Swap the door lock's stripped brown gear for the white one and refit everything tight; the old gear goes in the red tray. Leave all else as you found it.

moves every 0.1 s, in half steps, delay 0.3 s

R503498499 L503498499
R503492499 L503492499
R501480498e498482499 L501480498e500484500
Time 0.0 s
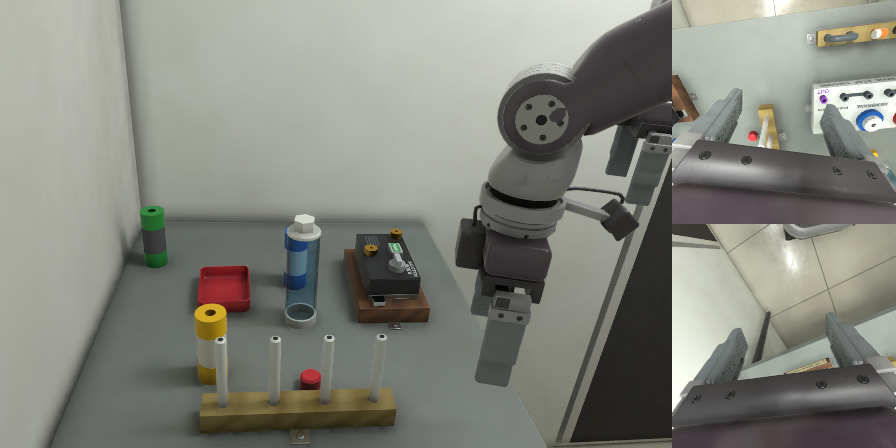C526 R603566429500600500482500402094e653461413 L541580358501600500482500402094e597489337

R501468498e495468502 L500468500e497470501
R501468498e495466502 L502468501e497468501
R500480500e497480501 L503480499e497480501
hold
R503498499
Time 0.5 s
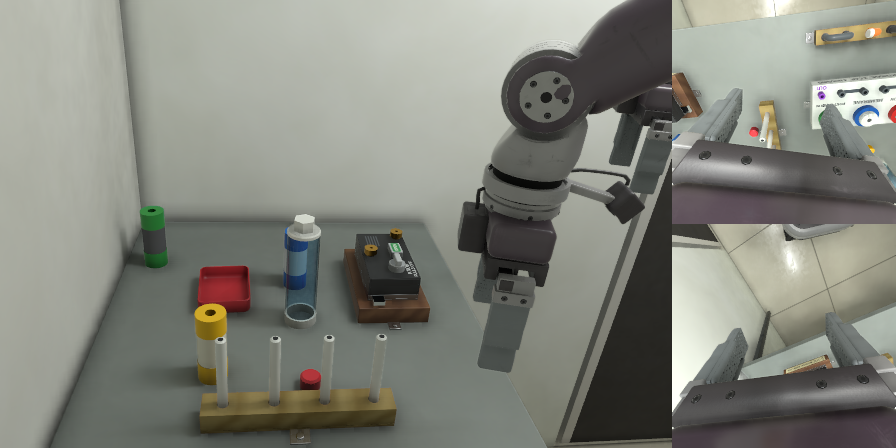C526 R604561429500600500482500402094e653457413 L541575358501600500482500402094e597485337

hold
hold
hold
B504496503
B511489508
B519481514
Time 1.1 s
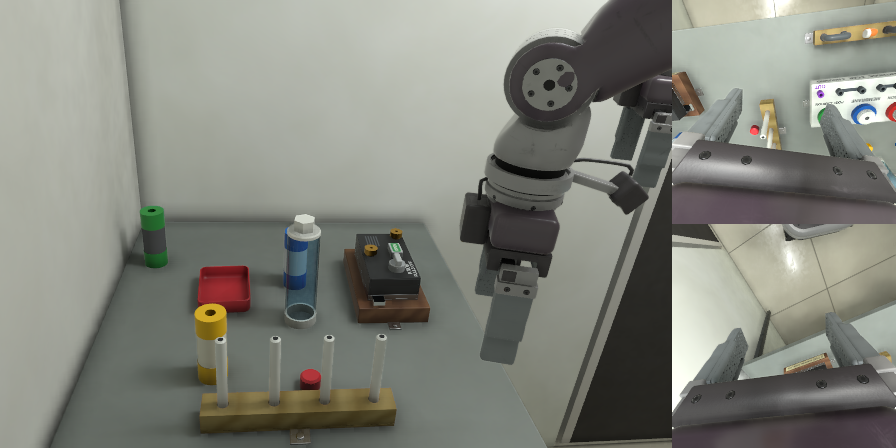C526 R604559429500600500482500402094e653455413 L541574358501600500482500402094e597482337

B526474519
B533467523
B538462527
B542459531
B545457533
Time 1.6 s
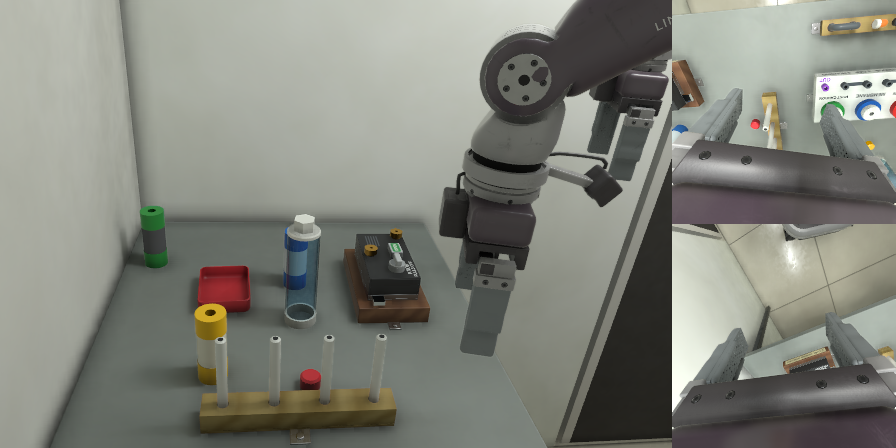C526 R595559434500600500486500401094e645455421 L535574361501600500486500401094e592482342

B547455533
B547455533
B545456533
B542458531
B538462528
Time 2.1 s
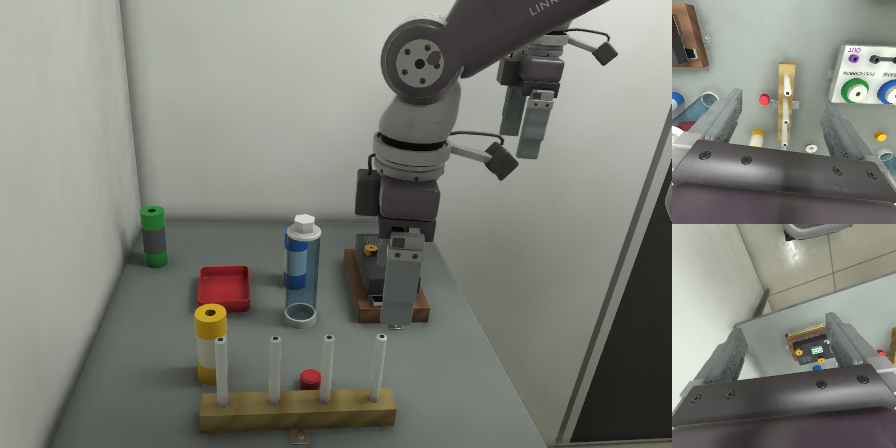C526 R566559450500600500498500400094e618455443 L516574371501600500497500400094e574482358

B533468523
B526474519
B519481514
B511489509
B505495504
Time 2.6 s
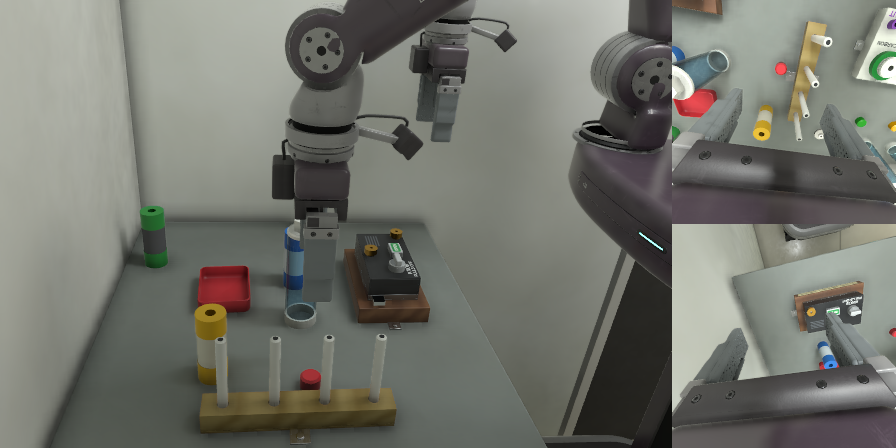C526 R536559463500600499510500400094e587455462 L495574378501600500509500400094e554482373

hold
hold
hold
hold
L509494505500500500460
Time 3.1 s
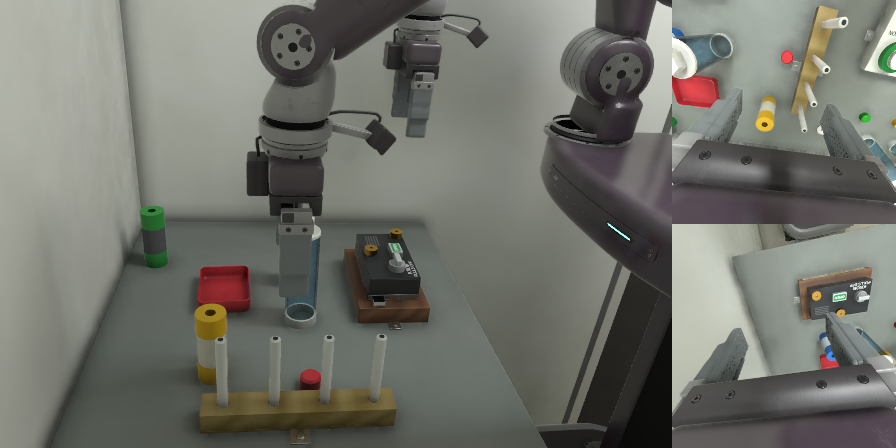C526 R531559464500600500512500401094e583455464 L492574379501600500512500401094e551482375

L523490512500500500460
L544498525500500500460
L561510538
L579520552500500500460
L587526562500500500476
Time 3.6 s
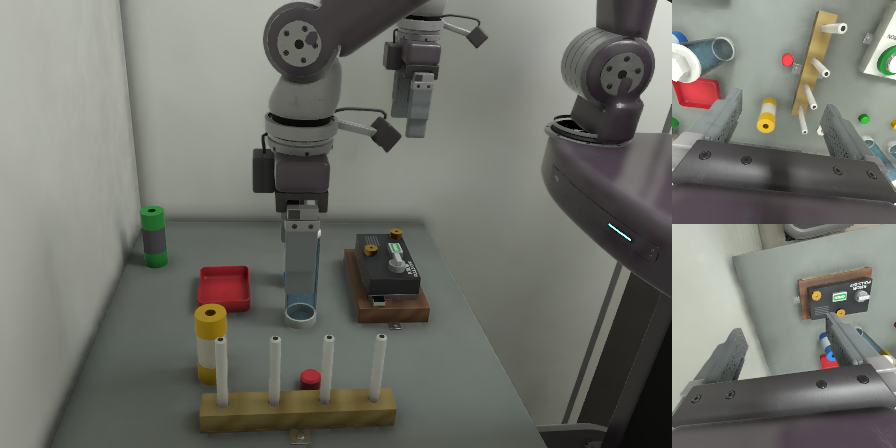C526 R530559464500600500512500401094e582455464 L495573381501600500512500401094e554479376

L582530573
L574534585
L559534595503500499500
L547534601
L538532589
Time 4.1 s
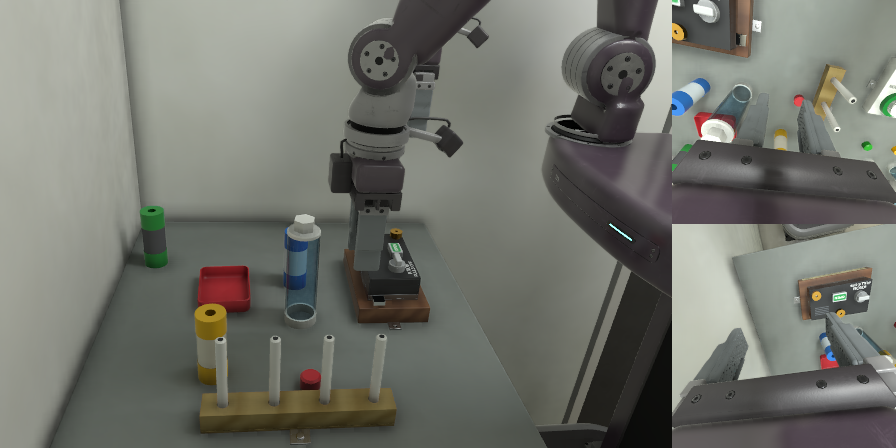C526 R530559464500600500512500401094e582455464 L514579395500600499512499401036e562473383

L530530574
L517526549
L510520525502500501500
L504510509
hold
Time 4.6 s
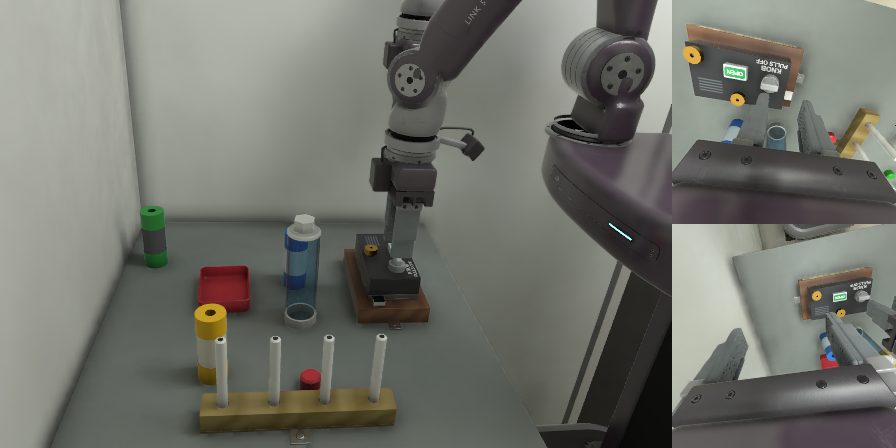C526 R530559465500600500512500401094e582455464 L527589420500600499512499401036e564478399

hold
hold
hold
hold
hold
hold
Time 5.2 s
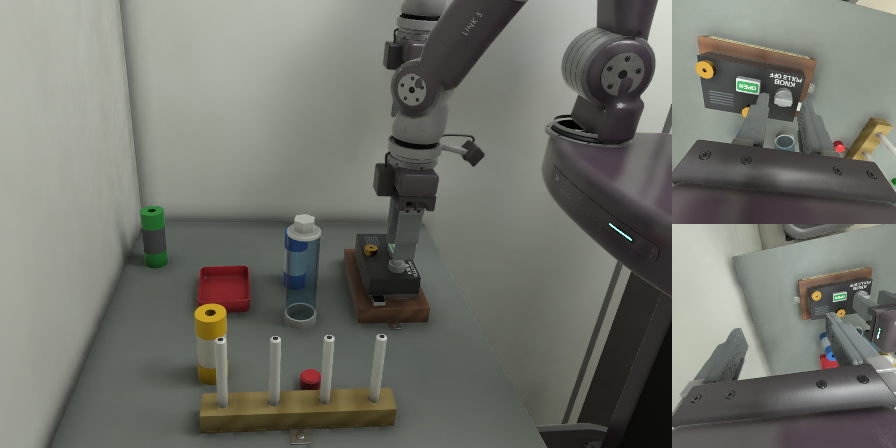C526 R530559465500600500512500401094e582455464 L528591423500600500512500401036e564479400

L503504499
L503514499
L502522501
L502526501
L500524500
L501516498
hold
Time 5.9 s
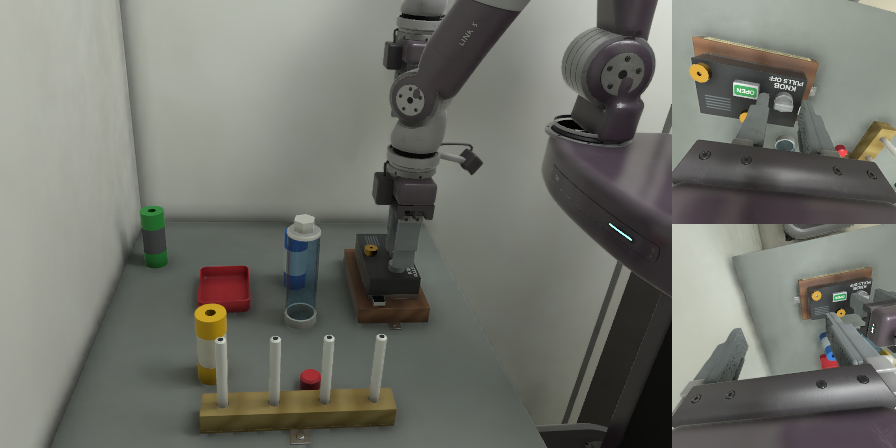C526 R530559465500600500512500401094e582455464 L528595423500600500512500401036e563481401

L503500499
hold
L503498499500502500463
hold
hold
hold
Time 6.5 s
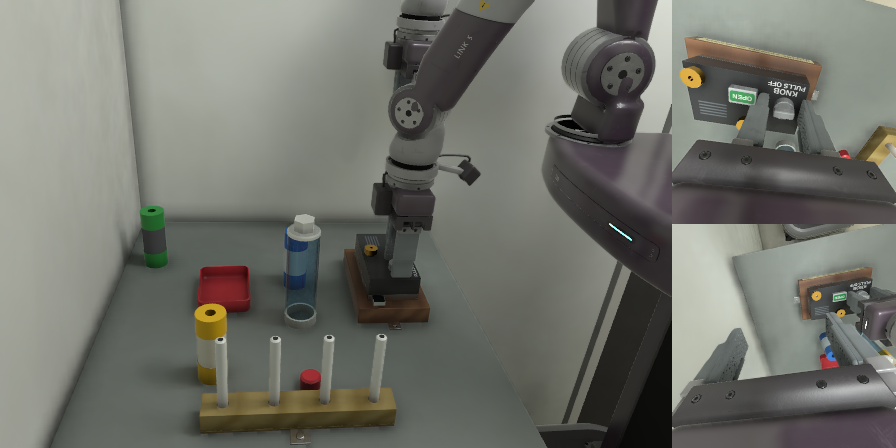C526 R530559465500600500512500401094e582455464 L528599423500600500511500401036e561484402

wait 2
L501496498
L501488498
L501482498
L501480498
L501480498
L503480499
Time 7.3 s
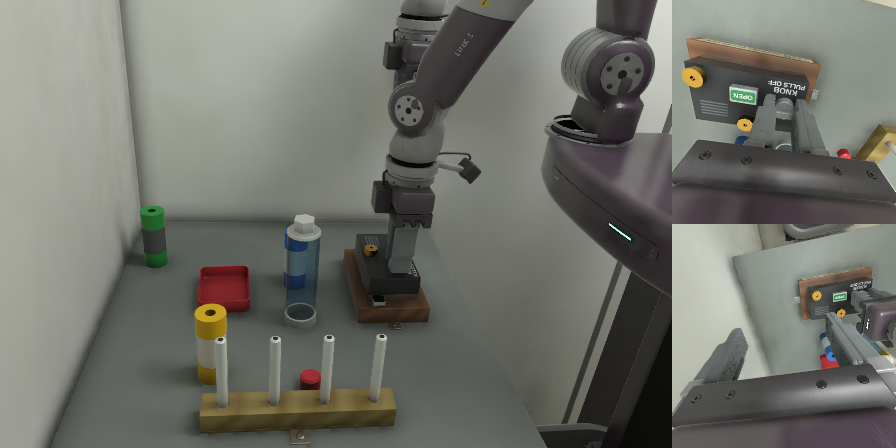C526 R530559465500600500512500401094e582455464 L528597423500600500511500401022e562483402

L502486501
hold
hold
hold
L503488495500510500500
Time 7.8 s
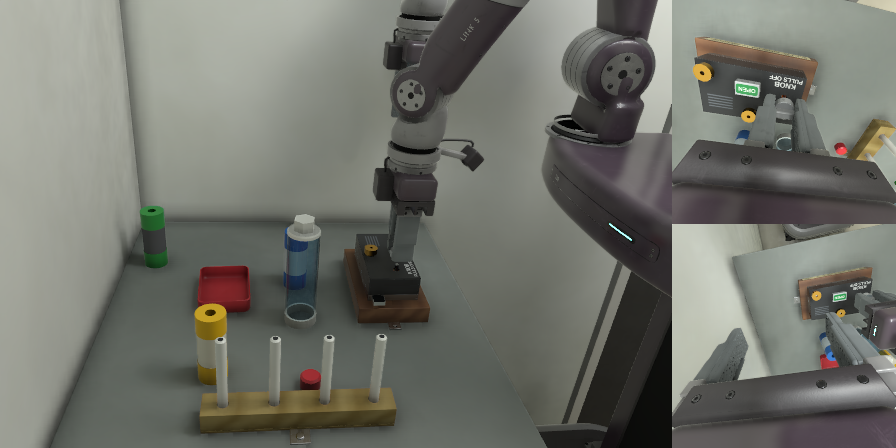C526 R530559465500600500512500401094e582455464 L528593423500600500511500401022e563480401

R504498497500502500460 L505480487500522500500
R503500490500514500460 L507490468500544500500
R500506482500534500460 L509508451500564500500
R499524475500564500476 L510524445500580500500
R498542468500590500500 L512534446499592502500
R498548468502602501500 L510538449499596502500
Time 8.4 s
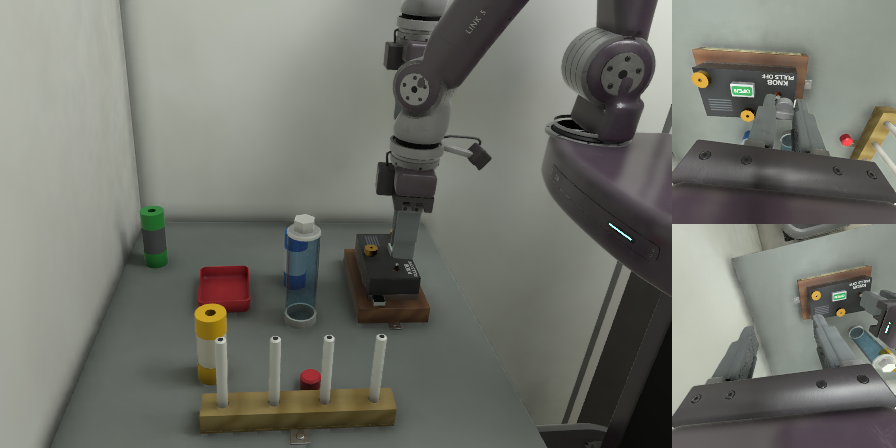C526 R530560463500600500504500400042e581455464 L529591418500600500485500401022e564478397

R500546469502606501500 L510544454497596501500
R501544471499608502500 L508554462497594501500
R500542473499608502500 L507558470499586502500
R498542472499608502500 L505550482499564502500
R498544472499608502500 L502538492499540502500
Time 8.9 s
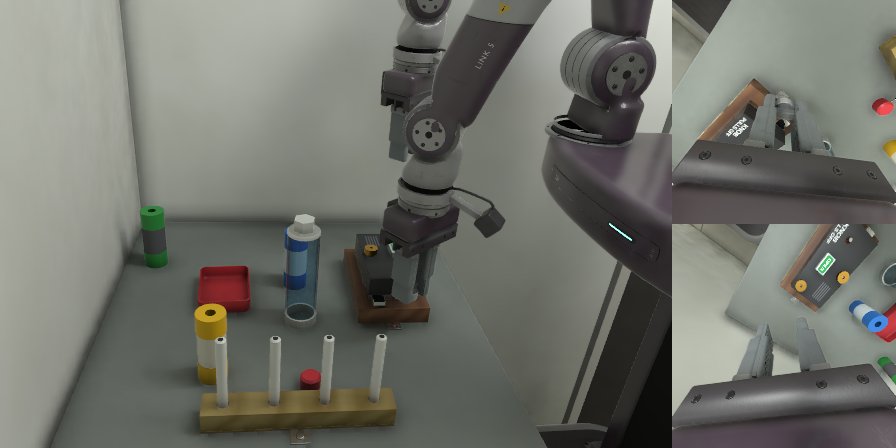C526 R530570456501600501432501427030e574459461 L531601405501600500419501441022e560481393

R502550474499608502500 L501528498499518502500
R502554479499602502500 L502518501
R501546485499582502500 L503508499502500501500
R502534492500554500500 L503502499
R500518496500528500500
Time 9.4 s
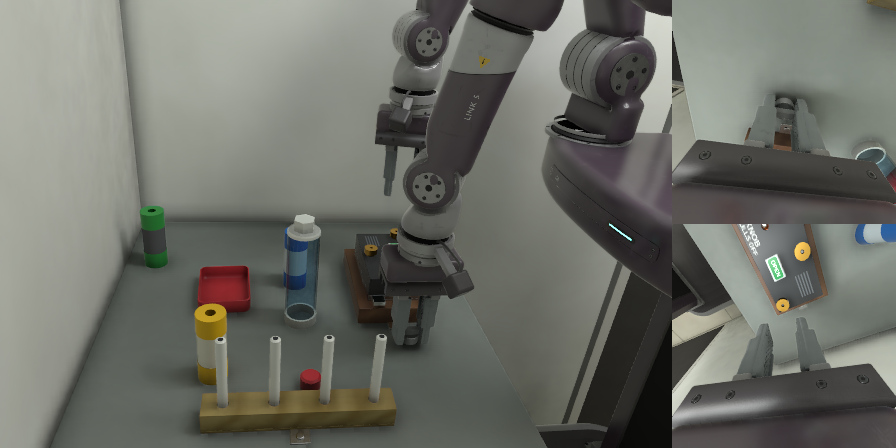C526 R529584449500600500402500522030e564465456 L531614401500600500401500488022e554491393

hold
R502498501
hold
hold
hold
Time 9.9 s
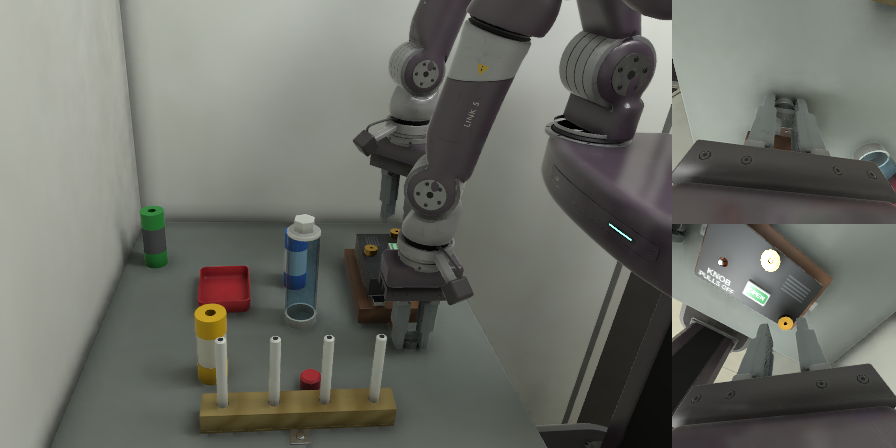C526 R529592446501600500422500562030e557471453 L531615401500600500401500488022e553492393

hold
R503498499
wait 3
R500504500 L501500498500500500514
R500514500
R500524500
R502528501 L502496501
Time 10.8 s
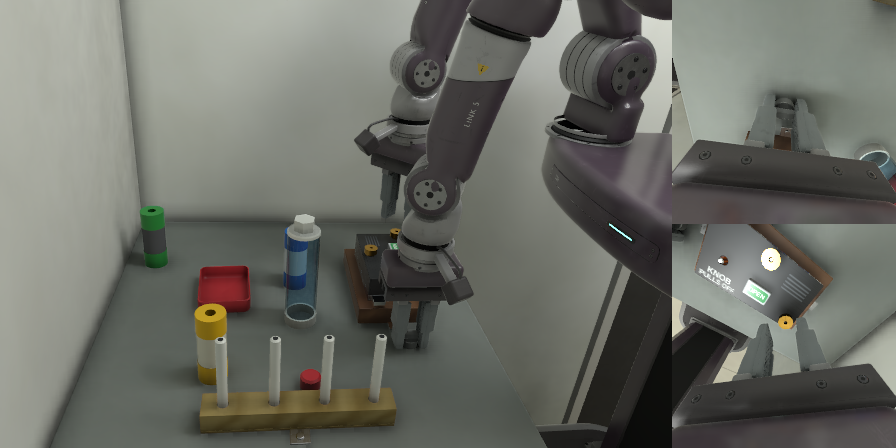C526 R529592447500600500422500562030e557471453 L531615401500600500401500488031e553492393

R502524501 L502482501
R502516501501500503470 L500466500500506500500
L495446497500532500500
R503500499 L487432495500562500500
R503500499500500500500 L479436494498584499500
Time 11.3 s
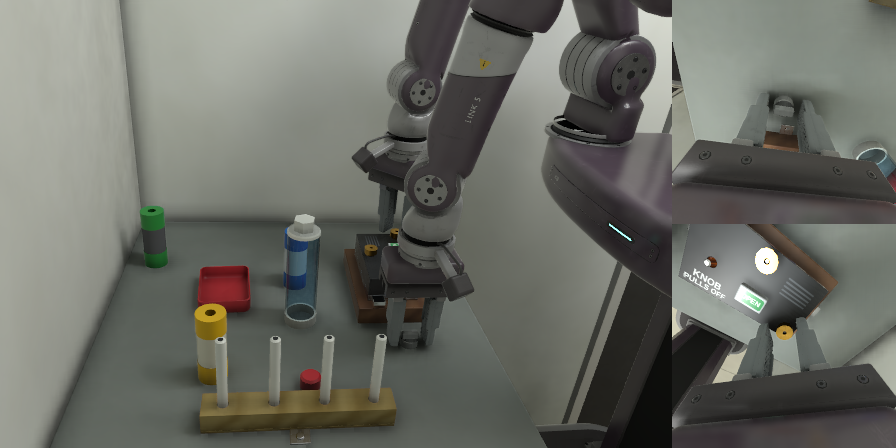C526 R529598447500600500422500562030e553475452 L531613401500600500401500489036e554491392

R503498499500498500500 L468448493497598501500
R503498499500484500500 L461456489499604502500
R503498499500462500500 L459460488500606500490
R503498499500430500500 L456460489500604500500
R501498498500400500500 L456462489499598502500
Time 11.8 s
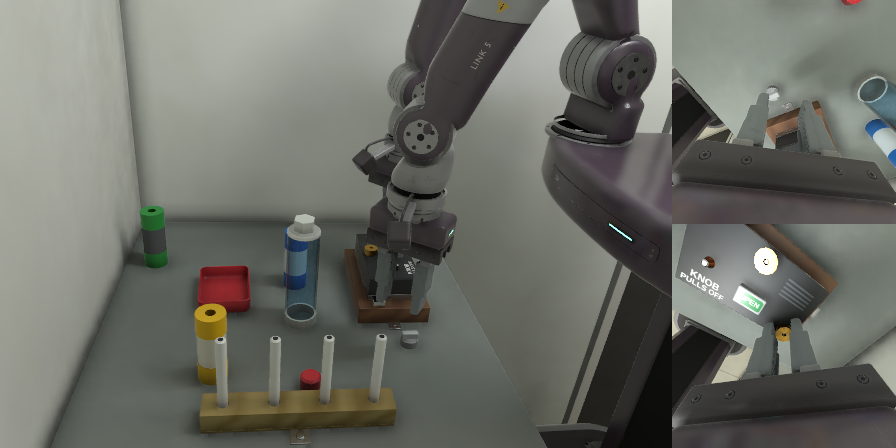C526 R529599447500600500420500560018e553476452 L525597400500600500418500557036e559480389

R501498498500388500500 L464478491499574502500
R501498498500386500500 L475494492500546500500
R501498498500386500500 L487500495500520500500
R501498498501386498500
R501498498501388498500 L502500501499500502500
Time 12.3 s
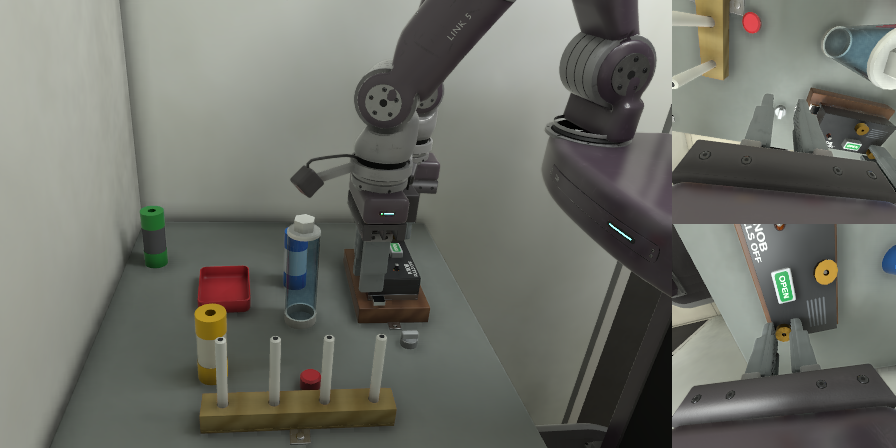C526 R529599447499600500404499472018e553475452 L513589397500600500491500600026e558479385

R501498498501386498500
R501498498501386498500
R501498498501386498500
R501498498501386498500
R499498497500386500500
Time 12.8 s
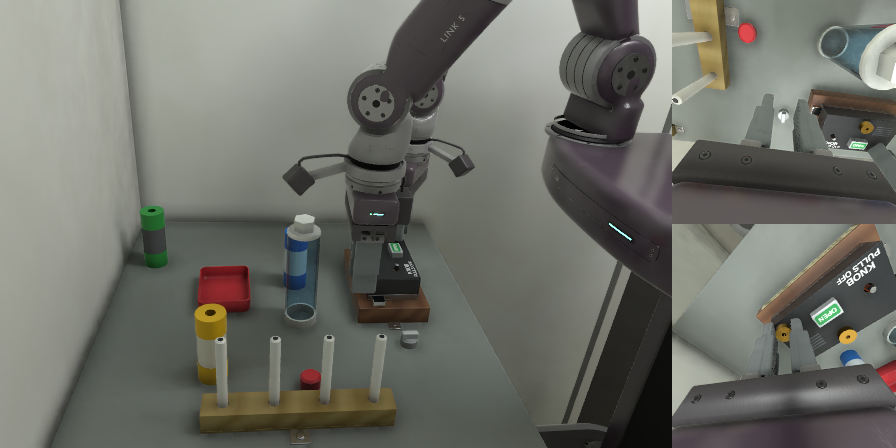C526 R529599447499600500481500402018e553475452 L513589397500600500494500600026e557480385

R499498497500386500500
R499498497500386500500
R499498497500386500500
R500498496500386500500
R500498496500386500500
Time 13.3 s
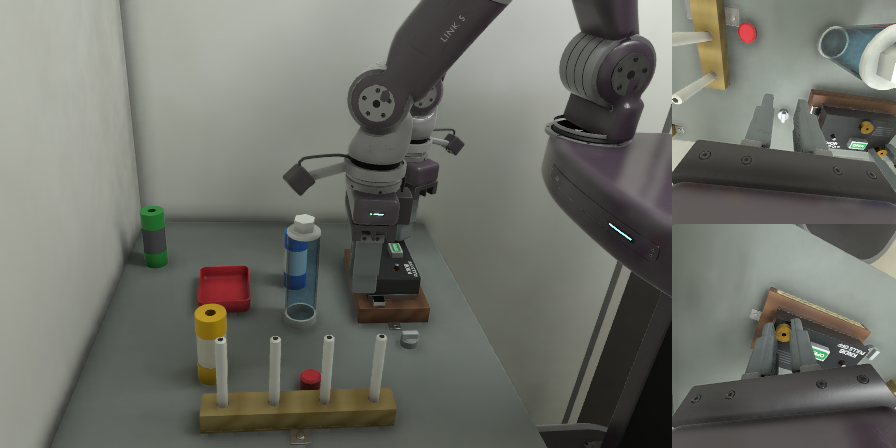C526 R529599447500600500579500438018e553475453 L513589397500600500494500600026e557480385

R502498496500388500500
R502498496500386500500 L502498496
R502498496500384500500
R502498496500386500500
R502498496500386500500
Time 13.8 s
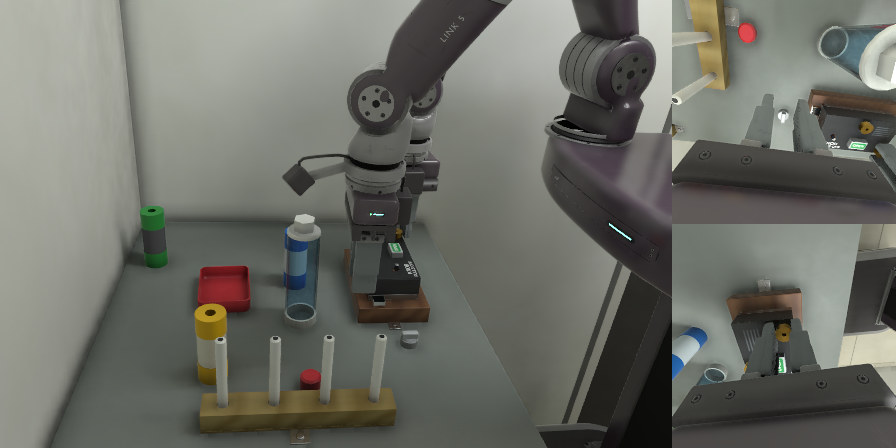C526 R529599447500600500591500542018e553475452 L513589397500600500494500600026e557480385

R502498496500386500500
R502498496500396500511
R502500496500440500500
R502500496500494500500
R502500496500554500500
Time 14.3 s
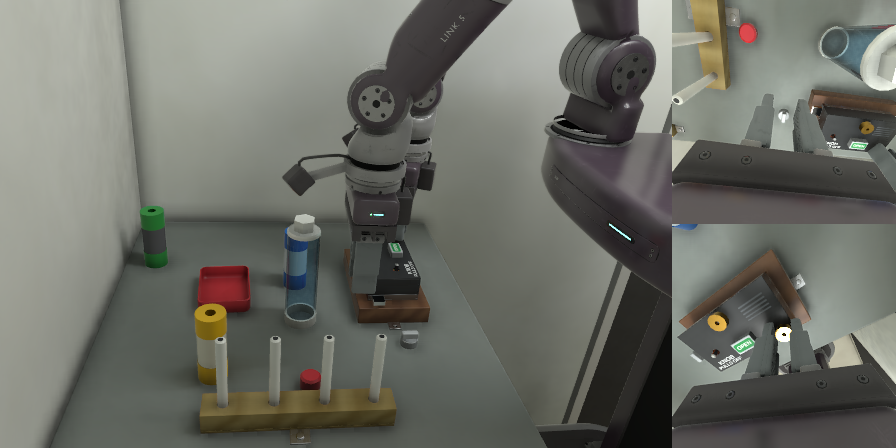C526 R529599447500600500517500599018e553475452 L513589397500600500494500600026e557479385

R502500496500598500500
R503498499500614500500
R502496501500618500500
R502498501500618500500 L502498501
R500498500500616500500
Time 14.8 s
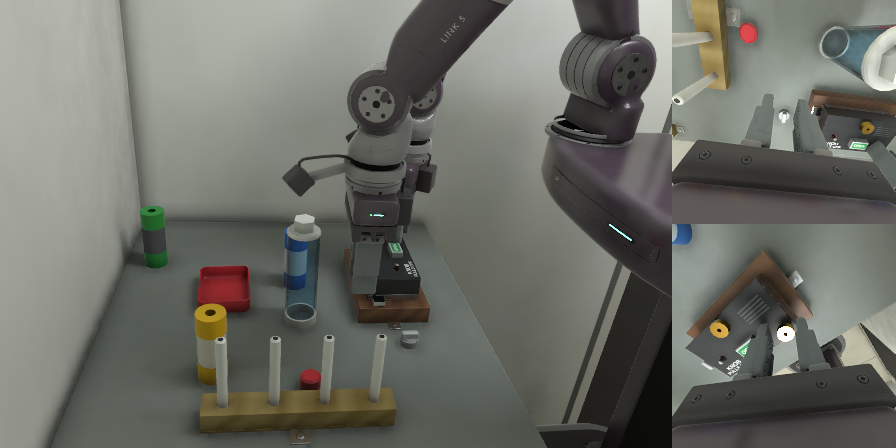C526 R529599447500600500558500581029e553476452 L513589396500600500493500600026e557480385

R500498500500616500500
R503498499502618501500
R503498499502616501500e493498496 Le500502500
R500498500500616500500
R502500501500616500500
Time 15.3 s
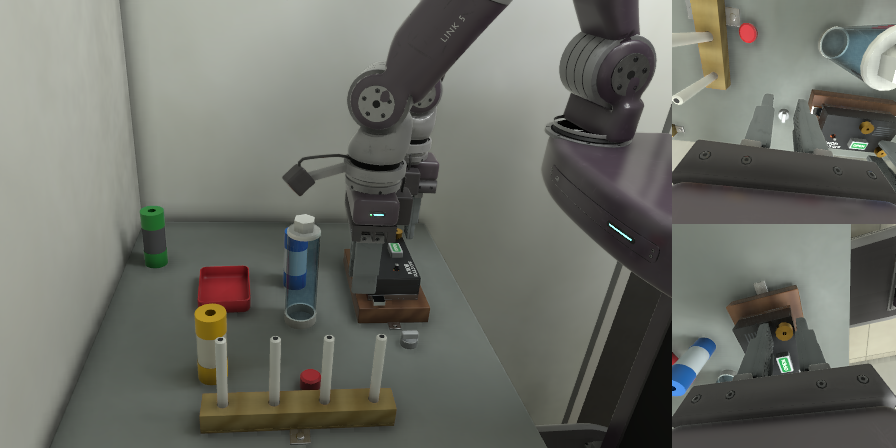C526 R529599447500600500600500494029e553476453 L513589397500600500494500600026e557479385

R503500499500616500500
R503498499499616502500
R502498501499618502500
R502498501500618500500
R501498498500616500500
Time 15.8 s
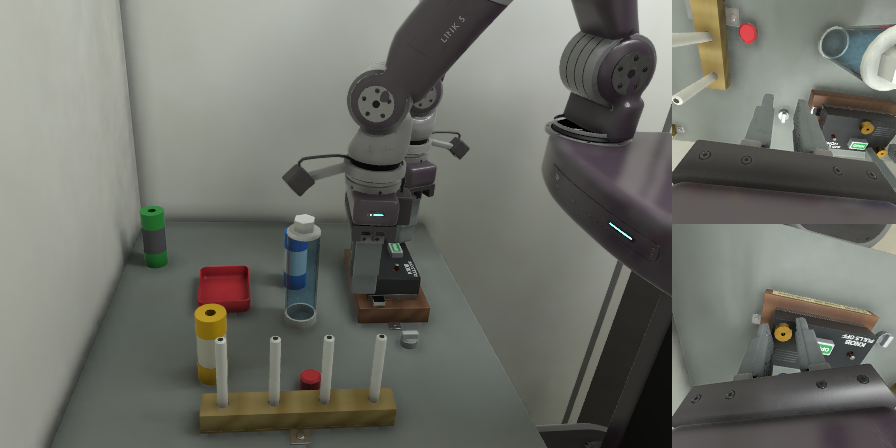C526 R529599447500600500538500408029e552475452 L513589397500600500494500600026e557480385

R501498498500616500500
R503498499500616500500
R502500501500616500500
R502500501500616500500
R503498499500618500500
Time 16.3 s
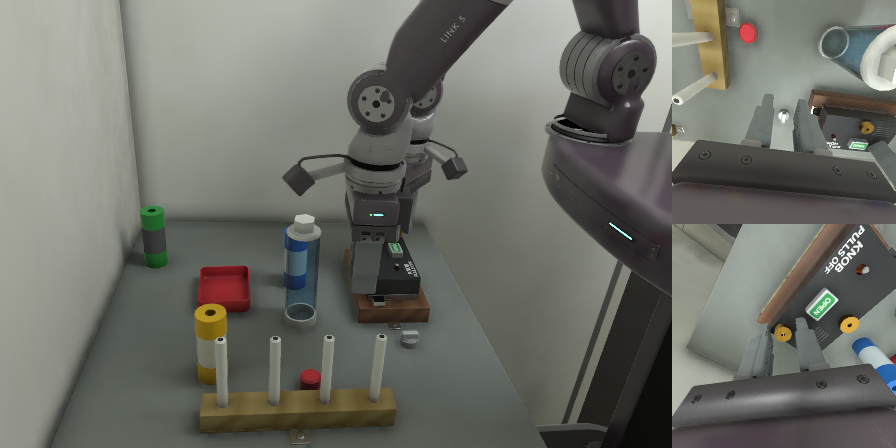C526 R529599447500600500425500433029e553475452 L513589397500600500494500600026e557480385

R501498498501616503500
R501498498501618503500
R502498501500618500500
R500498500500616500500
R500498500500608500500
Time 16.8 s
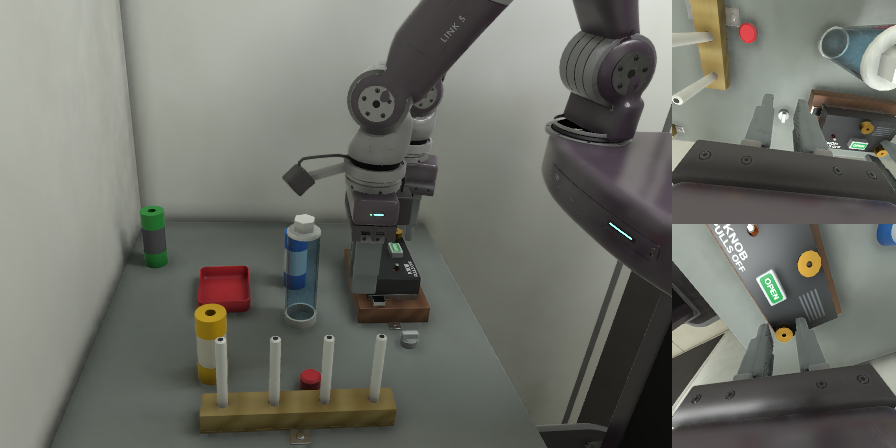C526 R529599447500600500404500527029e553475452 L513589397500600500494500600026e557480385

R503498499500568500500
R503498499
hold
hold
R500498500500494500470
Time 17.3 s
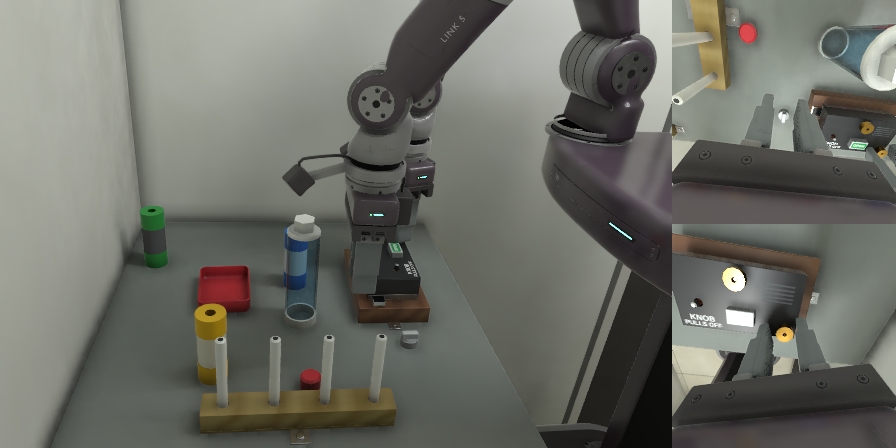C526 R529599447500600500458500591029e553476452 L513589397500600500494500600026e557480385

R502498501500482500500
R503498499499442502500
R504498500500404500500
R503498499500386500500
R503498499500382500500
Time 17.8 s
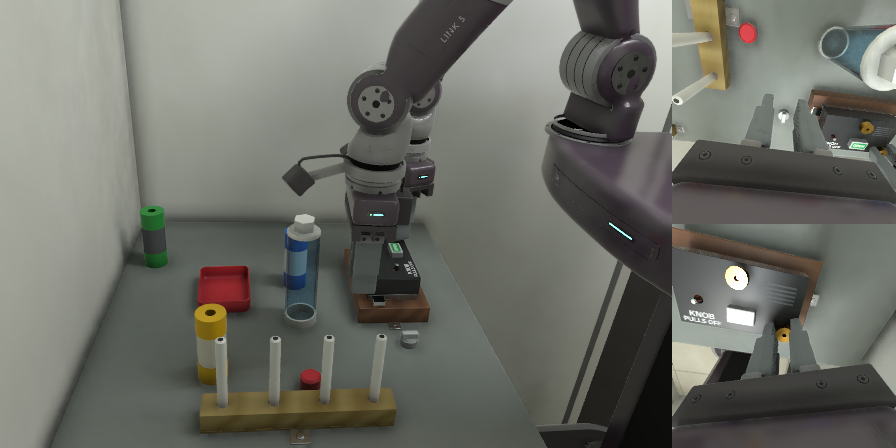C526 R529599447500600500440500580017e553476452 L513589397500600500494500600026e557480385

R502498501500382500500
R502498501500384500500
R502498501500384500500
R500498500500382500500
R500498500500382500500
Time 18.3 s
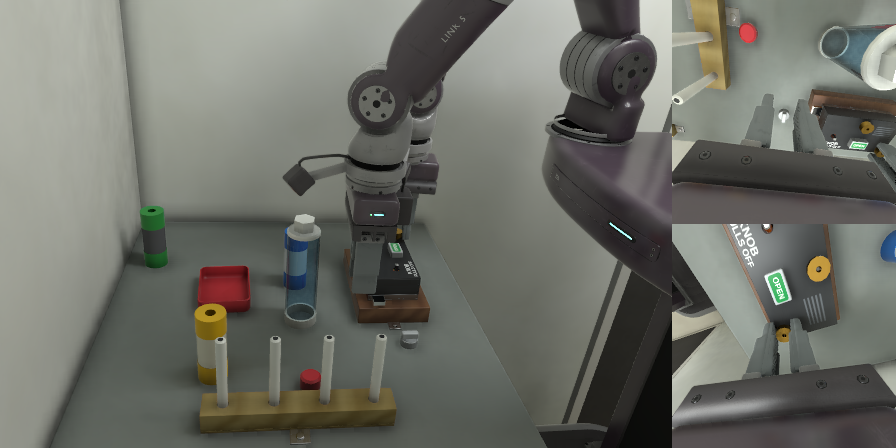C526 R529599447500600500400500493017e553476452 L513589396500600500494500600026e557480385

R500498500500384500500
R498498499500384500500
R498498499500384500500
R498498499500384500500
R498498499500382500500
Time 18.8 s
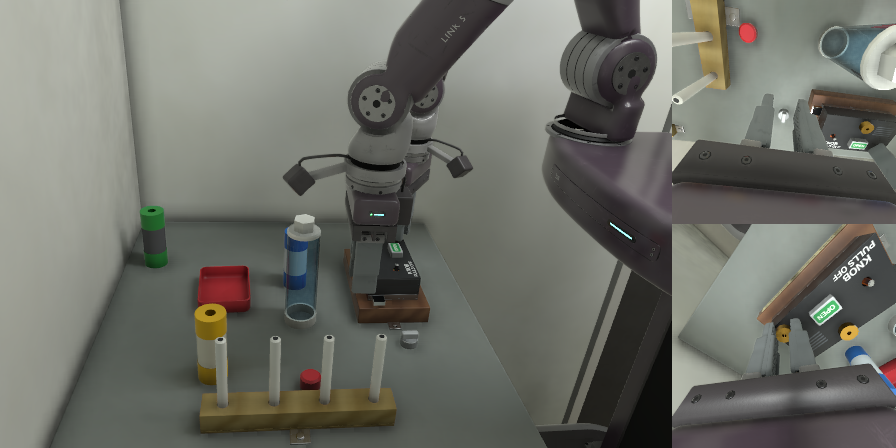C526 R530599447500600500473500404017e553475452 L513589397500600500494500600026e557480385

R499498497500382500500
R497498496500382500500
R497498496500382500500
R500498496500384500500
R500498496500384500500
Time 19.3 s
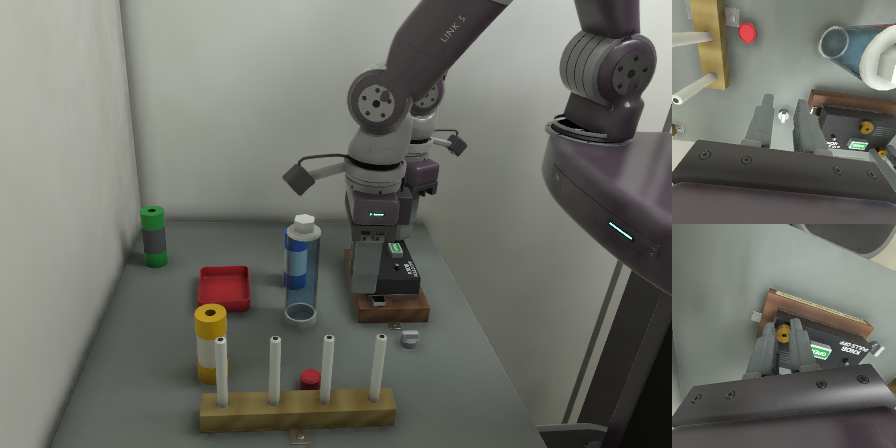C526 R529599447500600500575500434017e553475453 L513589397500600500494500600026e557480385

R500498496500382500500
R501498494501382498500
R501498494501382498500
R503498495500384500500
R503498495500384500500
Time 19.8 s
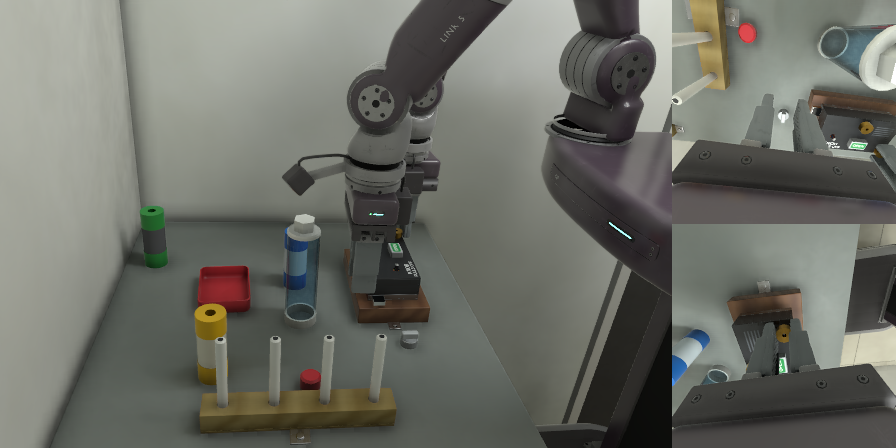C526 R529599447499600500592500539017e553475453 L513589397500600500494500600026e557480385

R505498496501384498500
R505498496501390498512
R504498497501438498500
R502498496500496500500
R501500498500554500500
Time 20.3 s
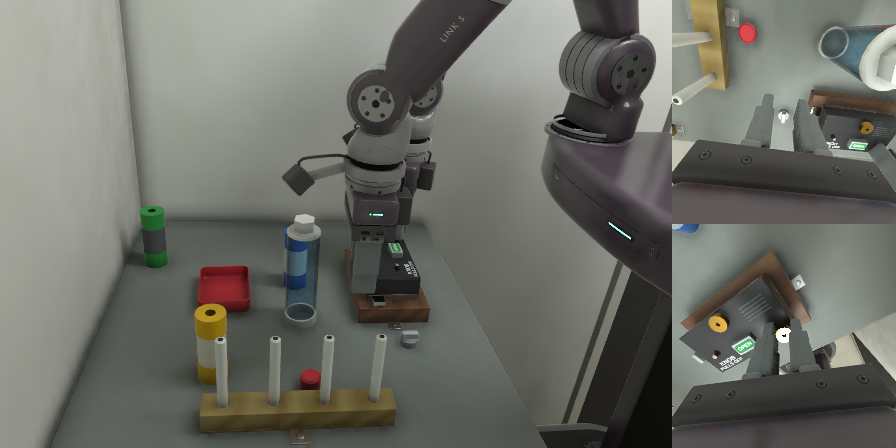C526 R529599447499600500517500599017e553475452 L513589397500600500493500600026e557480385

R502500501500598500500
R502498501500614500500
R502498501500616500500
R502498501500618500500
R501498498500618500500
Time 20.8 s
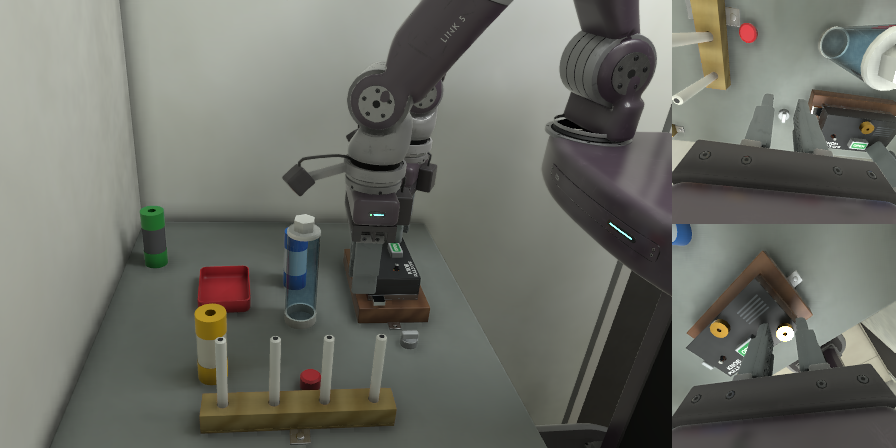C526 R529599447500600500549500587029e553476452 L513589396500600500493500600026e557480385

R501498498500616500500
R502498501500616500500
R502498501500616500500
R503500499500618500500
R503500499500618500500
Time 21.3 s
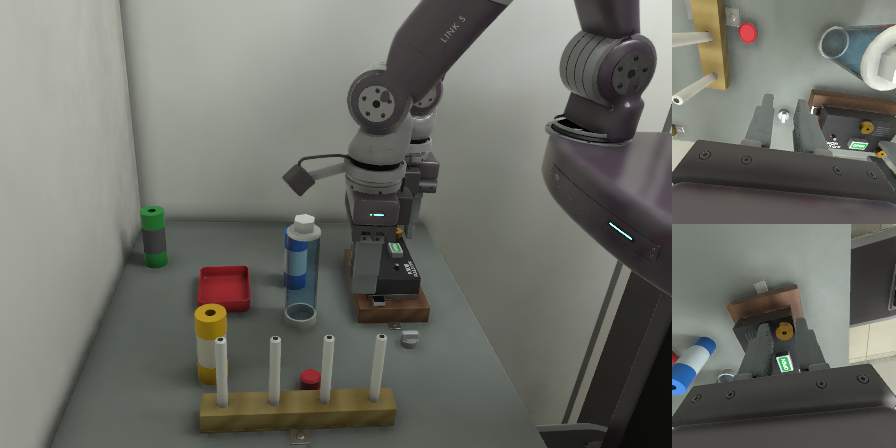C526 R529599447500600500599500483029e553475453 L513589397500600500494500600026e557480385

R503498499500616500500
R502498501500616500500
R502498501500616500500
R501498498500616500500
R501498498500616500500e492498498 Le500502500
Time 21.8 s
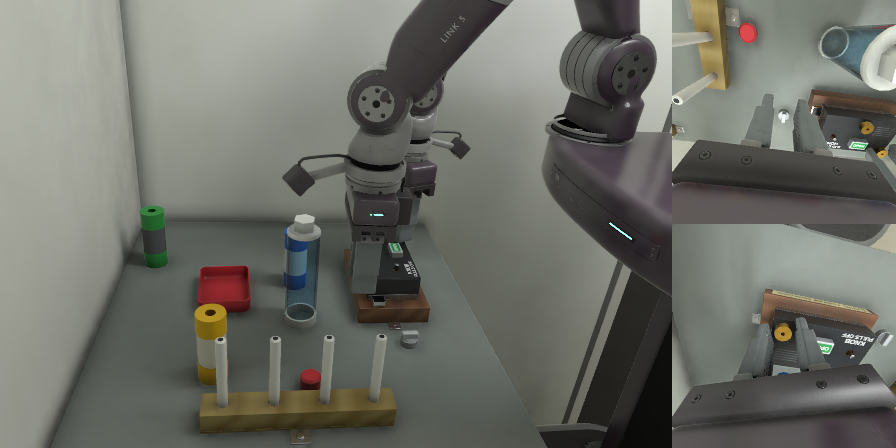C526 R529599447500600500527500404029e553475453 L513589397500600500494500600026e557480385

R503498499500616500500
R500498500500616500500
R502500501500616500500
R502500501500616500500
R501498498501616503500
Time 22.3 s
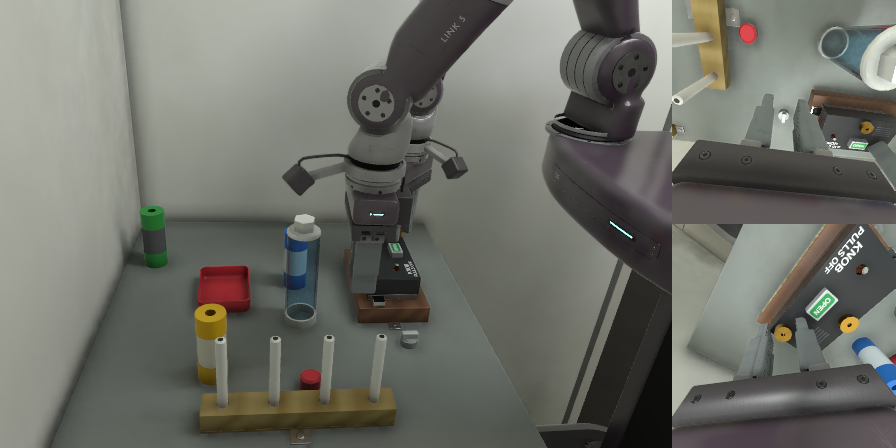C526 R529599447500600500433500425029e553475452 L513589397500600500494500600026e558480385

R501498498501618503500
R503498499500618500500
R502498501500616500500
R500498500500616500500
R501498498499608502500
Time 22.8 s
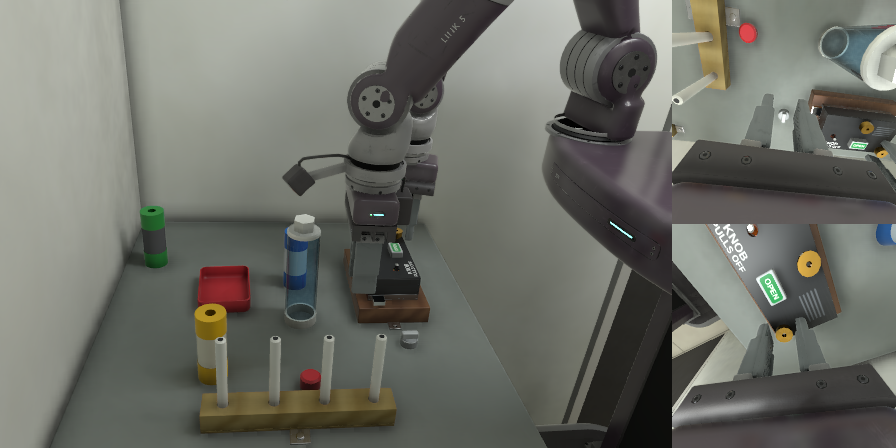C526 R529599447500600500408500539029e553475452 L513589397500600500494500600026e558480385

R503498499502568501500
R502498501500522500500
R500498500
hold
R503498499502498501471
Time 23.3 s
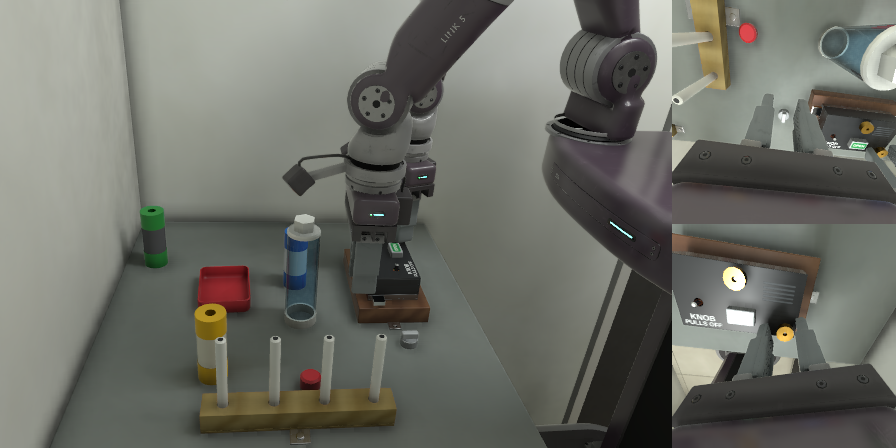C526 R529599447500600500458500591029e553475452 L513589397500600500494500600026e558480385

R503498499502494501500
R501498498500482500500
R501496498500442500500
R501496498500402500500
R501496498500386500500
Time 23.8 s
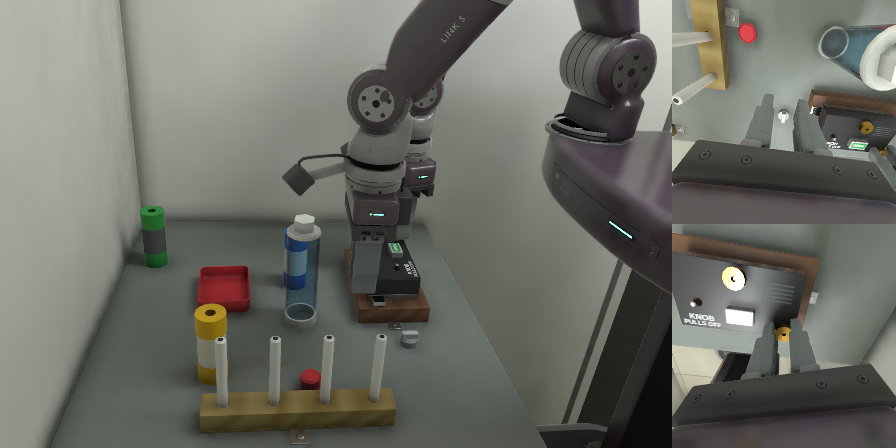C526 R529599447500600500453500588018e553475452 L513589397500600500494500600026e558480385

R501496498500384500500
R501498498500384500500
R501498498500384500500
R501498498501384498500
R501498498501384498500
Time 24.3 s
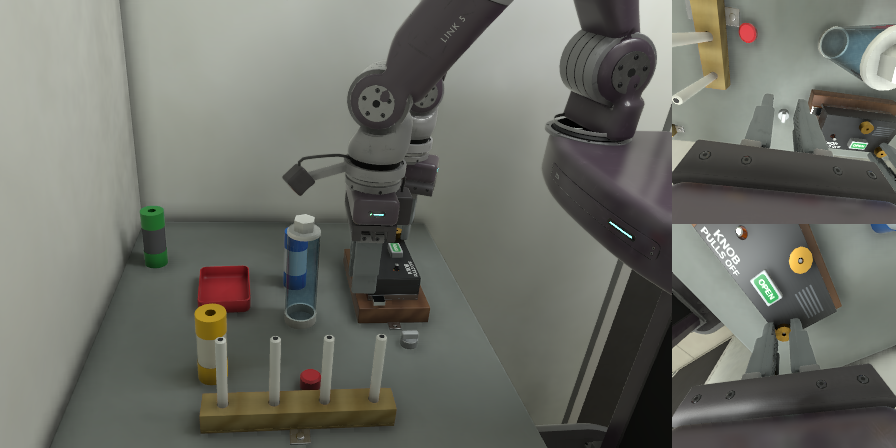C526 R529599447499600500400499504018e553475452 L513589397500600500494500600026e558480385

R501498498500384500500
R501498498501384498500
R501498498501382498500
R501498498501384498500
R501498498501384498500
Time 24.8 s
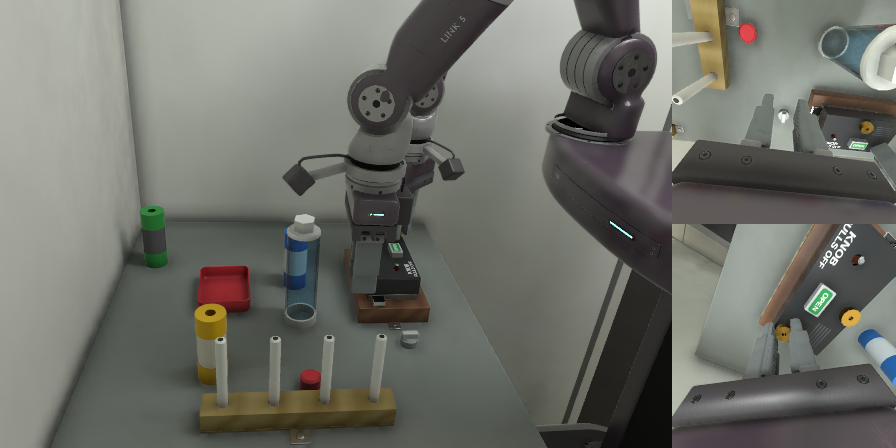C526 R529599447499600500443500418018e553475452 L513589397500600500494500600026e558480385

R501498498501384498500
R501498498501384498500
R501498498500382500500
R501498498500384500500
R501498498500384500500
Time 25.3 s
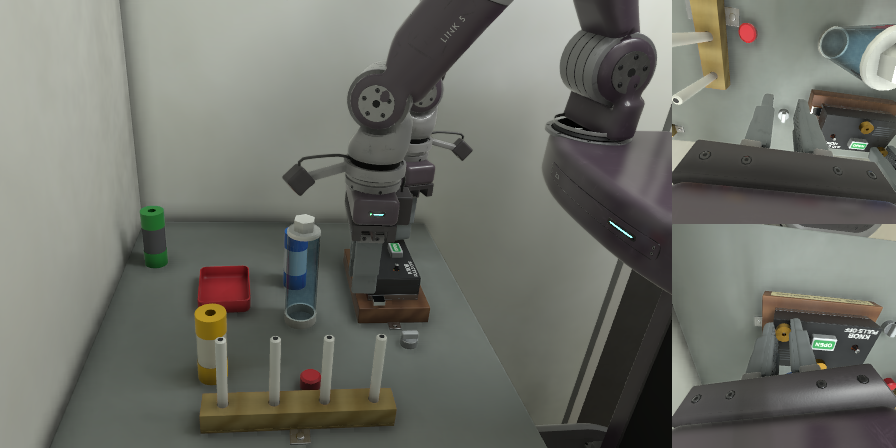C526 R529599447500600500549500413018e553475452 L513589397500600500494500600026e558480385

R501498498500384500500
R501498498500382500500
R501498498500382500500
R502498496500382500500
R502498496500384500500
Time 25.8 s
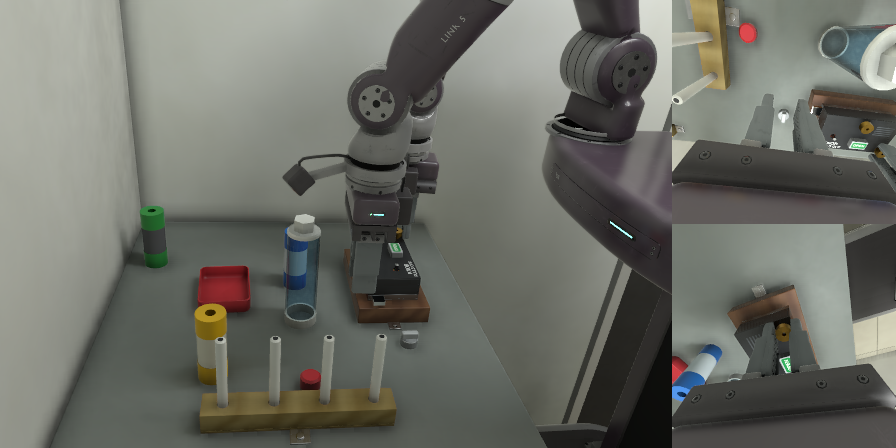C526 R529599447500600500600500506018e553475452 L513589397500600500494500600026e558480385

R501498498500384500500
R501498498501384498500
R501498498501392498512
R501498498500438500500
R501498498500496500500
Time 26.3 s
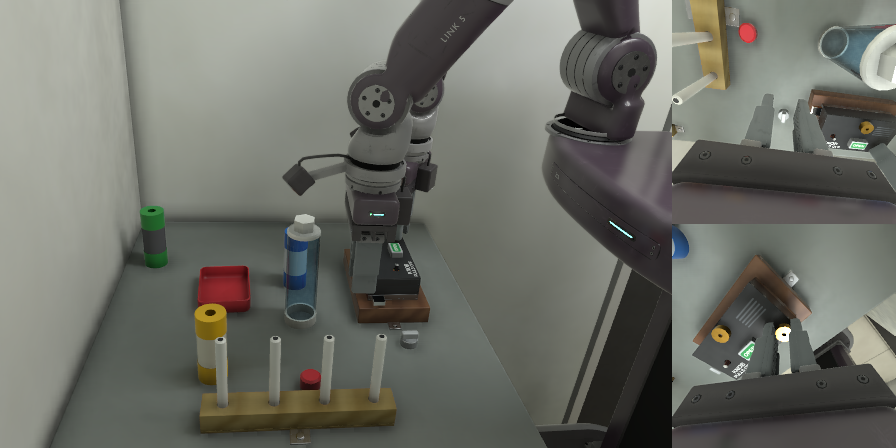C526 R529599447499600500538500593018e553475452 L513589397500600500494500600026e558480385

R504500500501554498500
R504500500501598498500
R503498499500614500500
R500498500500616500500
R500498500500616500500
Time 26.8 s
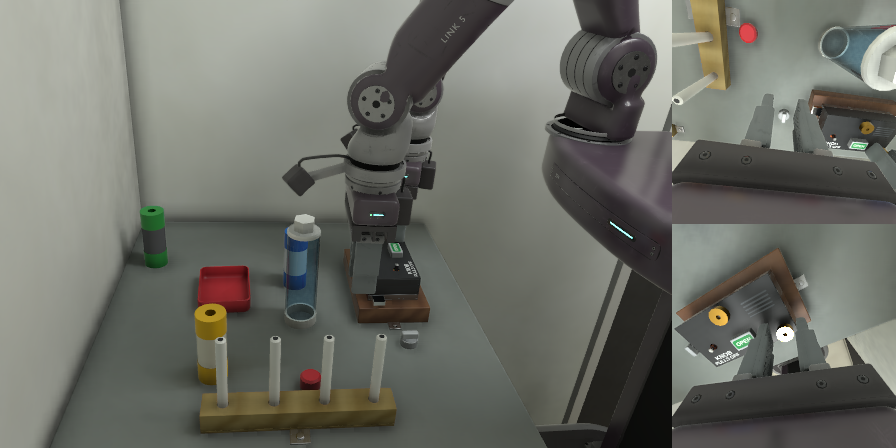C526 R529599447500600500539500592030e553475452 L513589397500600500493500600026e558480385

R503498499500618500500
R503498499502618501500
R502498501502616501500
R500498500500616500500
R501498498500616500500
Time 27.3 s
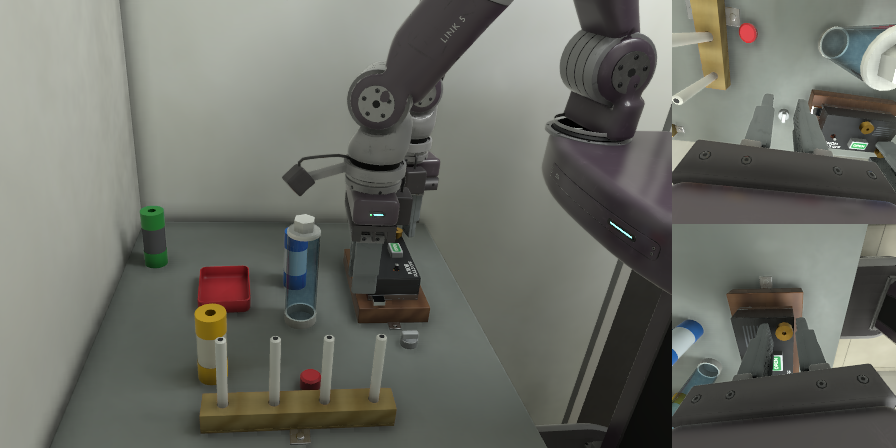C526 R529599447500600500599500516030e553475452 L513589397500600500494500600026e558480385

R503498499500618500500
R502498501500618500500
R502498501500618500500
R503500499500618500500
R503500499500618500500
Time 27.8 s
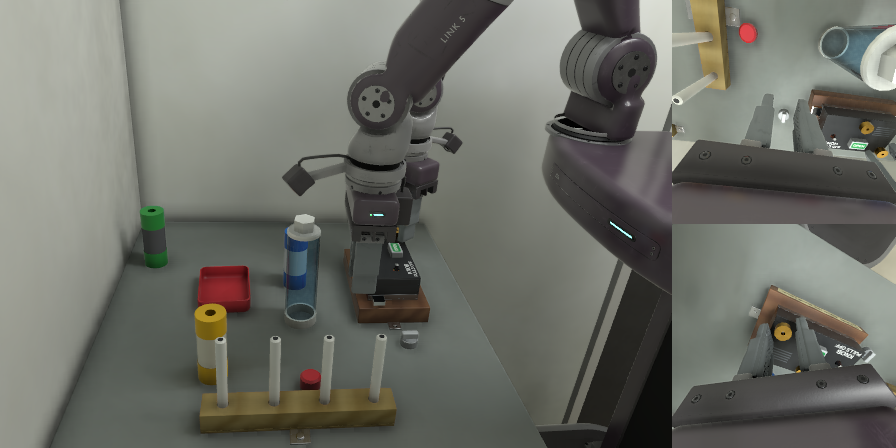C526 R529598447500600500558500419030e553475452 L513589397500600500494500600026e558480385

R503498499500618500500
R502498501502616501500
R500498500502616501500
R501498498499616502500
R503498499499616502500
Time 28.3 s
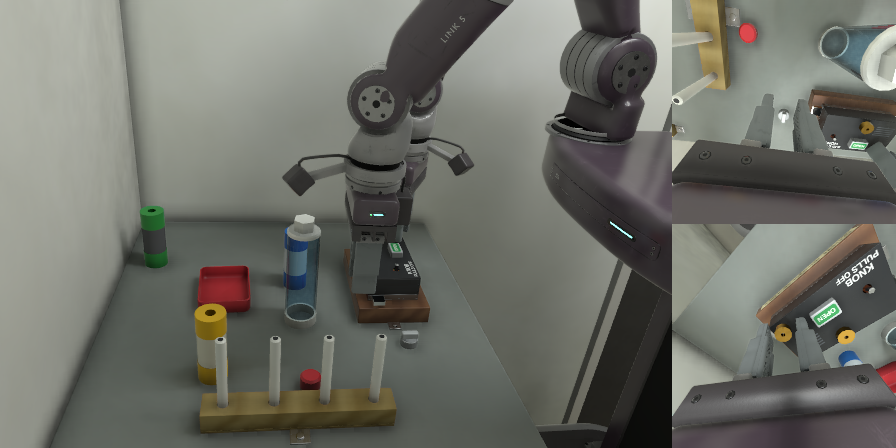C526 R529598447500600500442500419030e553475452 L513589397500600500494500600026e558480385

R502498501500618500500
R502498501500618500500
R503500499500616500500
R501500498500616500500
R501498498502616501500
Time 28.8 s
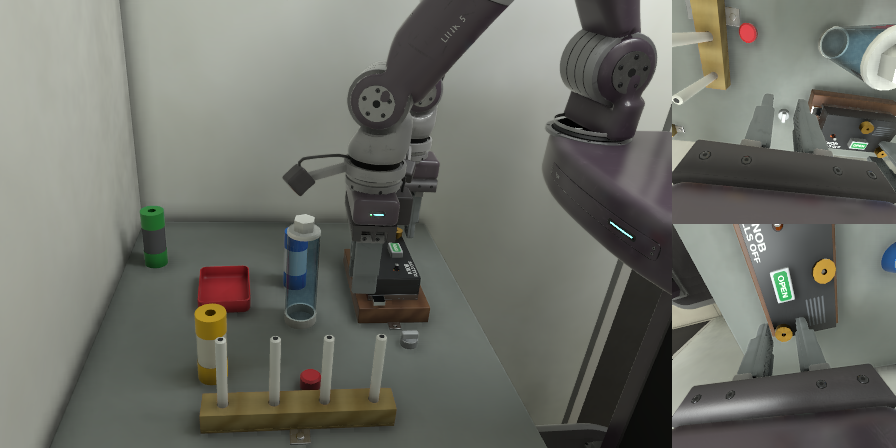C526 R529598447500600500401500517030e553475453 L513589397500600500494500600026e558480385

R500498500502610501500
R502498501499568502500
R502498501499522502500
hold
hold
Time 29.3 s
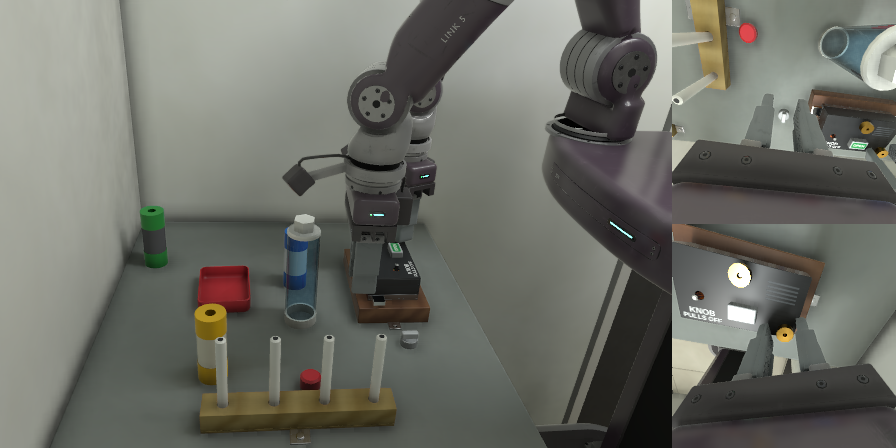C526 R529599447500600500455500589030e553475452 L513589397500600500494500600026e558480385

R501498498500494500470
R503498499500480500500
R503498499500442500500
R503498499500404500500
R503498499500386500500
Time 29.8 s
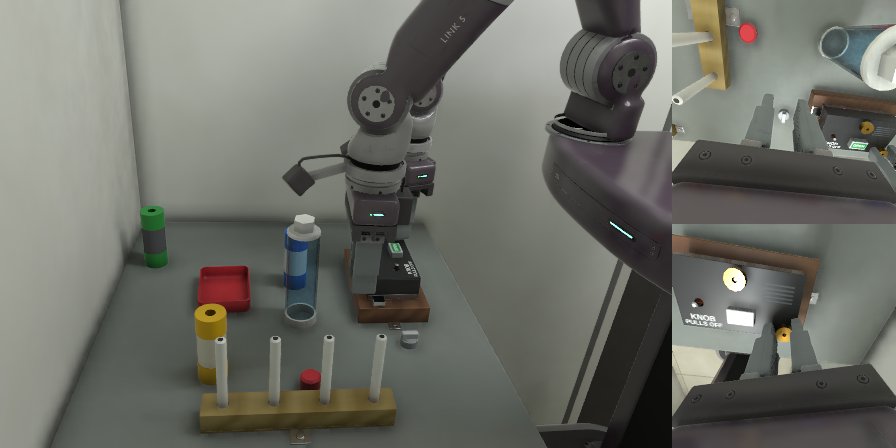C526 R529598447500600500455500589019e553475453 L513589397500600500494500600026e558480385

R503498499500384500500
R503498499500382500500
R502498501500384500500
R500498500500384500500
R500498500500382500500
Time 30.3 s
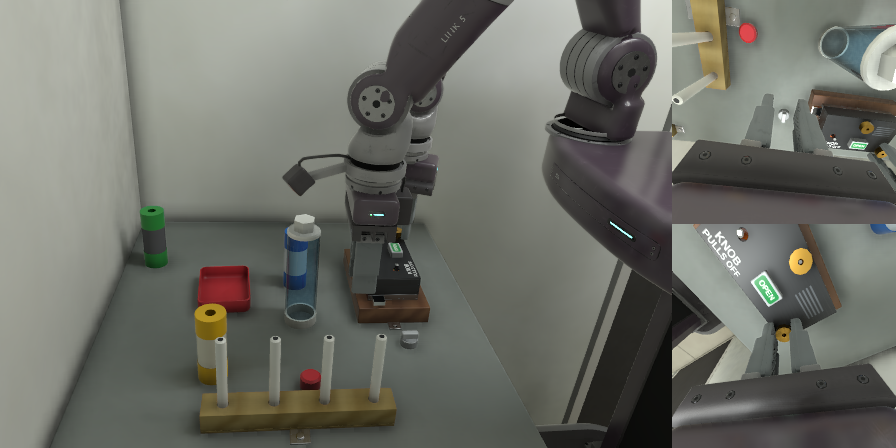C526 R529598447500600500401500516018e554475453 L513589397500600500494500600026e558480385

R500498500500382500500
R500498500500382500500
R500498500500384500500e493498496 Le500502500
R498498499500384500500
R498498499500384500500
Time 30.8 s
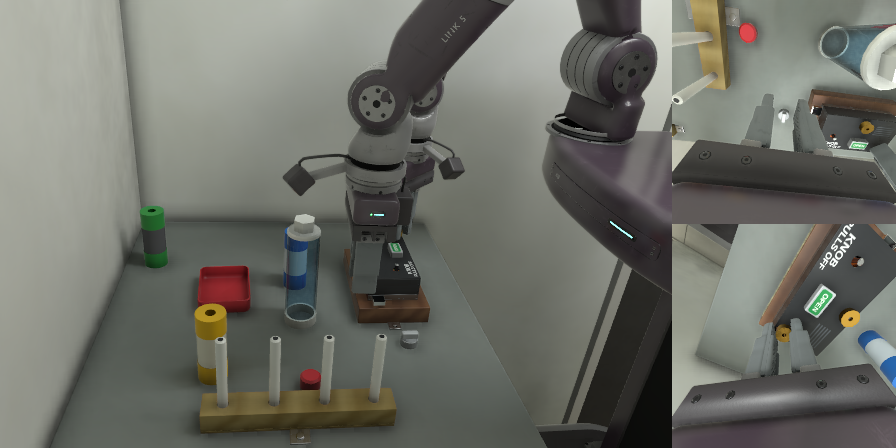C526 R529598447500600500443500418018e554475453 L513589397500600500494500600026e558480385

R499500497500384500500
R499500497500384500500
R499500497500382500500
R499500497500382500500
R500500496500384500500
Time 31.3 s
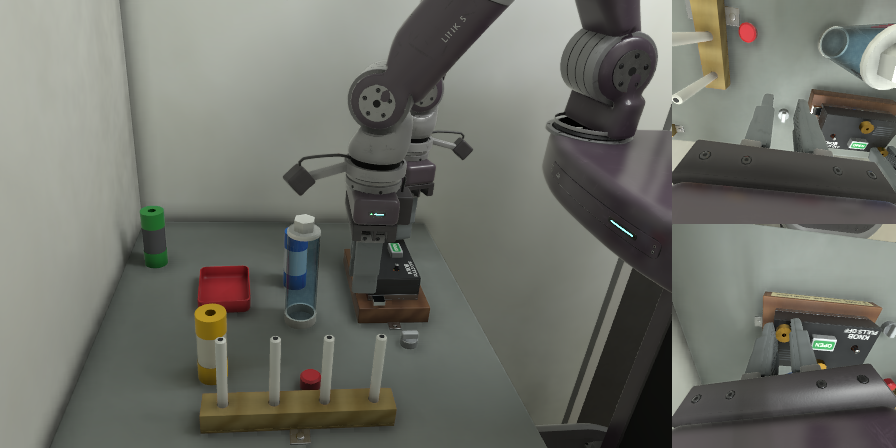C526 R529598447500600500559500419018e553475452 L513589397500600500494500600026e558480385

R500500496500384500500
R500500496500382500500
R500498496500384500500
R502496496500382500500
R502496496500384500500
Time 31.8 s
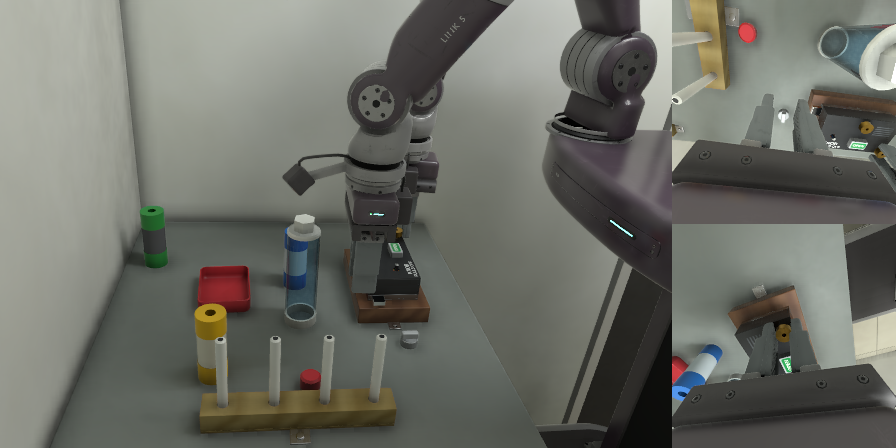C526 R529598447500600500600500506018e553475452 L513589397500600500494500600026e558480385

R502494496500382500500
R502494496500384500500
R504492497500390500500
R504492497500432500500
R504492497501478498500
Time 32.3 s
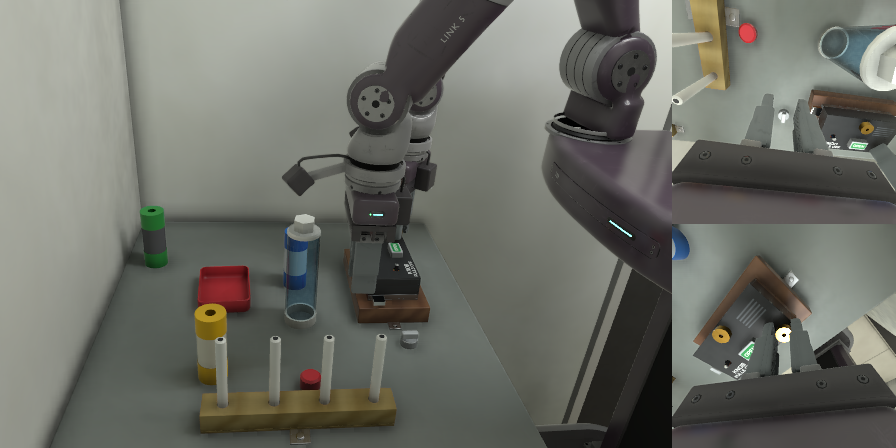C526 R529598447499600500527500596018e553475452 L513589397500600500493500600026e558480385

hold
hold
R504496497500506500511
R504498497500520500500
R504498497501558498500
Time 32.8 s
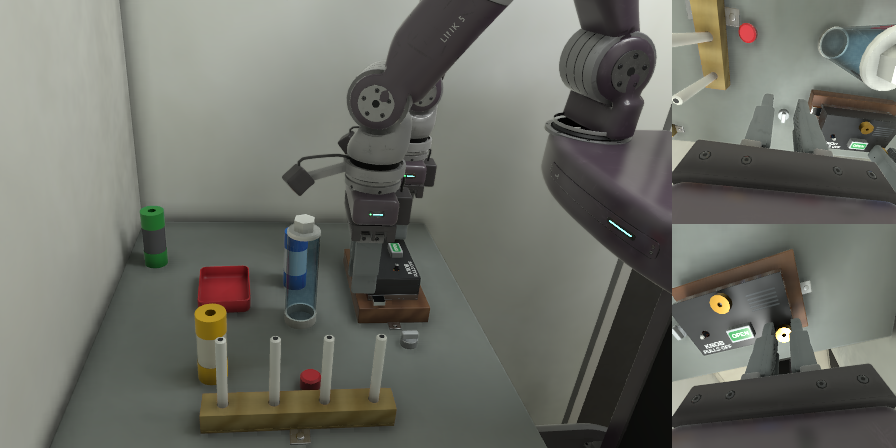C526 R529598447500600500497500600018e553475452 L513589397500600500494500600026e558480385

R504498497500598500500
R504498497500616500500
R503498499500618500500
R500500500500616500500
R500500500500616500500
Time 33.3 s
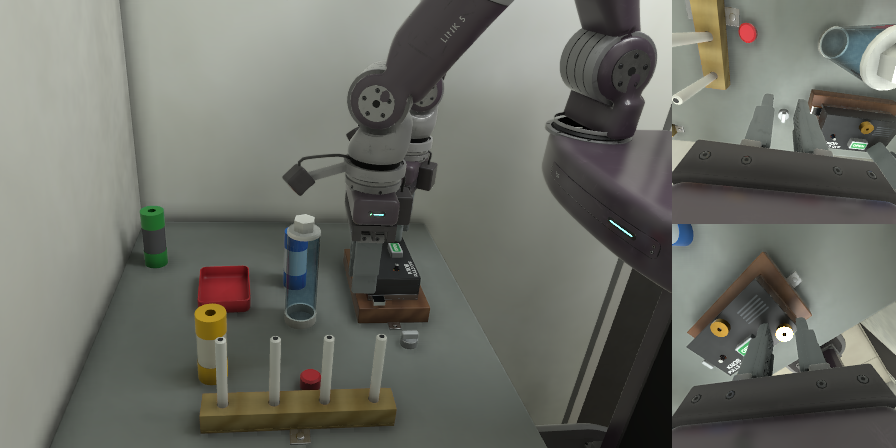C526 R529598447499600500558500581029e553475452 L513589397500600500494500600026e558480385

R503498499500616500500
R503498499500618500500
R503498499500618500500
R502498501500616500500
R500498500500614500500
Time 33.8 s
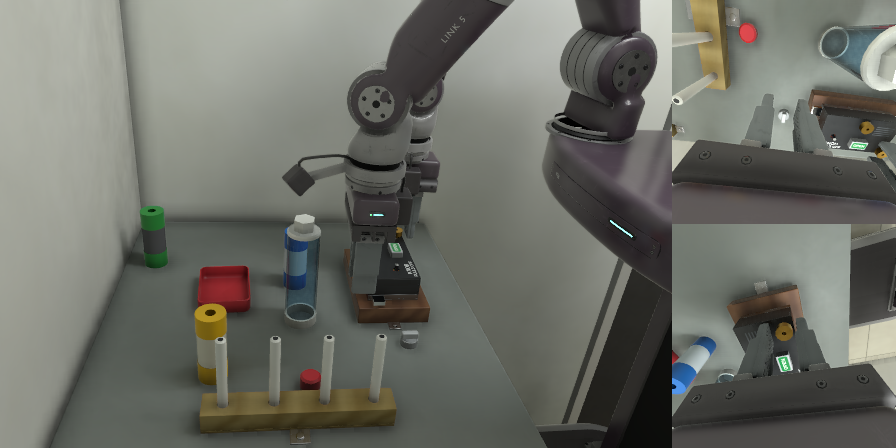C526 R529598447499600500600501494029e553475452 L513589397500600500494500600026e558480385

R500498500500616500500
R503498499500616500500
R503498499500616500500
R503498499500618500500
R502498501500616500500
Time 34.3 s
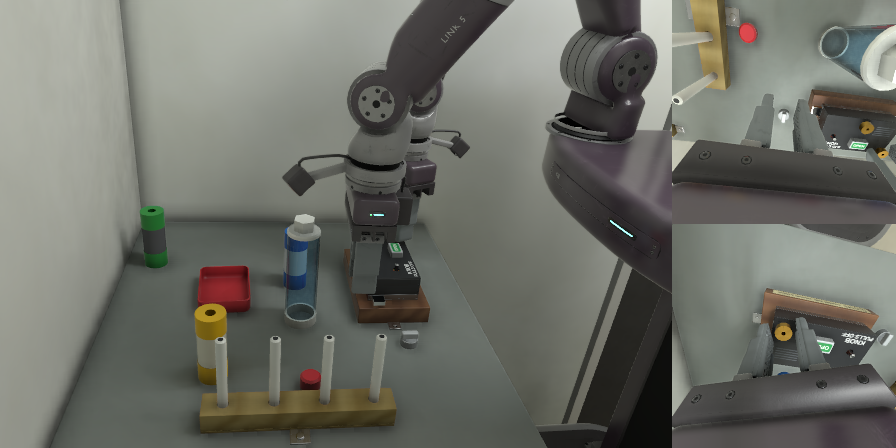C526 R529598447500600500528500404029e553475452 L513589397500600500494500600026e558480385

R500498500499616502500
R501500498499618502500
R503500499500618500500
R502498501500616500500
R502498501500616500500
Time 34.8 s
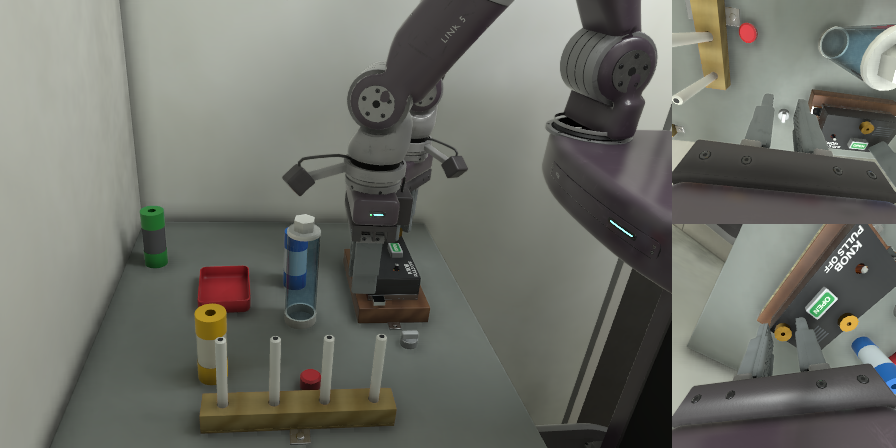C526 R529598447500600500433500426029e554475453 L513589397500600500494500600026e558480385

R503498499500616500500
R501498498500618500500
R501498498502616501500
R502498501502616501500
R502498501499608502471
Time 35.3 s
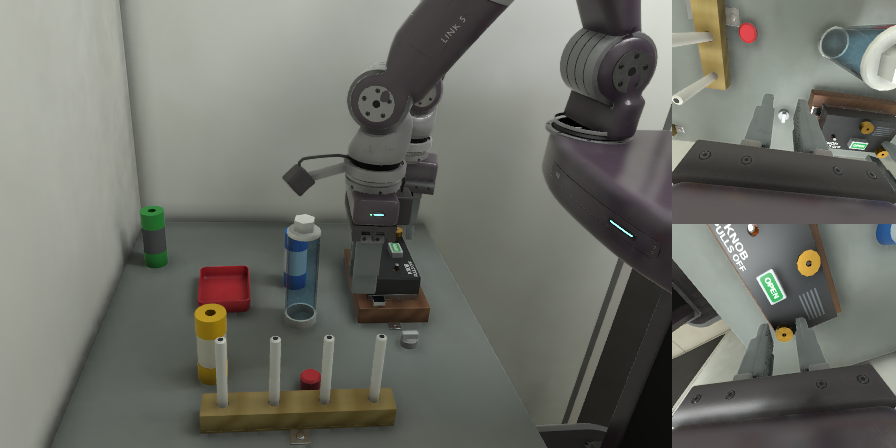C526 R529598447500600500408500539029e553475453 L513589397500600500494500600026e558480385

R501498498499562502500
R503498499500504500500
R503498499500446500500
R503498499500402500500
R503498499500386500500
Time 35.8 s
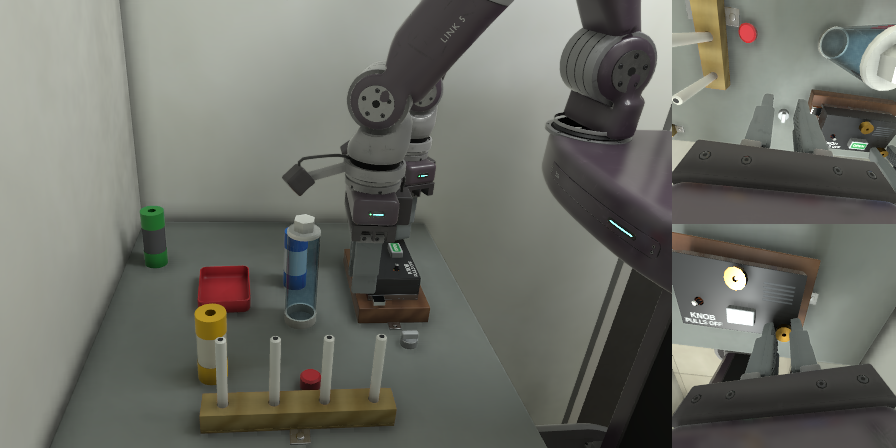C526 R529598447500600500453500588018e554475453 L513589397500600500494500600026e558480385

R503498499500382500500
R501498498500382500500
R500498500500384500500
R502498501500384500500
R503498499500384500500
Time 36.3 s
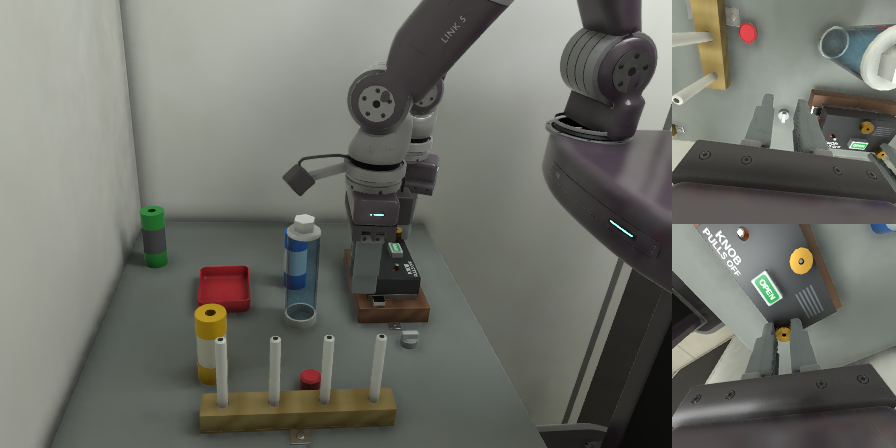C526 R529598447500600500401500515018e554475453 L513589397500600500494500600026e558480385

R501498498500384500500
R500498500500382500500e492498498 Le500502500
R500498500500384500500
R501500498500384500500
R501498498500382500500
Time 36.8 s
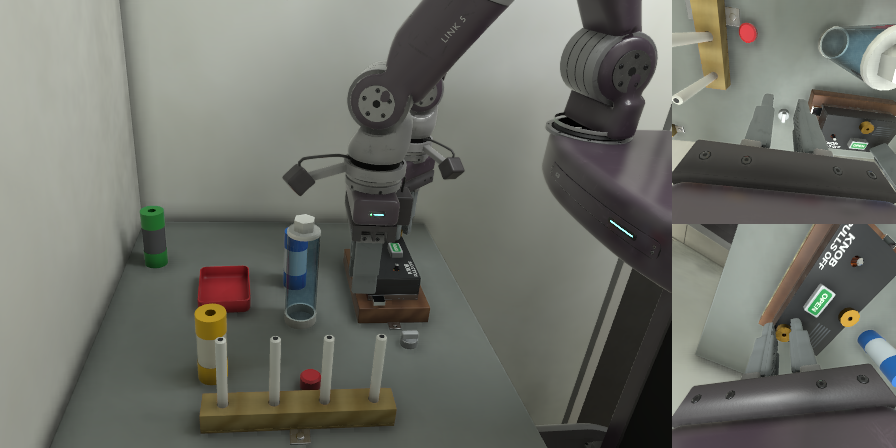C526 R529598447500600500453500412018e553475453 L513589397500600500494500600026e558480385

R501498498500382500500
R501498498500384500500
R499498497500384500500
R499498497499384502500
R499498497499382502500
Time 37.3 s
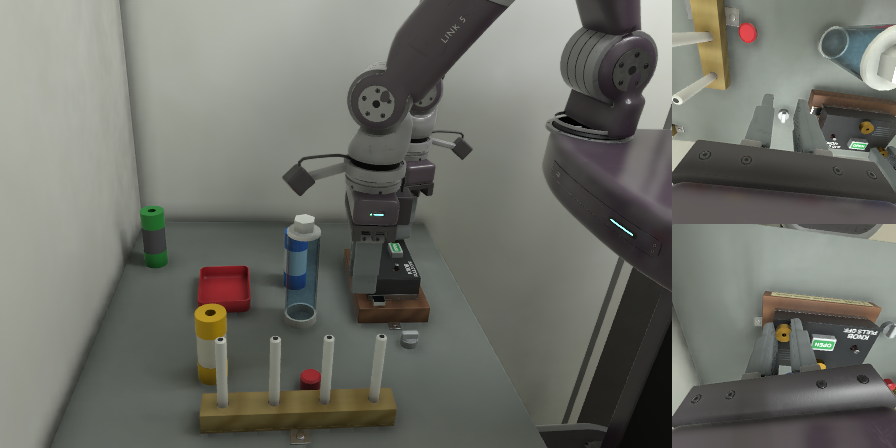C526 R529598447500600500549500413018e553475452 L513589397500600500494500600026e558480385

R501498498500384500500
R502498496500384500500
R502498496500382500500
R502496496500382500500
R502494496498384499500
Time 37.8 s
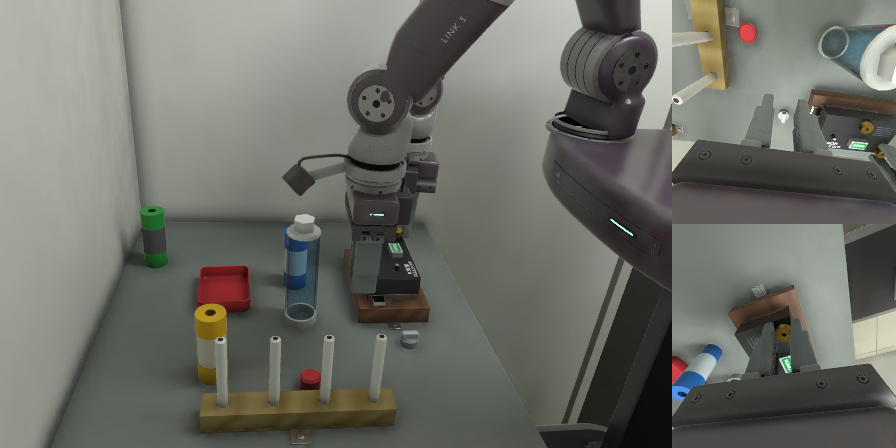C526 R529598447500600500599500517018e553475452 L513589397500600500494500600026e558480385

R502494496498384499500
R502494496500382500500
R503496499500390500500
R503496499498434499500
R503498499498478499500
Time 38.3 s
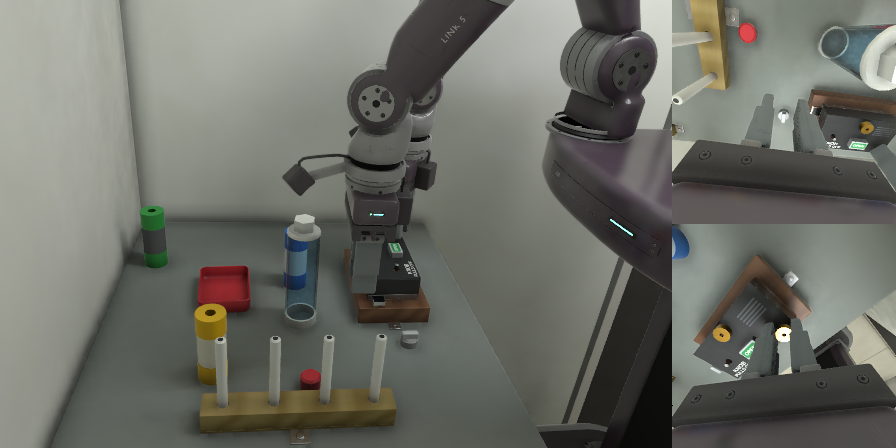C526 R529598447500600501527499596018e553474452 L513589397500600500494500600026e558480385

R503498499500496500500
hold
hold
R503484499
R502472501500506500500
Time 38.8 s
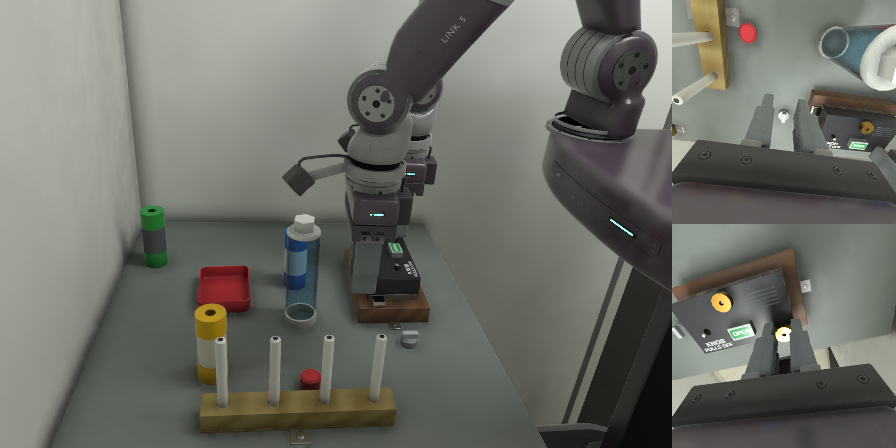C526 R529597447500600500497500600018e553474452 L513589397500600500493500600026e558480385

R502476514499536502500
R501486525500568500500
R500496527500588500500
R498502521502598501500
R500504518502604501500
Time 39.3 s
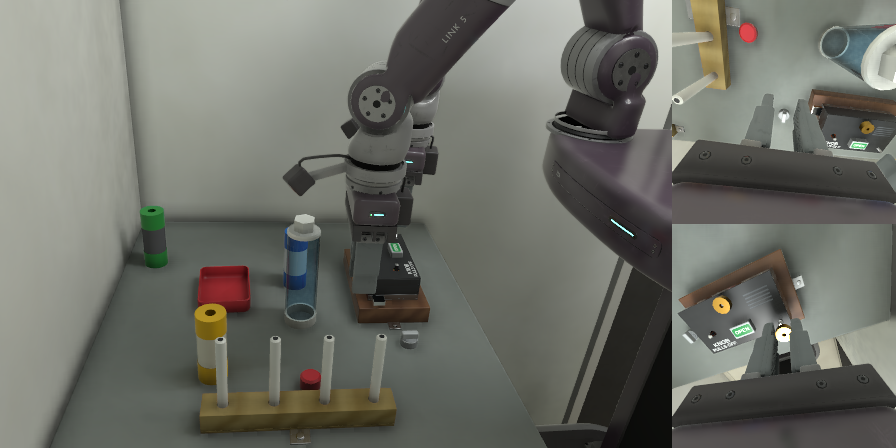C526 R529593449500600500517500599018e556471454 L513589396500600500494500600026e558480385

R501504516500606500500
R501504516500604500500
R501504516500604500500
R501506516500604500500
R501508516502604501500
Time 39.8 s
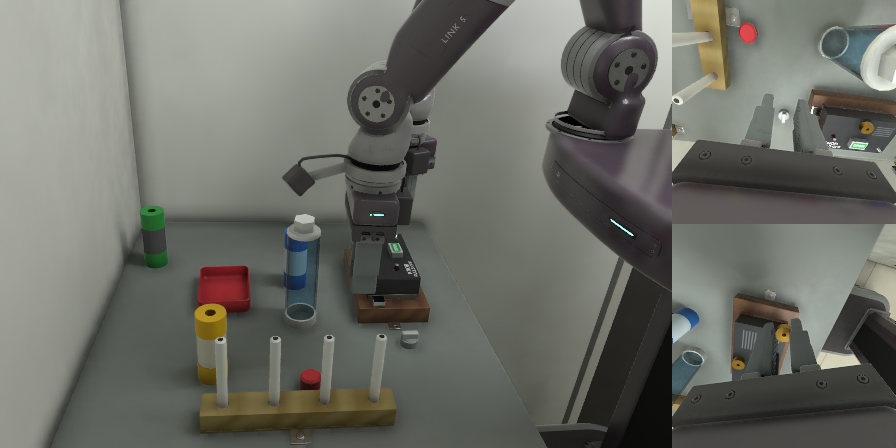C526 R529594455500600500594500534018e555472458 L513589397500600500494500600026e558480385

R500514518502604501500
R501524521500602500500
R502548523500584500500
R501566521500558500500
R500562513499530502500
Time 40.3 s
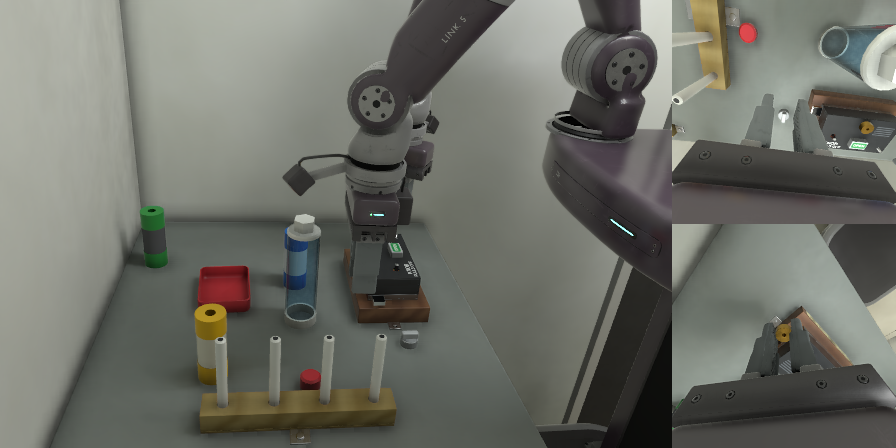C526 R529599460500600500580500440018e552475461 L513589397500600500494500600026e558480385

R502548505501510503500
R502532501
R501522498
R500510500
hold
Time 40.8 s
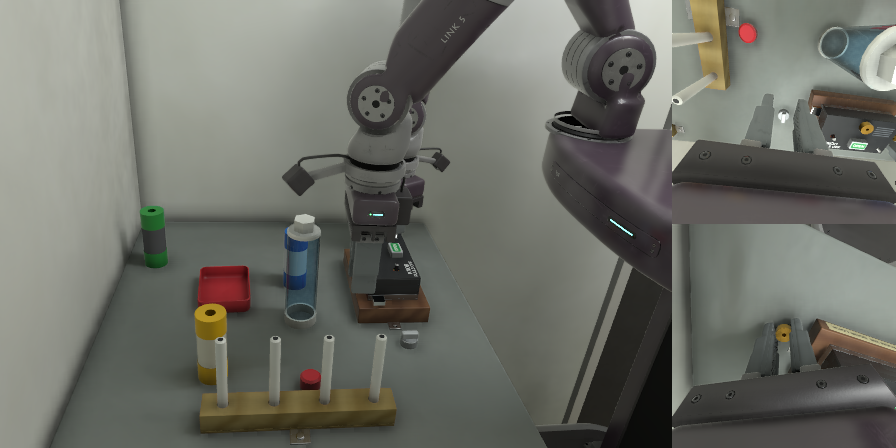C526 R529614464500600500560500420018e543487464 L513589397500600500493500600026e558480385

R503500499500500500500
hold
R503500499500500500511
hold
hold
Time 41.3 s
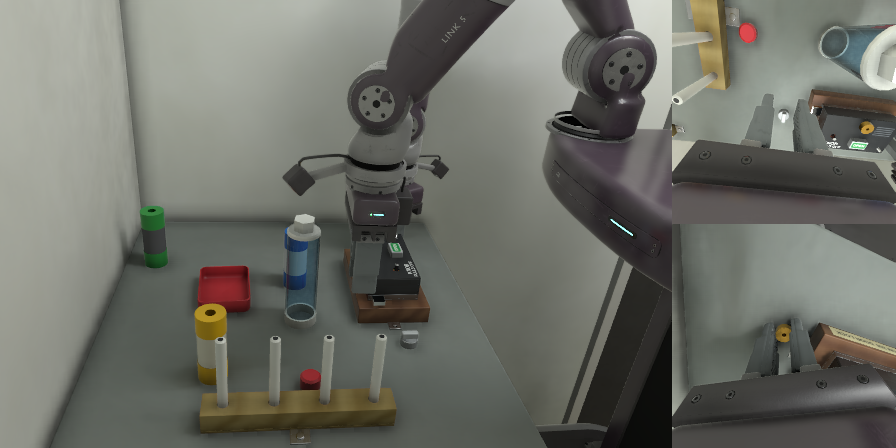C526 R528615464499600500560501420018e542489464 L513589397500600500494500600026e558480385

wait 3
R501496498
R500484500
R502470501 L502498501
R504446500500504500500 L504492509500502500500
R509422500500510500500 L507486522500504500500
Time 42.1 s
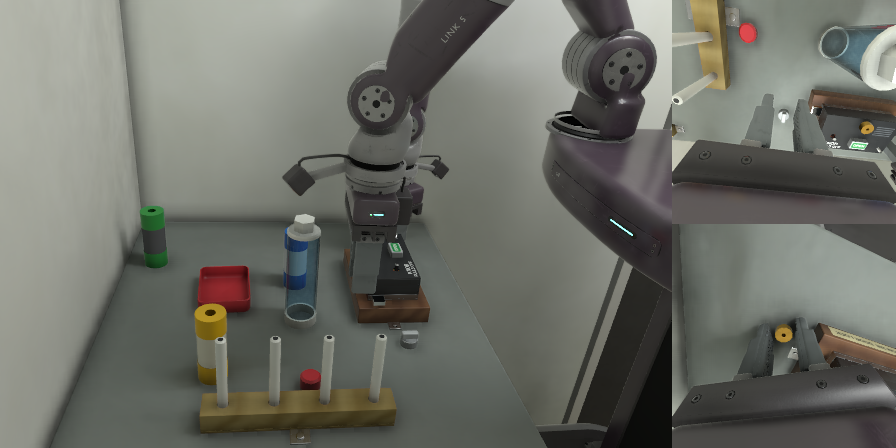C526 R528615463500600500560500420029e542489463 L513589397500600500494500600026e558480385

R519402503500520500500 L509488547500508500500
R529388504501530498500 L514494574500512500500
R538384506499536497500 L516500596500516500500
R541384507499538497513 L519504608502520501500
R541386507501538498500 L518510601502520501500
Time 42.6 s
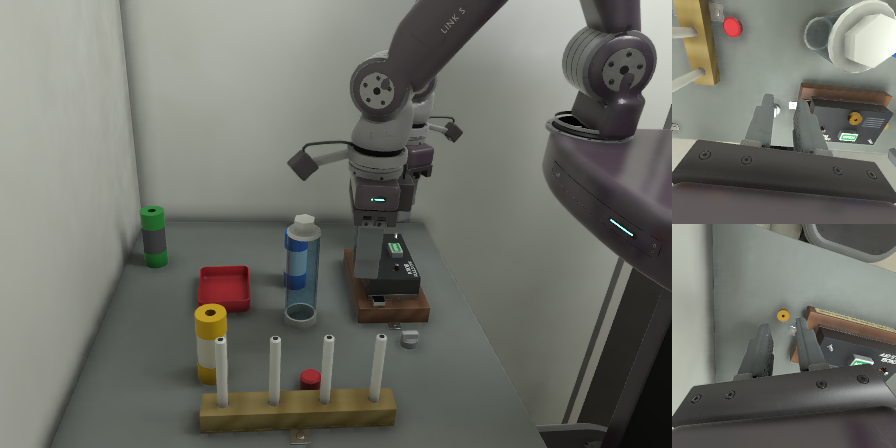C526 R532592464499600500548501412029e559469464 L515587407500600499500501600026e560480390

R540392505501534498500 L515514584502514501500
R534410504501526498500 L510514555503508499500
R528430503499520497500 L505514530503506499500
R518460500499512497500 L503510511
R512484499501506498500
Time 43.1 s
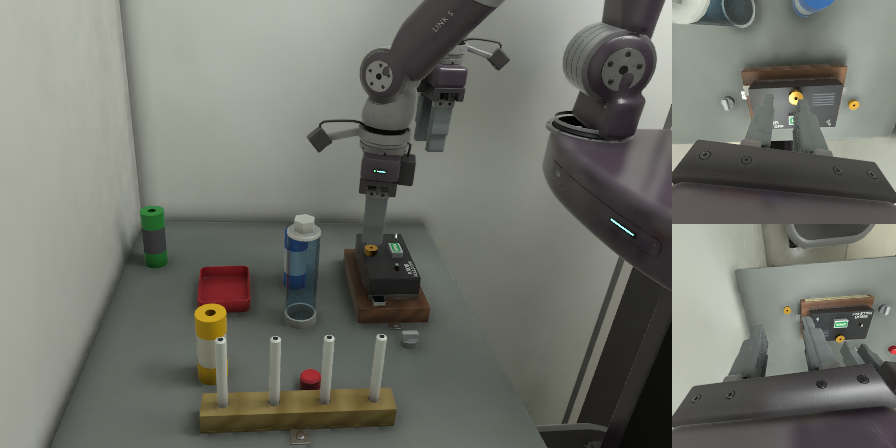C526 R542562466499600500518501402042e589453464 L519590431500600499514501599026e561485404

R507496499
hold
hold
L500512500499498502500
L500528500
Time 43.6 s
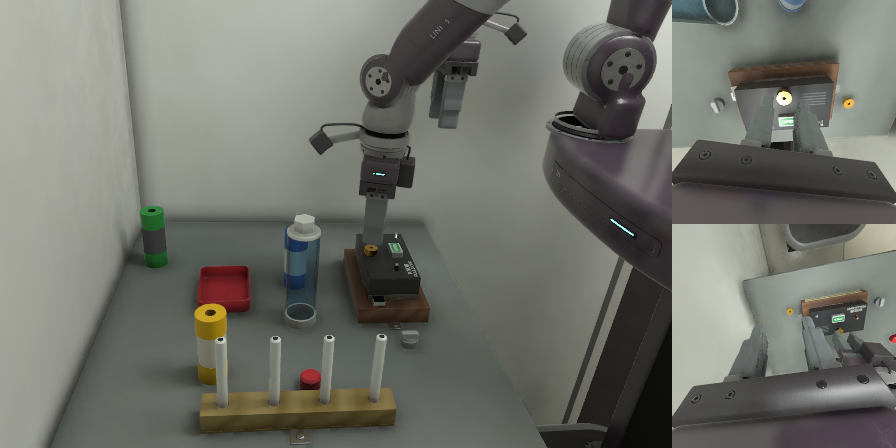C526 R544557466500600500512500401042e595452464 L519592432500600500515500599026e561486405

L500532500500498500500
L501524498500498500474
L502514496
L501502498502500501500
hold
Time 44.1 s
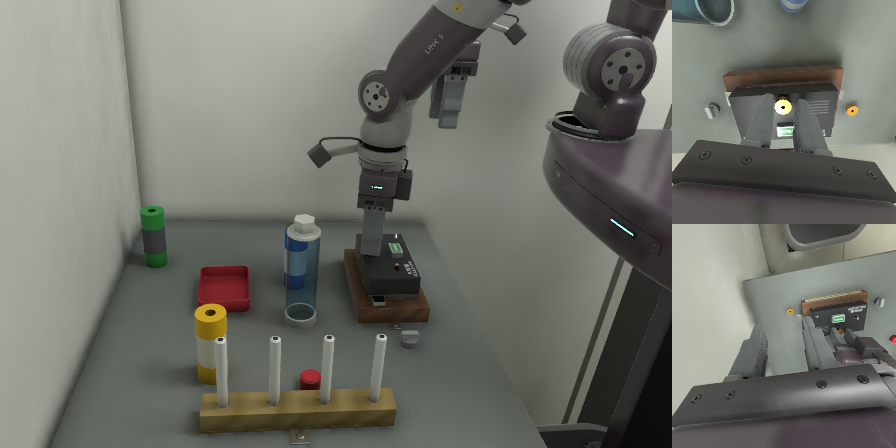C526 R544557466500600500512500401042e595452464 L519598433500600500514500599026e559490406

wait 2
L501502498502498501500
L500502500502484501500
L500502500502464501500
L500502500502432501500
L500502500502402501500
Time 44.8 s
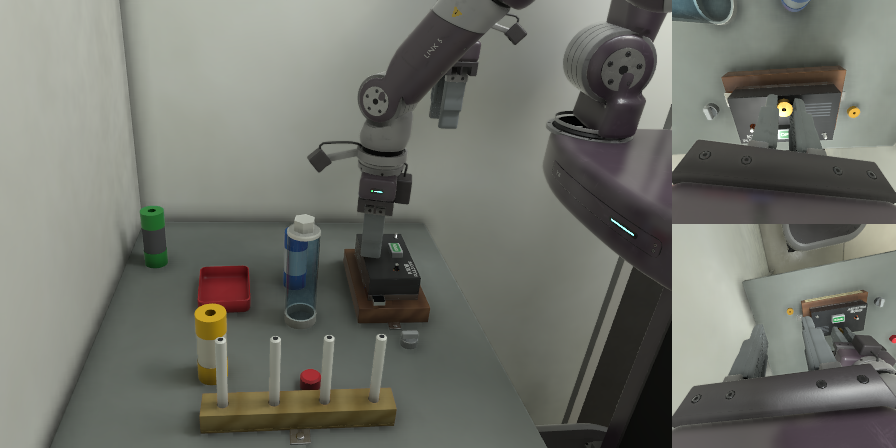C526 R545557466500600500512500401042e595452464 L519598432500600500512500599018e559491406

L501502498502390501500
L501502498502388501500
L501502498502388501500
L501502498502388501500
L501502498502388501500
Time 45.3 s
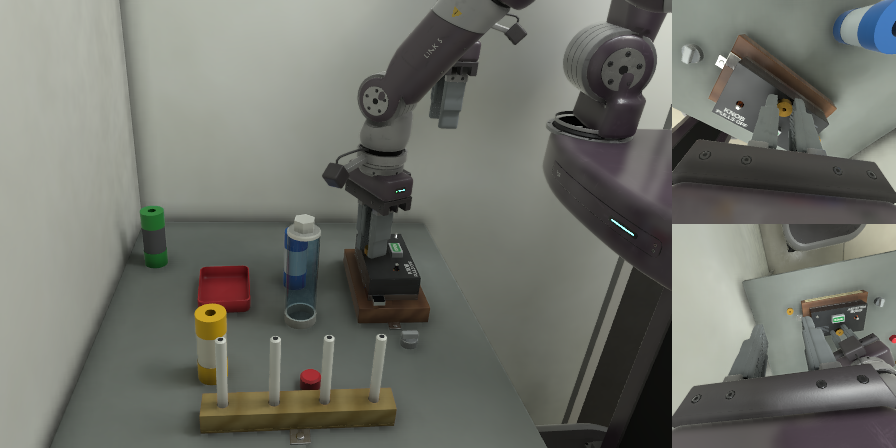C526 R544557466500600500512500401042e595452464 L519598433500600499430501571018e559491406

L501502498502388501500
L501502498502388501500
L501502498502388501500
L501502498502388501500
L501502498502388501500
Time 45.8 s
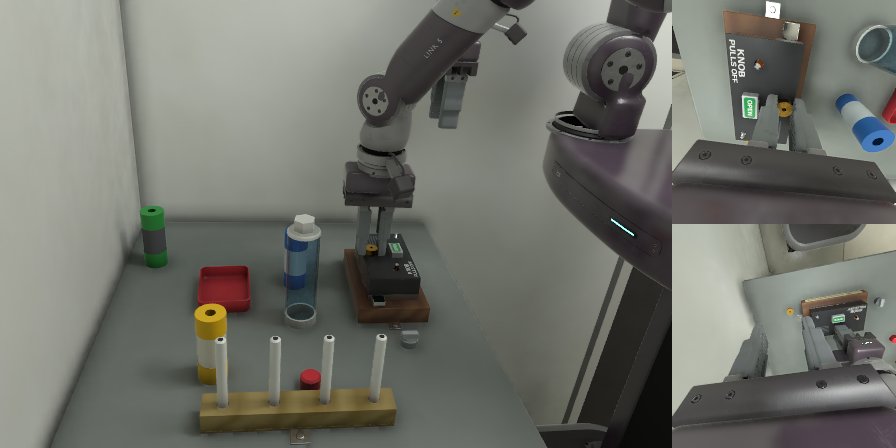C526 R544557466500600500512500401042e595452464 L519598433500600500403500474018e559491406

L503502499500388500500
L503502499503388499500
L503502499503388499500
L503502499503390499500
L503502499503390499500
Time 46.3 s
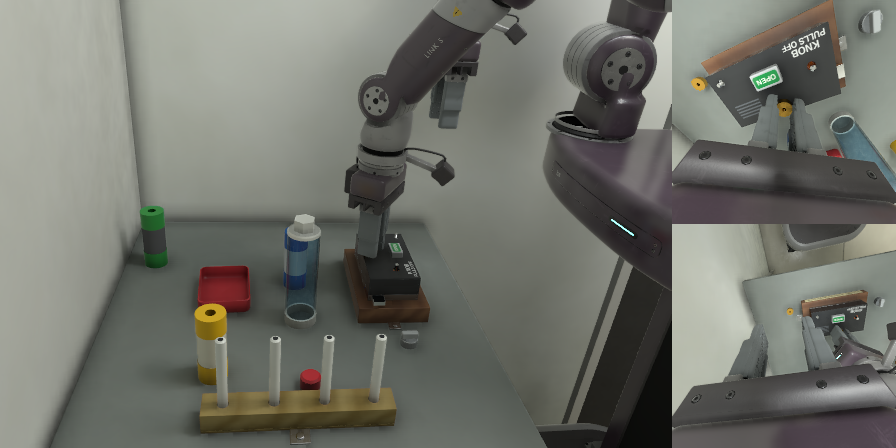C526 R544557466500600500512500401042e595452464 L519598433500600500465500406018e559491406

L503502499503388499500
L503502499502388501500
L503502499502388501500
L503502499502390501500
L502502501502388501500
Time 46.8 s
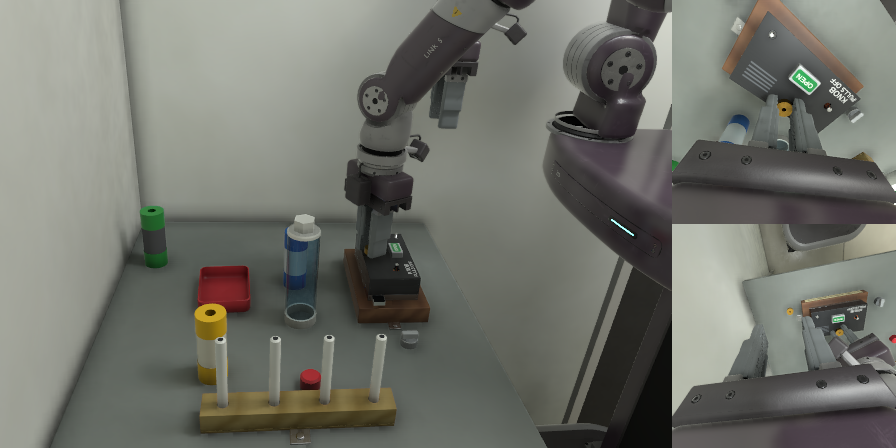C526 R544557466500600500512500401042e595452464 L519598432500600499565499424018e559491406

L502502501502388501500
L502502501502390501500
L502502501502390501500
L500502500502396501510
L500502500502440501509
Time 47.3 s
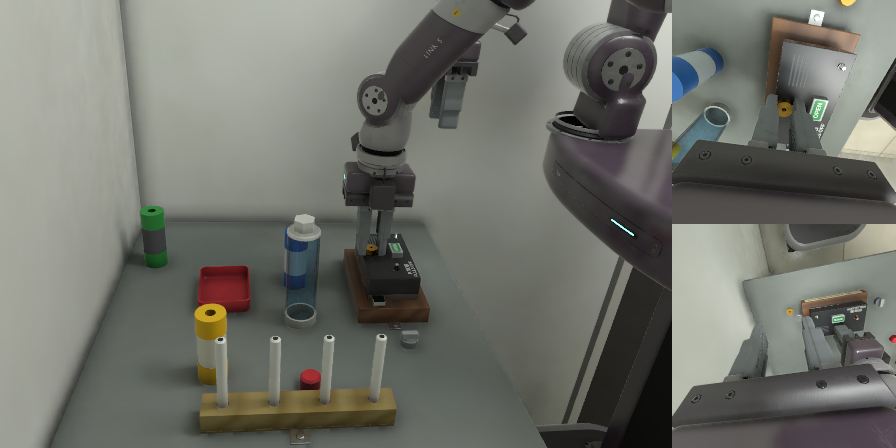C526 R544557466500600500512500401042e595452464 L519598432500600499598500519018e559491406

L503500499502496501500
L503498499502554501500
L501498498499598502500
L501498498499616502500
L503498499500616500500
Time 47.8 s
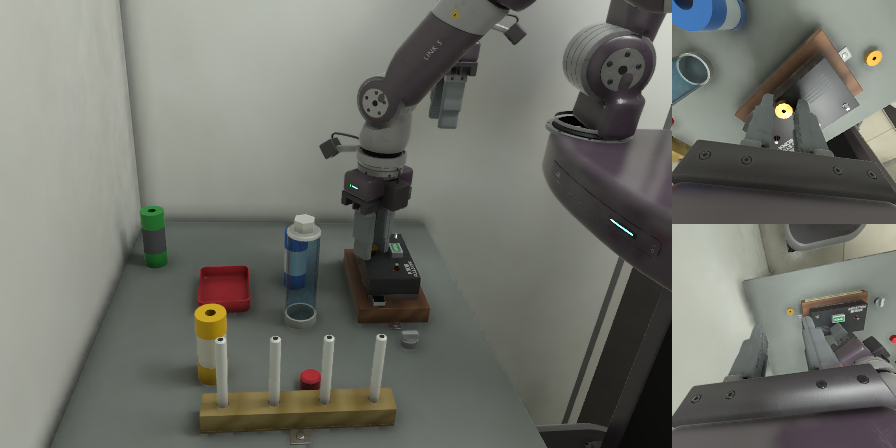C526 R544557466500600500512500401042e595452464 L519599433500600500583500555027e559491406

L503498499500616500500
L501498498499616502500
L501498498499616502500
L503498499500616500500
L503498499500618500500
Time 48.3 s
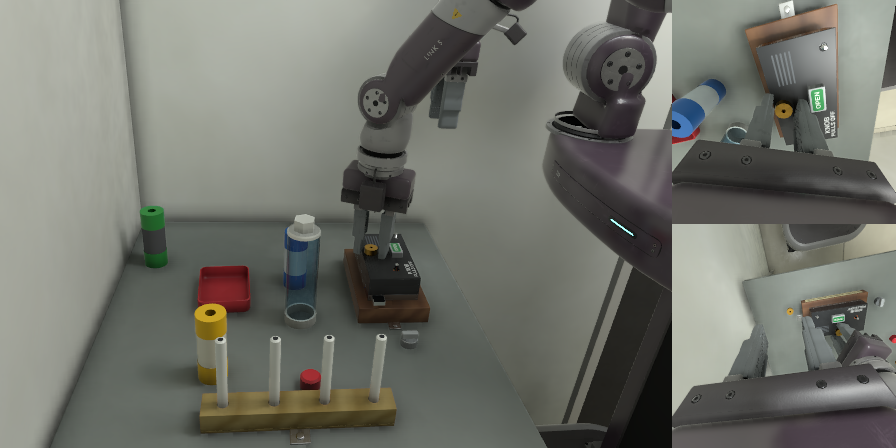C526 R544557466500600500512500401042e595452464 L519599432500600500586500450027e559491406

L501498498500618500500
L501498498497616501500
L501498498499616502500
L503498499500616500500
L503498499500616500500
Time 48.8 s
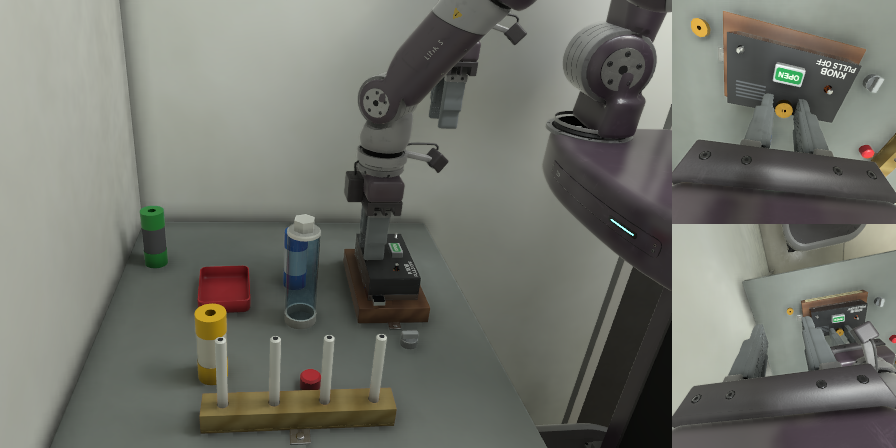C526 R544557466500600500512500401042e595452464 L519599432500600500503500400027e559491406

L502500501499618502500
L501500498499616502500
L501498498499616502500
L501498498499616502500
L503498499497616501500
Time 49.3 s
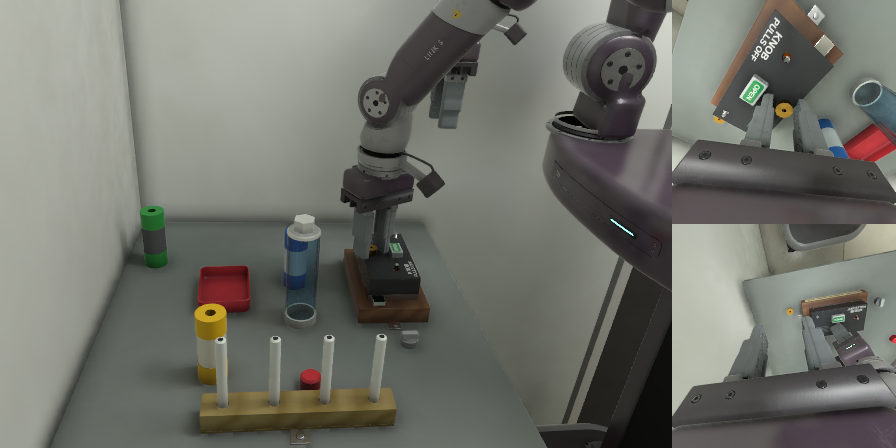C526 R544557466500600500512500401042e595452464 L519599433500600500411500454027e559491406

L503498499497616501500
L503498499500616500500
L501498498500618500500
L501498498499616502500
L503498499499616502500
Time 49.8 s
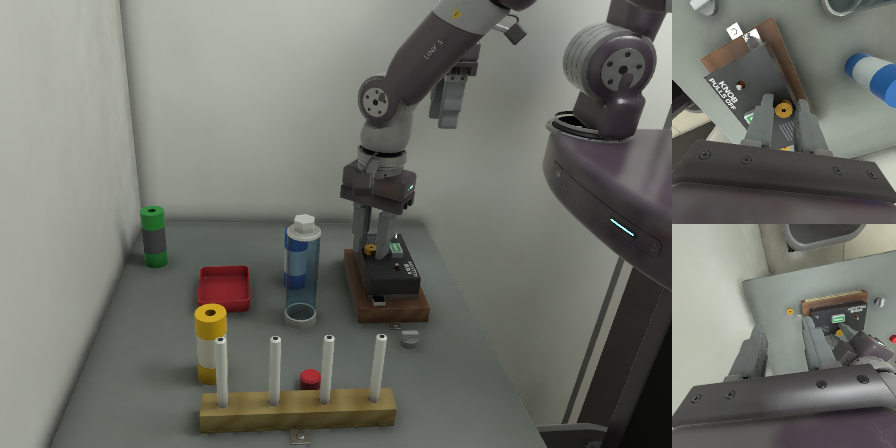C526 R544557466500600500512500401042e595452464 L519599433500600500427500568027e559491406

L503498499500616500500
L501498498500610500500
L501498498500568500500
hold
hold
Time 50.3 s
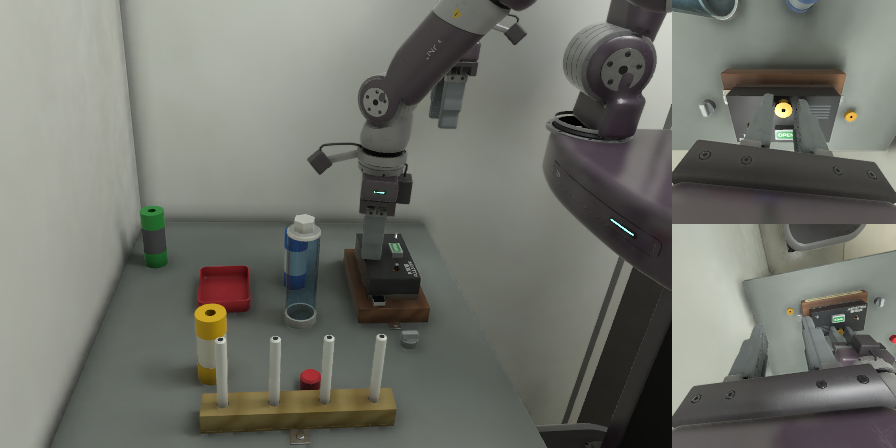C526 R544557466500600500512500401042e595452464 L519598433500600500527500596027e559491406

hold
L501498498502494501473
L501498498502482501500
L503498499500442500500
L503498499500402500500
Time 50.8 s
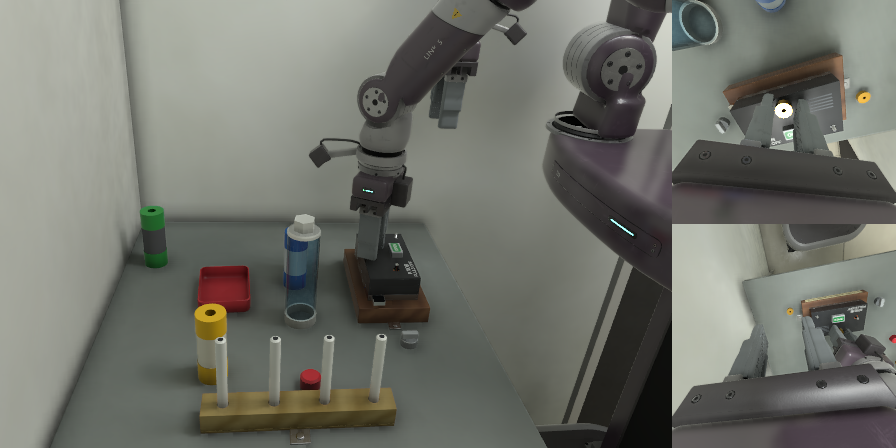C526 R544557466500600500512500401042e595452464 L519598433500600500536500593027e559491406

L503498499500386500500
L503498499501384498500
L503498499501384498500
L503498499503384499500
L503498499503384499500
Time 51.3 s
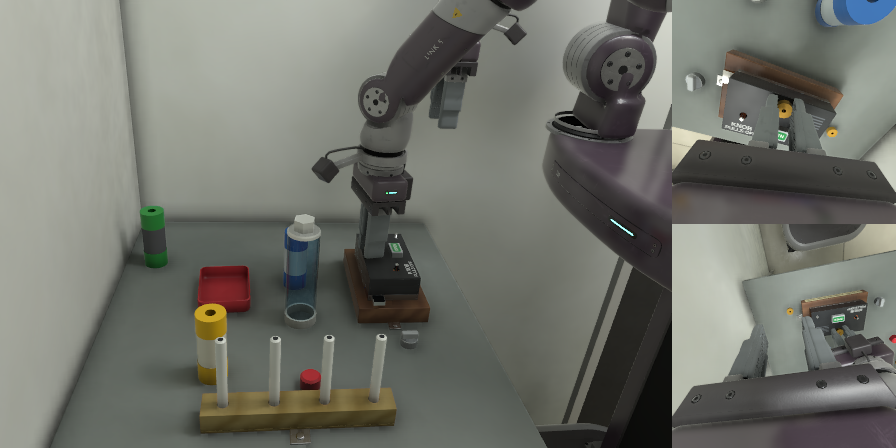C526 R544557466500600500512500401042e595452464 L519598432500600500462500592017e559491406

L502498501503384499500
L502498501503382499500
L502498501502382501500
L502498501504382502500
L500498500504382502500
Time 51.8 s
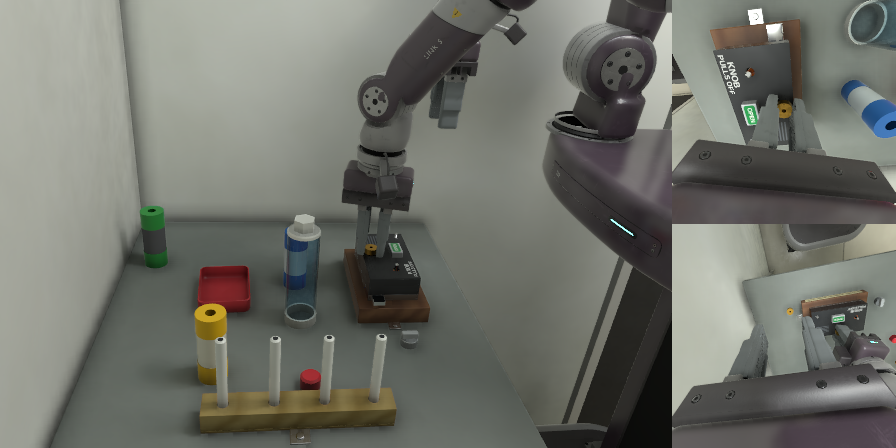C526 R544557466500600500512500401042e595452464 L519598432500600499400500506017e559491406

L500498500502382501500
L500498500502384501500
L500498500502384501500
L500498500502384501500
L500498500502384501500
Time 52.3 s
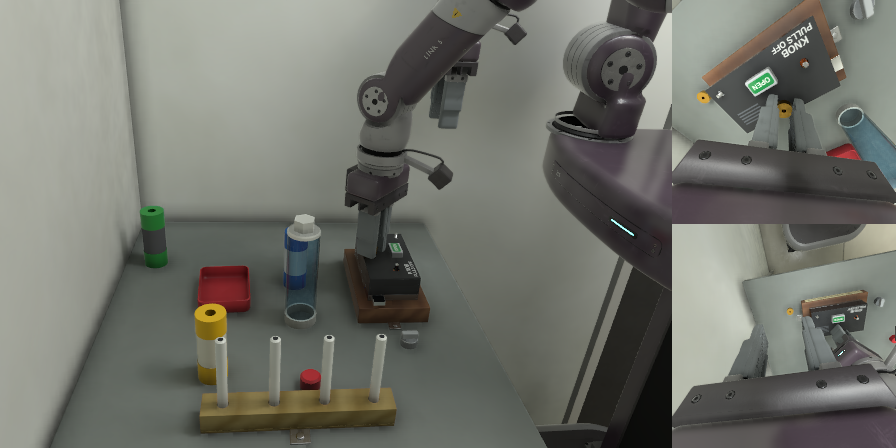C526 R544557466500600500512500401042e595452464 L519598432501600499461499408017e559491406

L500498500502382501500
L500498500502384501500
L501498498501384503500
L501498498501384503500
L501498498502384501500
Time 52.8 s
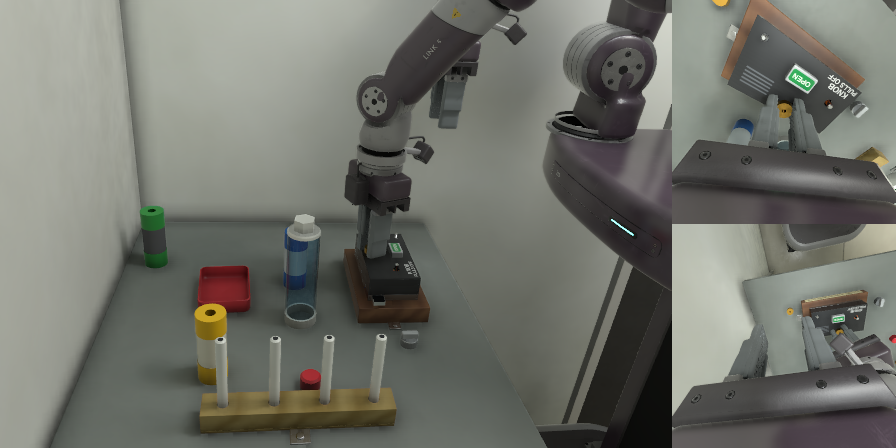C526 R544557466500600500512500401042e595452464 L519598433501600499558499418017e559491406

L501498498502384501500
L501498498501382503500
L501498498501382503500
L501500498501392503510
L501500498501440503500
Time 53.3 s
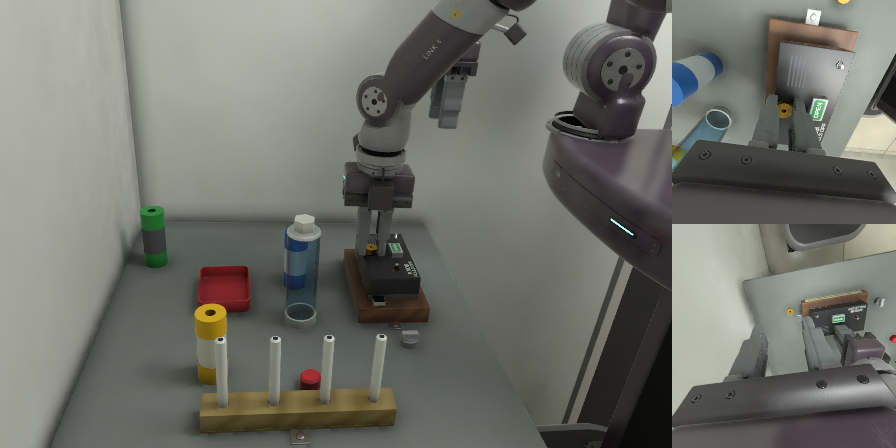C526 R544557466500600500512500401042e595452464 L519598433501600500599499516017e559491406

L503498499499496502500
L503498499500554500500
L501498498500598500500
L501498498499614502500
L502498501499618502500
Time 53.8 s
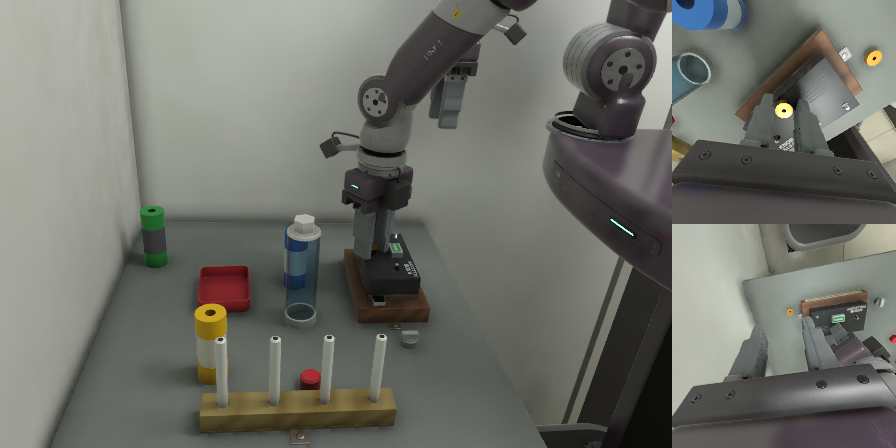C526 R544557466500600500512500401042e595452464 L519598433500600500578500562027e559491406

L503498499500618500500
L501498498500616500500
L501498498500616500500
L501498498500616500500
L501498498500616500500
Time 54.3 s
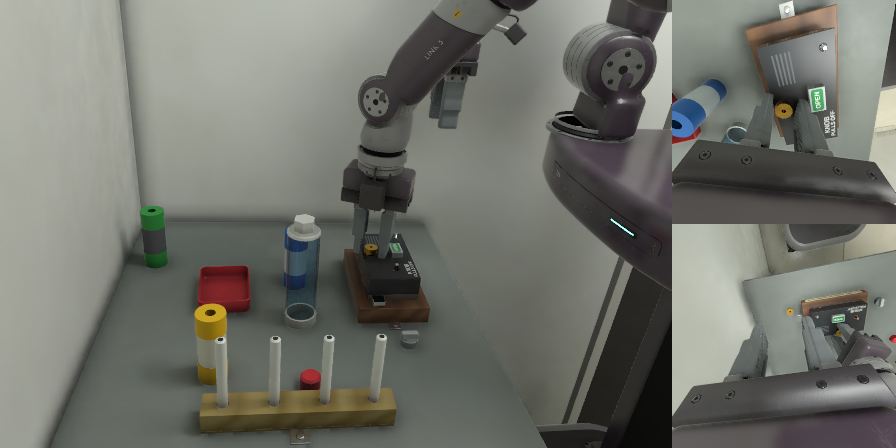C526 R544557466500600500512500401042e595452464 L519598433500600500591500459027e559491406

L503498499499616502500
L503498499499616502500
L503498499500618500500
L501498498500618500500
L501498498499618502500
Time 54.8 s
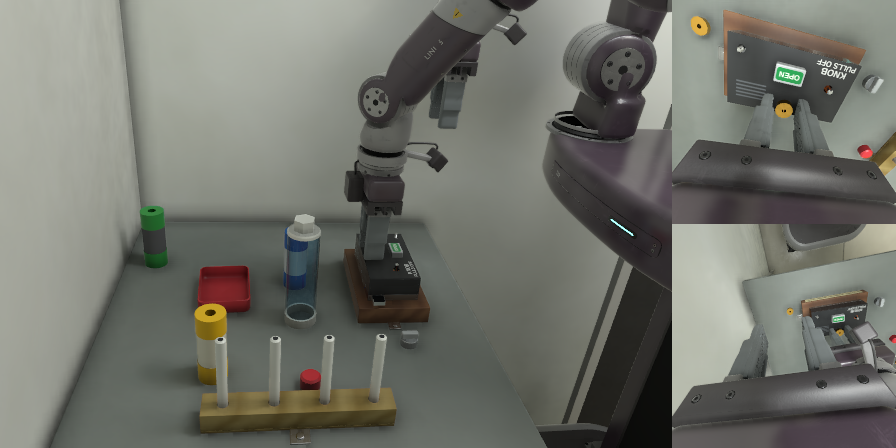C526 R544557466500600500512500401042e595452464 L519598433500600500493500400027e559491406

L500498500499616502500
L502498501499616502500
L503498499499614502500
L503498499500616500500
L501498498498616499500
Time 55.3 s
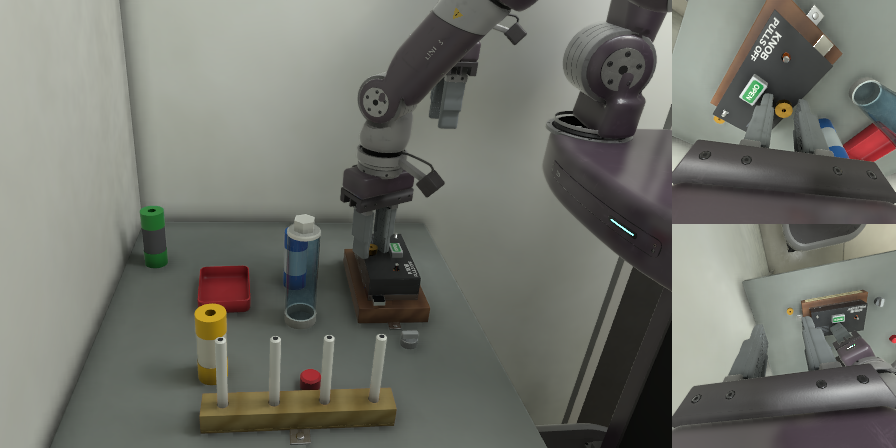C526 R544557466500600500512500401042e595452464 L519598433500600500407500463027e559491406

L501498498499616502500
L503498499499618502500
L501498498499616502500
L501498498500616500500
L501498498500616500500
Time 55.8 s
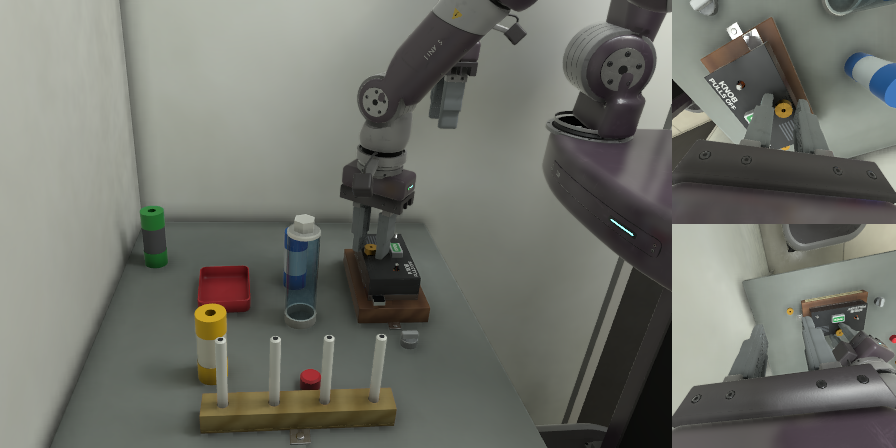C526 R544557466500600500512500401042e595452464 L519598433500600500420500559027e559491406

L503498499499616502500
L503498499499608502500
L501498498500568500500
L501498498500522500500
hold
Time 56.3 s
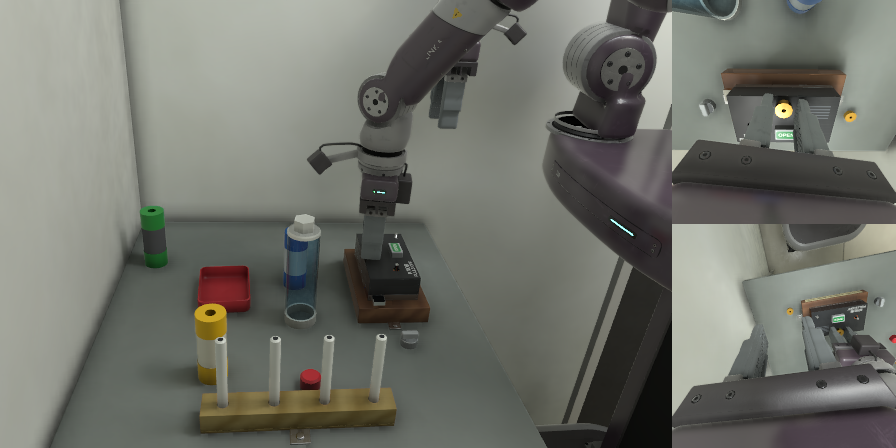C526 R544557466500600500512500401042e595452464 L519598433500600500517500598027e559491406

hold
L501498498502494501473
L501498498502482501500
L503498499500442500500
L503498499500402500500
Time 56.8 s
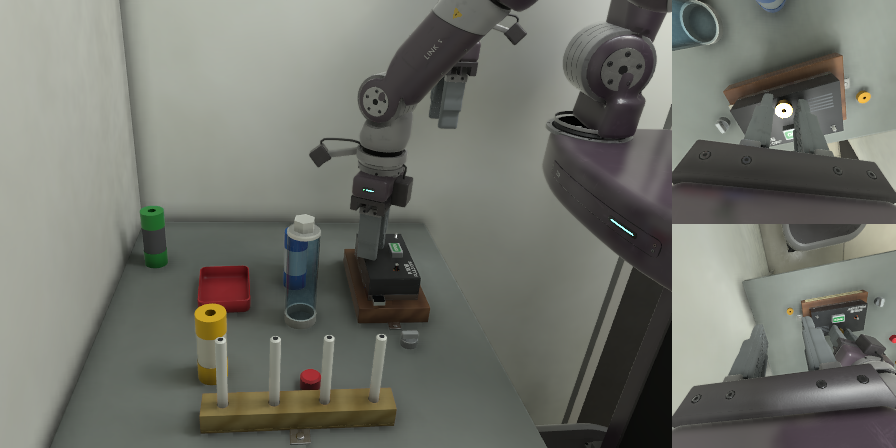C526 R544557466500600500512500401042e595452464 L519598433500600500535500594018e559491406

L503498499501386498500
L503498499503384499500
L503498499503384499500
L503498499503384499500
L503498499503382499500
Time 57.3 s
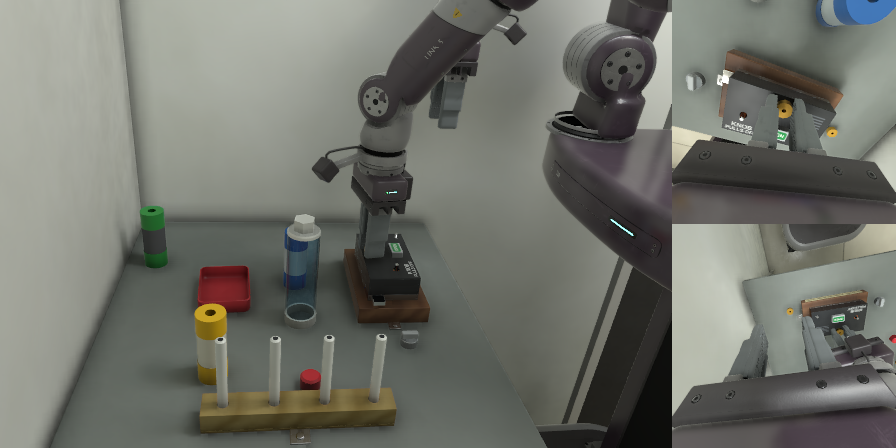C526 R544557466500600500512500401042e595452464 L519598432500600500462500592018e559491406

L502498501502382501500
L502498501502382501500
L502498501502384501500
L500498500502384501500
L500498500502384501500
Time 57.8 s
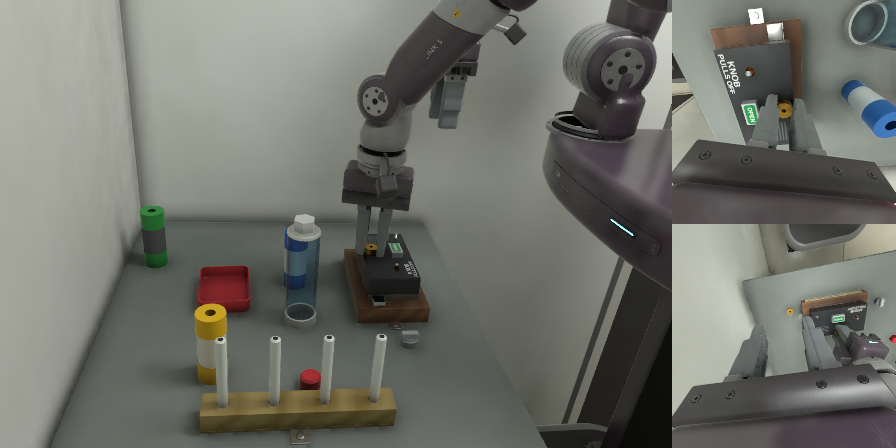C526 R544557466500600500512500401042e595452464 L519598432500600499400500506018e559491406

L500498500504384502500
L500498500504382502500
L500498500502382501500
L500498500502384501500
L501498498502382501500
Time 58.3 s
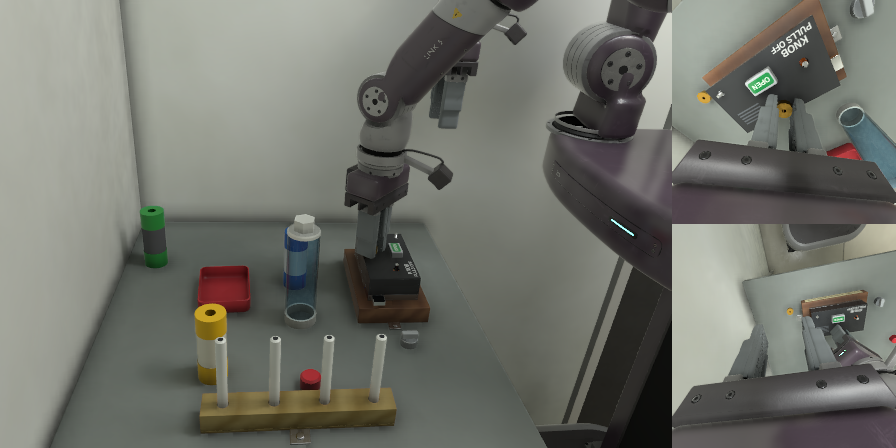C526 R544557466500600500512500401042e595452464 L519598432500600500461500408018e559491406

L501498498502382501500
L501498498502384501500
L501498498502384501500
L501498498502384501500
L501498498502384501500
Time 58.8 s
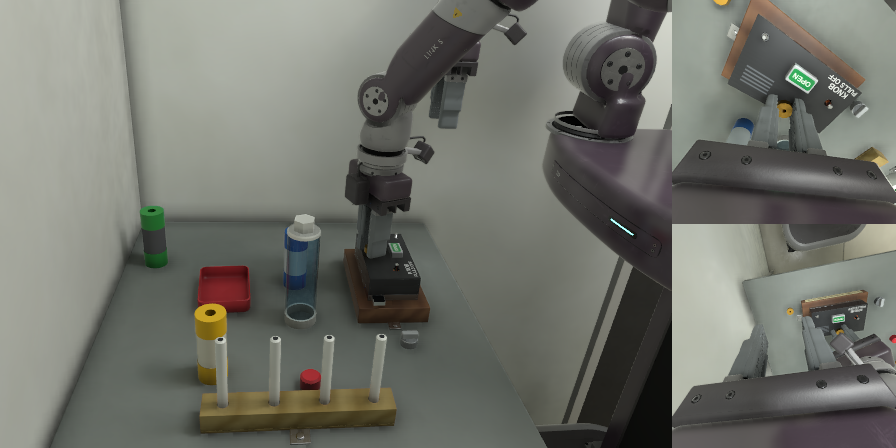C526 R544557466500600500512500401042e595452464 L519598433500600499566499425018e559491406

L501498498502384501500
L501498498502384501500
L501498498502382501500
L501498498502392501510
L501498498502438501509
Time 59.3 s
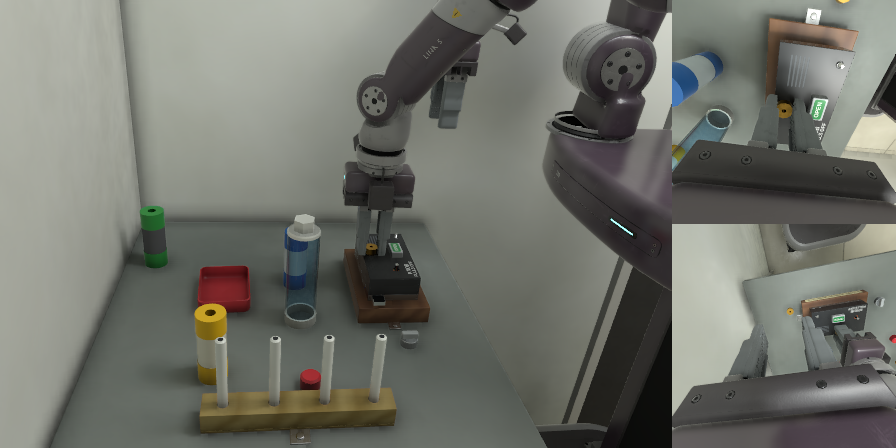C526 R544557466500600500512500401042e595452464 L519598433501600499599500516018e559491406

L503498499501496503500
L503498499499554502500
L502498501500598500500
L500498500500616500500
L501498498500618500500
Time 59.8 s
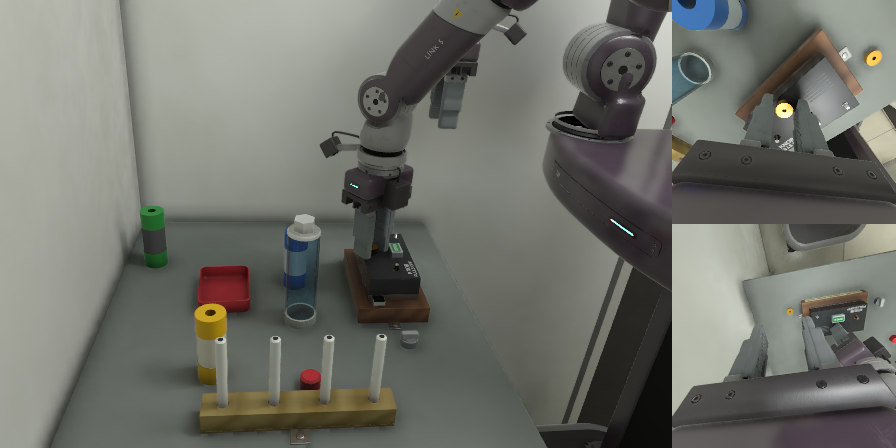C526 R544557466500600500512500401042e595452464 L519598432500600500578500563027e559491406

L503498499500616500500
L503498499499616502500
L501498498499618502500
L501498498500616500500
L501498498500616500500
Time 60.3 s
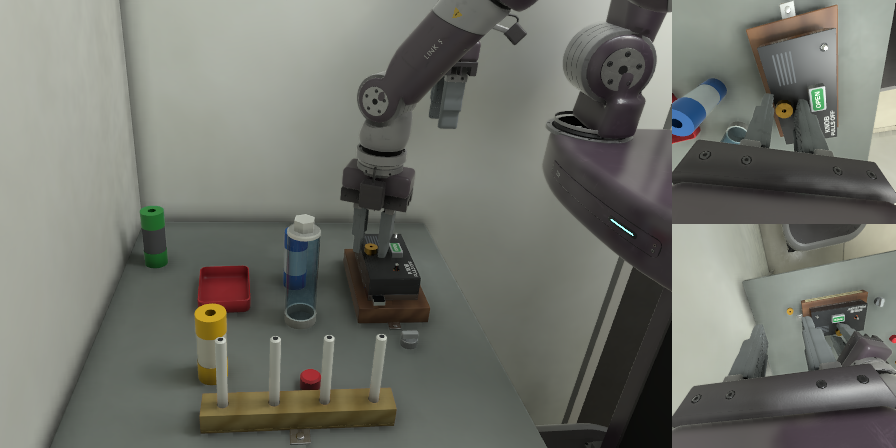C526 R544557466500600500512500401042e595452464 L519598433500600500587500450027e559491406

L503498499500618500500
L503498499500618500500
L501498498499618502500
L501498498499616502500
L503498499499616502500
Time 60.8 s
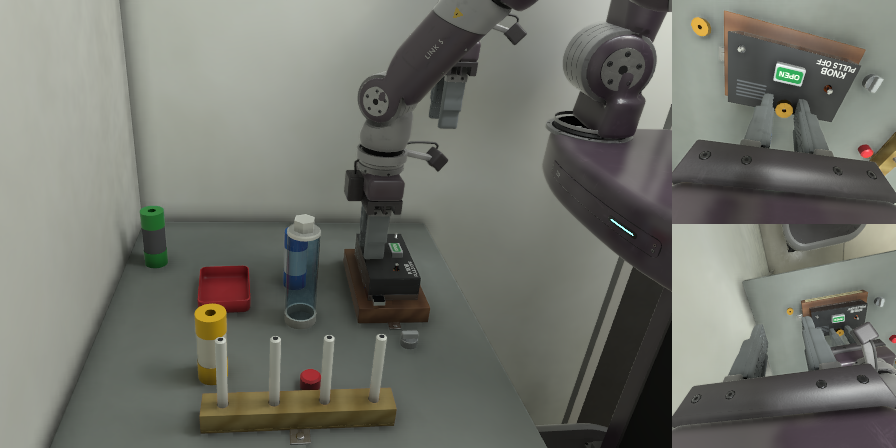C526 R544557466500600500512500401042e595452464 L519598433500600500492500400027e559491406

L503500499499616502500
L503500499498616499500
L501498498498616499500
L501498498499616502500
L503498499499616502500
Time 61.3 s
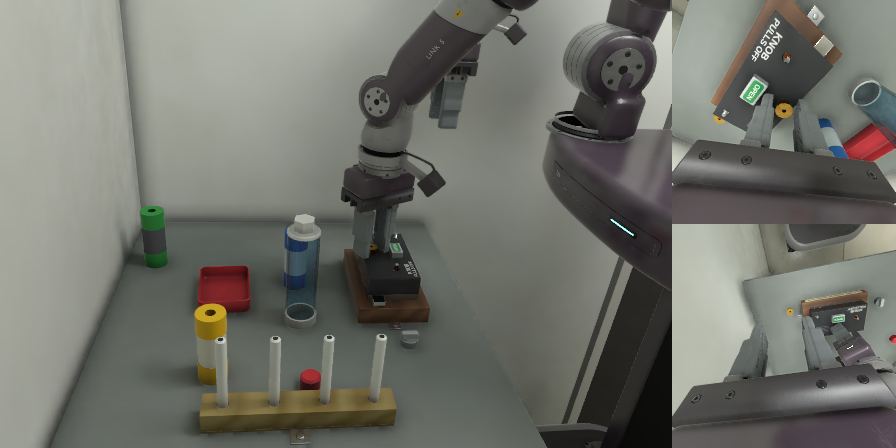C526 R544557466500600500512500401042e595452464 L519598433500600500407500464027e559491406

L503498499500616500500
L501498498500618500500
L501498498499618502500
L501498498499616502500
L503498499500616500500
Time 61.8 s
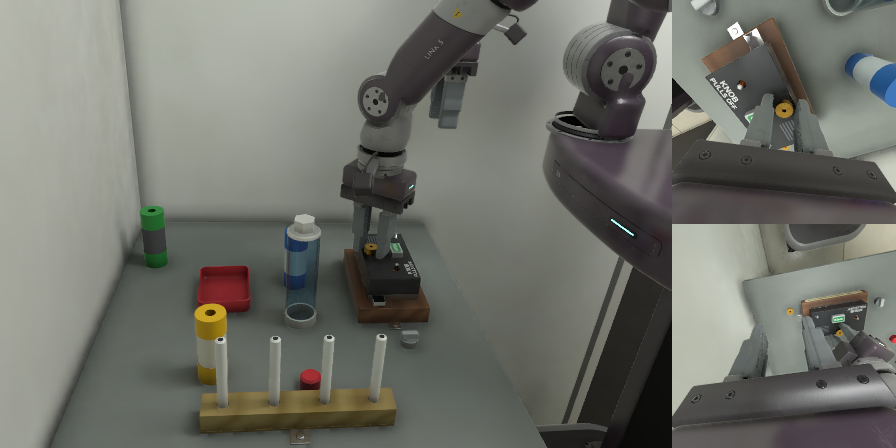C526 R544557466500600500512500401042e595452464 L519598433500600500420500559027e559491406

L503498499500616500500
L501498498499608502500
L501498498500566500500
L503498499500522500500
hold
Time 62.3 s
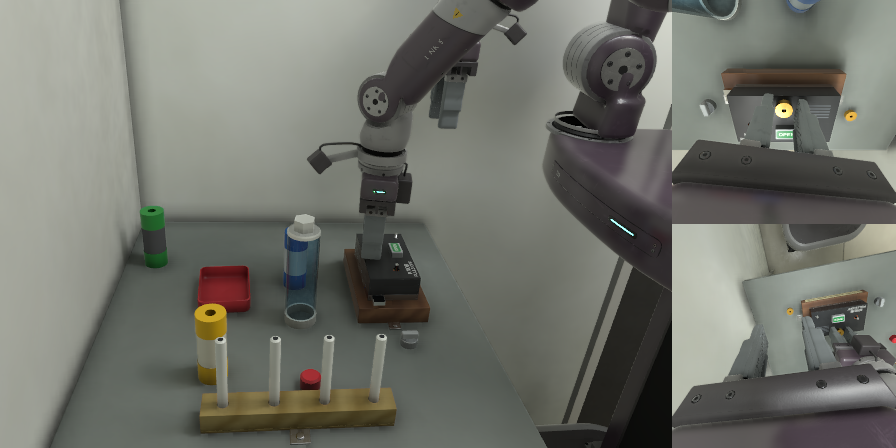C526 R544557466500600500512500401042e595452464 L519598432500600500527500596027e559491406

L501498498502500501500
hold
hold
L502498501500494500473
L502496501500480500500
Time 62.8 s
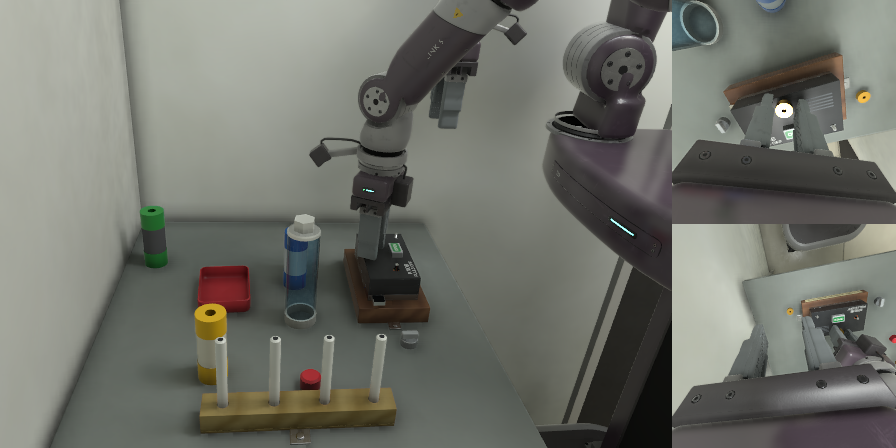C526 R544557466500600500512500401042e595452464 L519598432500600500537500593027e559491406

L503496499500442500500
L503496499500404500500
L503496499500386500500
L503496499501384498500
L503496499503384499500
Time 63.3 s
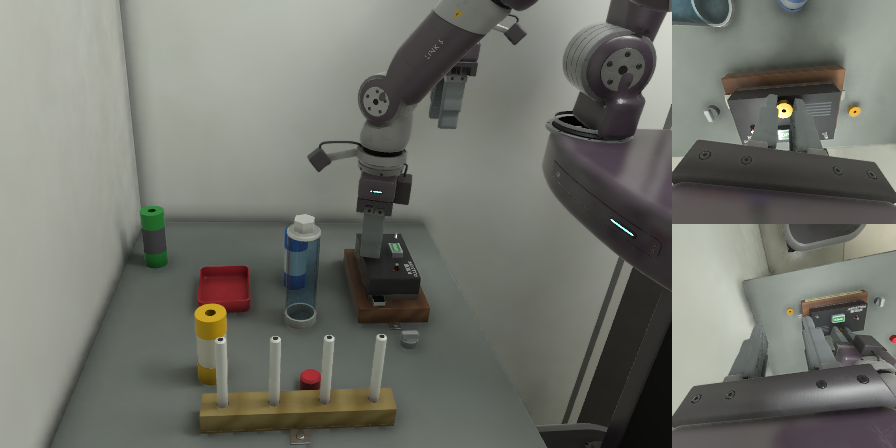C526 R544557466500600500512500401042e595452464 L519598433500600500495500600018e559491406

L503498499503382499500
L503498499503384499500
L503498499503384499500
L502498501503384499500
L502498501502382501500
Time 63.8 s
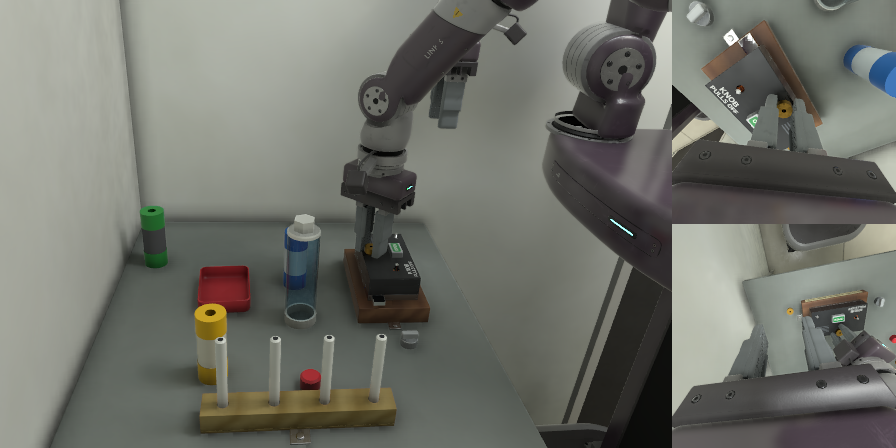C526 R544557466500600500512500401042e595452464 L519598432500600499408500539018e559491406

L500498500502382501500
L500498500502382501500
L500498500504384502500
L500498500504382502500
L500498500502382501500
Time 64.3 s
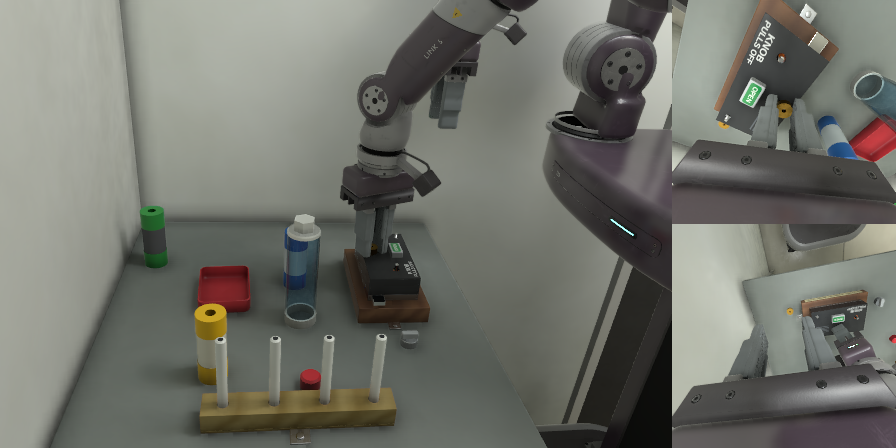C526 R544557466500600500512500401042e595452464 L519598432500600499418500443018e559491406

L501498498502382501500
L501498498502384501500
L501498498502384501500
L501498498502384501500
L501498498502384501500
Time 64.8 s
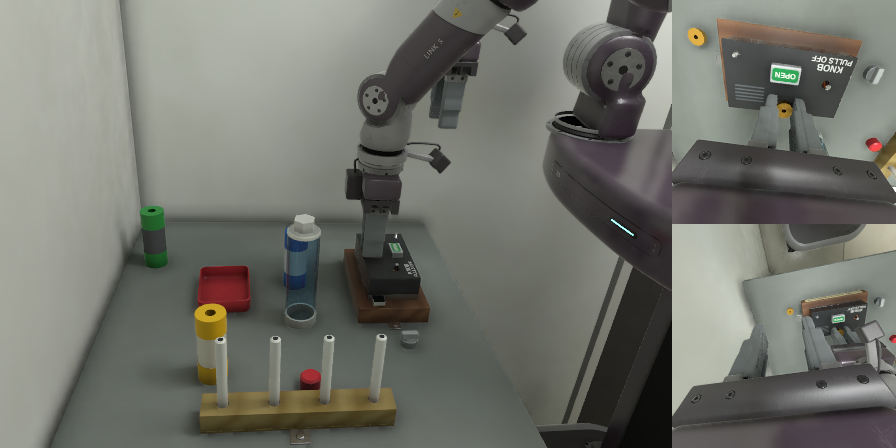C526 R544557466500600500512500401042e595452464 L519598433500600499527499404018e559491406

L501498498502384501500
L501498498502382501500
L501498498502382501500
L501498498501384503500
L501498498501384503500
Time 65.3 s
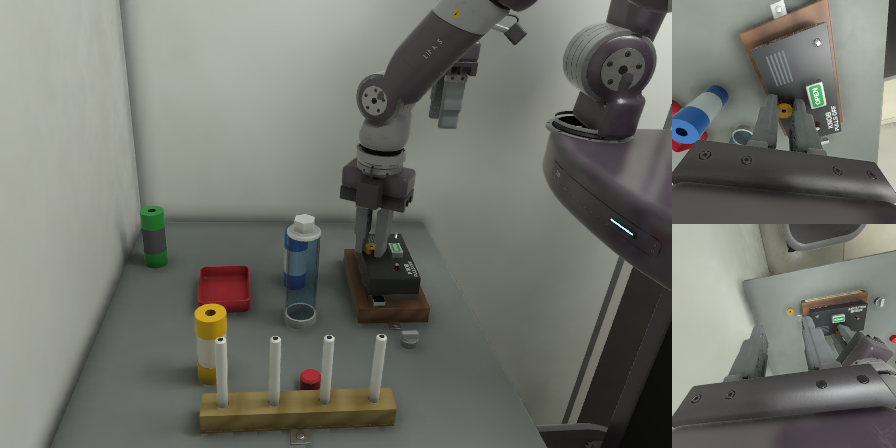C526 R544557466500600500512500401042e595452464 L519598433501600499596499471018e559491406

L501498498501392503510
L501498498501440503508
L501498498501496503500
L503498499499554502500
L502498501499596502500
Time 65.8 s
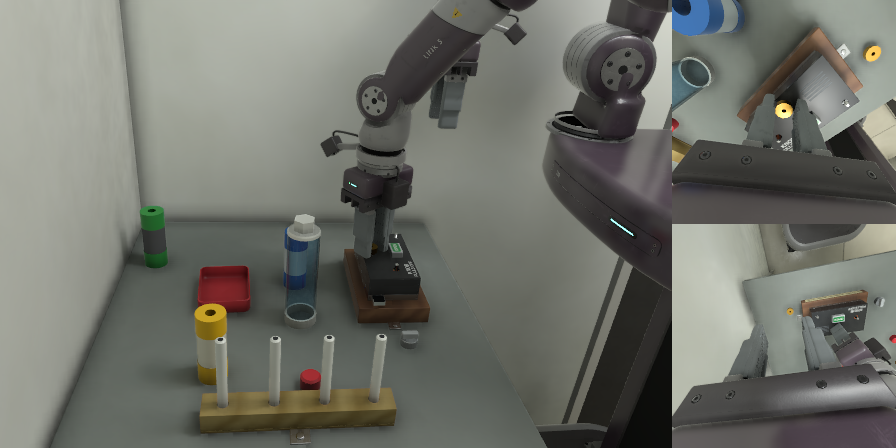C526 R544557466500600500512500401042e595452464 L519598432500600500572500569028e559491406

L502498501500614500500
L501498498500616500500
L501498498500616500500
L503498499500618500500
L503498499499618502500
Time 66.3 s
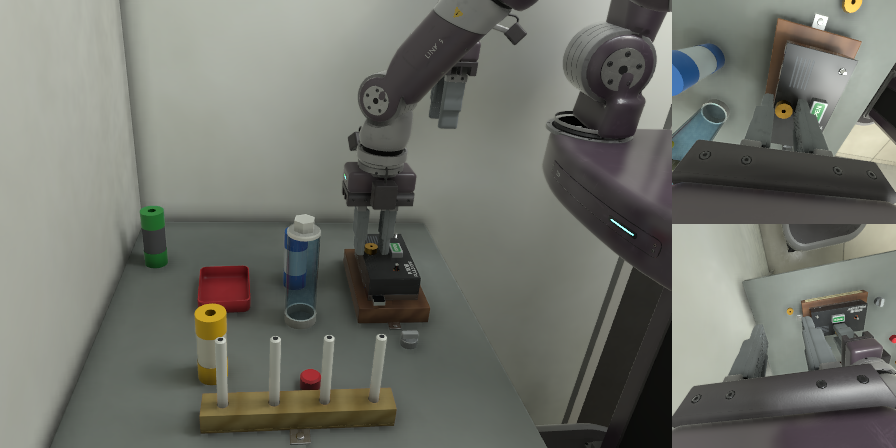C526 R544557466500600500512500401042e595452464 L519598433500600500600500493026e559491406

L501498498499616502500
L501498498500616500500
L501498498500616500500
L503498499499616502500
L503498499499618502500
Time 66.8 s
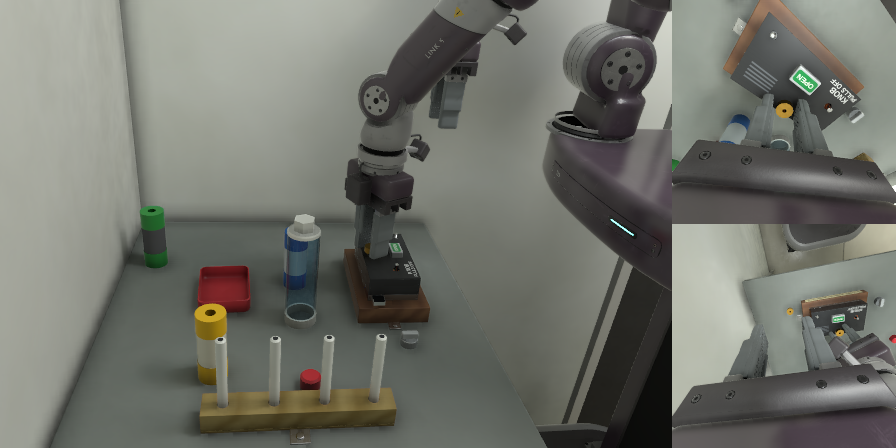C526 R544557466500600500512500401042e595452464 L519598433500600500536500407026e559491406

L503498499498616499500
L501500498498616499500
L501500498499618502500
L501498498499618502500
L503498499500616500500
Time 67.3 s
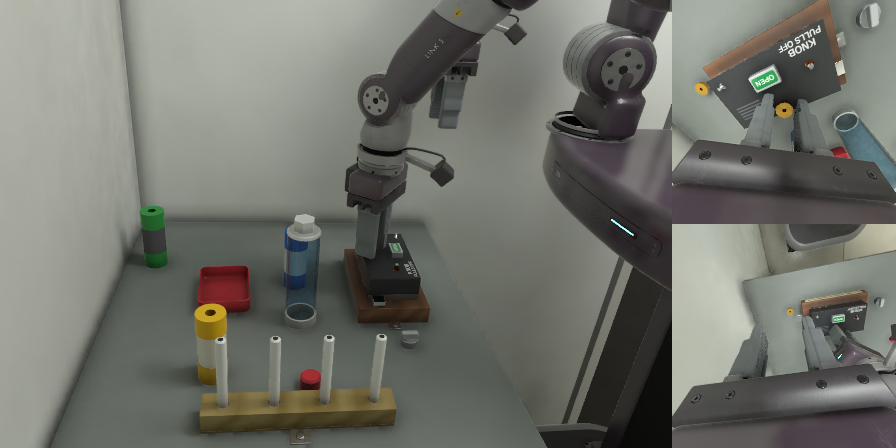C526 R544557466500600500512500401042e595452464 L519598433500600500432500427026e559491406

L503498499500616500500
L501498498499616502500
L501498498499616502500
L503498499500616500500
L503498499500616500500
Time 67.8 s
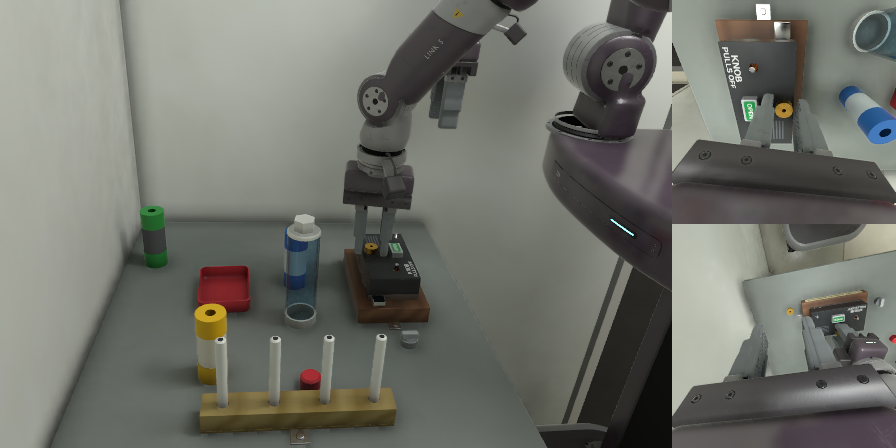C526 R544557466500600500512500401042e595452464 L519598433500600500405500530026e559491406

L501498498499618502500
L501498498499618502500
L503498499500616500500
L503498499500608500500
L501498498499566502500
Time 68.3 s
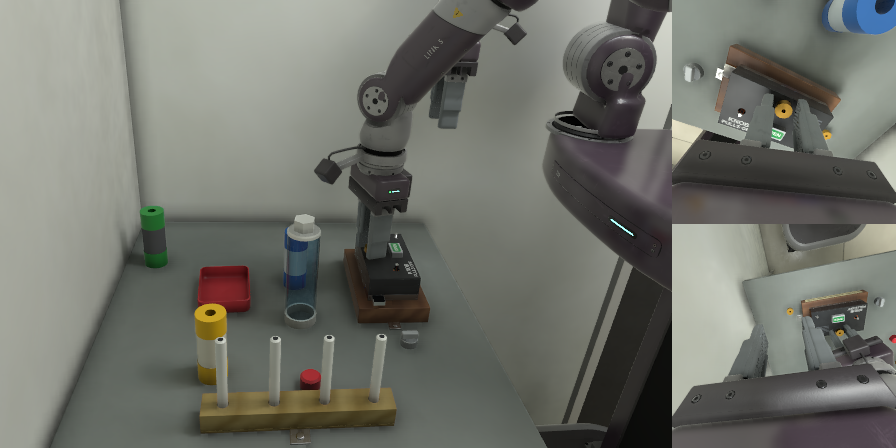C526 R544557466500600500512500401042e595452464 L519598433500600500485500599026e559491406

L501498498502522501500
hold
L503498499500500500500
hold
hold
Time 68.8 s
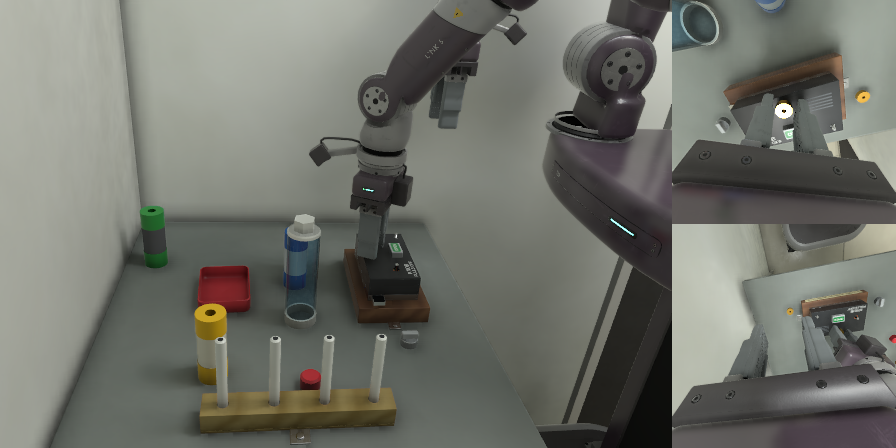C526 R544557466500600500512500401042e595452464 L519598432500600500537500593026e559491406

L501498498500494500474
L501498498500480500500
L501498498500442500500
L501498498500404500500
L501498498502386501500
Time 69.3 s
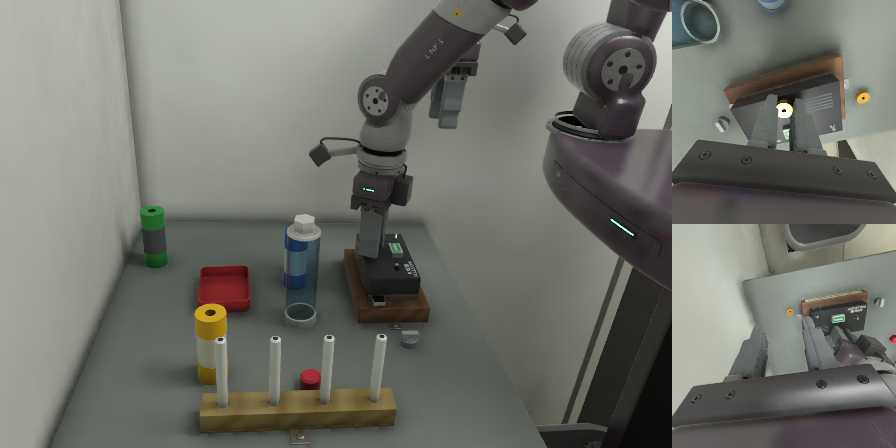C526 R544557466500600500512500401042e595452464 L519598433500600500530500595018e559491406

L503498499502382501500
L503498499501384498500
L500498500501384498500
L500498500500384500500
L503498499500382500500
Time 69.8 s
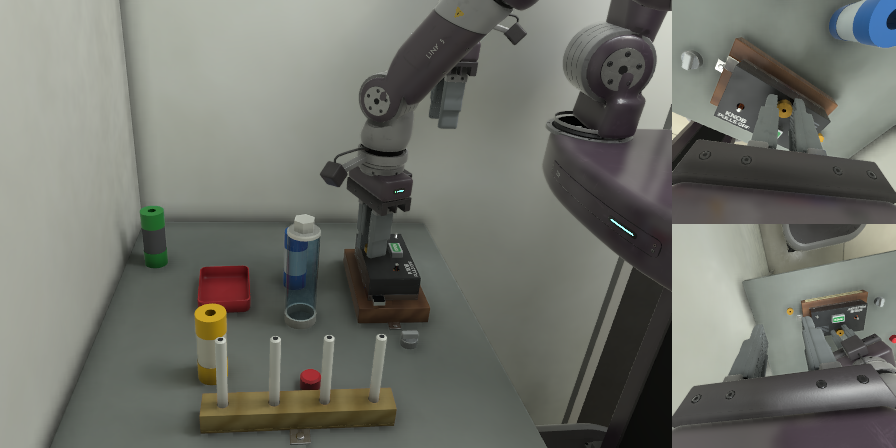C526 R544557466500600500512500401042e595452464 L519598432500600500434500575018e559491406

L503498499500382500500
L501498498501384498500
L501498498503384499500
L503498499502382501500
L503498499500384500500
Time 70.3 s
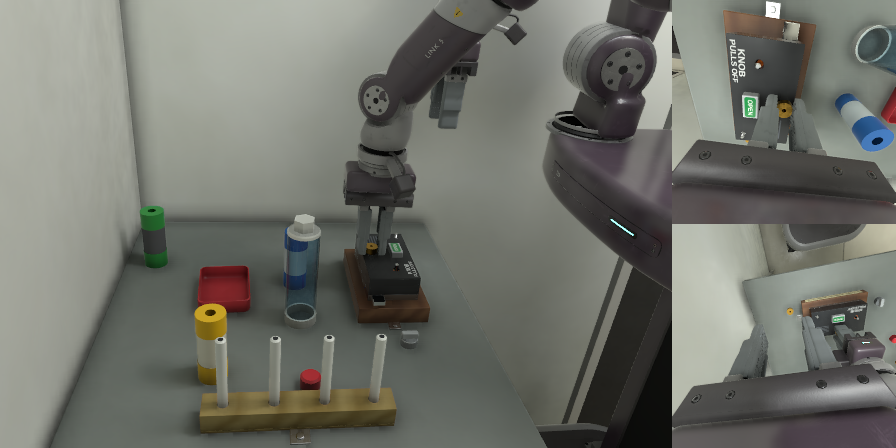C526 R544557466500600500512500401042e595452464 L519598433500600500404500473018e559491406

L501498498501384498500
L501498498503382499500
L503498499500382500500
L503498499500384500500
L501498498502384501500
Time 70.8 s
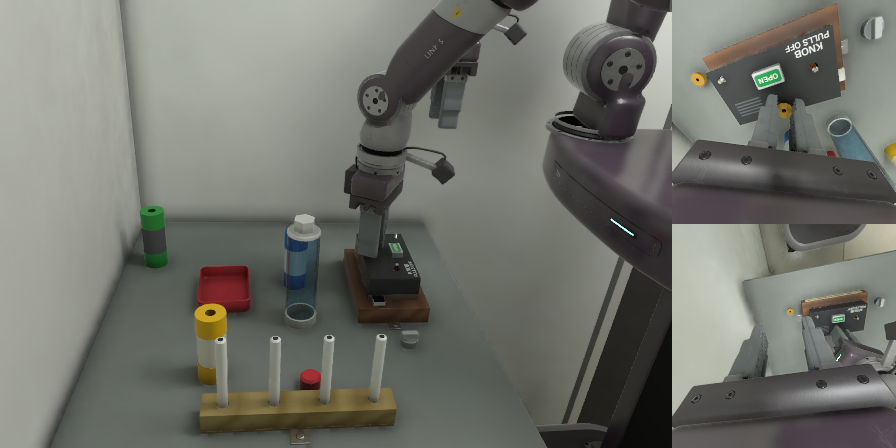C526 R544557466500600500512500401042e595452464 L519598432500600500472500404018e559491406

L501498498502384501500
L503498499501384498500
L502498501501382498500
L501496498500384500500
L501494498502384501500
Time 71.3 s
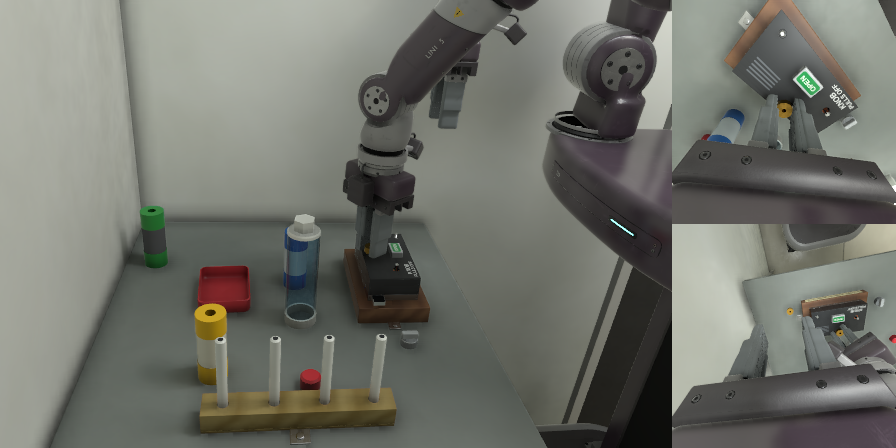C526 R544557466500600500512500401042e595452464 L519598433500600500581500441018e559491406

L503494499502384501500
L503496499500382500500
L503496499500390500500
L501496498500434500500
L501498498500478500500
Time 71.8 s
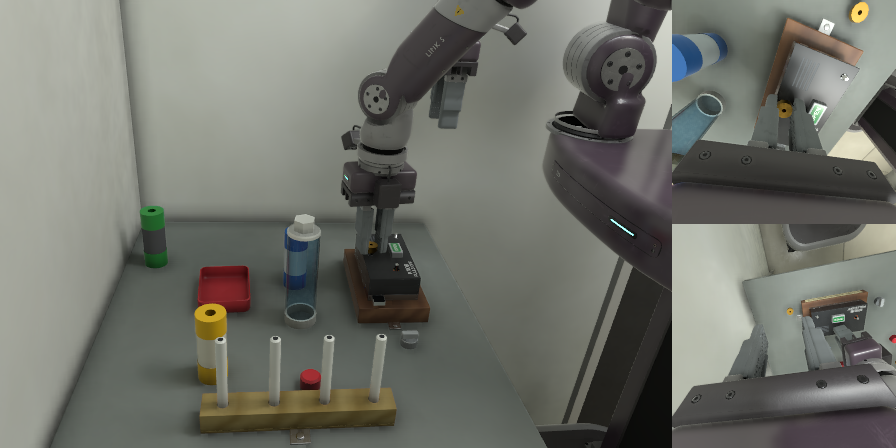C526 R544557466500600500512500401042e595452464 L519597433500600500593500537018e559490406

hold
hold
L503484499500504500500
L503472495500510500500
L502472474500532500500
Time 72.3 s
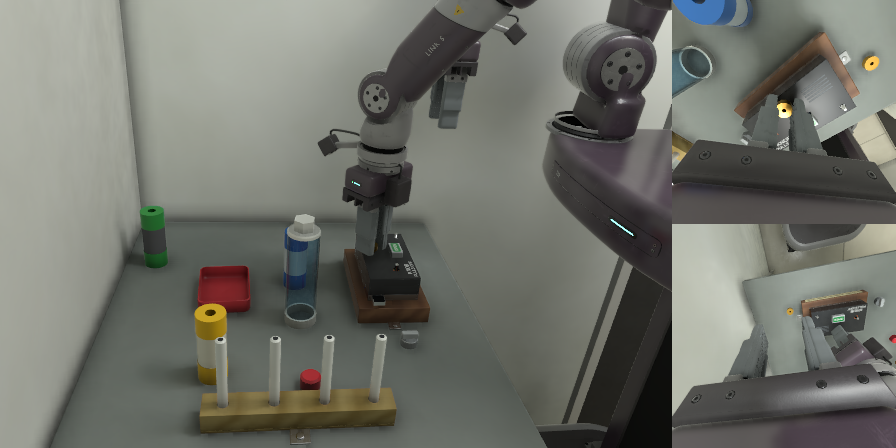C526 R544557466500600500512500401042e595452464 L519597432500600500570500571018e559490406

L501480453500556500500
L503494441500578500500
R501498498e500502500 L504508435500592500500e490484470
R498498490e496500500 L504516435499596502500
R492504480e486500497 L502518438497596501500
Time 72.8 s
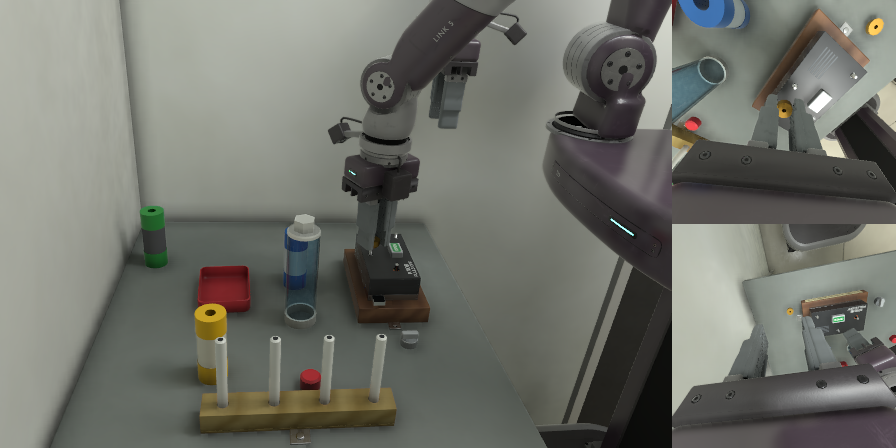C526 R544557466500600500512500401042e595452464 L519592424500600500593500537018e561485400

R483520462e461502493 L500520442497596501500e494504486
R474540446e439510487 L502522443497598501500e489510472
R466560431e419524474 L502526443500598500500e488512471
R461574422e407536462 L503532445500596500500
R460578419e406546452 L503542450499594502500
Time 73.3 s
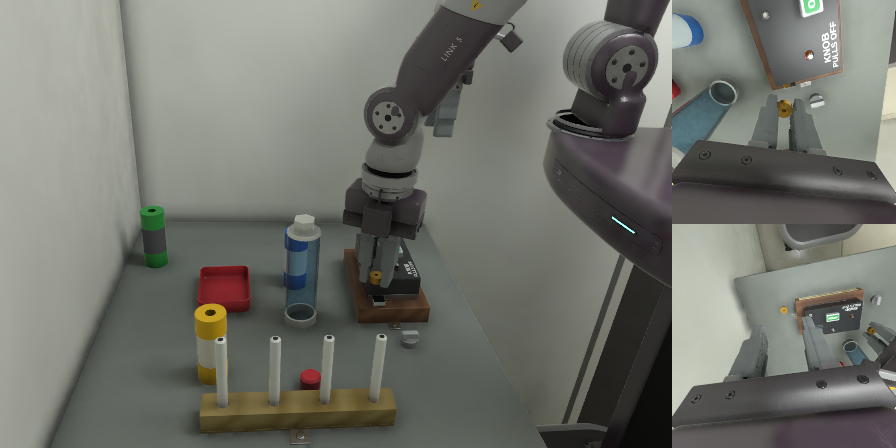C526 R541561460500600501512501401042e591452464 L519597409500600500590500456018e558484394

R461580422e413552447 L502550456497588501500
R469578433e424554450 L503546472497568501500
R476570450 L502536487499540502500
R488552471 L502526496500520500500
R497532487 L502518501500506500500
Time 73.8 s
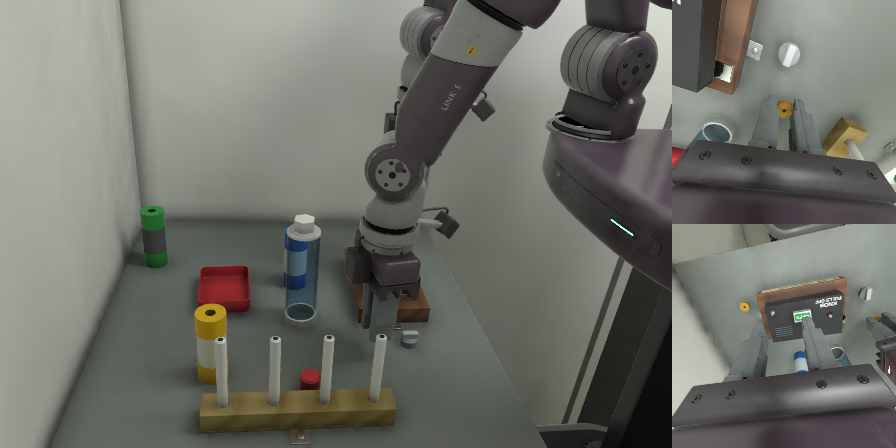C526 R530582440501600501512501401042e566463452 L519609395500600500525500403018e553490387

R500516496 L502508501
hold
hold
hold
R502506501e503508504 L502500501500500500510
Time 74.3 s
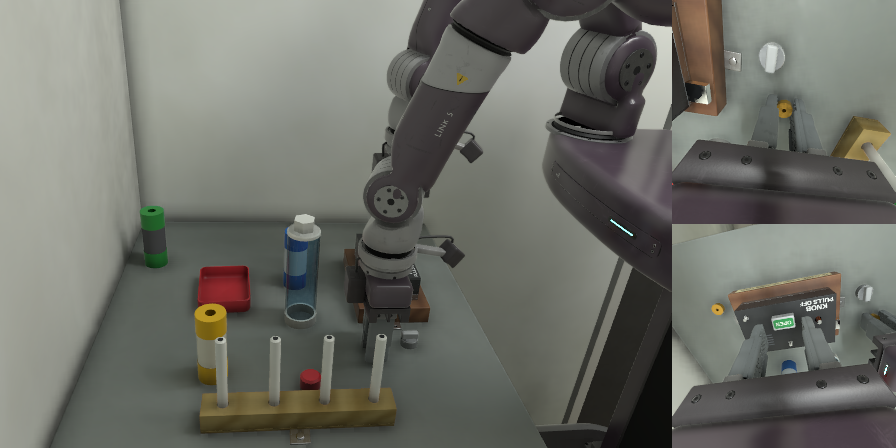C526 R528593434500600501512500401042e556472445 L519615395500600500511500401018e550496386

R502514501 L502500501500500500509
R502522501
R502526501 L500494500
R502524501 L500488500
R503514499499500502460 L502476501
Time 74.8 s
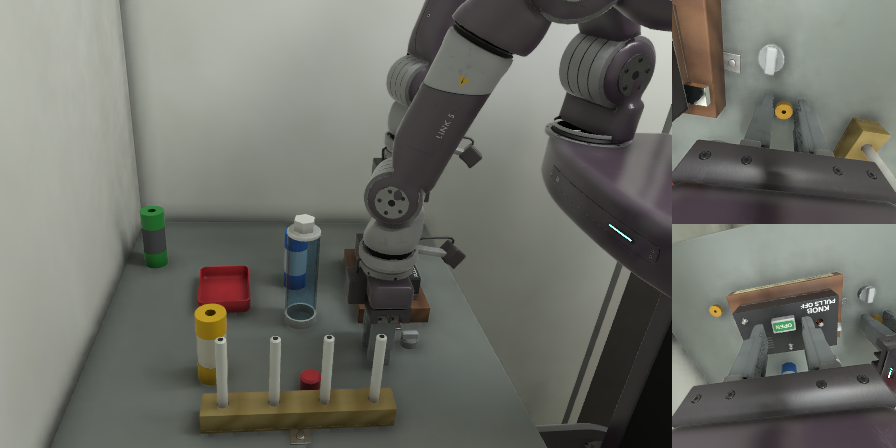C526 R528596434500600500512500401042e555475445 L519615395500600500512500401027e551496386

R503506499499500502460 L502454501
R502500501500500500470 L504432502
L504420505
L507418508
L506432510
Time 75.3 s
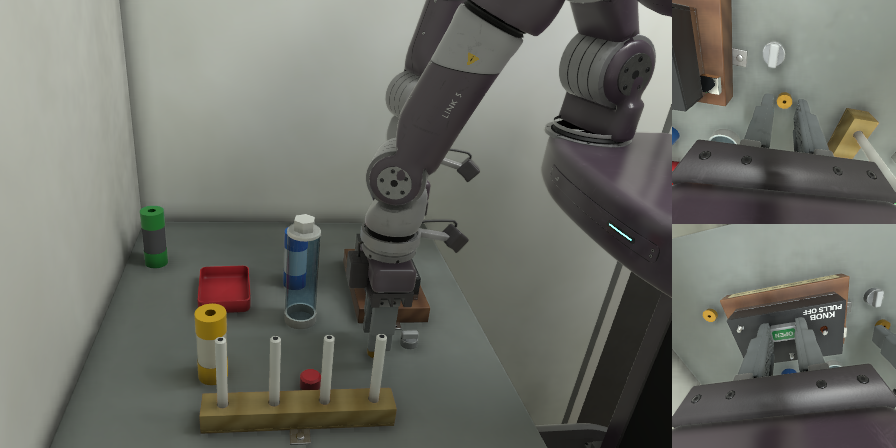C526 R528599434500600500512500401028e553477444 L519607395500600500512500401027e553492386

L504454506500502500503
L503482504
L502504501
L502508501
hold
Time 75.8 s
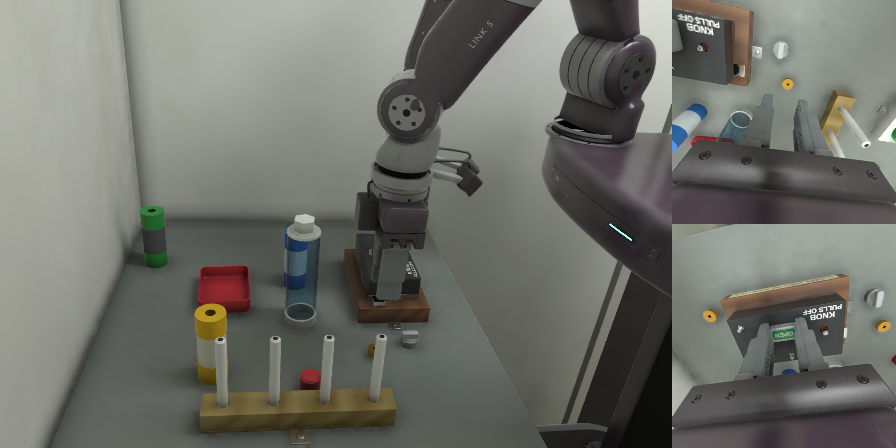C526 R528599434500600500512500401028e553477444 L520590397499600500511500401030e562479385

hold
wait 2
R503488499
R503470499
R502450501
R501440503
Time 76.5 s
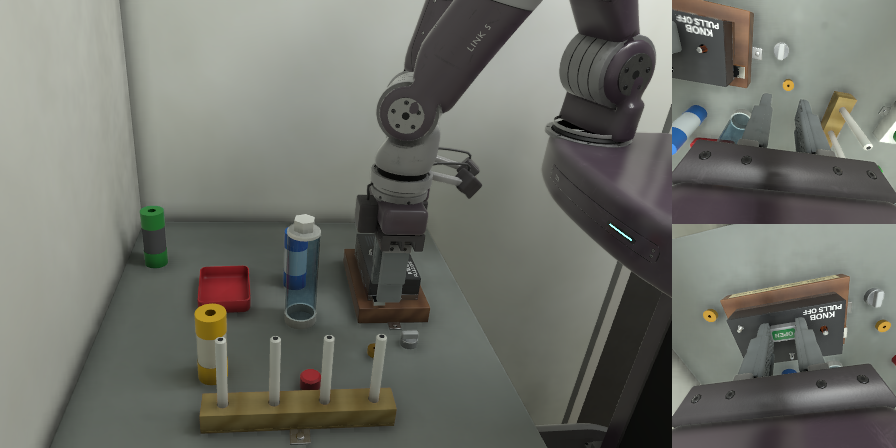C526 R528599434500600500512500401028e553477444 L520592397500600500511500401030e562479385

R496448516500502500500
R490462537500506500500 L502498501
R477480567500510500500 L503492511
R462494588500512500500 L507486526
R438500587502516501500 L517490556
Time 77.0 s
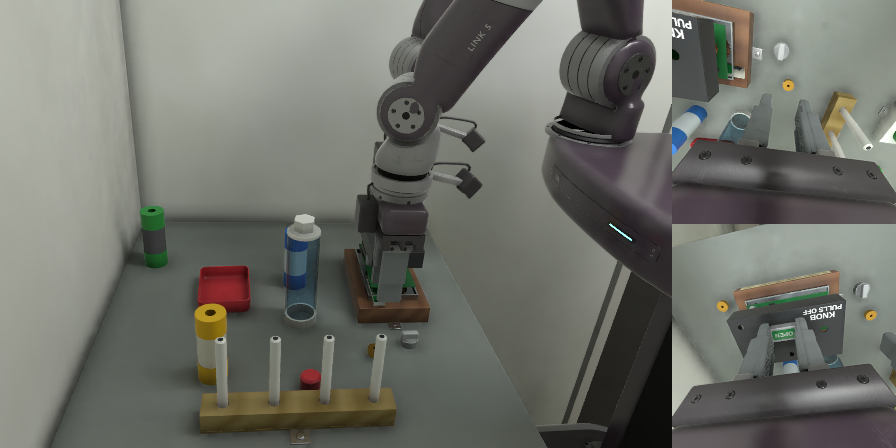C526 R527588436499600500511500401028e560469448 L521592397500600500511500401030e562479385

R419504571502518501500 L523498582
R419522549502516501500 L524506593501500498500
R431544530502514501500 L524514589
R452568514502514501500 L518518561
R472582506501512503500 L512518533
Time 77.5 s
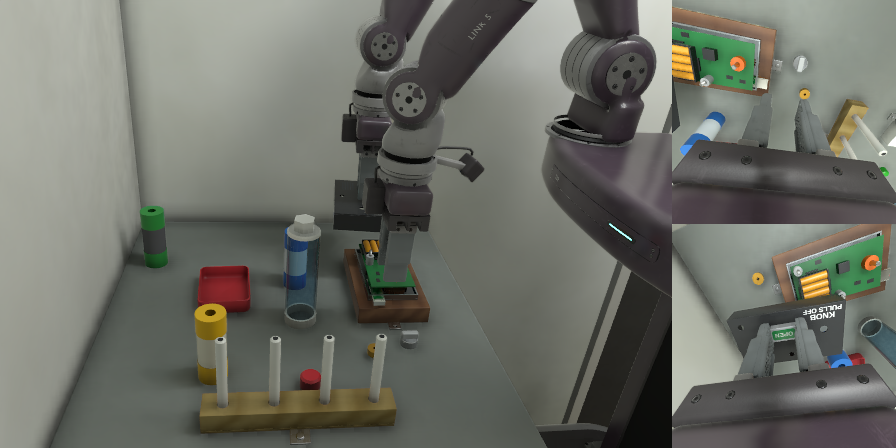C526 R514586456500600499498499400028e554471460 L524590408499600500511500401030e564479391

R488570501501508503500 L507510513
R496550498501504503500
R501532498 L503498499
R503520499
R503510499
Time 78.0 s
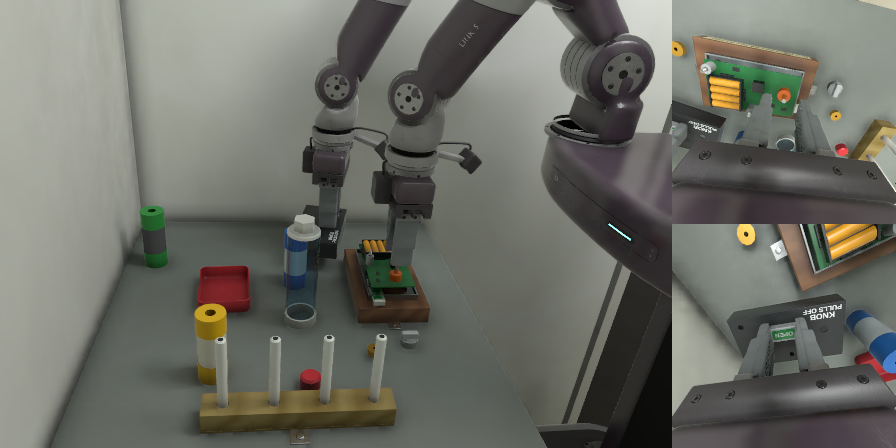C526 R502605461501600500486500401028e539488462 L527594423500600500511500401030e565482400

R501502498
hold
hold
R501500498
hold
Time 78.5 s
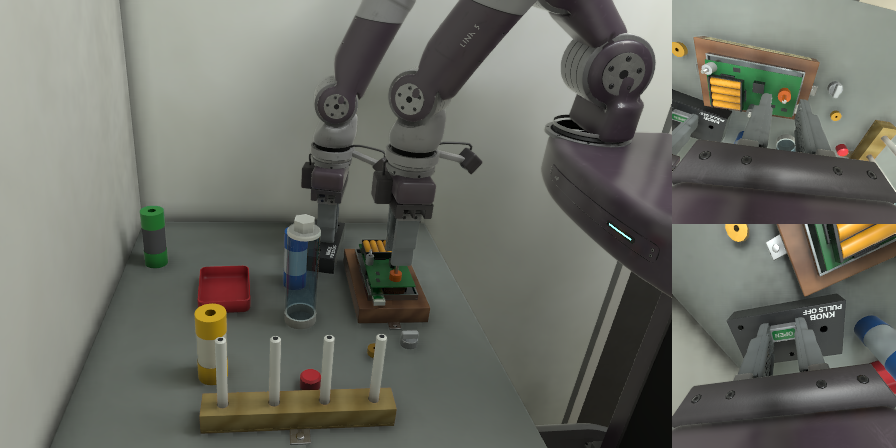C526 R502609461500600500486500401028e537491462 L527594423500600500511500401030e565483400

hold
R503498499
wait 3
R500498500500500500514 L503508499
L503518499
L501528498
R501496498 L501532498
R503484499 L503526499
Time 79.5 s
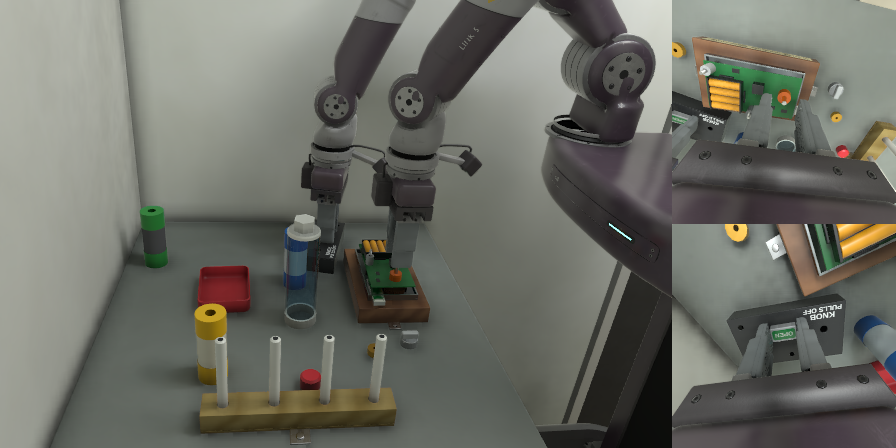C526 R502609461500600500486500401042e537491462 L528596423500600500511500401030e564484401

R507468499 L503518499499500502483
R523444498500490500500 L503508499
R541428499500478500500
R565434500500472500500
R579452500500470500500
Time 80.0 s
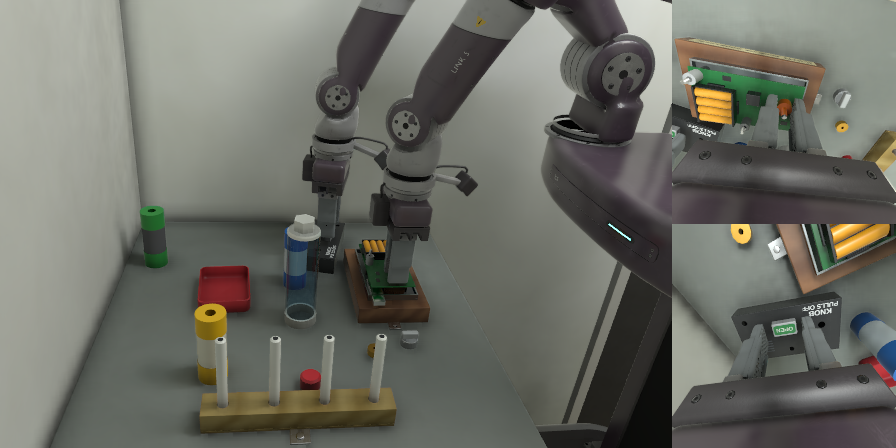C526 R503604461500600500487500401042e539488462 L528603423500600500511500401017e562488402

R563478501501478498500 L501500498500500500495
R540498500501486498500
R518504500
hold
hold
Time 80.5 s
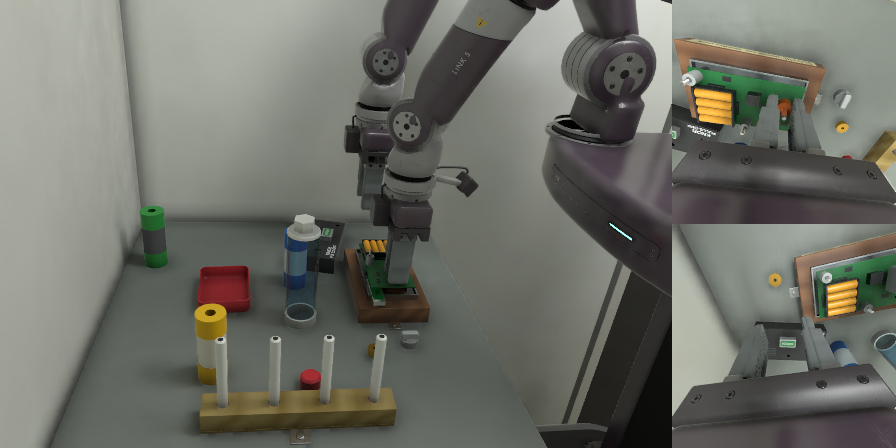C526 R518592461499600500510500401042e553473462 L528603423500600500511500401016e561488402

R503498499500500500480
hold
R501498498
hold
hold
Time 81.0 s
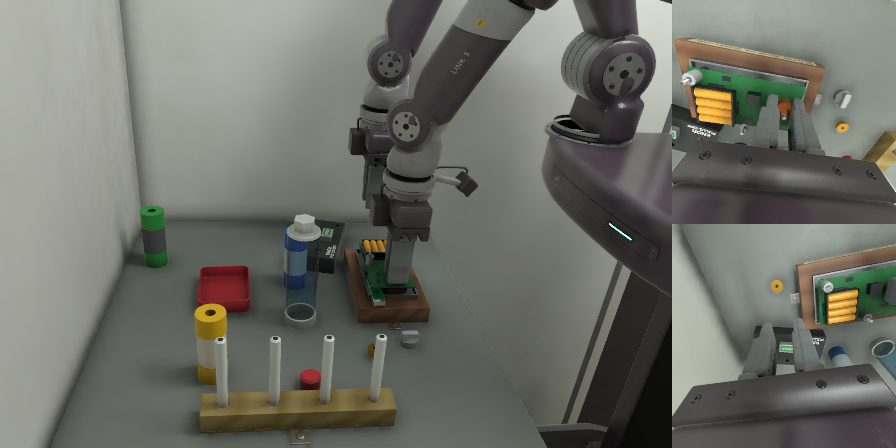C526 R520592461500600500512500401022e553473462 L528603423500600500511500401016e561488402

hold
L503486499
L503472499
L504458497
R504496497 L510454494500504500500
R507490495 L529470483500514500500
R514486487 L549494474500524500500
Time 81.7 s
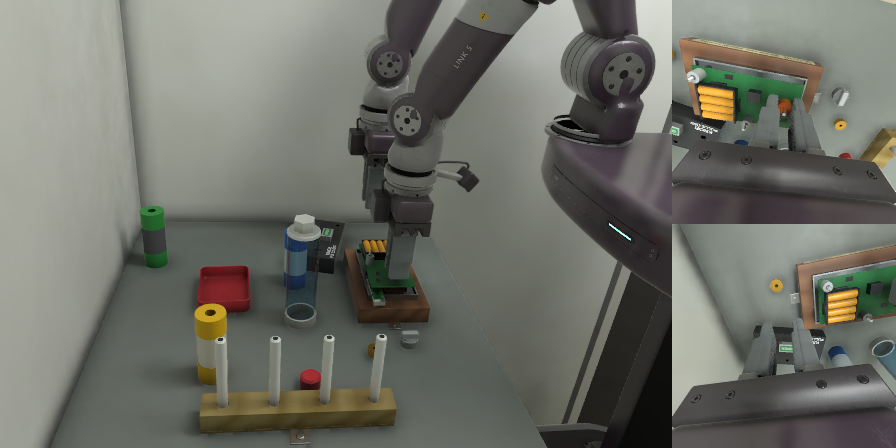C526 R520592461500600500512500401022e553473462 L528600423500600500511500401016e563486402

R525490468 L563520465500538500500
R540498453 L565540461500546500500
R544508448 L551562470500546500500
R541516451 L531574482500542500500
R528518467 L515562492500528500500
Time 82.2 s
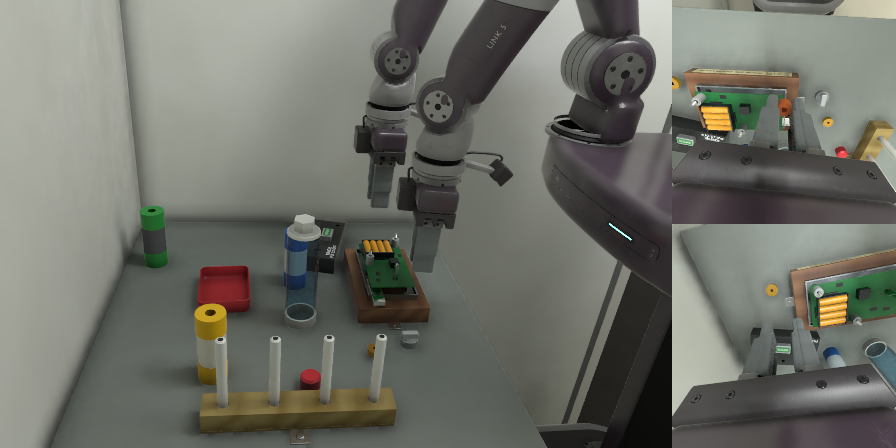C526 R523591458499600500512500401022e556471460 L537596417500600500492500400016e569479398

R515516483 L505540498500514500500
R508510493 L503526499
L500518500
L500508500
hold
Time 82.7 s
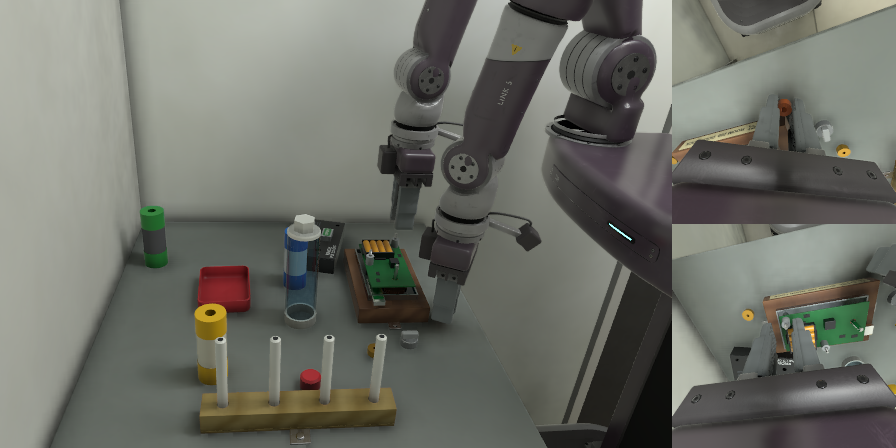C526 R531594447500600500512500401022e557472453 L545612413501600500461500408016e564489401

L503500499
hold
L503500499500500500511
R503506499
R501516498
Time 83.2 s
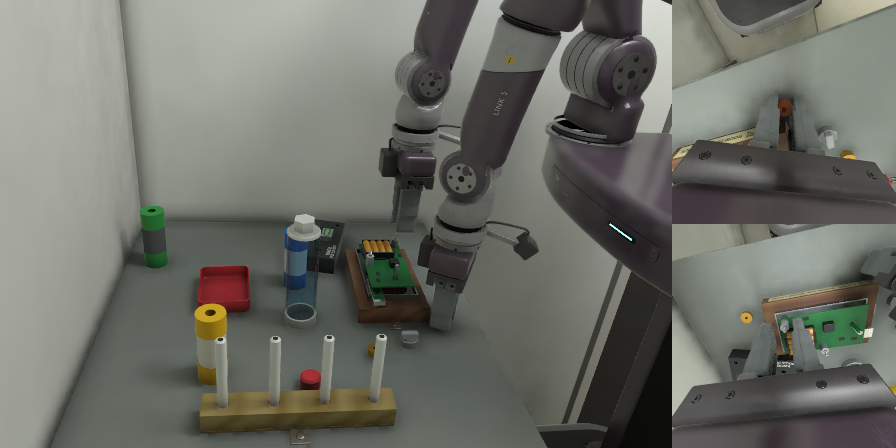C526 R531595447500600500512500401022e557472453 L545615413500600500461500408016e563491401

R500526500
R502530501
R501524498 L501486498
R503516499500500500486 L500470500500506500500
R503508499 L494448499500534500500
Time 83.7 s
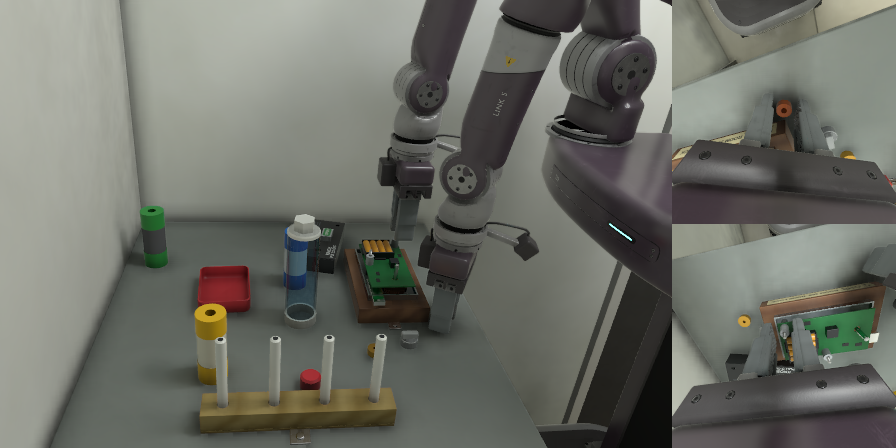C526 R531600447500600500512500401022e554475452 L545615413500600500461500408027e563491402

L485432499499564502500
L472434497500584500500
R503502499500500500497 L461440498500592500500
L457444496498588499500
L457450496497580501495
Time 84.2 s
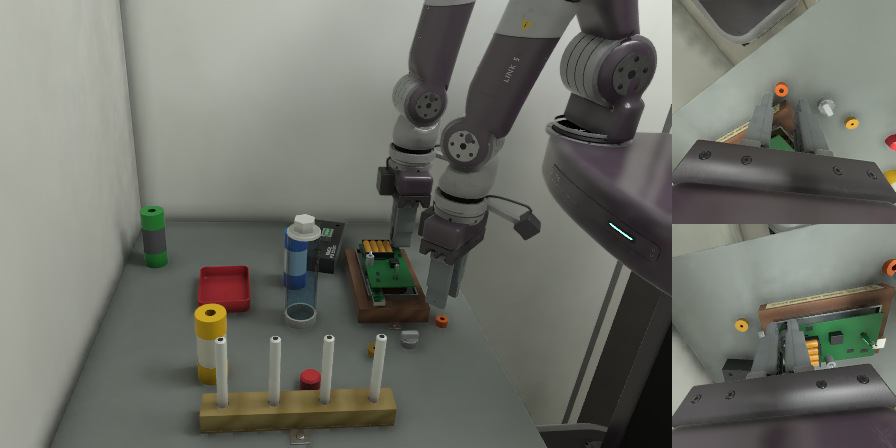C526 R531602447499600500512500401011e551478452 L541601413500600500426500433027e568481397

L468474497499556502500
L480494499500530500500
L491500500500512500500
hold
hold
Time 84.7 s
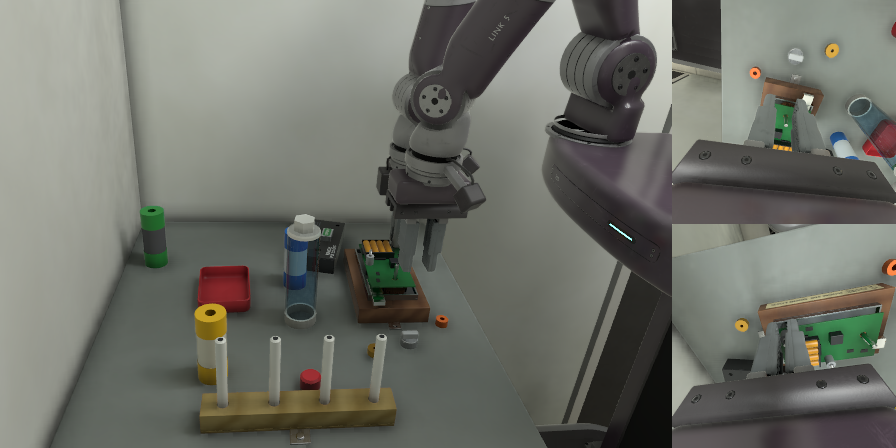C526 R531602447499600500512500401011e552478452 L531592412500600500401500488022e567478394

hold
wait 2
R503490499
R503476499
R503456499
R505448503500498500500
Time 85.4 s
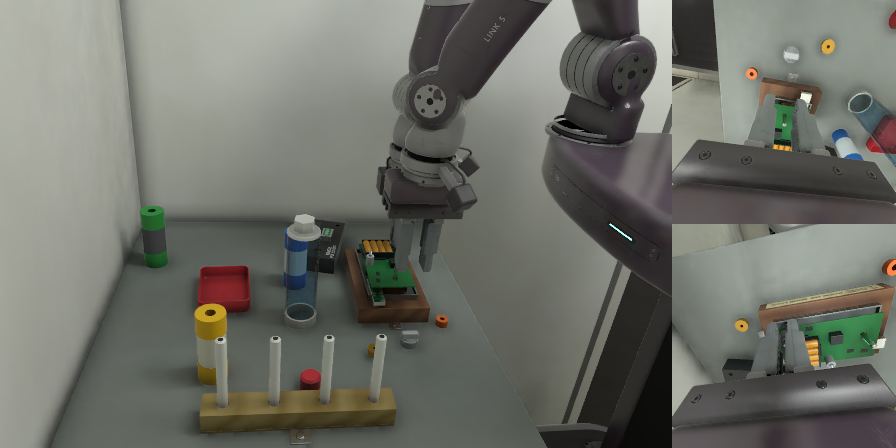C526 R531602447500600500512500401011e552478452 L531592412500600500401500489022e567478394

R514466516501490498500 L497492505
R527492532501478498500 L491486518
R535520541500464500500 L476490539
R538544544500454500500 L463498560
R529566535500452500500 L457508568
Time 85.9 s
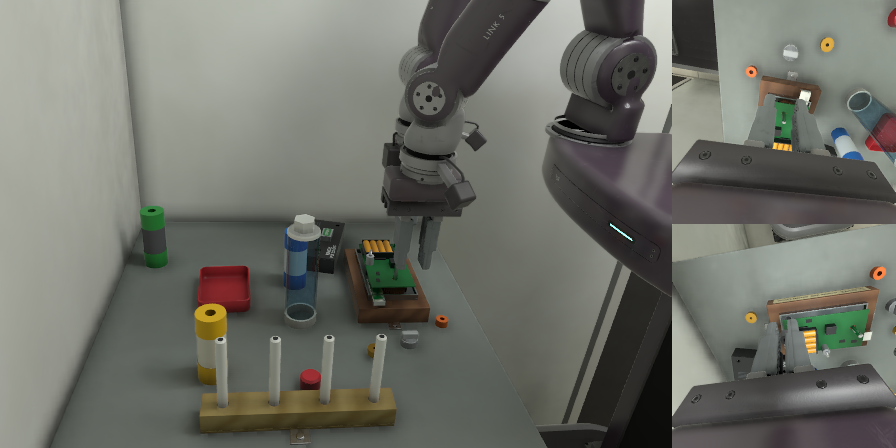C526 R533593450500600500517500402011e558471454 L530591413500600500401500489022e567478394

R517576520500454500500e460564509 L458516564e485522521
R510562507500468500500 L471518544
R506540501500482500500 L486516522
R503526499e472526497 L495508509
R501518498e479518498 L501502503
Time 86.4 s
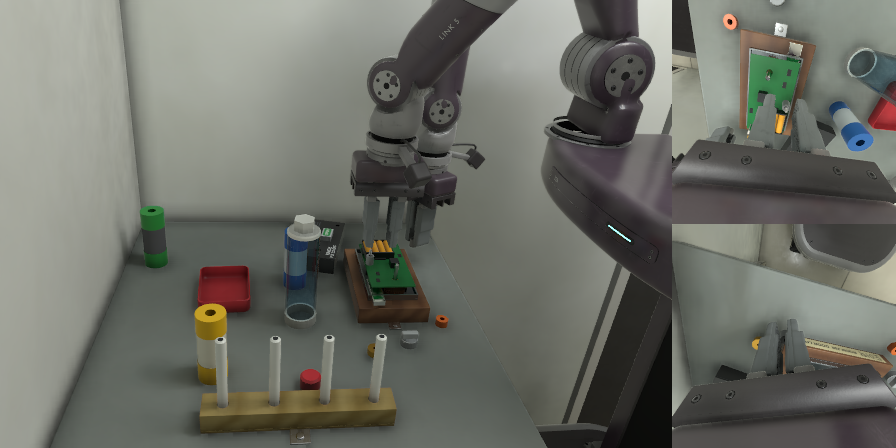C526 R541609458501600500555500417011e551480459 L520593429500600500401500489022e562485402

R499508497501500503500e490510497 L503500499
hold
L501498498
hold
hold
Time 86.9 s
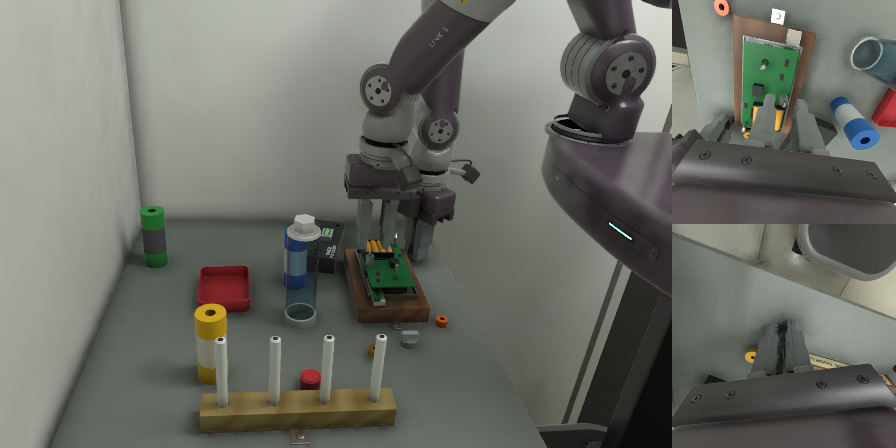C526 R541614458500600500560500420011e546487459 L519594431500600500401500489022e560488405

R501498498
hold
hold
hold
R502498501500500500512 L501506498
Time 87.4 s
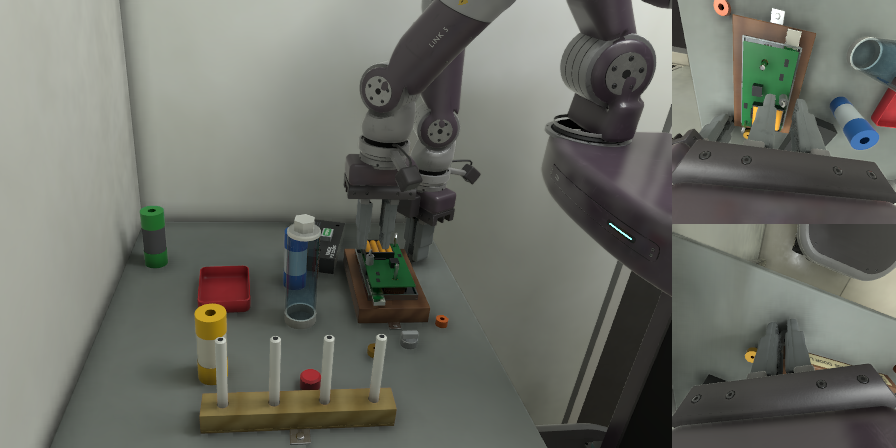C526 R541614458500600500560500420011e546487459 L519594431500600500401500489022e560488405

L501516498
L501526498
R501496498 L503530499
R501484498 L503526499
R503466499500496500500 L503516499500500500486
R506432496500478500500 L501506498
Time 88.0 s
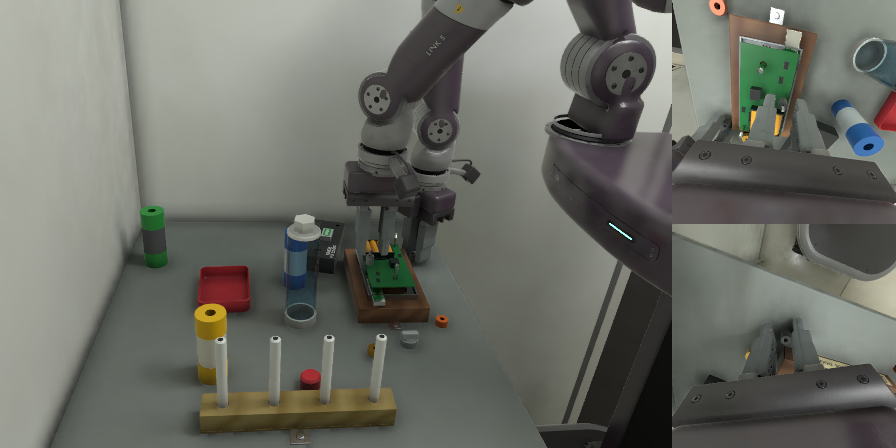C526 R541614459500600500560500420023e546487459 L519598431500600500401500489022e559490405

R508402493500456500500 L501500498
R512382490500436500500
R514368487501420498503
R514364485501414498500 L503500499502500501497
R514370485501418498500
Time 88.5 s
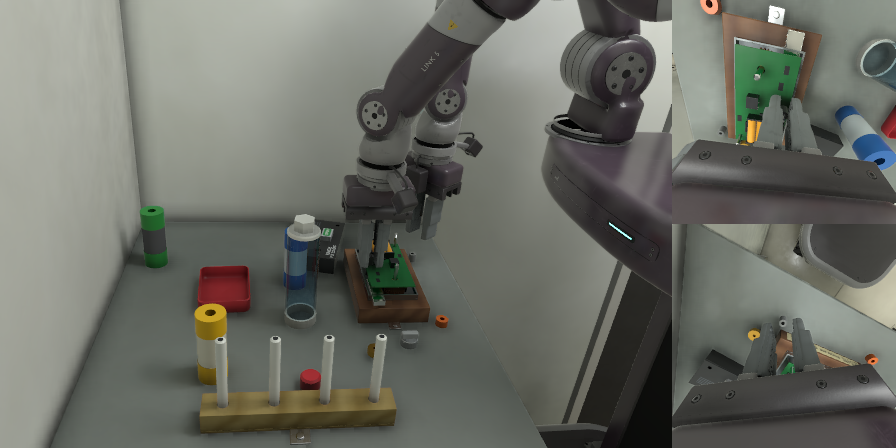C526 R542597458499600500577500436023e562469460 L519602431500600500401500489011e558493406

R513390488501434498500
R511414492501452498500
R508452493499470497500
R505484494499484497500
hold
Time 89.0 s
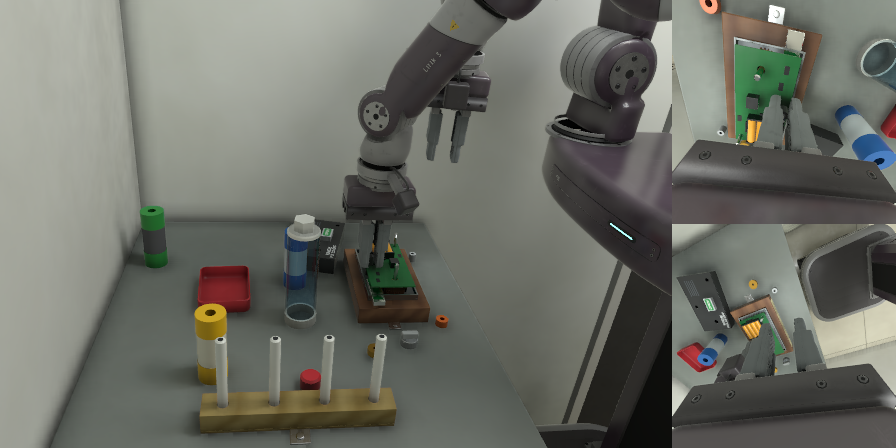C526 R544566454499600500600501497026e588454462 L519602431500600501401500489011e558493406

hold
R501498498
hold
L501496498
L501486498
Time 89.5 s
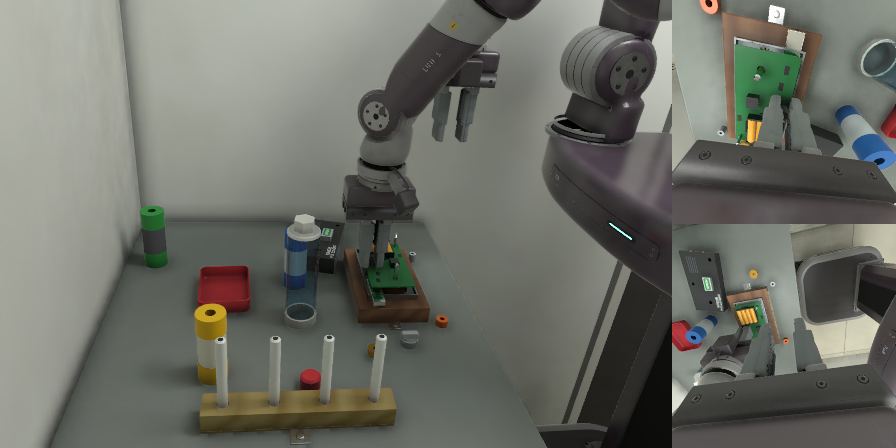C526 R545560454500600500599500511026e594453462 L519602431500600501401500489011e558493406

L501472498
L504460497
L509454491
L528466472
L548486450
R497498492 L564502432
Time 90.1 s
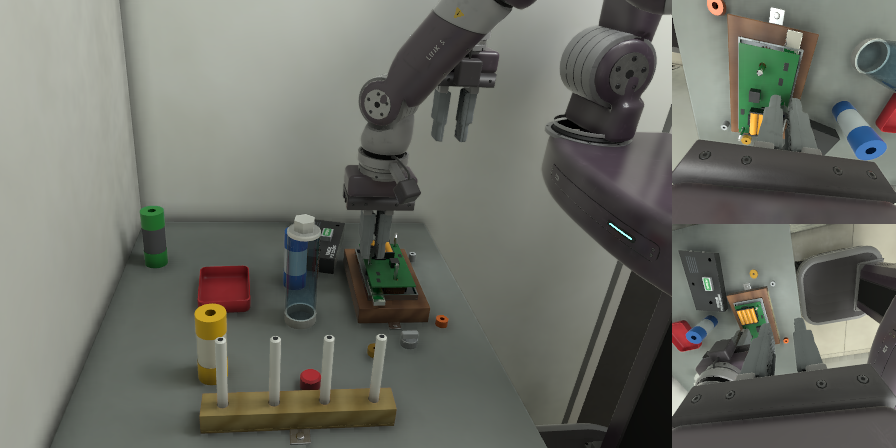C526 R545560454500600500599500511026e594453462 L519597431500600501401500489011e559489405

R492502485 L576512417498500499500
R481520475 L579526415
R472540463 L577540420
R462560451 L560558436
R457576444 L540568457
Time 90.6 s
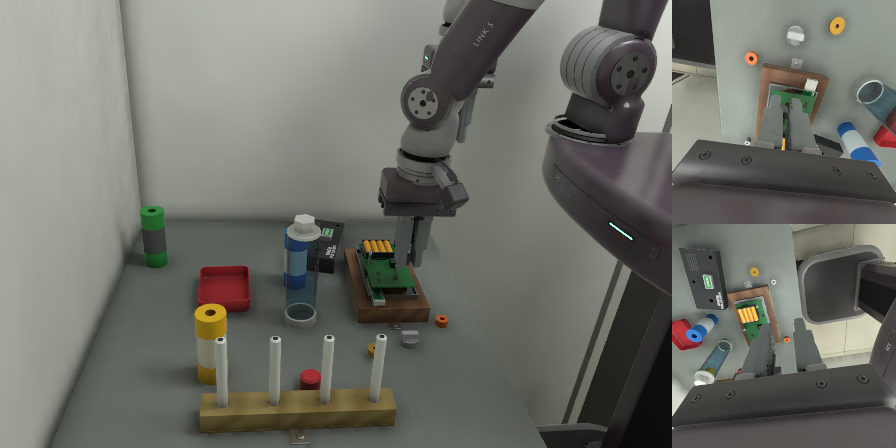C526 R544560452500600500599500511026e592453462 L532594416500600501401500489011e566479397

R454584441 L520560479
R455586443 L508544493
R466578456 L504528497
R479568467 L503518499
R489548481 L502508501
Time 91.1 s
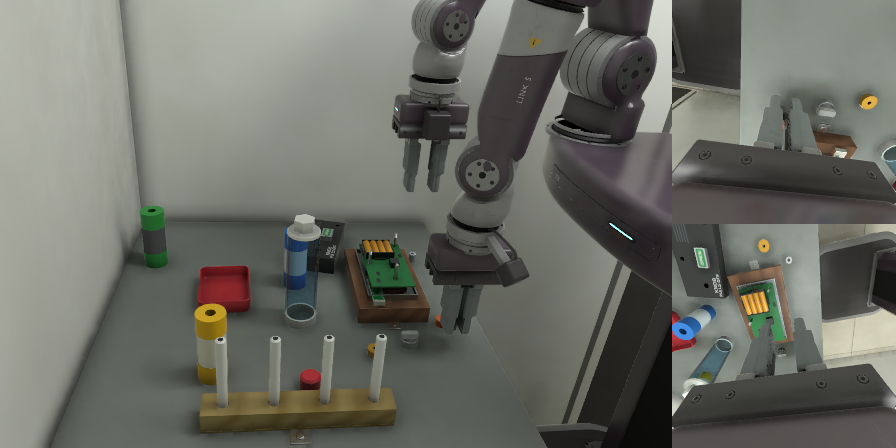C526 R532580437501600501599499511026e565466449 L546611401500600500401500489011e562487394

R495530493
R499514497
hold
hold
hold
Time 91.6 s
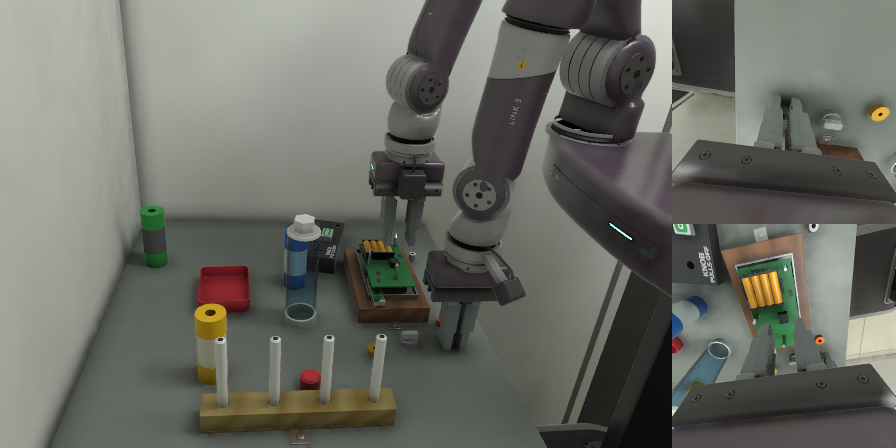C526 R528595431501600500599499511026e556474444 L546614401500600500401500489011e561489394

R502508501 L502500501500498500512
R501518503
R502528501
R500534500 L501498498
R502528501 L501488498
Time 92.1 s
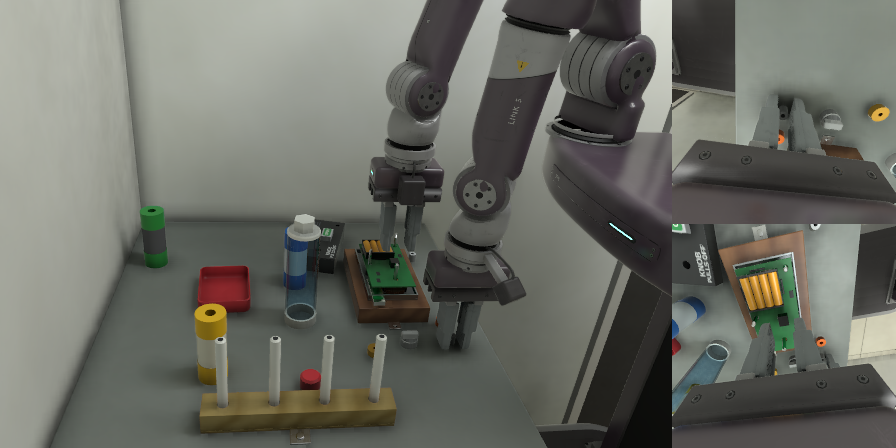C526 R528596431500600500599500511026e555475443 L546614401500600500401500488023e560489395

R503518499501502503474 L502474501
R503508499 L502452501499496502500
R502500501500500500500 L498434499500490500500
R502500501 L491424495500484500500
L485422495500482500500
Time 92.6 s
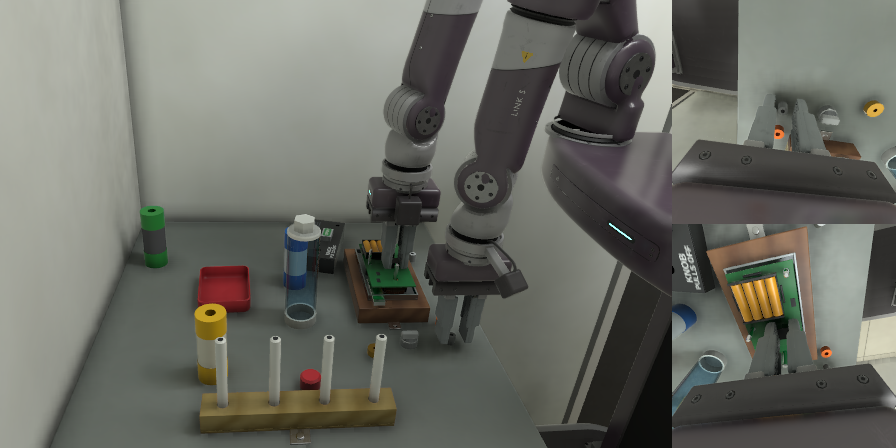C526 R527603432499600501599501510012e551481441 L546609401500600500401500487023e564484393

L485434495500484500500
L488456496501490498513
L495484497499494497500
L496502500498496499500
hold
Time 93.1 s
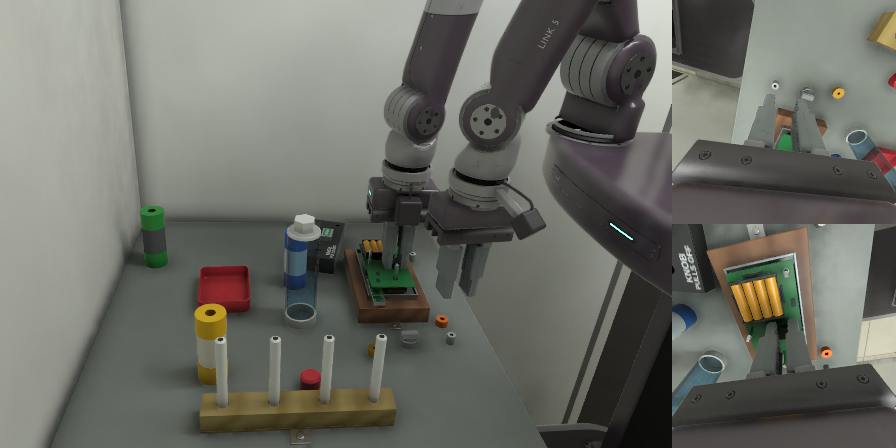C526 R527603432500600500599500511012e551481441 L543591400500600501403500474034e572472388

L500502500
L503500499
hold
hold
hold
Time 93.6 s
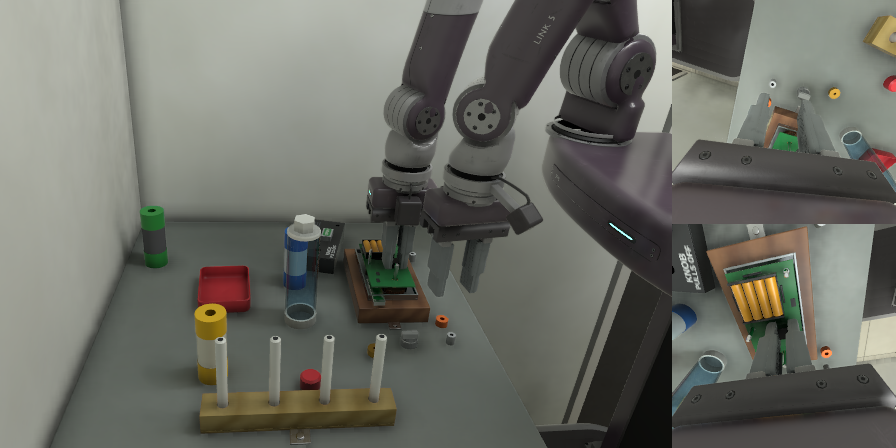C526 R527603432500600500599500511012e551481441 L542592400500600500404500472036e571472388

hold
R502492501
R502482501
R501464498
R502454501500502500500
R501454512500512500500
R498460526500530500500 L502498501
R496472547500558500500 L498492508
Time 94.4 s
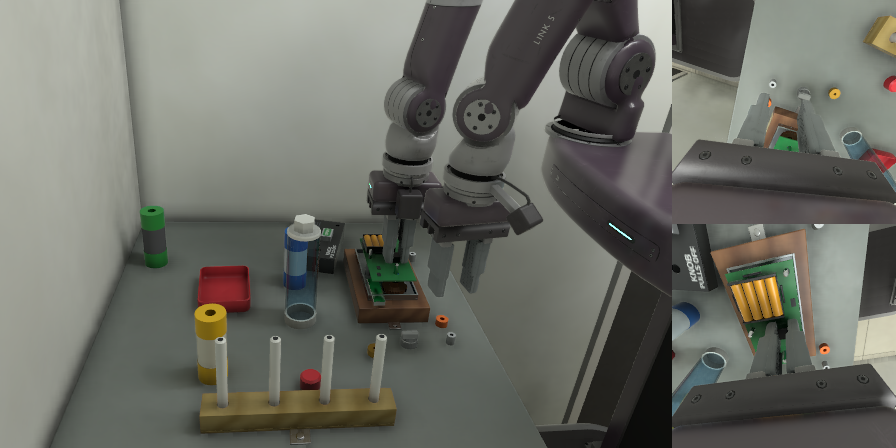C526 R527600432500600500599500510012e553478442 L542592400500600500404500472036e571472388

R493482566502582501500 L494488517
R493488571502594501500 L483490538
R494492569502598501500 L474494561
R493496571502600501500 L464498578
R493498571502598501500 L460504587502500501500
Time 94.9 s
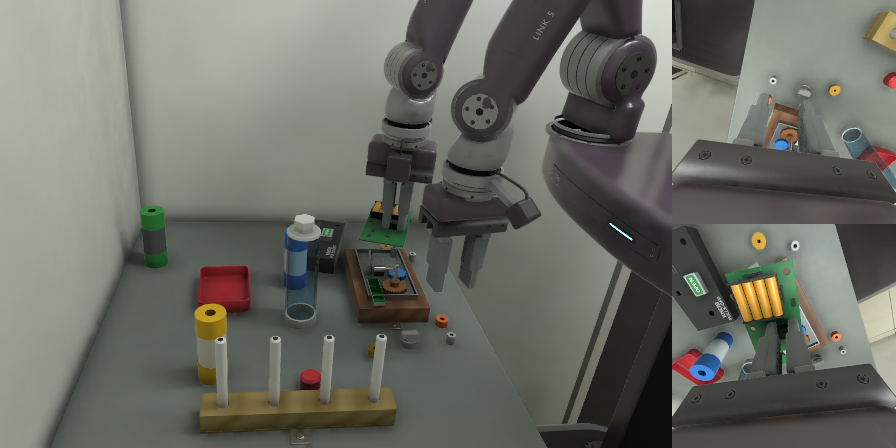C526 R526591441500600499595500469012e557471451 L541591402500600500404500472036e572472389

R493500566500586500500 L462510584
R493504557500568500500 L470514568
R497508541503546499500 L482516545
R499508520503526499500 L492514521
R502504505502512501500 L499508506
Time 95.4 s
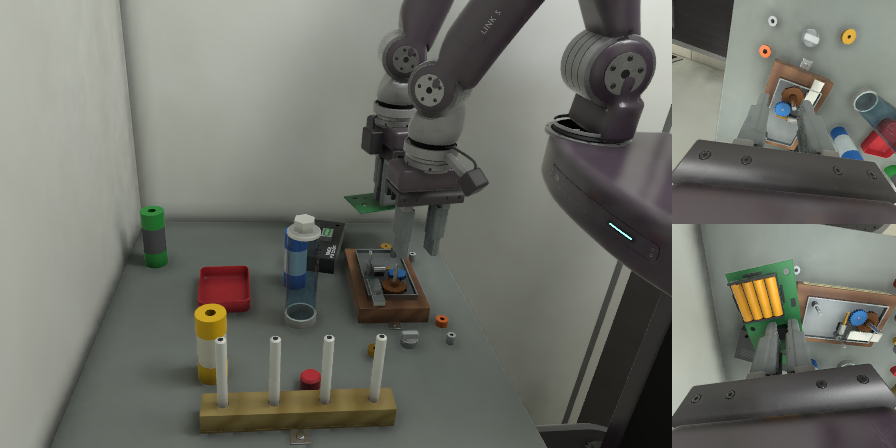C526 R524590462500600499528499404012e556471464 L531592424500600499404500472036e566480402

R502500501
hold
L500498500
L501500498500504500500
L500508491500520500500
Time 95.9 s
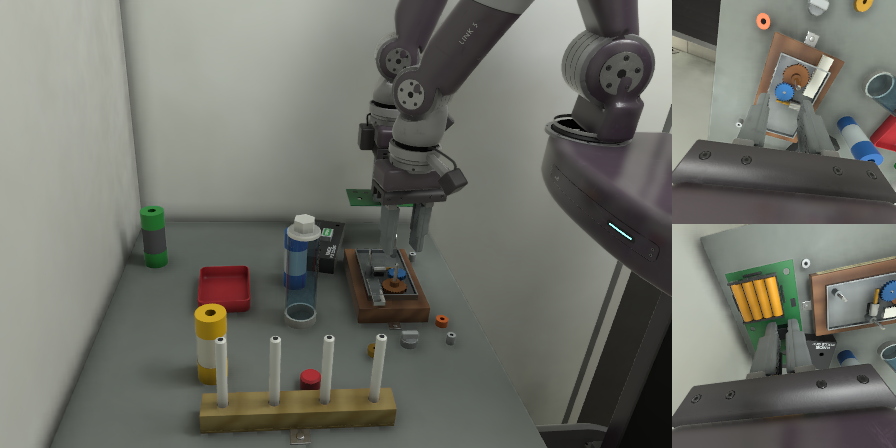C526 R524592466499600500510500401012e555472465 L529594429500600500404500472036e565483404

L501520485500538500500
L500536487500542500500
L500546491501536503500
L502540496501522503500
L504526497500508500485
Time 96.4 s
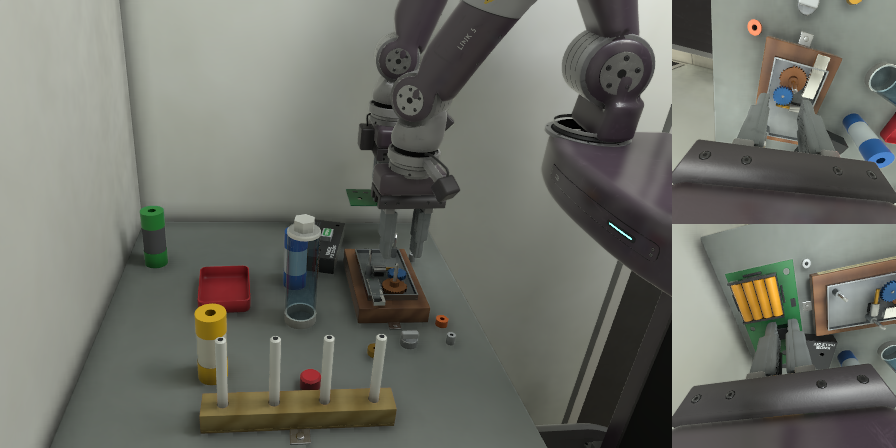C526 R524592467500600500511500401012e555472465 L529597427500600500401500487036e564484404

hold
L501502498
hold
L501502498500498500495
hold
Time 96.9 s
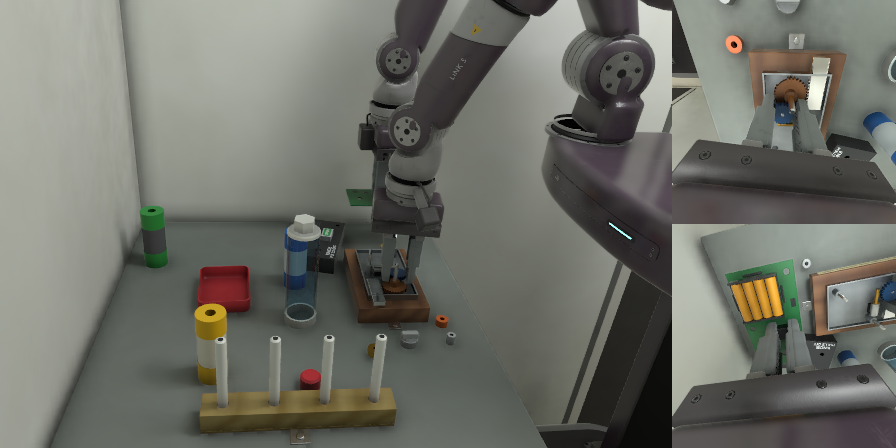C526 R524592467500600500511500401012e555472465 L529605426500600500400500505025e561490405

hold
L501490498
L501474498
L503454499
L504440500
L511446501500490500500
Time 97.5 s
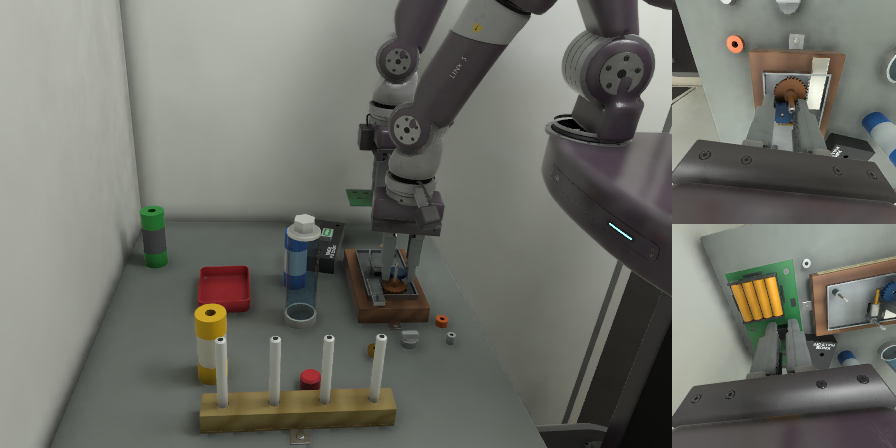C526 R524592467500600500511500401012e555472465 L529604426500600500400500505025e561489405

L521462502500478500500
L544486507500452500500
L564508510501428498500
L564530510501414498500
L554544508501408498500
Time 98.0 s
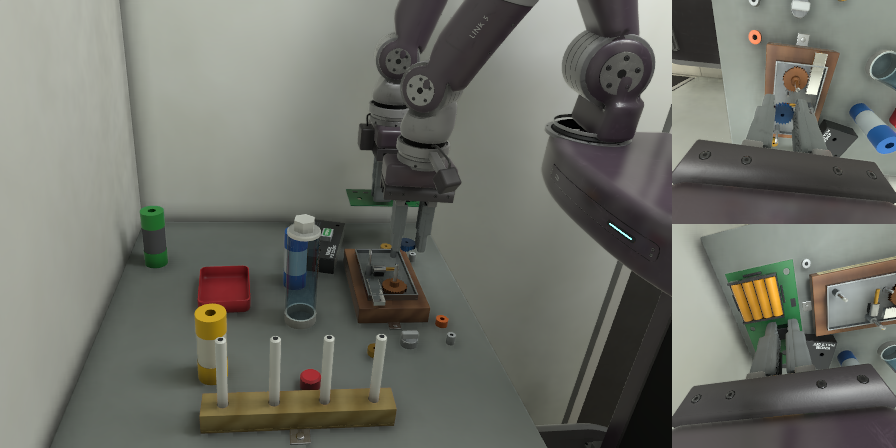C526 R524592466500600500511500401012e555472465 L534592427499600500401499485025e569479403

L540560505503408499500
L525566504502414501500
L513556502502438501500
L507540499502466501500
L503528499502484501500
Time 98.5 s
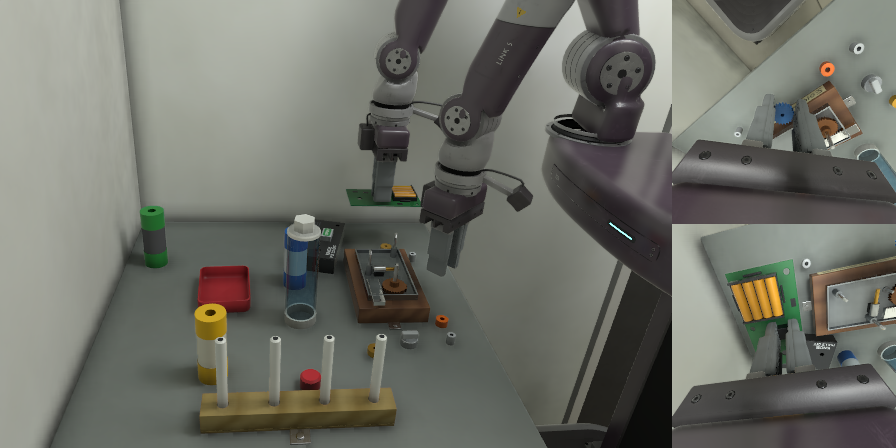C526 R524592466500600500511500401012e555472465 L547606429500600500445500416025e570486409

L501520498
L501510498500500500500
hold
hold
L501498498500500500500
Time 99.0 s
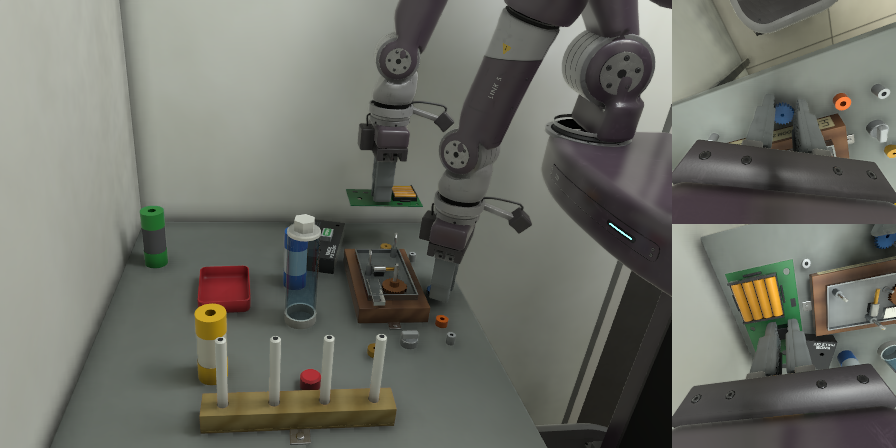C526 R524592466500600500511500401012e555472465 L547613430499600500460500408024e567491412

hold
hold
hold
L503498499500500500510
hold
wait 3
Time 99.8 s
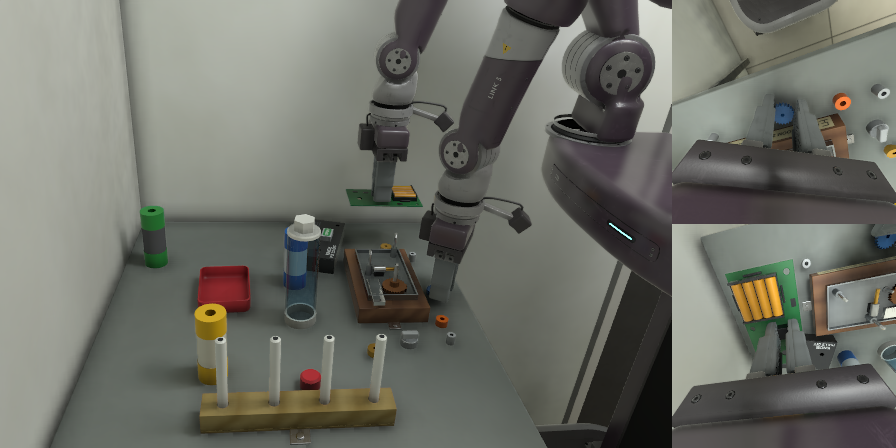C526 R524592466500600500511500401012e555472465 L547613429500600500460500408034e567491412

hold
L501494498
L501484498500502500500
L501466498500510500500
L495440497500530500500
L482426491500550500500
L461426484500566500500
L440440476498572499490
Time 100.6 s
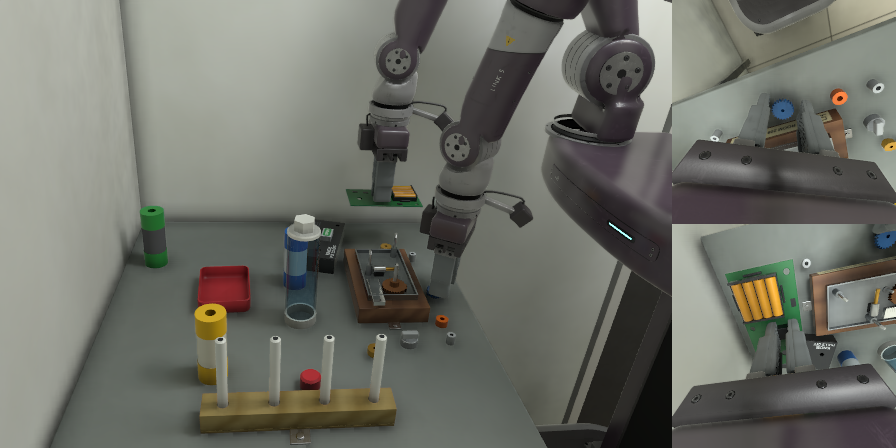C526 R524592467500600500511500401012e555472465 L547608429500600500454500411034e570485409

L427464472497566501500
L430486473499554502500
L454504481499536502500
L478510491499518502500
L493504496
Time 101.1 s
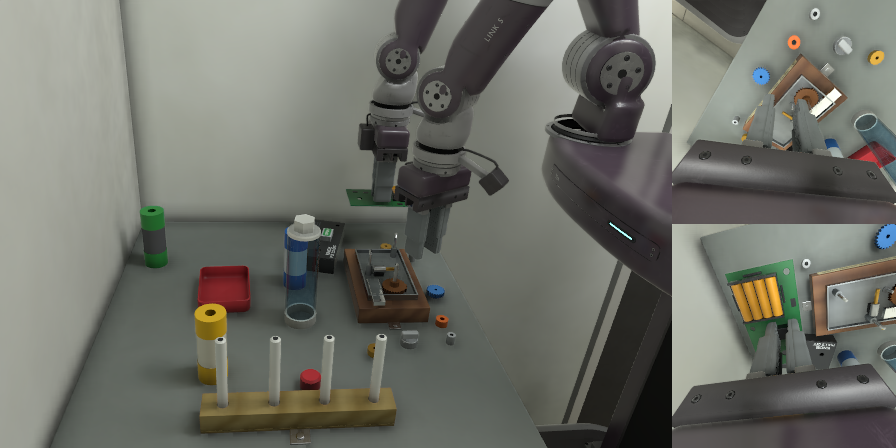C526 R524592466500600500511500401012e555472465 L532593424500600500412500453024e566480401

L499500497500502500500
hold
hold
L503510499
L503524499
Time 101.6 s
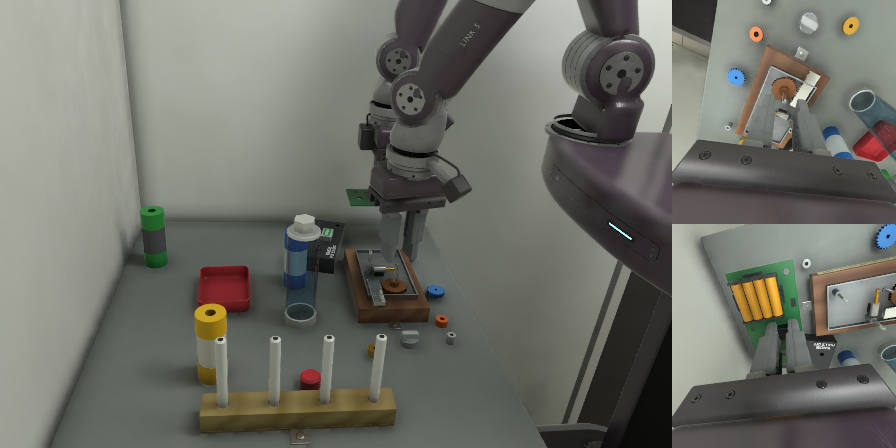C526 R524592466500600500511500401012e555472465 L528594423500600500406500465024e564482400

L501538498
L502548496
L503540499
L503522499
L503510499
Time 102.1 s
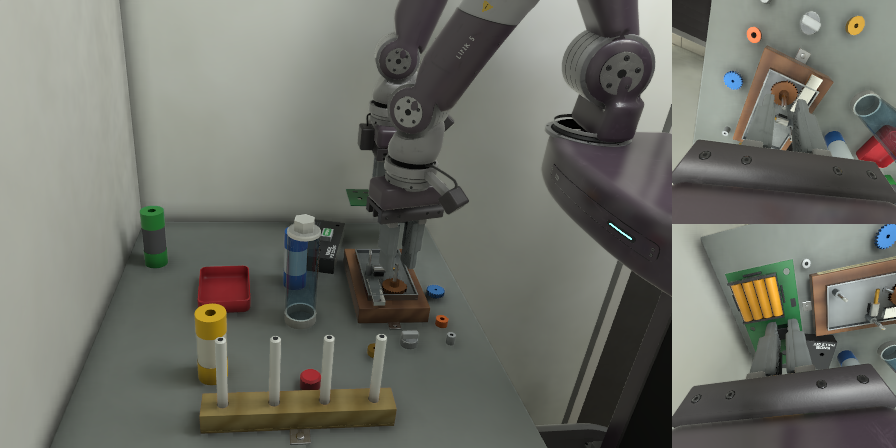C526 R524592466500600500511500401012e555472465 L528601423500600500406500465024e561488402

L501502498
hold
L501498498500498500485
hold
hold
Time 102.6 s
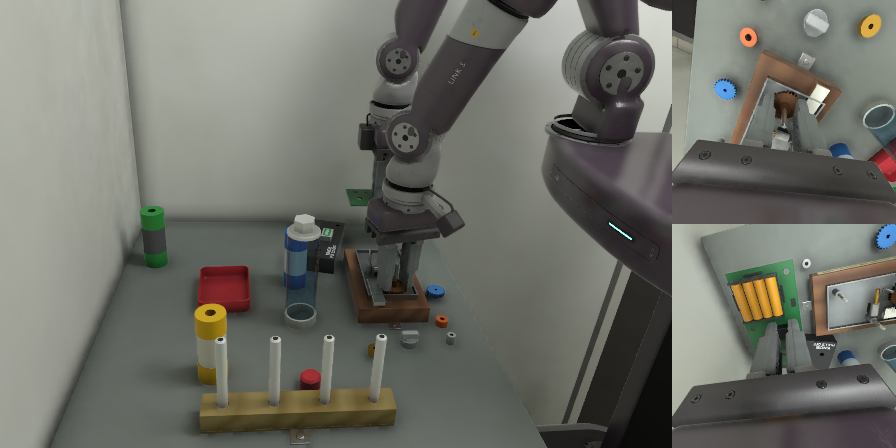C526 R524592466500600500511500401012e555472465 L528606423500600500406500465024e560490403

hold
L503498499499500502496
hold
hold
hold
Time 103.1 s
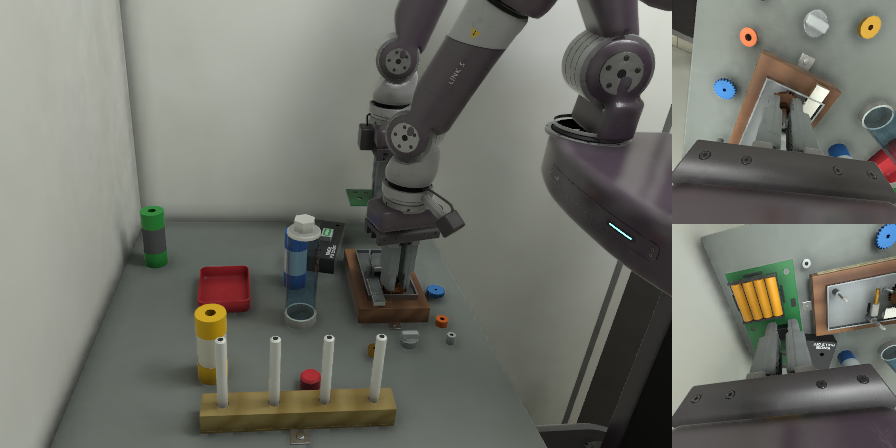C526 R524592466500600500511500401012e555472465 L528606423500600500407500464012e560490403

L501484498
L501468498
L503452499
L503438499501496498500
L502428496501470498500
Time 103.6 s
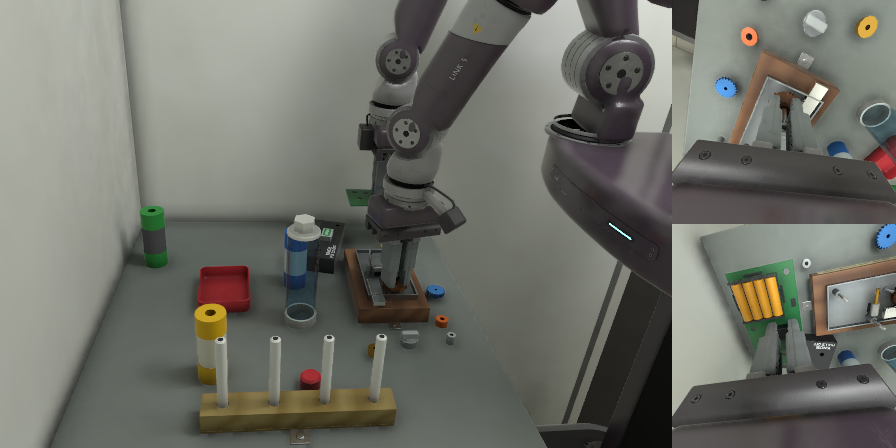C526 R524592466500600500511500401012e555472465 L528604423499600500407499464012e560489403

L504424493500440500500
L506428488500418500500
L509434482501404498500
L509438478501400498500
L509438478501402498500
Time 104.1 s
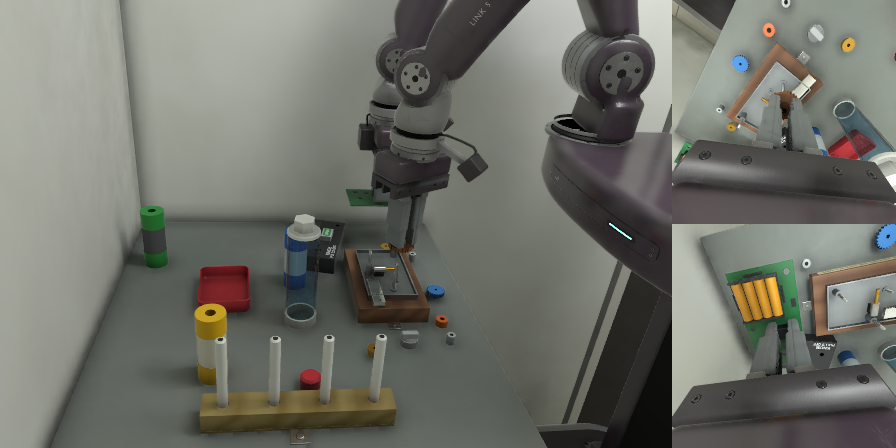C526 R524592466500600500511500401012e555472465 L528584421499600500428499430012e569475397

L509438478501410498500
L509446478501422498500
L508468484498444499500
L505490489498468499500
L503500495500488500500
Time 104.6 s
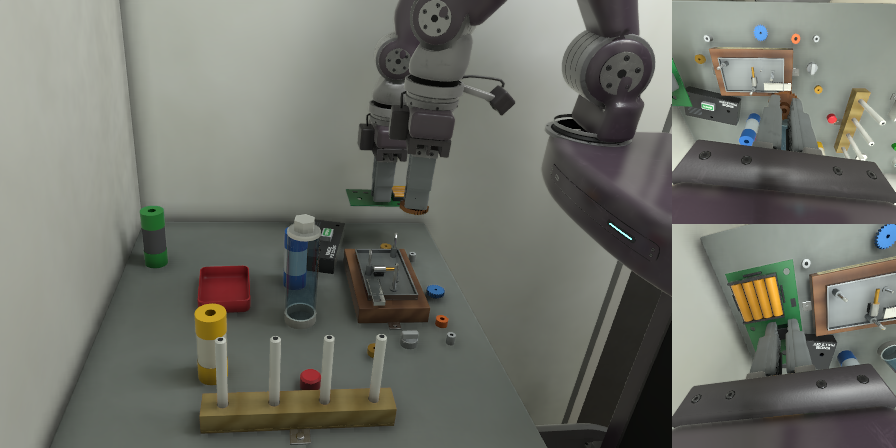C526 R524592466500600500511500401012e555472465 L530569416499600501501501400012e576467391

hold
hold
hold
L501498498 B504500500
B515500500
B530500500
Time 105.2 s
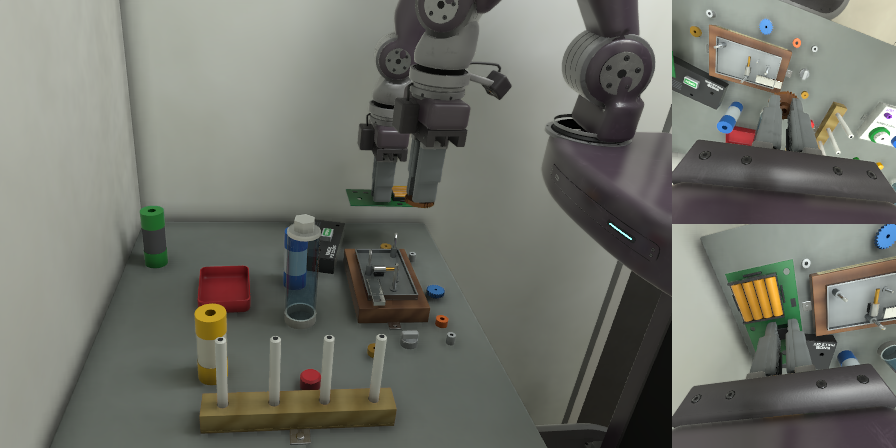C526 R524592466500600500511500401012e555472465 L531567414500600500522500402012e578465389

B543500500
B551500500
B554500500
B551500500
B543500500
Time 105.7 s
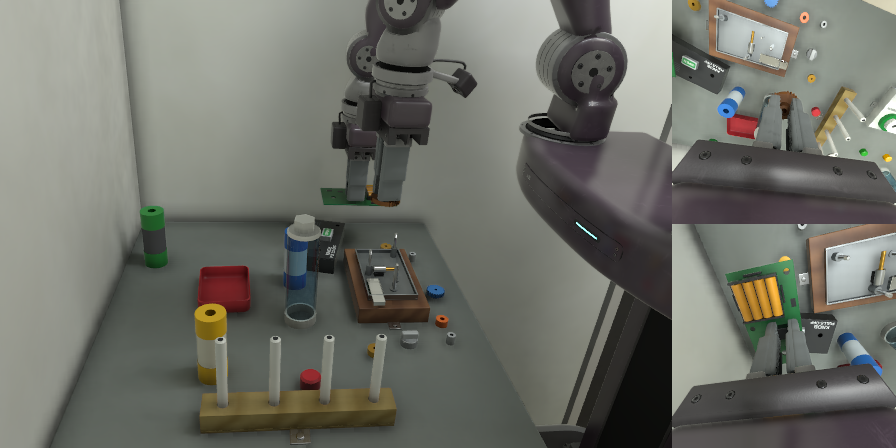C526 R506592464500600500511500401012e537472463 L513567412500600500522500402012e560465387

B530499500
B515499500
hold
hold
hold
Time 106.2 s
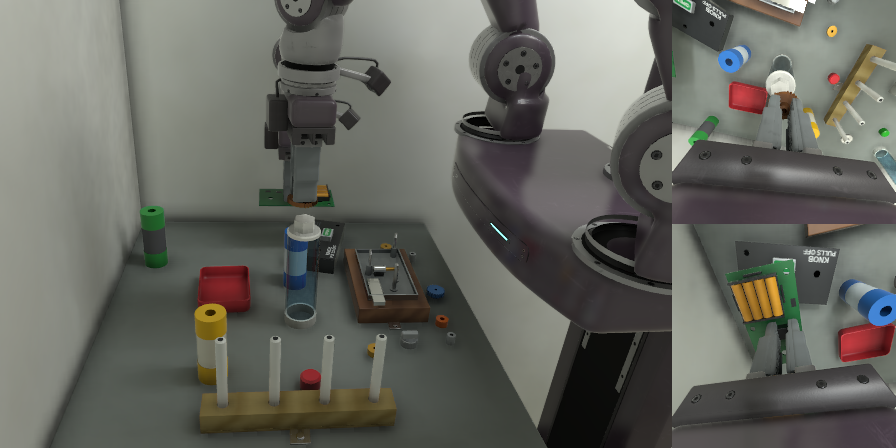C526 R486592462500600500511500401012e519471461 L492567410500600500522500402012e542465385

hold
hold
hold
hold
hold
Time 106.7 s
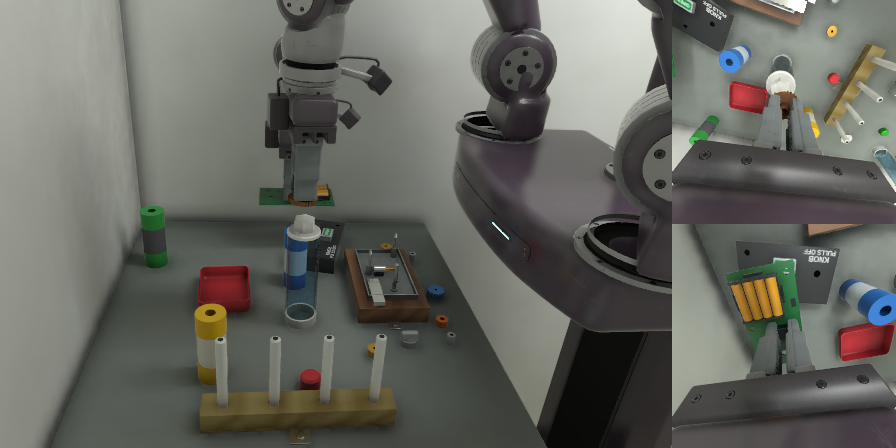C526 R486592462500600500511500401012e518472461 L493567410500600500522500402012e541465385

hold
L487502507501500503500
L469508516502500505500
L443518529504500506500
L421532540505500507500
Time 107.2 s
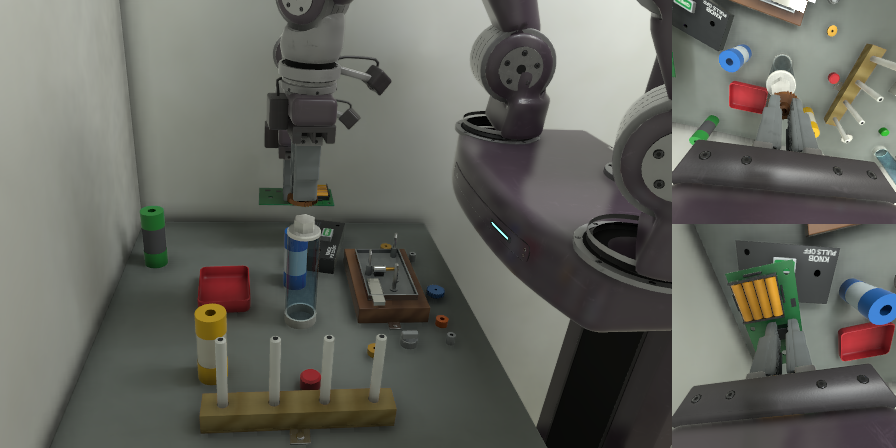C526 R486592462500600500511500401012e518472461 L493567410499600500522500402012e541465385

L417556543505500507500
L425578541504500506500
L445604528501500503500
L467620517500500500500
L485614508499500497500
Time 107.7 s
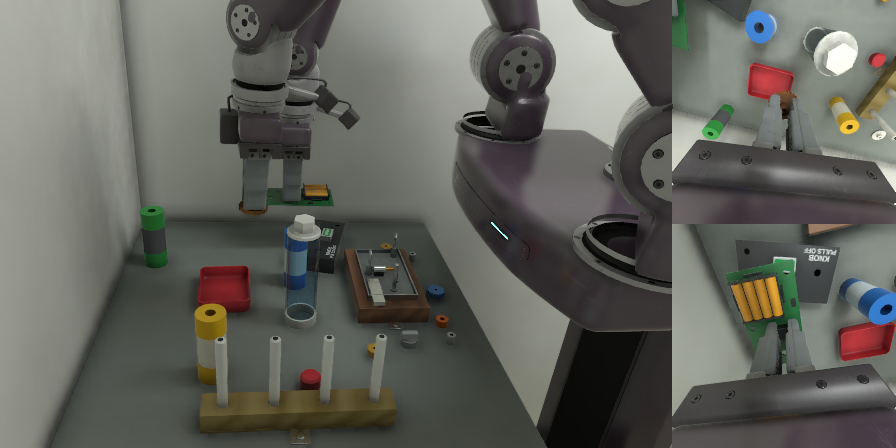C526 R486592462500600500511500401012e518472461 L474577420495600502522503402012e528476391

L497598501496500494500
L503572499
L503550499501500498500
L503534499
L501524498500500500500
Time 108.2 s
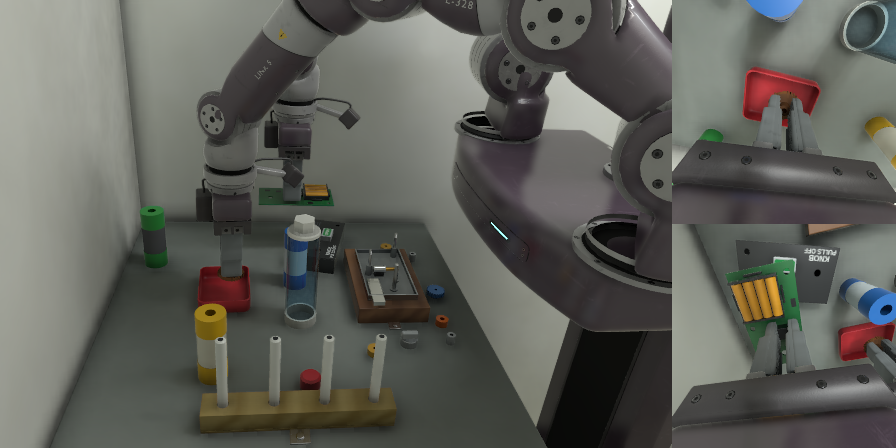C526 R486592462500600500511500401012e518472461 L468608423499600500522500402012e513503400

L503512499
L503502499
hold
hold
L501498498
hold
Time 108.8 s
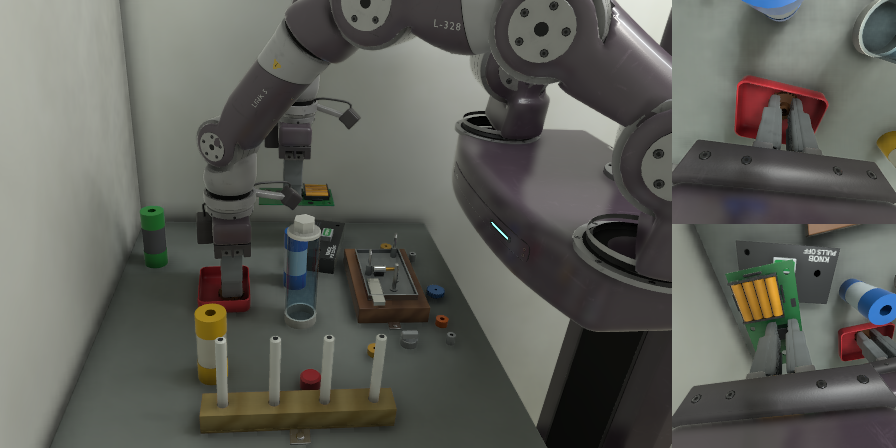C526 R486592462500600500511500401012e518472461 L468613423500600500522500402012e511507400

hold
hold
L503498499500500500512
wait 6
L501488498
L503474499
L499462493
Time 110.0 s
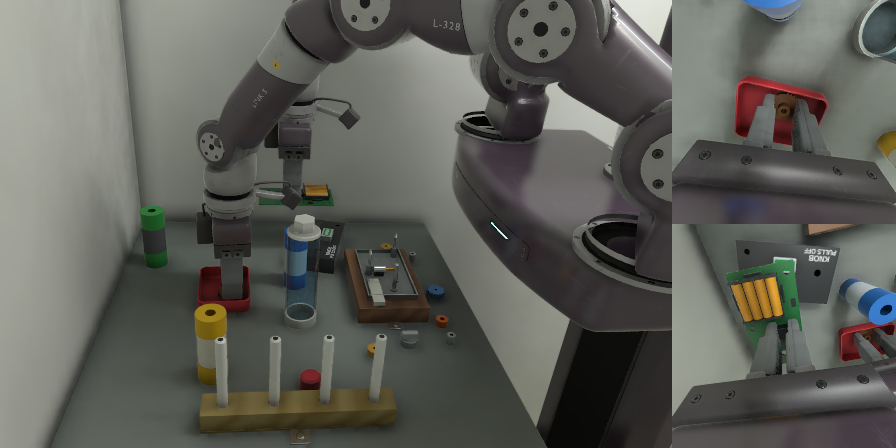C526 R486592462500600500511500401012e518472461 L468613423500600500522500402024e511507400

L493456483
L477464457
L459478425
L445490400
L439496386
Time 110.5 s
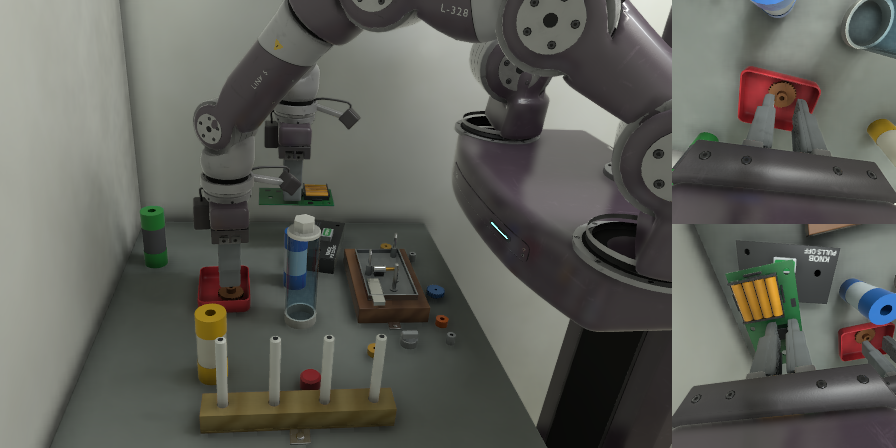C526 R486592462500600500511500401012e518472461 L466605421500600500522500402024e512501396

L448500377
L460500372
L478500367
L498500362
L522500365
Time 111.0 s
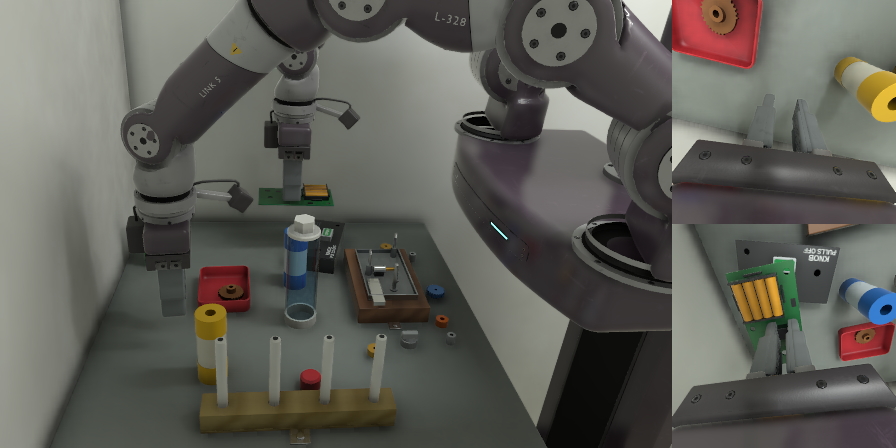C526 R486592462500600500511500401012e518472461 L451603392501600501522501402024e504503378

L538500369
L544502379
L542506391497498501500
L532510420
L521514450
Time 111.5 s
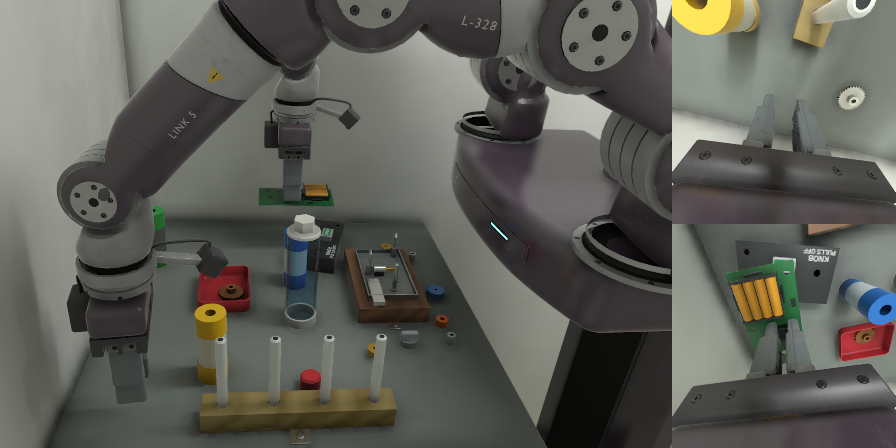C526 R486592462500600500511500401012e518472461 L454604355500600501522501402024e506499357

L511512479
L505504494
hold
hold
hold
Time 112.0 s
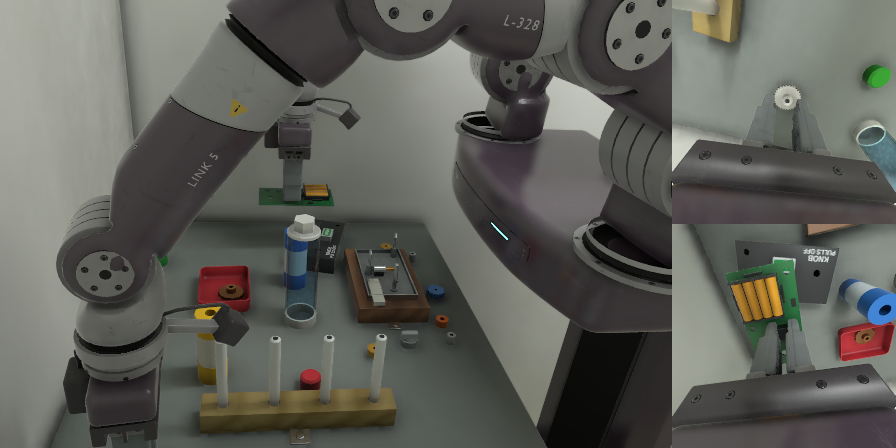C526 R486592462500600500511500401012e518472461 L460607340500600501522501403024e508500350

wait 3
L502498501
hold
hold
L499506497
L496514494
L498522495
L499528497
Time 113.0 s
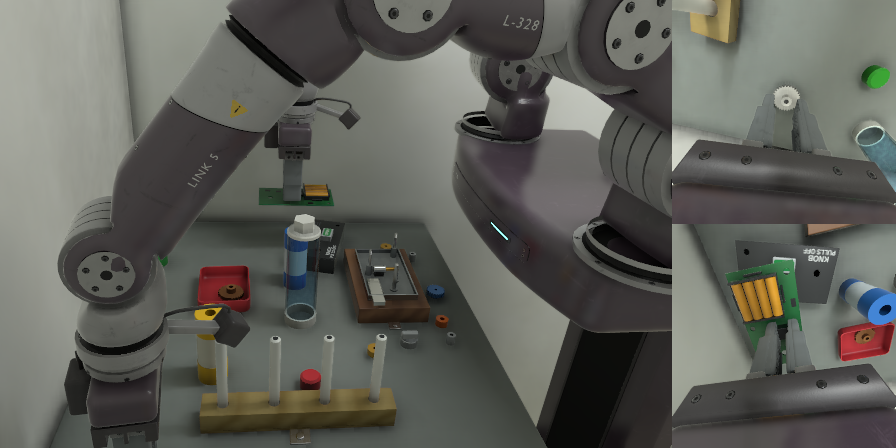C526 R486592462500600500511500401012e518472461 L460607340500600500522500403024e508500350

L500526500
L500516500
L503506499
L503500499
hold
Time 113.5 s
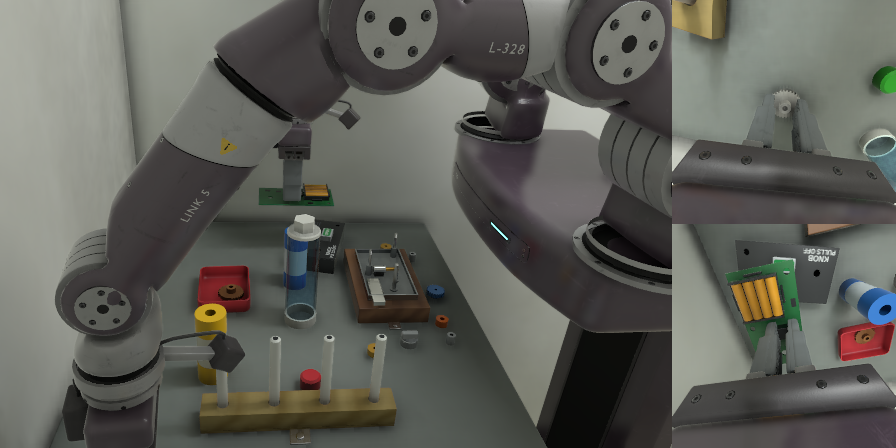C526 R486592462500600500511500401012e518472461 L459614339500600500522500403024e506506350

L502498501500502500485
hold
hold
hold
hold
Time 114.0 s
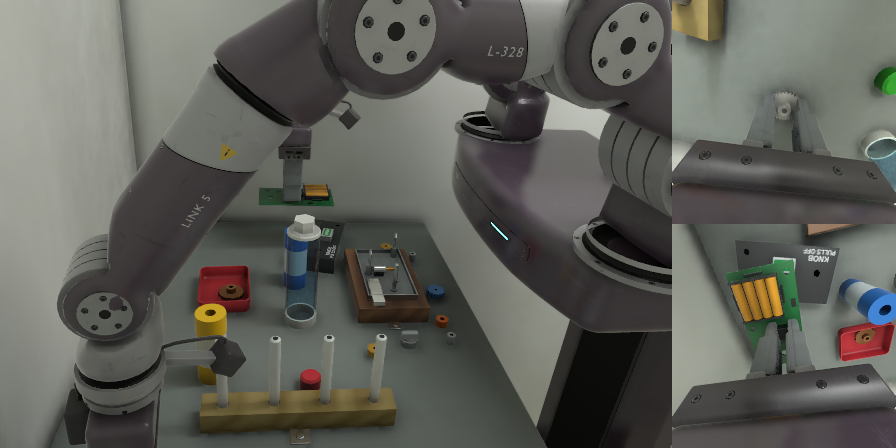C526 R486592462500600500511500401012e518472461 L459614339500600500522500402013e506506349

L500498500500500500496
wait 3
L502486501
L503468504500502500500
L503442513500512500500
L502422528500524500500
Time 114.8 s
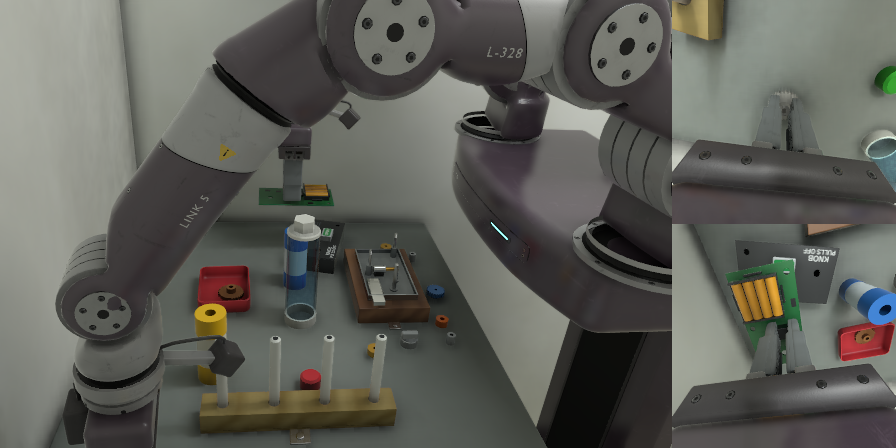C526 R486592462500600500511500401012e518472461 L459614339500600500522500402013e506505350

L503416560500534500500
L502420589500542500500
L502436606501548498500
L504450615501550498500
L512456618500554500500
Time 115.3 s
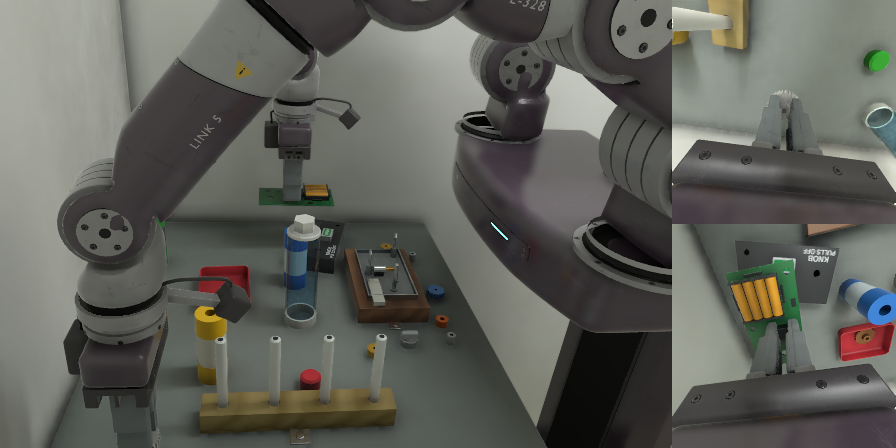C526 R486592462500600500511500401012e518472461 L459598346499600500505500400013e510493355

L521458616501556498500
L537456613501556498500
L548456608502556501500
L564456602503556499500
L576456593501554498500
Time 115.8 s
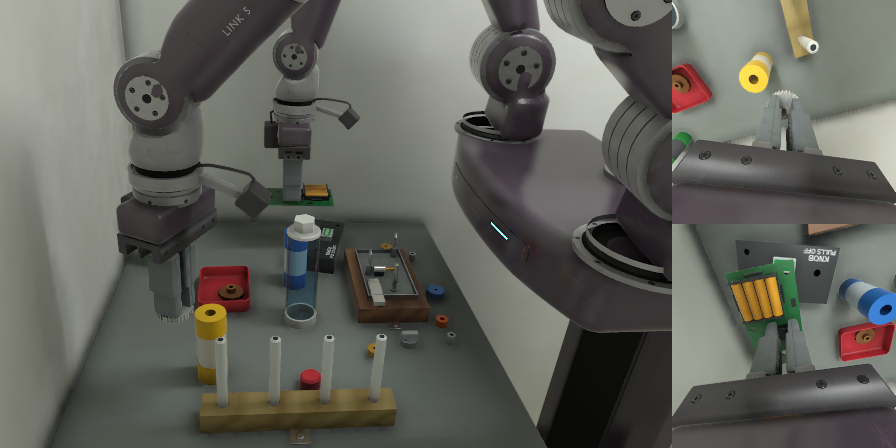C526 R486592462500600500511500401012e518472461 L462584377500600499458499409013e516483372

L585458584501552498500
L590460579501548498500
L585468570501538498500
L573478560501530498500
L551490542501520498500
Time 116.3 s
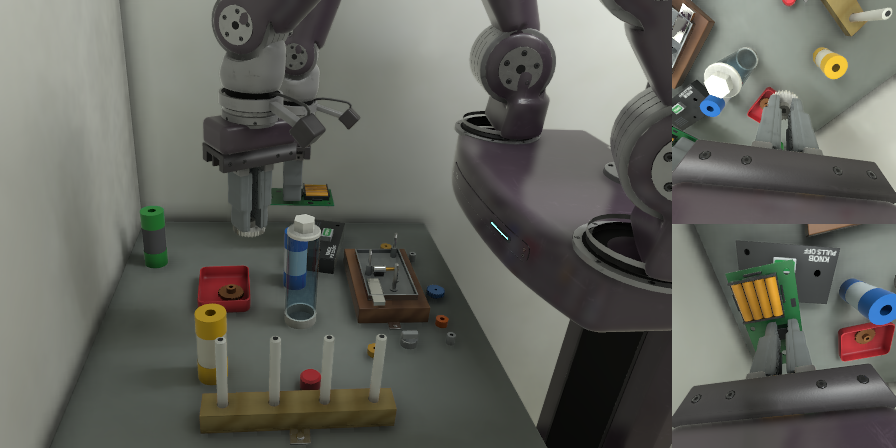C526 R486592462500600500511500401012e518472461 L480572403499600500419499442013e531471384

L531500523501512498500
L515502510
hold
hold
hold
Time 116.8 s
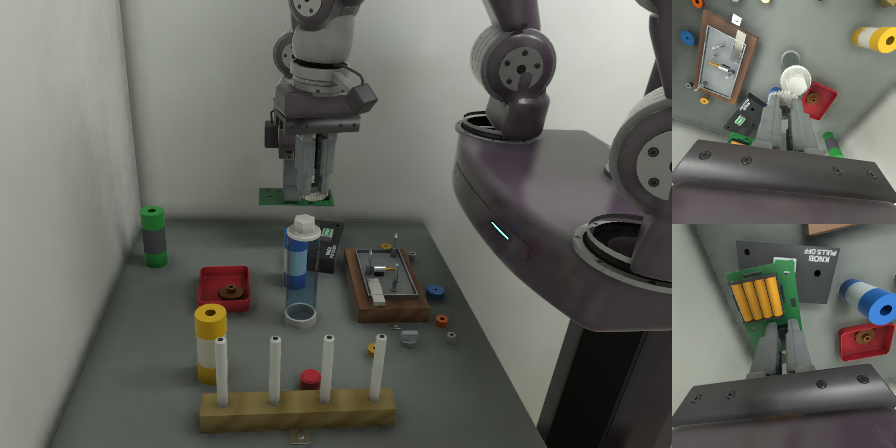C526 R486592462500600500511500401012e517472461 L496568417499600500407499464013e542466388

B496500500
L503500499 B485500500
B470500500
B457501499
B448501499
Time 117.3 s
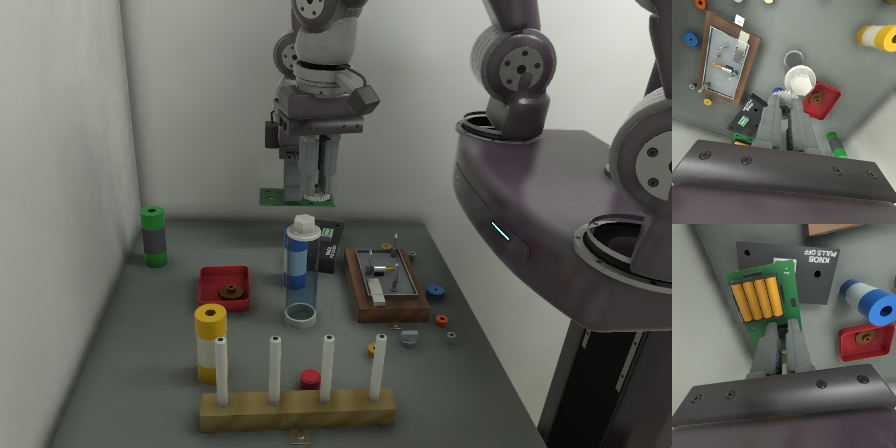C526 R487592462500600500511500401012e518472461 L497568417500600500407500464013e542466388

B446501499
B449500499
B457500499
B468500500
B484500500
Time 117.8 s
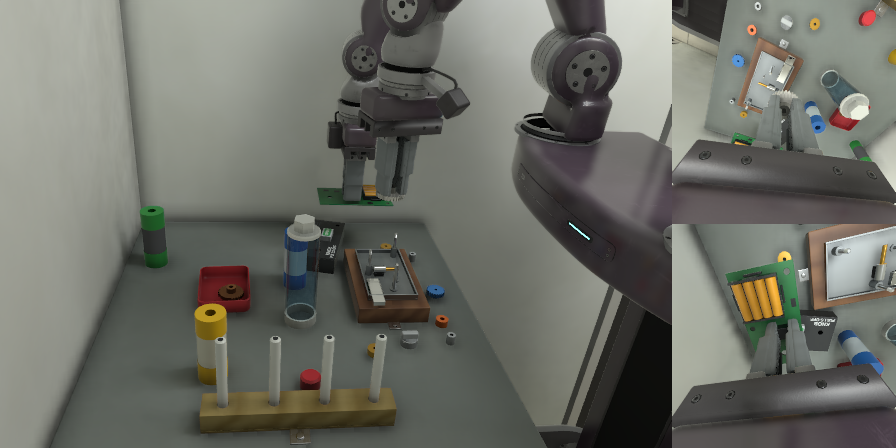C526 R516592466499600500510500401012e547472465 L527568421499600500406499465013e571466392

hold
hold
L496500498
hold
hold
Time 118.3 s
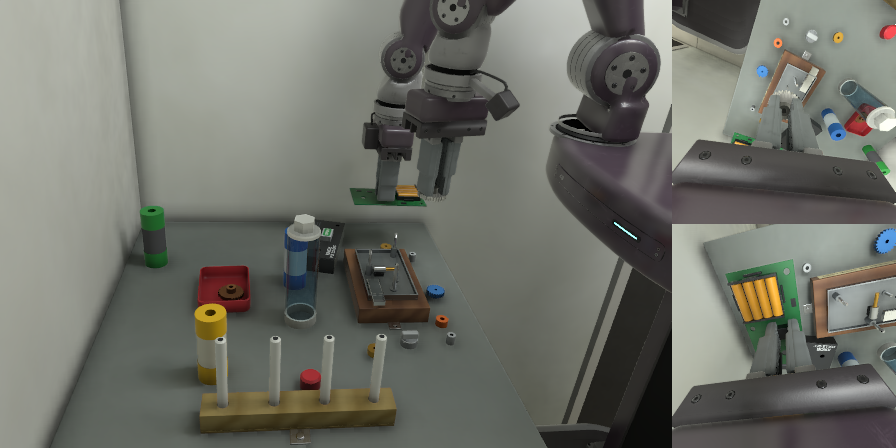C526 R525592467499600500510500401012e556472466 L535568422500600500406500465013e580466393

hold
hold
hold
L496498503
L490502506
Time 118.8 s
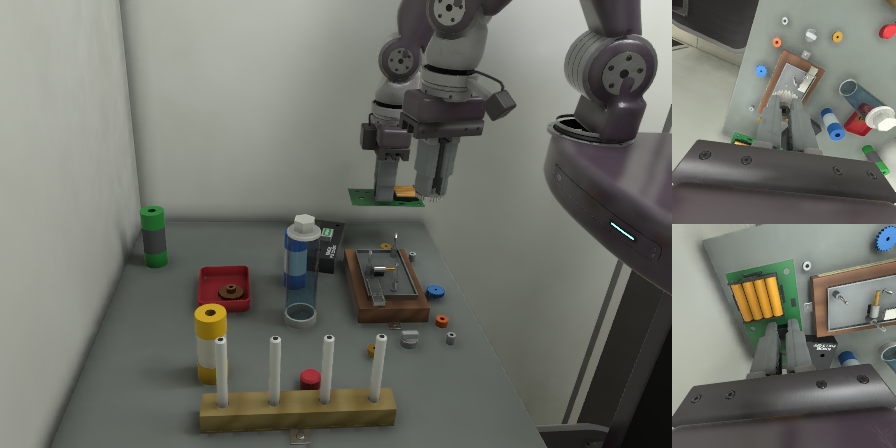C526 R524592467500600500510500401012e556472466 L535568422500600500406500465013e580466393

L479528510
L469558516
L466580519
L471588517
L485570508501498503500
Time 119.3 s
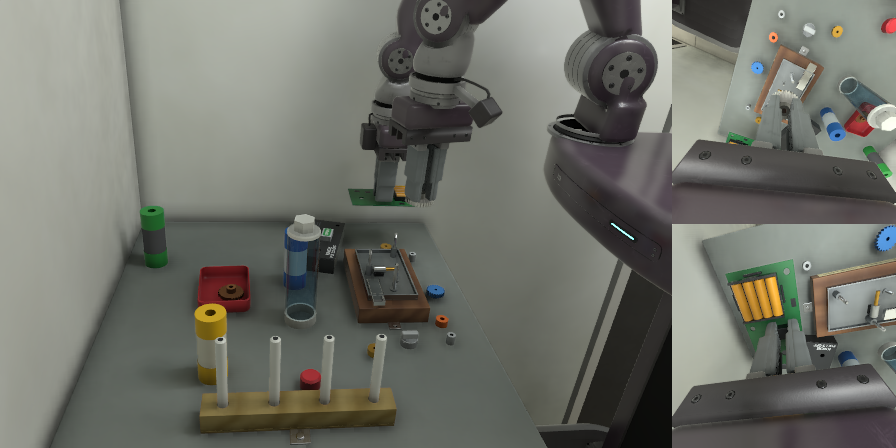C526 R524592467499600500510500401012e556472466 L530575424500600500406500465013e574471396

L496544503
L501518498
hold
hold
hold
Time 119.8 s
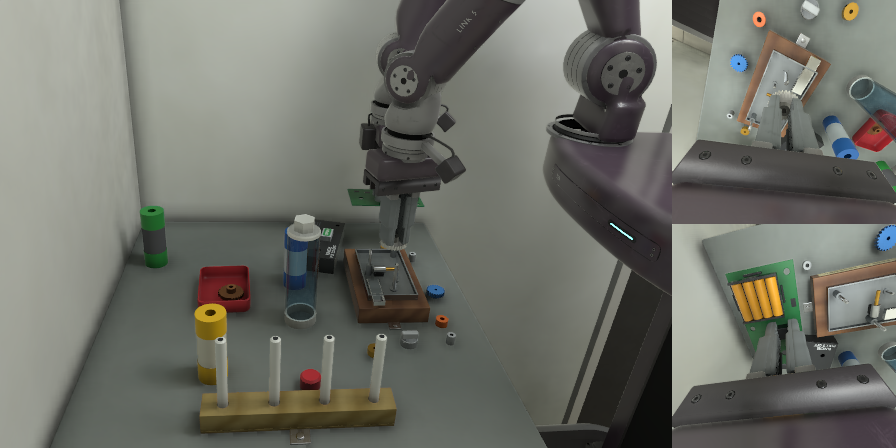C526 R524592467500600500510500401012e556472466 L526591427500600500407500464013e566481401

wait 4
L507506486
L510514476
L509518478
L507520486
L505522494
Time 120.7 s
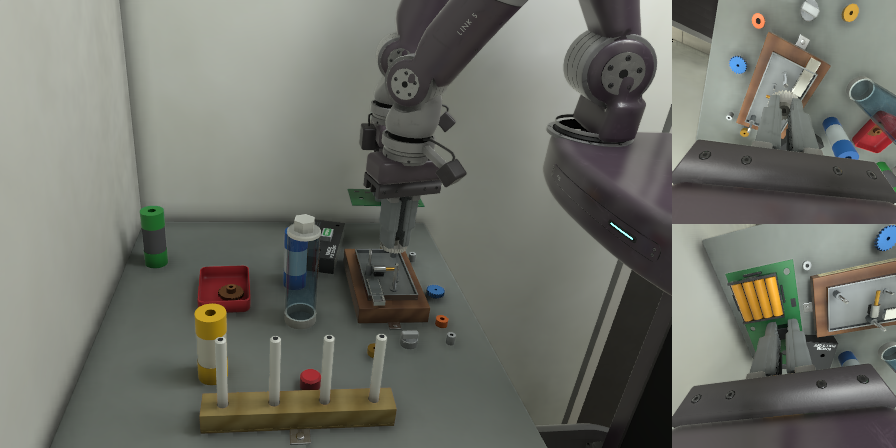C526 R524592467500600500510500401012e556472466 L527592425500600500407500464013e565482400

L503520499
L501520498
L501522498
L501528498
L501532498
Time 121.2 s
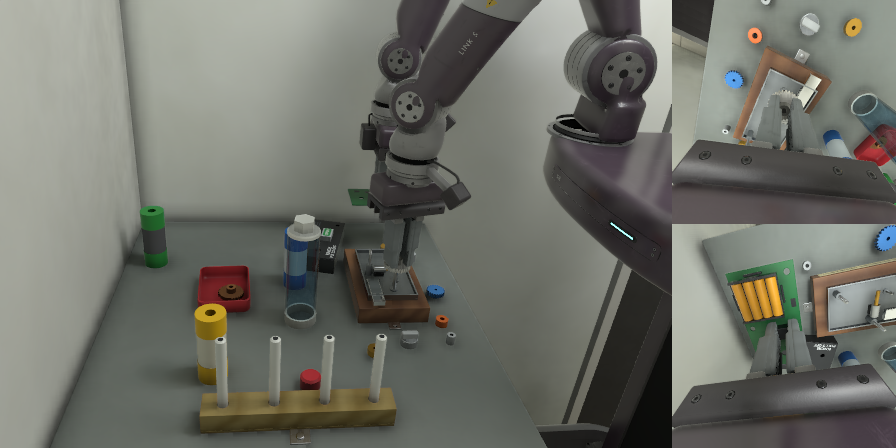C526 R524592467500600500510500401012e556472466 L528597423500600500407500464013e564484401

L501528498
L503520499500500500500
L503510499
hold
hold
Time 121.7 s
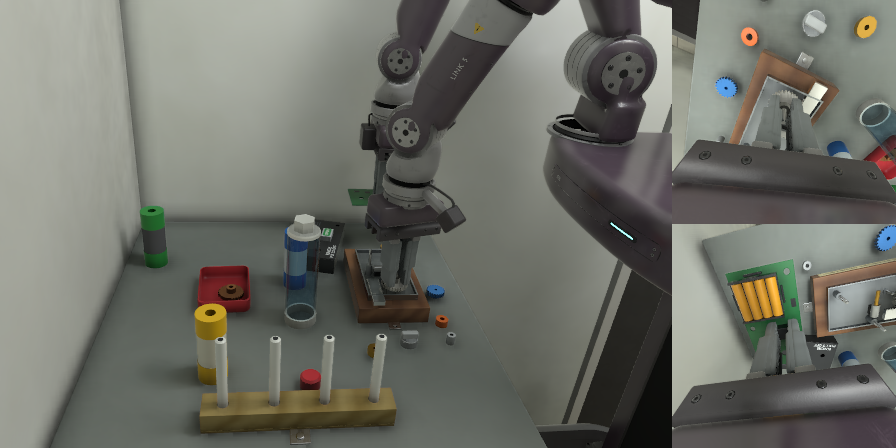C526 R524592467500600500510500401012e556472466 L528606423500600500407500464013e560491403

L501498498
hold
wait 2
L503498499500500500511
hold
hold
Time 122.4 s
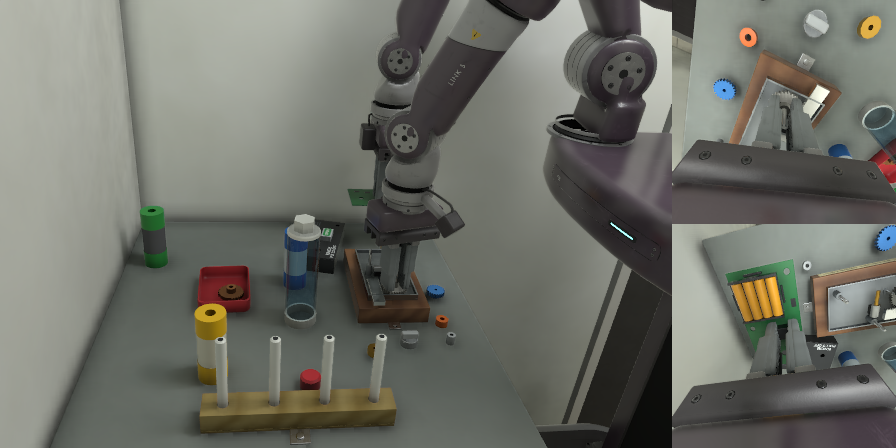C526 R524592467500600500510500401012e556472466 L528606423500600500407500464013e560491403

hold
hold
hold
L501494498
L501484498
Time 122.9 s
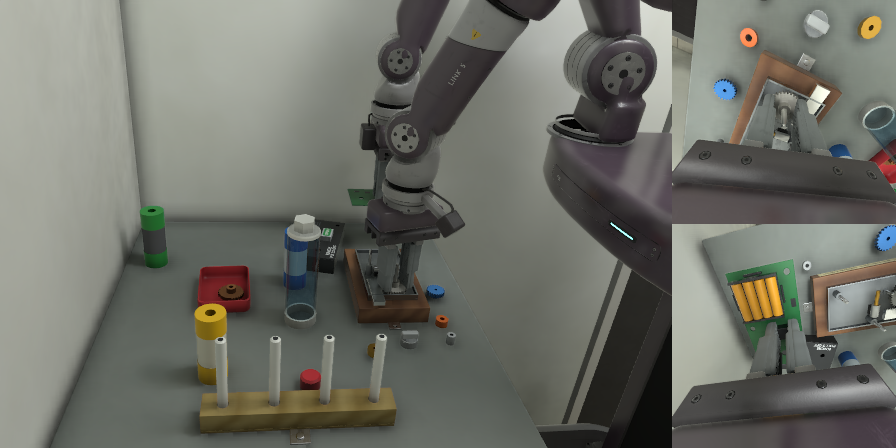C526 R524592467500600500510500401012e556472466 L528606423500600500407500464024e560491403

L501468498
L501448498
L509442500500496500500
L526460506500482500500
L545482516500462500500
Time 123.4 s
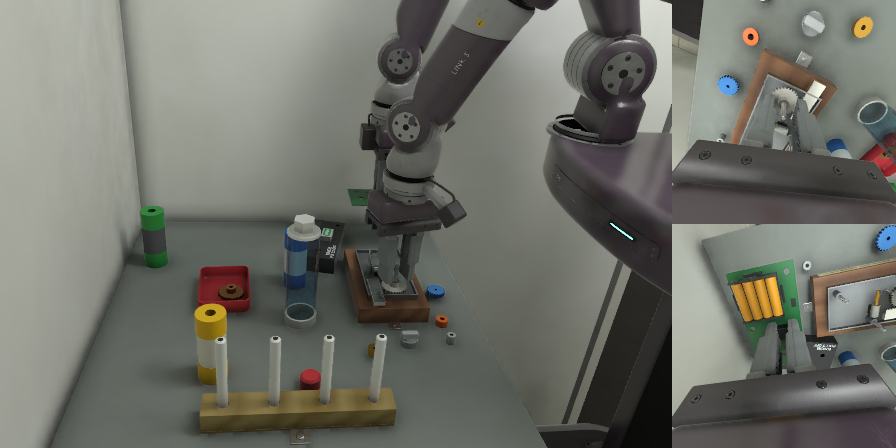C526 R524592467500600500510500401012e556472466 L527601422500600500407500464024e561488402

L569504524501438498500
L578524527501422498500
L565546522500424500500
L544554516502438501511
L523544507503460499500
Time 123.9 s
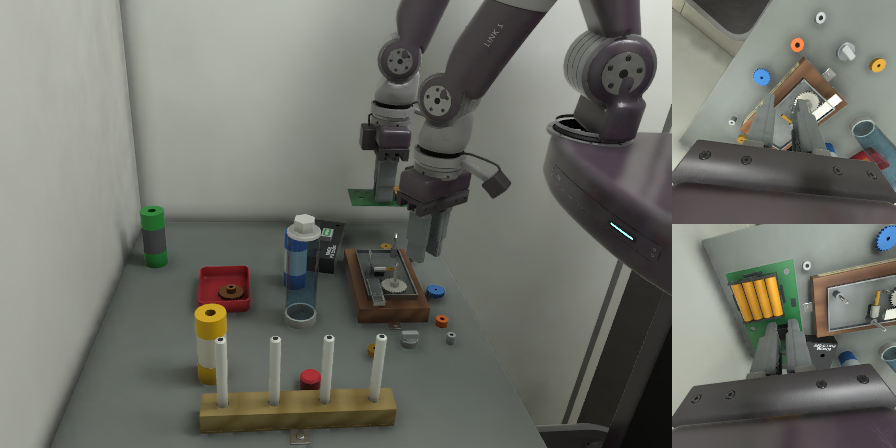C526 R524592467500600500510500401012e556472466 L539596427500600500426500433024e569480403

L509528500501480498500
L504512497
L503502499502498501500
hold
L501498498500500500500
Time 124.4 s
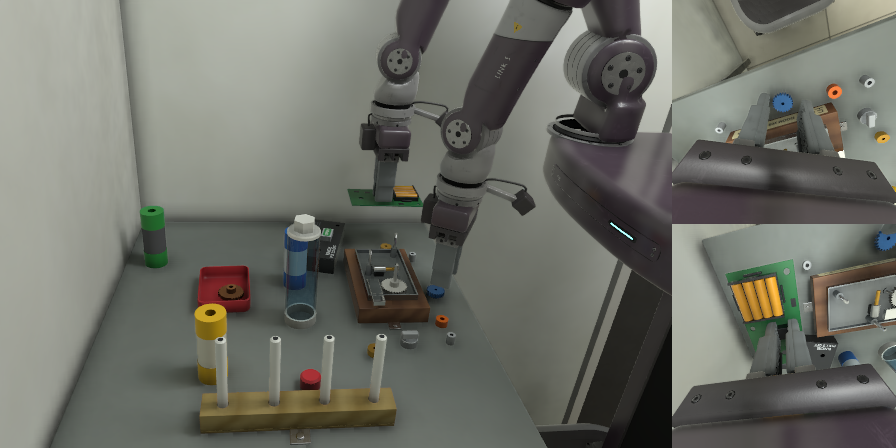C526 R524592467500600500510500401012e556472466 L547607429500600500459500409035e570487409

hold
hold
L503514499
L503528499
L501530498
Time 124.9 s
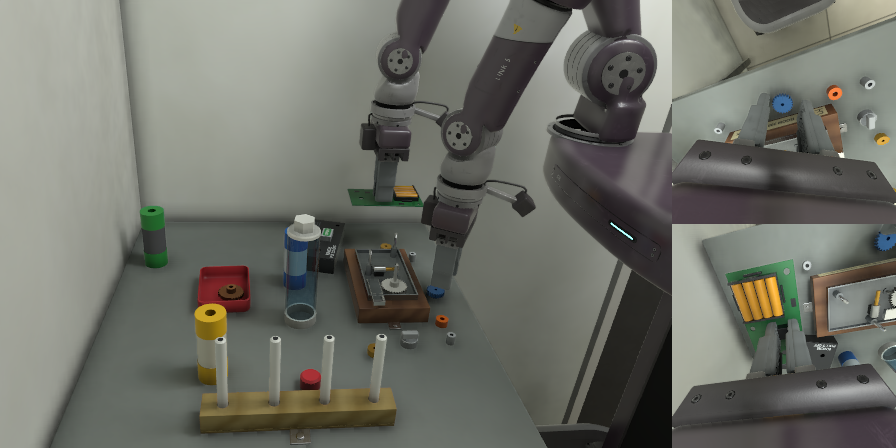C526 R524592467500600500510500401012e556472466 L547607429500600500460500408035e570487409

L501524498
L503514499
hold
hold
L501498498500500500486
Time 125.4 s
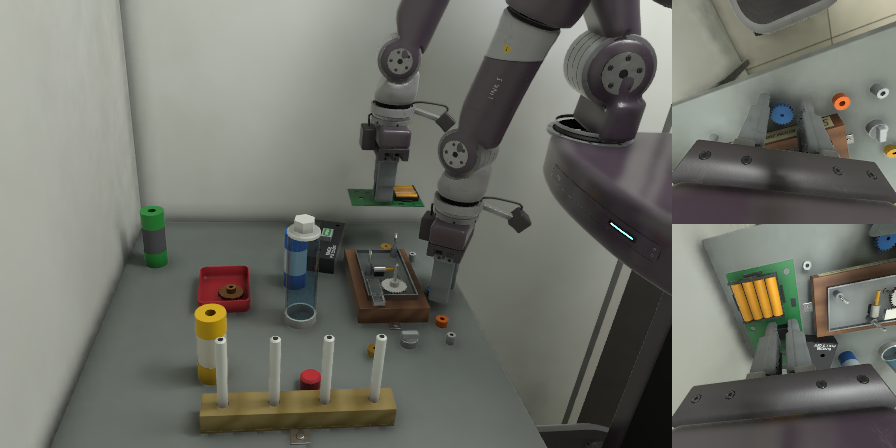C526 R524592467500600500510500401012e556472466 L547614429500600500460500408035e568492411

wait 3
L503498499500500500495
hold
hold
L501482498502506501500
L498464499502516501500
L492438498500548500500
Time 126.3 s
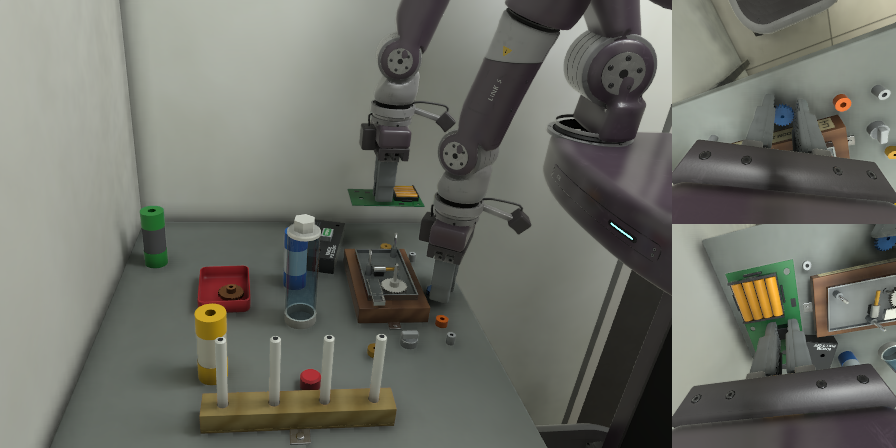C526 R524592467500600500510500401012e556472466 L547614429500600500460500408025e568492411

L485420495497580501500
L468422493497598501500
L449434490498604499500
L435450487500598500500
L433470486499582502500
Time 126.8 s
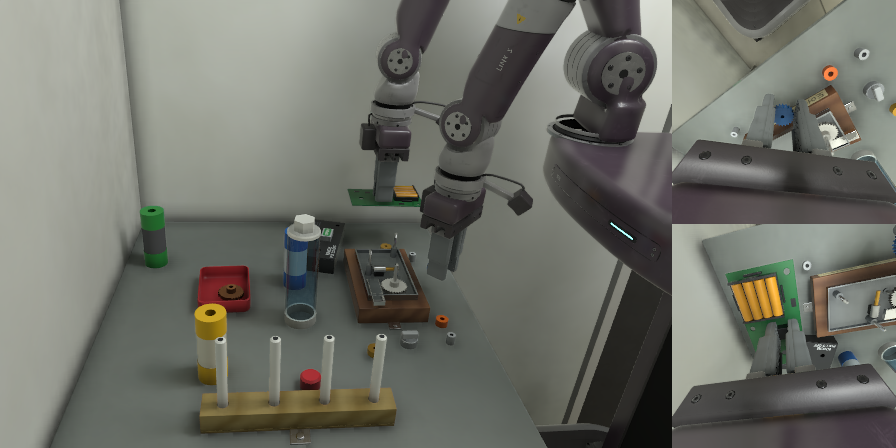C526 R524592467500600500510500401012e556472466 L545601429500600500430500428025e571483407

L452494489499554502500
L479512494499526502500
L495510497501510503500
L501504498
hold
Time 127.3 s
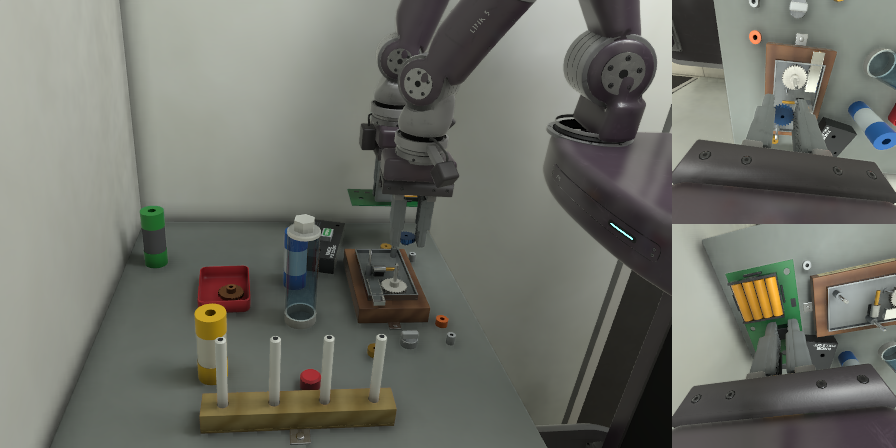C526 R524592467500600500510500401012e556472466 L529591426501600500400501502025e566481401

hold
L503508499
L503520499
L501532498
L501538498
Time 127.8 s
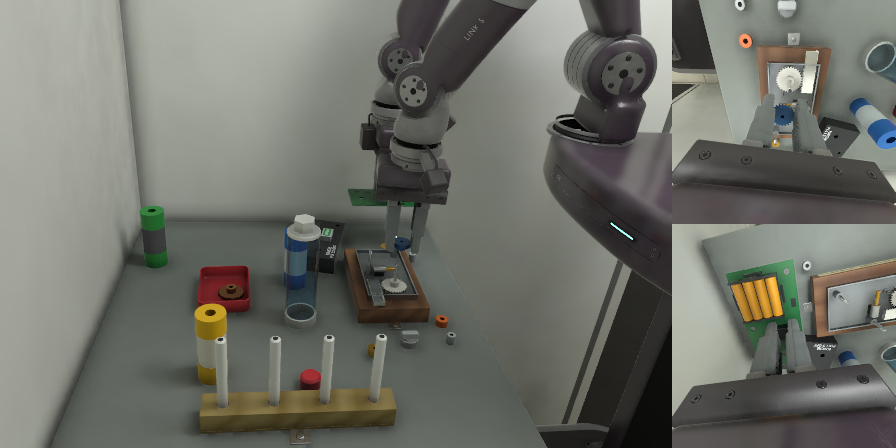C526 R524592467500600500510500401012e556472466 L529593426500600501400500505025e566482402

L500530500
L502522501
L503518499
L503518499
L501516498
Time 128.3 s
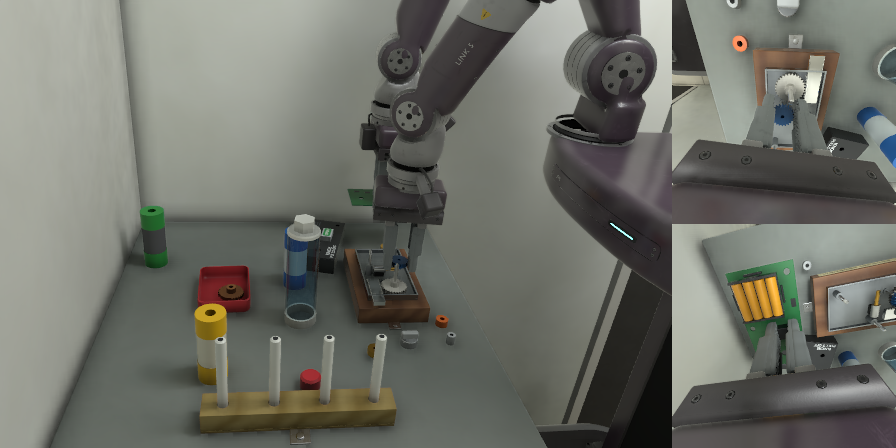C526 R524592467500600500510500401012e556472466 L529601426500600500400500505025e563487403

L501512498
L503506499
hold
hold
L503500499498500499510
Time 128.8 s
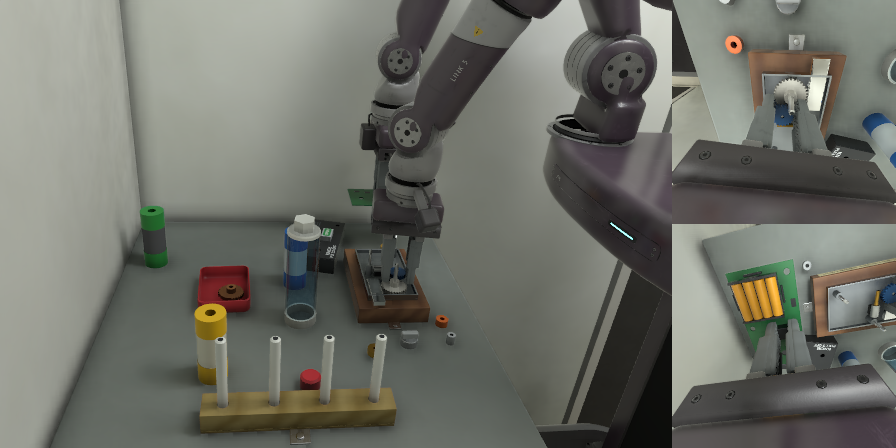C526 R524592467500600500510500401012e556472466 L529606426500600501400500505025e561491405

hold
L501500498
hold
hold
hold
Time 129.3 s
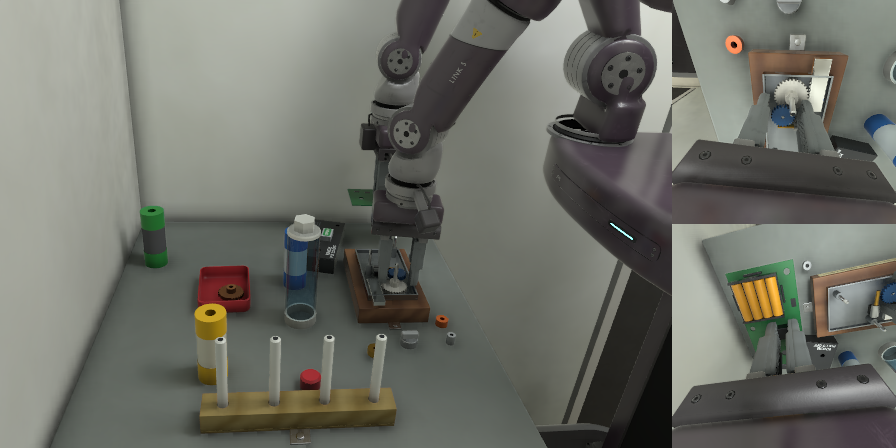C526 R524592467500600500510500401012e556472466 L529606426500600500400500505035e561491405

L503490499
L503476499
R502494496500496500500 L501456498
R503488490500490500500 L502436496
R505486478500478500500 L512440486500498500500
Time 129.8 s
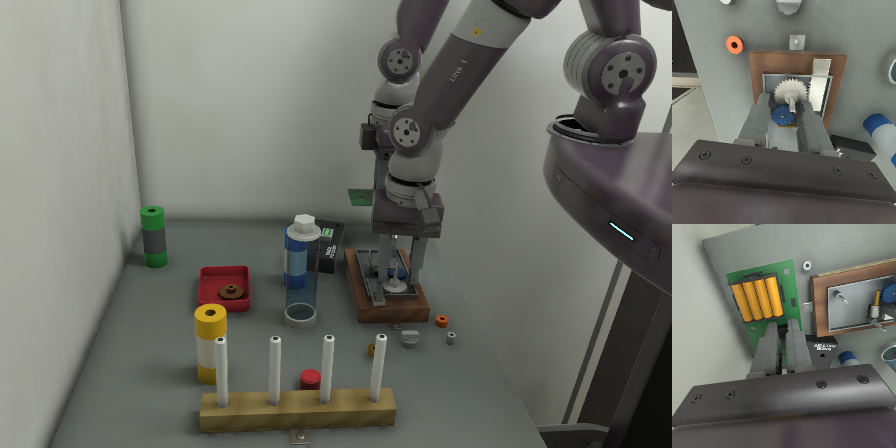C526 R524592467500600500510500401012e556472466 L529605426500600500400500505035e561491405

R506486462500460500500 L524464465500494500500
R505488446500440500500 L542494440500490500500
R506492436500420500500 L557522419500486500500
R508496432500410500500 L561542412500484500488
R508498432500406500500 L555552423500486500500
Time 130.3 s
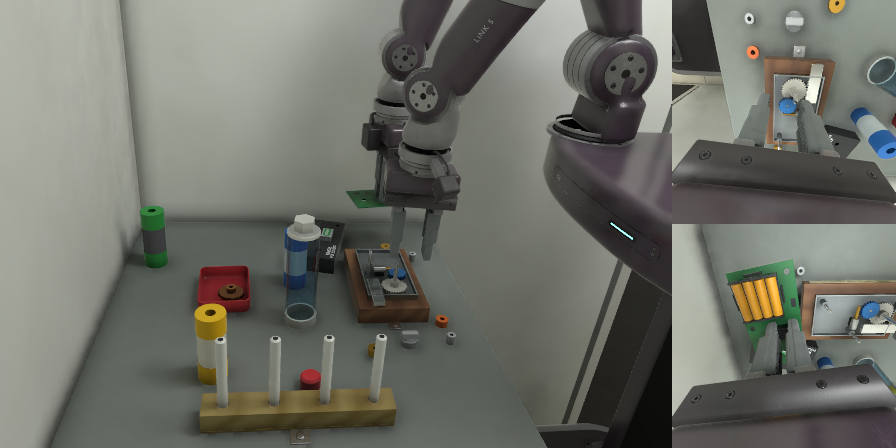C526 R525590461500600500534500406012e557470463 L532593421500600500400500502035e567480400

R508500432500404500500 L543550443498488499500
R509500430498406499500 L523540469
R508504437498418499500 L508524488500498500500
R507510443500434500500 L504510497
R505514460500454500500
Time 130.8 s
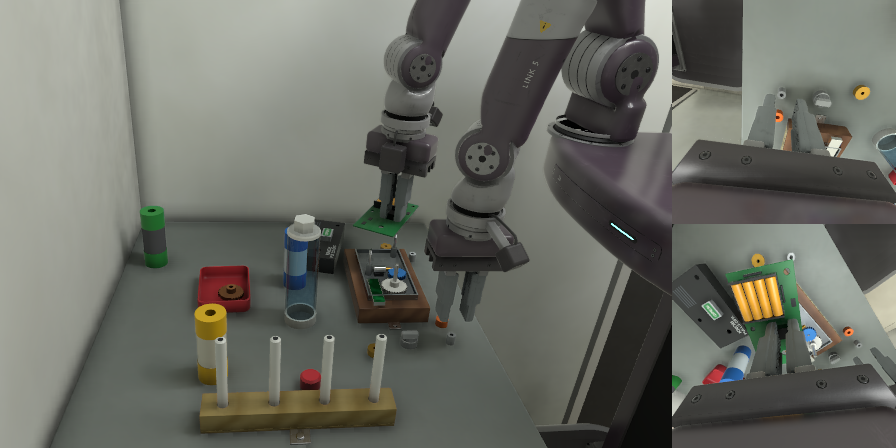C526 R527590442500600501594501466012e559470452 L546605402500600500401500489023e567481392

R501514480498478499500
R501512494498494499500
hold
hold
hold
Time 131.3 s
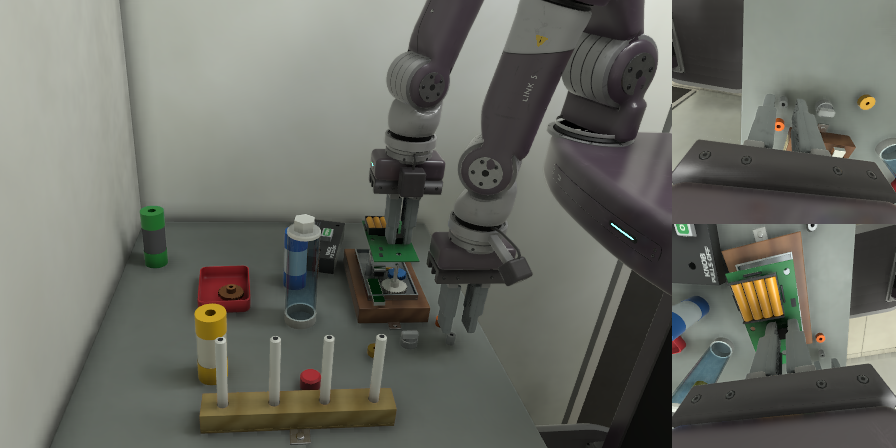C526 R527593431500600500599500510012e558473444 L546608401500600500401500489023e565484392

R501506503502500501500 L502514501
R501512503 L502528501
R502516501 L500530500
R502518501 L501524498499500502486
R502526501 L503514499
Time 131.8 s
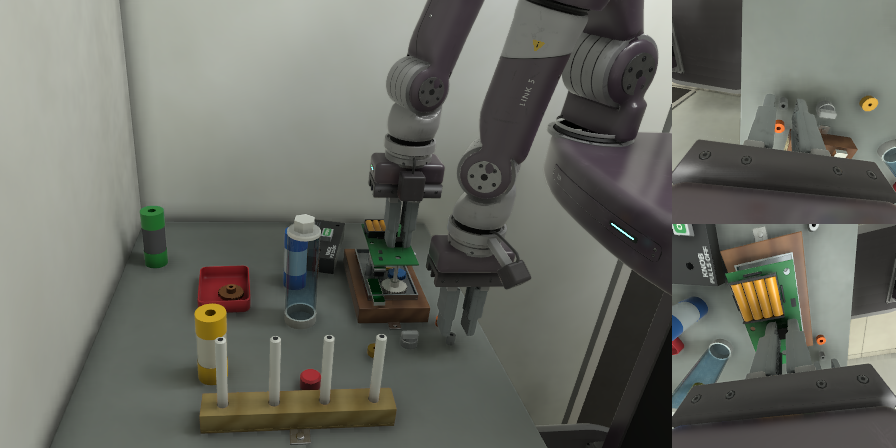C526 R527595431500600500599500510012e557474444 L546610401500600500401500489023e564485393

R502532501499500502500
R500526500 L503504499
R502520501 L503504499501500498497
R502506501
R502502501
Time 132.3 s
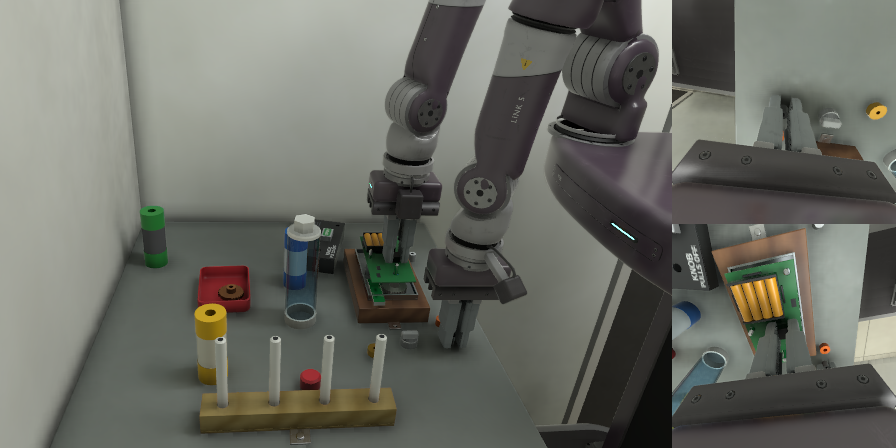C526 R527603432500600500599500511012e552480442 L546614401499600500401499489011e562489394

hold
hold
R500498500500500500500
hold
hold
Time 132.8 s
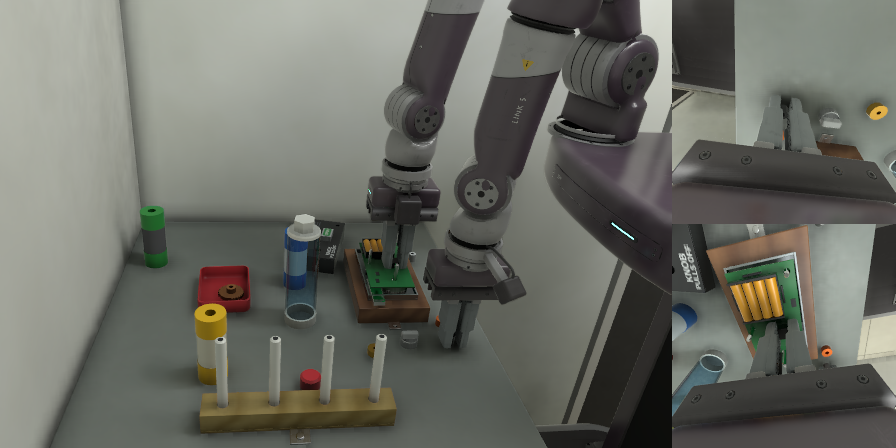C526 R527603432499600499599501510012e552481442 L546614401500600501401500489011e562489394

hold
R503498499502500501511
hold
R500498500500500500500
hold
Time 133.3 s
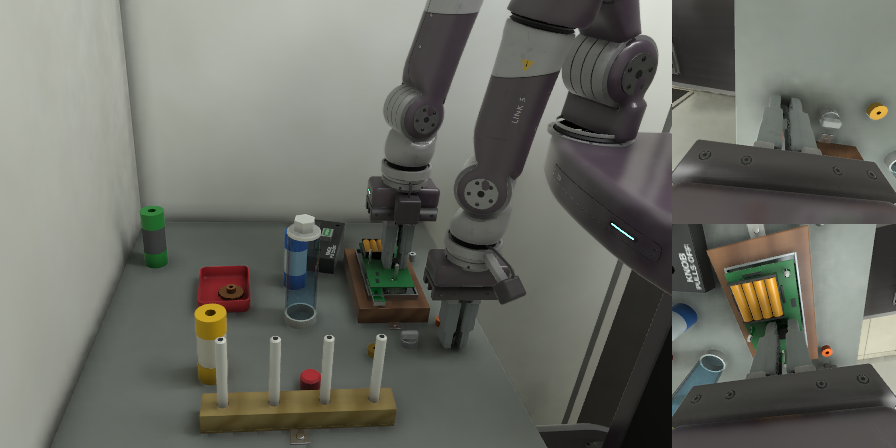C526 R527603432500600499599501510012e552481442 L546614401500600501401500489011e562489394

hold
hold
hold
R504490502502500501500
R504478502
R504460502501504498500
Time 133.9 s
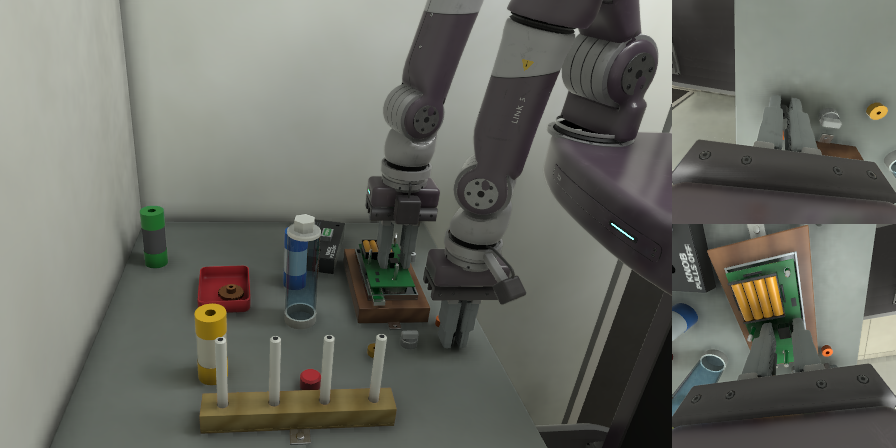C526 R527603431500600499599501510023e552481442 L546614401500600501401500489011e562489394

R507444508501510498500
R517452529500528500500 L503494499
R530478556500548500500 L502478501
R540506579500570500500 L491452513
R545526592500590500500 L477428528
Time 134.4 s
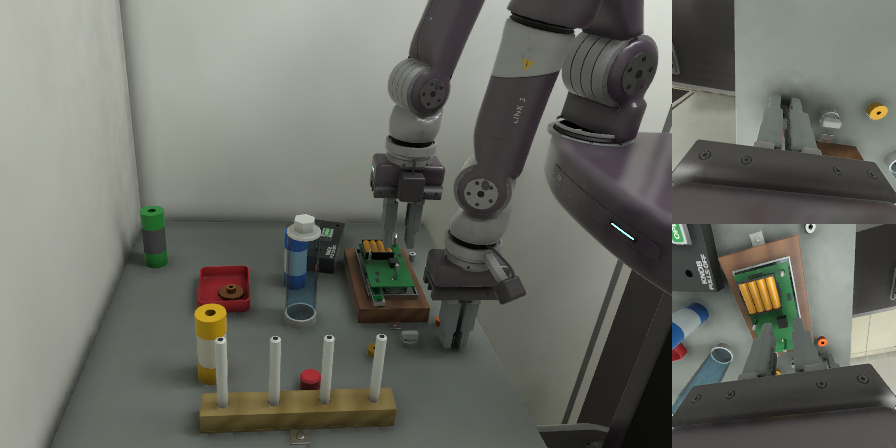C526 R528594433499600500600501504023e557475444 L546614401500600500401500489011e562489394

R543546587501592498500 L455420549
R536560570503582499500 L435426570
R522558545502560501500 L425436581
R511542519502534501500 L423444584
R505522507500516500500 L430460576
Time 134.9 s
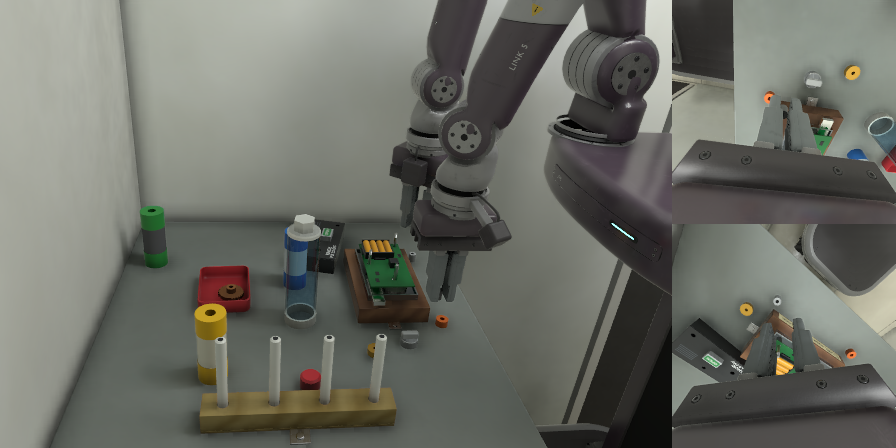C526 R540602456500600500572500431023e555476458 L537596412500600500401500489011e568479395

R504506502 L443480563
L464502540
L485518517
L495518504
Re507504499 L500508500
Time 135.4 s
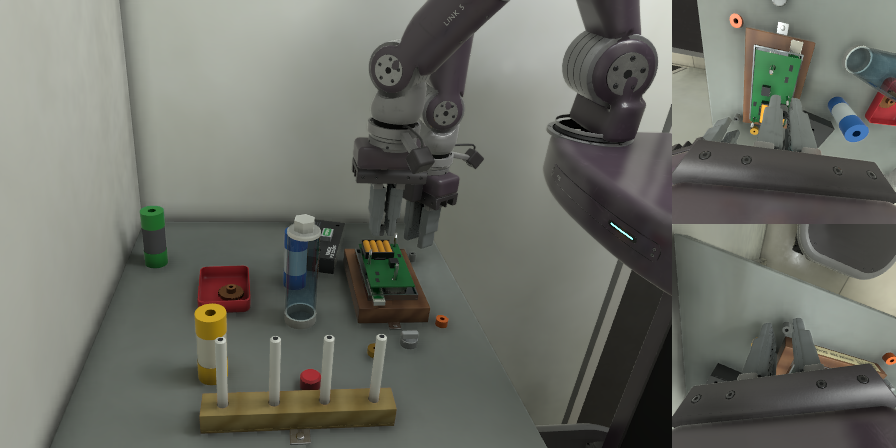C526 R541608459500600500560500420023e551481460 L520588430500600500401500489011e564482402

hold
hold
R500514496e499516497 L501510498e500498500
R498530495 L502522496
R499532497e497534496 L502524496e494508504
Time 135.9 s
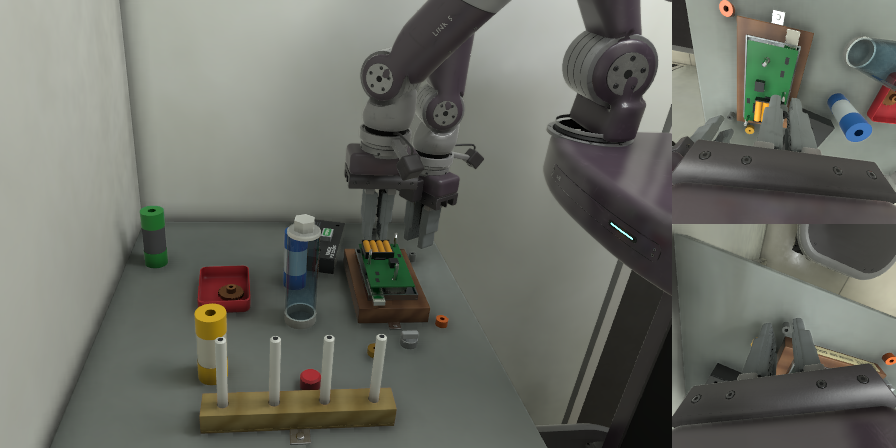C526 R541608459500600500560500420023e551481460 L519591431500600500401500489011e562486403

R501524498502500501486 L500522500
R503512499 L503526499
L503530499
R503502499500500500497e499504497 L501528498
Re489500499 L501532498
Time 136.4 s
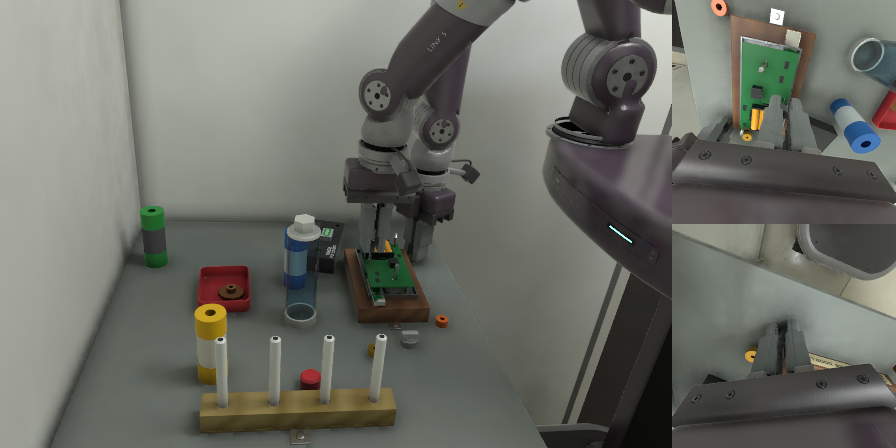C526 R540615458500600500560500420011e551488459 L519596431500600500401500489011e560488405

L501534498
hold
hold
hold
L503498499499502502512
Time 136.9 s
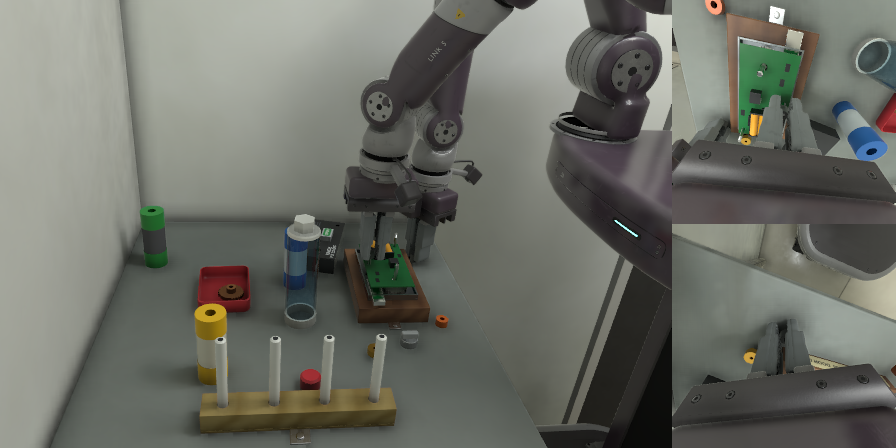C526 R541615458500600500560500420011e551488459 L519602431500600500401500489011e557492406

hold
L501498498500500500500
hold
hold
hold
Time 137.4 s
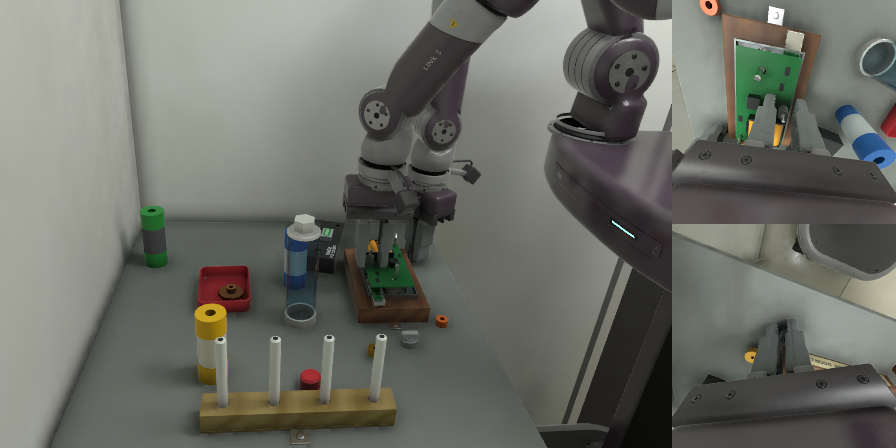C526 R541615458500600500560500420011e551488459 L519602431500600500401500489023e557492406

L502496501
L502486501
L503472499500498500500
L507456495500492500500
R500500500 L517450489500482500500
R500490500500502500500 L541468472500460500500
R501474498500506500500e502476496 L566492455500438500500e540468475
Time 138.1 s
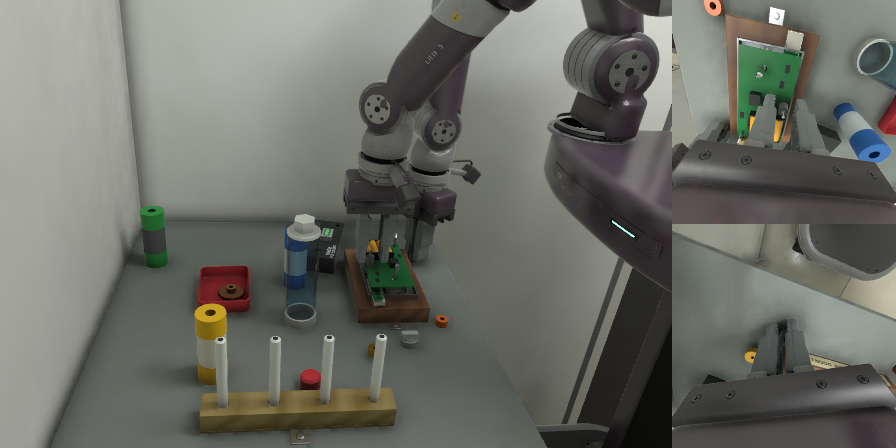C526 R541615458500600500560500420011e551488459 L519598430500600500401500488023e559488405

R497446492500520500500e518452496 L583514443501420498500e539478473
R492422485500536500500e544438493 L589532440501408498505
R478414469500548500500e552438486 L576550449500414500500
R465418455500556500500 L558560462501428498500
R464436457500546500500 L531550478501452498500
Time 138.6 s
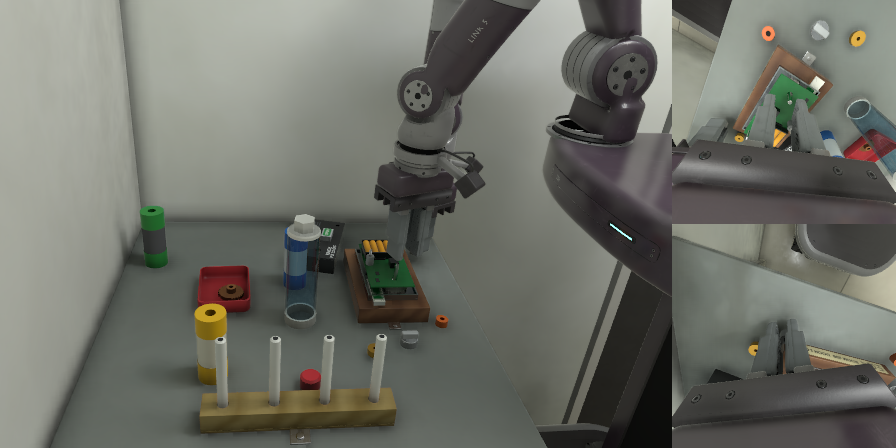C526 R540609458500600500554500416011e553482459 L532594422499600500416500445023e567480400

R469456464500532500500 L514536489498474499500
R481486477500518500500 L505518498500490500500
R492508489500508500500
R500510496 L501498498500500500500
hold
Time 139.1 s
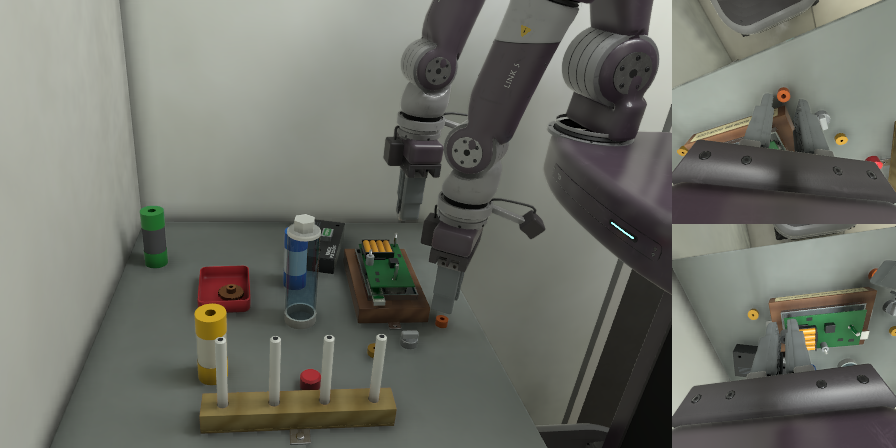C526 R531590448499600501514501401011e563470454 L545608413500600500460500408028e566485400

hold
hold
R500508500498500499500 L502514501
R501520503 L501530503
R501524503 L502532501
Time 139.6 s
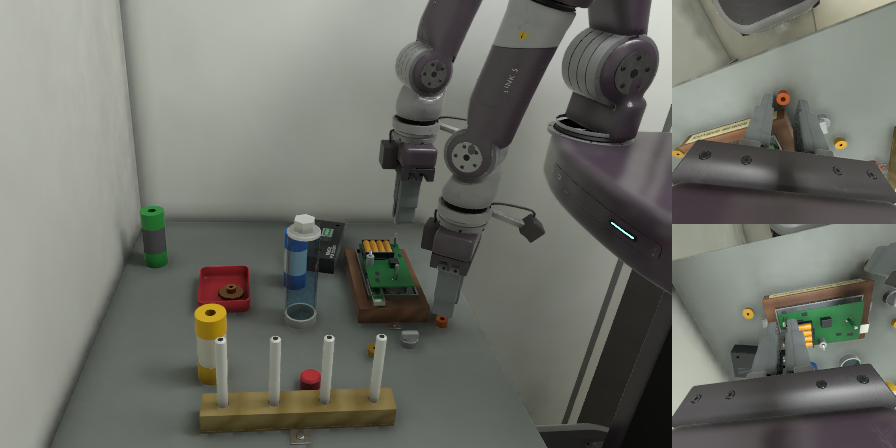C526 R531592447499600501512501401011e562471454 L545608413500600500460500408028e566485400

R502522501 L502526501500500500485
R503526499 L503514499
R501530498
R501528498
R501518498
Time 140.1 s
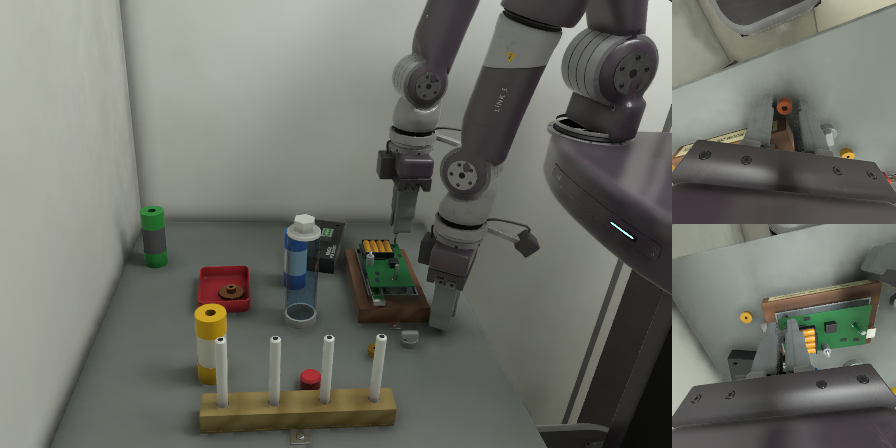C526 R531597447500600500512500401011e558475454 L545614413500600500460500408025e563491402

R500508500 L501500498500500500495
hold
hold
R500498500
hold
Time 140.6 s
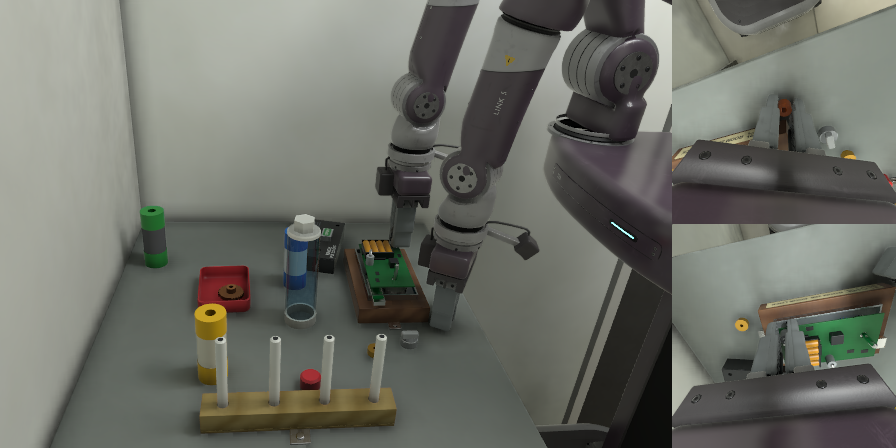C526 R531603447500600500512500401011e554479453 L545615413500600500460500408016e563491402

hold
hold
R500498500500500500512
hold
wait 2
R503498499
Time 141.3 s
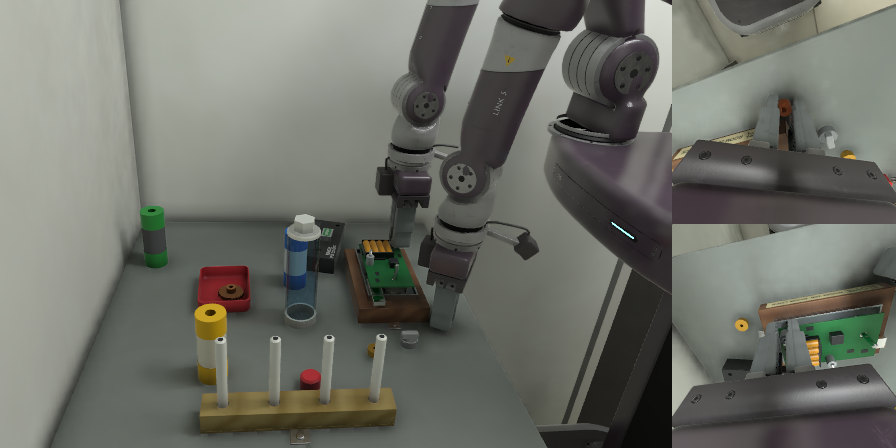C526 R531603447500600500512500401023e554479453 L545615413500600500460500408016e563491402

R503490499
R503478499
R500466500502502501500 L502490501
R494456504 L500474500502496501500
R473464513500506500500 L496444503500484500500
R447482525500512500500 L487418507500470500500
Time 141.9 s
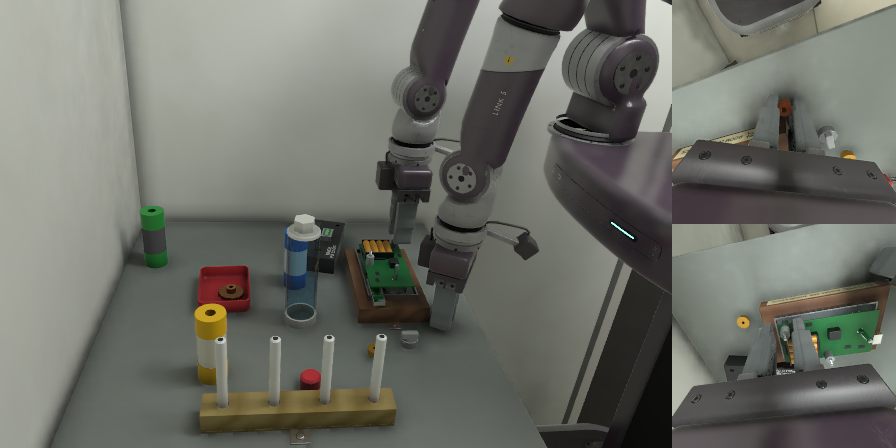C526 R531599447500600500512500401023e556477453 L545615413500600500460500408016e563491402

R424498535500520500500 L466408519500456500500
R406508544500526500520 L443412532500446500500
R408520543500524500500 L436432537501452498500
R424528535502520501500 L440456534500464500500
R452530523502514501500 L459484524500478500500
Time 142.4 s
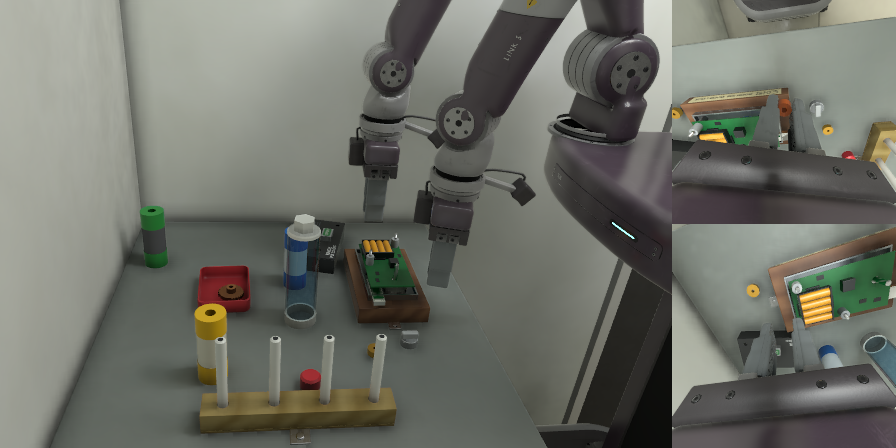C526 R517594454500600500500500400023e554476457 L539596416499600500486500401016e569479398

R479526510501508503500 L480506512500490500500
R495516502 L494510504
hold
hold
R503506499 L502510496
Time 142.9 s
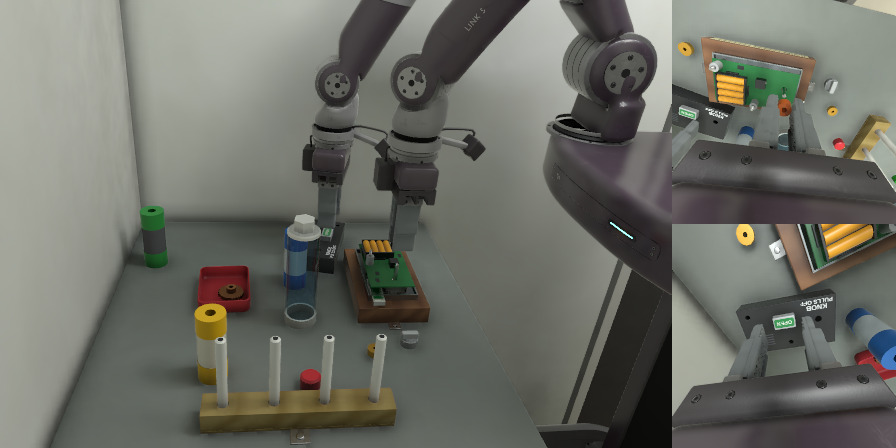C526 R502602461500600500486500401043e543487462 L528590423500600500511500401016e566480399

R501516498 L502520496
R500524500 L501524498
R501526498 L501522498
R501522498 L501520498
R503516499500498500460 L501518498
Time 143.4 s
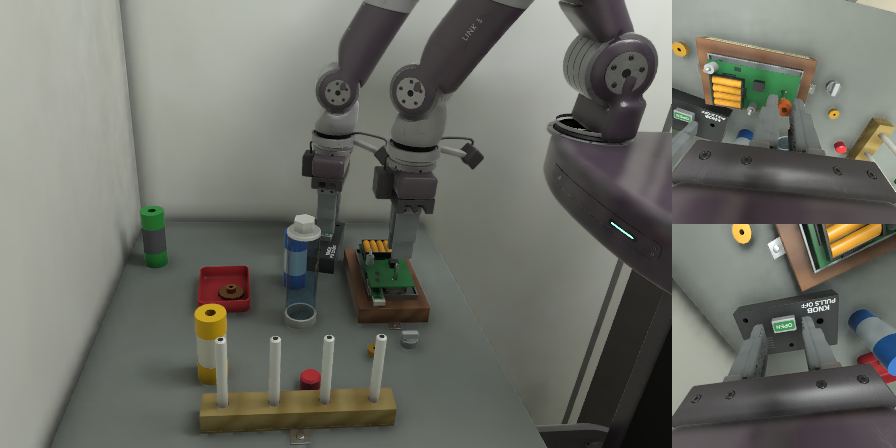C526 R502604461500600500486500401043e542488462 L528593423500600500511500401016e565481400

R503506499500498500460 L503524499
R501500498500500500469 L501530498
L501524498
L501516498
L501508498
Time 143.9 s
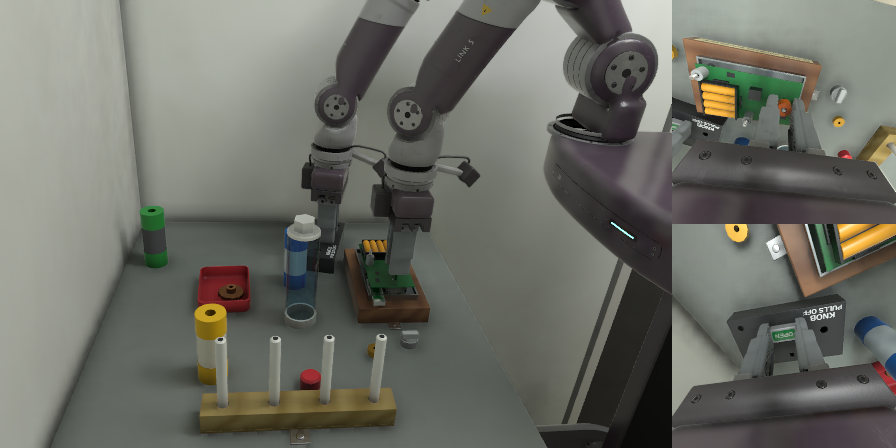C526 R502609461500600500486500401028e540492462 L528601423500600500511500401016e562487402

hold
hold
L501498498
hold
hold
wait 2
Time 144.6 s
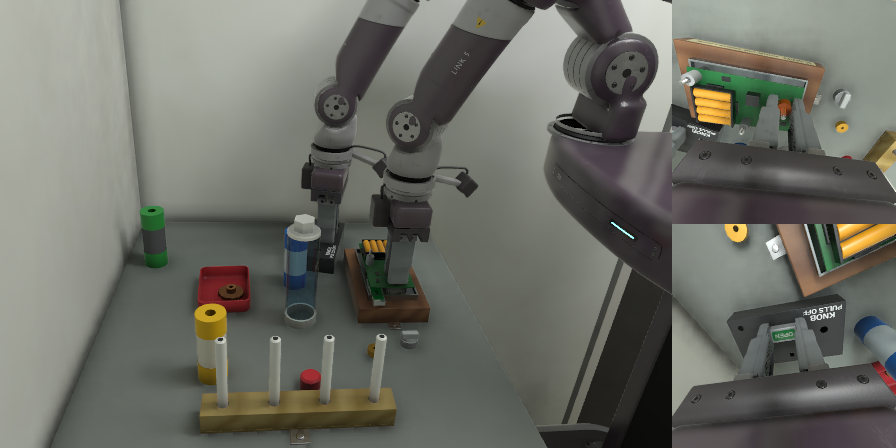C526 R502609461500600500486500401028e539492462 L528603423500600500511500401016e561488402

hold
hold
hold
L501498498500500500511
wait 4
R502492501 L503492499
R502480501 L503480499
R504454497502498501500 L501464498
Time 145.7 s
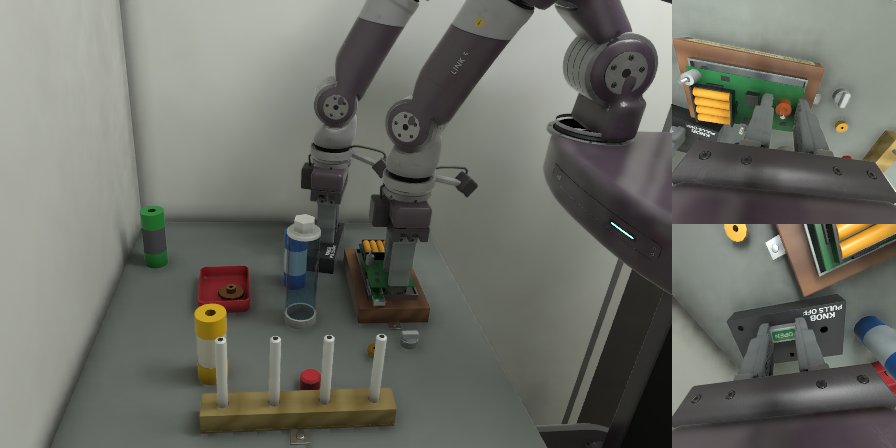C526 R502609461500600500486500401028e539492462 L527603422500600500511500401027e561488402

R509428496502494501500 L501448494
R522412493500490500500 L498456474
R539414489500488500500 L490480450
R561432477500486500500 L480508425
R579462464499484497500 L474532406499498502500
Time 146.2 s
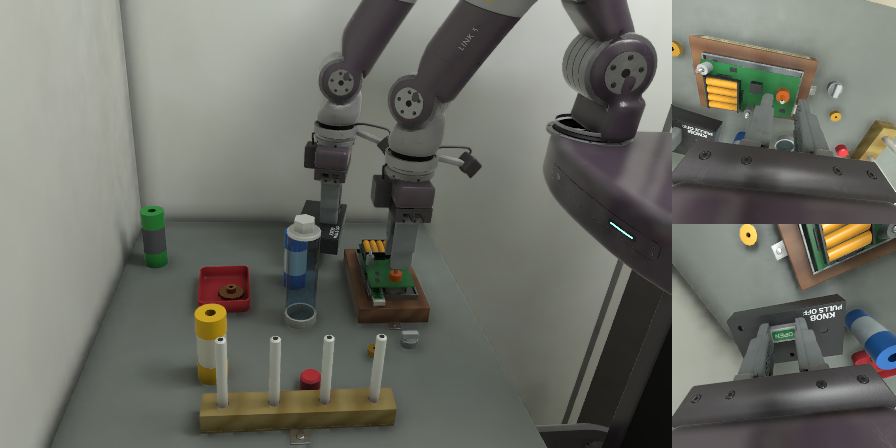C526 R504595460499600500490500400028e547481462 L527593420500600500510500401027e564481399

R583480443499482497500 L475548404
R573486418501482498500 L478554419
R556492412501486498500 L485548445
R537500418498490499500 L494538472
R521508441496492498500 L498522490
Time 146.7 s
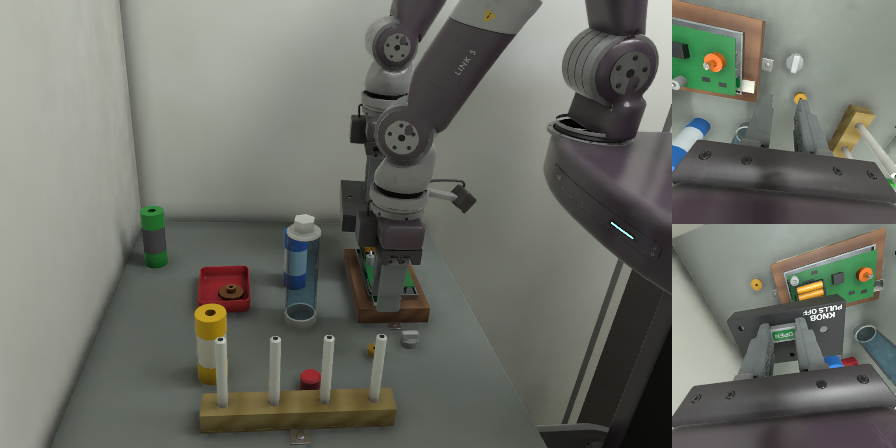C526 R521585450499600500504501400028e560470458 L521601400500600500511500401027e559484389

R511518470
R505516489
hold
hold
R501500498 L502500501500498500500
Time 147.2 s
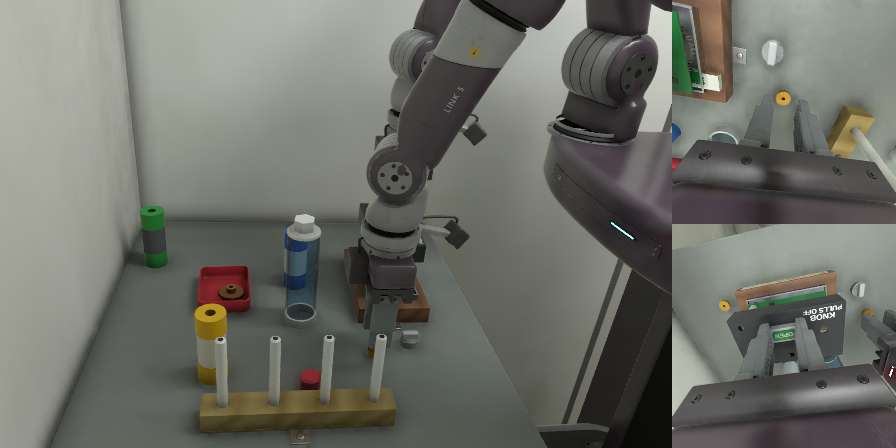C526 R528587434500600500511500401028e563471448 L519608394500600500511500401027e554490386

R501506498 L502506501500486500500
R500514500 L502512501500476500500
R500520500 L502520501500472500500
R502524501 L502526501500472500500
R501532498501498503500 L502524501502484501500
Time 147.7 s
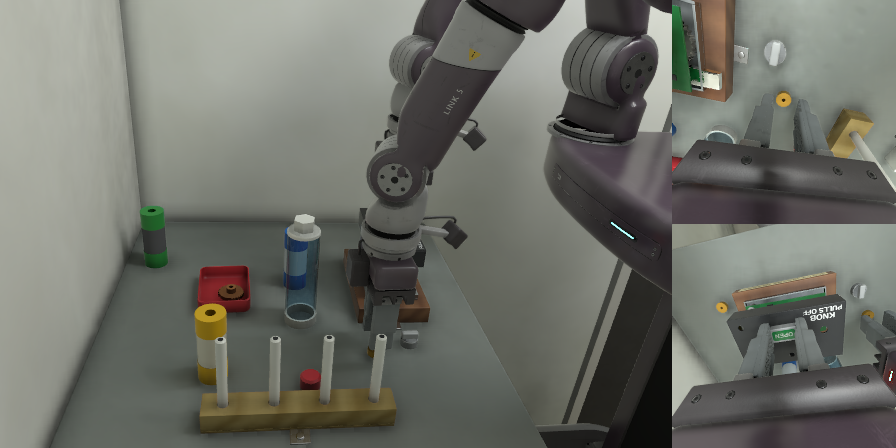C526 R528589434500600500511500401028e562471448 L519609394500600500518500402027e553491386

R501540498 L503516499502494501472
R502534501 L501506498
R502522501
hold
hold
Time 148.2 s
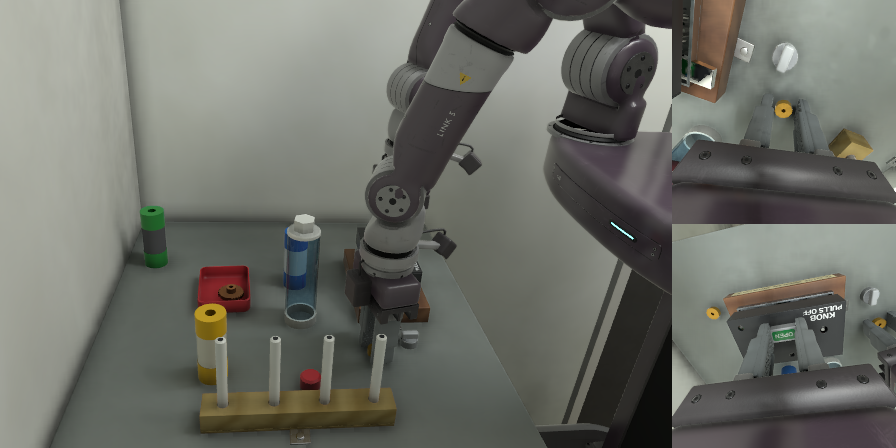C526 R528598434500600501512501401028e558477446 L519615394500600500534500406019e551495386

hold
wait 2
R501500498500500500514
hold
R502500501
hold
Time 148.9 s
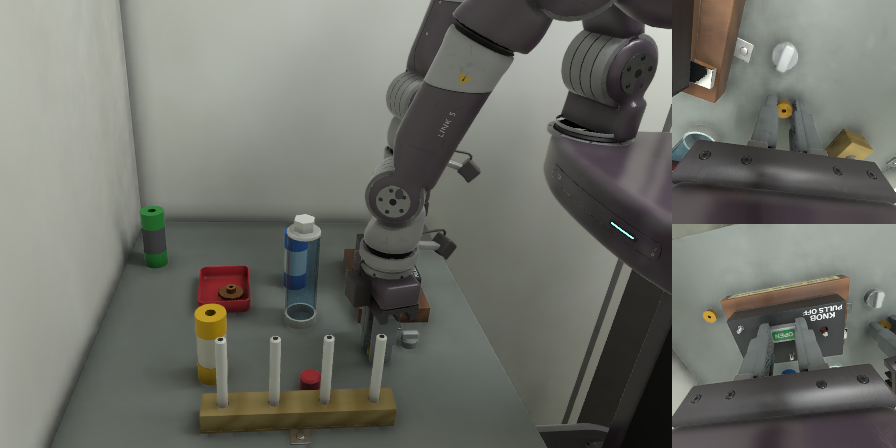C526 R528600434500600500512500401028e556479445 L519615394500600500534500406018e551496386

hold
hold
R501492498
R501480498
R505472507500498500500
R513472522500494500500
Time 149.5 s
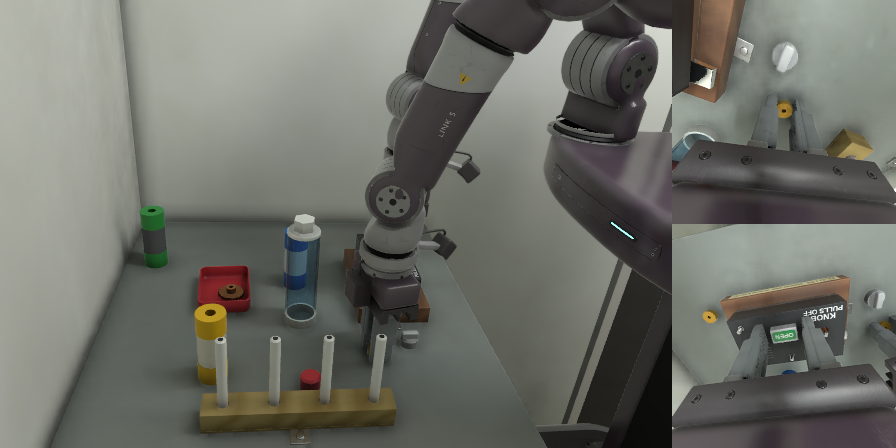C526 R528600434500600500512500401042e556479445 L519615394500600500534500406018e551495386

R525480544500484500500 L502492501500498500500
R539494569500472500500 L502478501500492500500
R552506592501462498500 L501456512500470500500
R557512603501454498500 L501436530500436500500
R555516600500456500487 L501432547501410498500
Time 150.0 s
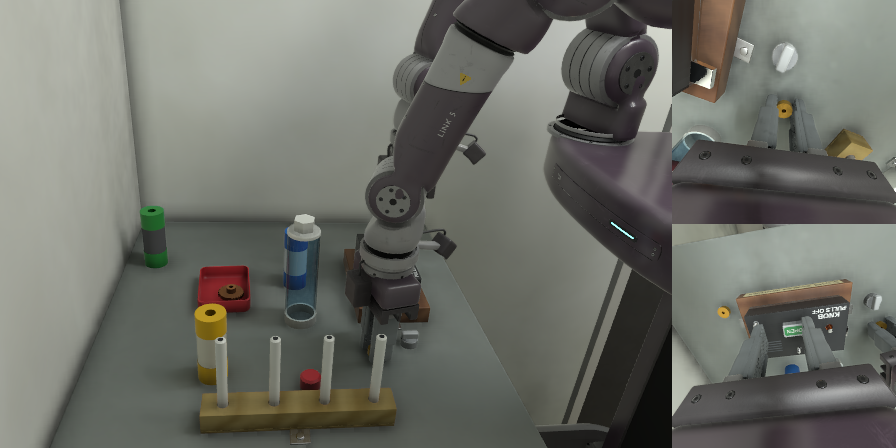C526 R532594441499600500521500402042e561473452 L519614395500600500535500406018e552494386

R548518590502462501500 L500440558501398498500
R538518567503474499500 L499454563501396498500
R523518539503484499500 L499462564503396499500
R511514519 L499466567502394501500
R505506507 L500466570502394501500
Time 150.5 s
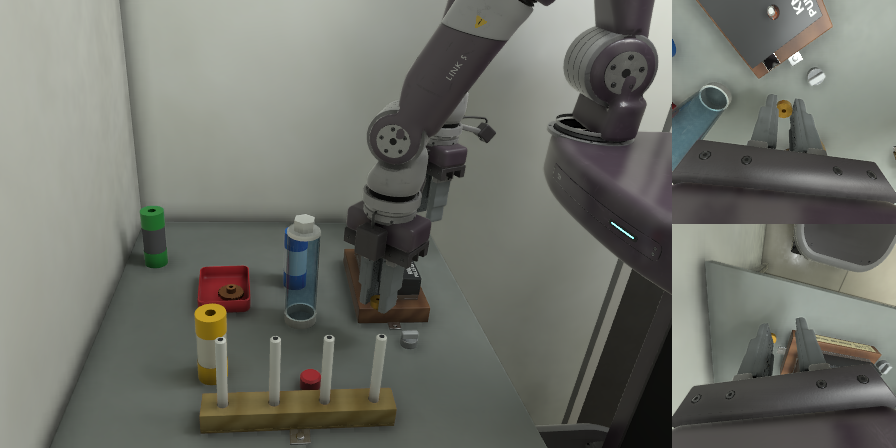C526 R544598465499600499554500416029e563472465 L519599404500600500584500446018e558485390

L499468572503398499500
L499472572503408499500
R500498500500498500500 L500484561502430501500
L501502537500458500500
L502510514500482500500
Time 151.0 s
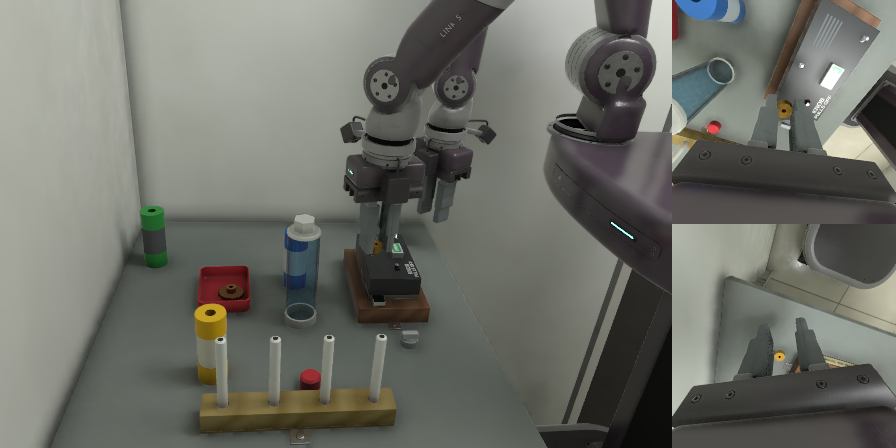C526 R548601471500600500559500420029e561474469 L519590423500600500591500542018e562483399

L501504503502494501500
hold
L503498499
hold
hold
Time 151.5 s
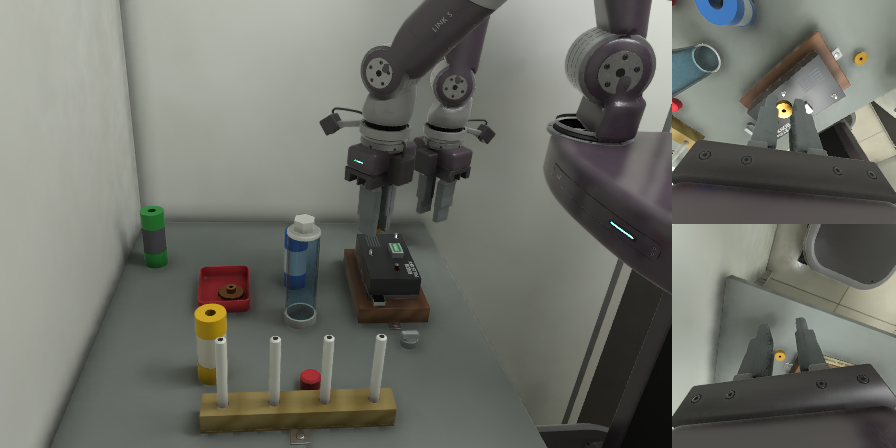C526 R547601471500600500560500420029e561474469 L519589433500600500570500571018e562486404

L499512497
L499526497
L501530498
L501526498
L501522498
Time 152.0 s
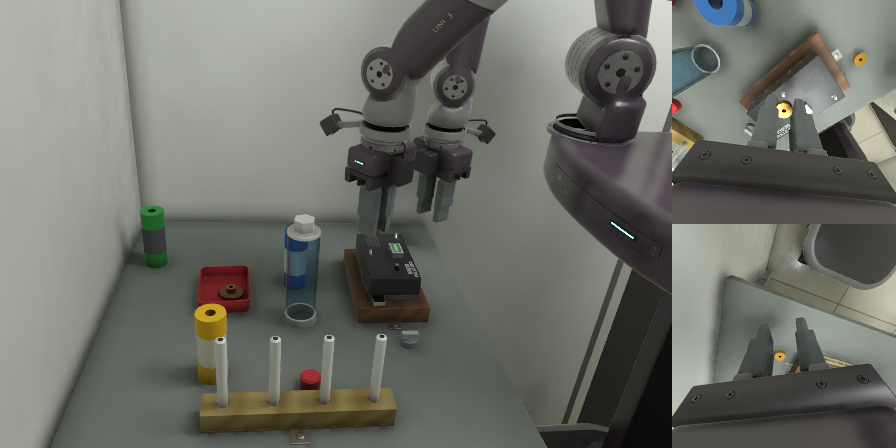C526 R548601471500600500560500420029e561474469 L519590433500600500570500571018e562486404

L501518498
L503510499
hold
L501502498
hold
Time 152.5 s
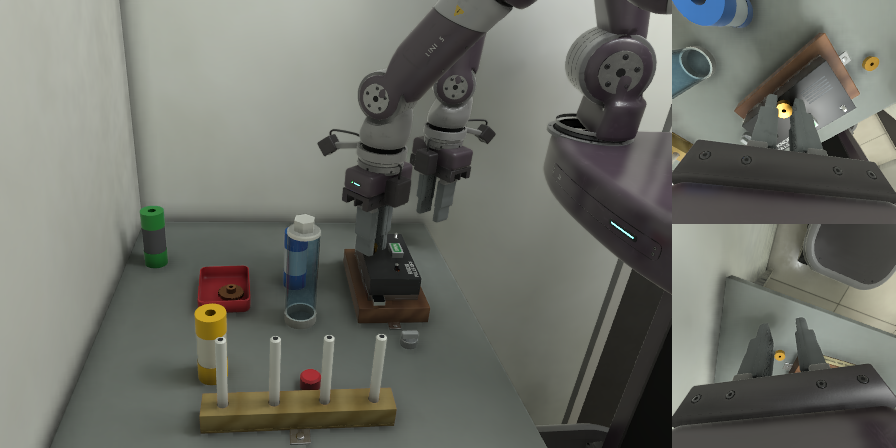C526 R548601471500600500560500420029e561474469 L519598433500600500570500571018e559491406

L501502498500502500500
L501502498500516500500
L501502498500536500500
L501502498500570500500
L501502498500602500500
L501502498499614502500
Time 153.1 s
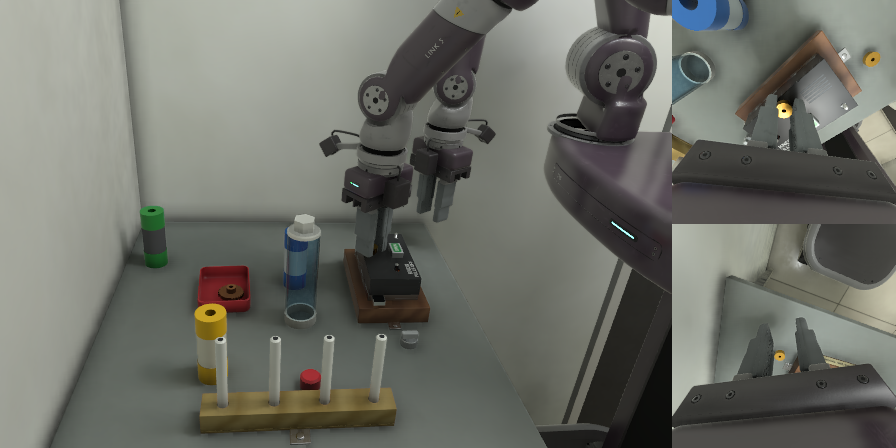C526 R548601471500600500560500420029e561475469 L519598433500600500576500565018e559491406

L501502498499616502500
L501502498499616502500
L501502498499616502500
L499502497499616502500
L498502499499616502500
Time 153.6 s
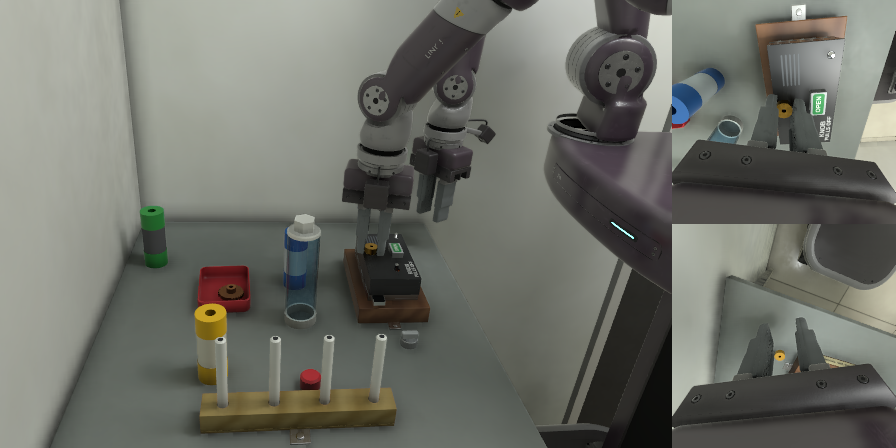C526 R548601471500600500560500420029e561475469 L519598433500600500596500474018e559491406

L498502499499614502500
R501498498 L498502499501616503500
L498502499501616503500
L498502499500616504500
L498502499501618503500
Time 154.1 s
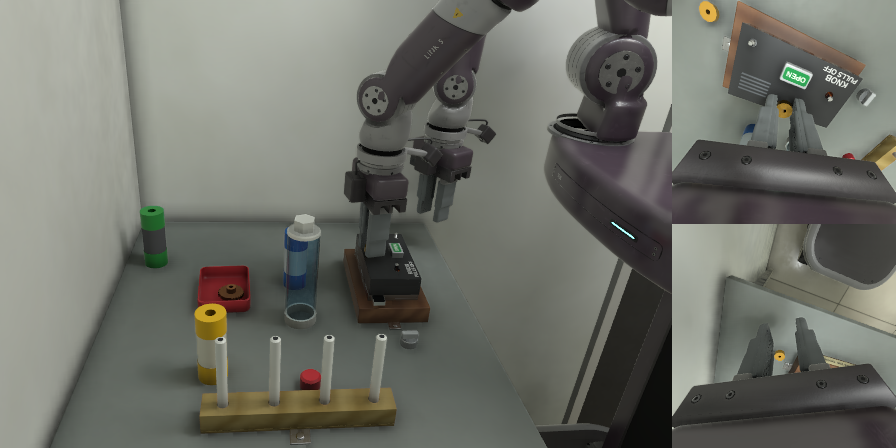C526 R548601471500600500560500420029e561474469 L519598433501600500510500400018e559491406

L498502499501618503500
L500502500501616503500
L500502500501616503500
L499502502501616503500
L499502502501616503500
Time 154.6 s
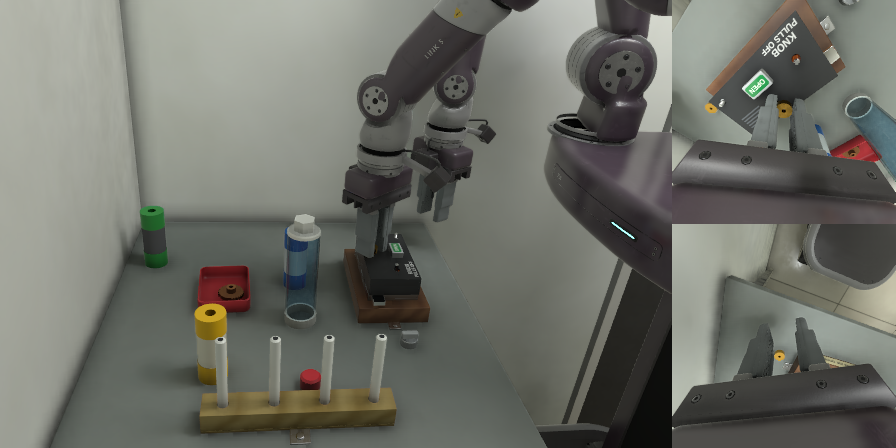C526 R548601471500600500560500420029e561474469 L519598432501600500415501447018e559491406

L500502500501618503500
L500502500501616503500
L500502500501616503500
L500502500501616503500
L502502501501614503500
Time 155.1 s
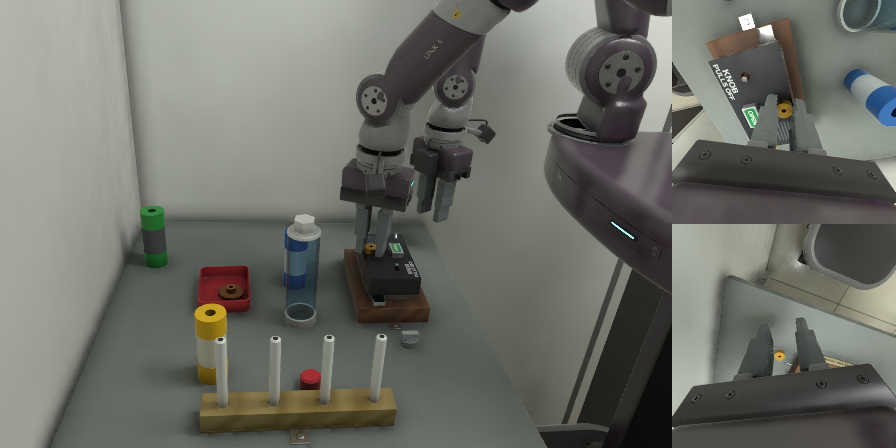C526 R548601471500600500560500420029e561474469 L519598432501600500409501542018e559491406

L502502501501614503500
L502502501501616503500
L502502501501608503500
L500502500502568501500
L501502498502524501500
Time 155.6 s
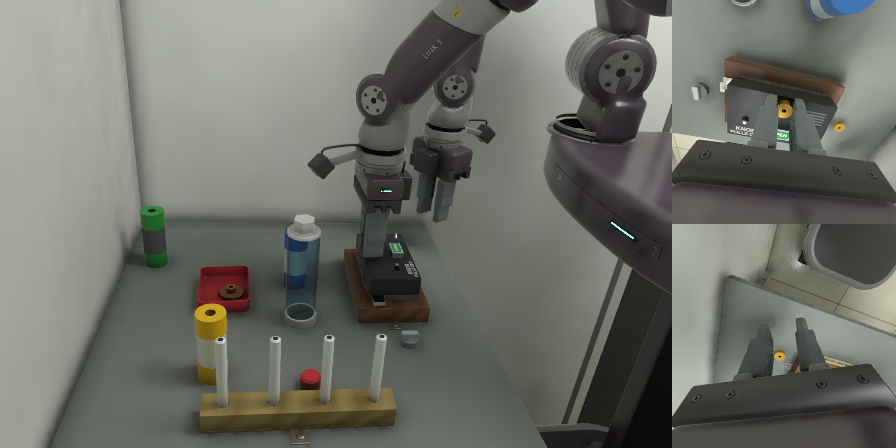C526 R548601471500600500560500420029e561474469 L518598433501600499507501600018e559491406

hold
hold
L503500499502494501510
L503500499502482501508
L501498498502444501500
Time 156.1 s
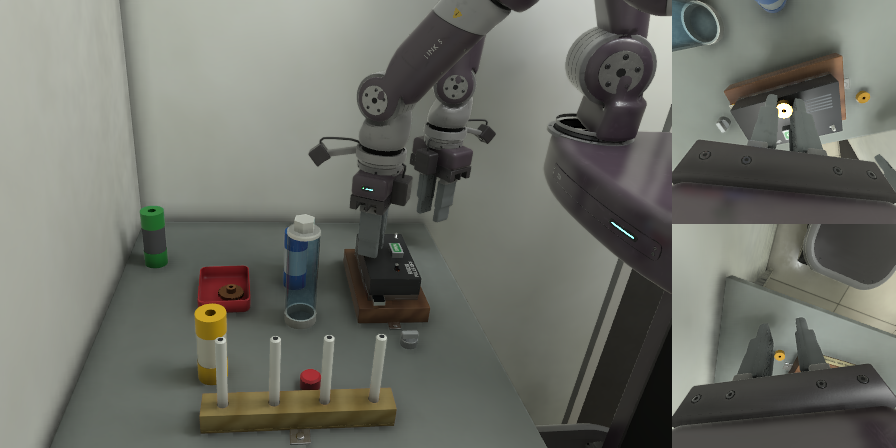C526 R548601471500600500560500420029e561474469 L519598433500600499536501593018e559491406

L502496496502404501500
L503498499502386501500
L503498499501384498500
L503498499501384498500
L501498498500382500500
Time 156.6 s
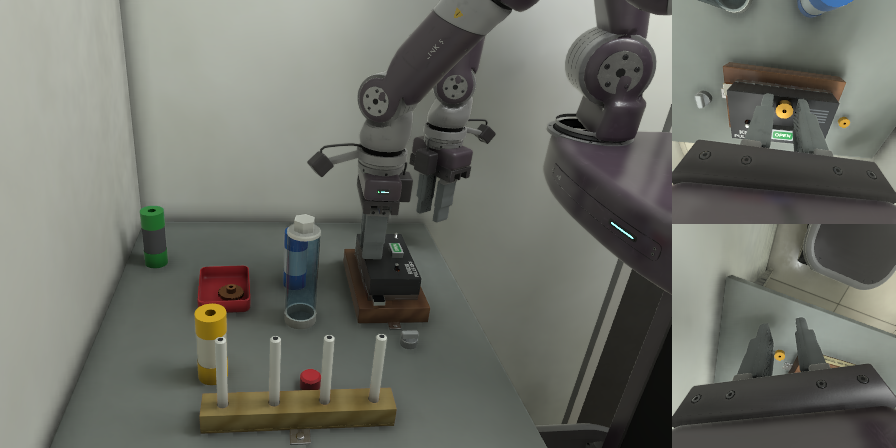C526 R548601471500600500560500420029e561474469 L519598432500600500483500599026e559491406

L501498498500384500500
L503498499500384500500
L503498499500382500500
L503498499503382499500
L501498498503384499500
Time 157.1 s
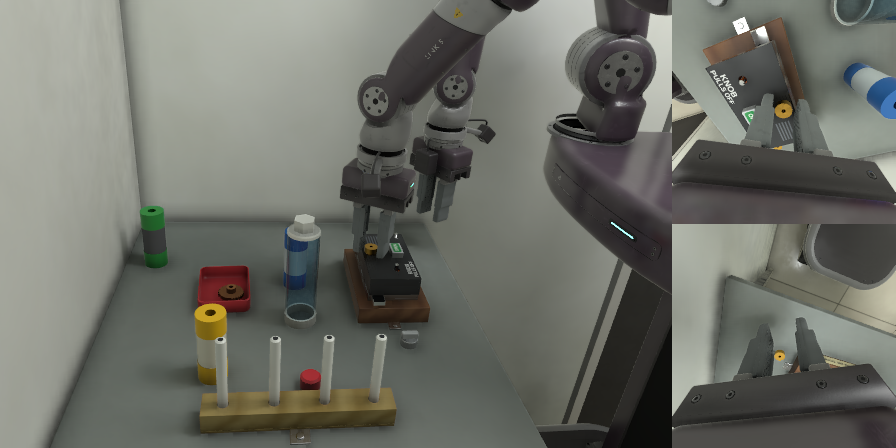C526 R548601471500600500560500420029e561474469 L519598432500600500402500518026e559491406

L501500498500384500500
L501500498500384500500
L503498499501384498500
L503498499501382498500
L501498498502382501500
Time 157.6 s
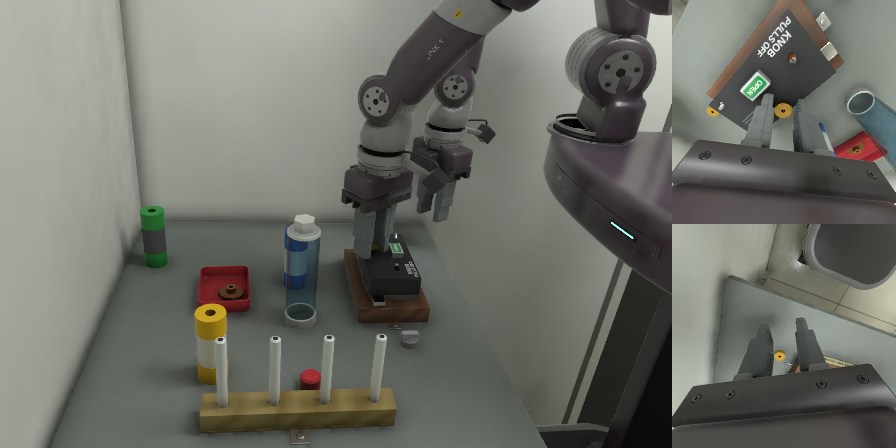C526 R548601471500600500560500420029e561474469 L519598432500600500441500419026e559491406

L501498498502382501500
L503498499501384498500
L503498499501384498500
L501498498500384500500
L501498498500384500500
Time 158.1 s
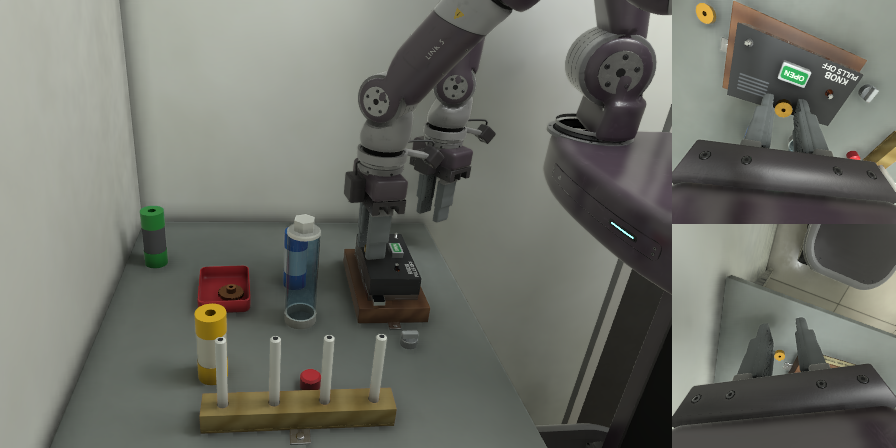C526 R548601471500600500560500420029e561474469 L519598432500600500548500412026e559491406

L502498501502384501500
L503498499502384501500
L503498499500384500500
L501498498500382500500
L501500498500392500473
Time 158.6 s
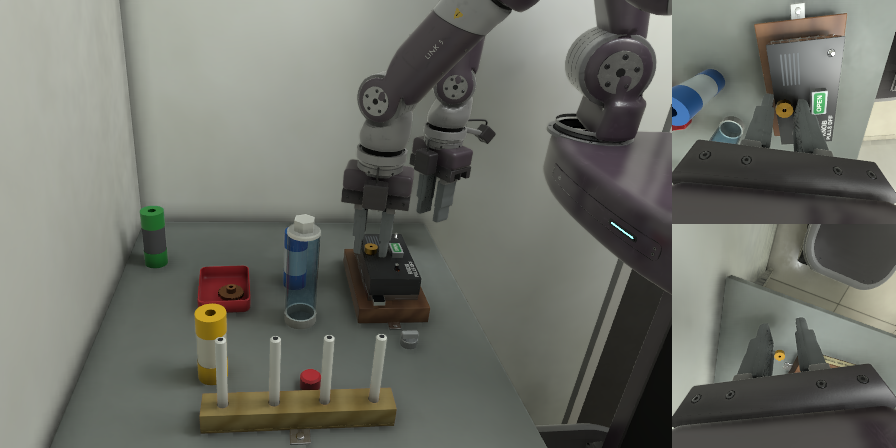C526 R548601471500600500560500420029e561474469 L519598432500600500600500504026e560491406

L501500498500438500500
L501500498502496501500
L501500498502554501500
L501500498500598500500
L501500498499614502500
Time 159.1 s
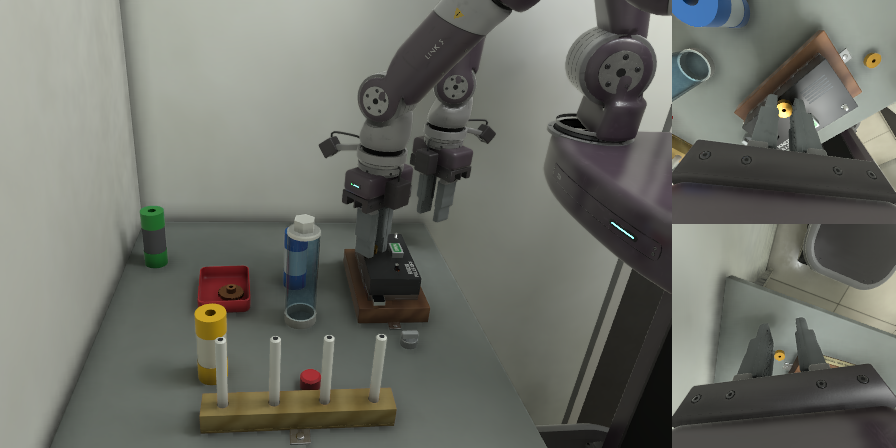C526 R548601471500600500560500420029e561474469 L519598432500600500573500569018e559491406

L501500498499618502500
L501500498499620502500
L501500498499618502500
L501500498499616502500
L501500498499616502500
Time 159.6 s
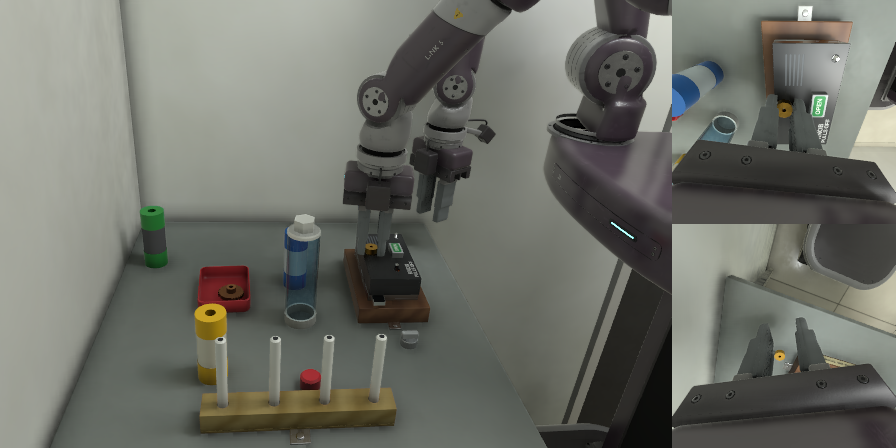C526 R548601471500600500560500420029e561474469 L519598432501600500595500470018e559491406

L501500498499616502500
L501500498501616503500
L501500498501618503500
L501500498499618502500
L501500498499618502500
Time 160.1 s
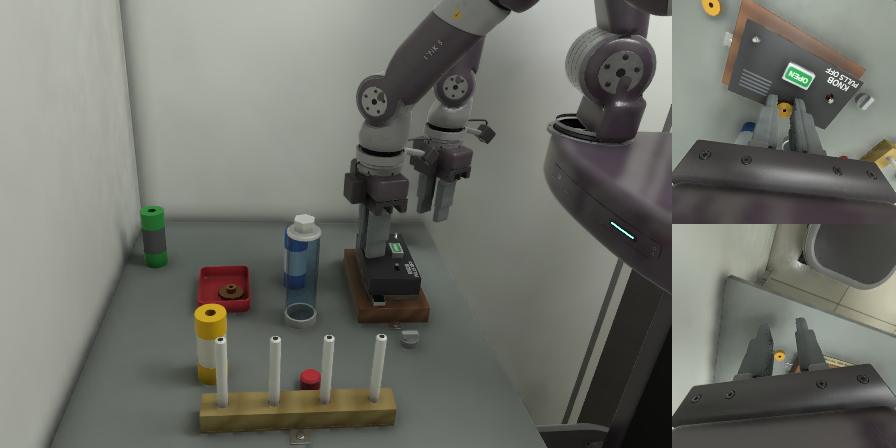C526 R548601471500600500560500420029e561474469 L519598432501600500526500403018e559492406

L501500498499618502500
L501500498499616502500
L501500498501616503500
L501500498501616503500
L501500498501616503500
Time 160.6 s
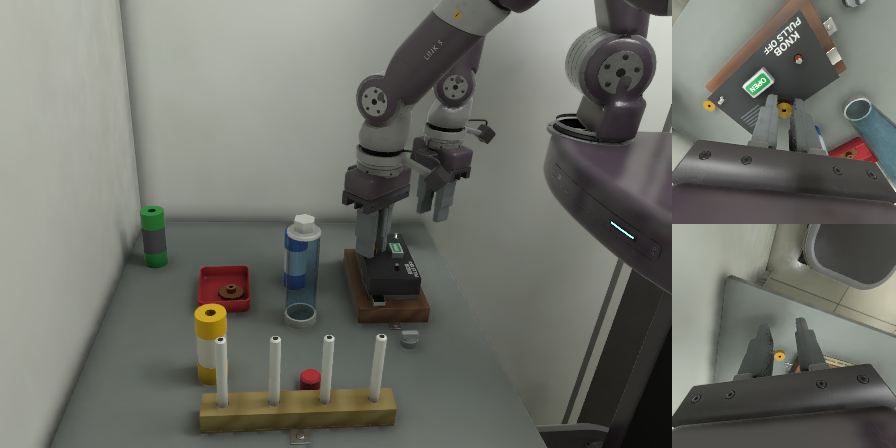C526 R548601471500600500560500420029e561474469 L519598433501600500417501444018e559492406

L501500498500618504500
L501500498500616504500
L501500498501616503500
L501500498501618503500
L501498498501618503500
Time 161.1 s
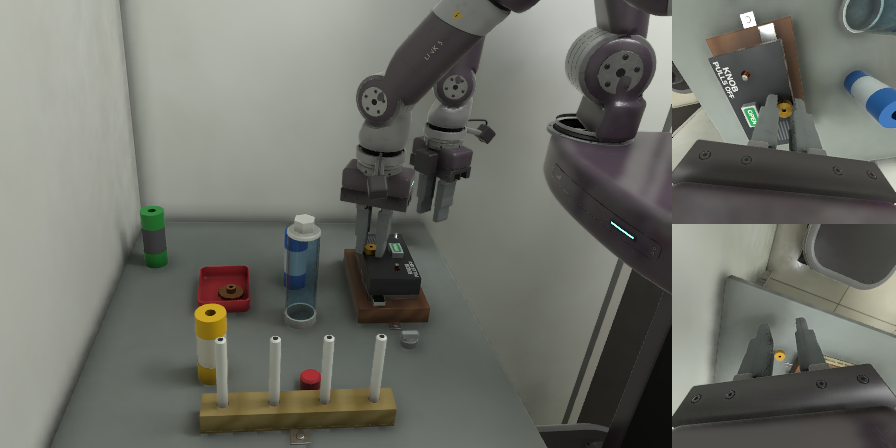C526 R548601471500600500560500420029e561474469 L519598433501600500413501550018e559492406

L501498498501616503500
L501498498501616503500
L501498498501610503500
L501498498501566503500
L501498498502522501500
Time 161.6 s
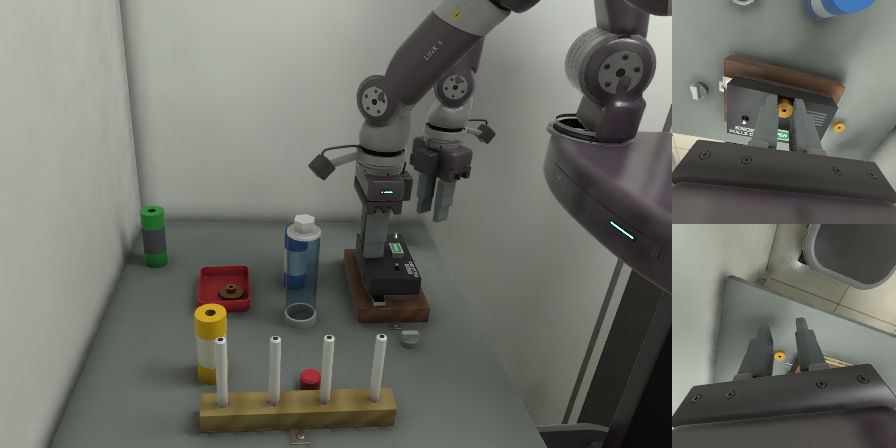C526 R548601471500600500560500420029e561474469 L519598432501600500507500600018e559492406

hold
hold
L501498498500494500510
L501498498500482500509
L501498498502442501500
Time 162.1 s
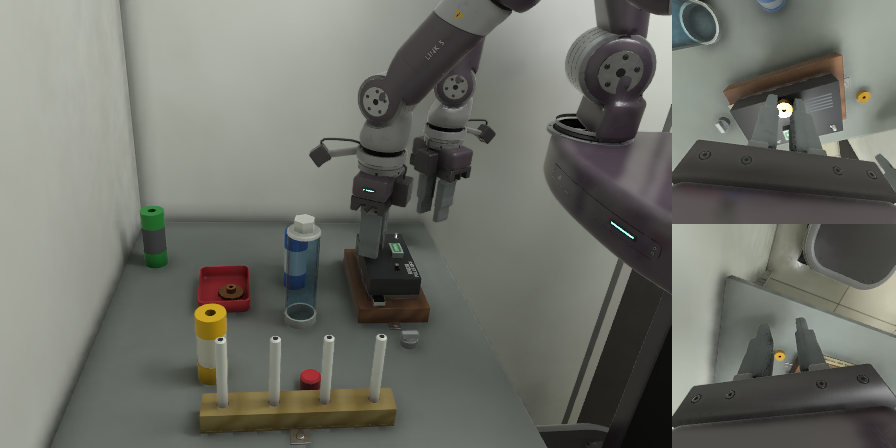C526 R548601471500600500560500420029e561474469 L519598432500600500536500593018e560491406

L501498498502402501500
L503498499500386500500
L502498501501384498500
L500498500501384498500
L501498498500382500500
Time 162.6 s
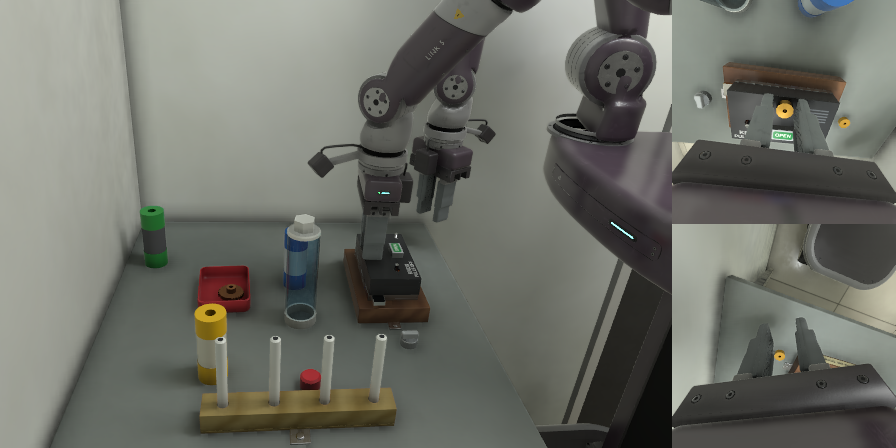C526 R548601471500600500560500420029e561474469 L519598432500600500472500596027e560491406

L503498499500382500500
L503498499500382500500
L501498498500384500500
L501500498502386501500
L503500499503384499500
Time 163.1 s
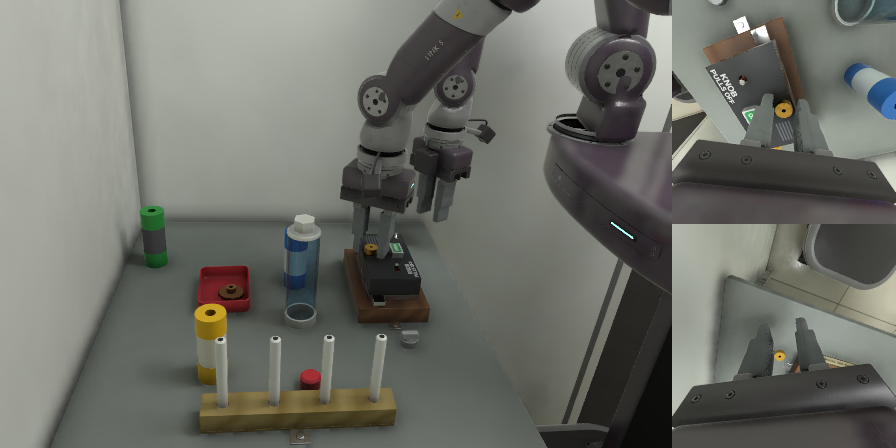C526 R548601471500600500560500420029e561474469 L519598432500600500404500528027e560491406

L503498499501382498500
L501498498500384500500
L501498498500384500500
L503498499503384499500
L503498499502384501500
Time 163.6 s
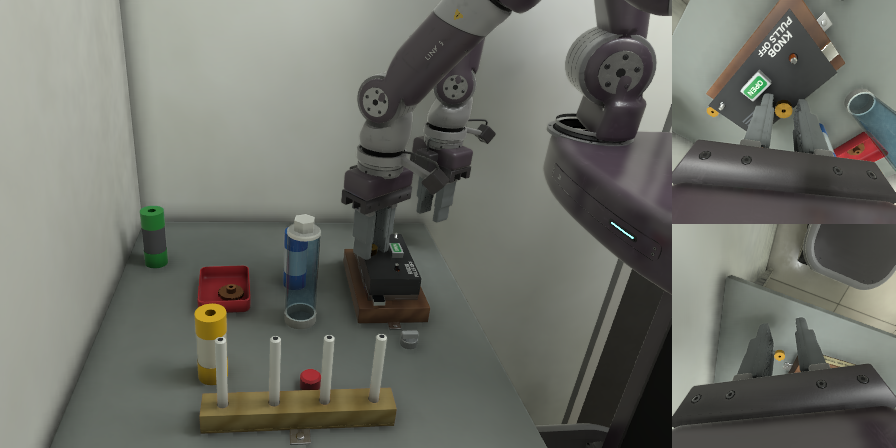C526 R548601471500600500560500420029e561474469 L519598432500600500442500419027e560492406

L501498498500384500500
L501498498501384498500
L501498498503384499500
L503498499502384501500
L503498499500382500500
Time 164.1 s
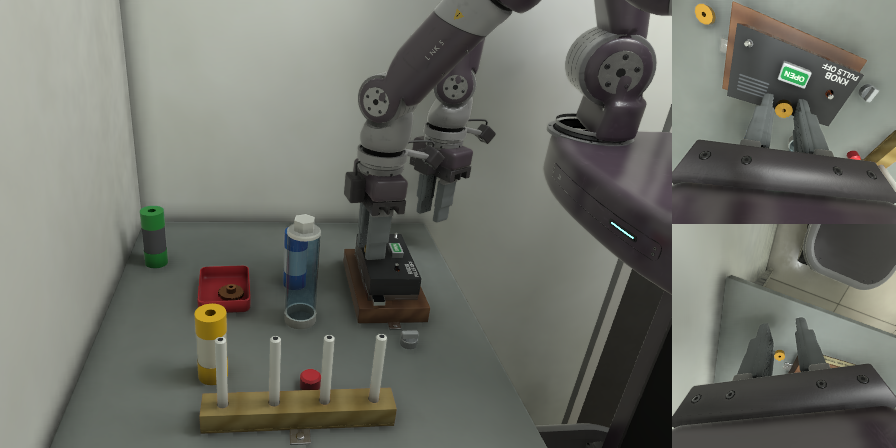C526 R548601471500600500560500420029e561474469 L519598432500600500548500412027e559492406

L503498499500384500500
L501498498500384500500
L501498498502384501500
L501498498502382501500
L503498499501392498473
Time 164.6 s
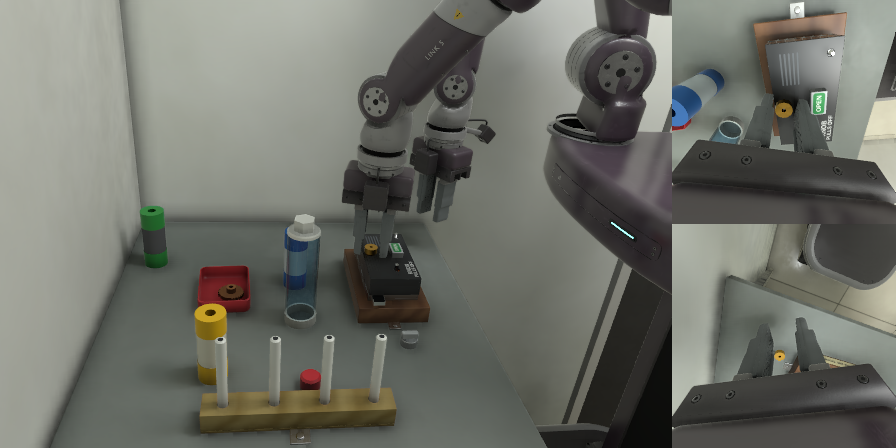C526 R548601471500600500560500420029e561474469 L519598432500600500600500504027e560492406

L502500501500440500500
L500500500500494500500
L500500500500554500500
L501500498499598502500
L500500500501616503500
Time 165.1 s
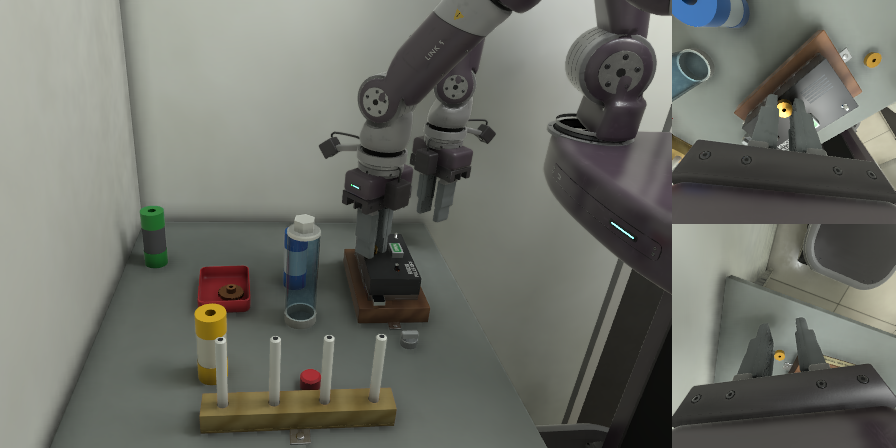C526 R548601471500600500560500420029e561474469 L519598432500600500573500569018e560492406

L500500500499618502500
L501500498499618502500
L501500498499618502500
L503500499499618502500
L503500499501616503500
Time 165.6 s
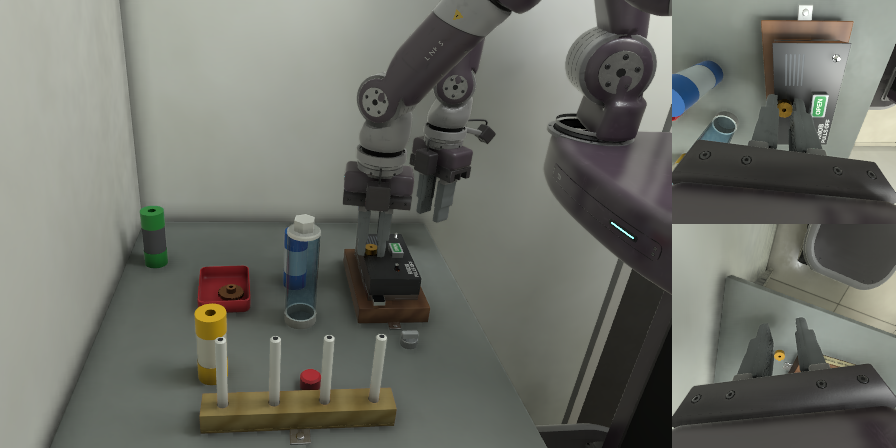C526 R548601471500600500560500420029e561474469 L519598432501600500596500471017e559492406

L503500499501616503500
L503500499499616502500
L503500499499616502500
L503500499499618502500
L503500499500618500500
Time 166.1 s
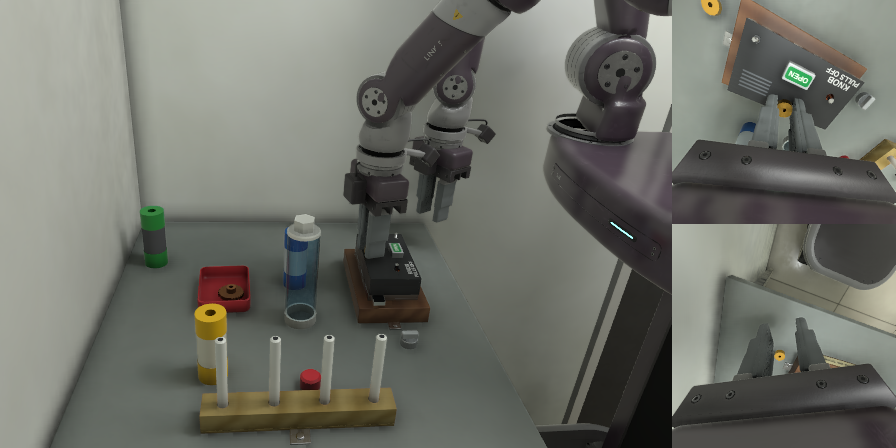C526 R548601471500600500560500420029e561474469 L519598432500600500526500404017e559492406

L503500499500618500500
L502500496500616500500
L502500496499616502500
L502498496499616502500
L502498496499618502500
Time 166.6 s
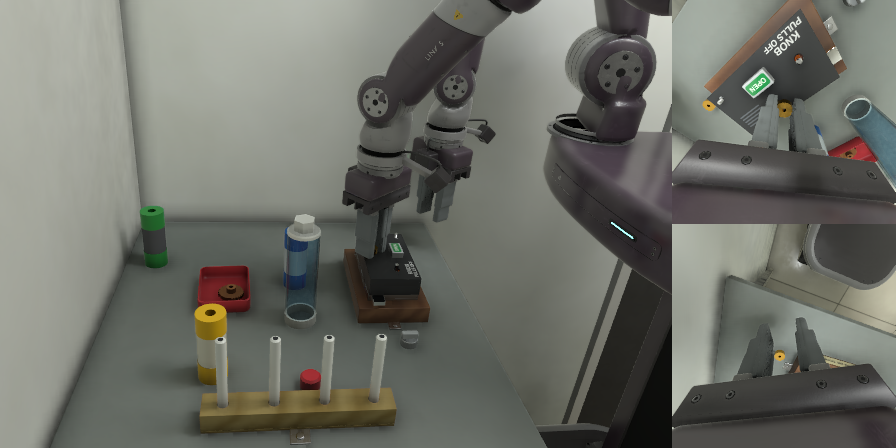C526 R548601471500600500560500420029e561474469 L519598433500600500417500444017e559492406

L502498496499618502500
L502498496499616502500
L501498498498618504500
L501498498498616504500
L501498498501618503500
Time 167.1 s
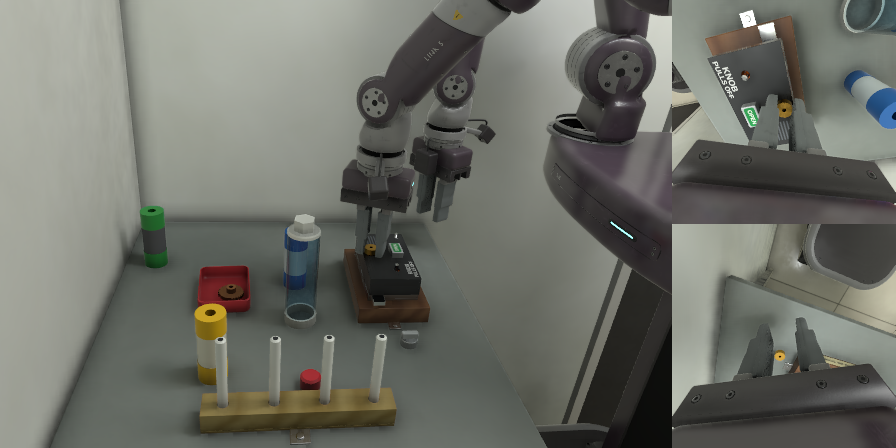C526 R548601471500600500560500420029e561474469 L519598433501600501413501550017e559492406

L501498498501616503500
L499498497501616503500
L501498498501608503500
L501498498501568503500
hold
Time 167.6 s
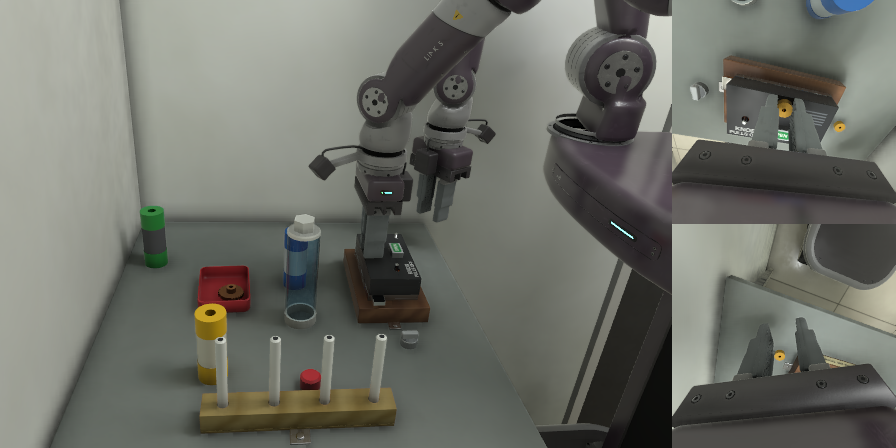C526 R548601471500600500560500420029e561474469 L519598433501600500496500600017e559492406

L501498498502504501500
hold
hold
L501498498502494501510
L501498498502480501500
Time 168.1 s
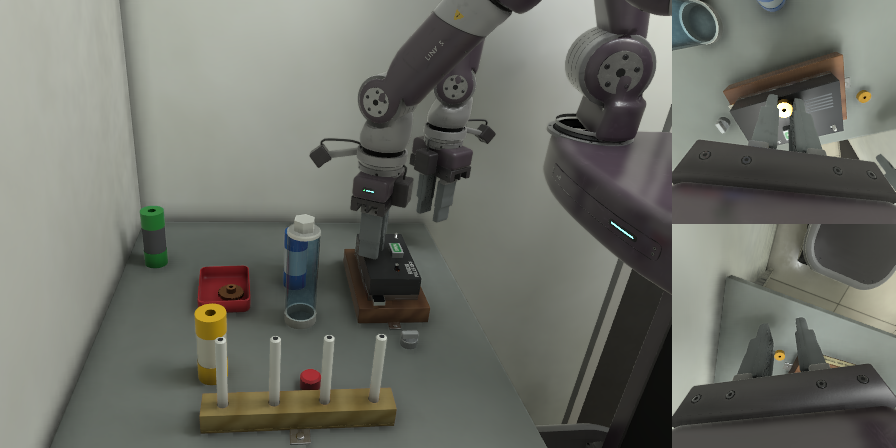C526 R548601471500600500560500420029e561474469 L519598432500600500537500593017e560492406

L501498498502442501500
L500498500500404500500
L502498501501386498500
L503498499502384501500
L501498498500384500500
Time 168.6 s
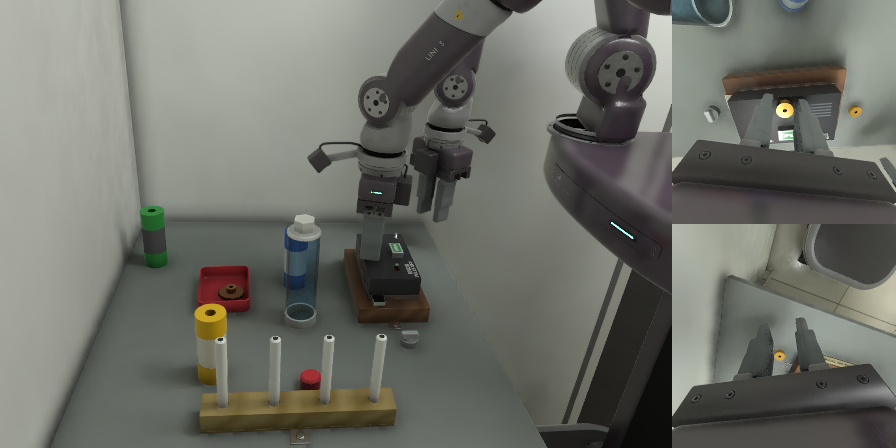C526 R548601471500600500560500420029e561474469 L519598432500600500505500600027e560492406

L501498498501382498500
L501500498500382500500
L503498499500382500500
L503498499502384501500
L503498499502384501500
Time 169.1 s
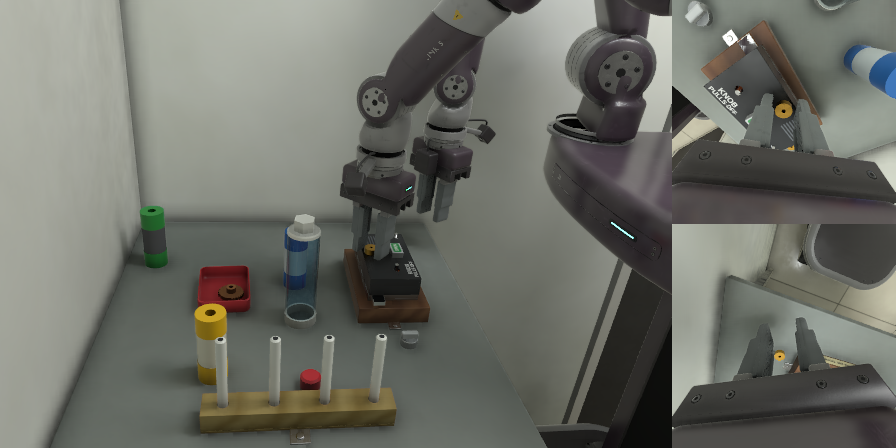C526 R548601471500600500560500420029e561474469 L518599432500600500408500538027e559492406

L503498499501384498500
L501498498501382498500
L501498498500384500500
L501498498502384501500
L503498499503382499500
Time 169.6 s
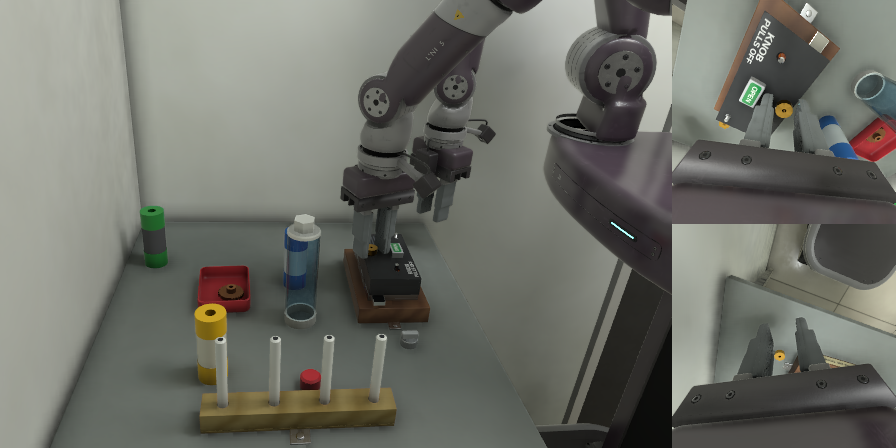C526 R548601471500600500560500420029e561474469 L519598432500600500425500434027e560492406

L503498499501382498500
L501500498500384500500
L501500498502384501500
L503498499503384499500
L503496499501382498500
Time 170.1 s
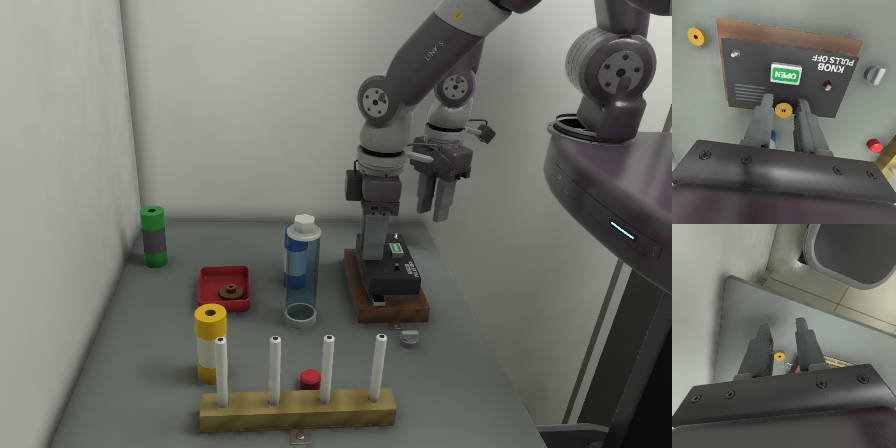C526 R548601471500600500560500420029e561474469 L519599432500600500527500404027e560492406

L501498498500382500500
L501498498500384500500
L503498499502384501500
L502498501502384501500
L503498499500382500500
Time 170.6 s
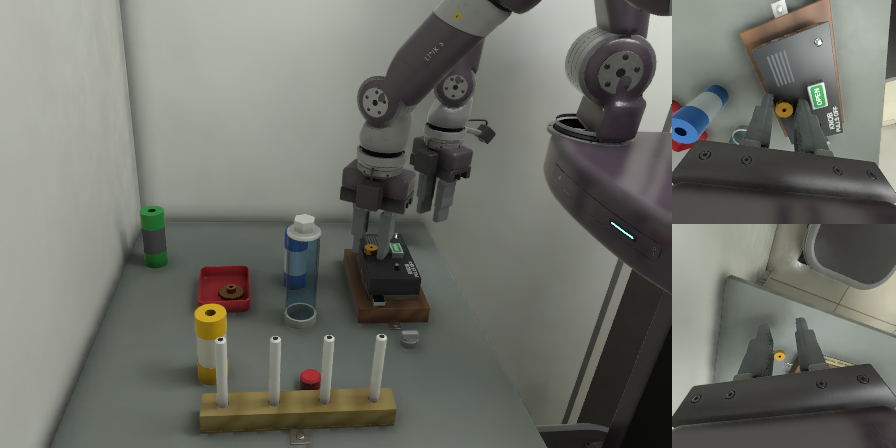C526 R548601471500600500560500420029e561474469 L519598432500600500598500483027e559492406

L501498498501392498472
L501500498500440500500
L501500498500496500500
L501500498500554500500
L501500498499596502500
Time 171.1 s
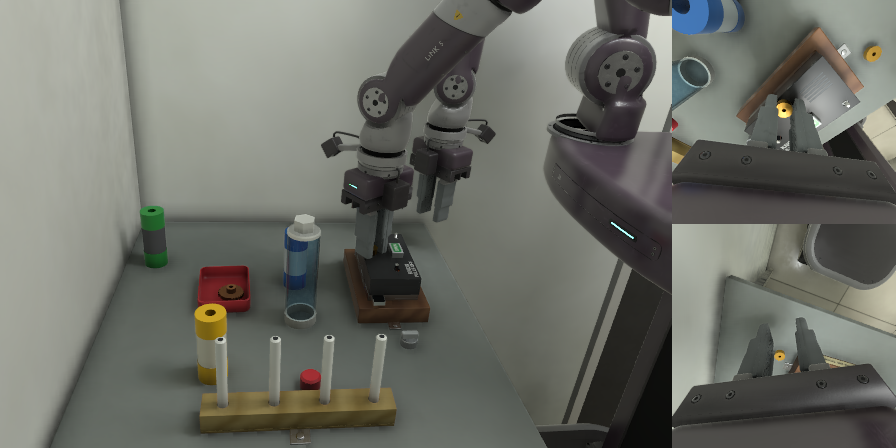C526 R548601471500600500560500420029e561474469 L519598432500600500574500568018e560492406

L501500498499614502500
L501500498499618502500
L501500498499618502500
L501500498499618502500
L501500498499618502500
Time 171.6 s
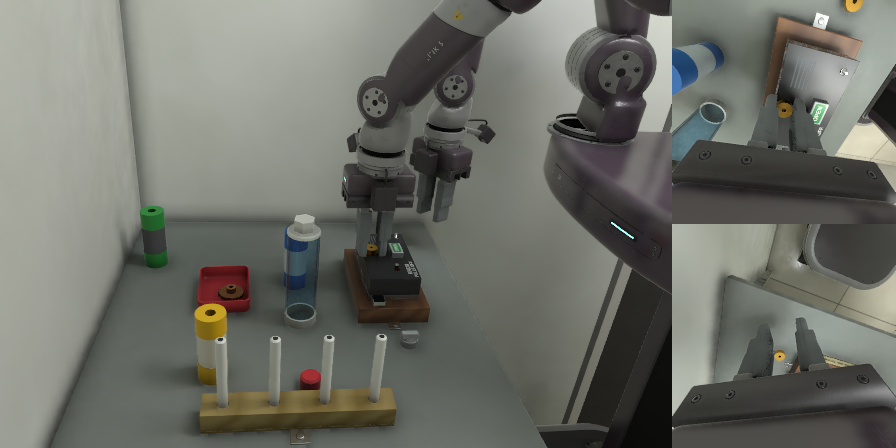C526 R548601471500600500560500420029e561474469 L519598432500600500600500493018e559492406

L501500498501618503500
L501500498501618503500
L501500498501616503500
L501500498501616503500
L501500498501618503500
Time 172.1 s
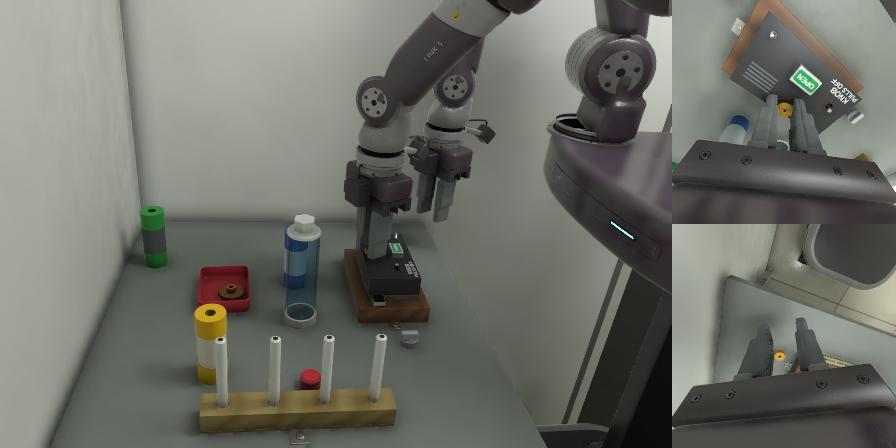C526 R548601471500600500560500420029e561474469 L519599432501600500536500407018e559492406

L501500498501616503500
L501500498501616503500
L501500498501618503500
L501500498499616502500
L501500498499616502500
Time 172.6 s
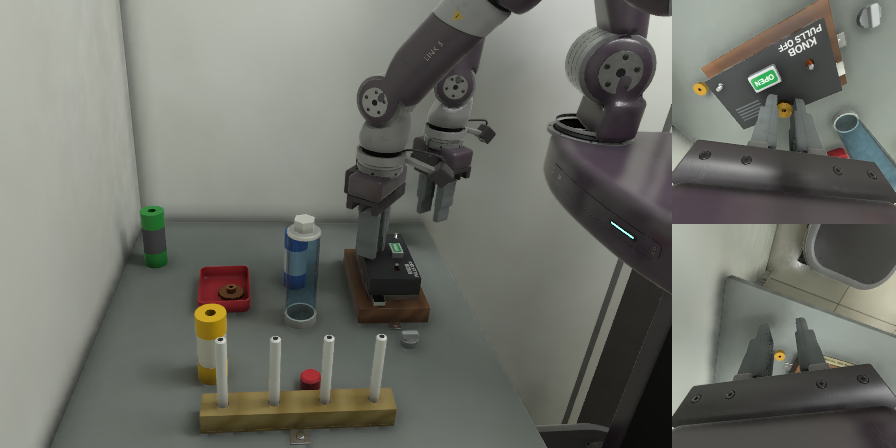C526 R548601471500600500560500420029e561474469 L519599433500600500441500420018e559492406

L501500498499618502500
L501500498499616502500
L501500498499616502500
L501500498499616502500
L501500498501616503500
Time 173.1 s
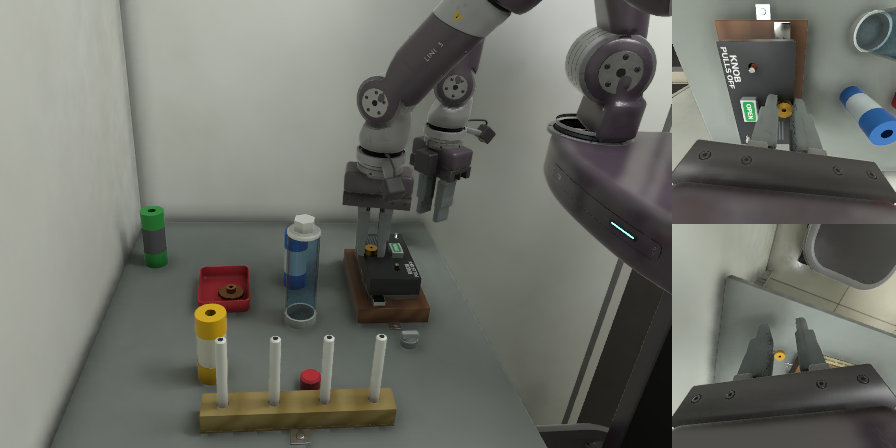C526 R548601471500600500560500420029e561474469 L519599433501600500402501519018e559492406

L501500498501616503500
L501498498501618503500
L501498498501616503500
L501498498501608503500
L501498498501568503500
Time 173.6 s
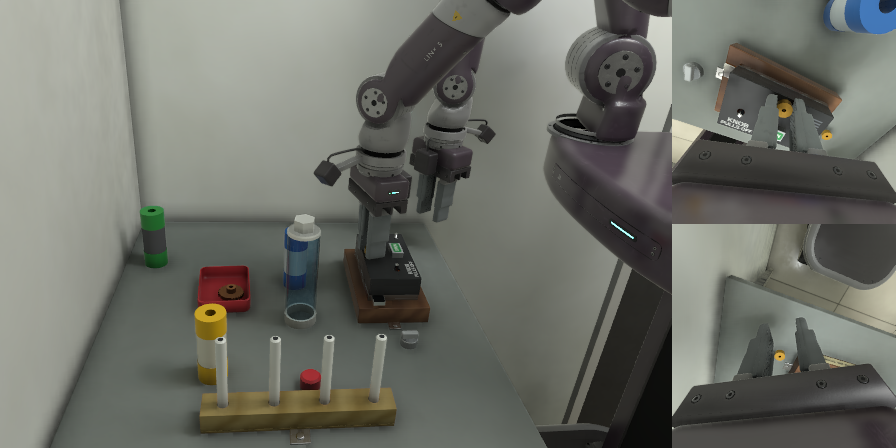C526 R548601471500600500560500420029e561474469 L519599433501600500485500599018e559492406

L501498498501524503500
hold
L501498498500498500500
hold
hold
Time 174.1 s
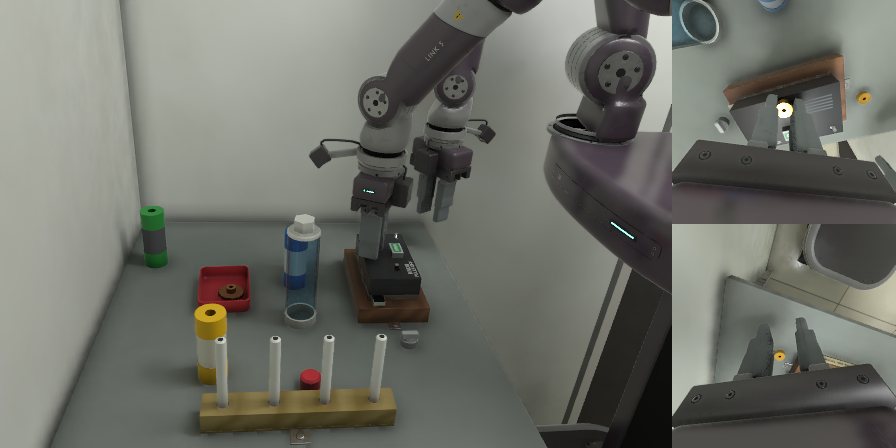C526 R548601471500600500560500420029e561474469 L519599432500600500536500593018e560492406

hold
hold
L501498498500498500510
L501498498500498500508
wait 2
L503498499500492500500
L503498499500478500500
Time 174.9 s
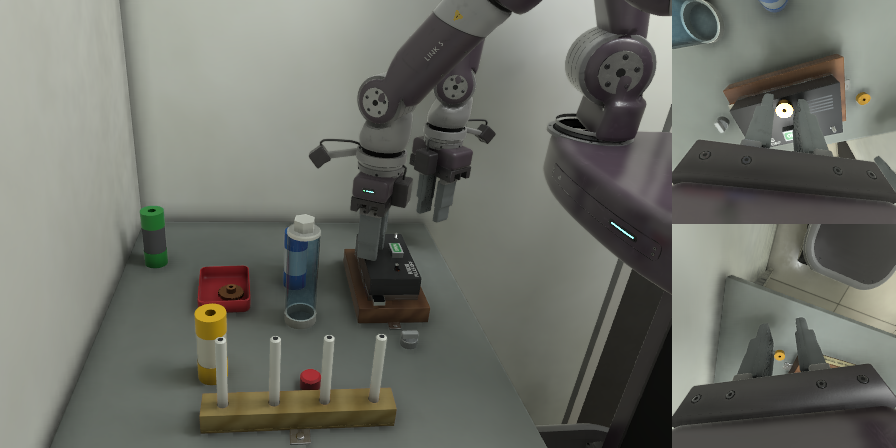C526 R548601471500600500560500420029e561474469 L519599432500600500534500594026e560492406

L503498499500454500500
L503498499500426500500
L501498498500428500474
L501498498500462500500
hold
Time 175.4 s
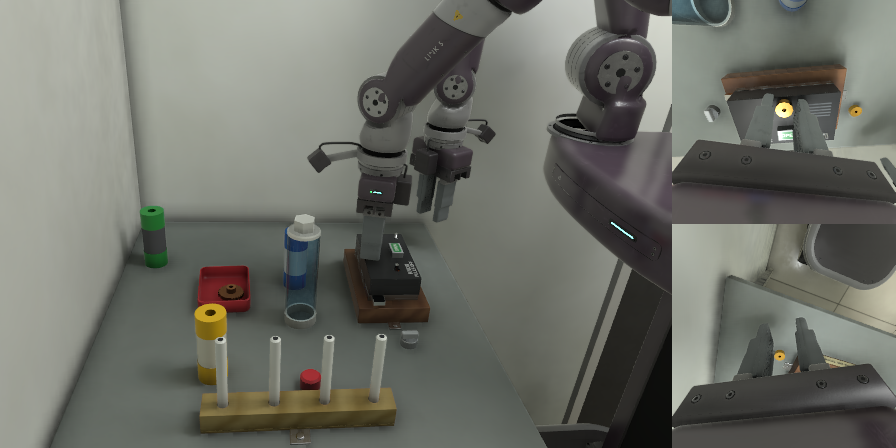C526 R548601471500600500560500420029e561474469 L519599432500600499500501600026e560492406

hold
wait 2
L501498498502516501500
L501498498502550501500
L501498498500562500500
L501498498500538500500
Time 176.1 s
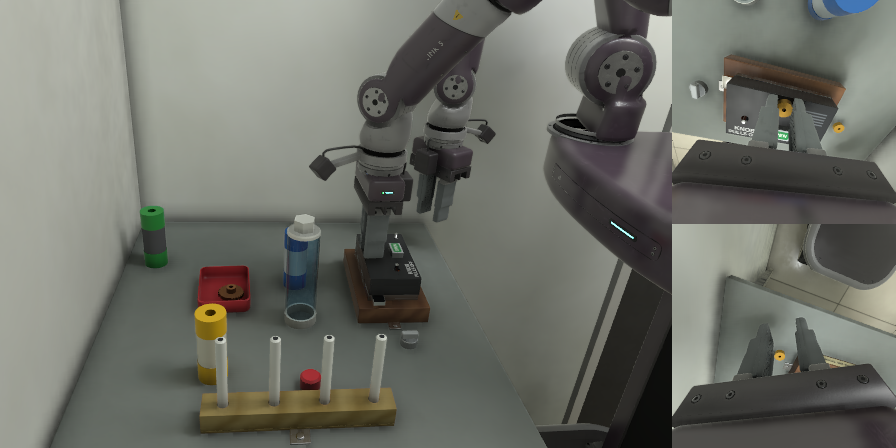C526 R548601471500600500560500420029e561474469 L519599433500600499483501599017e560492406

hold
hold
L501498498500524500500
L501498498500542500500
L501498498500532500500
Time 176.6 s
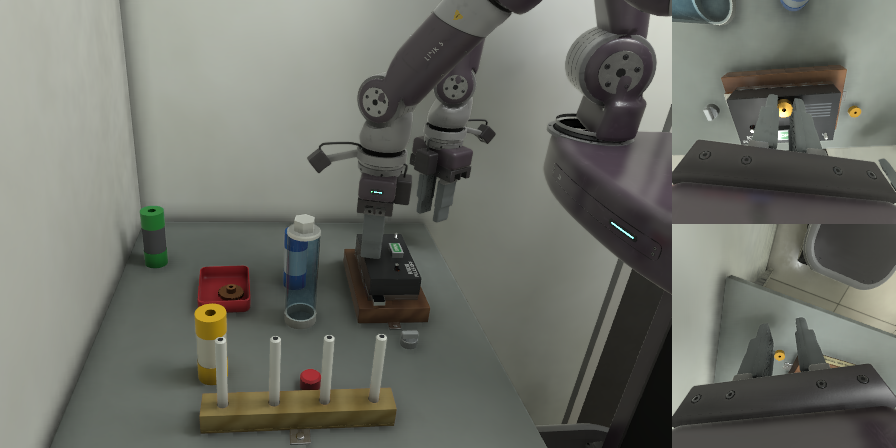C526 R548601471500600500560500420029e561474469 L519599432500600499515501599017e560492406

hold
hold
L501498498502504501510
hold
hold
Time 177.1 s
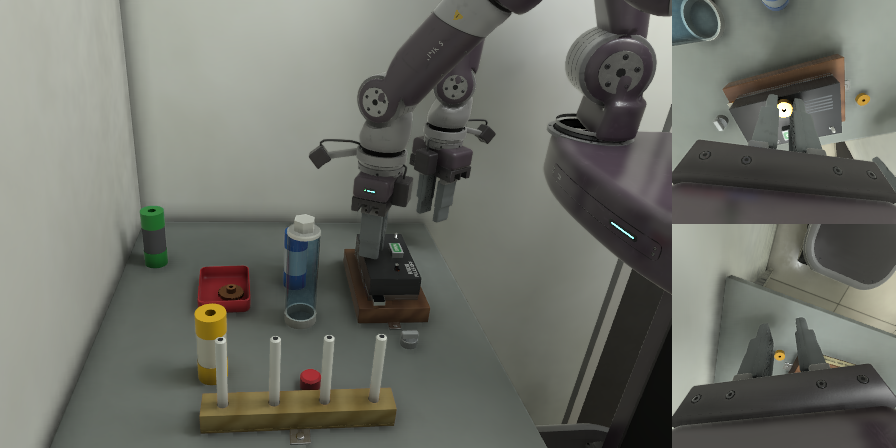C526 R548601471500600500560500420029e561474469 L519599432500600499533501594017e560492406

hold
hold
hold
L503496499
L503484499
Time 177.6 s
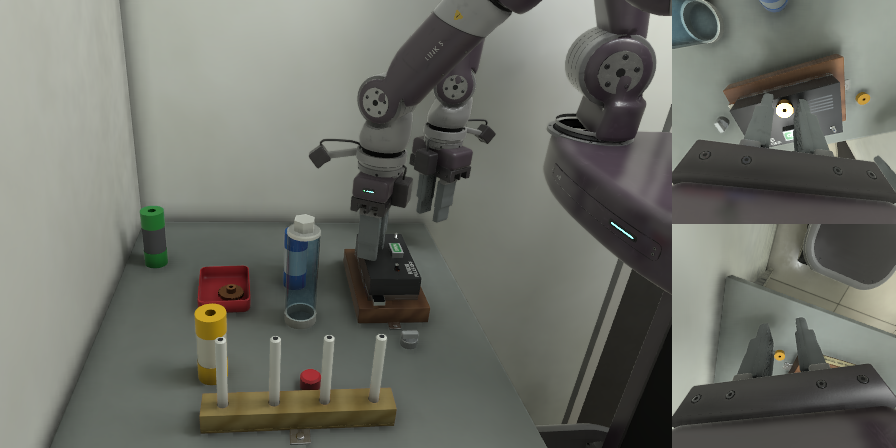C526 R548601471500600500560500420029e561474469 L519598432500600500535500594027e560492406

L503474495500494500500
L511476474500468500500
R501498498 L518482451500438500500
R494492495 L526494437500414500500
R482490491 L527502433500400500500
R460500482 L526506435501394498500
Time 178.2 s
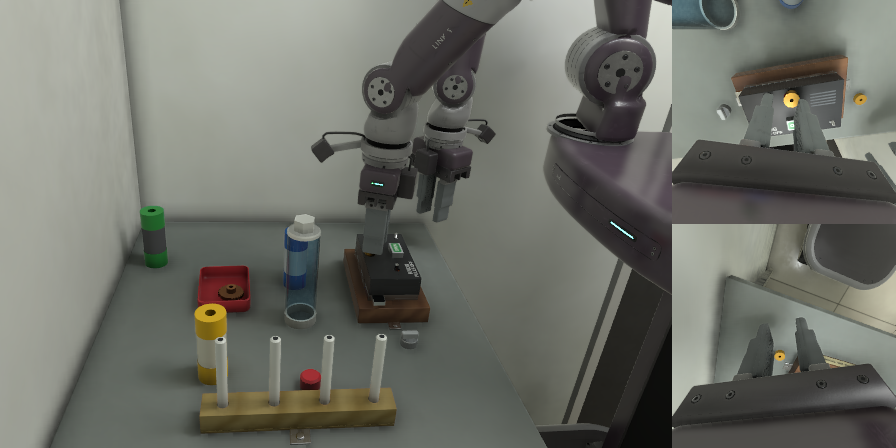C526 R548601471500600500560500420029e561474469 L520594429500600500518500598027e561488404

R438514475 L523508438501394498509
R433524473 L523512438498394499500
R437530474 L525514438498394499500
R455528482 L526520437500394500500
R479522489 L525528438500402500500
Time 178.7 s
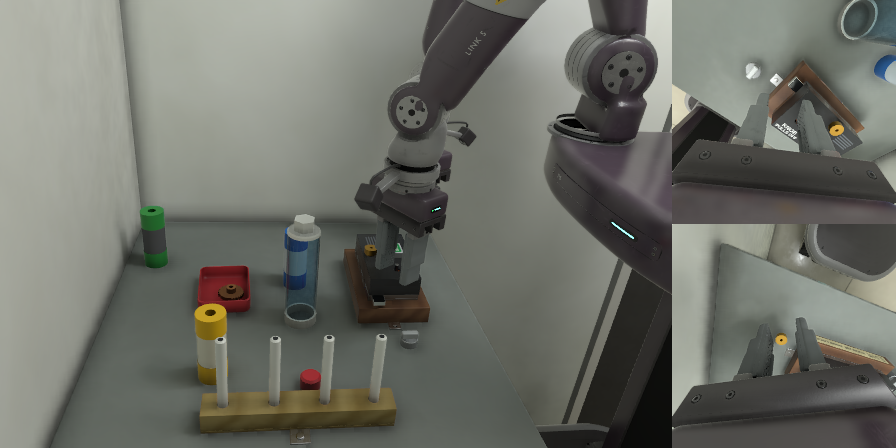C526 R537602467500600500560500420029e557476466 L527596411500600501429499571036e563482394

L520530456498428499500
R500502500 L512528477498454499500
L505516491500478500500
hold
hold
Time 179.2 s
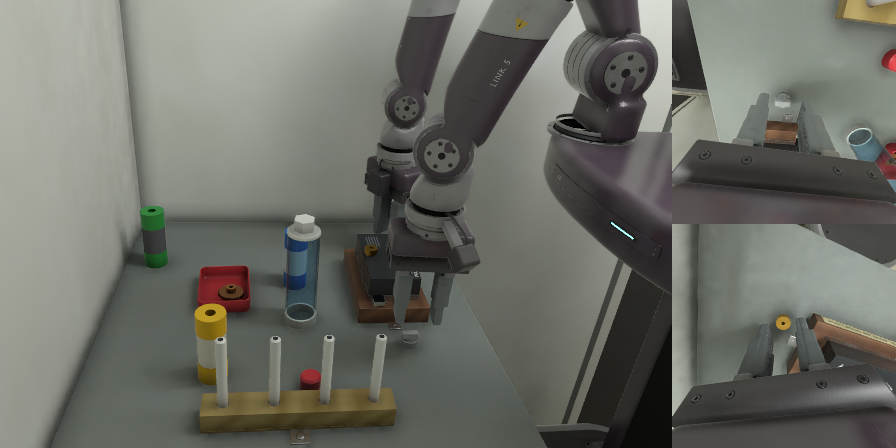C526 R528608463500600500560500420029e549484464 L532604396500600500400500490036e562484387

R501504498500512500500
R501512498500524500500
R500520500500526500500
R500526500500522500500
R501522498500514500500
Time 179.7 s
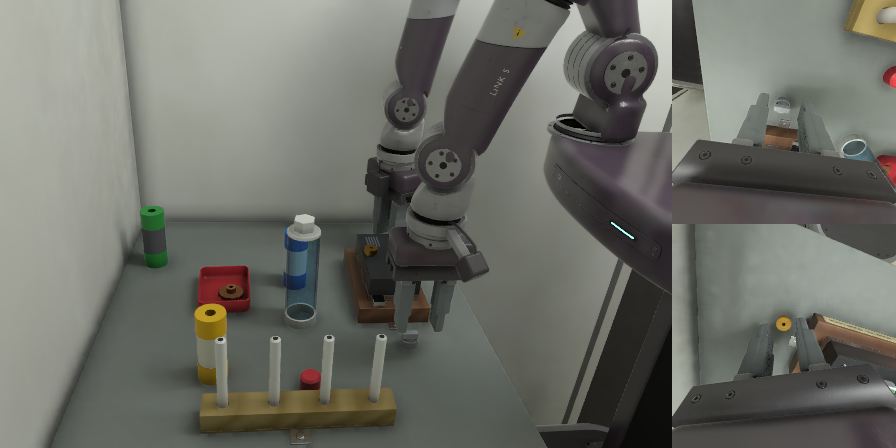C526 R528609463500600500555500416029e549484464 L532604396500600500401500488036e561484387

R503514499
R503506499
hold
hold
R500498500501500503471
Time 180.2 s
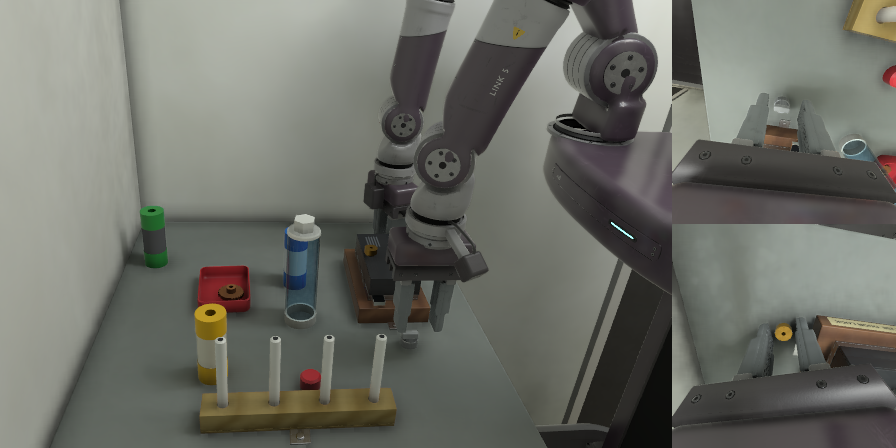C526 R528615463501600500543500410029e546489463 L532604396500600500401500488036e561484387

hold
hold
hold
hold
hold
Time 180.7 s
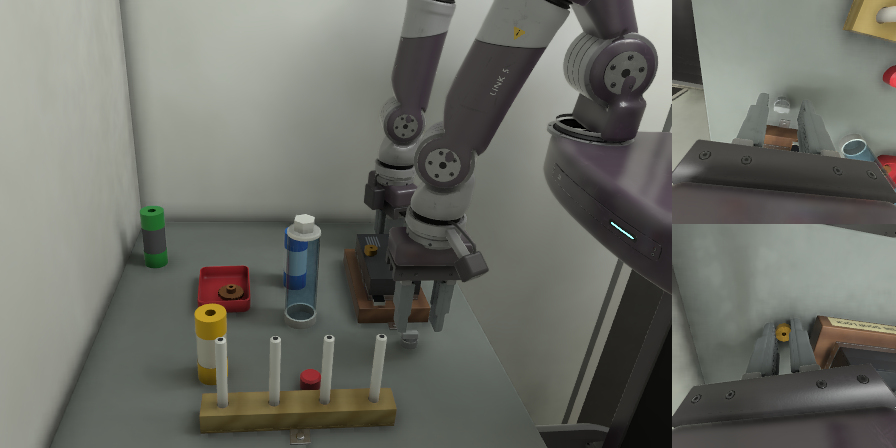C526 R528615463500600500543500410018e546489463 L532604396500600500401500488036e561484387

R503486499500492500500 L501490503
R501470498500478500500 L501484507
R503458495500446500500 L498496517
R504452488501416498500 L497512528
R502454483501404498500 L498518521
R503460481498404499500 L500518509
R504464479498402499500 L501510503
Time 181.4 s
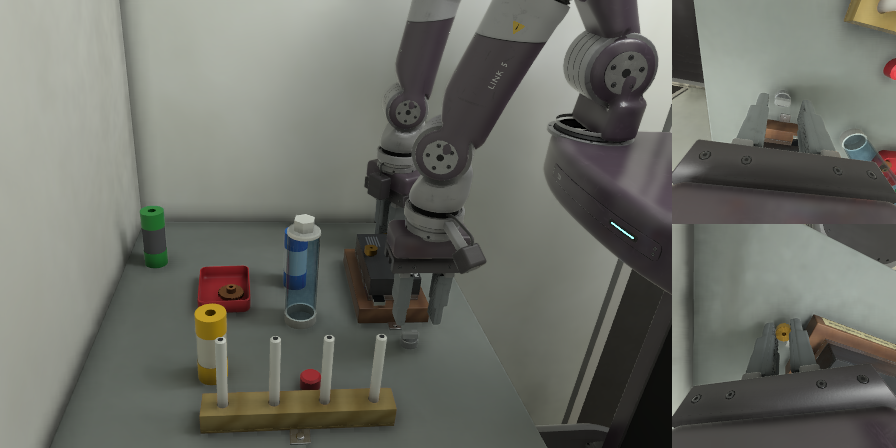C526 R528608463499600500568501427018e548485463 L532603399500600500401500488036e562483388

R504466479500400500500
R502466479500402500500
R504468479500402500500
R504468479500402500500
R503466477500400500500
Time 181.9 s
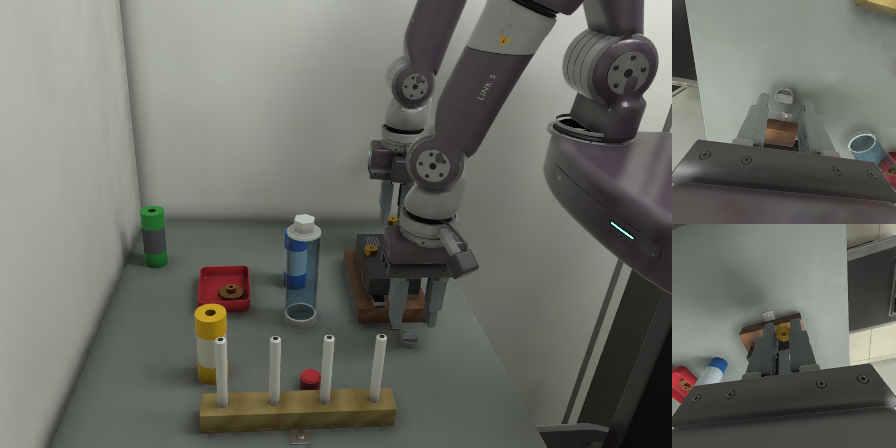C526 R529598457500600500599500512018e555476460 L531607401500600500401500488036e560487390

R504464475501400498500
R504466475501402498500
R504476475498414499500
R504490475498428499500
R502508483500448500500
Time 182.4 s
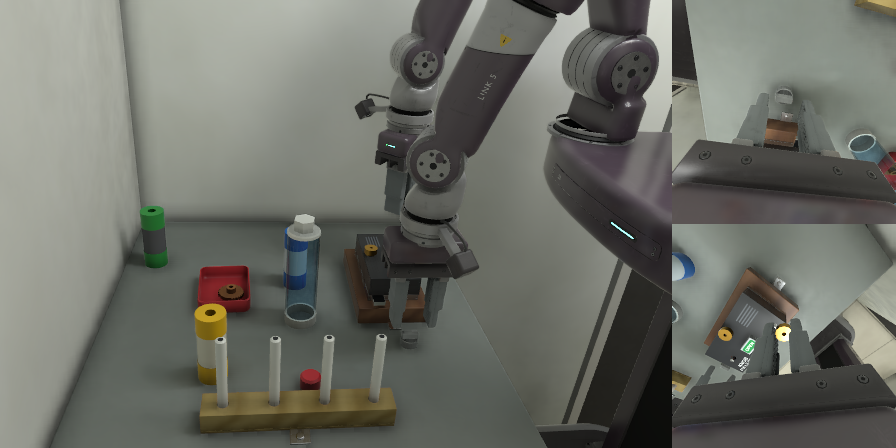C526 R529589451500600501548499588018e561470457 L531607401500600500401500488036e560487390

R499520493500466500500
R501514498
R503504499499496502500
R503498499
hold
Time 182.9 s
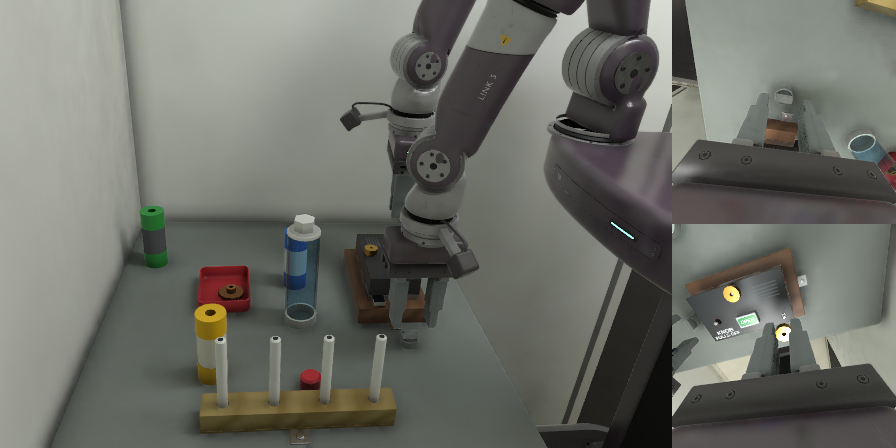C526 R529590447500600501498499600018e562470454 L531607401500600500401500488036e560487390

R502500501
R502508501 L500500500
R502516501
R500522500
R500524500500500500500
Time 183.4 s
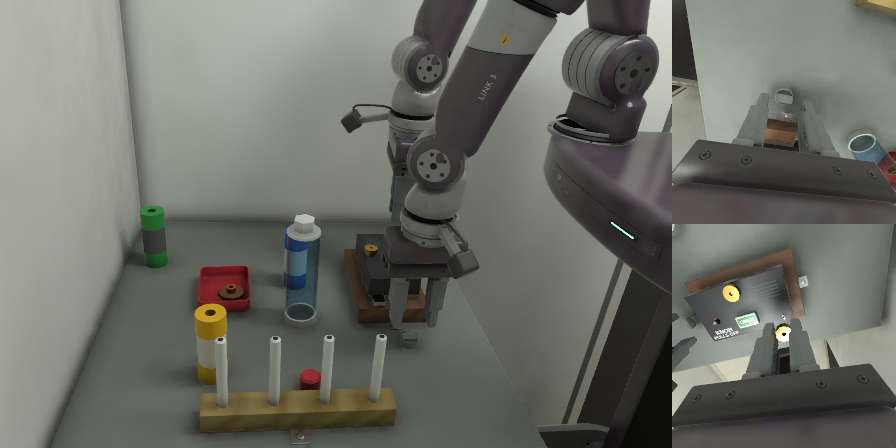C526 R529590447500600500497500600018e561470454 L531607401500600500401500488036e560487390

R500522500
R503518499
R503514499
R503510499
R503506499
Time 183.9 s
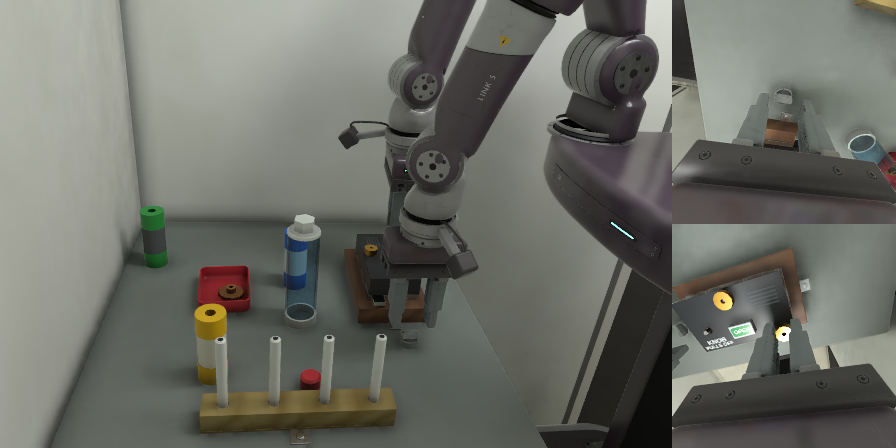C526 R529597447500600500497500600018e556475453 L531607401500600500401500488036e560487390

R503504499
hold
hold
R503504499500516500500
R503504499500538500500
R503504499500572500500
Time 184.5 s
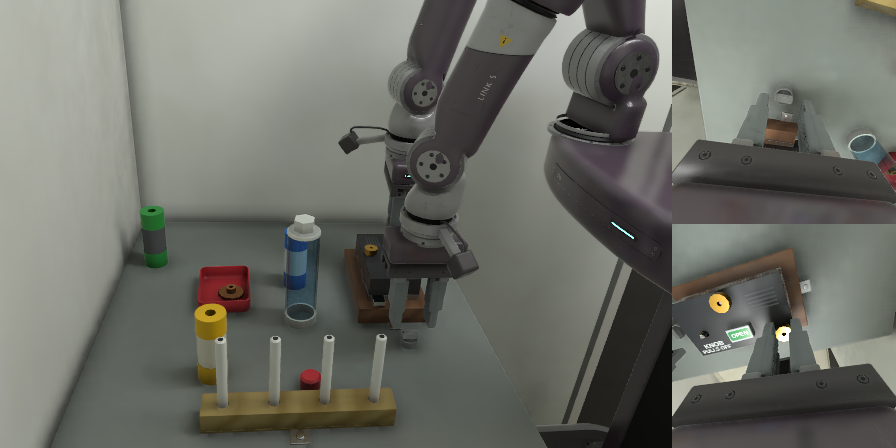C526 R529598447500600500497500600018e556476453 L531607401500600500401500488036e560487390

R503504499500600500500
R503504499500612500500
R503504499500616500500
R503504499500616500500
R503504499500616500500
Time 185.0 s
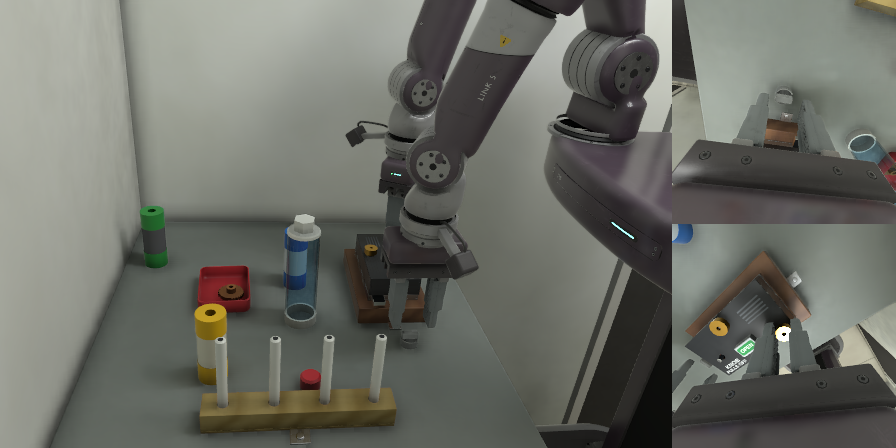C526 R529598447500600500546500589018e556476453 L531607401500600500401500488036e560487390

R503504499500616500500
R503504499502616501500
R503504499502616501500
R503504499500616500500
R503504499499616502500
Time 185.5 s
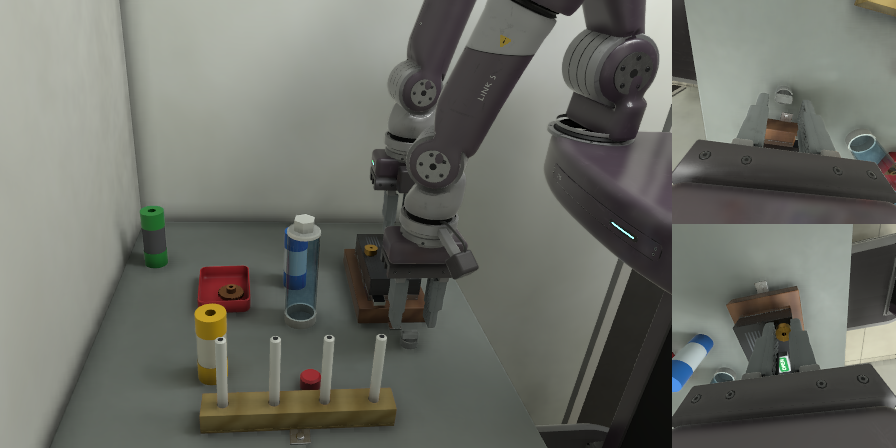C526 R529598447500600500600500499018e556476453 L531607401500600500401500488036e560487390

R503504499499616502500
R503504499500616500500
R503504499500616500500
R503504499502616501500
R503504499502616501500
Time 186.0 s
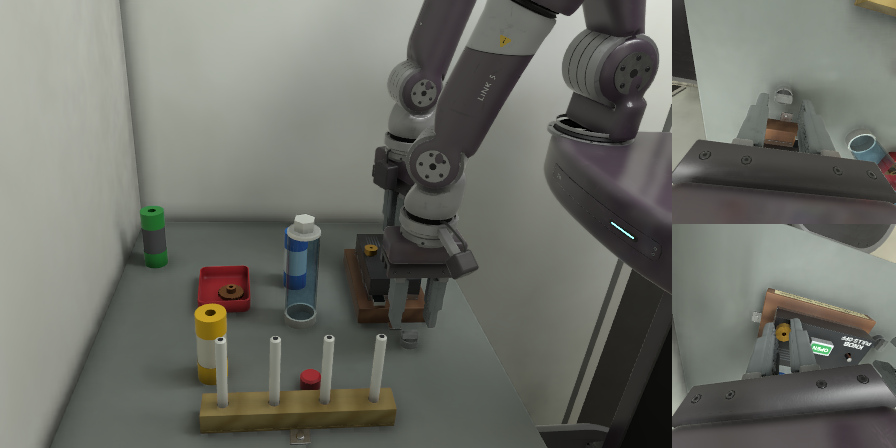C526 R529598447500600500544500410018e556476453 L531607401500600500401500488036e560487390

R503504499502616501500
R503504499502616501500
R503504499502616501500
R503504499502616501500
R503504499500616500500
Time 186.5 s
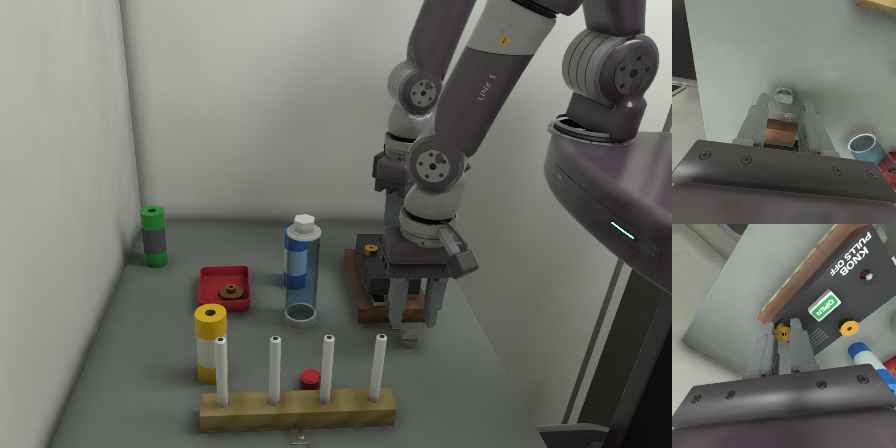C526 R529598447500600500440500420018e556476453 L531607401500600500401500488036e560487390

R503504499500616500500
R503504499500616500500
R503504499500616500500
R503504499500616500500
R503504499500610500500
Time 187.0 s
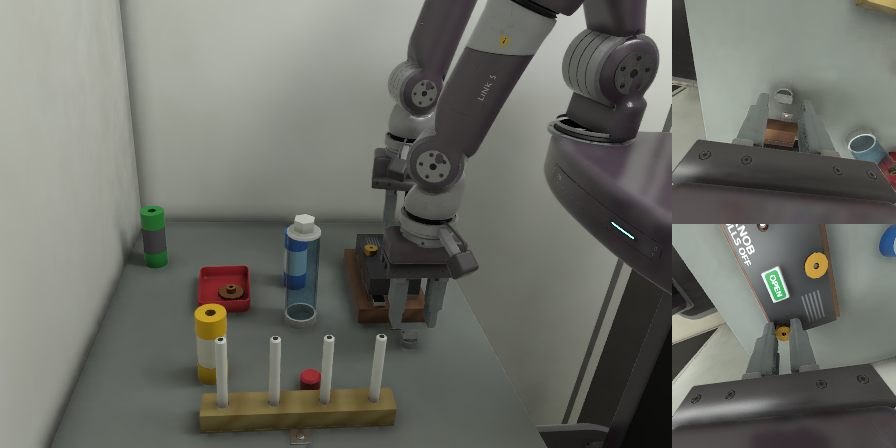C526 R529598447500600500404500528018e556477453 L531607401500600500401500488036e560487390

R503504499500568500500
R503504499500524500500
hold
hold
R500502500500496500512
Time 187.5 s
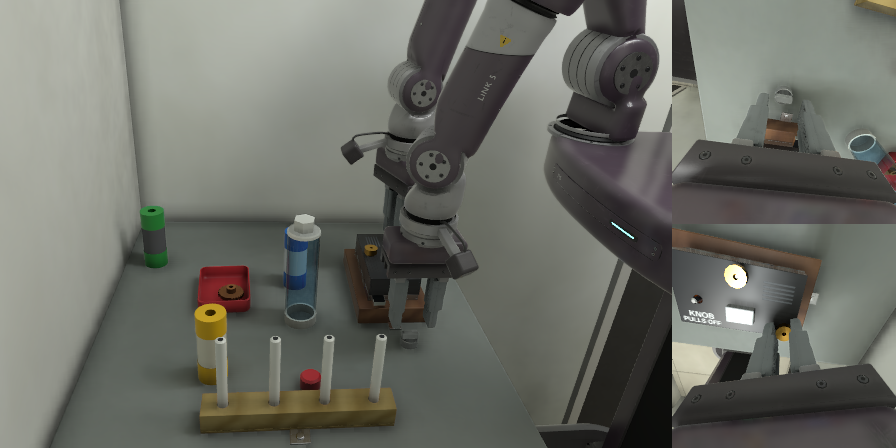C526 R529598447500600500457500590018e556477453 L531607401500600500401500488036e560487390

R500502500500482500500
R500500500500442500500
R503496499500404500500
R503498499500388500500
R502498501500384500500
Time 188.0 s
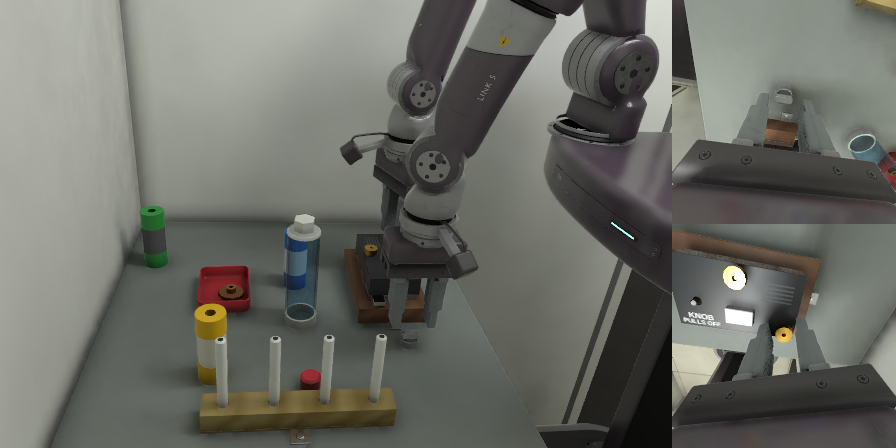C526 R529599447500600500452500588030e556477453 L531607401500600500401500488036e560487390

R500498500500382500500
R501498498500382500500
R503500499498384499500
R503498499498382499500
R502498501500382500500
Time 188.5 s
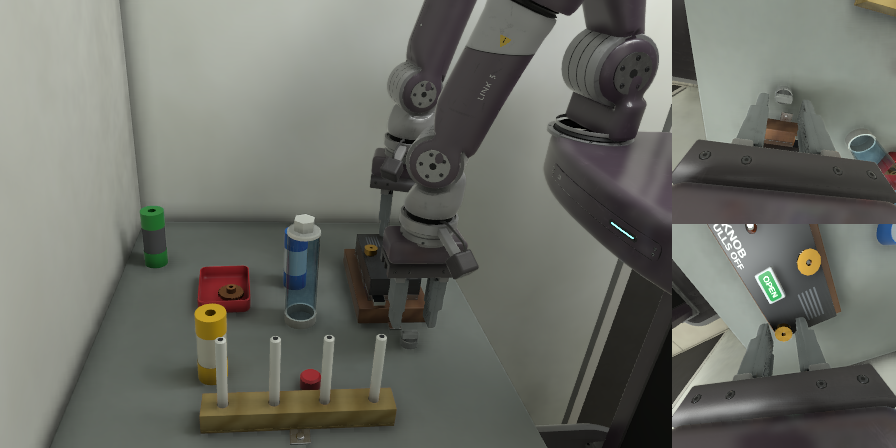C526 R529599447500600500400500504030e556477453 L531607401500600500401500488036e560487390

R502498501500384500500
R503500499500384500500
R503500499500384500500
R502498501501382498500
R500498500501382498500
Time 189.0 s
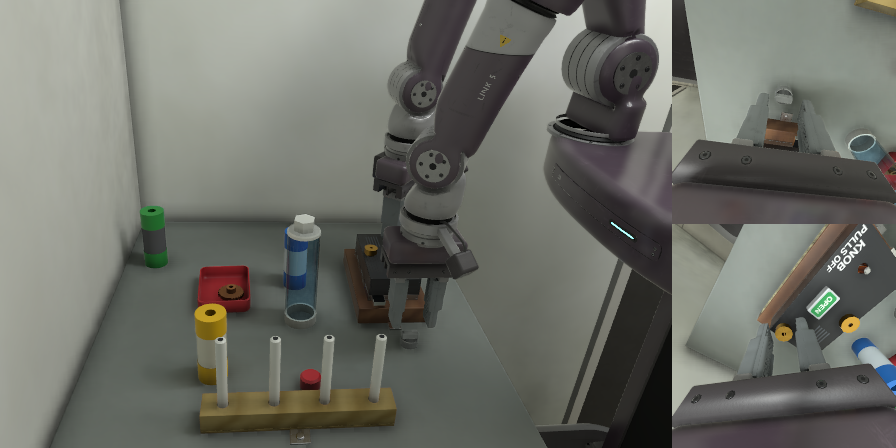C526 R529599447500600500453500412030e556477453 L531607401500600500401500488036e560487390

R501500498500384500500
R503500499500384500500
R502498501500382500500
R502498501500382500500
R503498499500384500500
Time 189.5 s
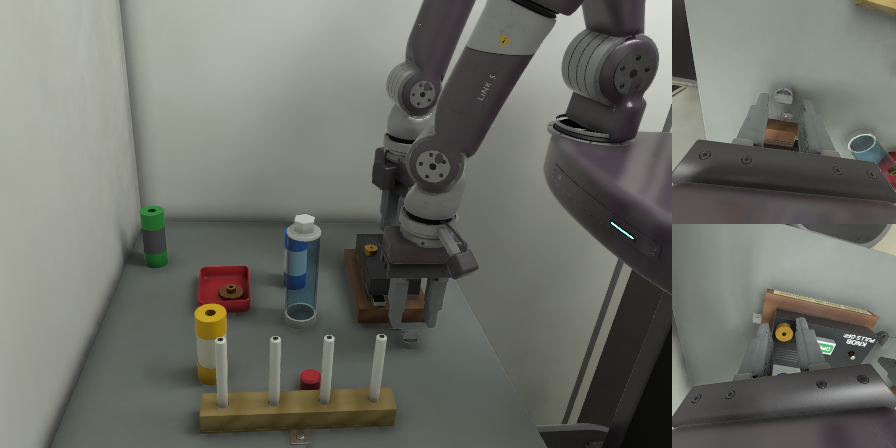C526 R529599447500600500558500419030e556477453 L531607401500600500401500488036e560487390

R501498498500384500500
R500498500500382500500
R502498501500382500500
R503498499500384500500
R501498498500384500500
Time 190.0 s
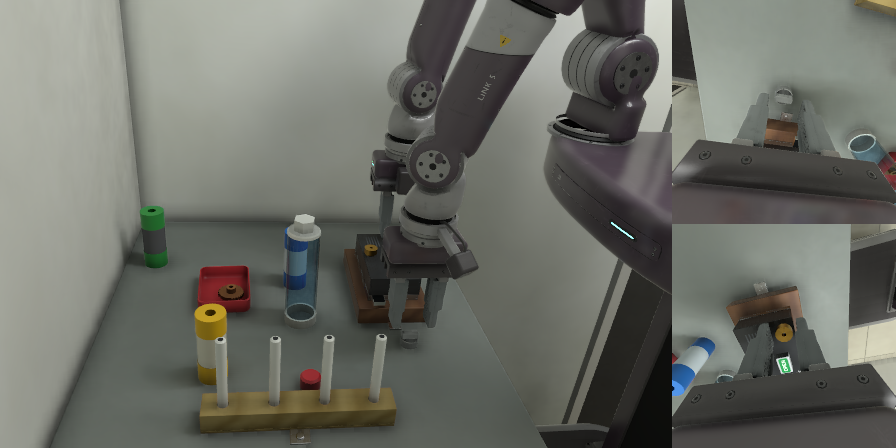C526 R529599447500600500596500529030e555477453 L531607401500600500401500488036e560487390

R500498500500384500500
R500498500498392499470
R503500499498440499500
R503500499500496500500
R503500499500554500500
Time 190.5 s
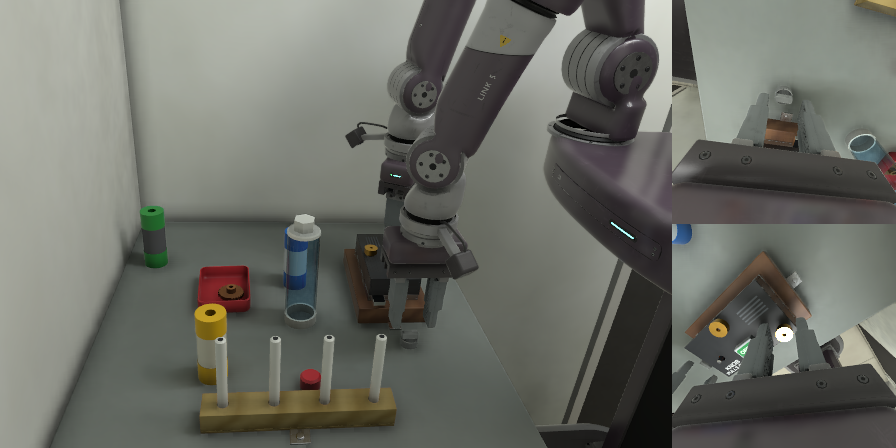C526 R529599447500600500517500599030e555476453 L531607401500600500401500488036e560487390

R503500499500598500500
R503500499502614501500
R503500499502618501500
R503500499502618501500
R503500499502618501500
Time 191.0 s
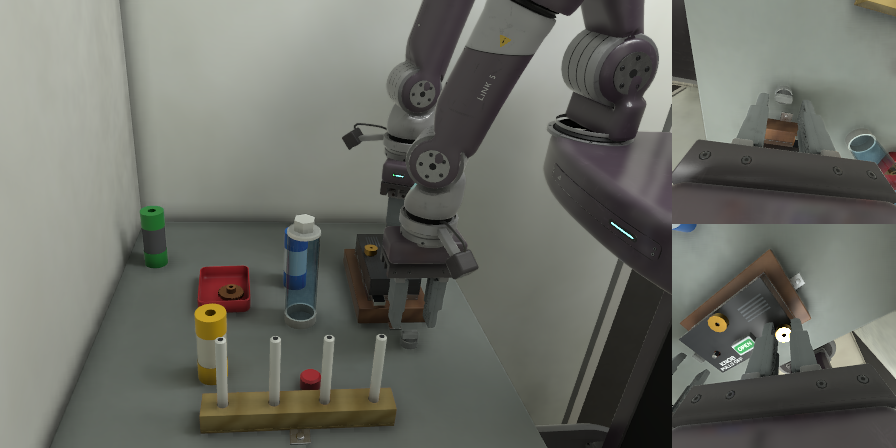C526 R529599447500600500538500592018e555476453 L531607401500600500401500488036e560487390

R501500498502616501500
R501500498502618501500
R501500498500618500500
R501500498500618500500
R501500498502616501500
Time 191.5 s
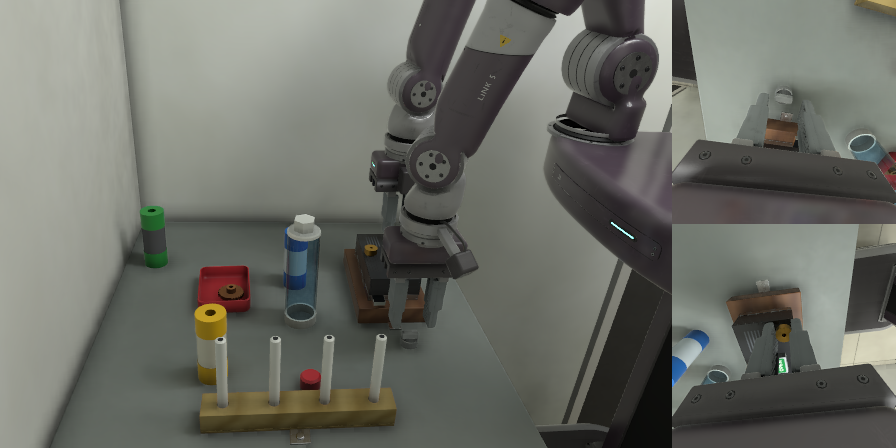C526 R529599447500600500600500494018e555476453 L531607401500600500401500488036e560487390

R501500498502618501500
R500500500502618501500
R500500500502618501500
R500500500502618501500
R500500500502616501500
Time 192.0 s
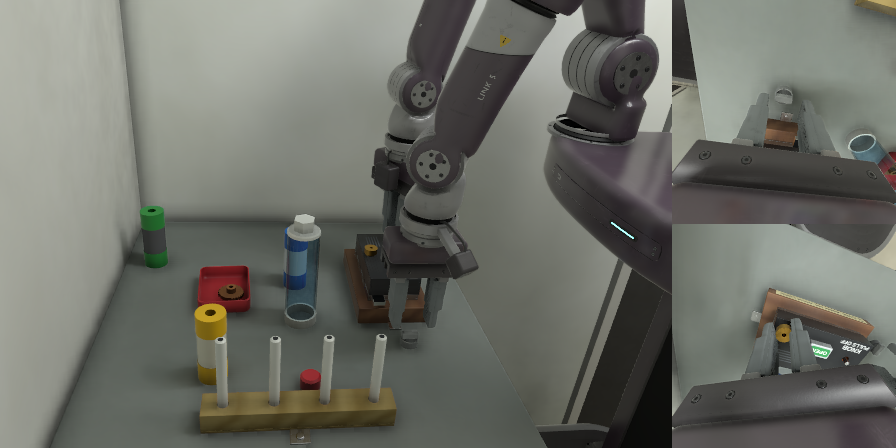C526 R529599447500600500548500412018e555477453 L531607401500600500401500488036e560487390

R500500500502616501500 L503506499
R500500500502618501500 L503516499
R500500500502616501500 L501526498
R500500500503614499500 L501532498
R500500500503618499500 L503528499
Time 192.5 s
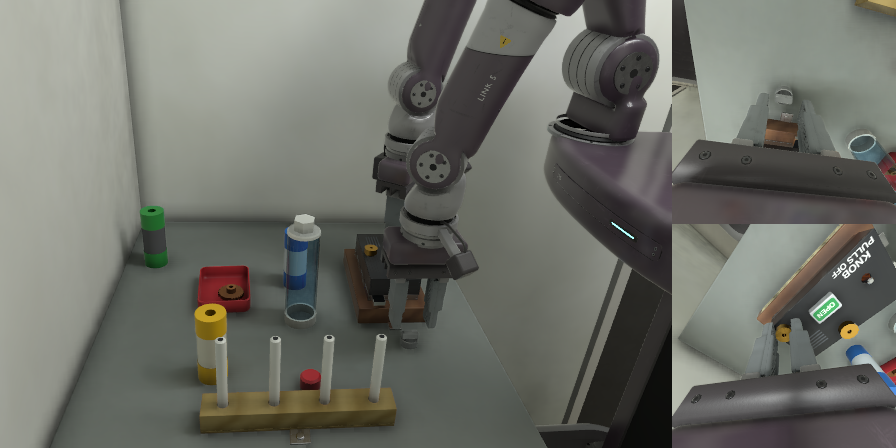C526 R529599447500600499433500426018e556477453 L532608401500600500401500488036e559488391

R500500500503618499500 L503518499500500500464
R502500501502618501500 L500508500
R502500501500616500500
R502500501500616500500
R502500501500608500500 L503500499
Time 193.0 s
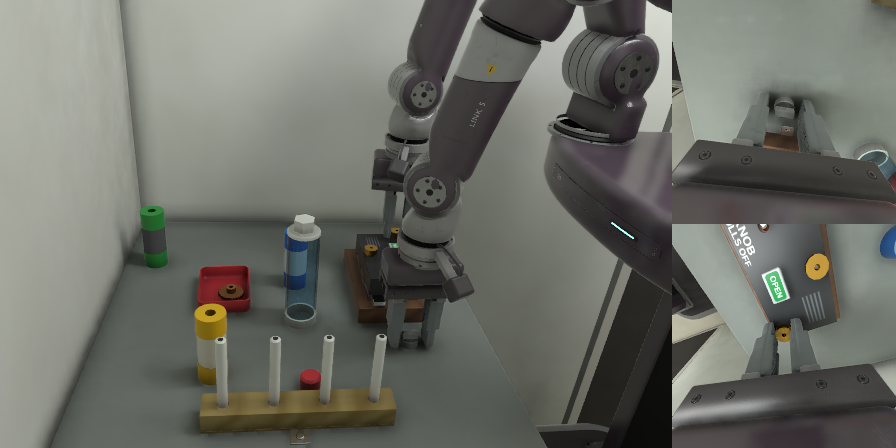C526 R529599447500600500402500517018e556477453 L532615401500600500401500488030e557493391

R502500501500566500500
R502500501500524500500
hold
hold
R502500501500494500511
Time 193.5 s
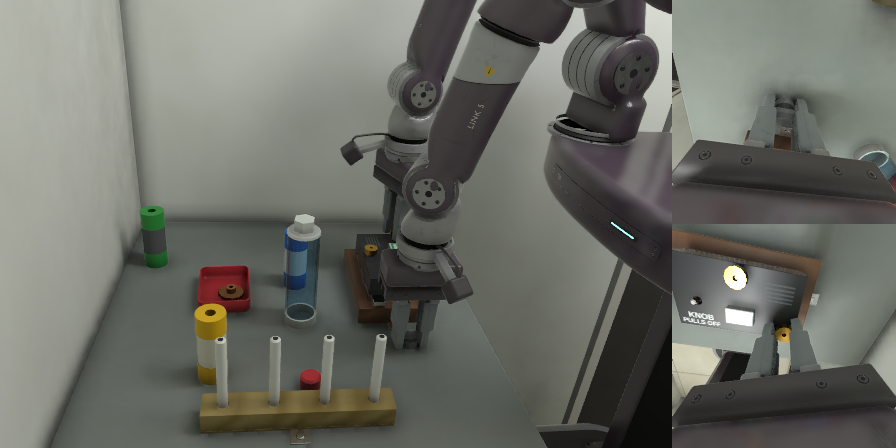C526 R529599447500600500457500590018e556477453 L531615401500600500401500488022e557493391

R502500501500480500500
R502500501500440500500
R501498498500402500500
R501498498500388500500
R502498501500384500500
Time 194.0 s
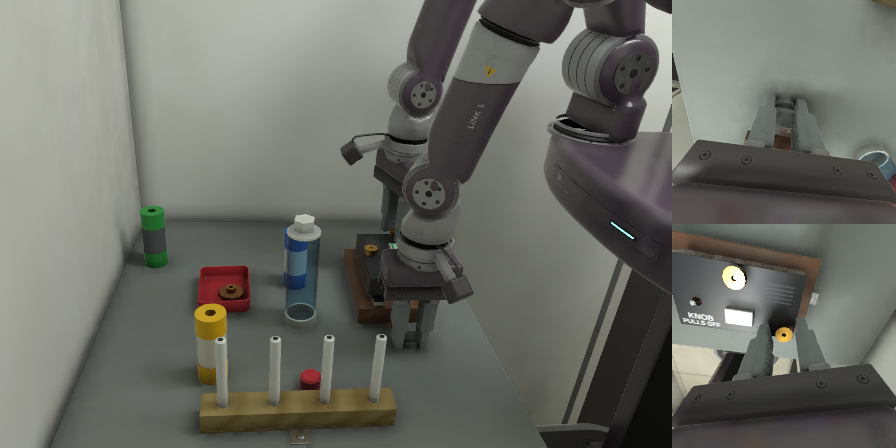C526 R529599447500600500447500585029e556477453 L531615401500600500401500488022e557493391

R502498501500384500500
R501498498500384500500
R501498498500382500500
R502498501500384500500
R502498501500384500500
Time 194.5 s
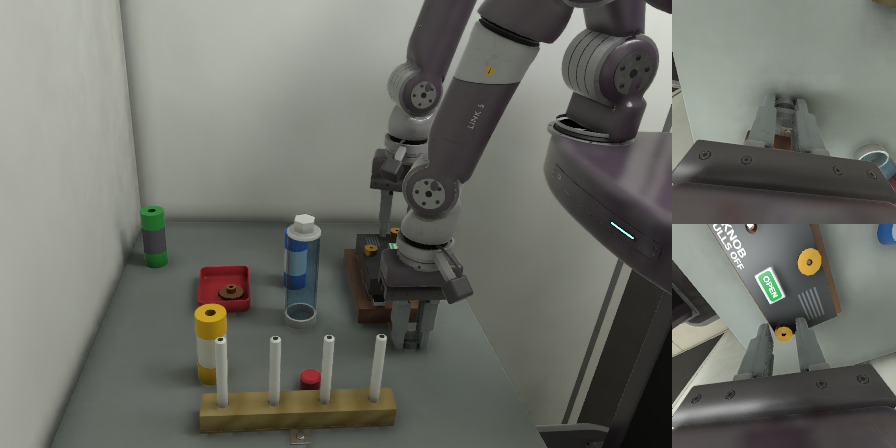C526 R529599447500600500400500505029e556477453 L531615401500600500401500488022e557493391

R501498498501382498500
R503498499501382498500
R503500499500384500500
R502500501500384500500
R502498501500384500500
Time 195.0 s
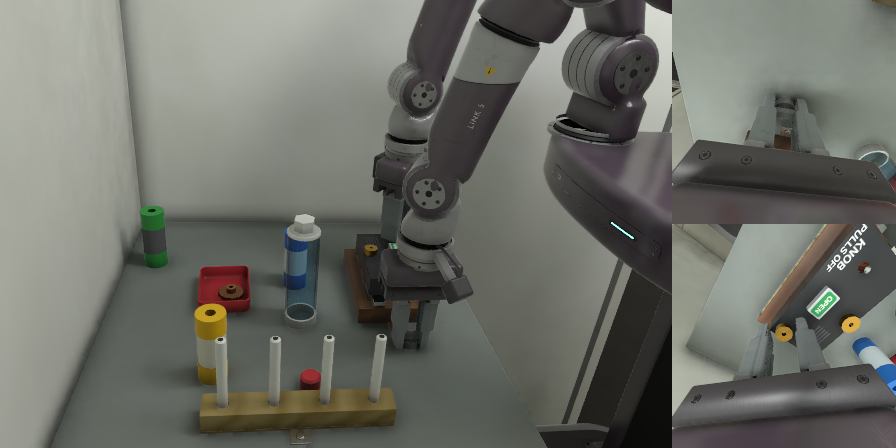C526 R529599447500600500452500412029e556477453 L531615401500600500401500488022e557493391

R501498498500382500500
R501498498501384498500
R502498501501384498500
R502498501500384500500
R503498499500382500500
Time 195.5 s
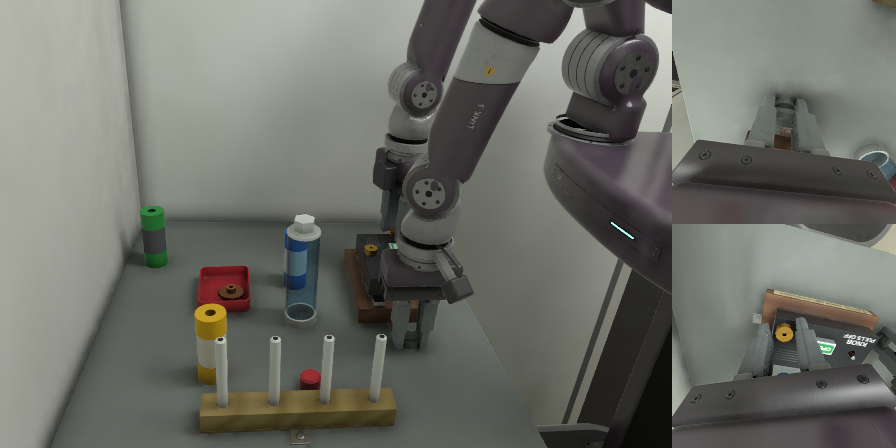C526 R529599447499600500558500419029e556477453 L531615401500600500401500488022e557493391

R501498498500382500500
R500500500500384500500
R500498500500384500500
R503498499500384500500
R503498499500384500500
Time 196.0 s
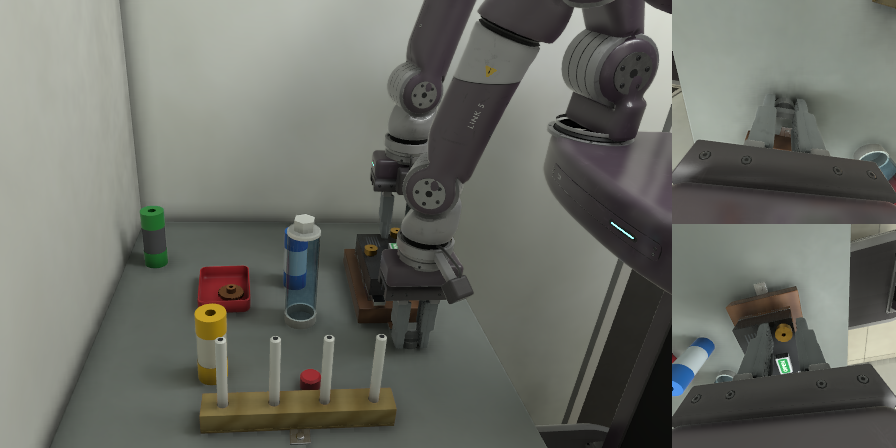C526 R529599447500600500598500518029e555477453 L532615401500600500401500488022e557493391

R500498500498384499500
R500498500498392499470
R503500499500438500500
R503500499500496500500
R503500499500554500500
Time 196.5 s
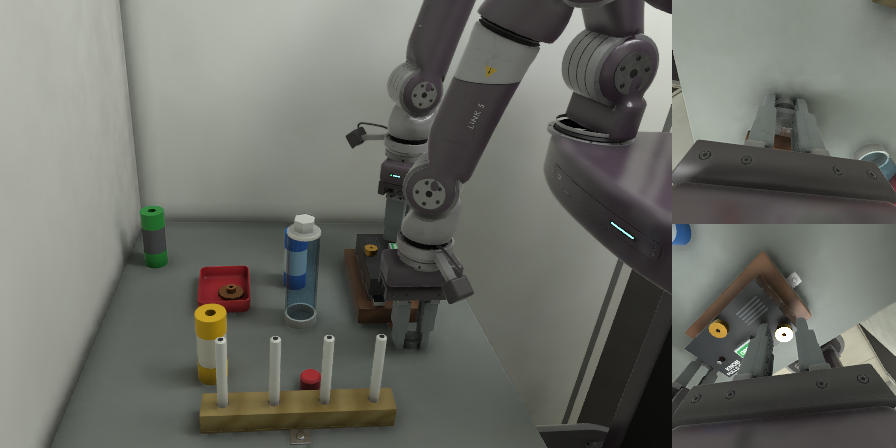C526 R529599447500600500528500596029e555476453 L532615401500600500401500488022e557493391

R503500499502598501500
R503500499502614501500
R503500499500618500500
R503500499500620500500
R503500499500618500500
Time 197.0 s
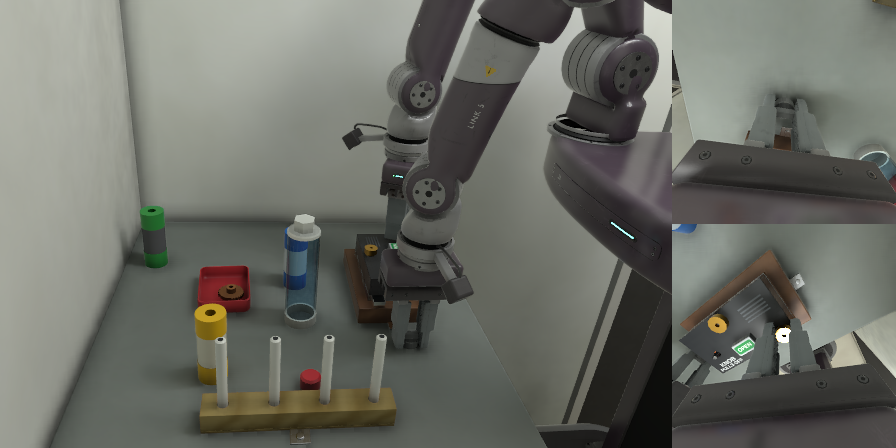C526 R529599447500600500539500592018e555476453 L532615401500600500401500488022e557493391

R501500498500618500500
R501500498500618500500
R501500498502618501500
R501500498502620501500
R499500497500618500500
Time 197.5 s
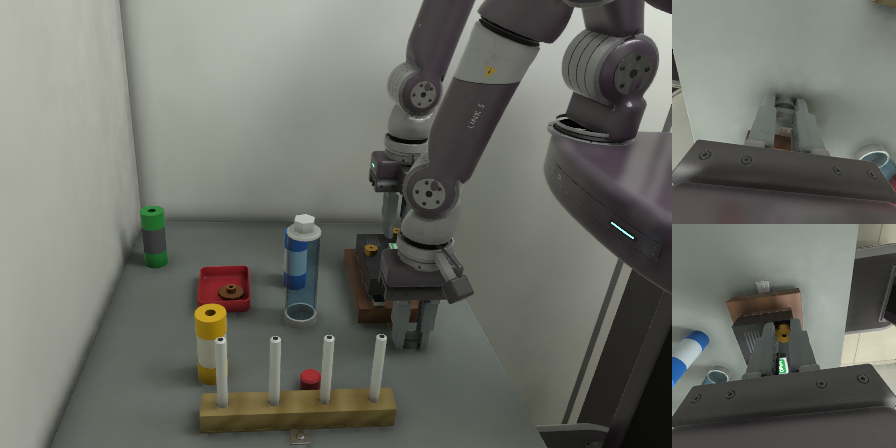C526 R529599447500600500600500505018e555477453 L532615401500600500401500488022e557493391

R499500497501616503500
R498500499501618503500
R498500499502618501500
R498500499502618501500
R498500499502618501500
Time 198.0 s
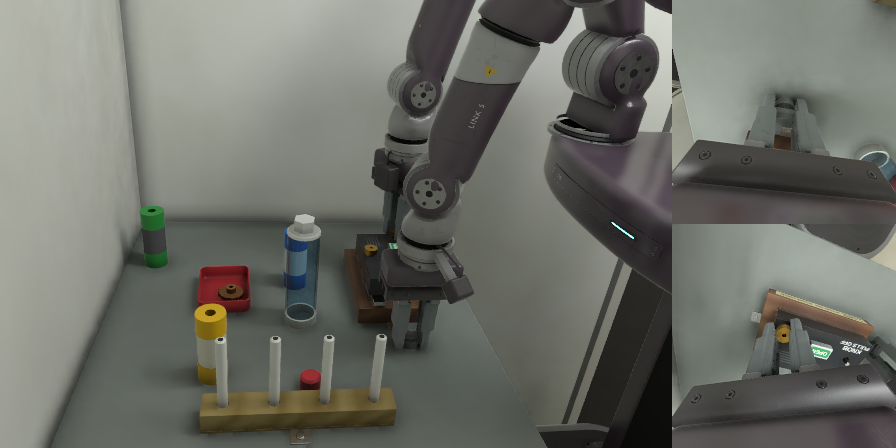C526 R529599447500600500548500413018e555477453 L532615401500600500401500488022e557493391

R498500499502618501500
R499500502502618501500
R499500502502618501500
R499500502502618501500
R499500502502618501500
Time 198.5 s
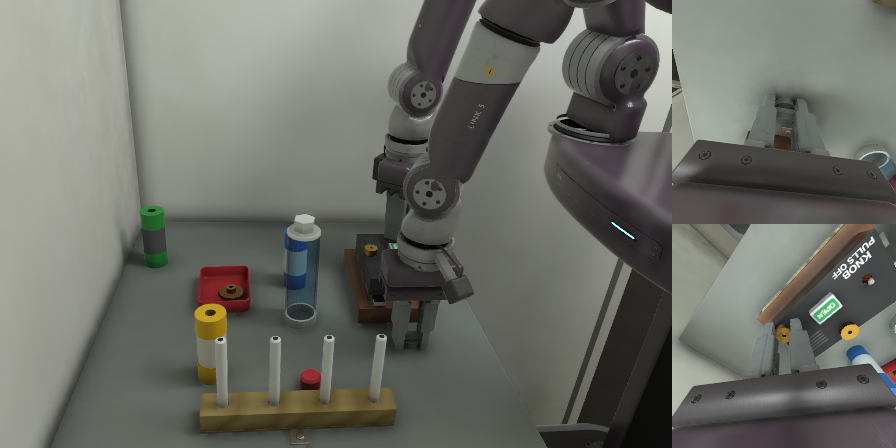C526 R529599447500600500434500425018e555477453 L532615401500600500401500488022e557493391

R499500502502618501500
R501500503502618501500
R501500503502618501500
R502500501502618501500
R502500501502610501500
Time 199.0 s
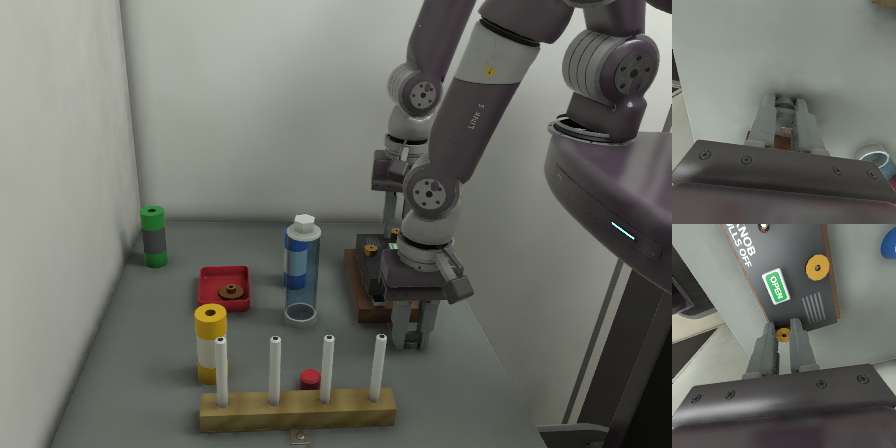C526 R529599447500600500404500527018e555477453 L532615401501600500401501488022e557493391

R502500501502566501500
R502500501502522501500
hold
hold
R502500501503494499512
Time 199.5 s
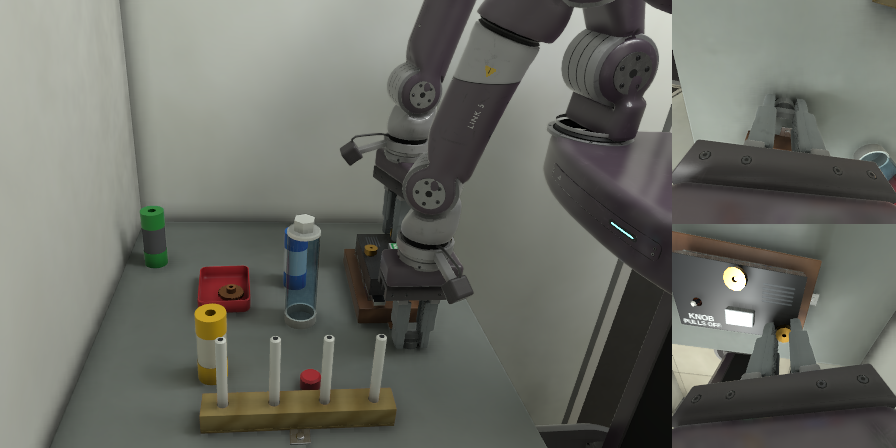C526 R529599447500600499458500591018e556477453 L532615401501600500401501488022e557493391

R502500501503480499500
R502498501500442500500
R500498500500402500500
R500498500500386500500
R503498499500384500500
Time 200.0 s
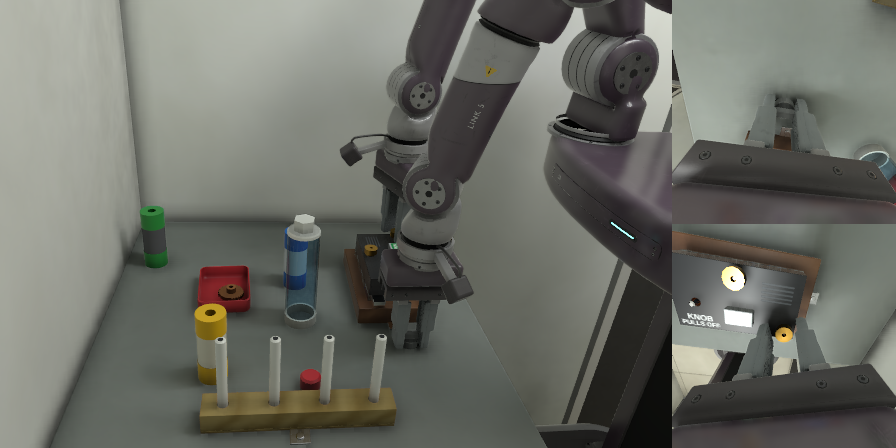C526 R529599447500600500448500585030e555477453 L532615401501600500401501488022e557493391

R503498499500382500500
R503498499500384500500
R503498499498384499500
R500500500498382499500
R500500500500384500500
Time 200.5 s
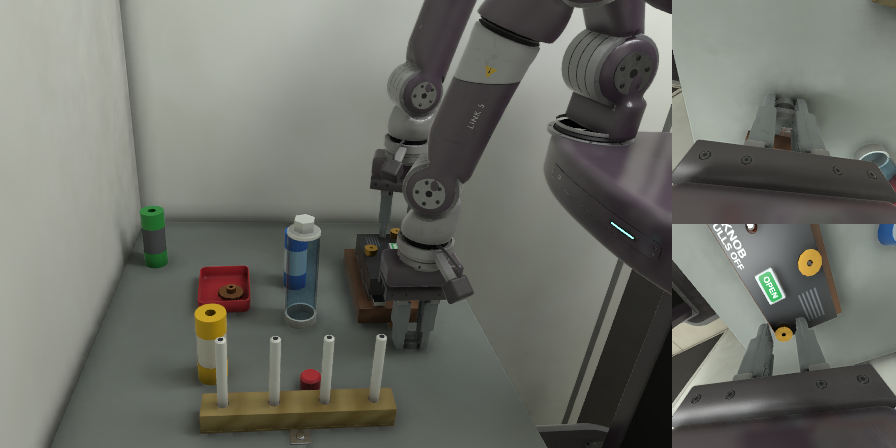C526 R529599447500600501400500494030e556477453 L532615401500600500401500488022e557493391

R503498499500384500500
R503498499500384500500
R502498501500384500500
R502498501501382498500
R500498500500384500500
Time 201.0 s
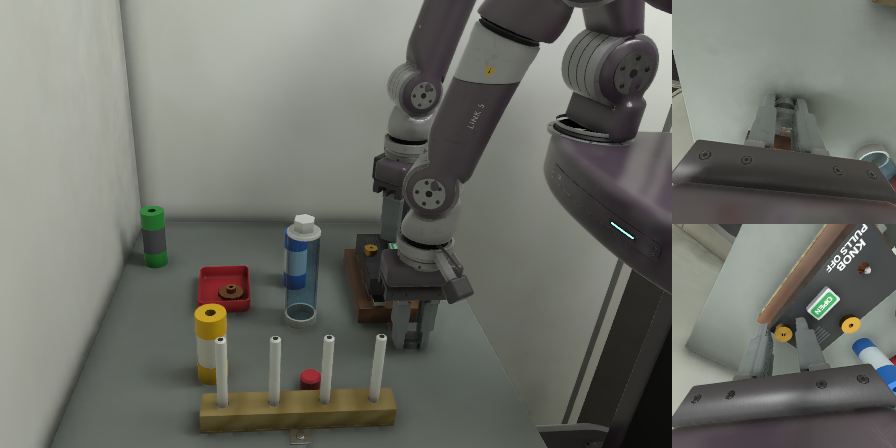C526 R529599447500600500462500407030e555477453 L532615401500600500401500488022e557493391

R501500498500384500500
R503498499500382500500
R503498499500384500500
R500498500500384500500
R500498500500384500500
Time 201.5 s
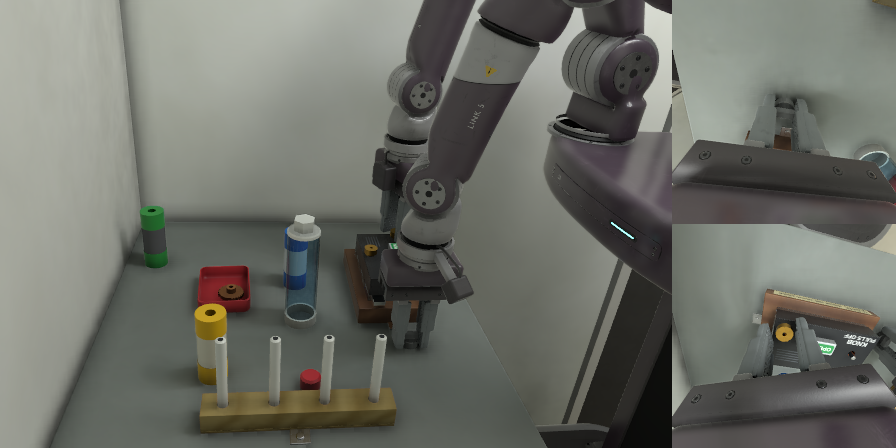C526 R529599447500600500567500426030e555477453 L532615401500600500401501488022e557493391

R500498500500384500500
R503498499500382500500
R503498499500384500500
R500498500500384500500
R500500500500384500500
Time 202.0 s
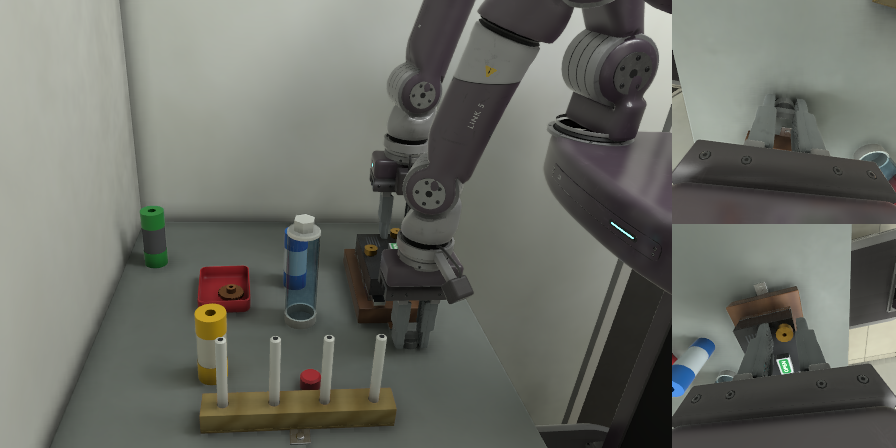C526 R529599447500600500596500528030e555477453 L532615401500600500401501488022e557493391

R503500499500384500500
R503498499500392500470
R500498500500438500500
R500500500500494500500
R503500499499554502500
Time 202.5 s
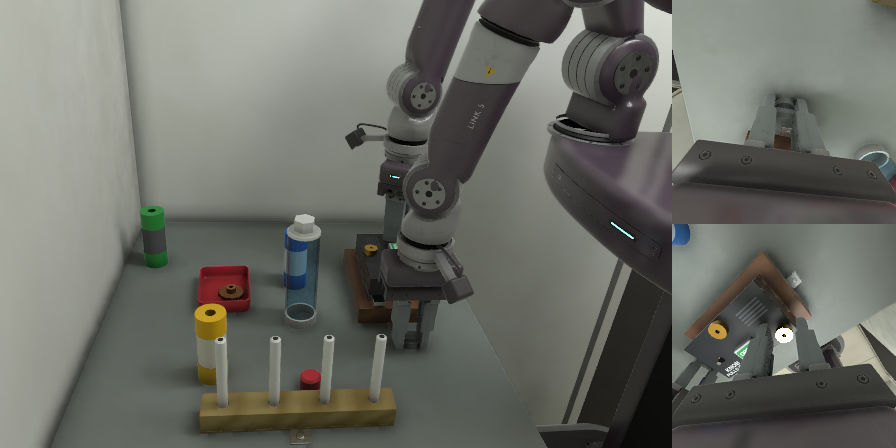C526 R529599447500600500528499596030e555477453 L532615401501600500401501488022e557493391

R503498499499598502500
R500498500500614500500
R500498500500616500500
R500498500500618500500
R500498500500618500500
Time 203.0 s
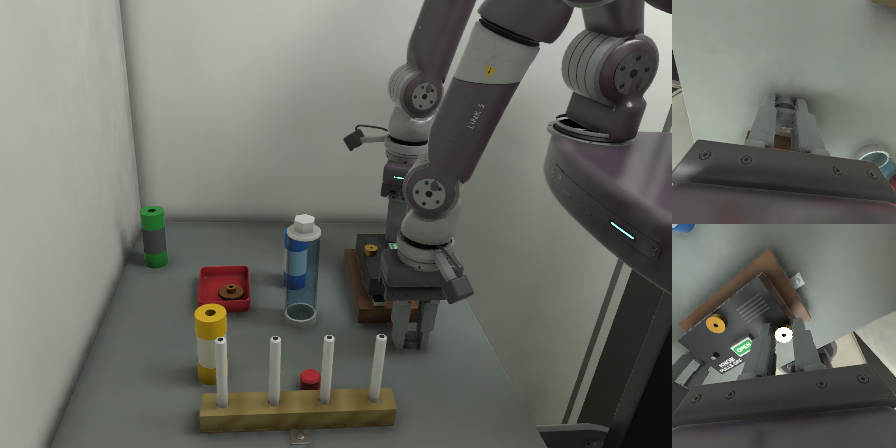C526 R529599447500600500539500592018e555477453 L532615401500600500401500488022e557493391

R500498500500616500500
R500498500500616500500
R500498500500618500500
R500498500502616501500
R500498500502616501500
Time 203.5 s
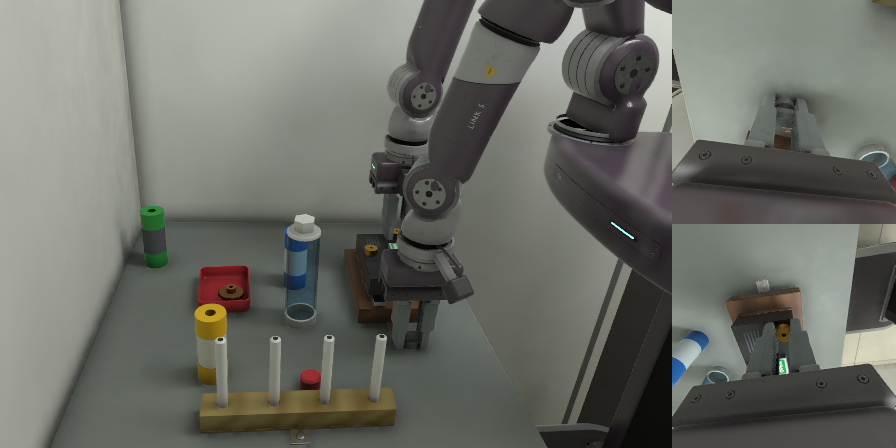C526 R529599447500600500600500494017e555477453 L532615401501600500401501488022e557493391

R502498501500616500500
R502498501502616501500
R502498501502616501500
R502498501502618501500
R502498501502616501500
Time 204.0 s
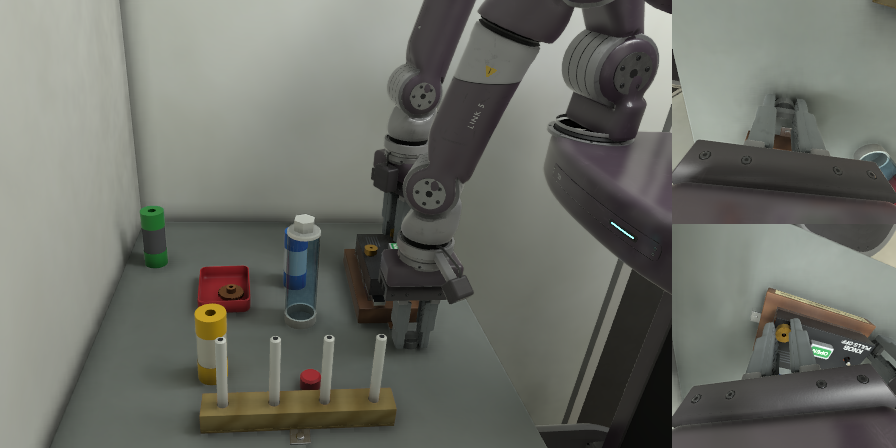C526 R529599447500600500538500407017e555477453 L532615401501600500401501488022e557493391

R500498500502616501500
R500498500502616501500
R500498500500616500500
R500496500500618500500
R500496500500616500500
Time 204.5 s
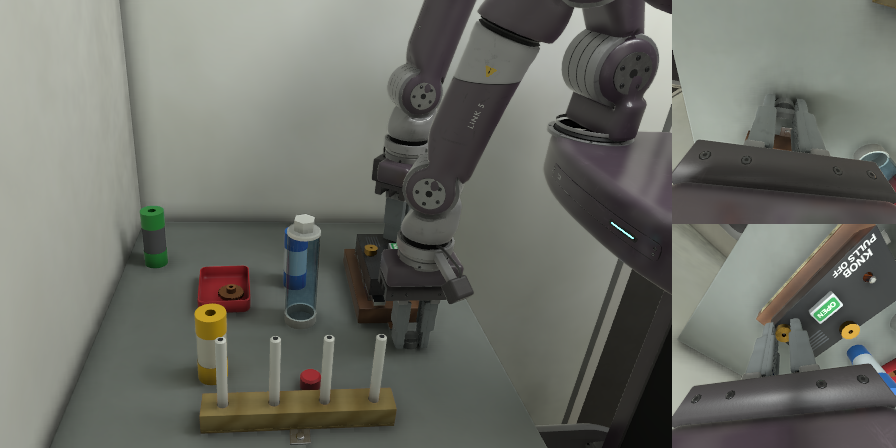C526 R529599447500600500433500426017e555477453 L532615401500600500401500488022e557493391

R500496500500618500500
R500496500500618500500
R500496500500616500500
R500496500500618500500
R500496500502610501500
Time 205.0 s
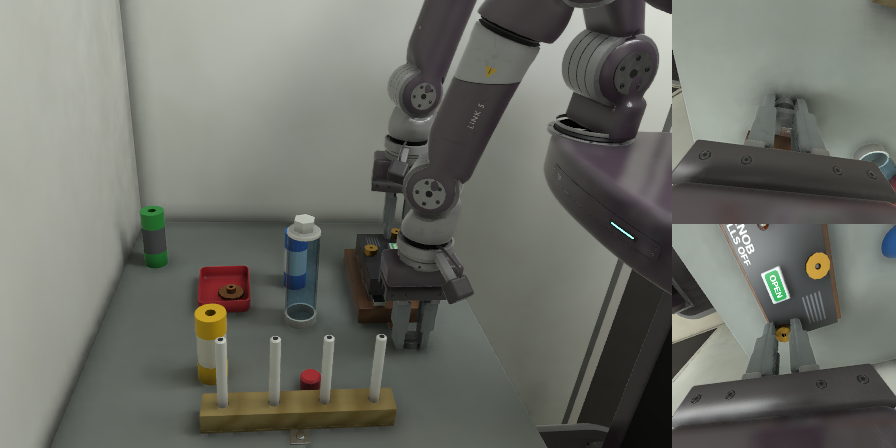C526 R529600447500600500402500517017e555477453 L532615401501600500401501488022e557493391

R500496500500566500500
R500496500500524500500
hold
R502498501500498500500
hold
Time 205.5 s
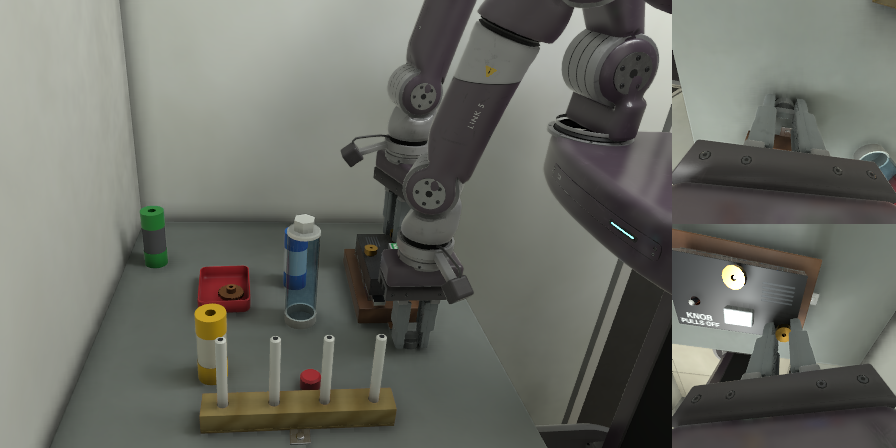C526 R529600447500600500458500591017e555477453 L532615401500600500401501488022e557493391

hold
hold
hold
R502498501500500500500
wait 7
R502498501500500500512
hold
hold
hold
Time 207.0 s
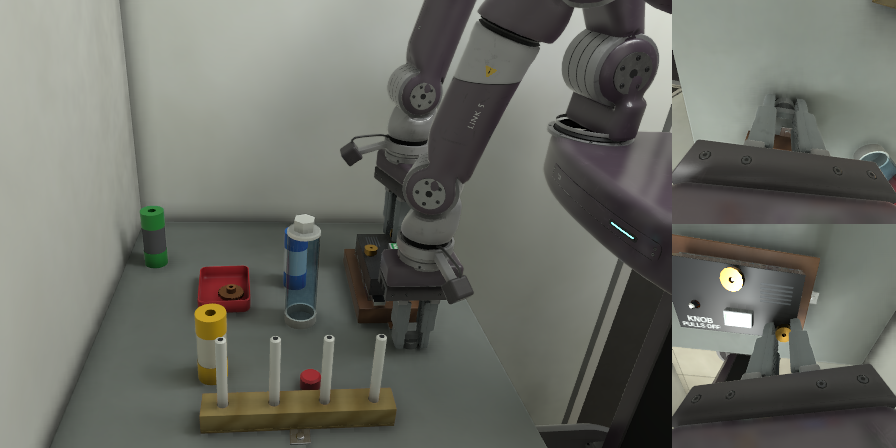C526 R529600447500600500458500591017e555477453 L532615401501600500401501488022e557493391

R501498498500496500500
R501498498500482500500
R503500499500464500500
R503500499500438500500
R500498500500422500471
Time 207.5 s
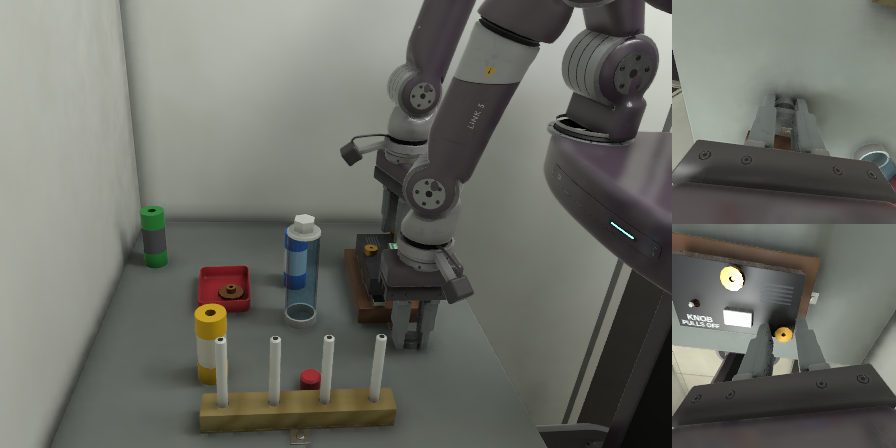C526 R529599447500600500455500589029e555477453 L532615401501600500401501488022e557493391

R500498500500446500500
R503498499500480500500
hold
hold
hold
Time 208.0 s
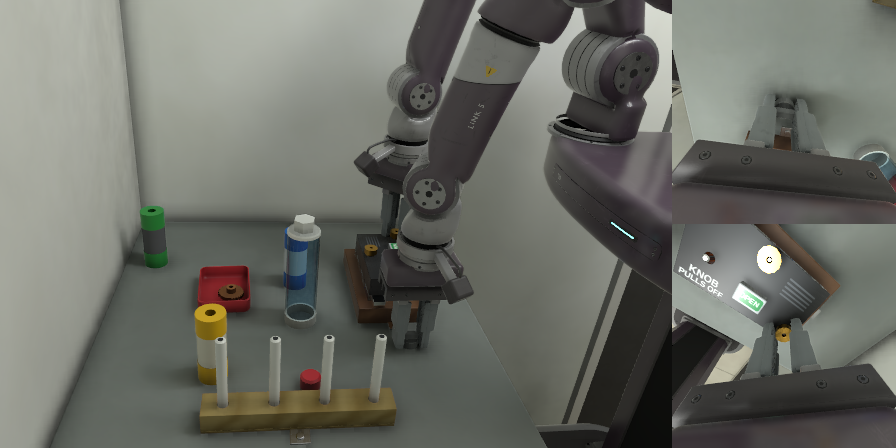C526 R529600447500600500418500557018e555477453 L532615401501600500401501488022e557493391

R502498501500506500500
R502498501500538500500
R502498501500566500500
R503498499500548500500
hold
hold
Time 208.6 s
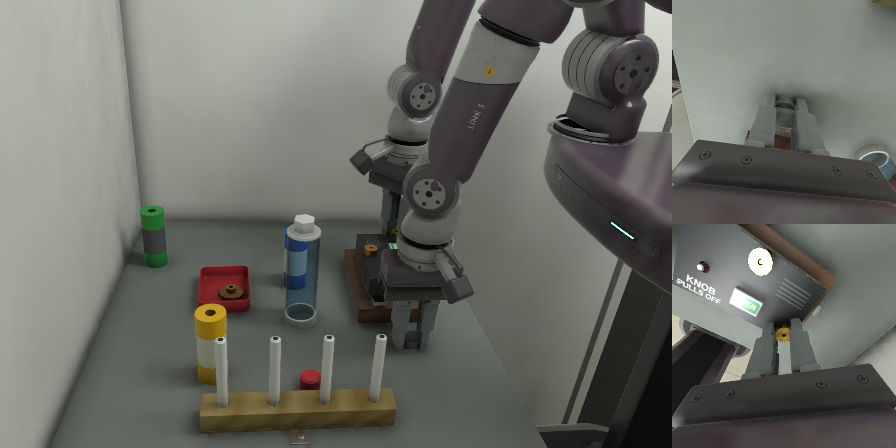C526 R529600447500600500429500571018e555477453 L532615401500600500401501488022e557493391

hold
R502498501500528500500
R502498501500550500500
R502498501500538500500
hold
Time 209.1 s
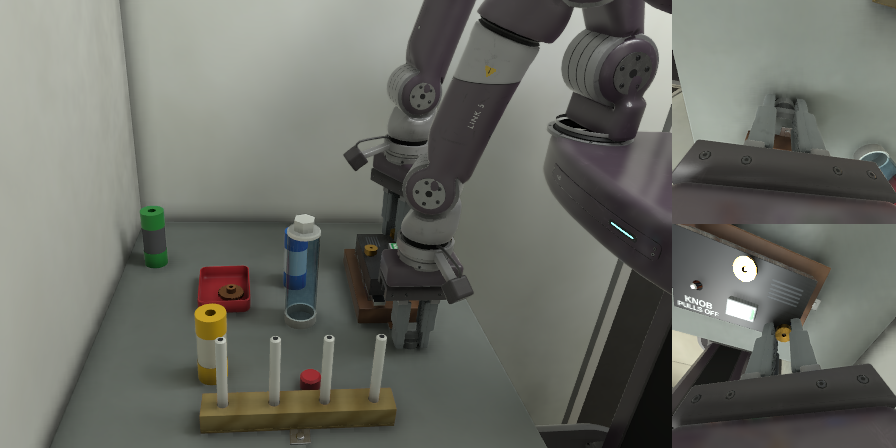C526 R529600447500600500446500584018e555477453 L532615401501600500401501488022e557493391

hold
R500498500500504500511
hold
hold
R503498499
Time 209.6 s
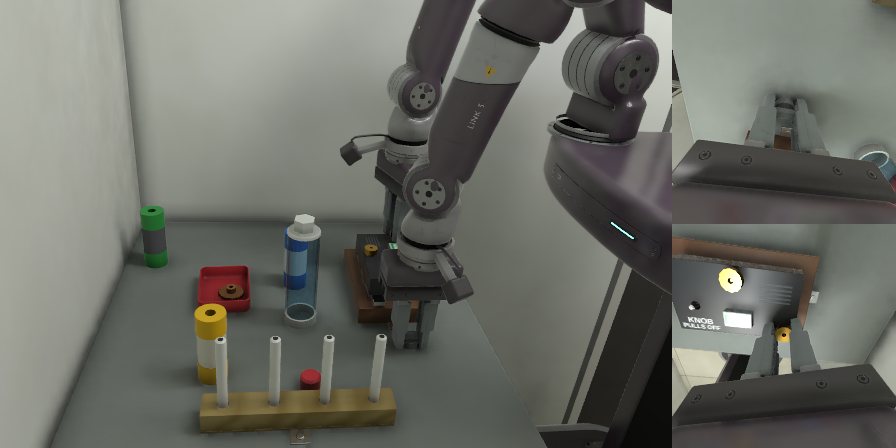C526 R529600447500600500460501592021e555477453 L532615401500600500401500488022e557493391

L502496501
L502484501500494500500
L501468503500482500500
R502486501 L499444511500452500500
R501468503502494501500 L496428521500420500500
R493444510502468501500 L495430531501404498500
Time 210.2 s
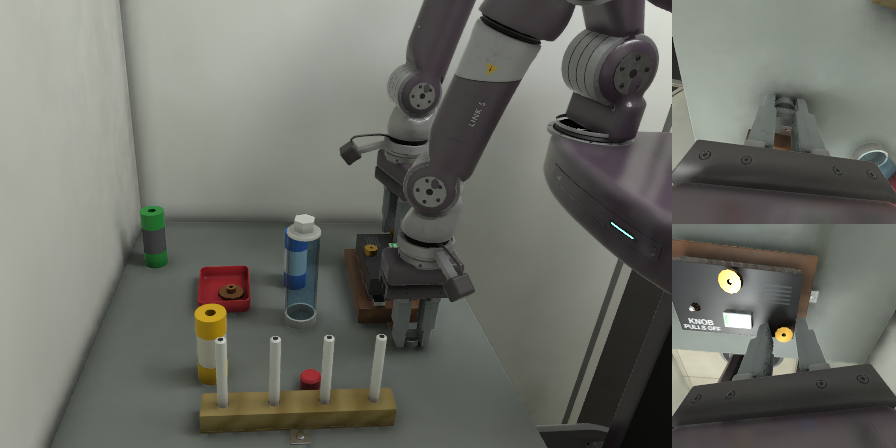C526 R529599447500600499461501592029e555477453 L532613401500600500401500486022e557492391

R484428519500440500500 L494438542501398498500
R472430533500418500500 L492446550501396498500
R463438542500404500500 L490448555501398498500
R458446546500406500500 L490454555501408498500
R458454546500418500500 L491460554500422500500
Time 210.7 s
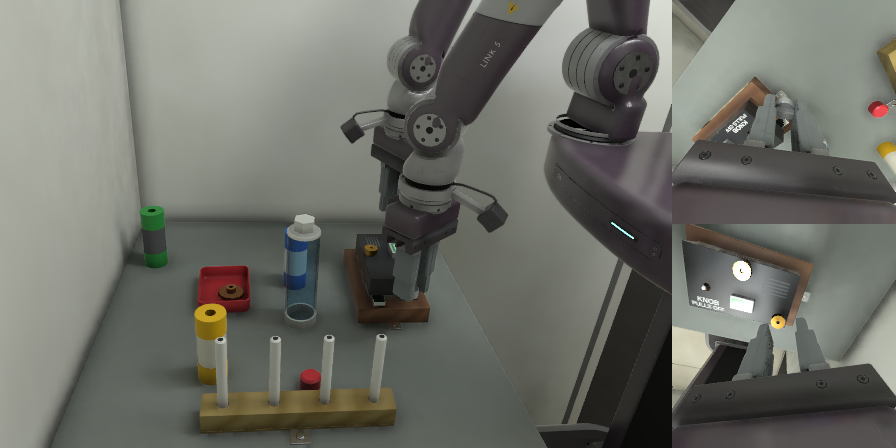C526 R526586450500600500434500575029e563468458 L530595409500600500444500417022e566480393

R471474535501444498500 L494484538502450501500
R483492520503468499500 L498506517502474501500
R492500507502486501500 L500508504
L502502501
R503498499
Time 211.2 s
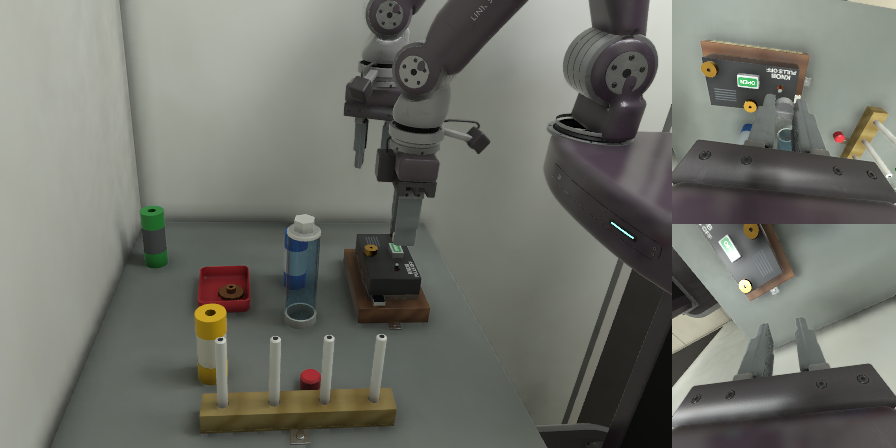C526 R517576461500600499401500516029e564466463 L528586422501600500508500400022e568478398

hold
L501500498
L501514498
L503528499
L503534499
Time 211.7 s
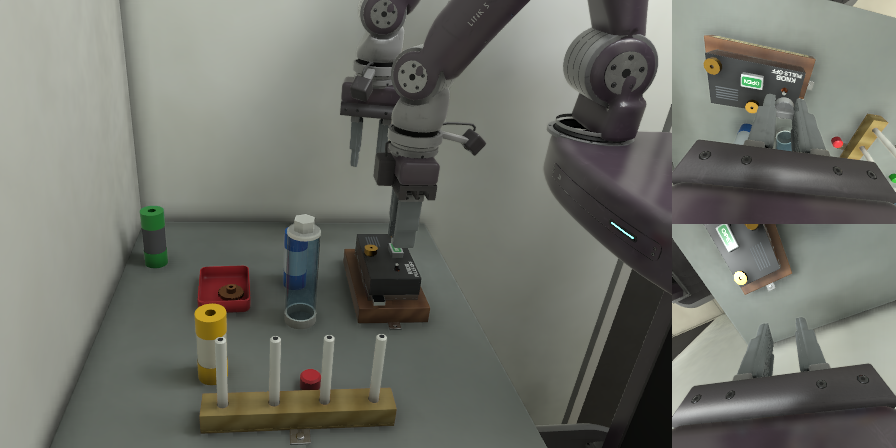C526 R516576462500600500400500510029e563466463 L528588423500600500512500401022e567479398

L503532499
L501528498
L503524499
L503520499
L501526498
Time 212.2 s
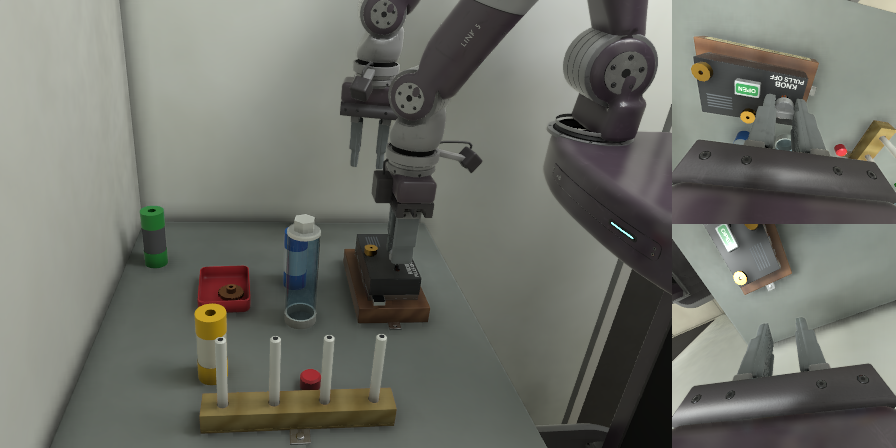C526 R516576462500600500400500510029e563466463 L528595423500600500512500401022e565483400

hold
L501514498
hold
hold
L501508498
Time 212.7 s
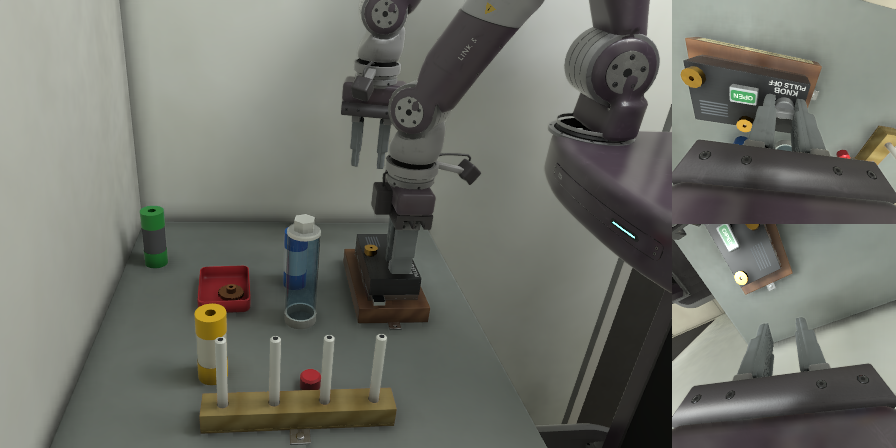C526 R516576462500600500400500510029e563466463 L528598423500600500512500401022e563486401

L501504498
L501498498
L501494498
hold
hold
hold
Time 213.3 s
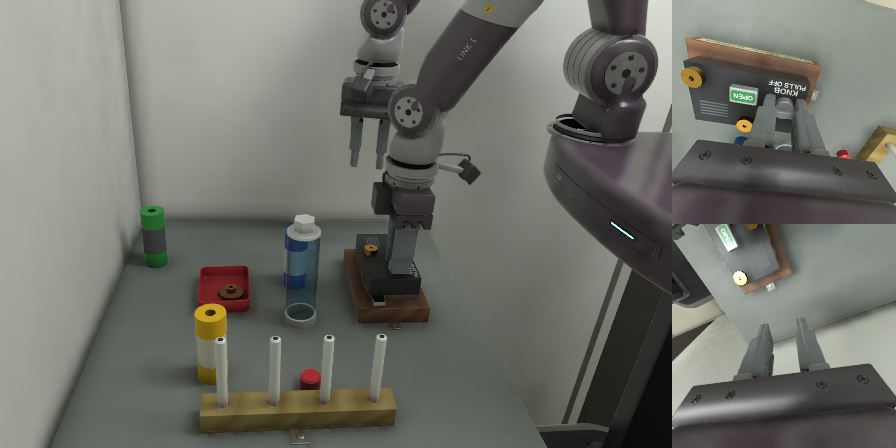C526 R516576462500600500401500510029e563467463 L528598423500600500511500401022e564485401

hold
L503498499500500500500
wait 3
L501498498502500501514
hold
hold
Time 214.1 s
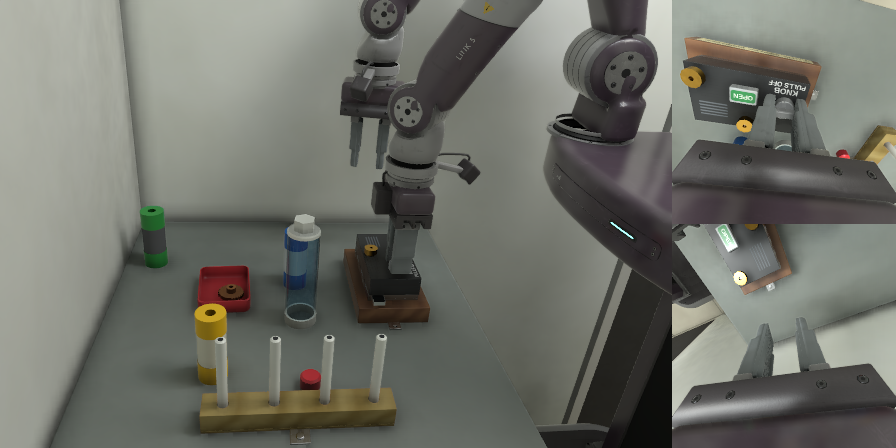C526 R516576462500600500400500510029e563466463 L528598423500600499512499401022e564485401

hold
hold
hold
L503494499
L503480499
L505462496500504500500
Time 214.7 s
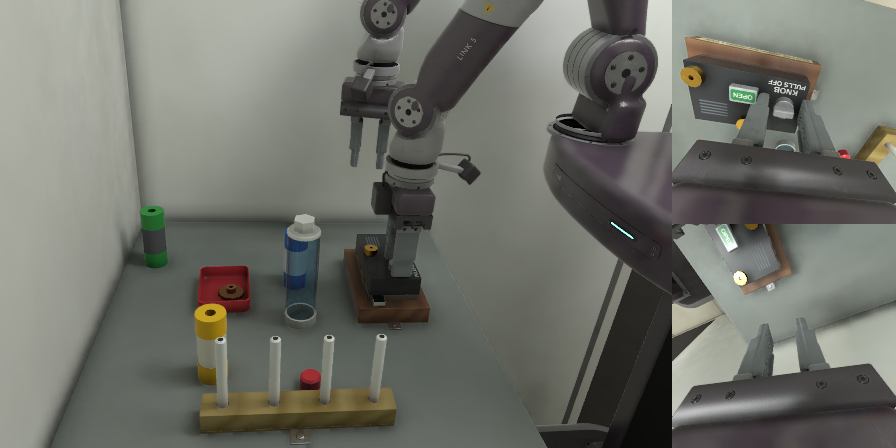C526 R516576462500600500400500510029e563466463 L528598423500600500512500401036e564485401

L511442488500514500500
L522428475500530500500
L542426452500550500500
L557434437500560500500
L557450437498552499500
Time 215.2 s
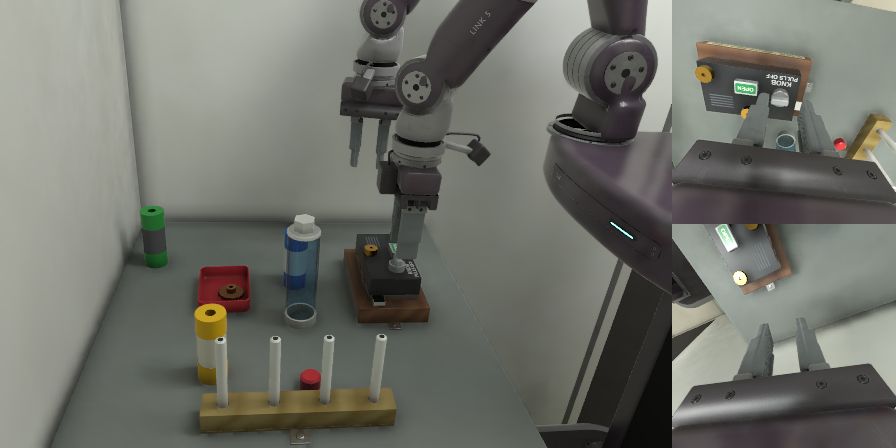C526 R516576462500600500400500510029e563466463 L529588421500600500504500400036e567480398

L547466448498540499500
L532488464499524497500
L517500480499512497500
L506502492498506499500
hold
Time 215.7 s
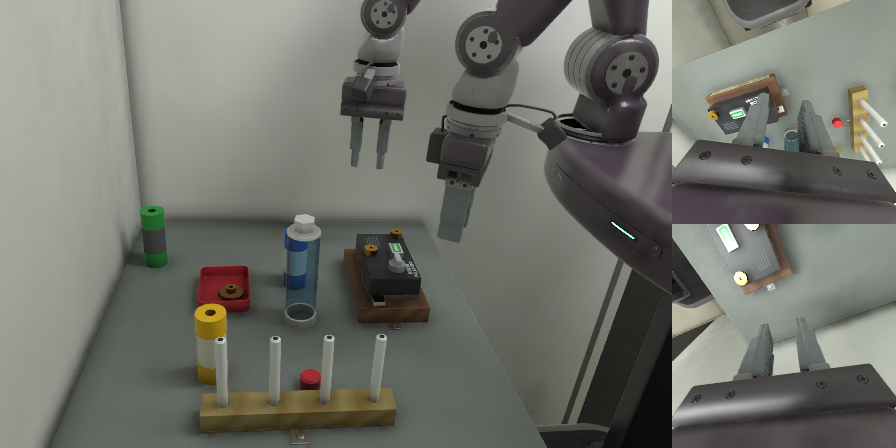C526 R516576462500600500401500510029e563466463 L542575406500600501459501409036e583465385

hold
hold
hold
hold
hold
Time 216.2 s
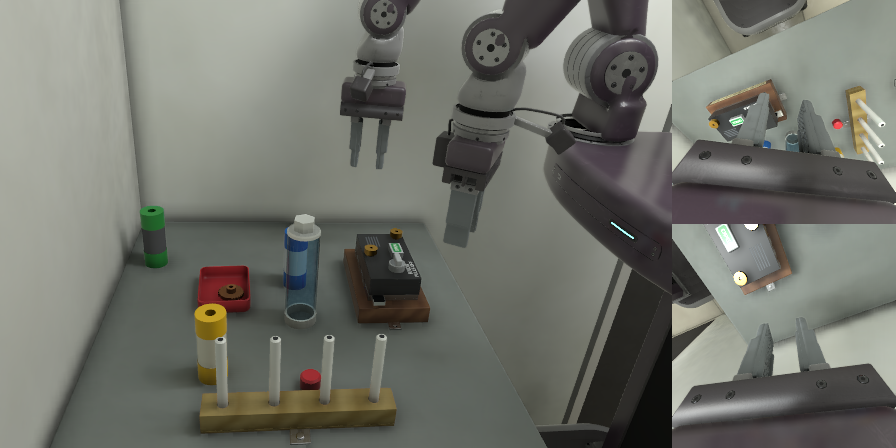C526 R516576462500600500400500510029e563466463 L543575405500600500457500410036e583465385

hold
hold
hold
hold
hold
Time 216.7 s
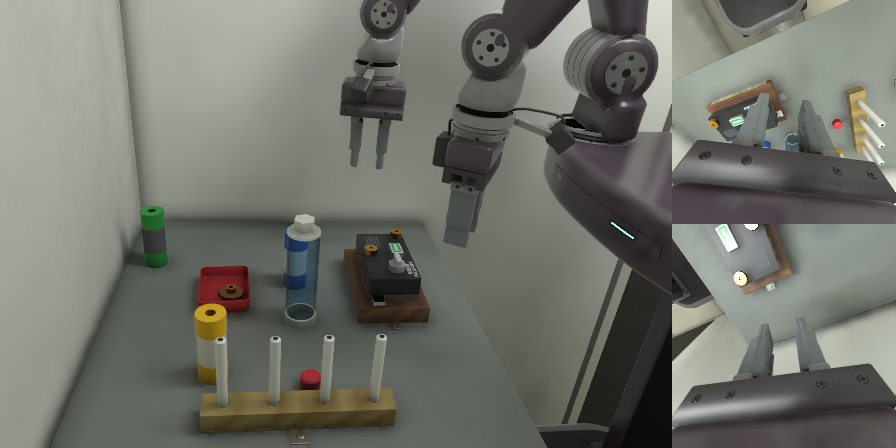C526 R516576462500600500400500510029e563466463 L543575405500600500457500410036e583465385

done
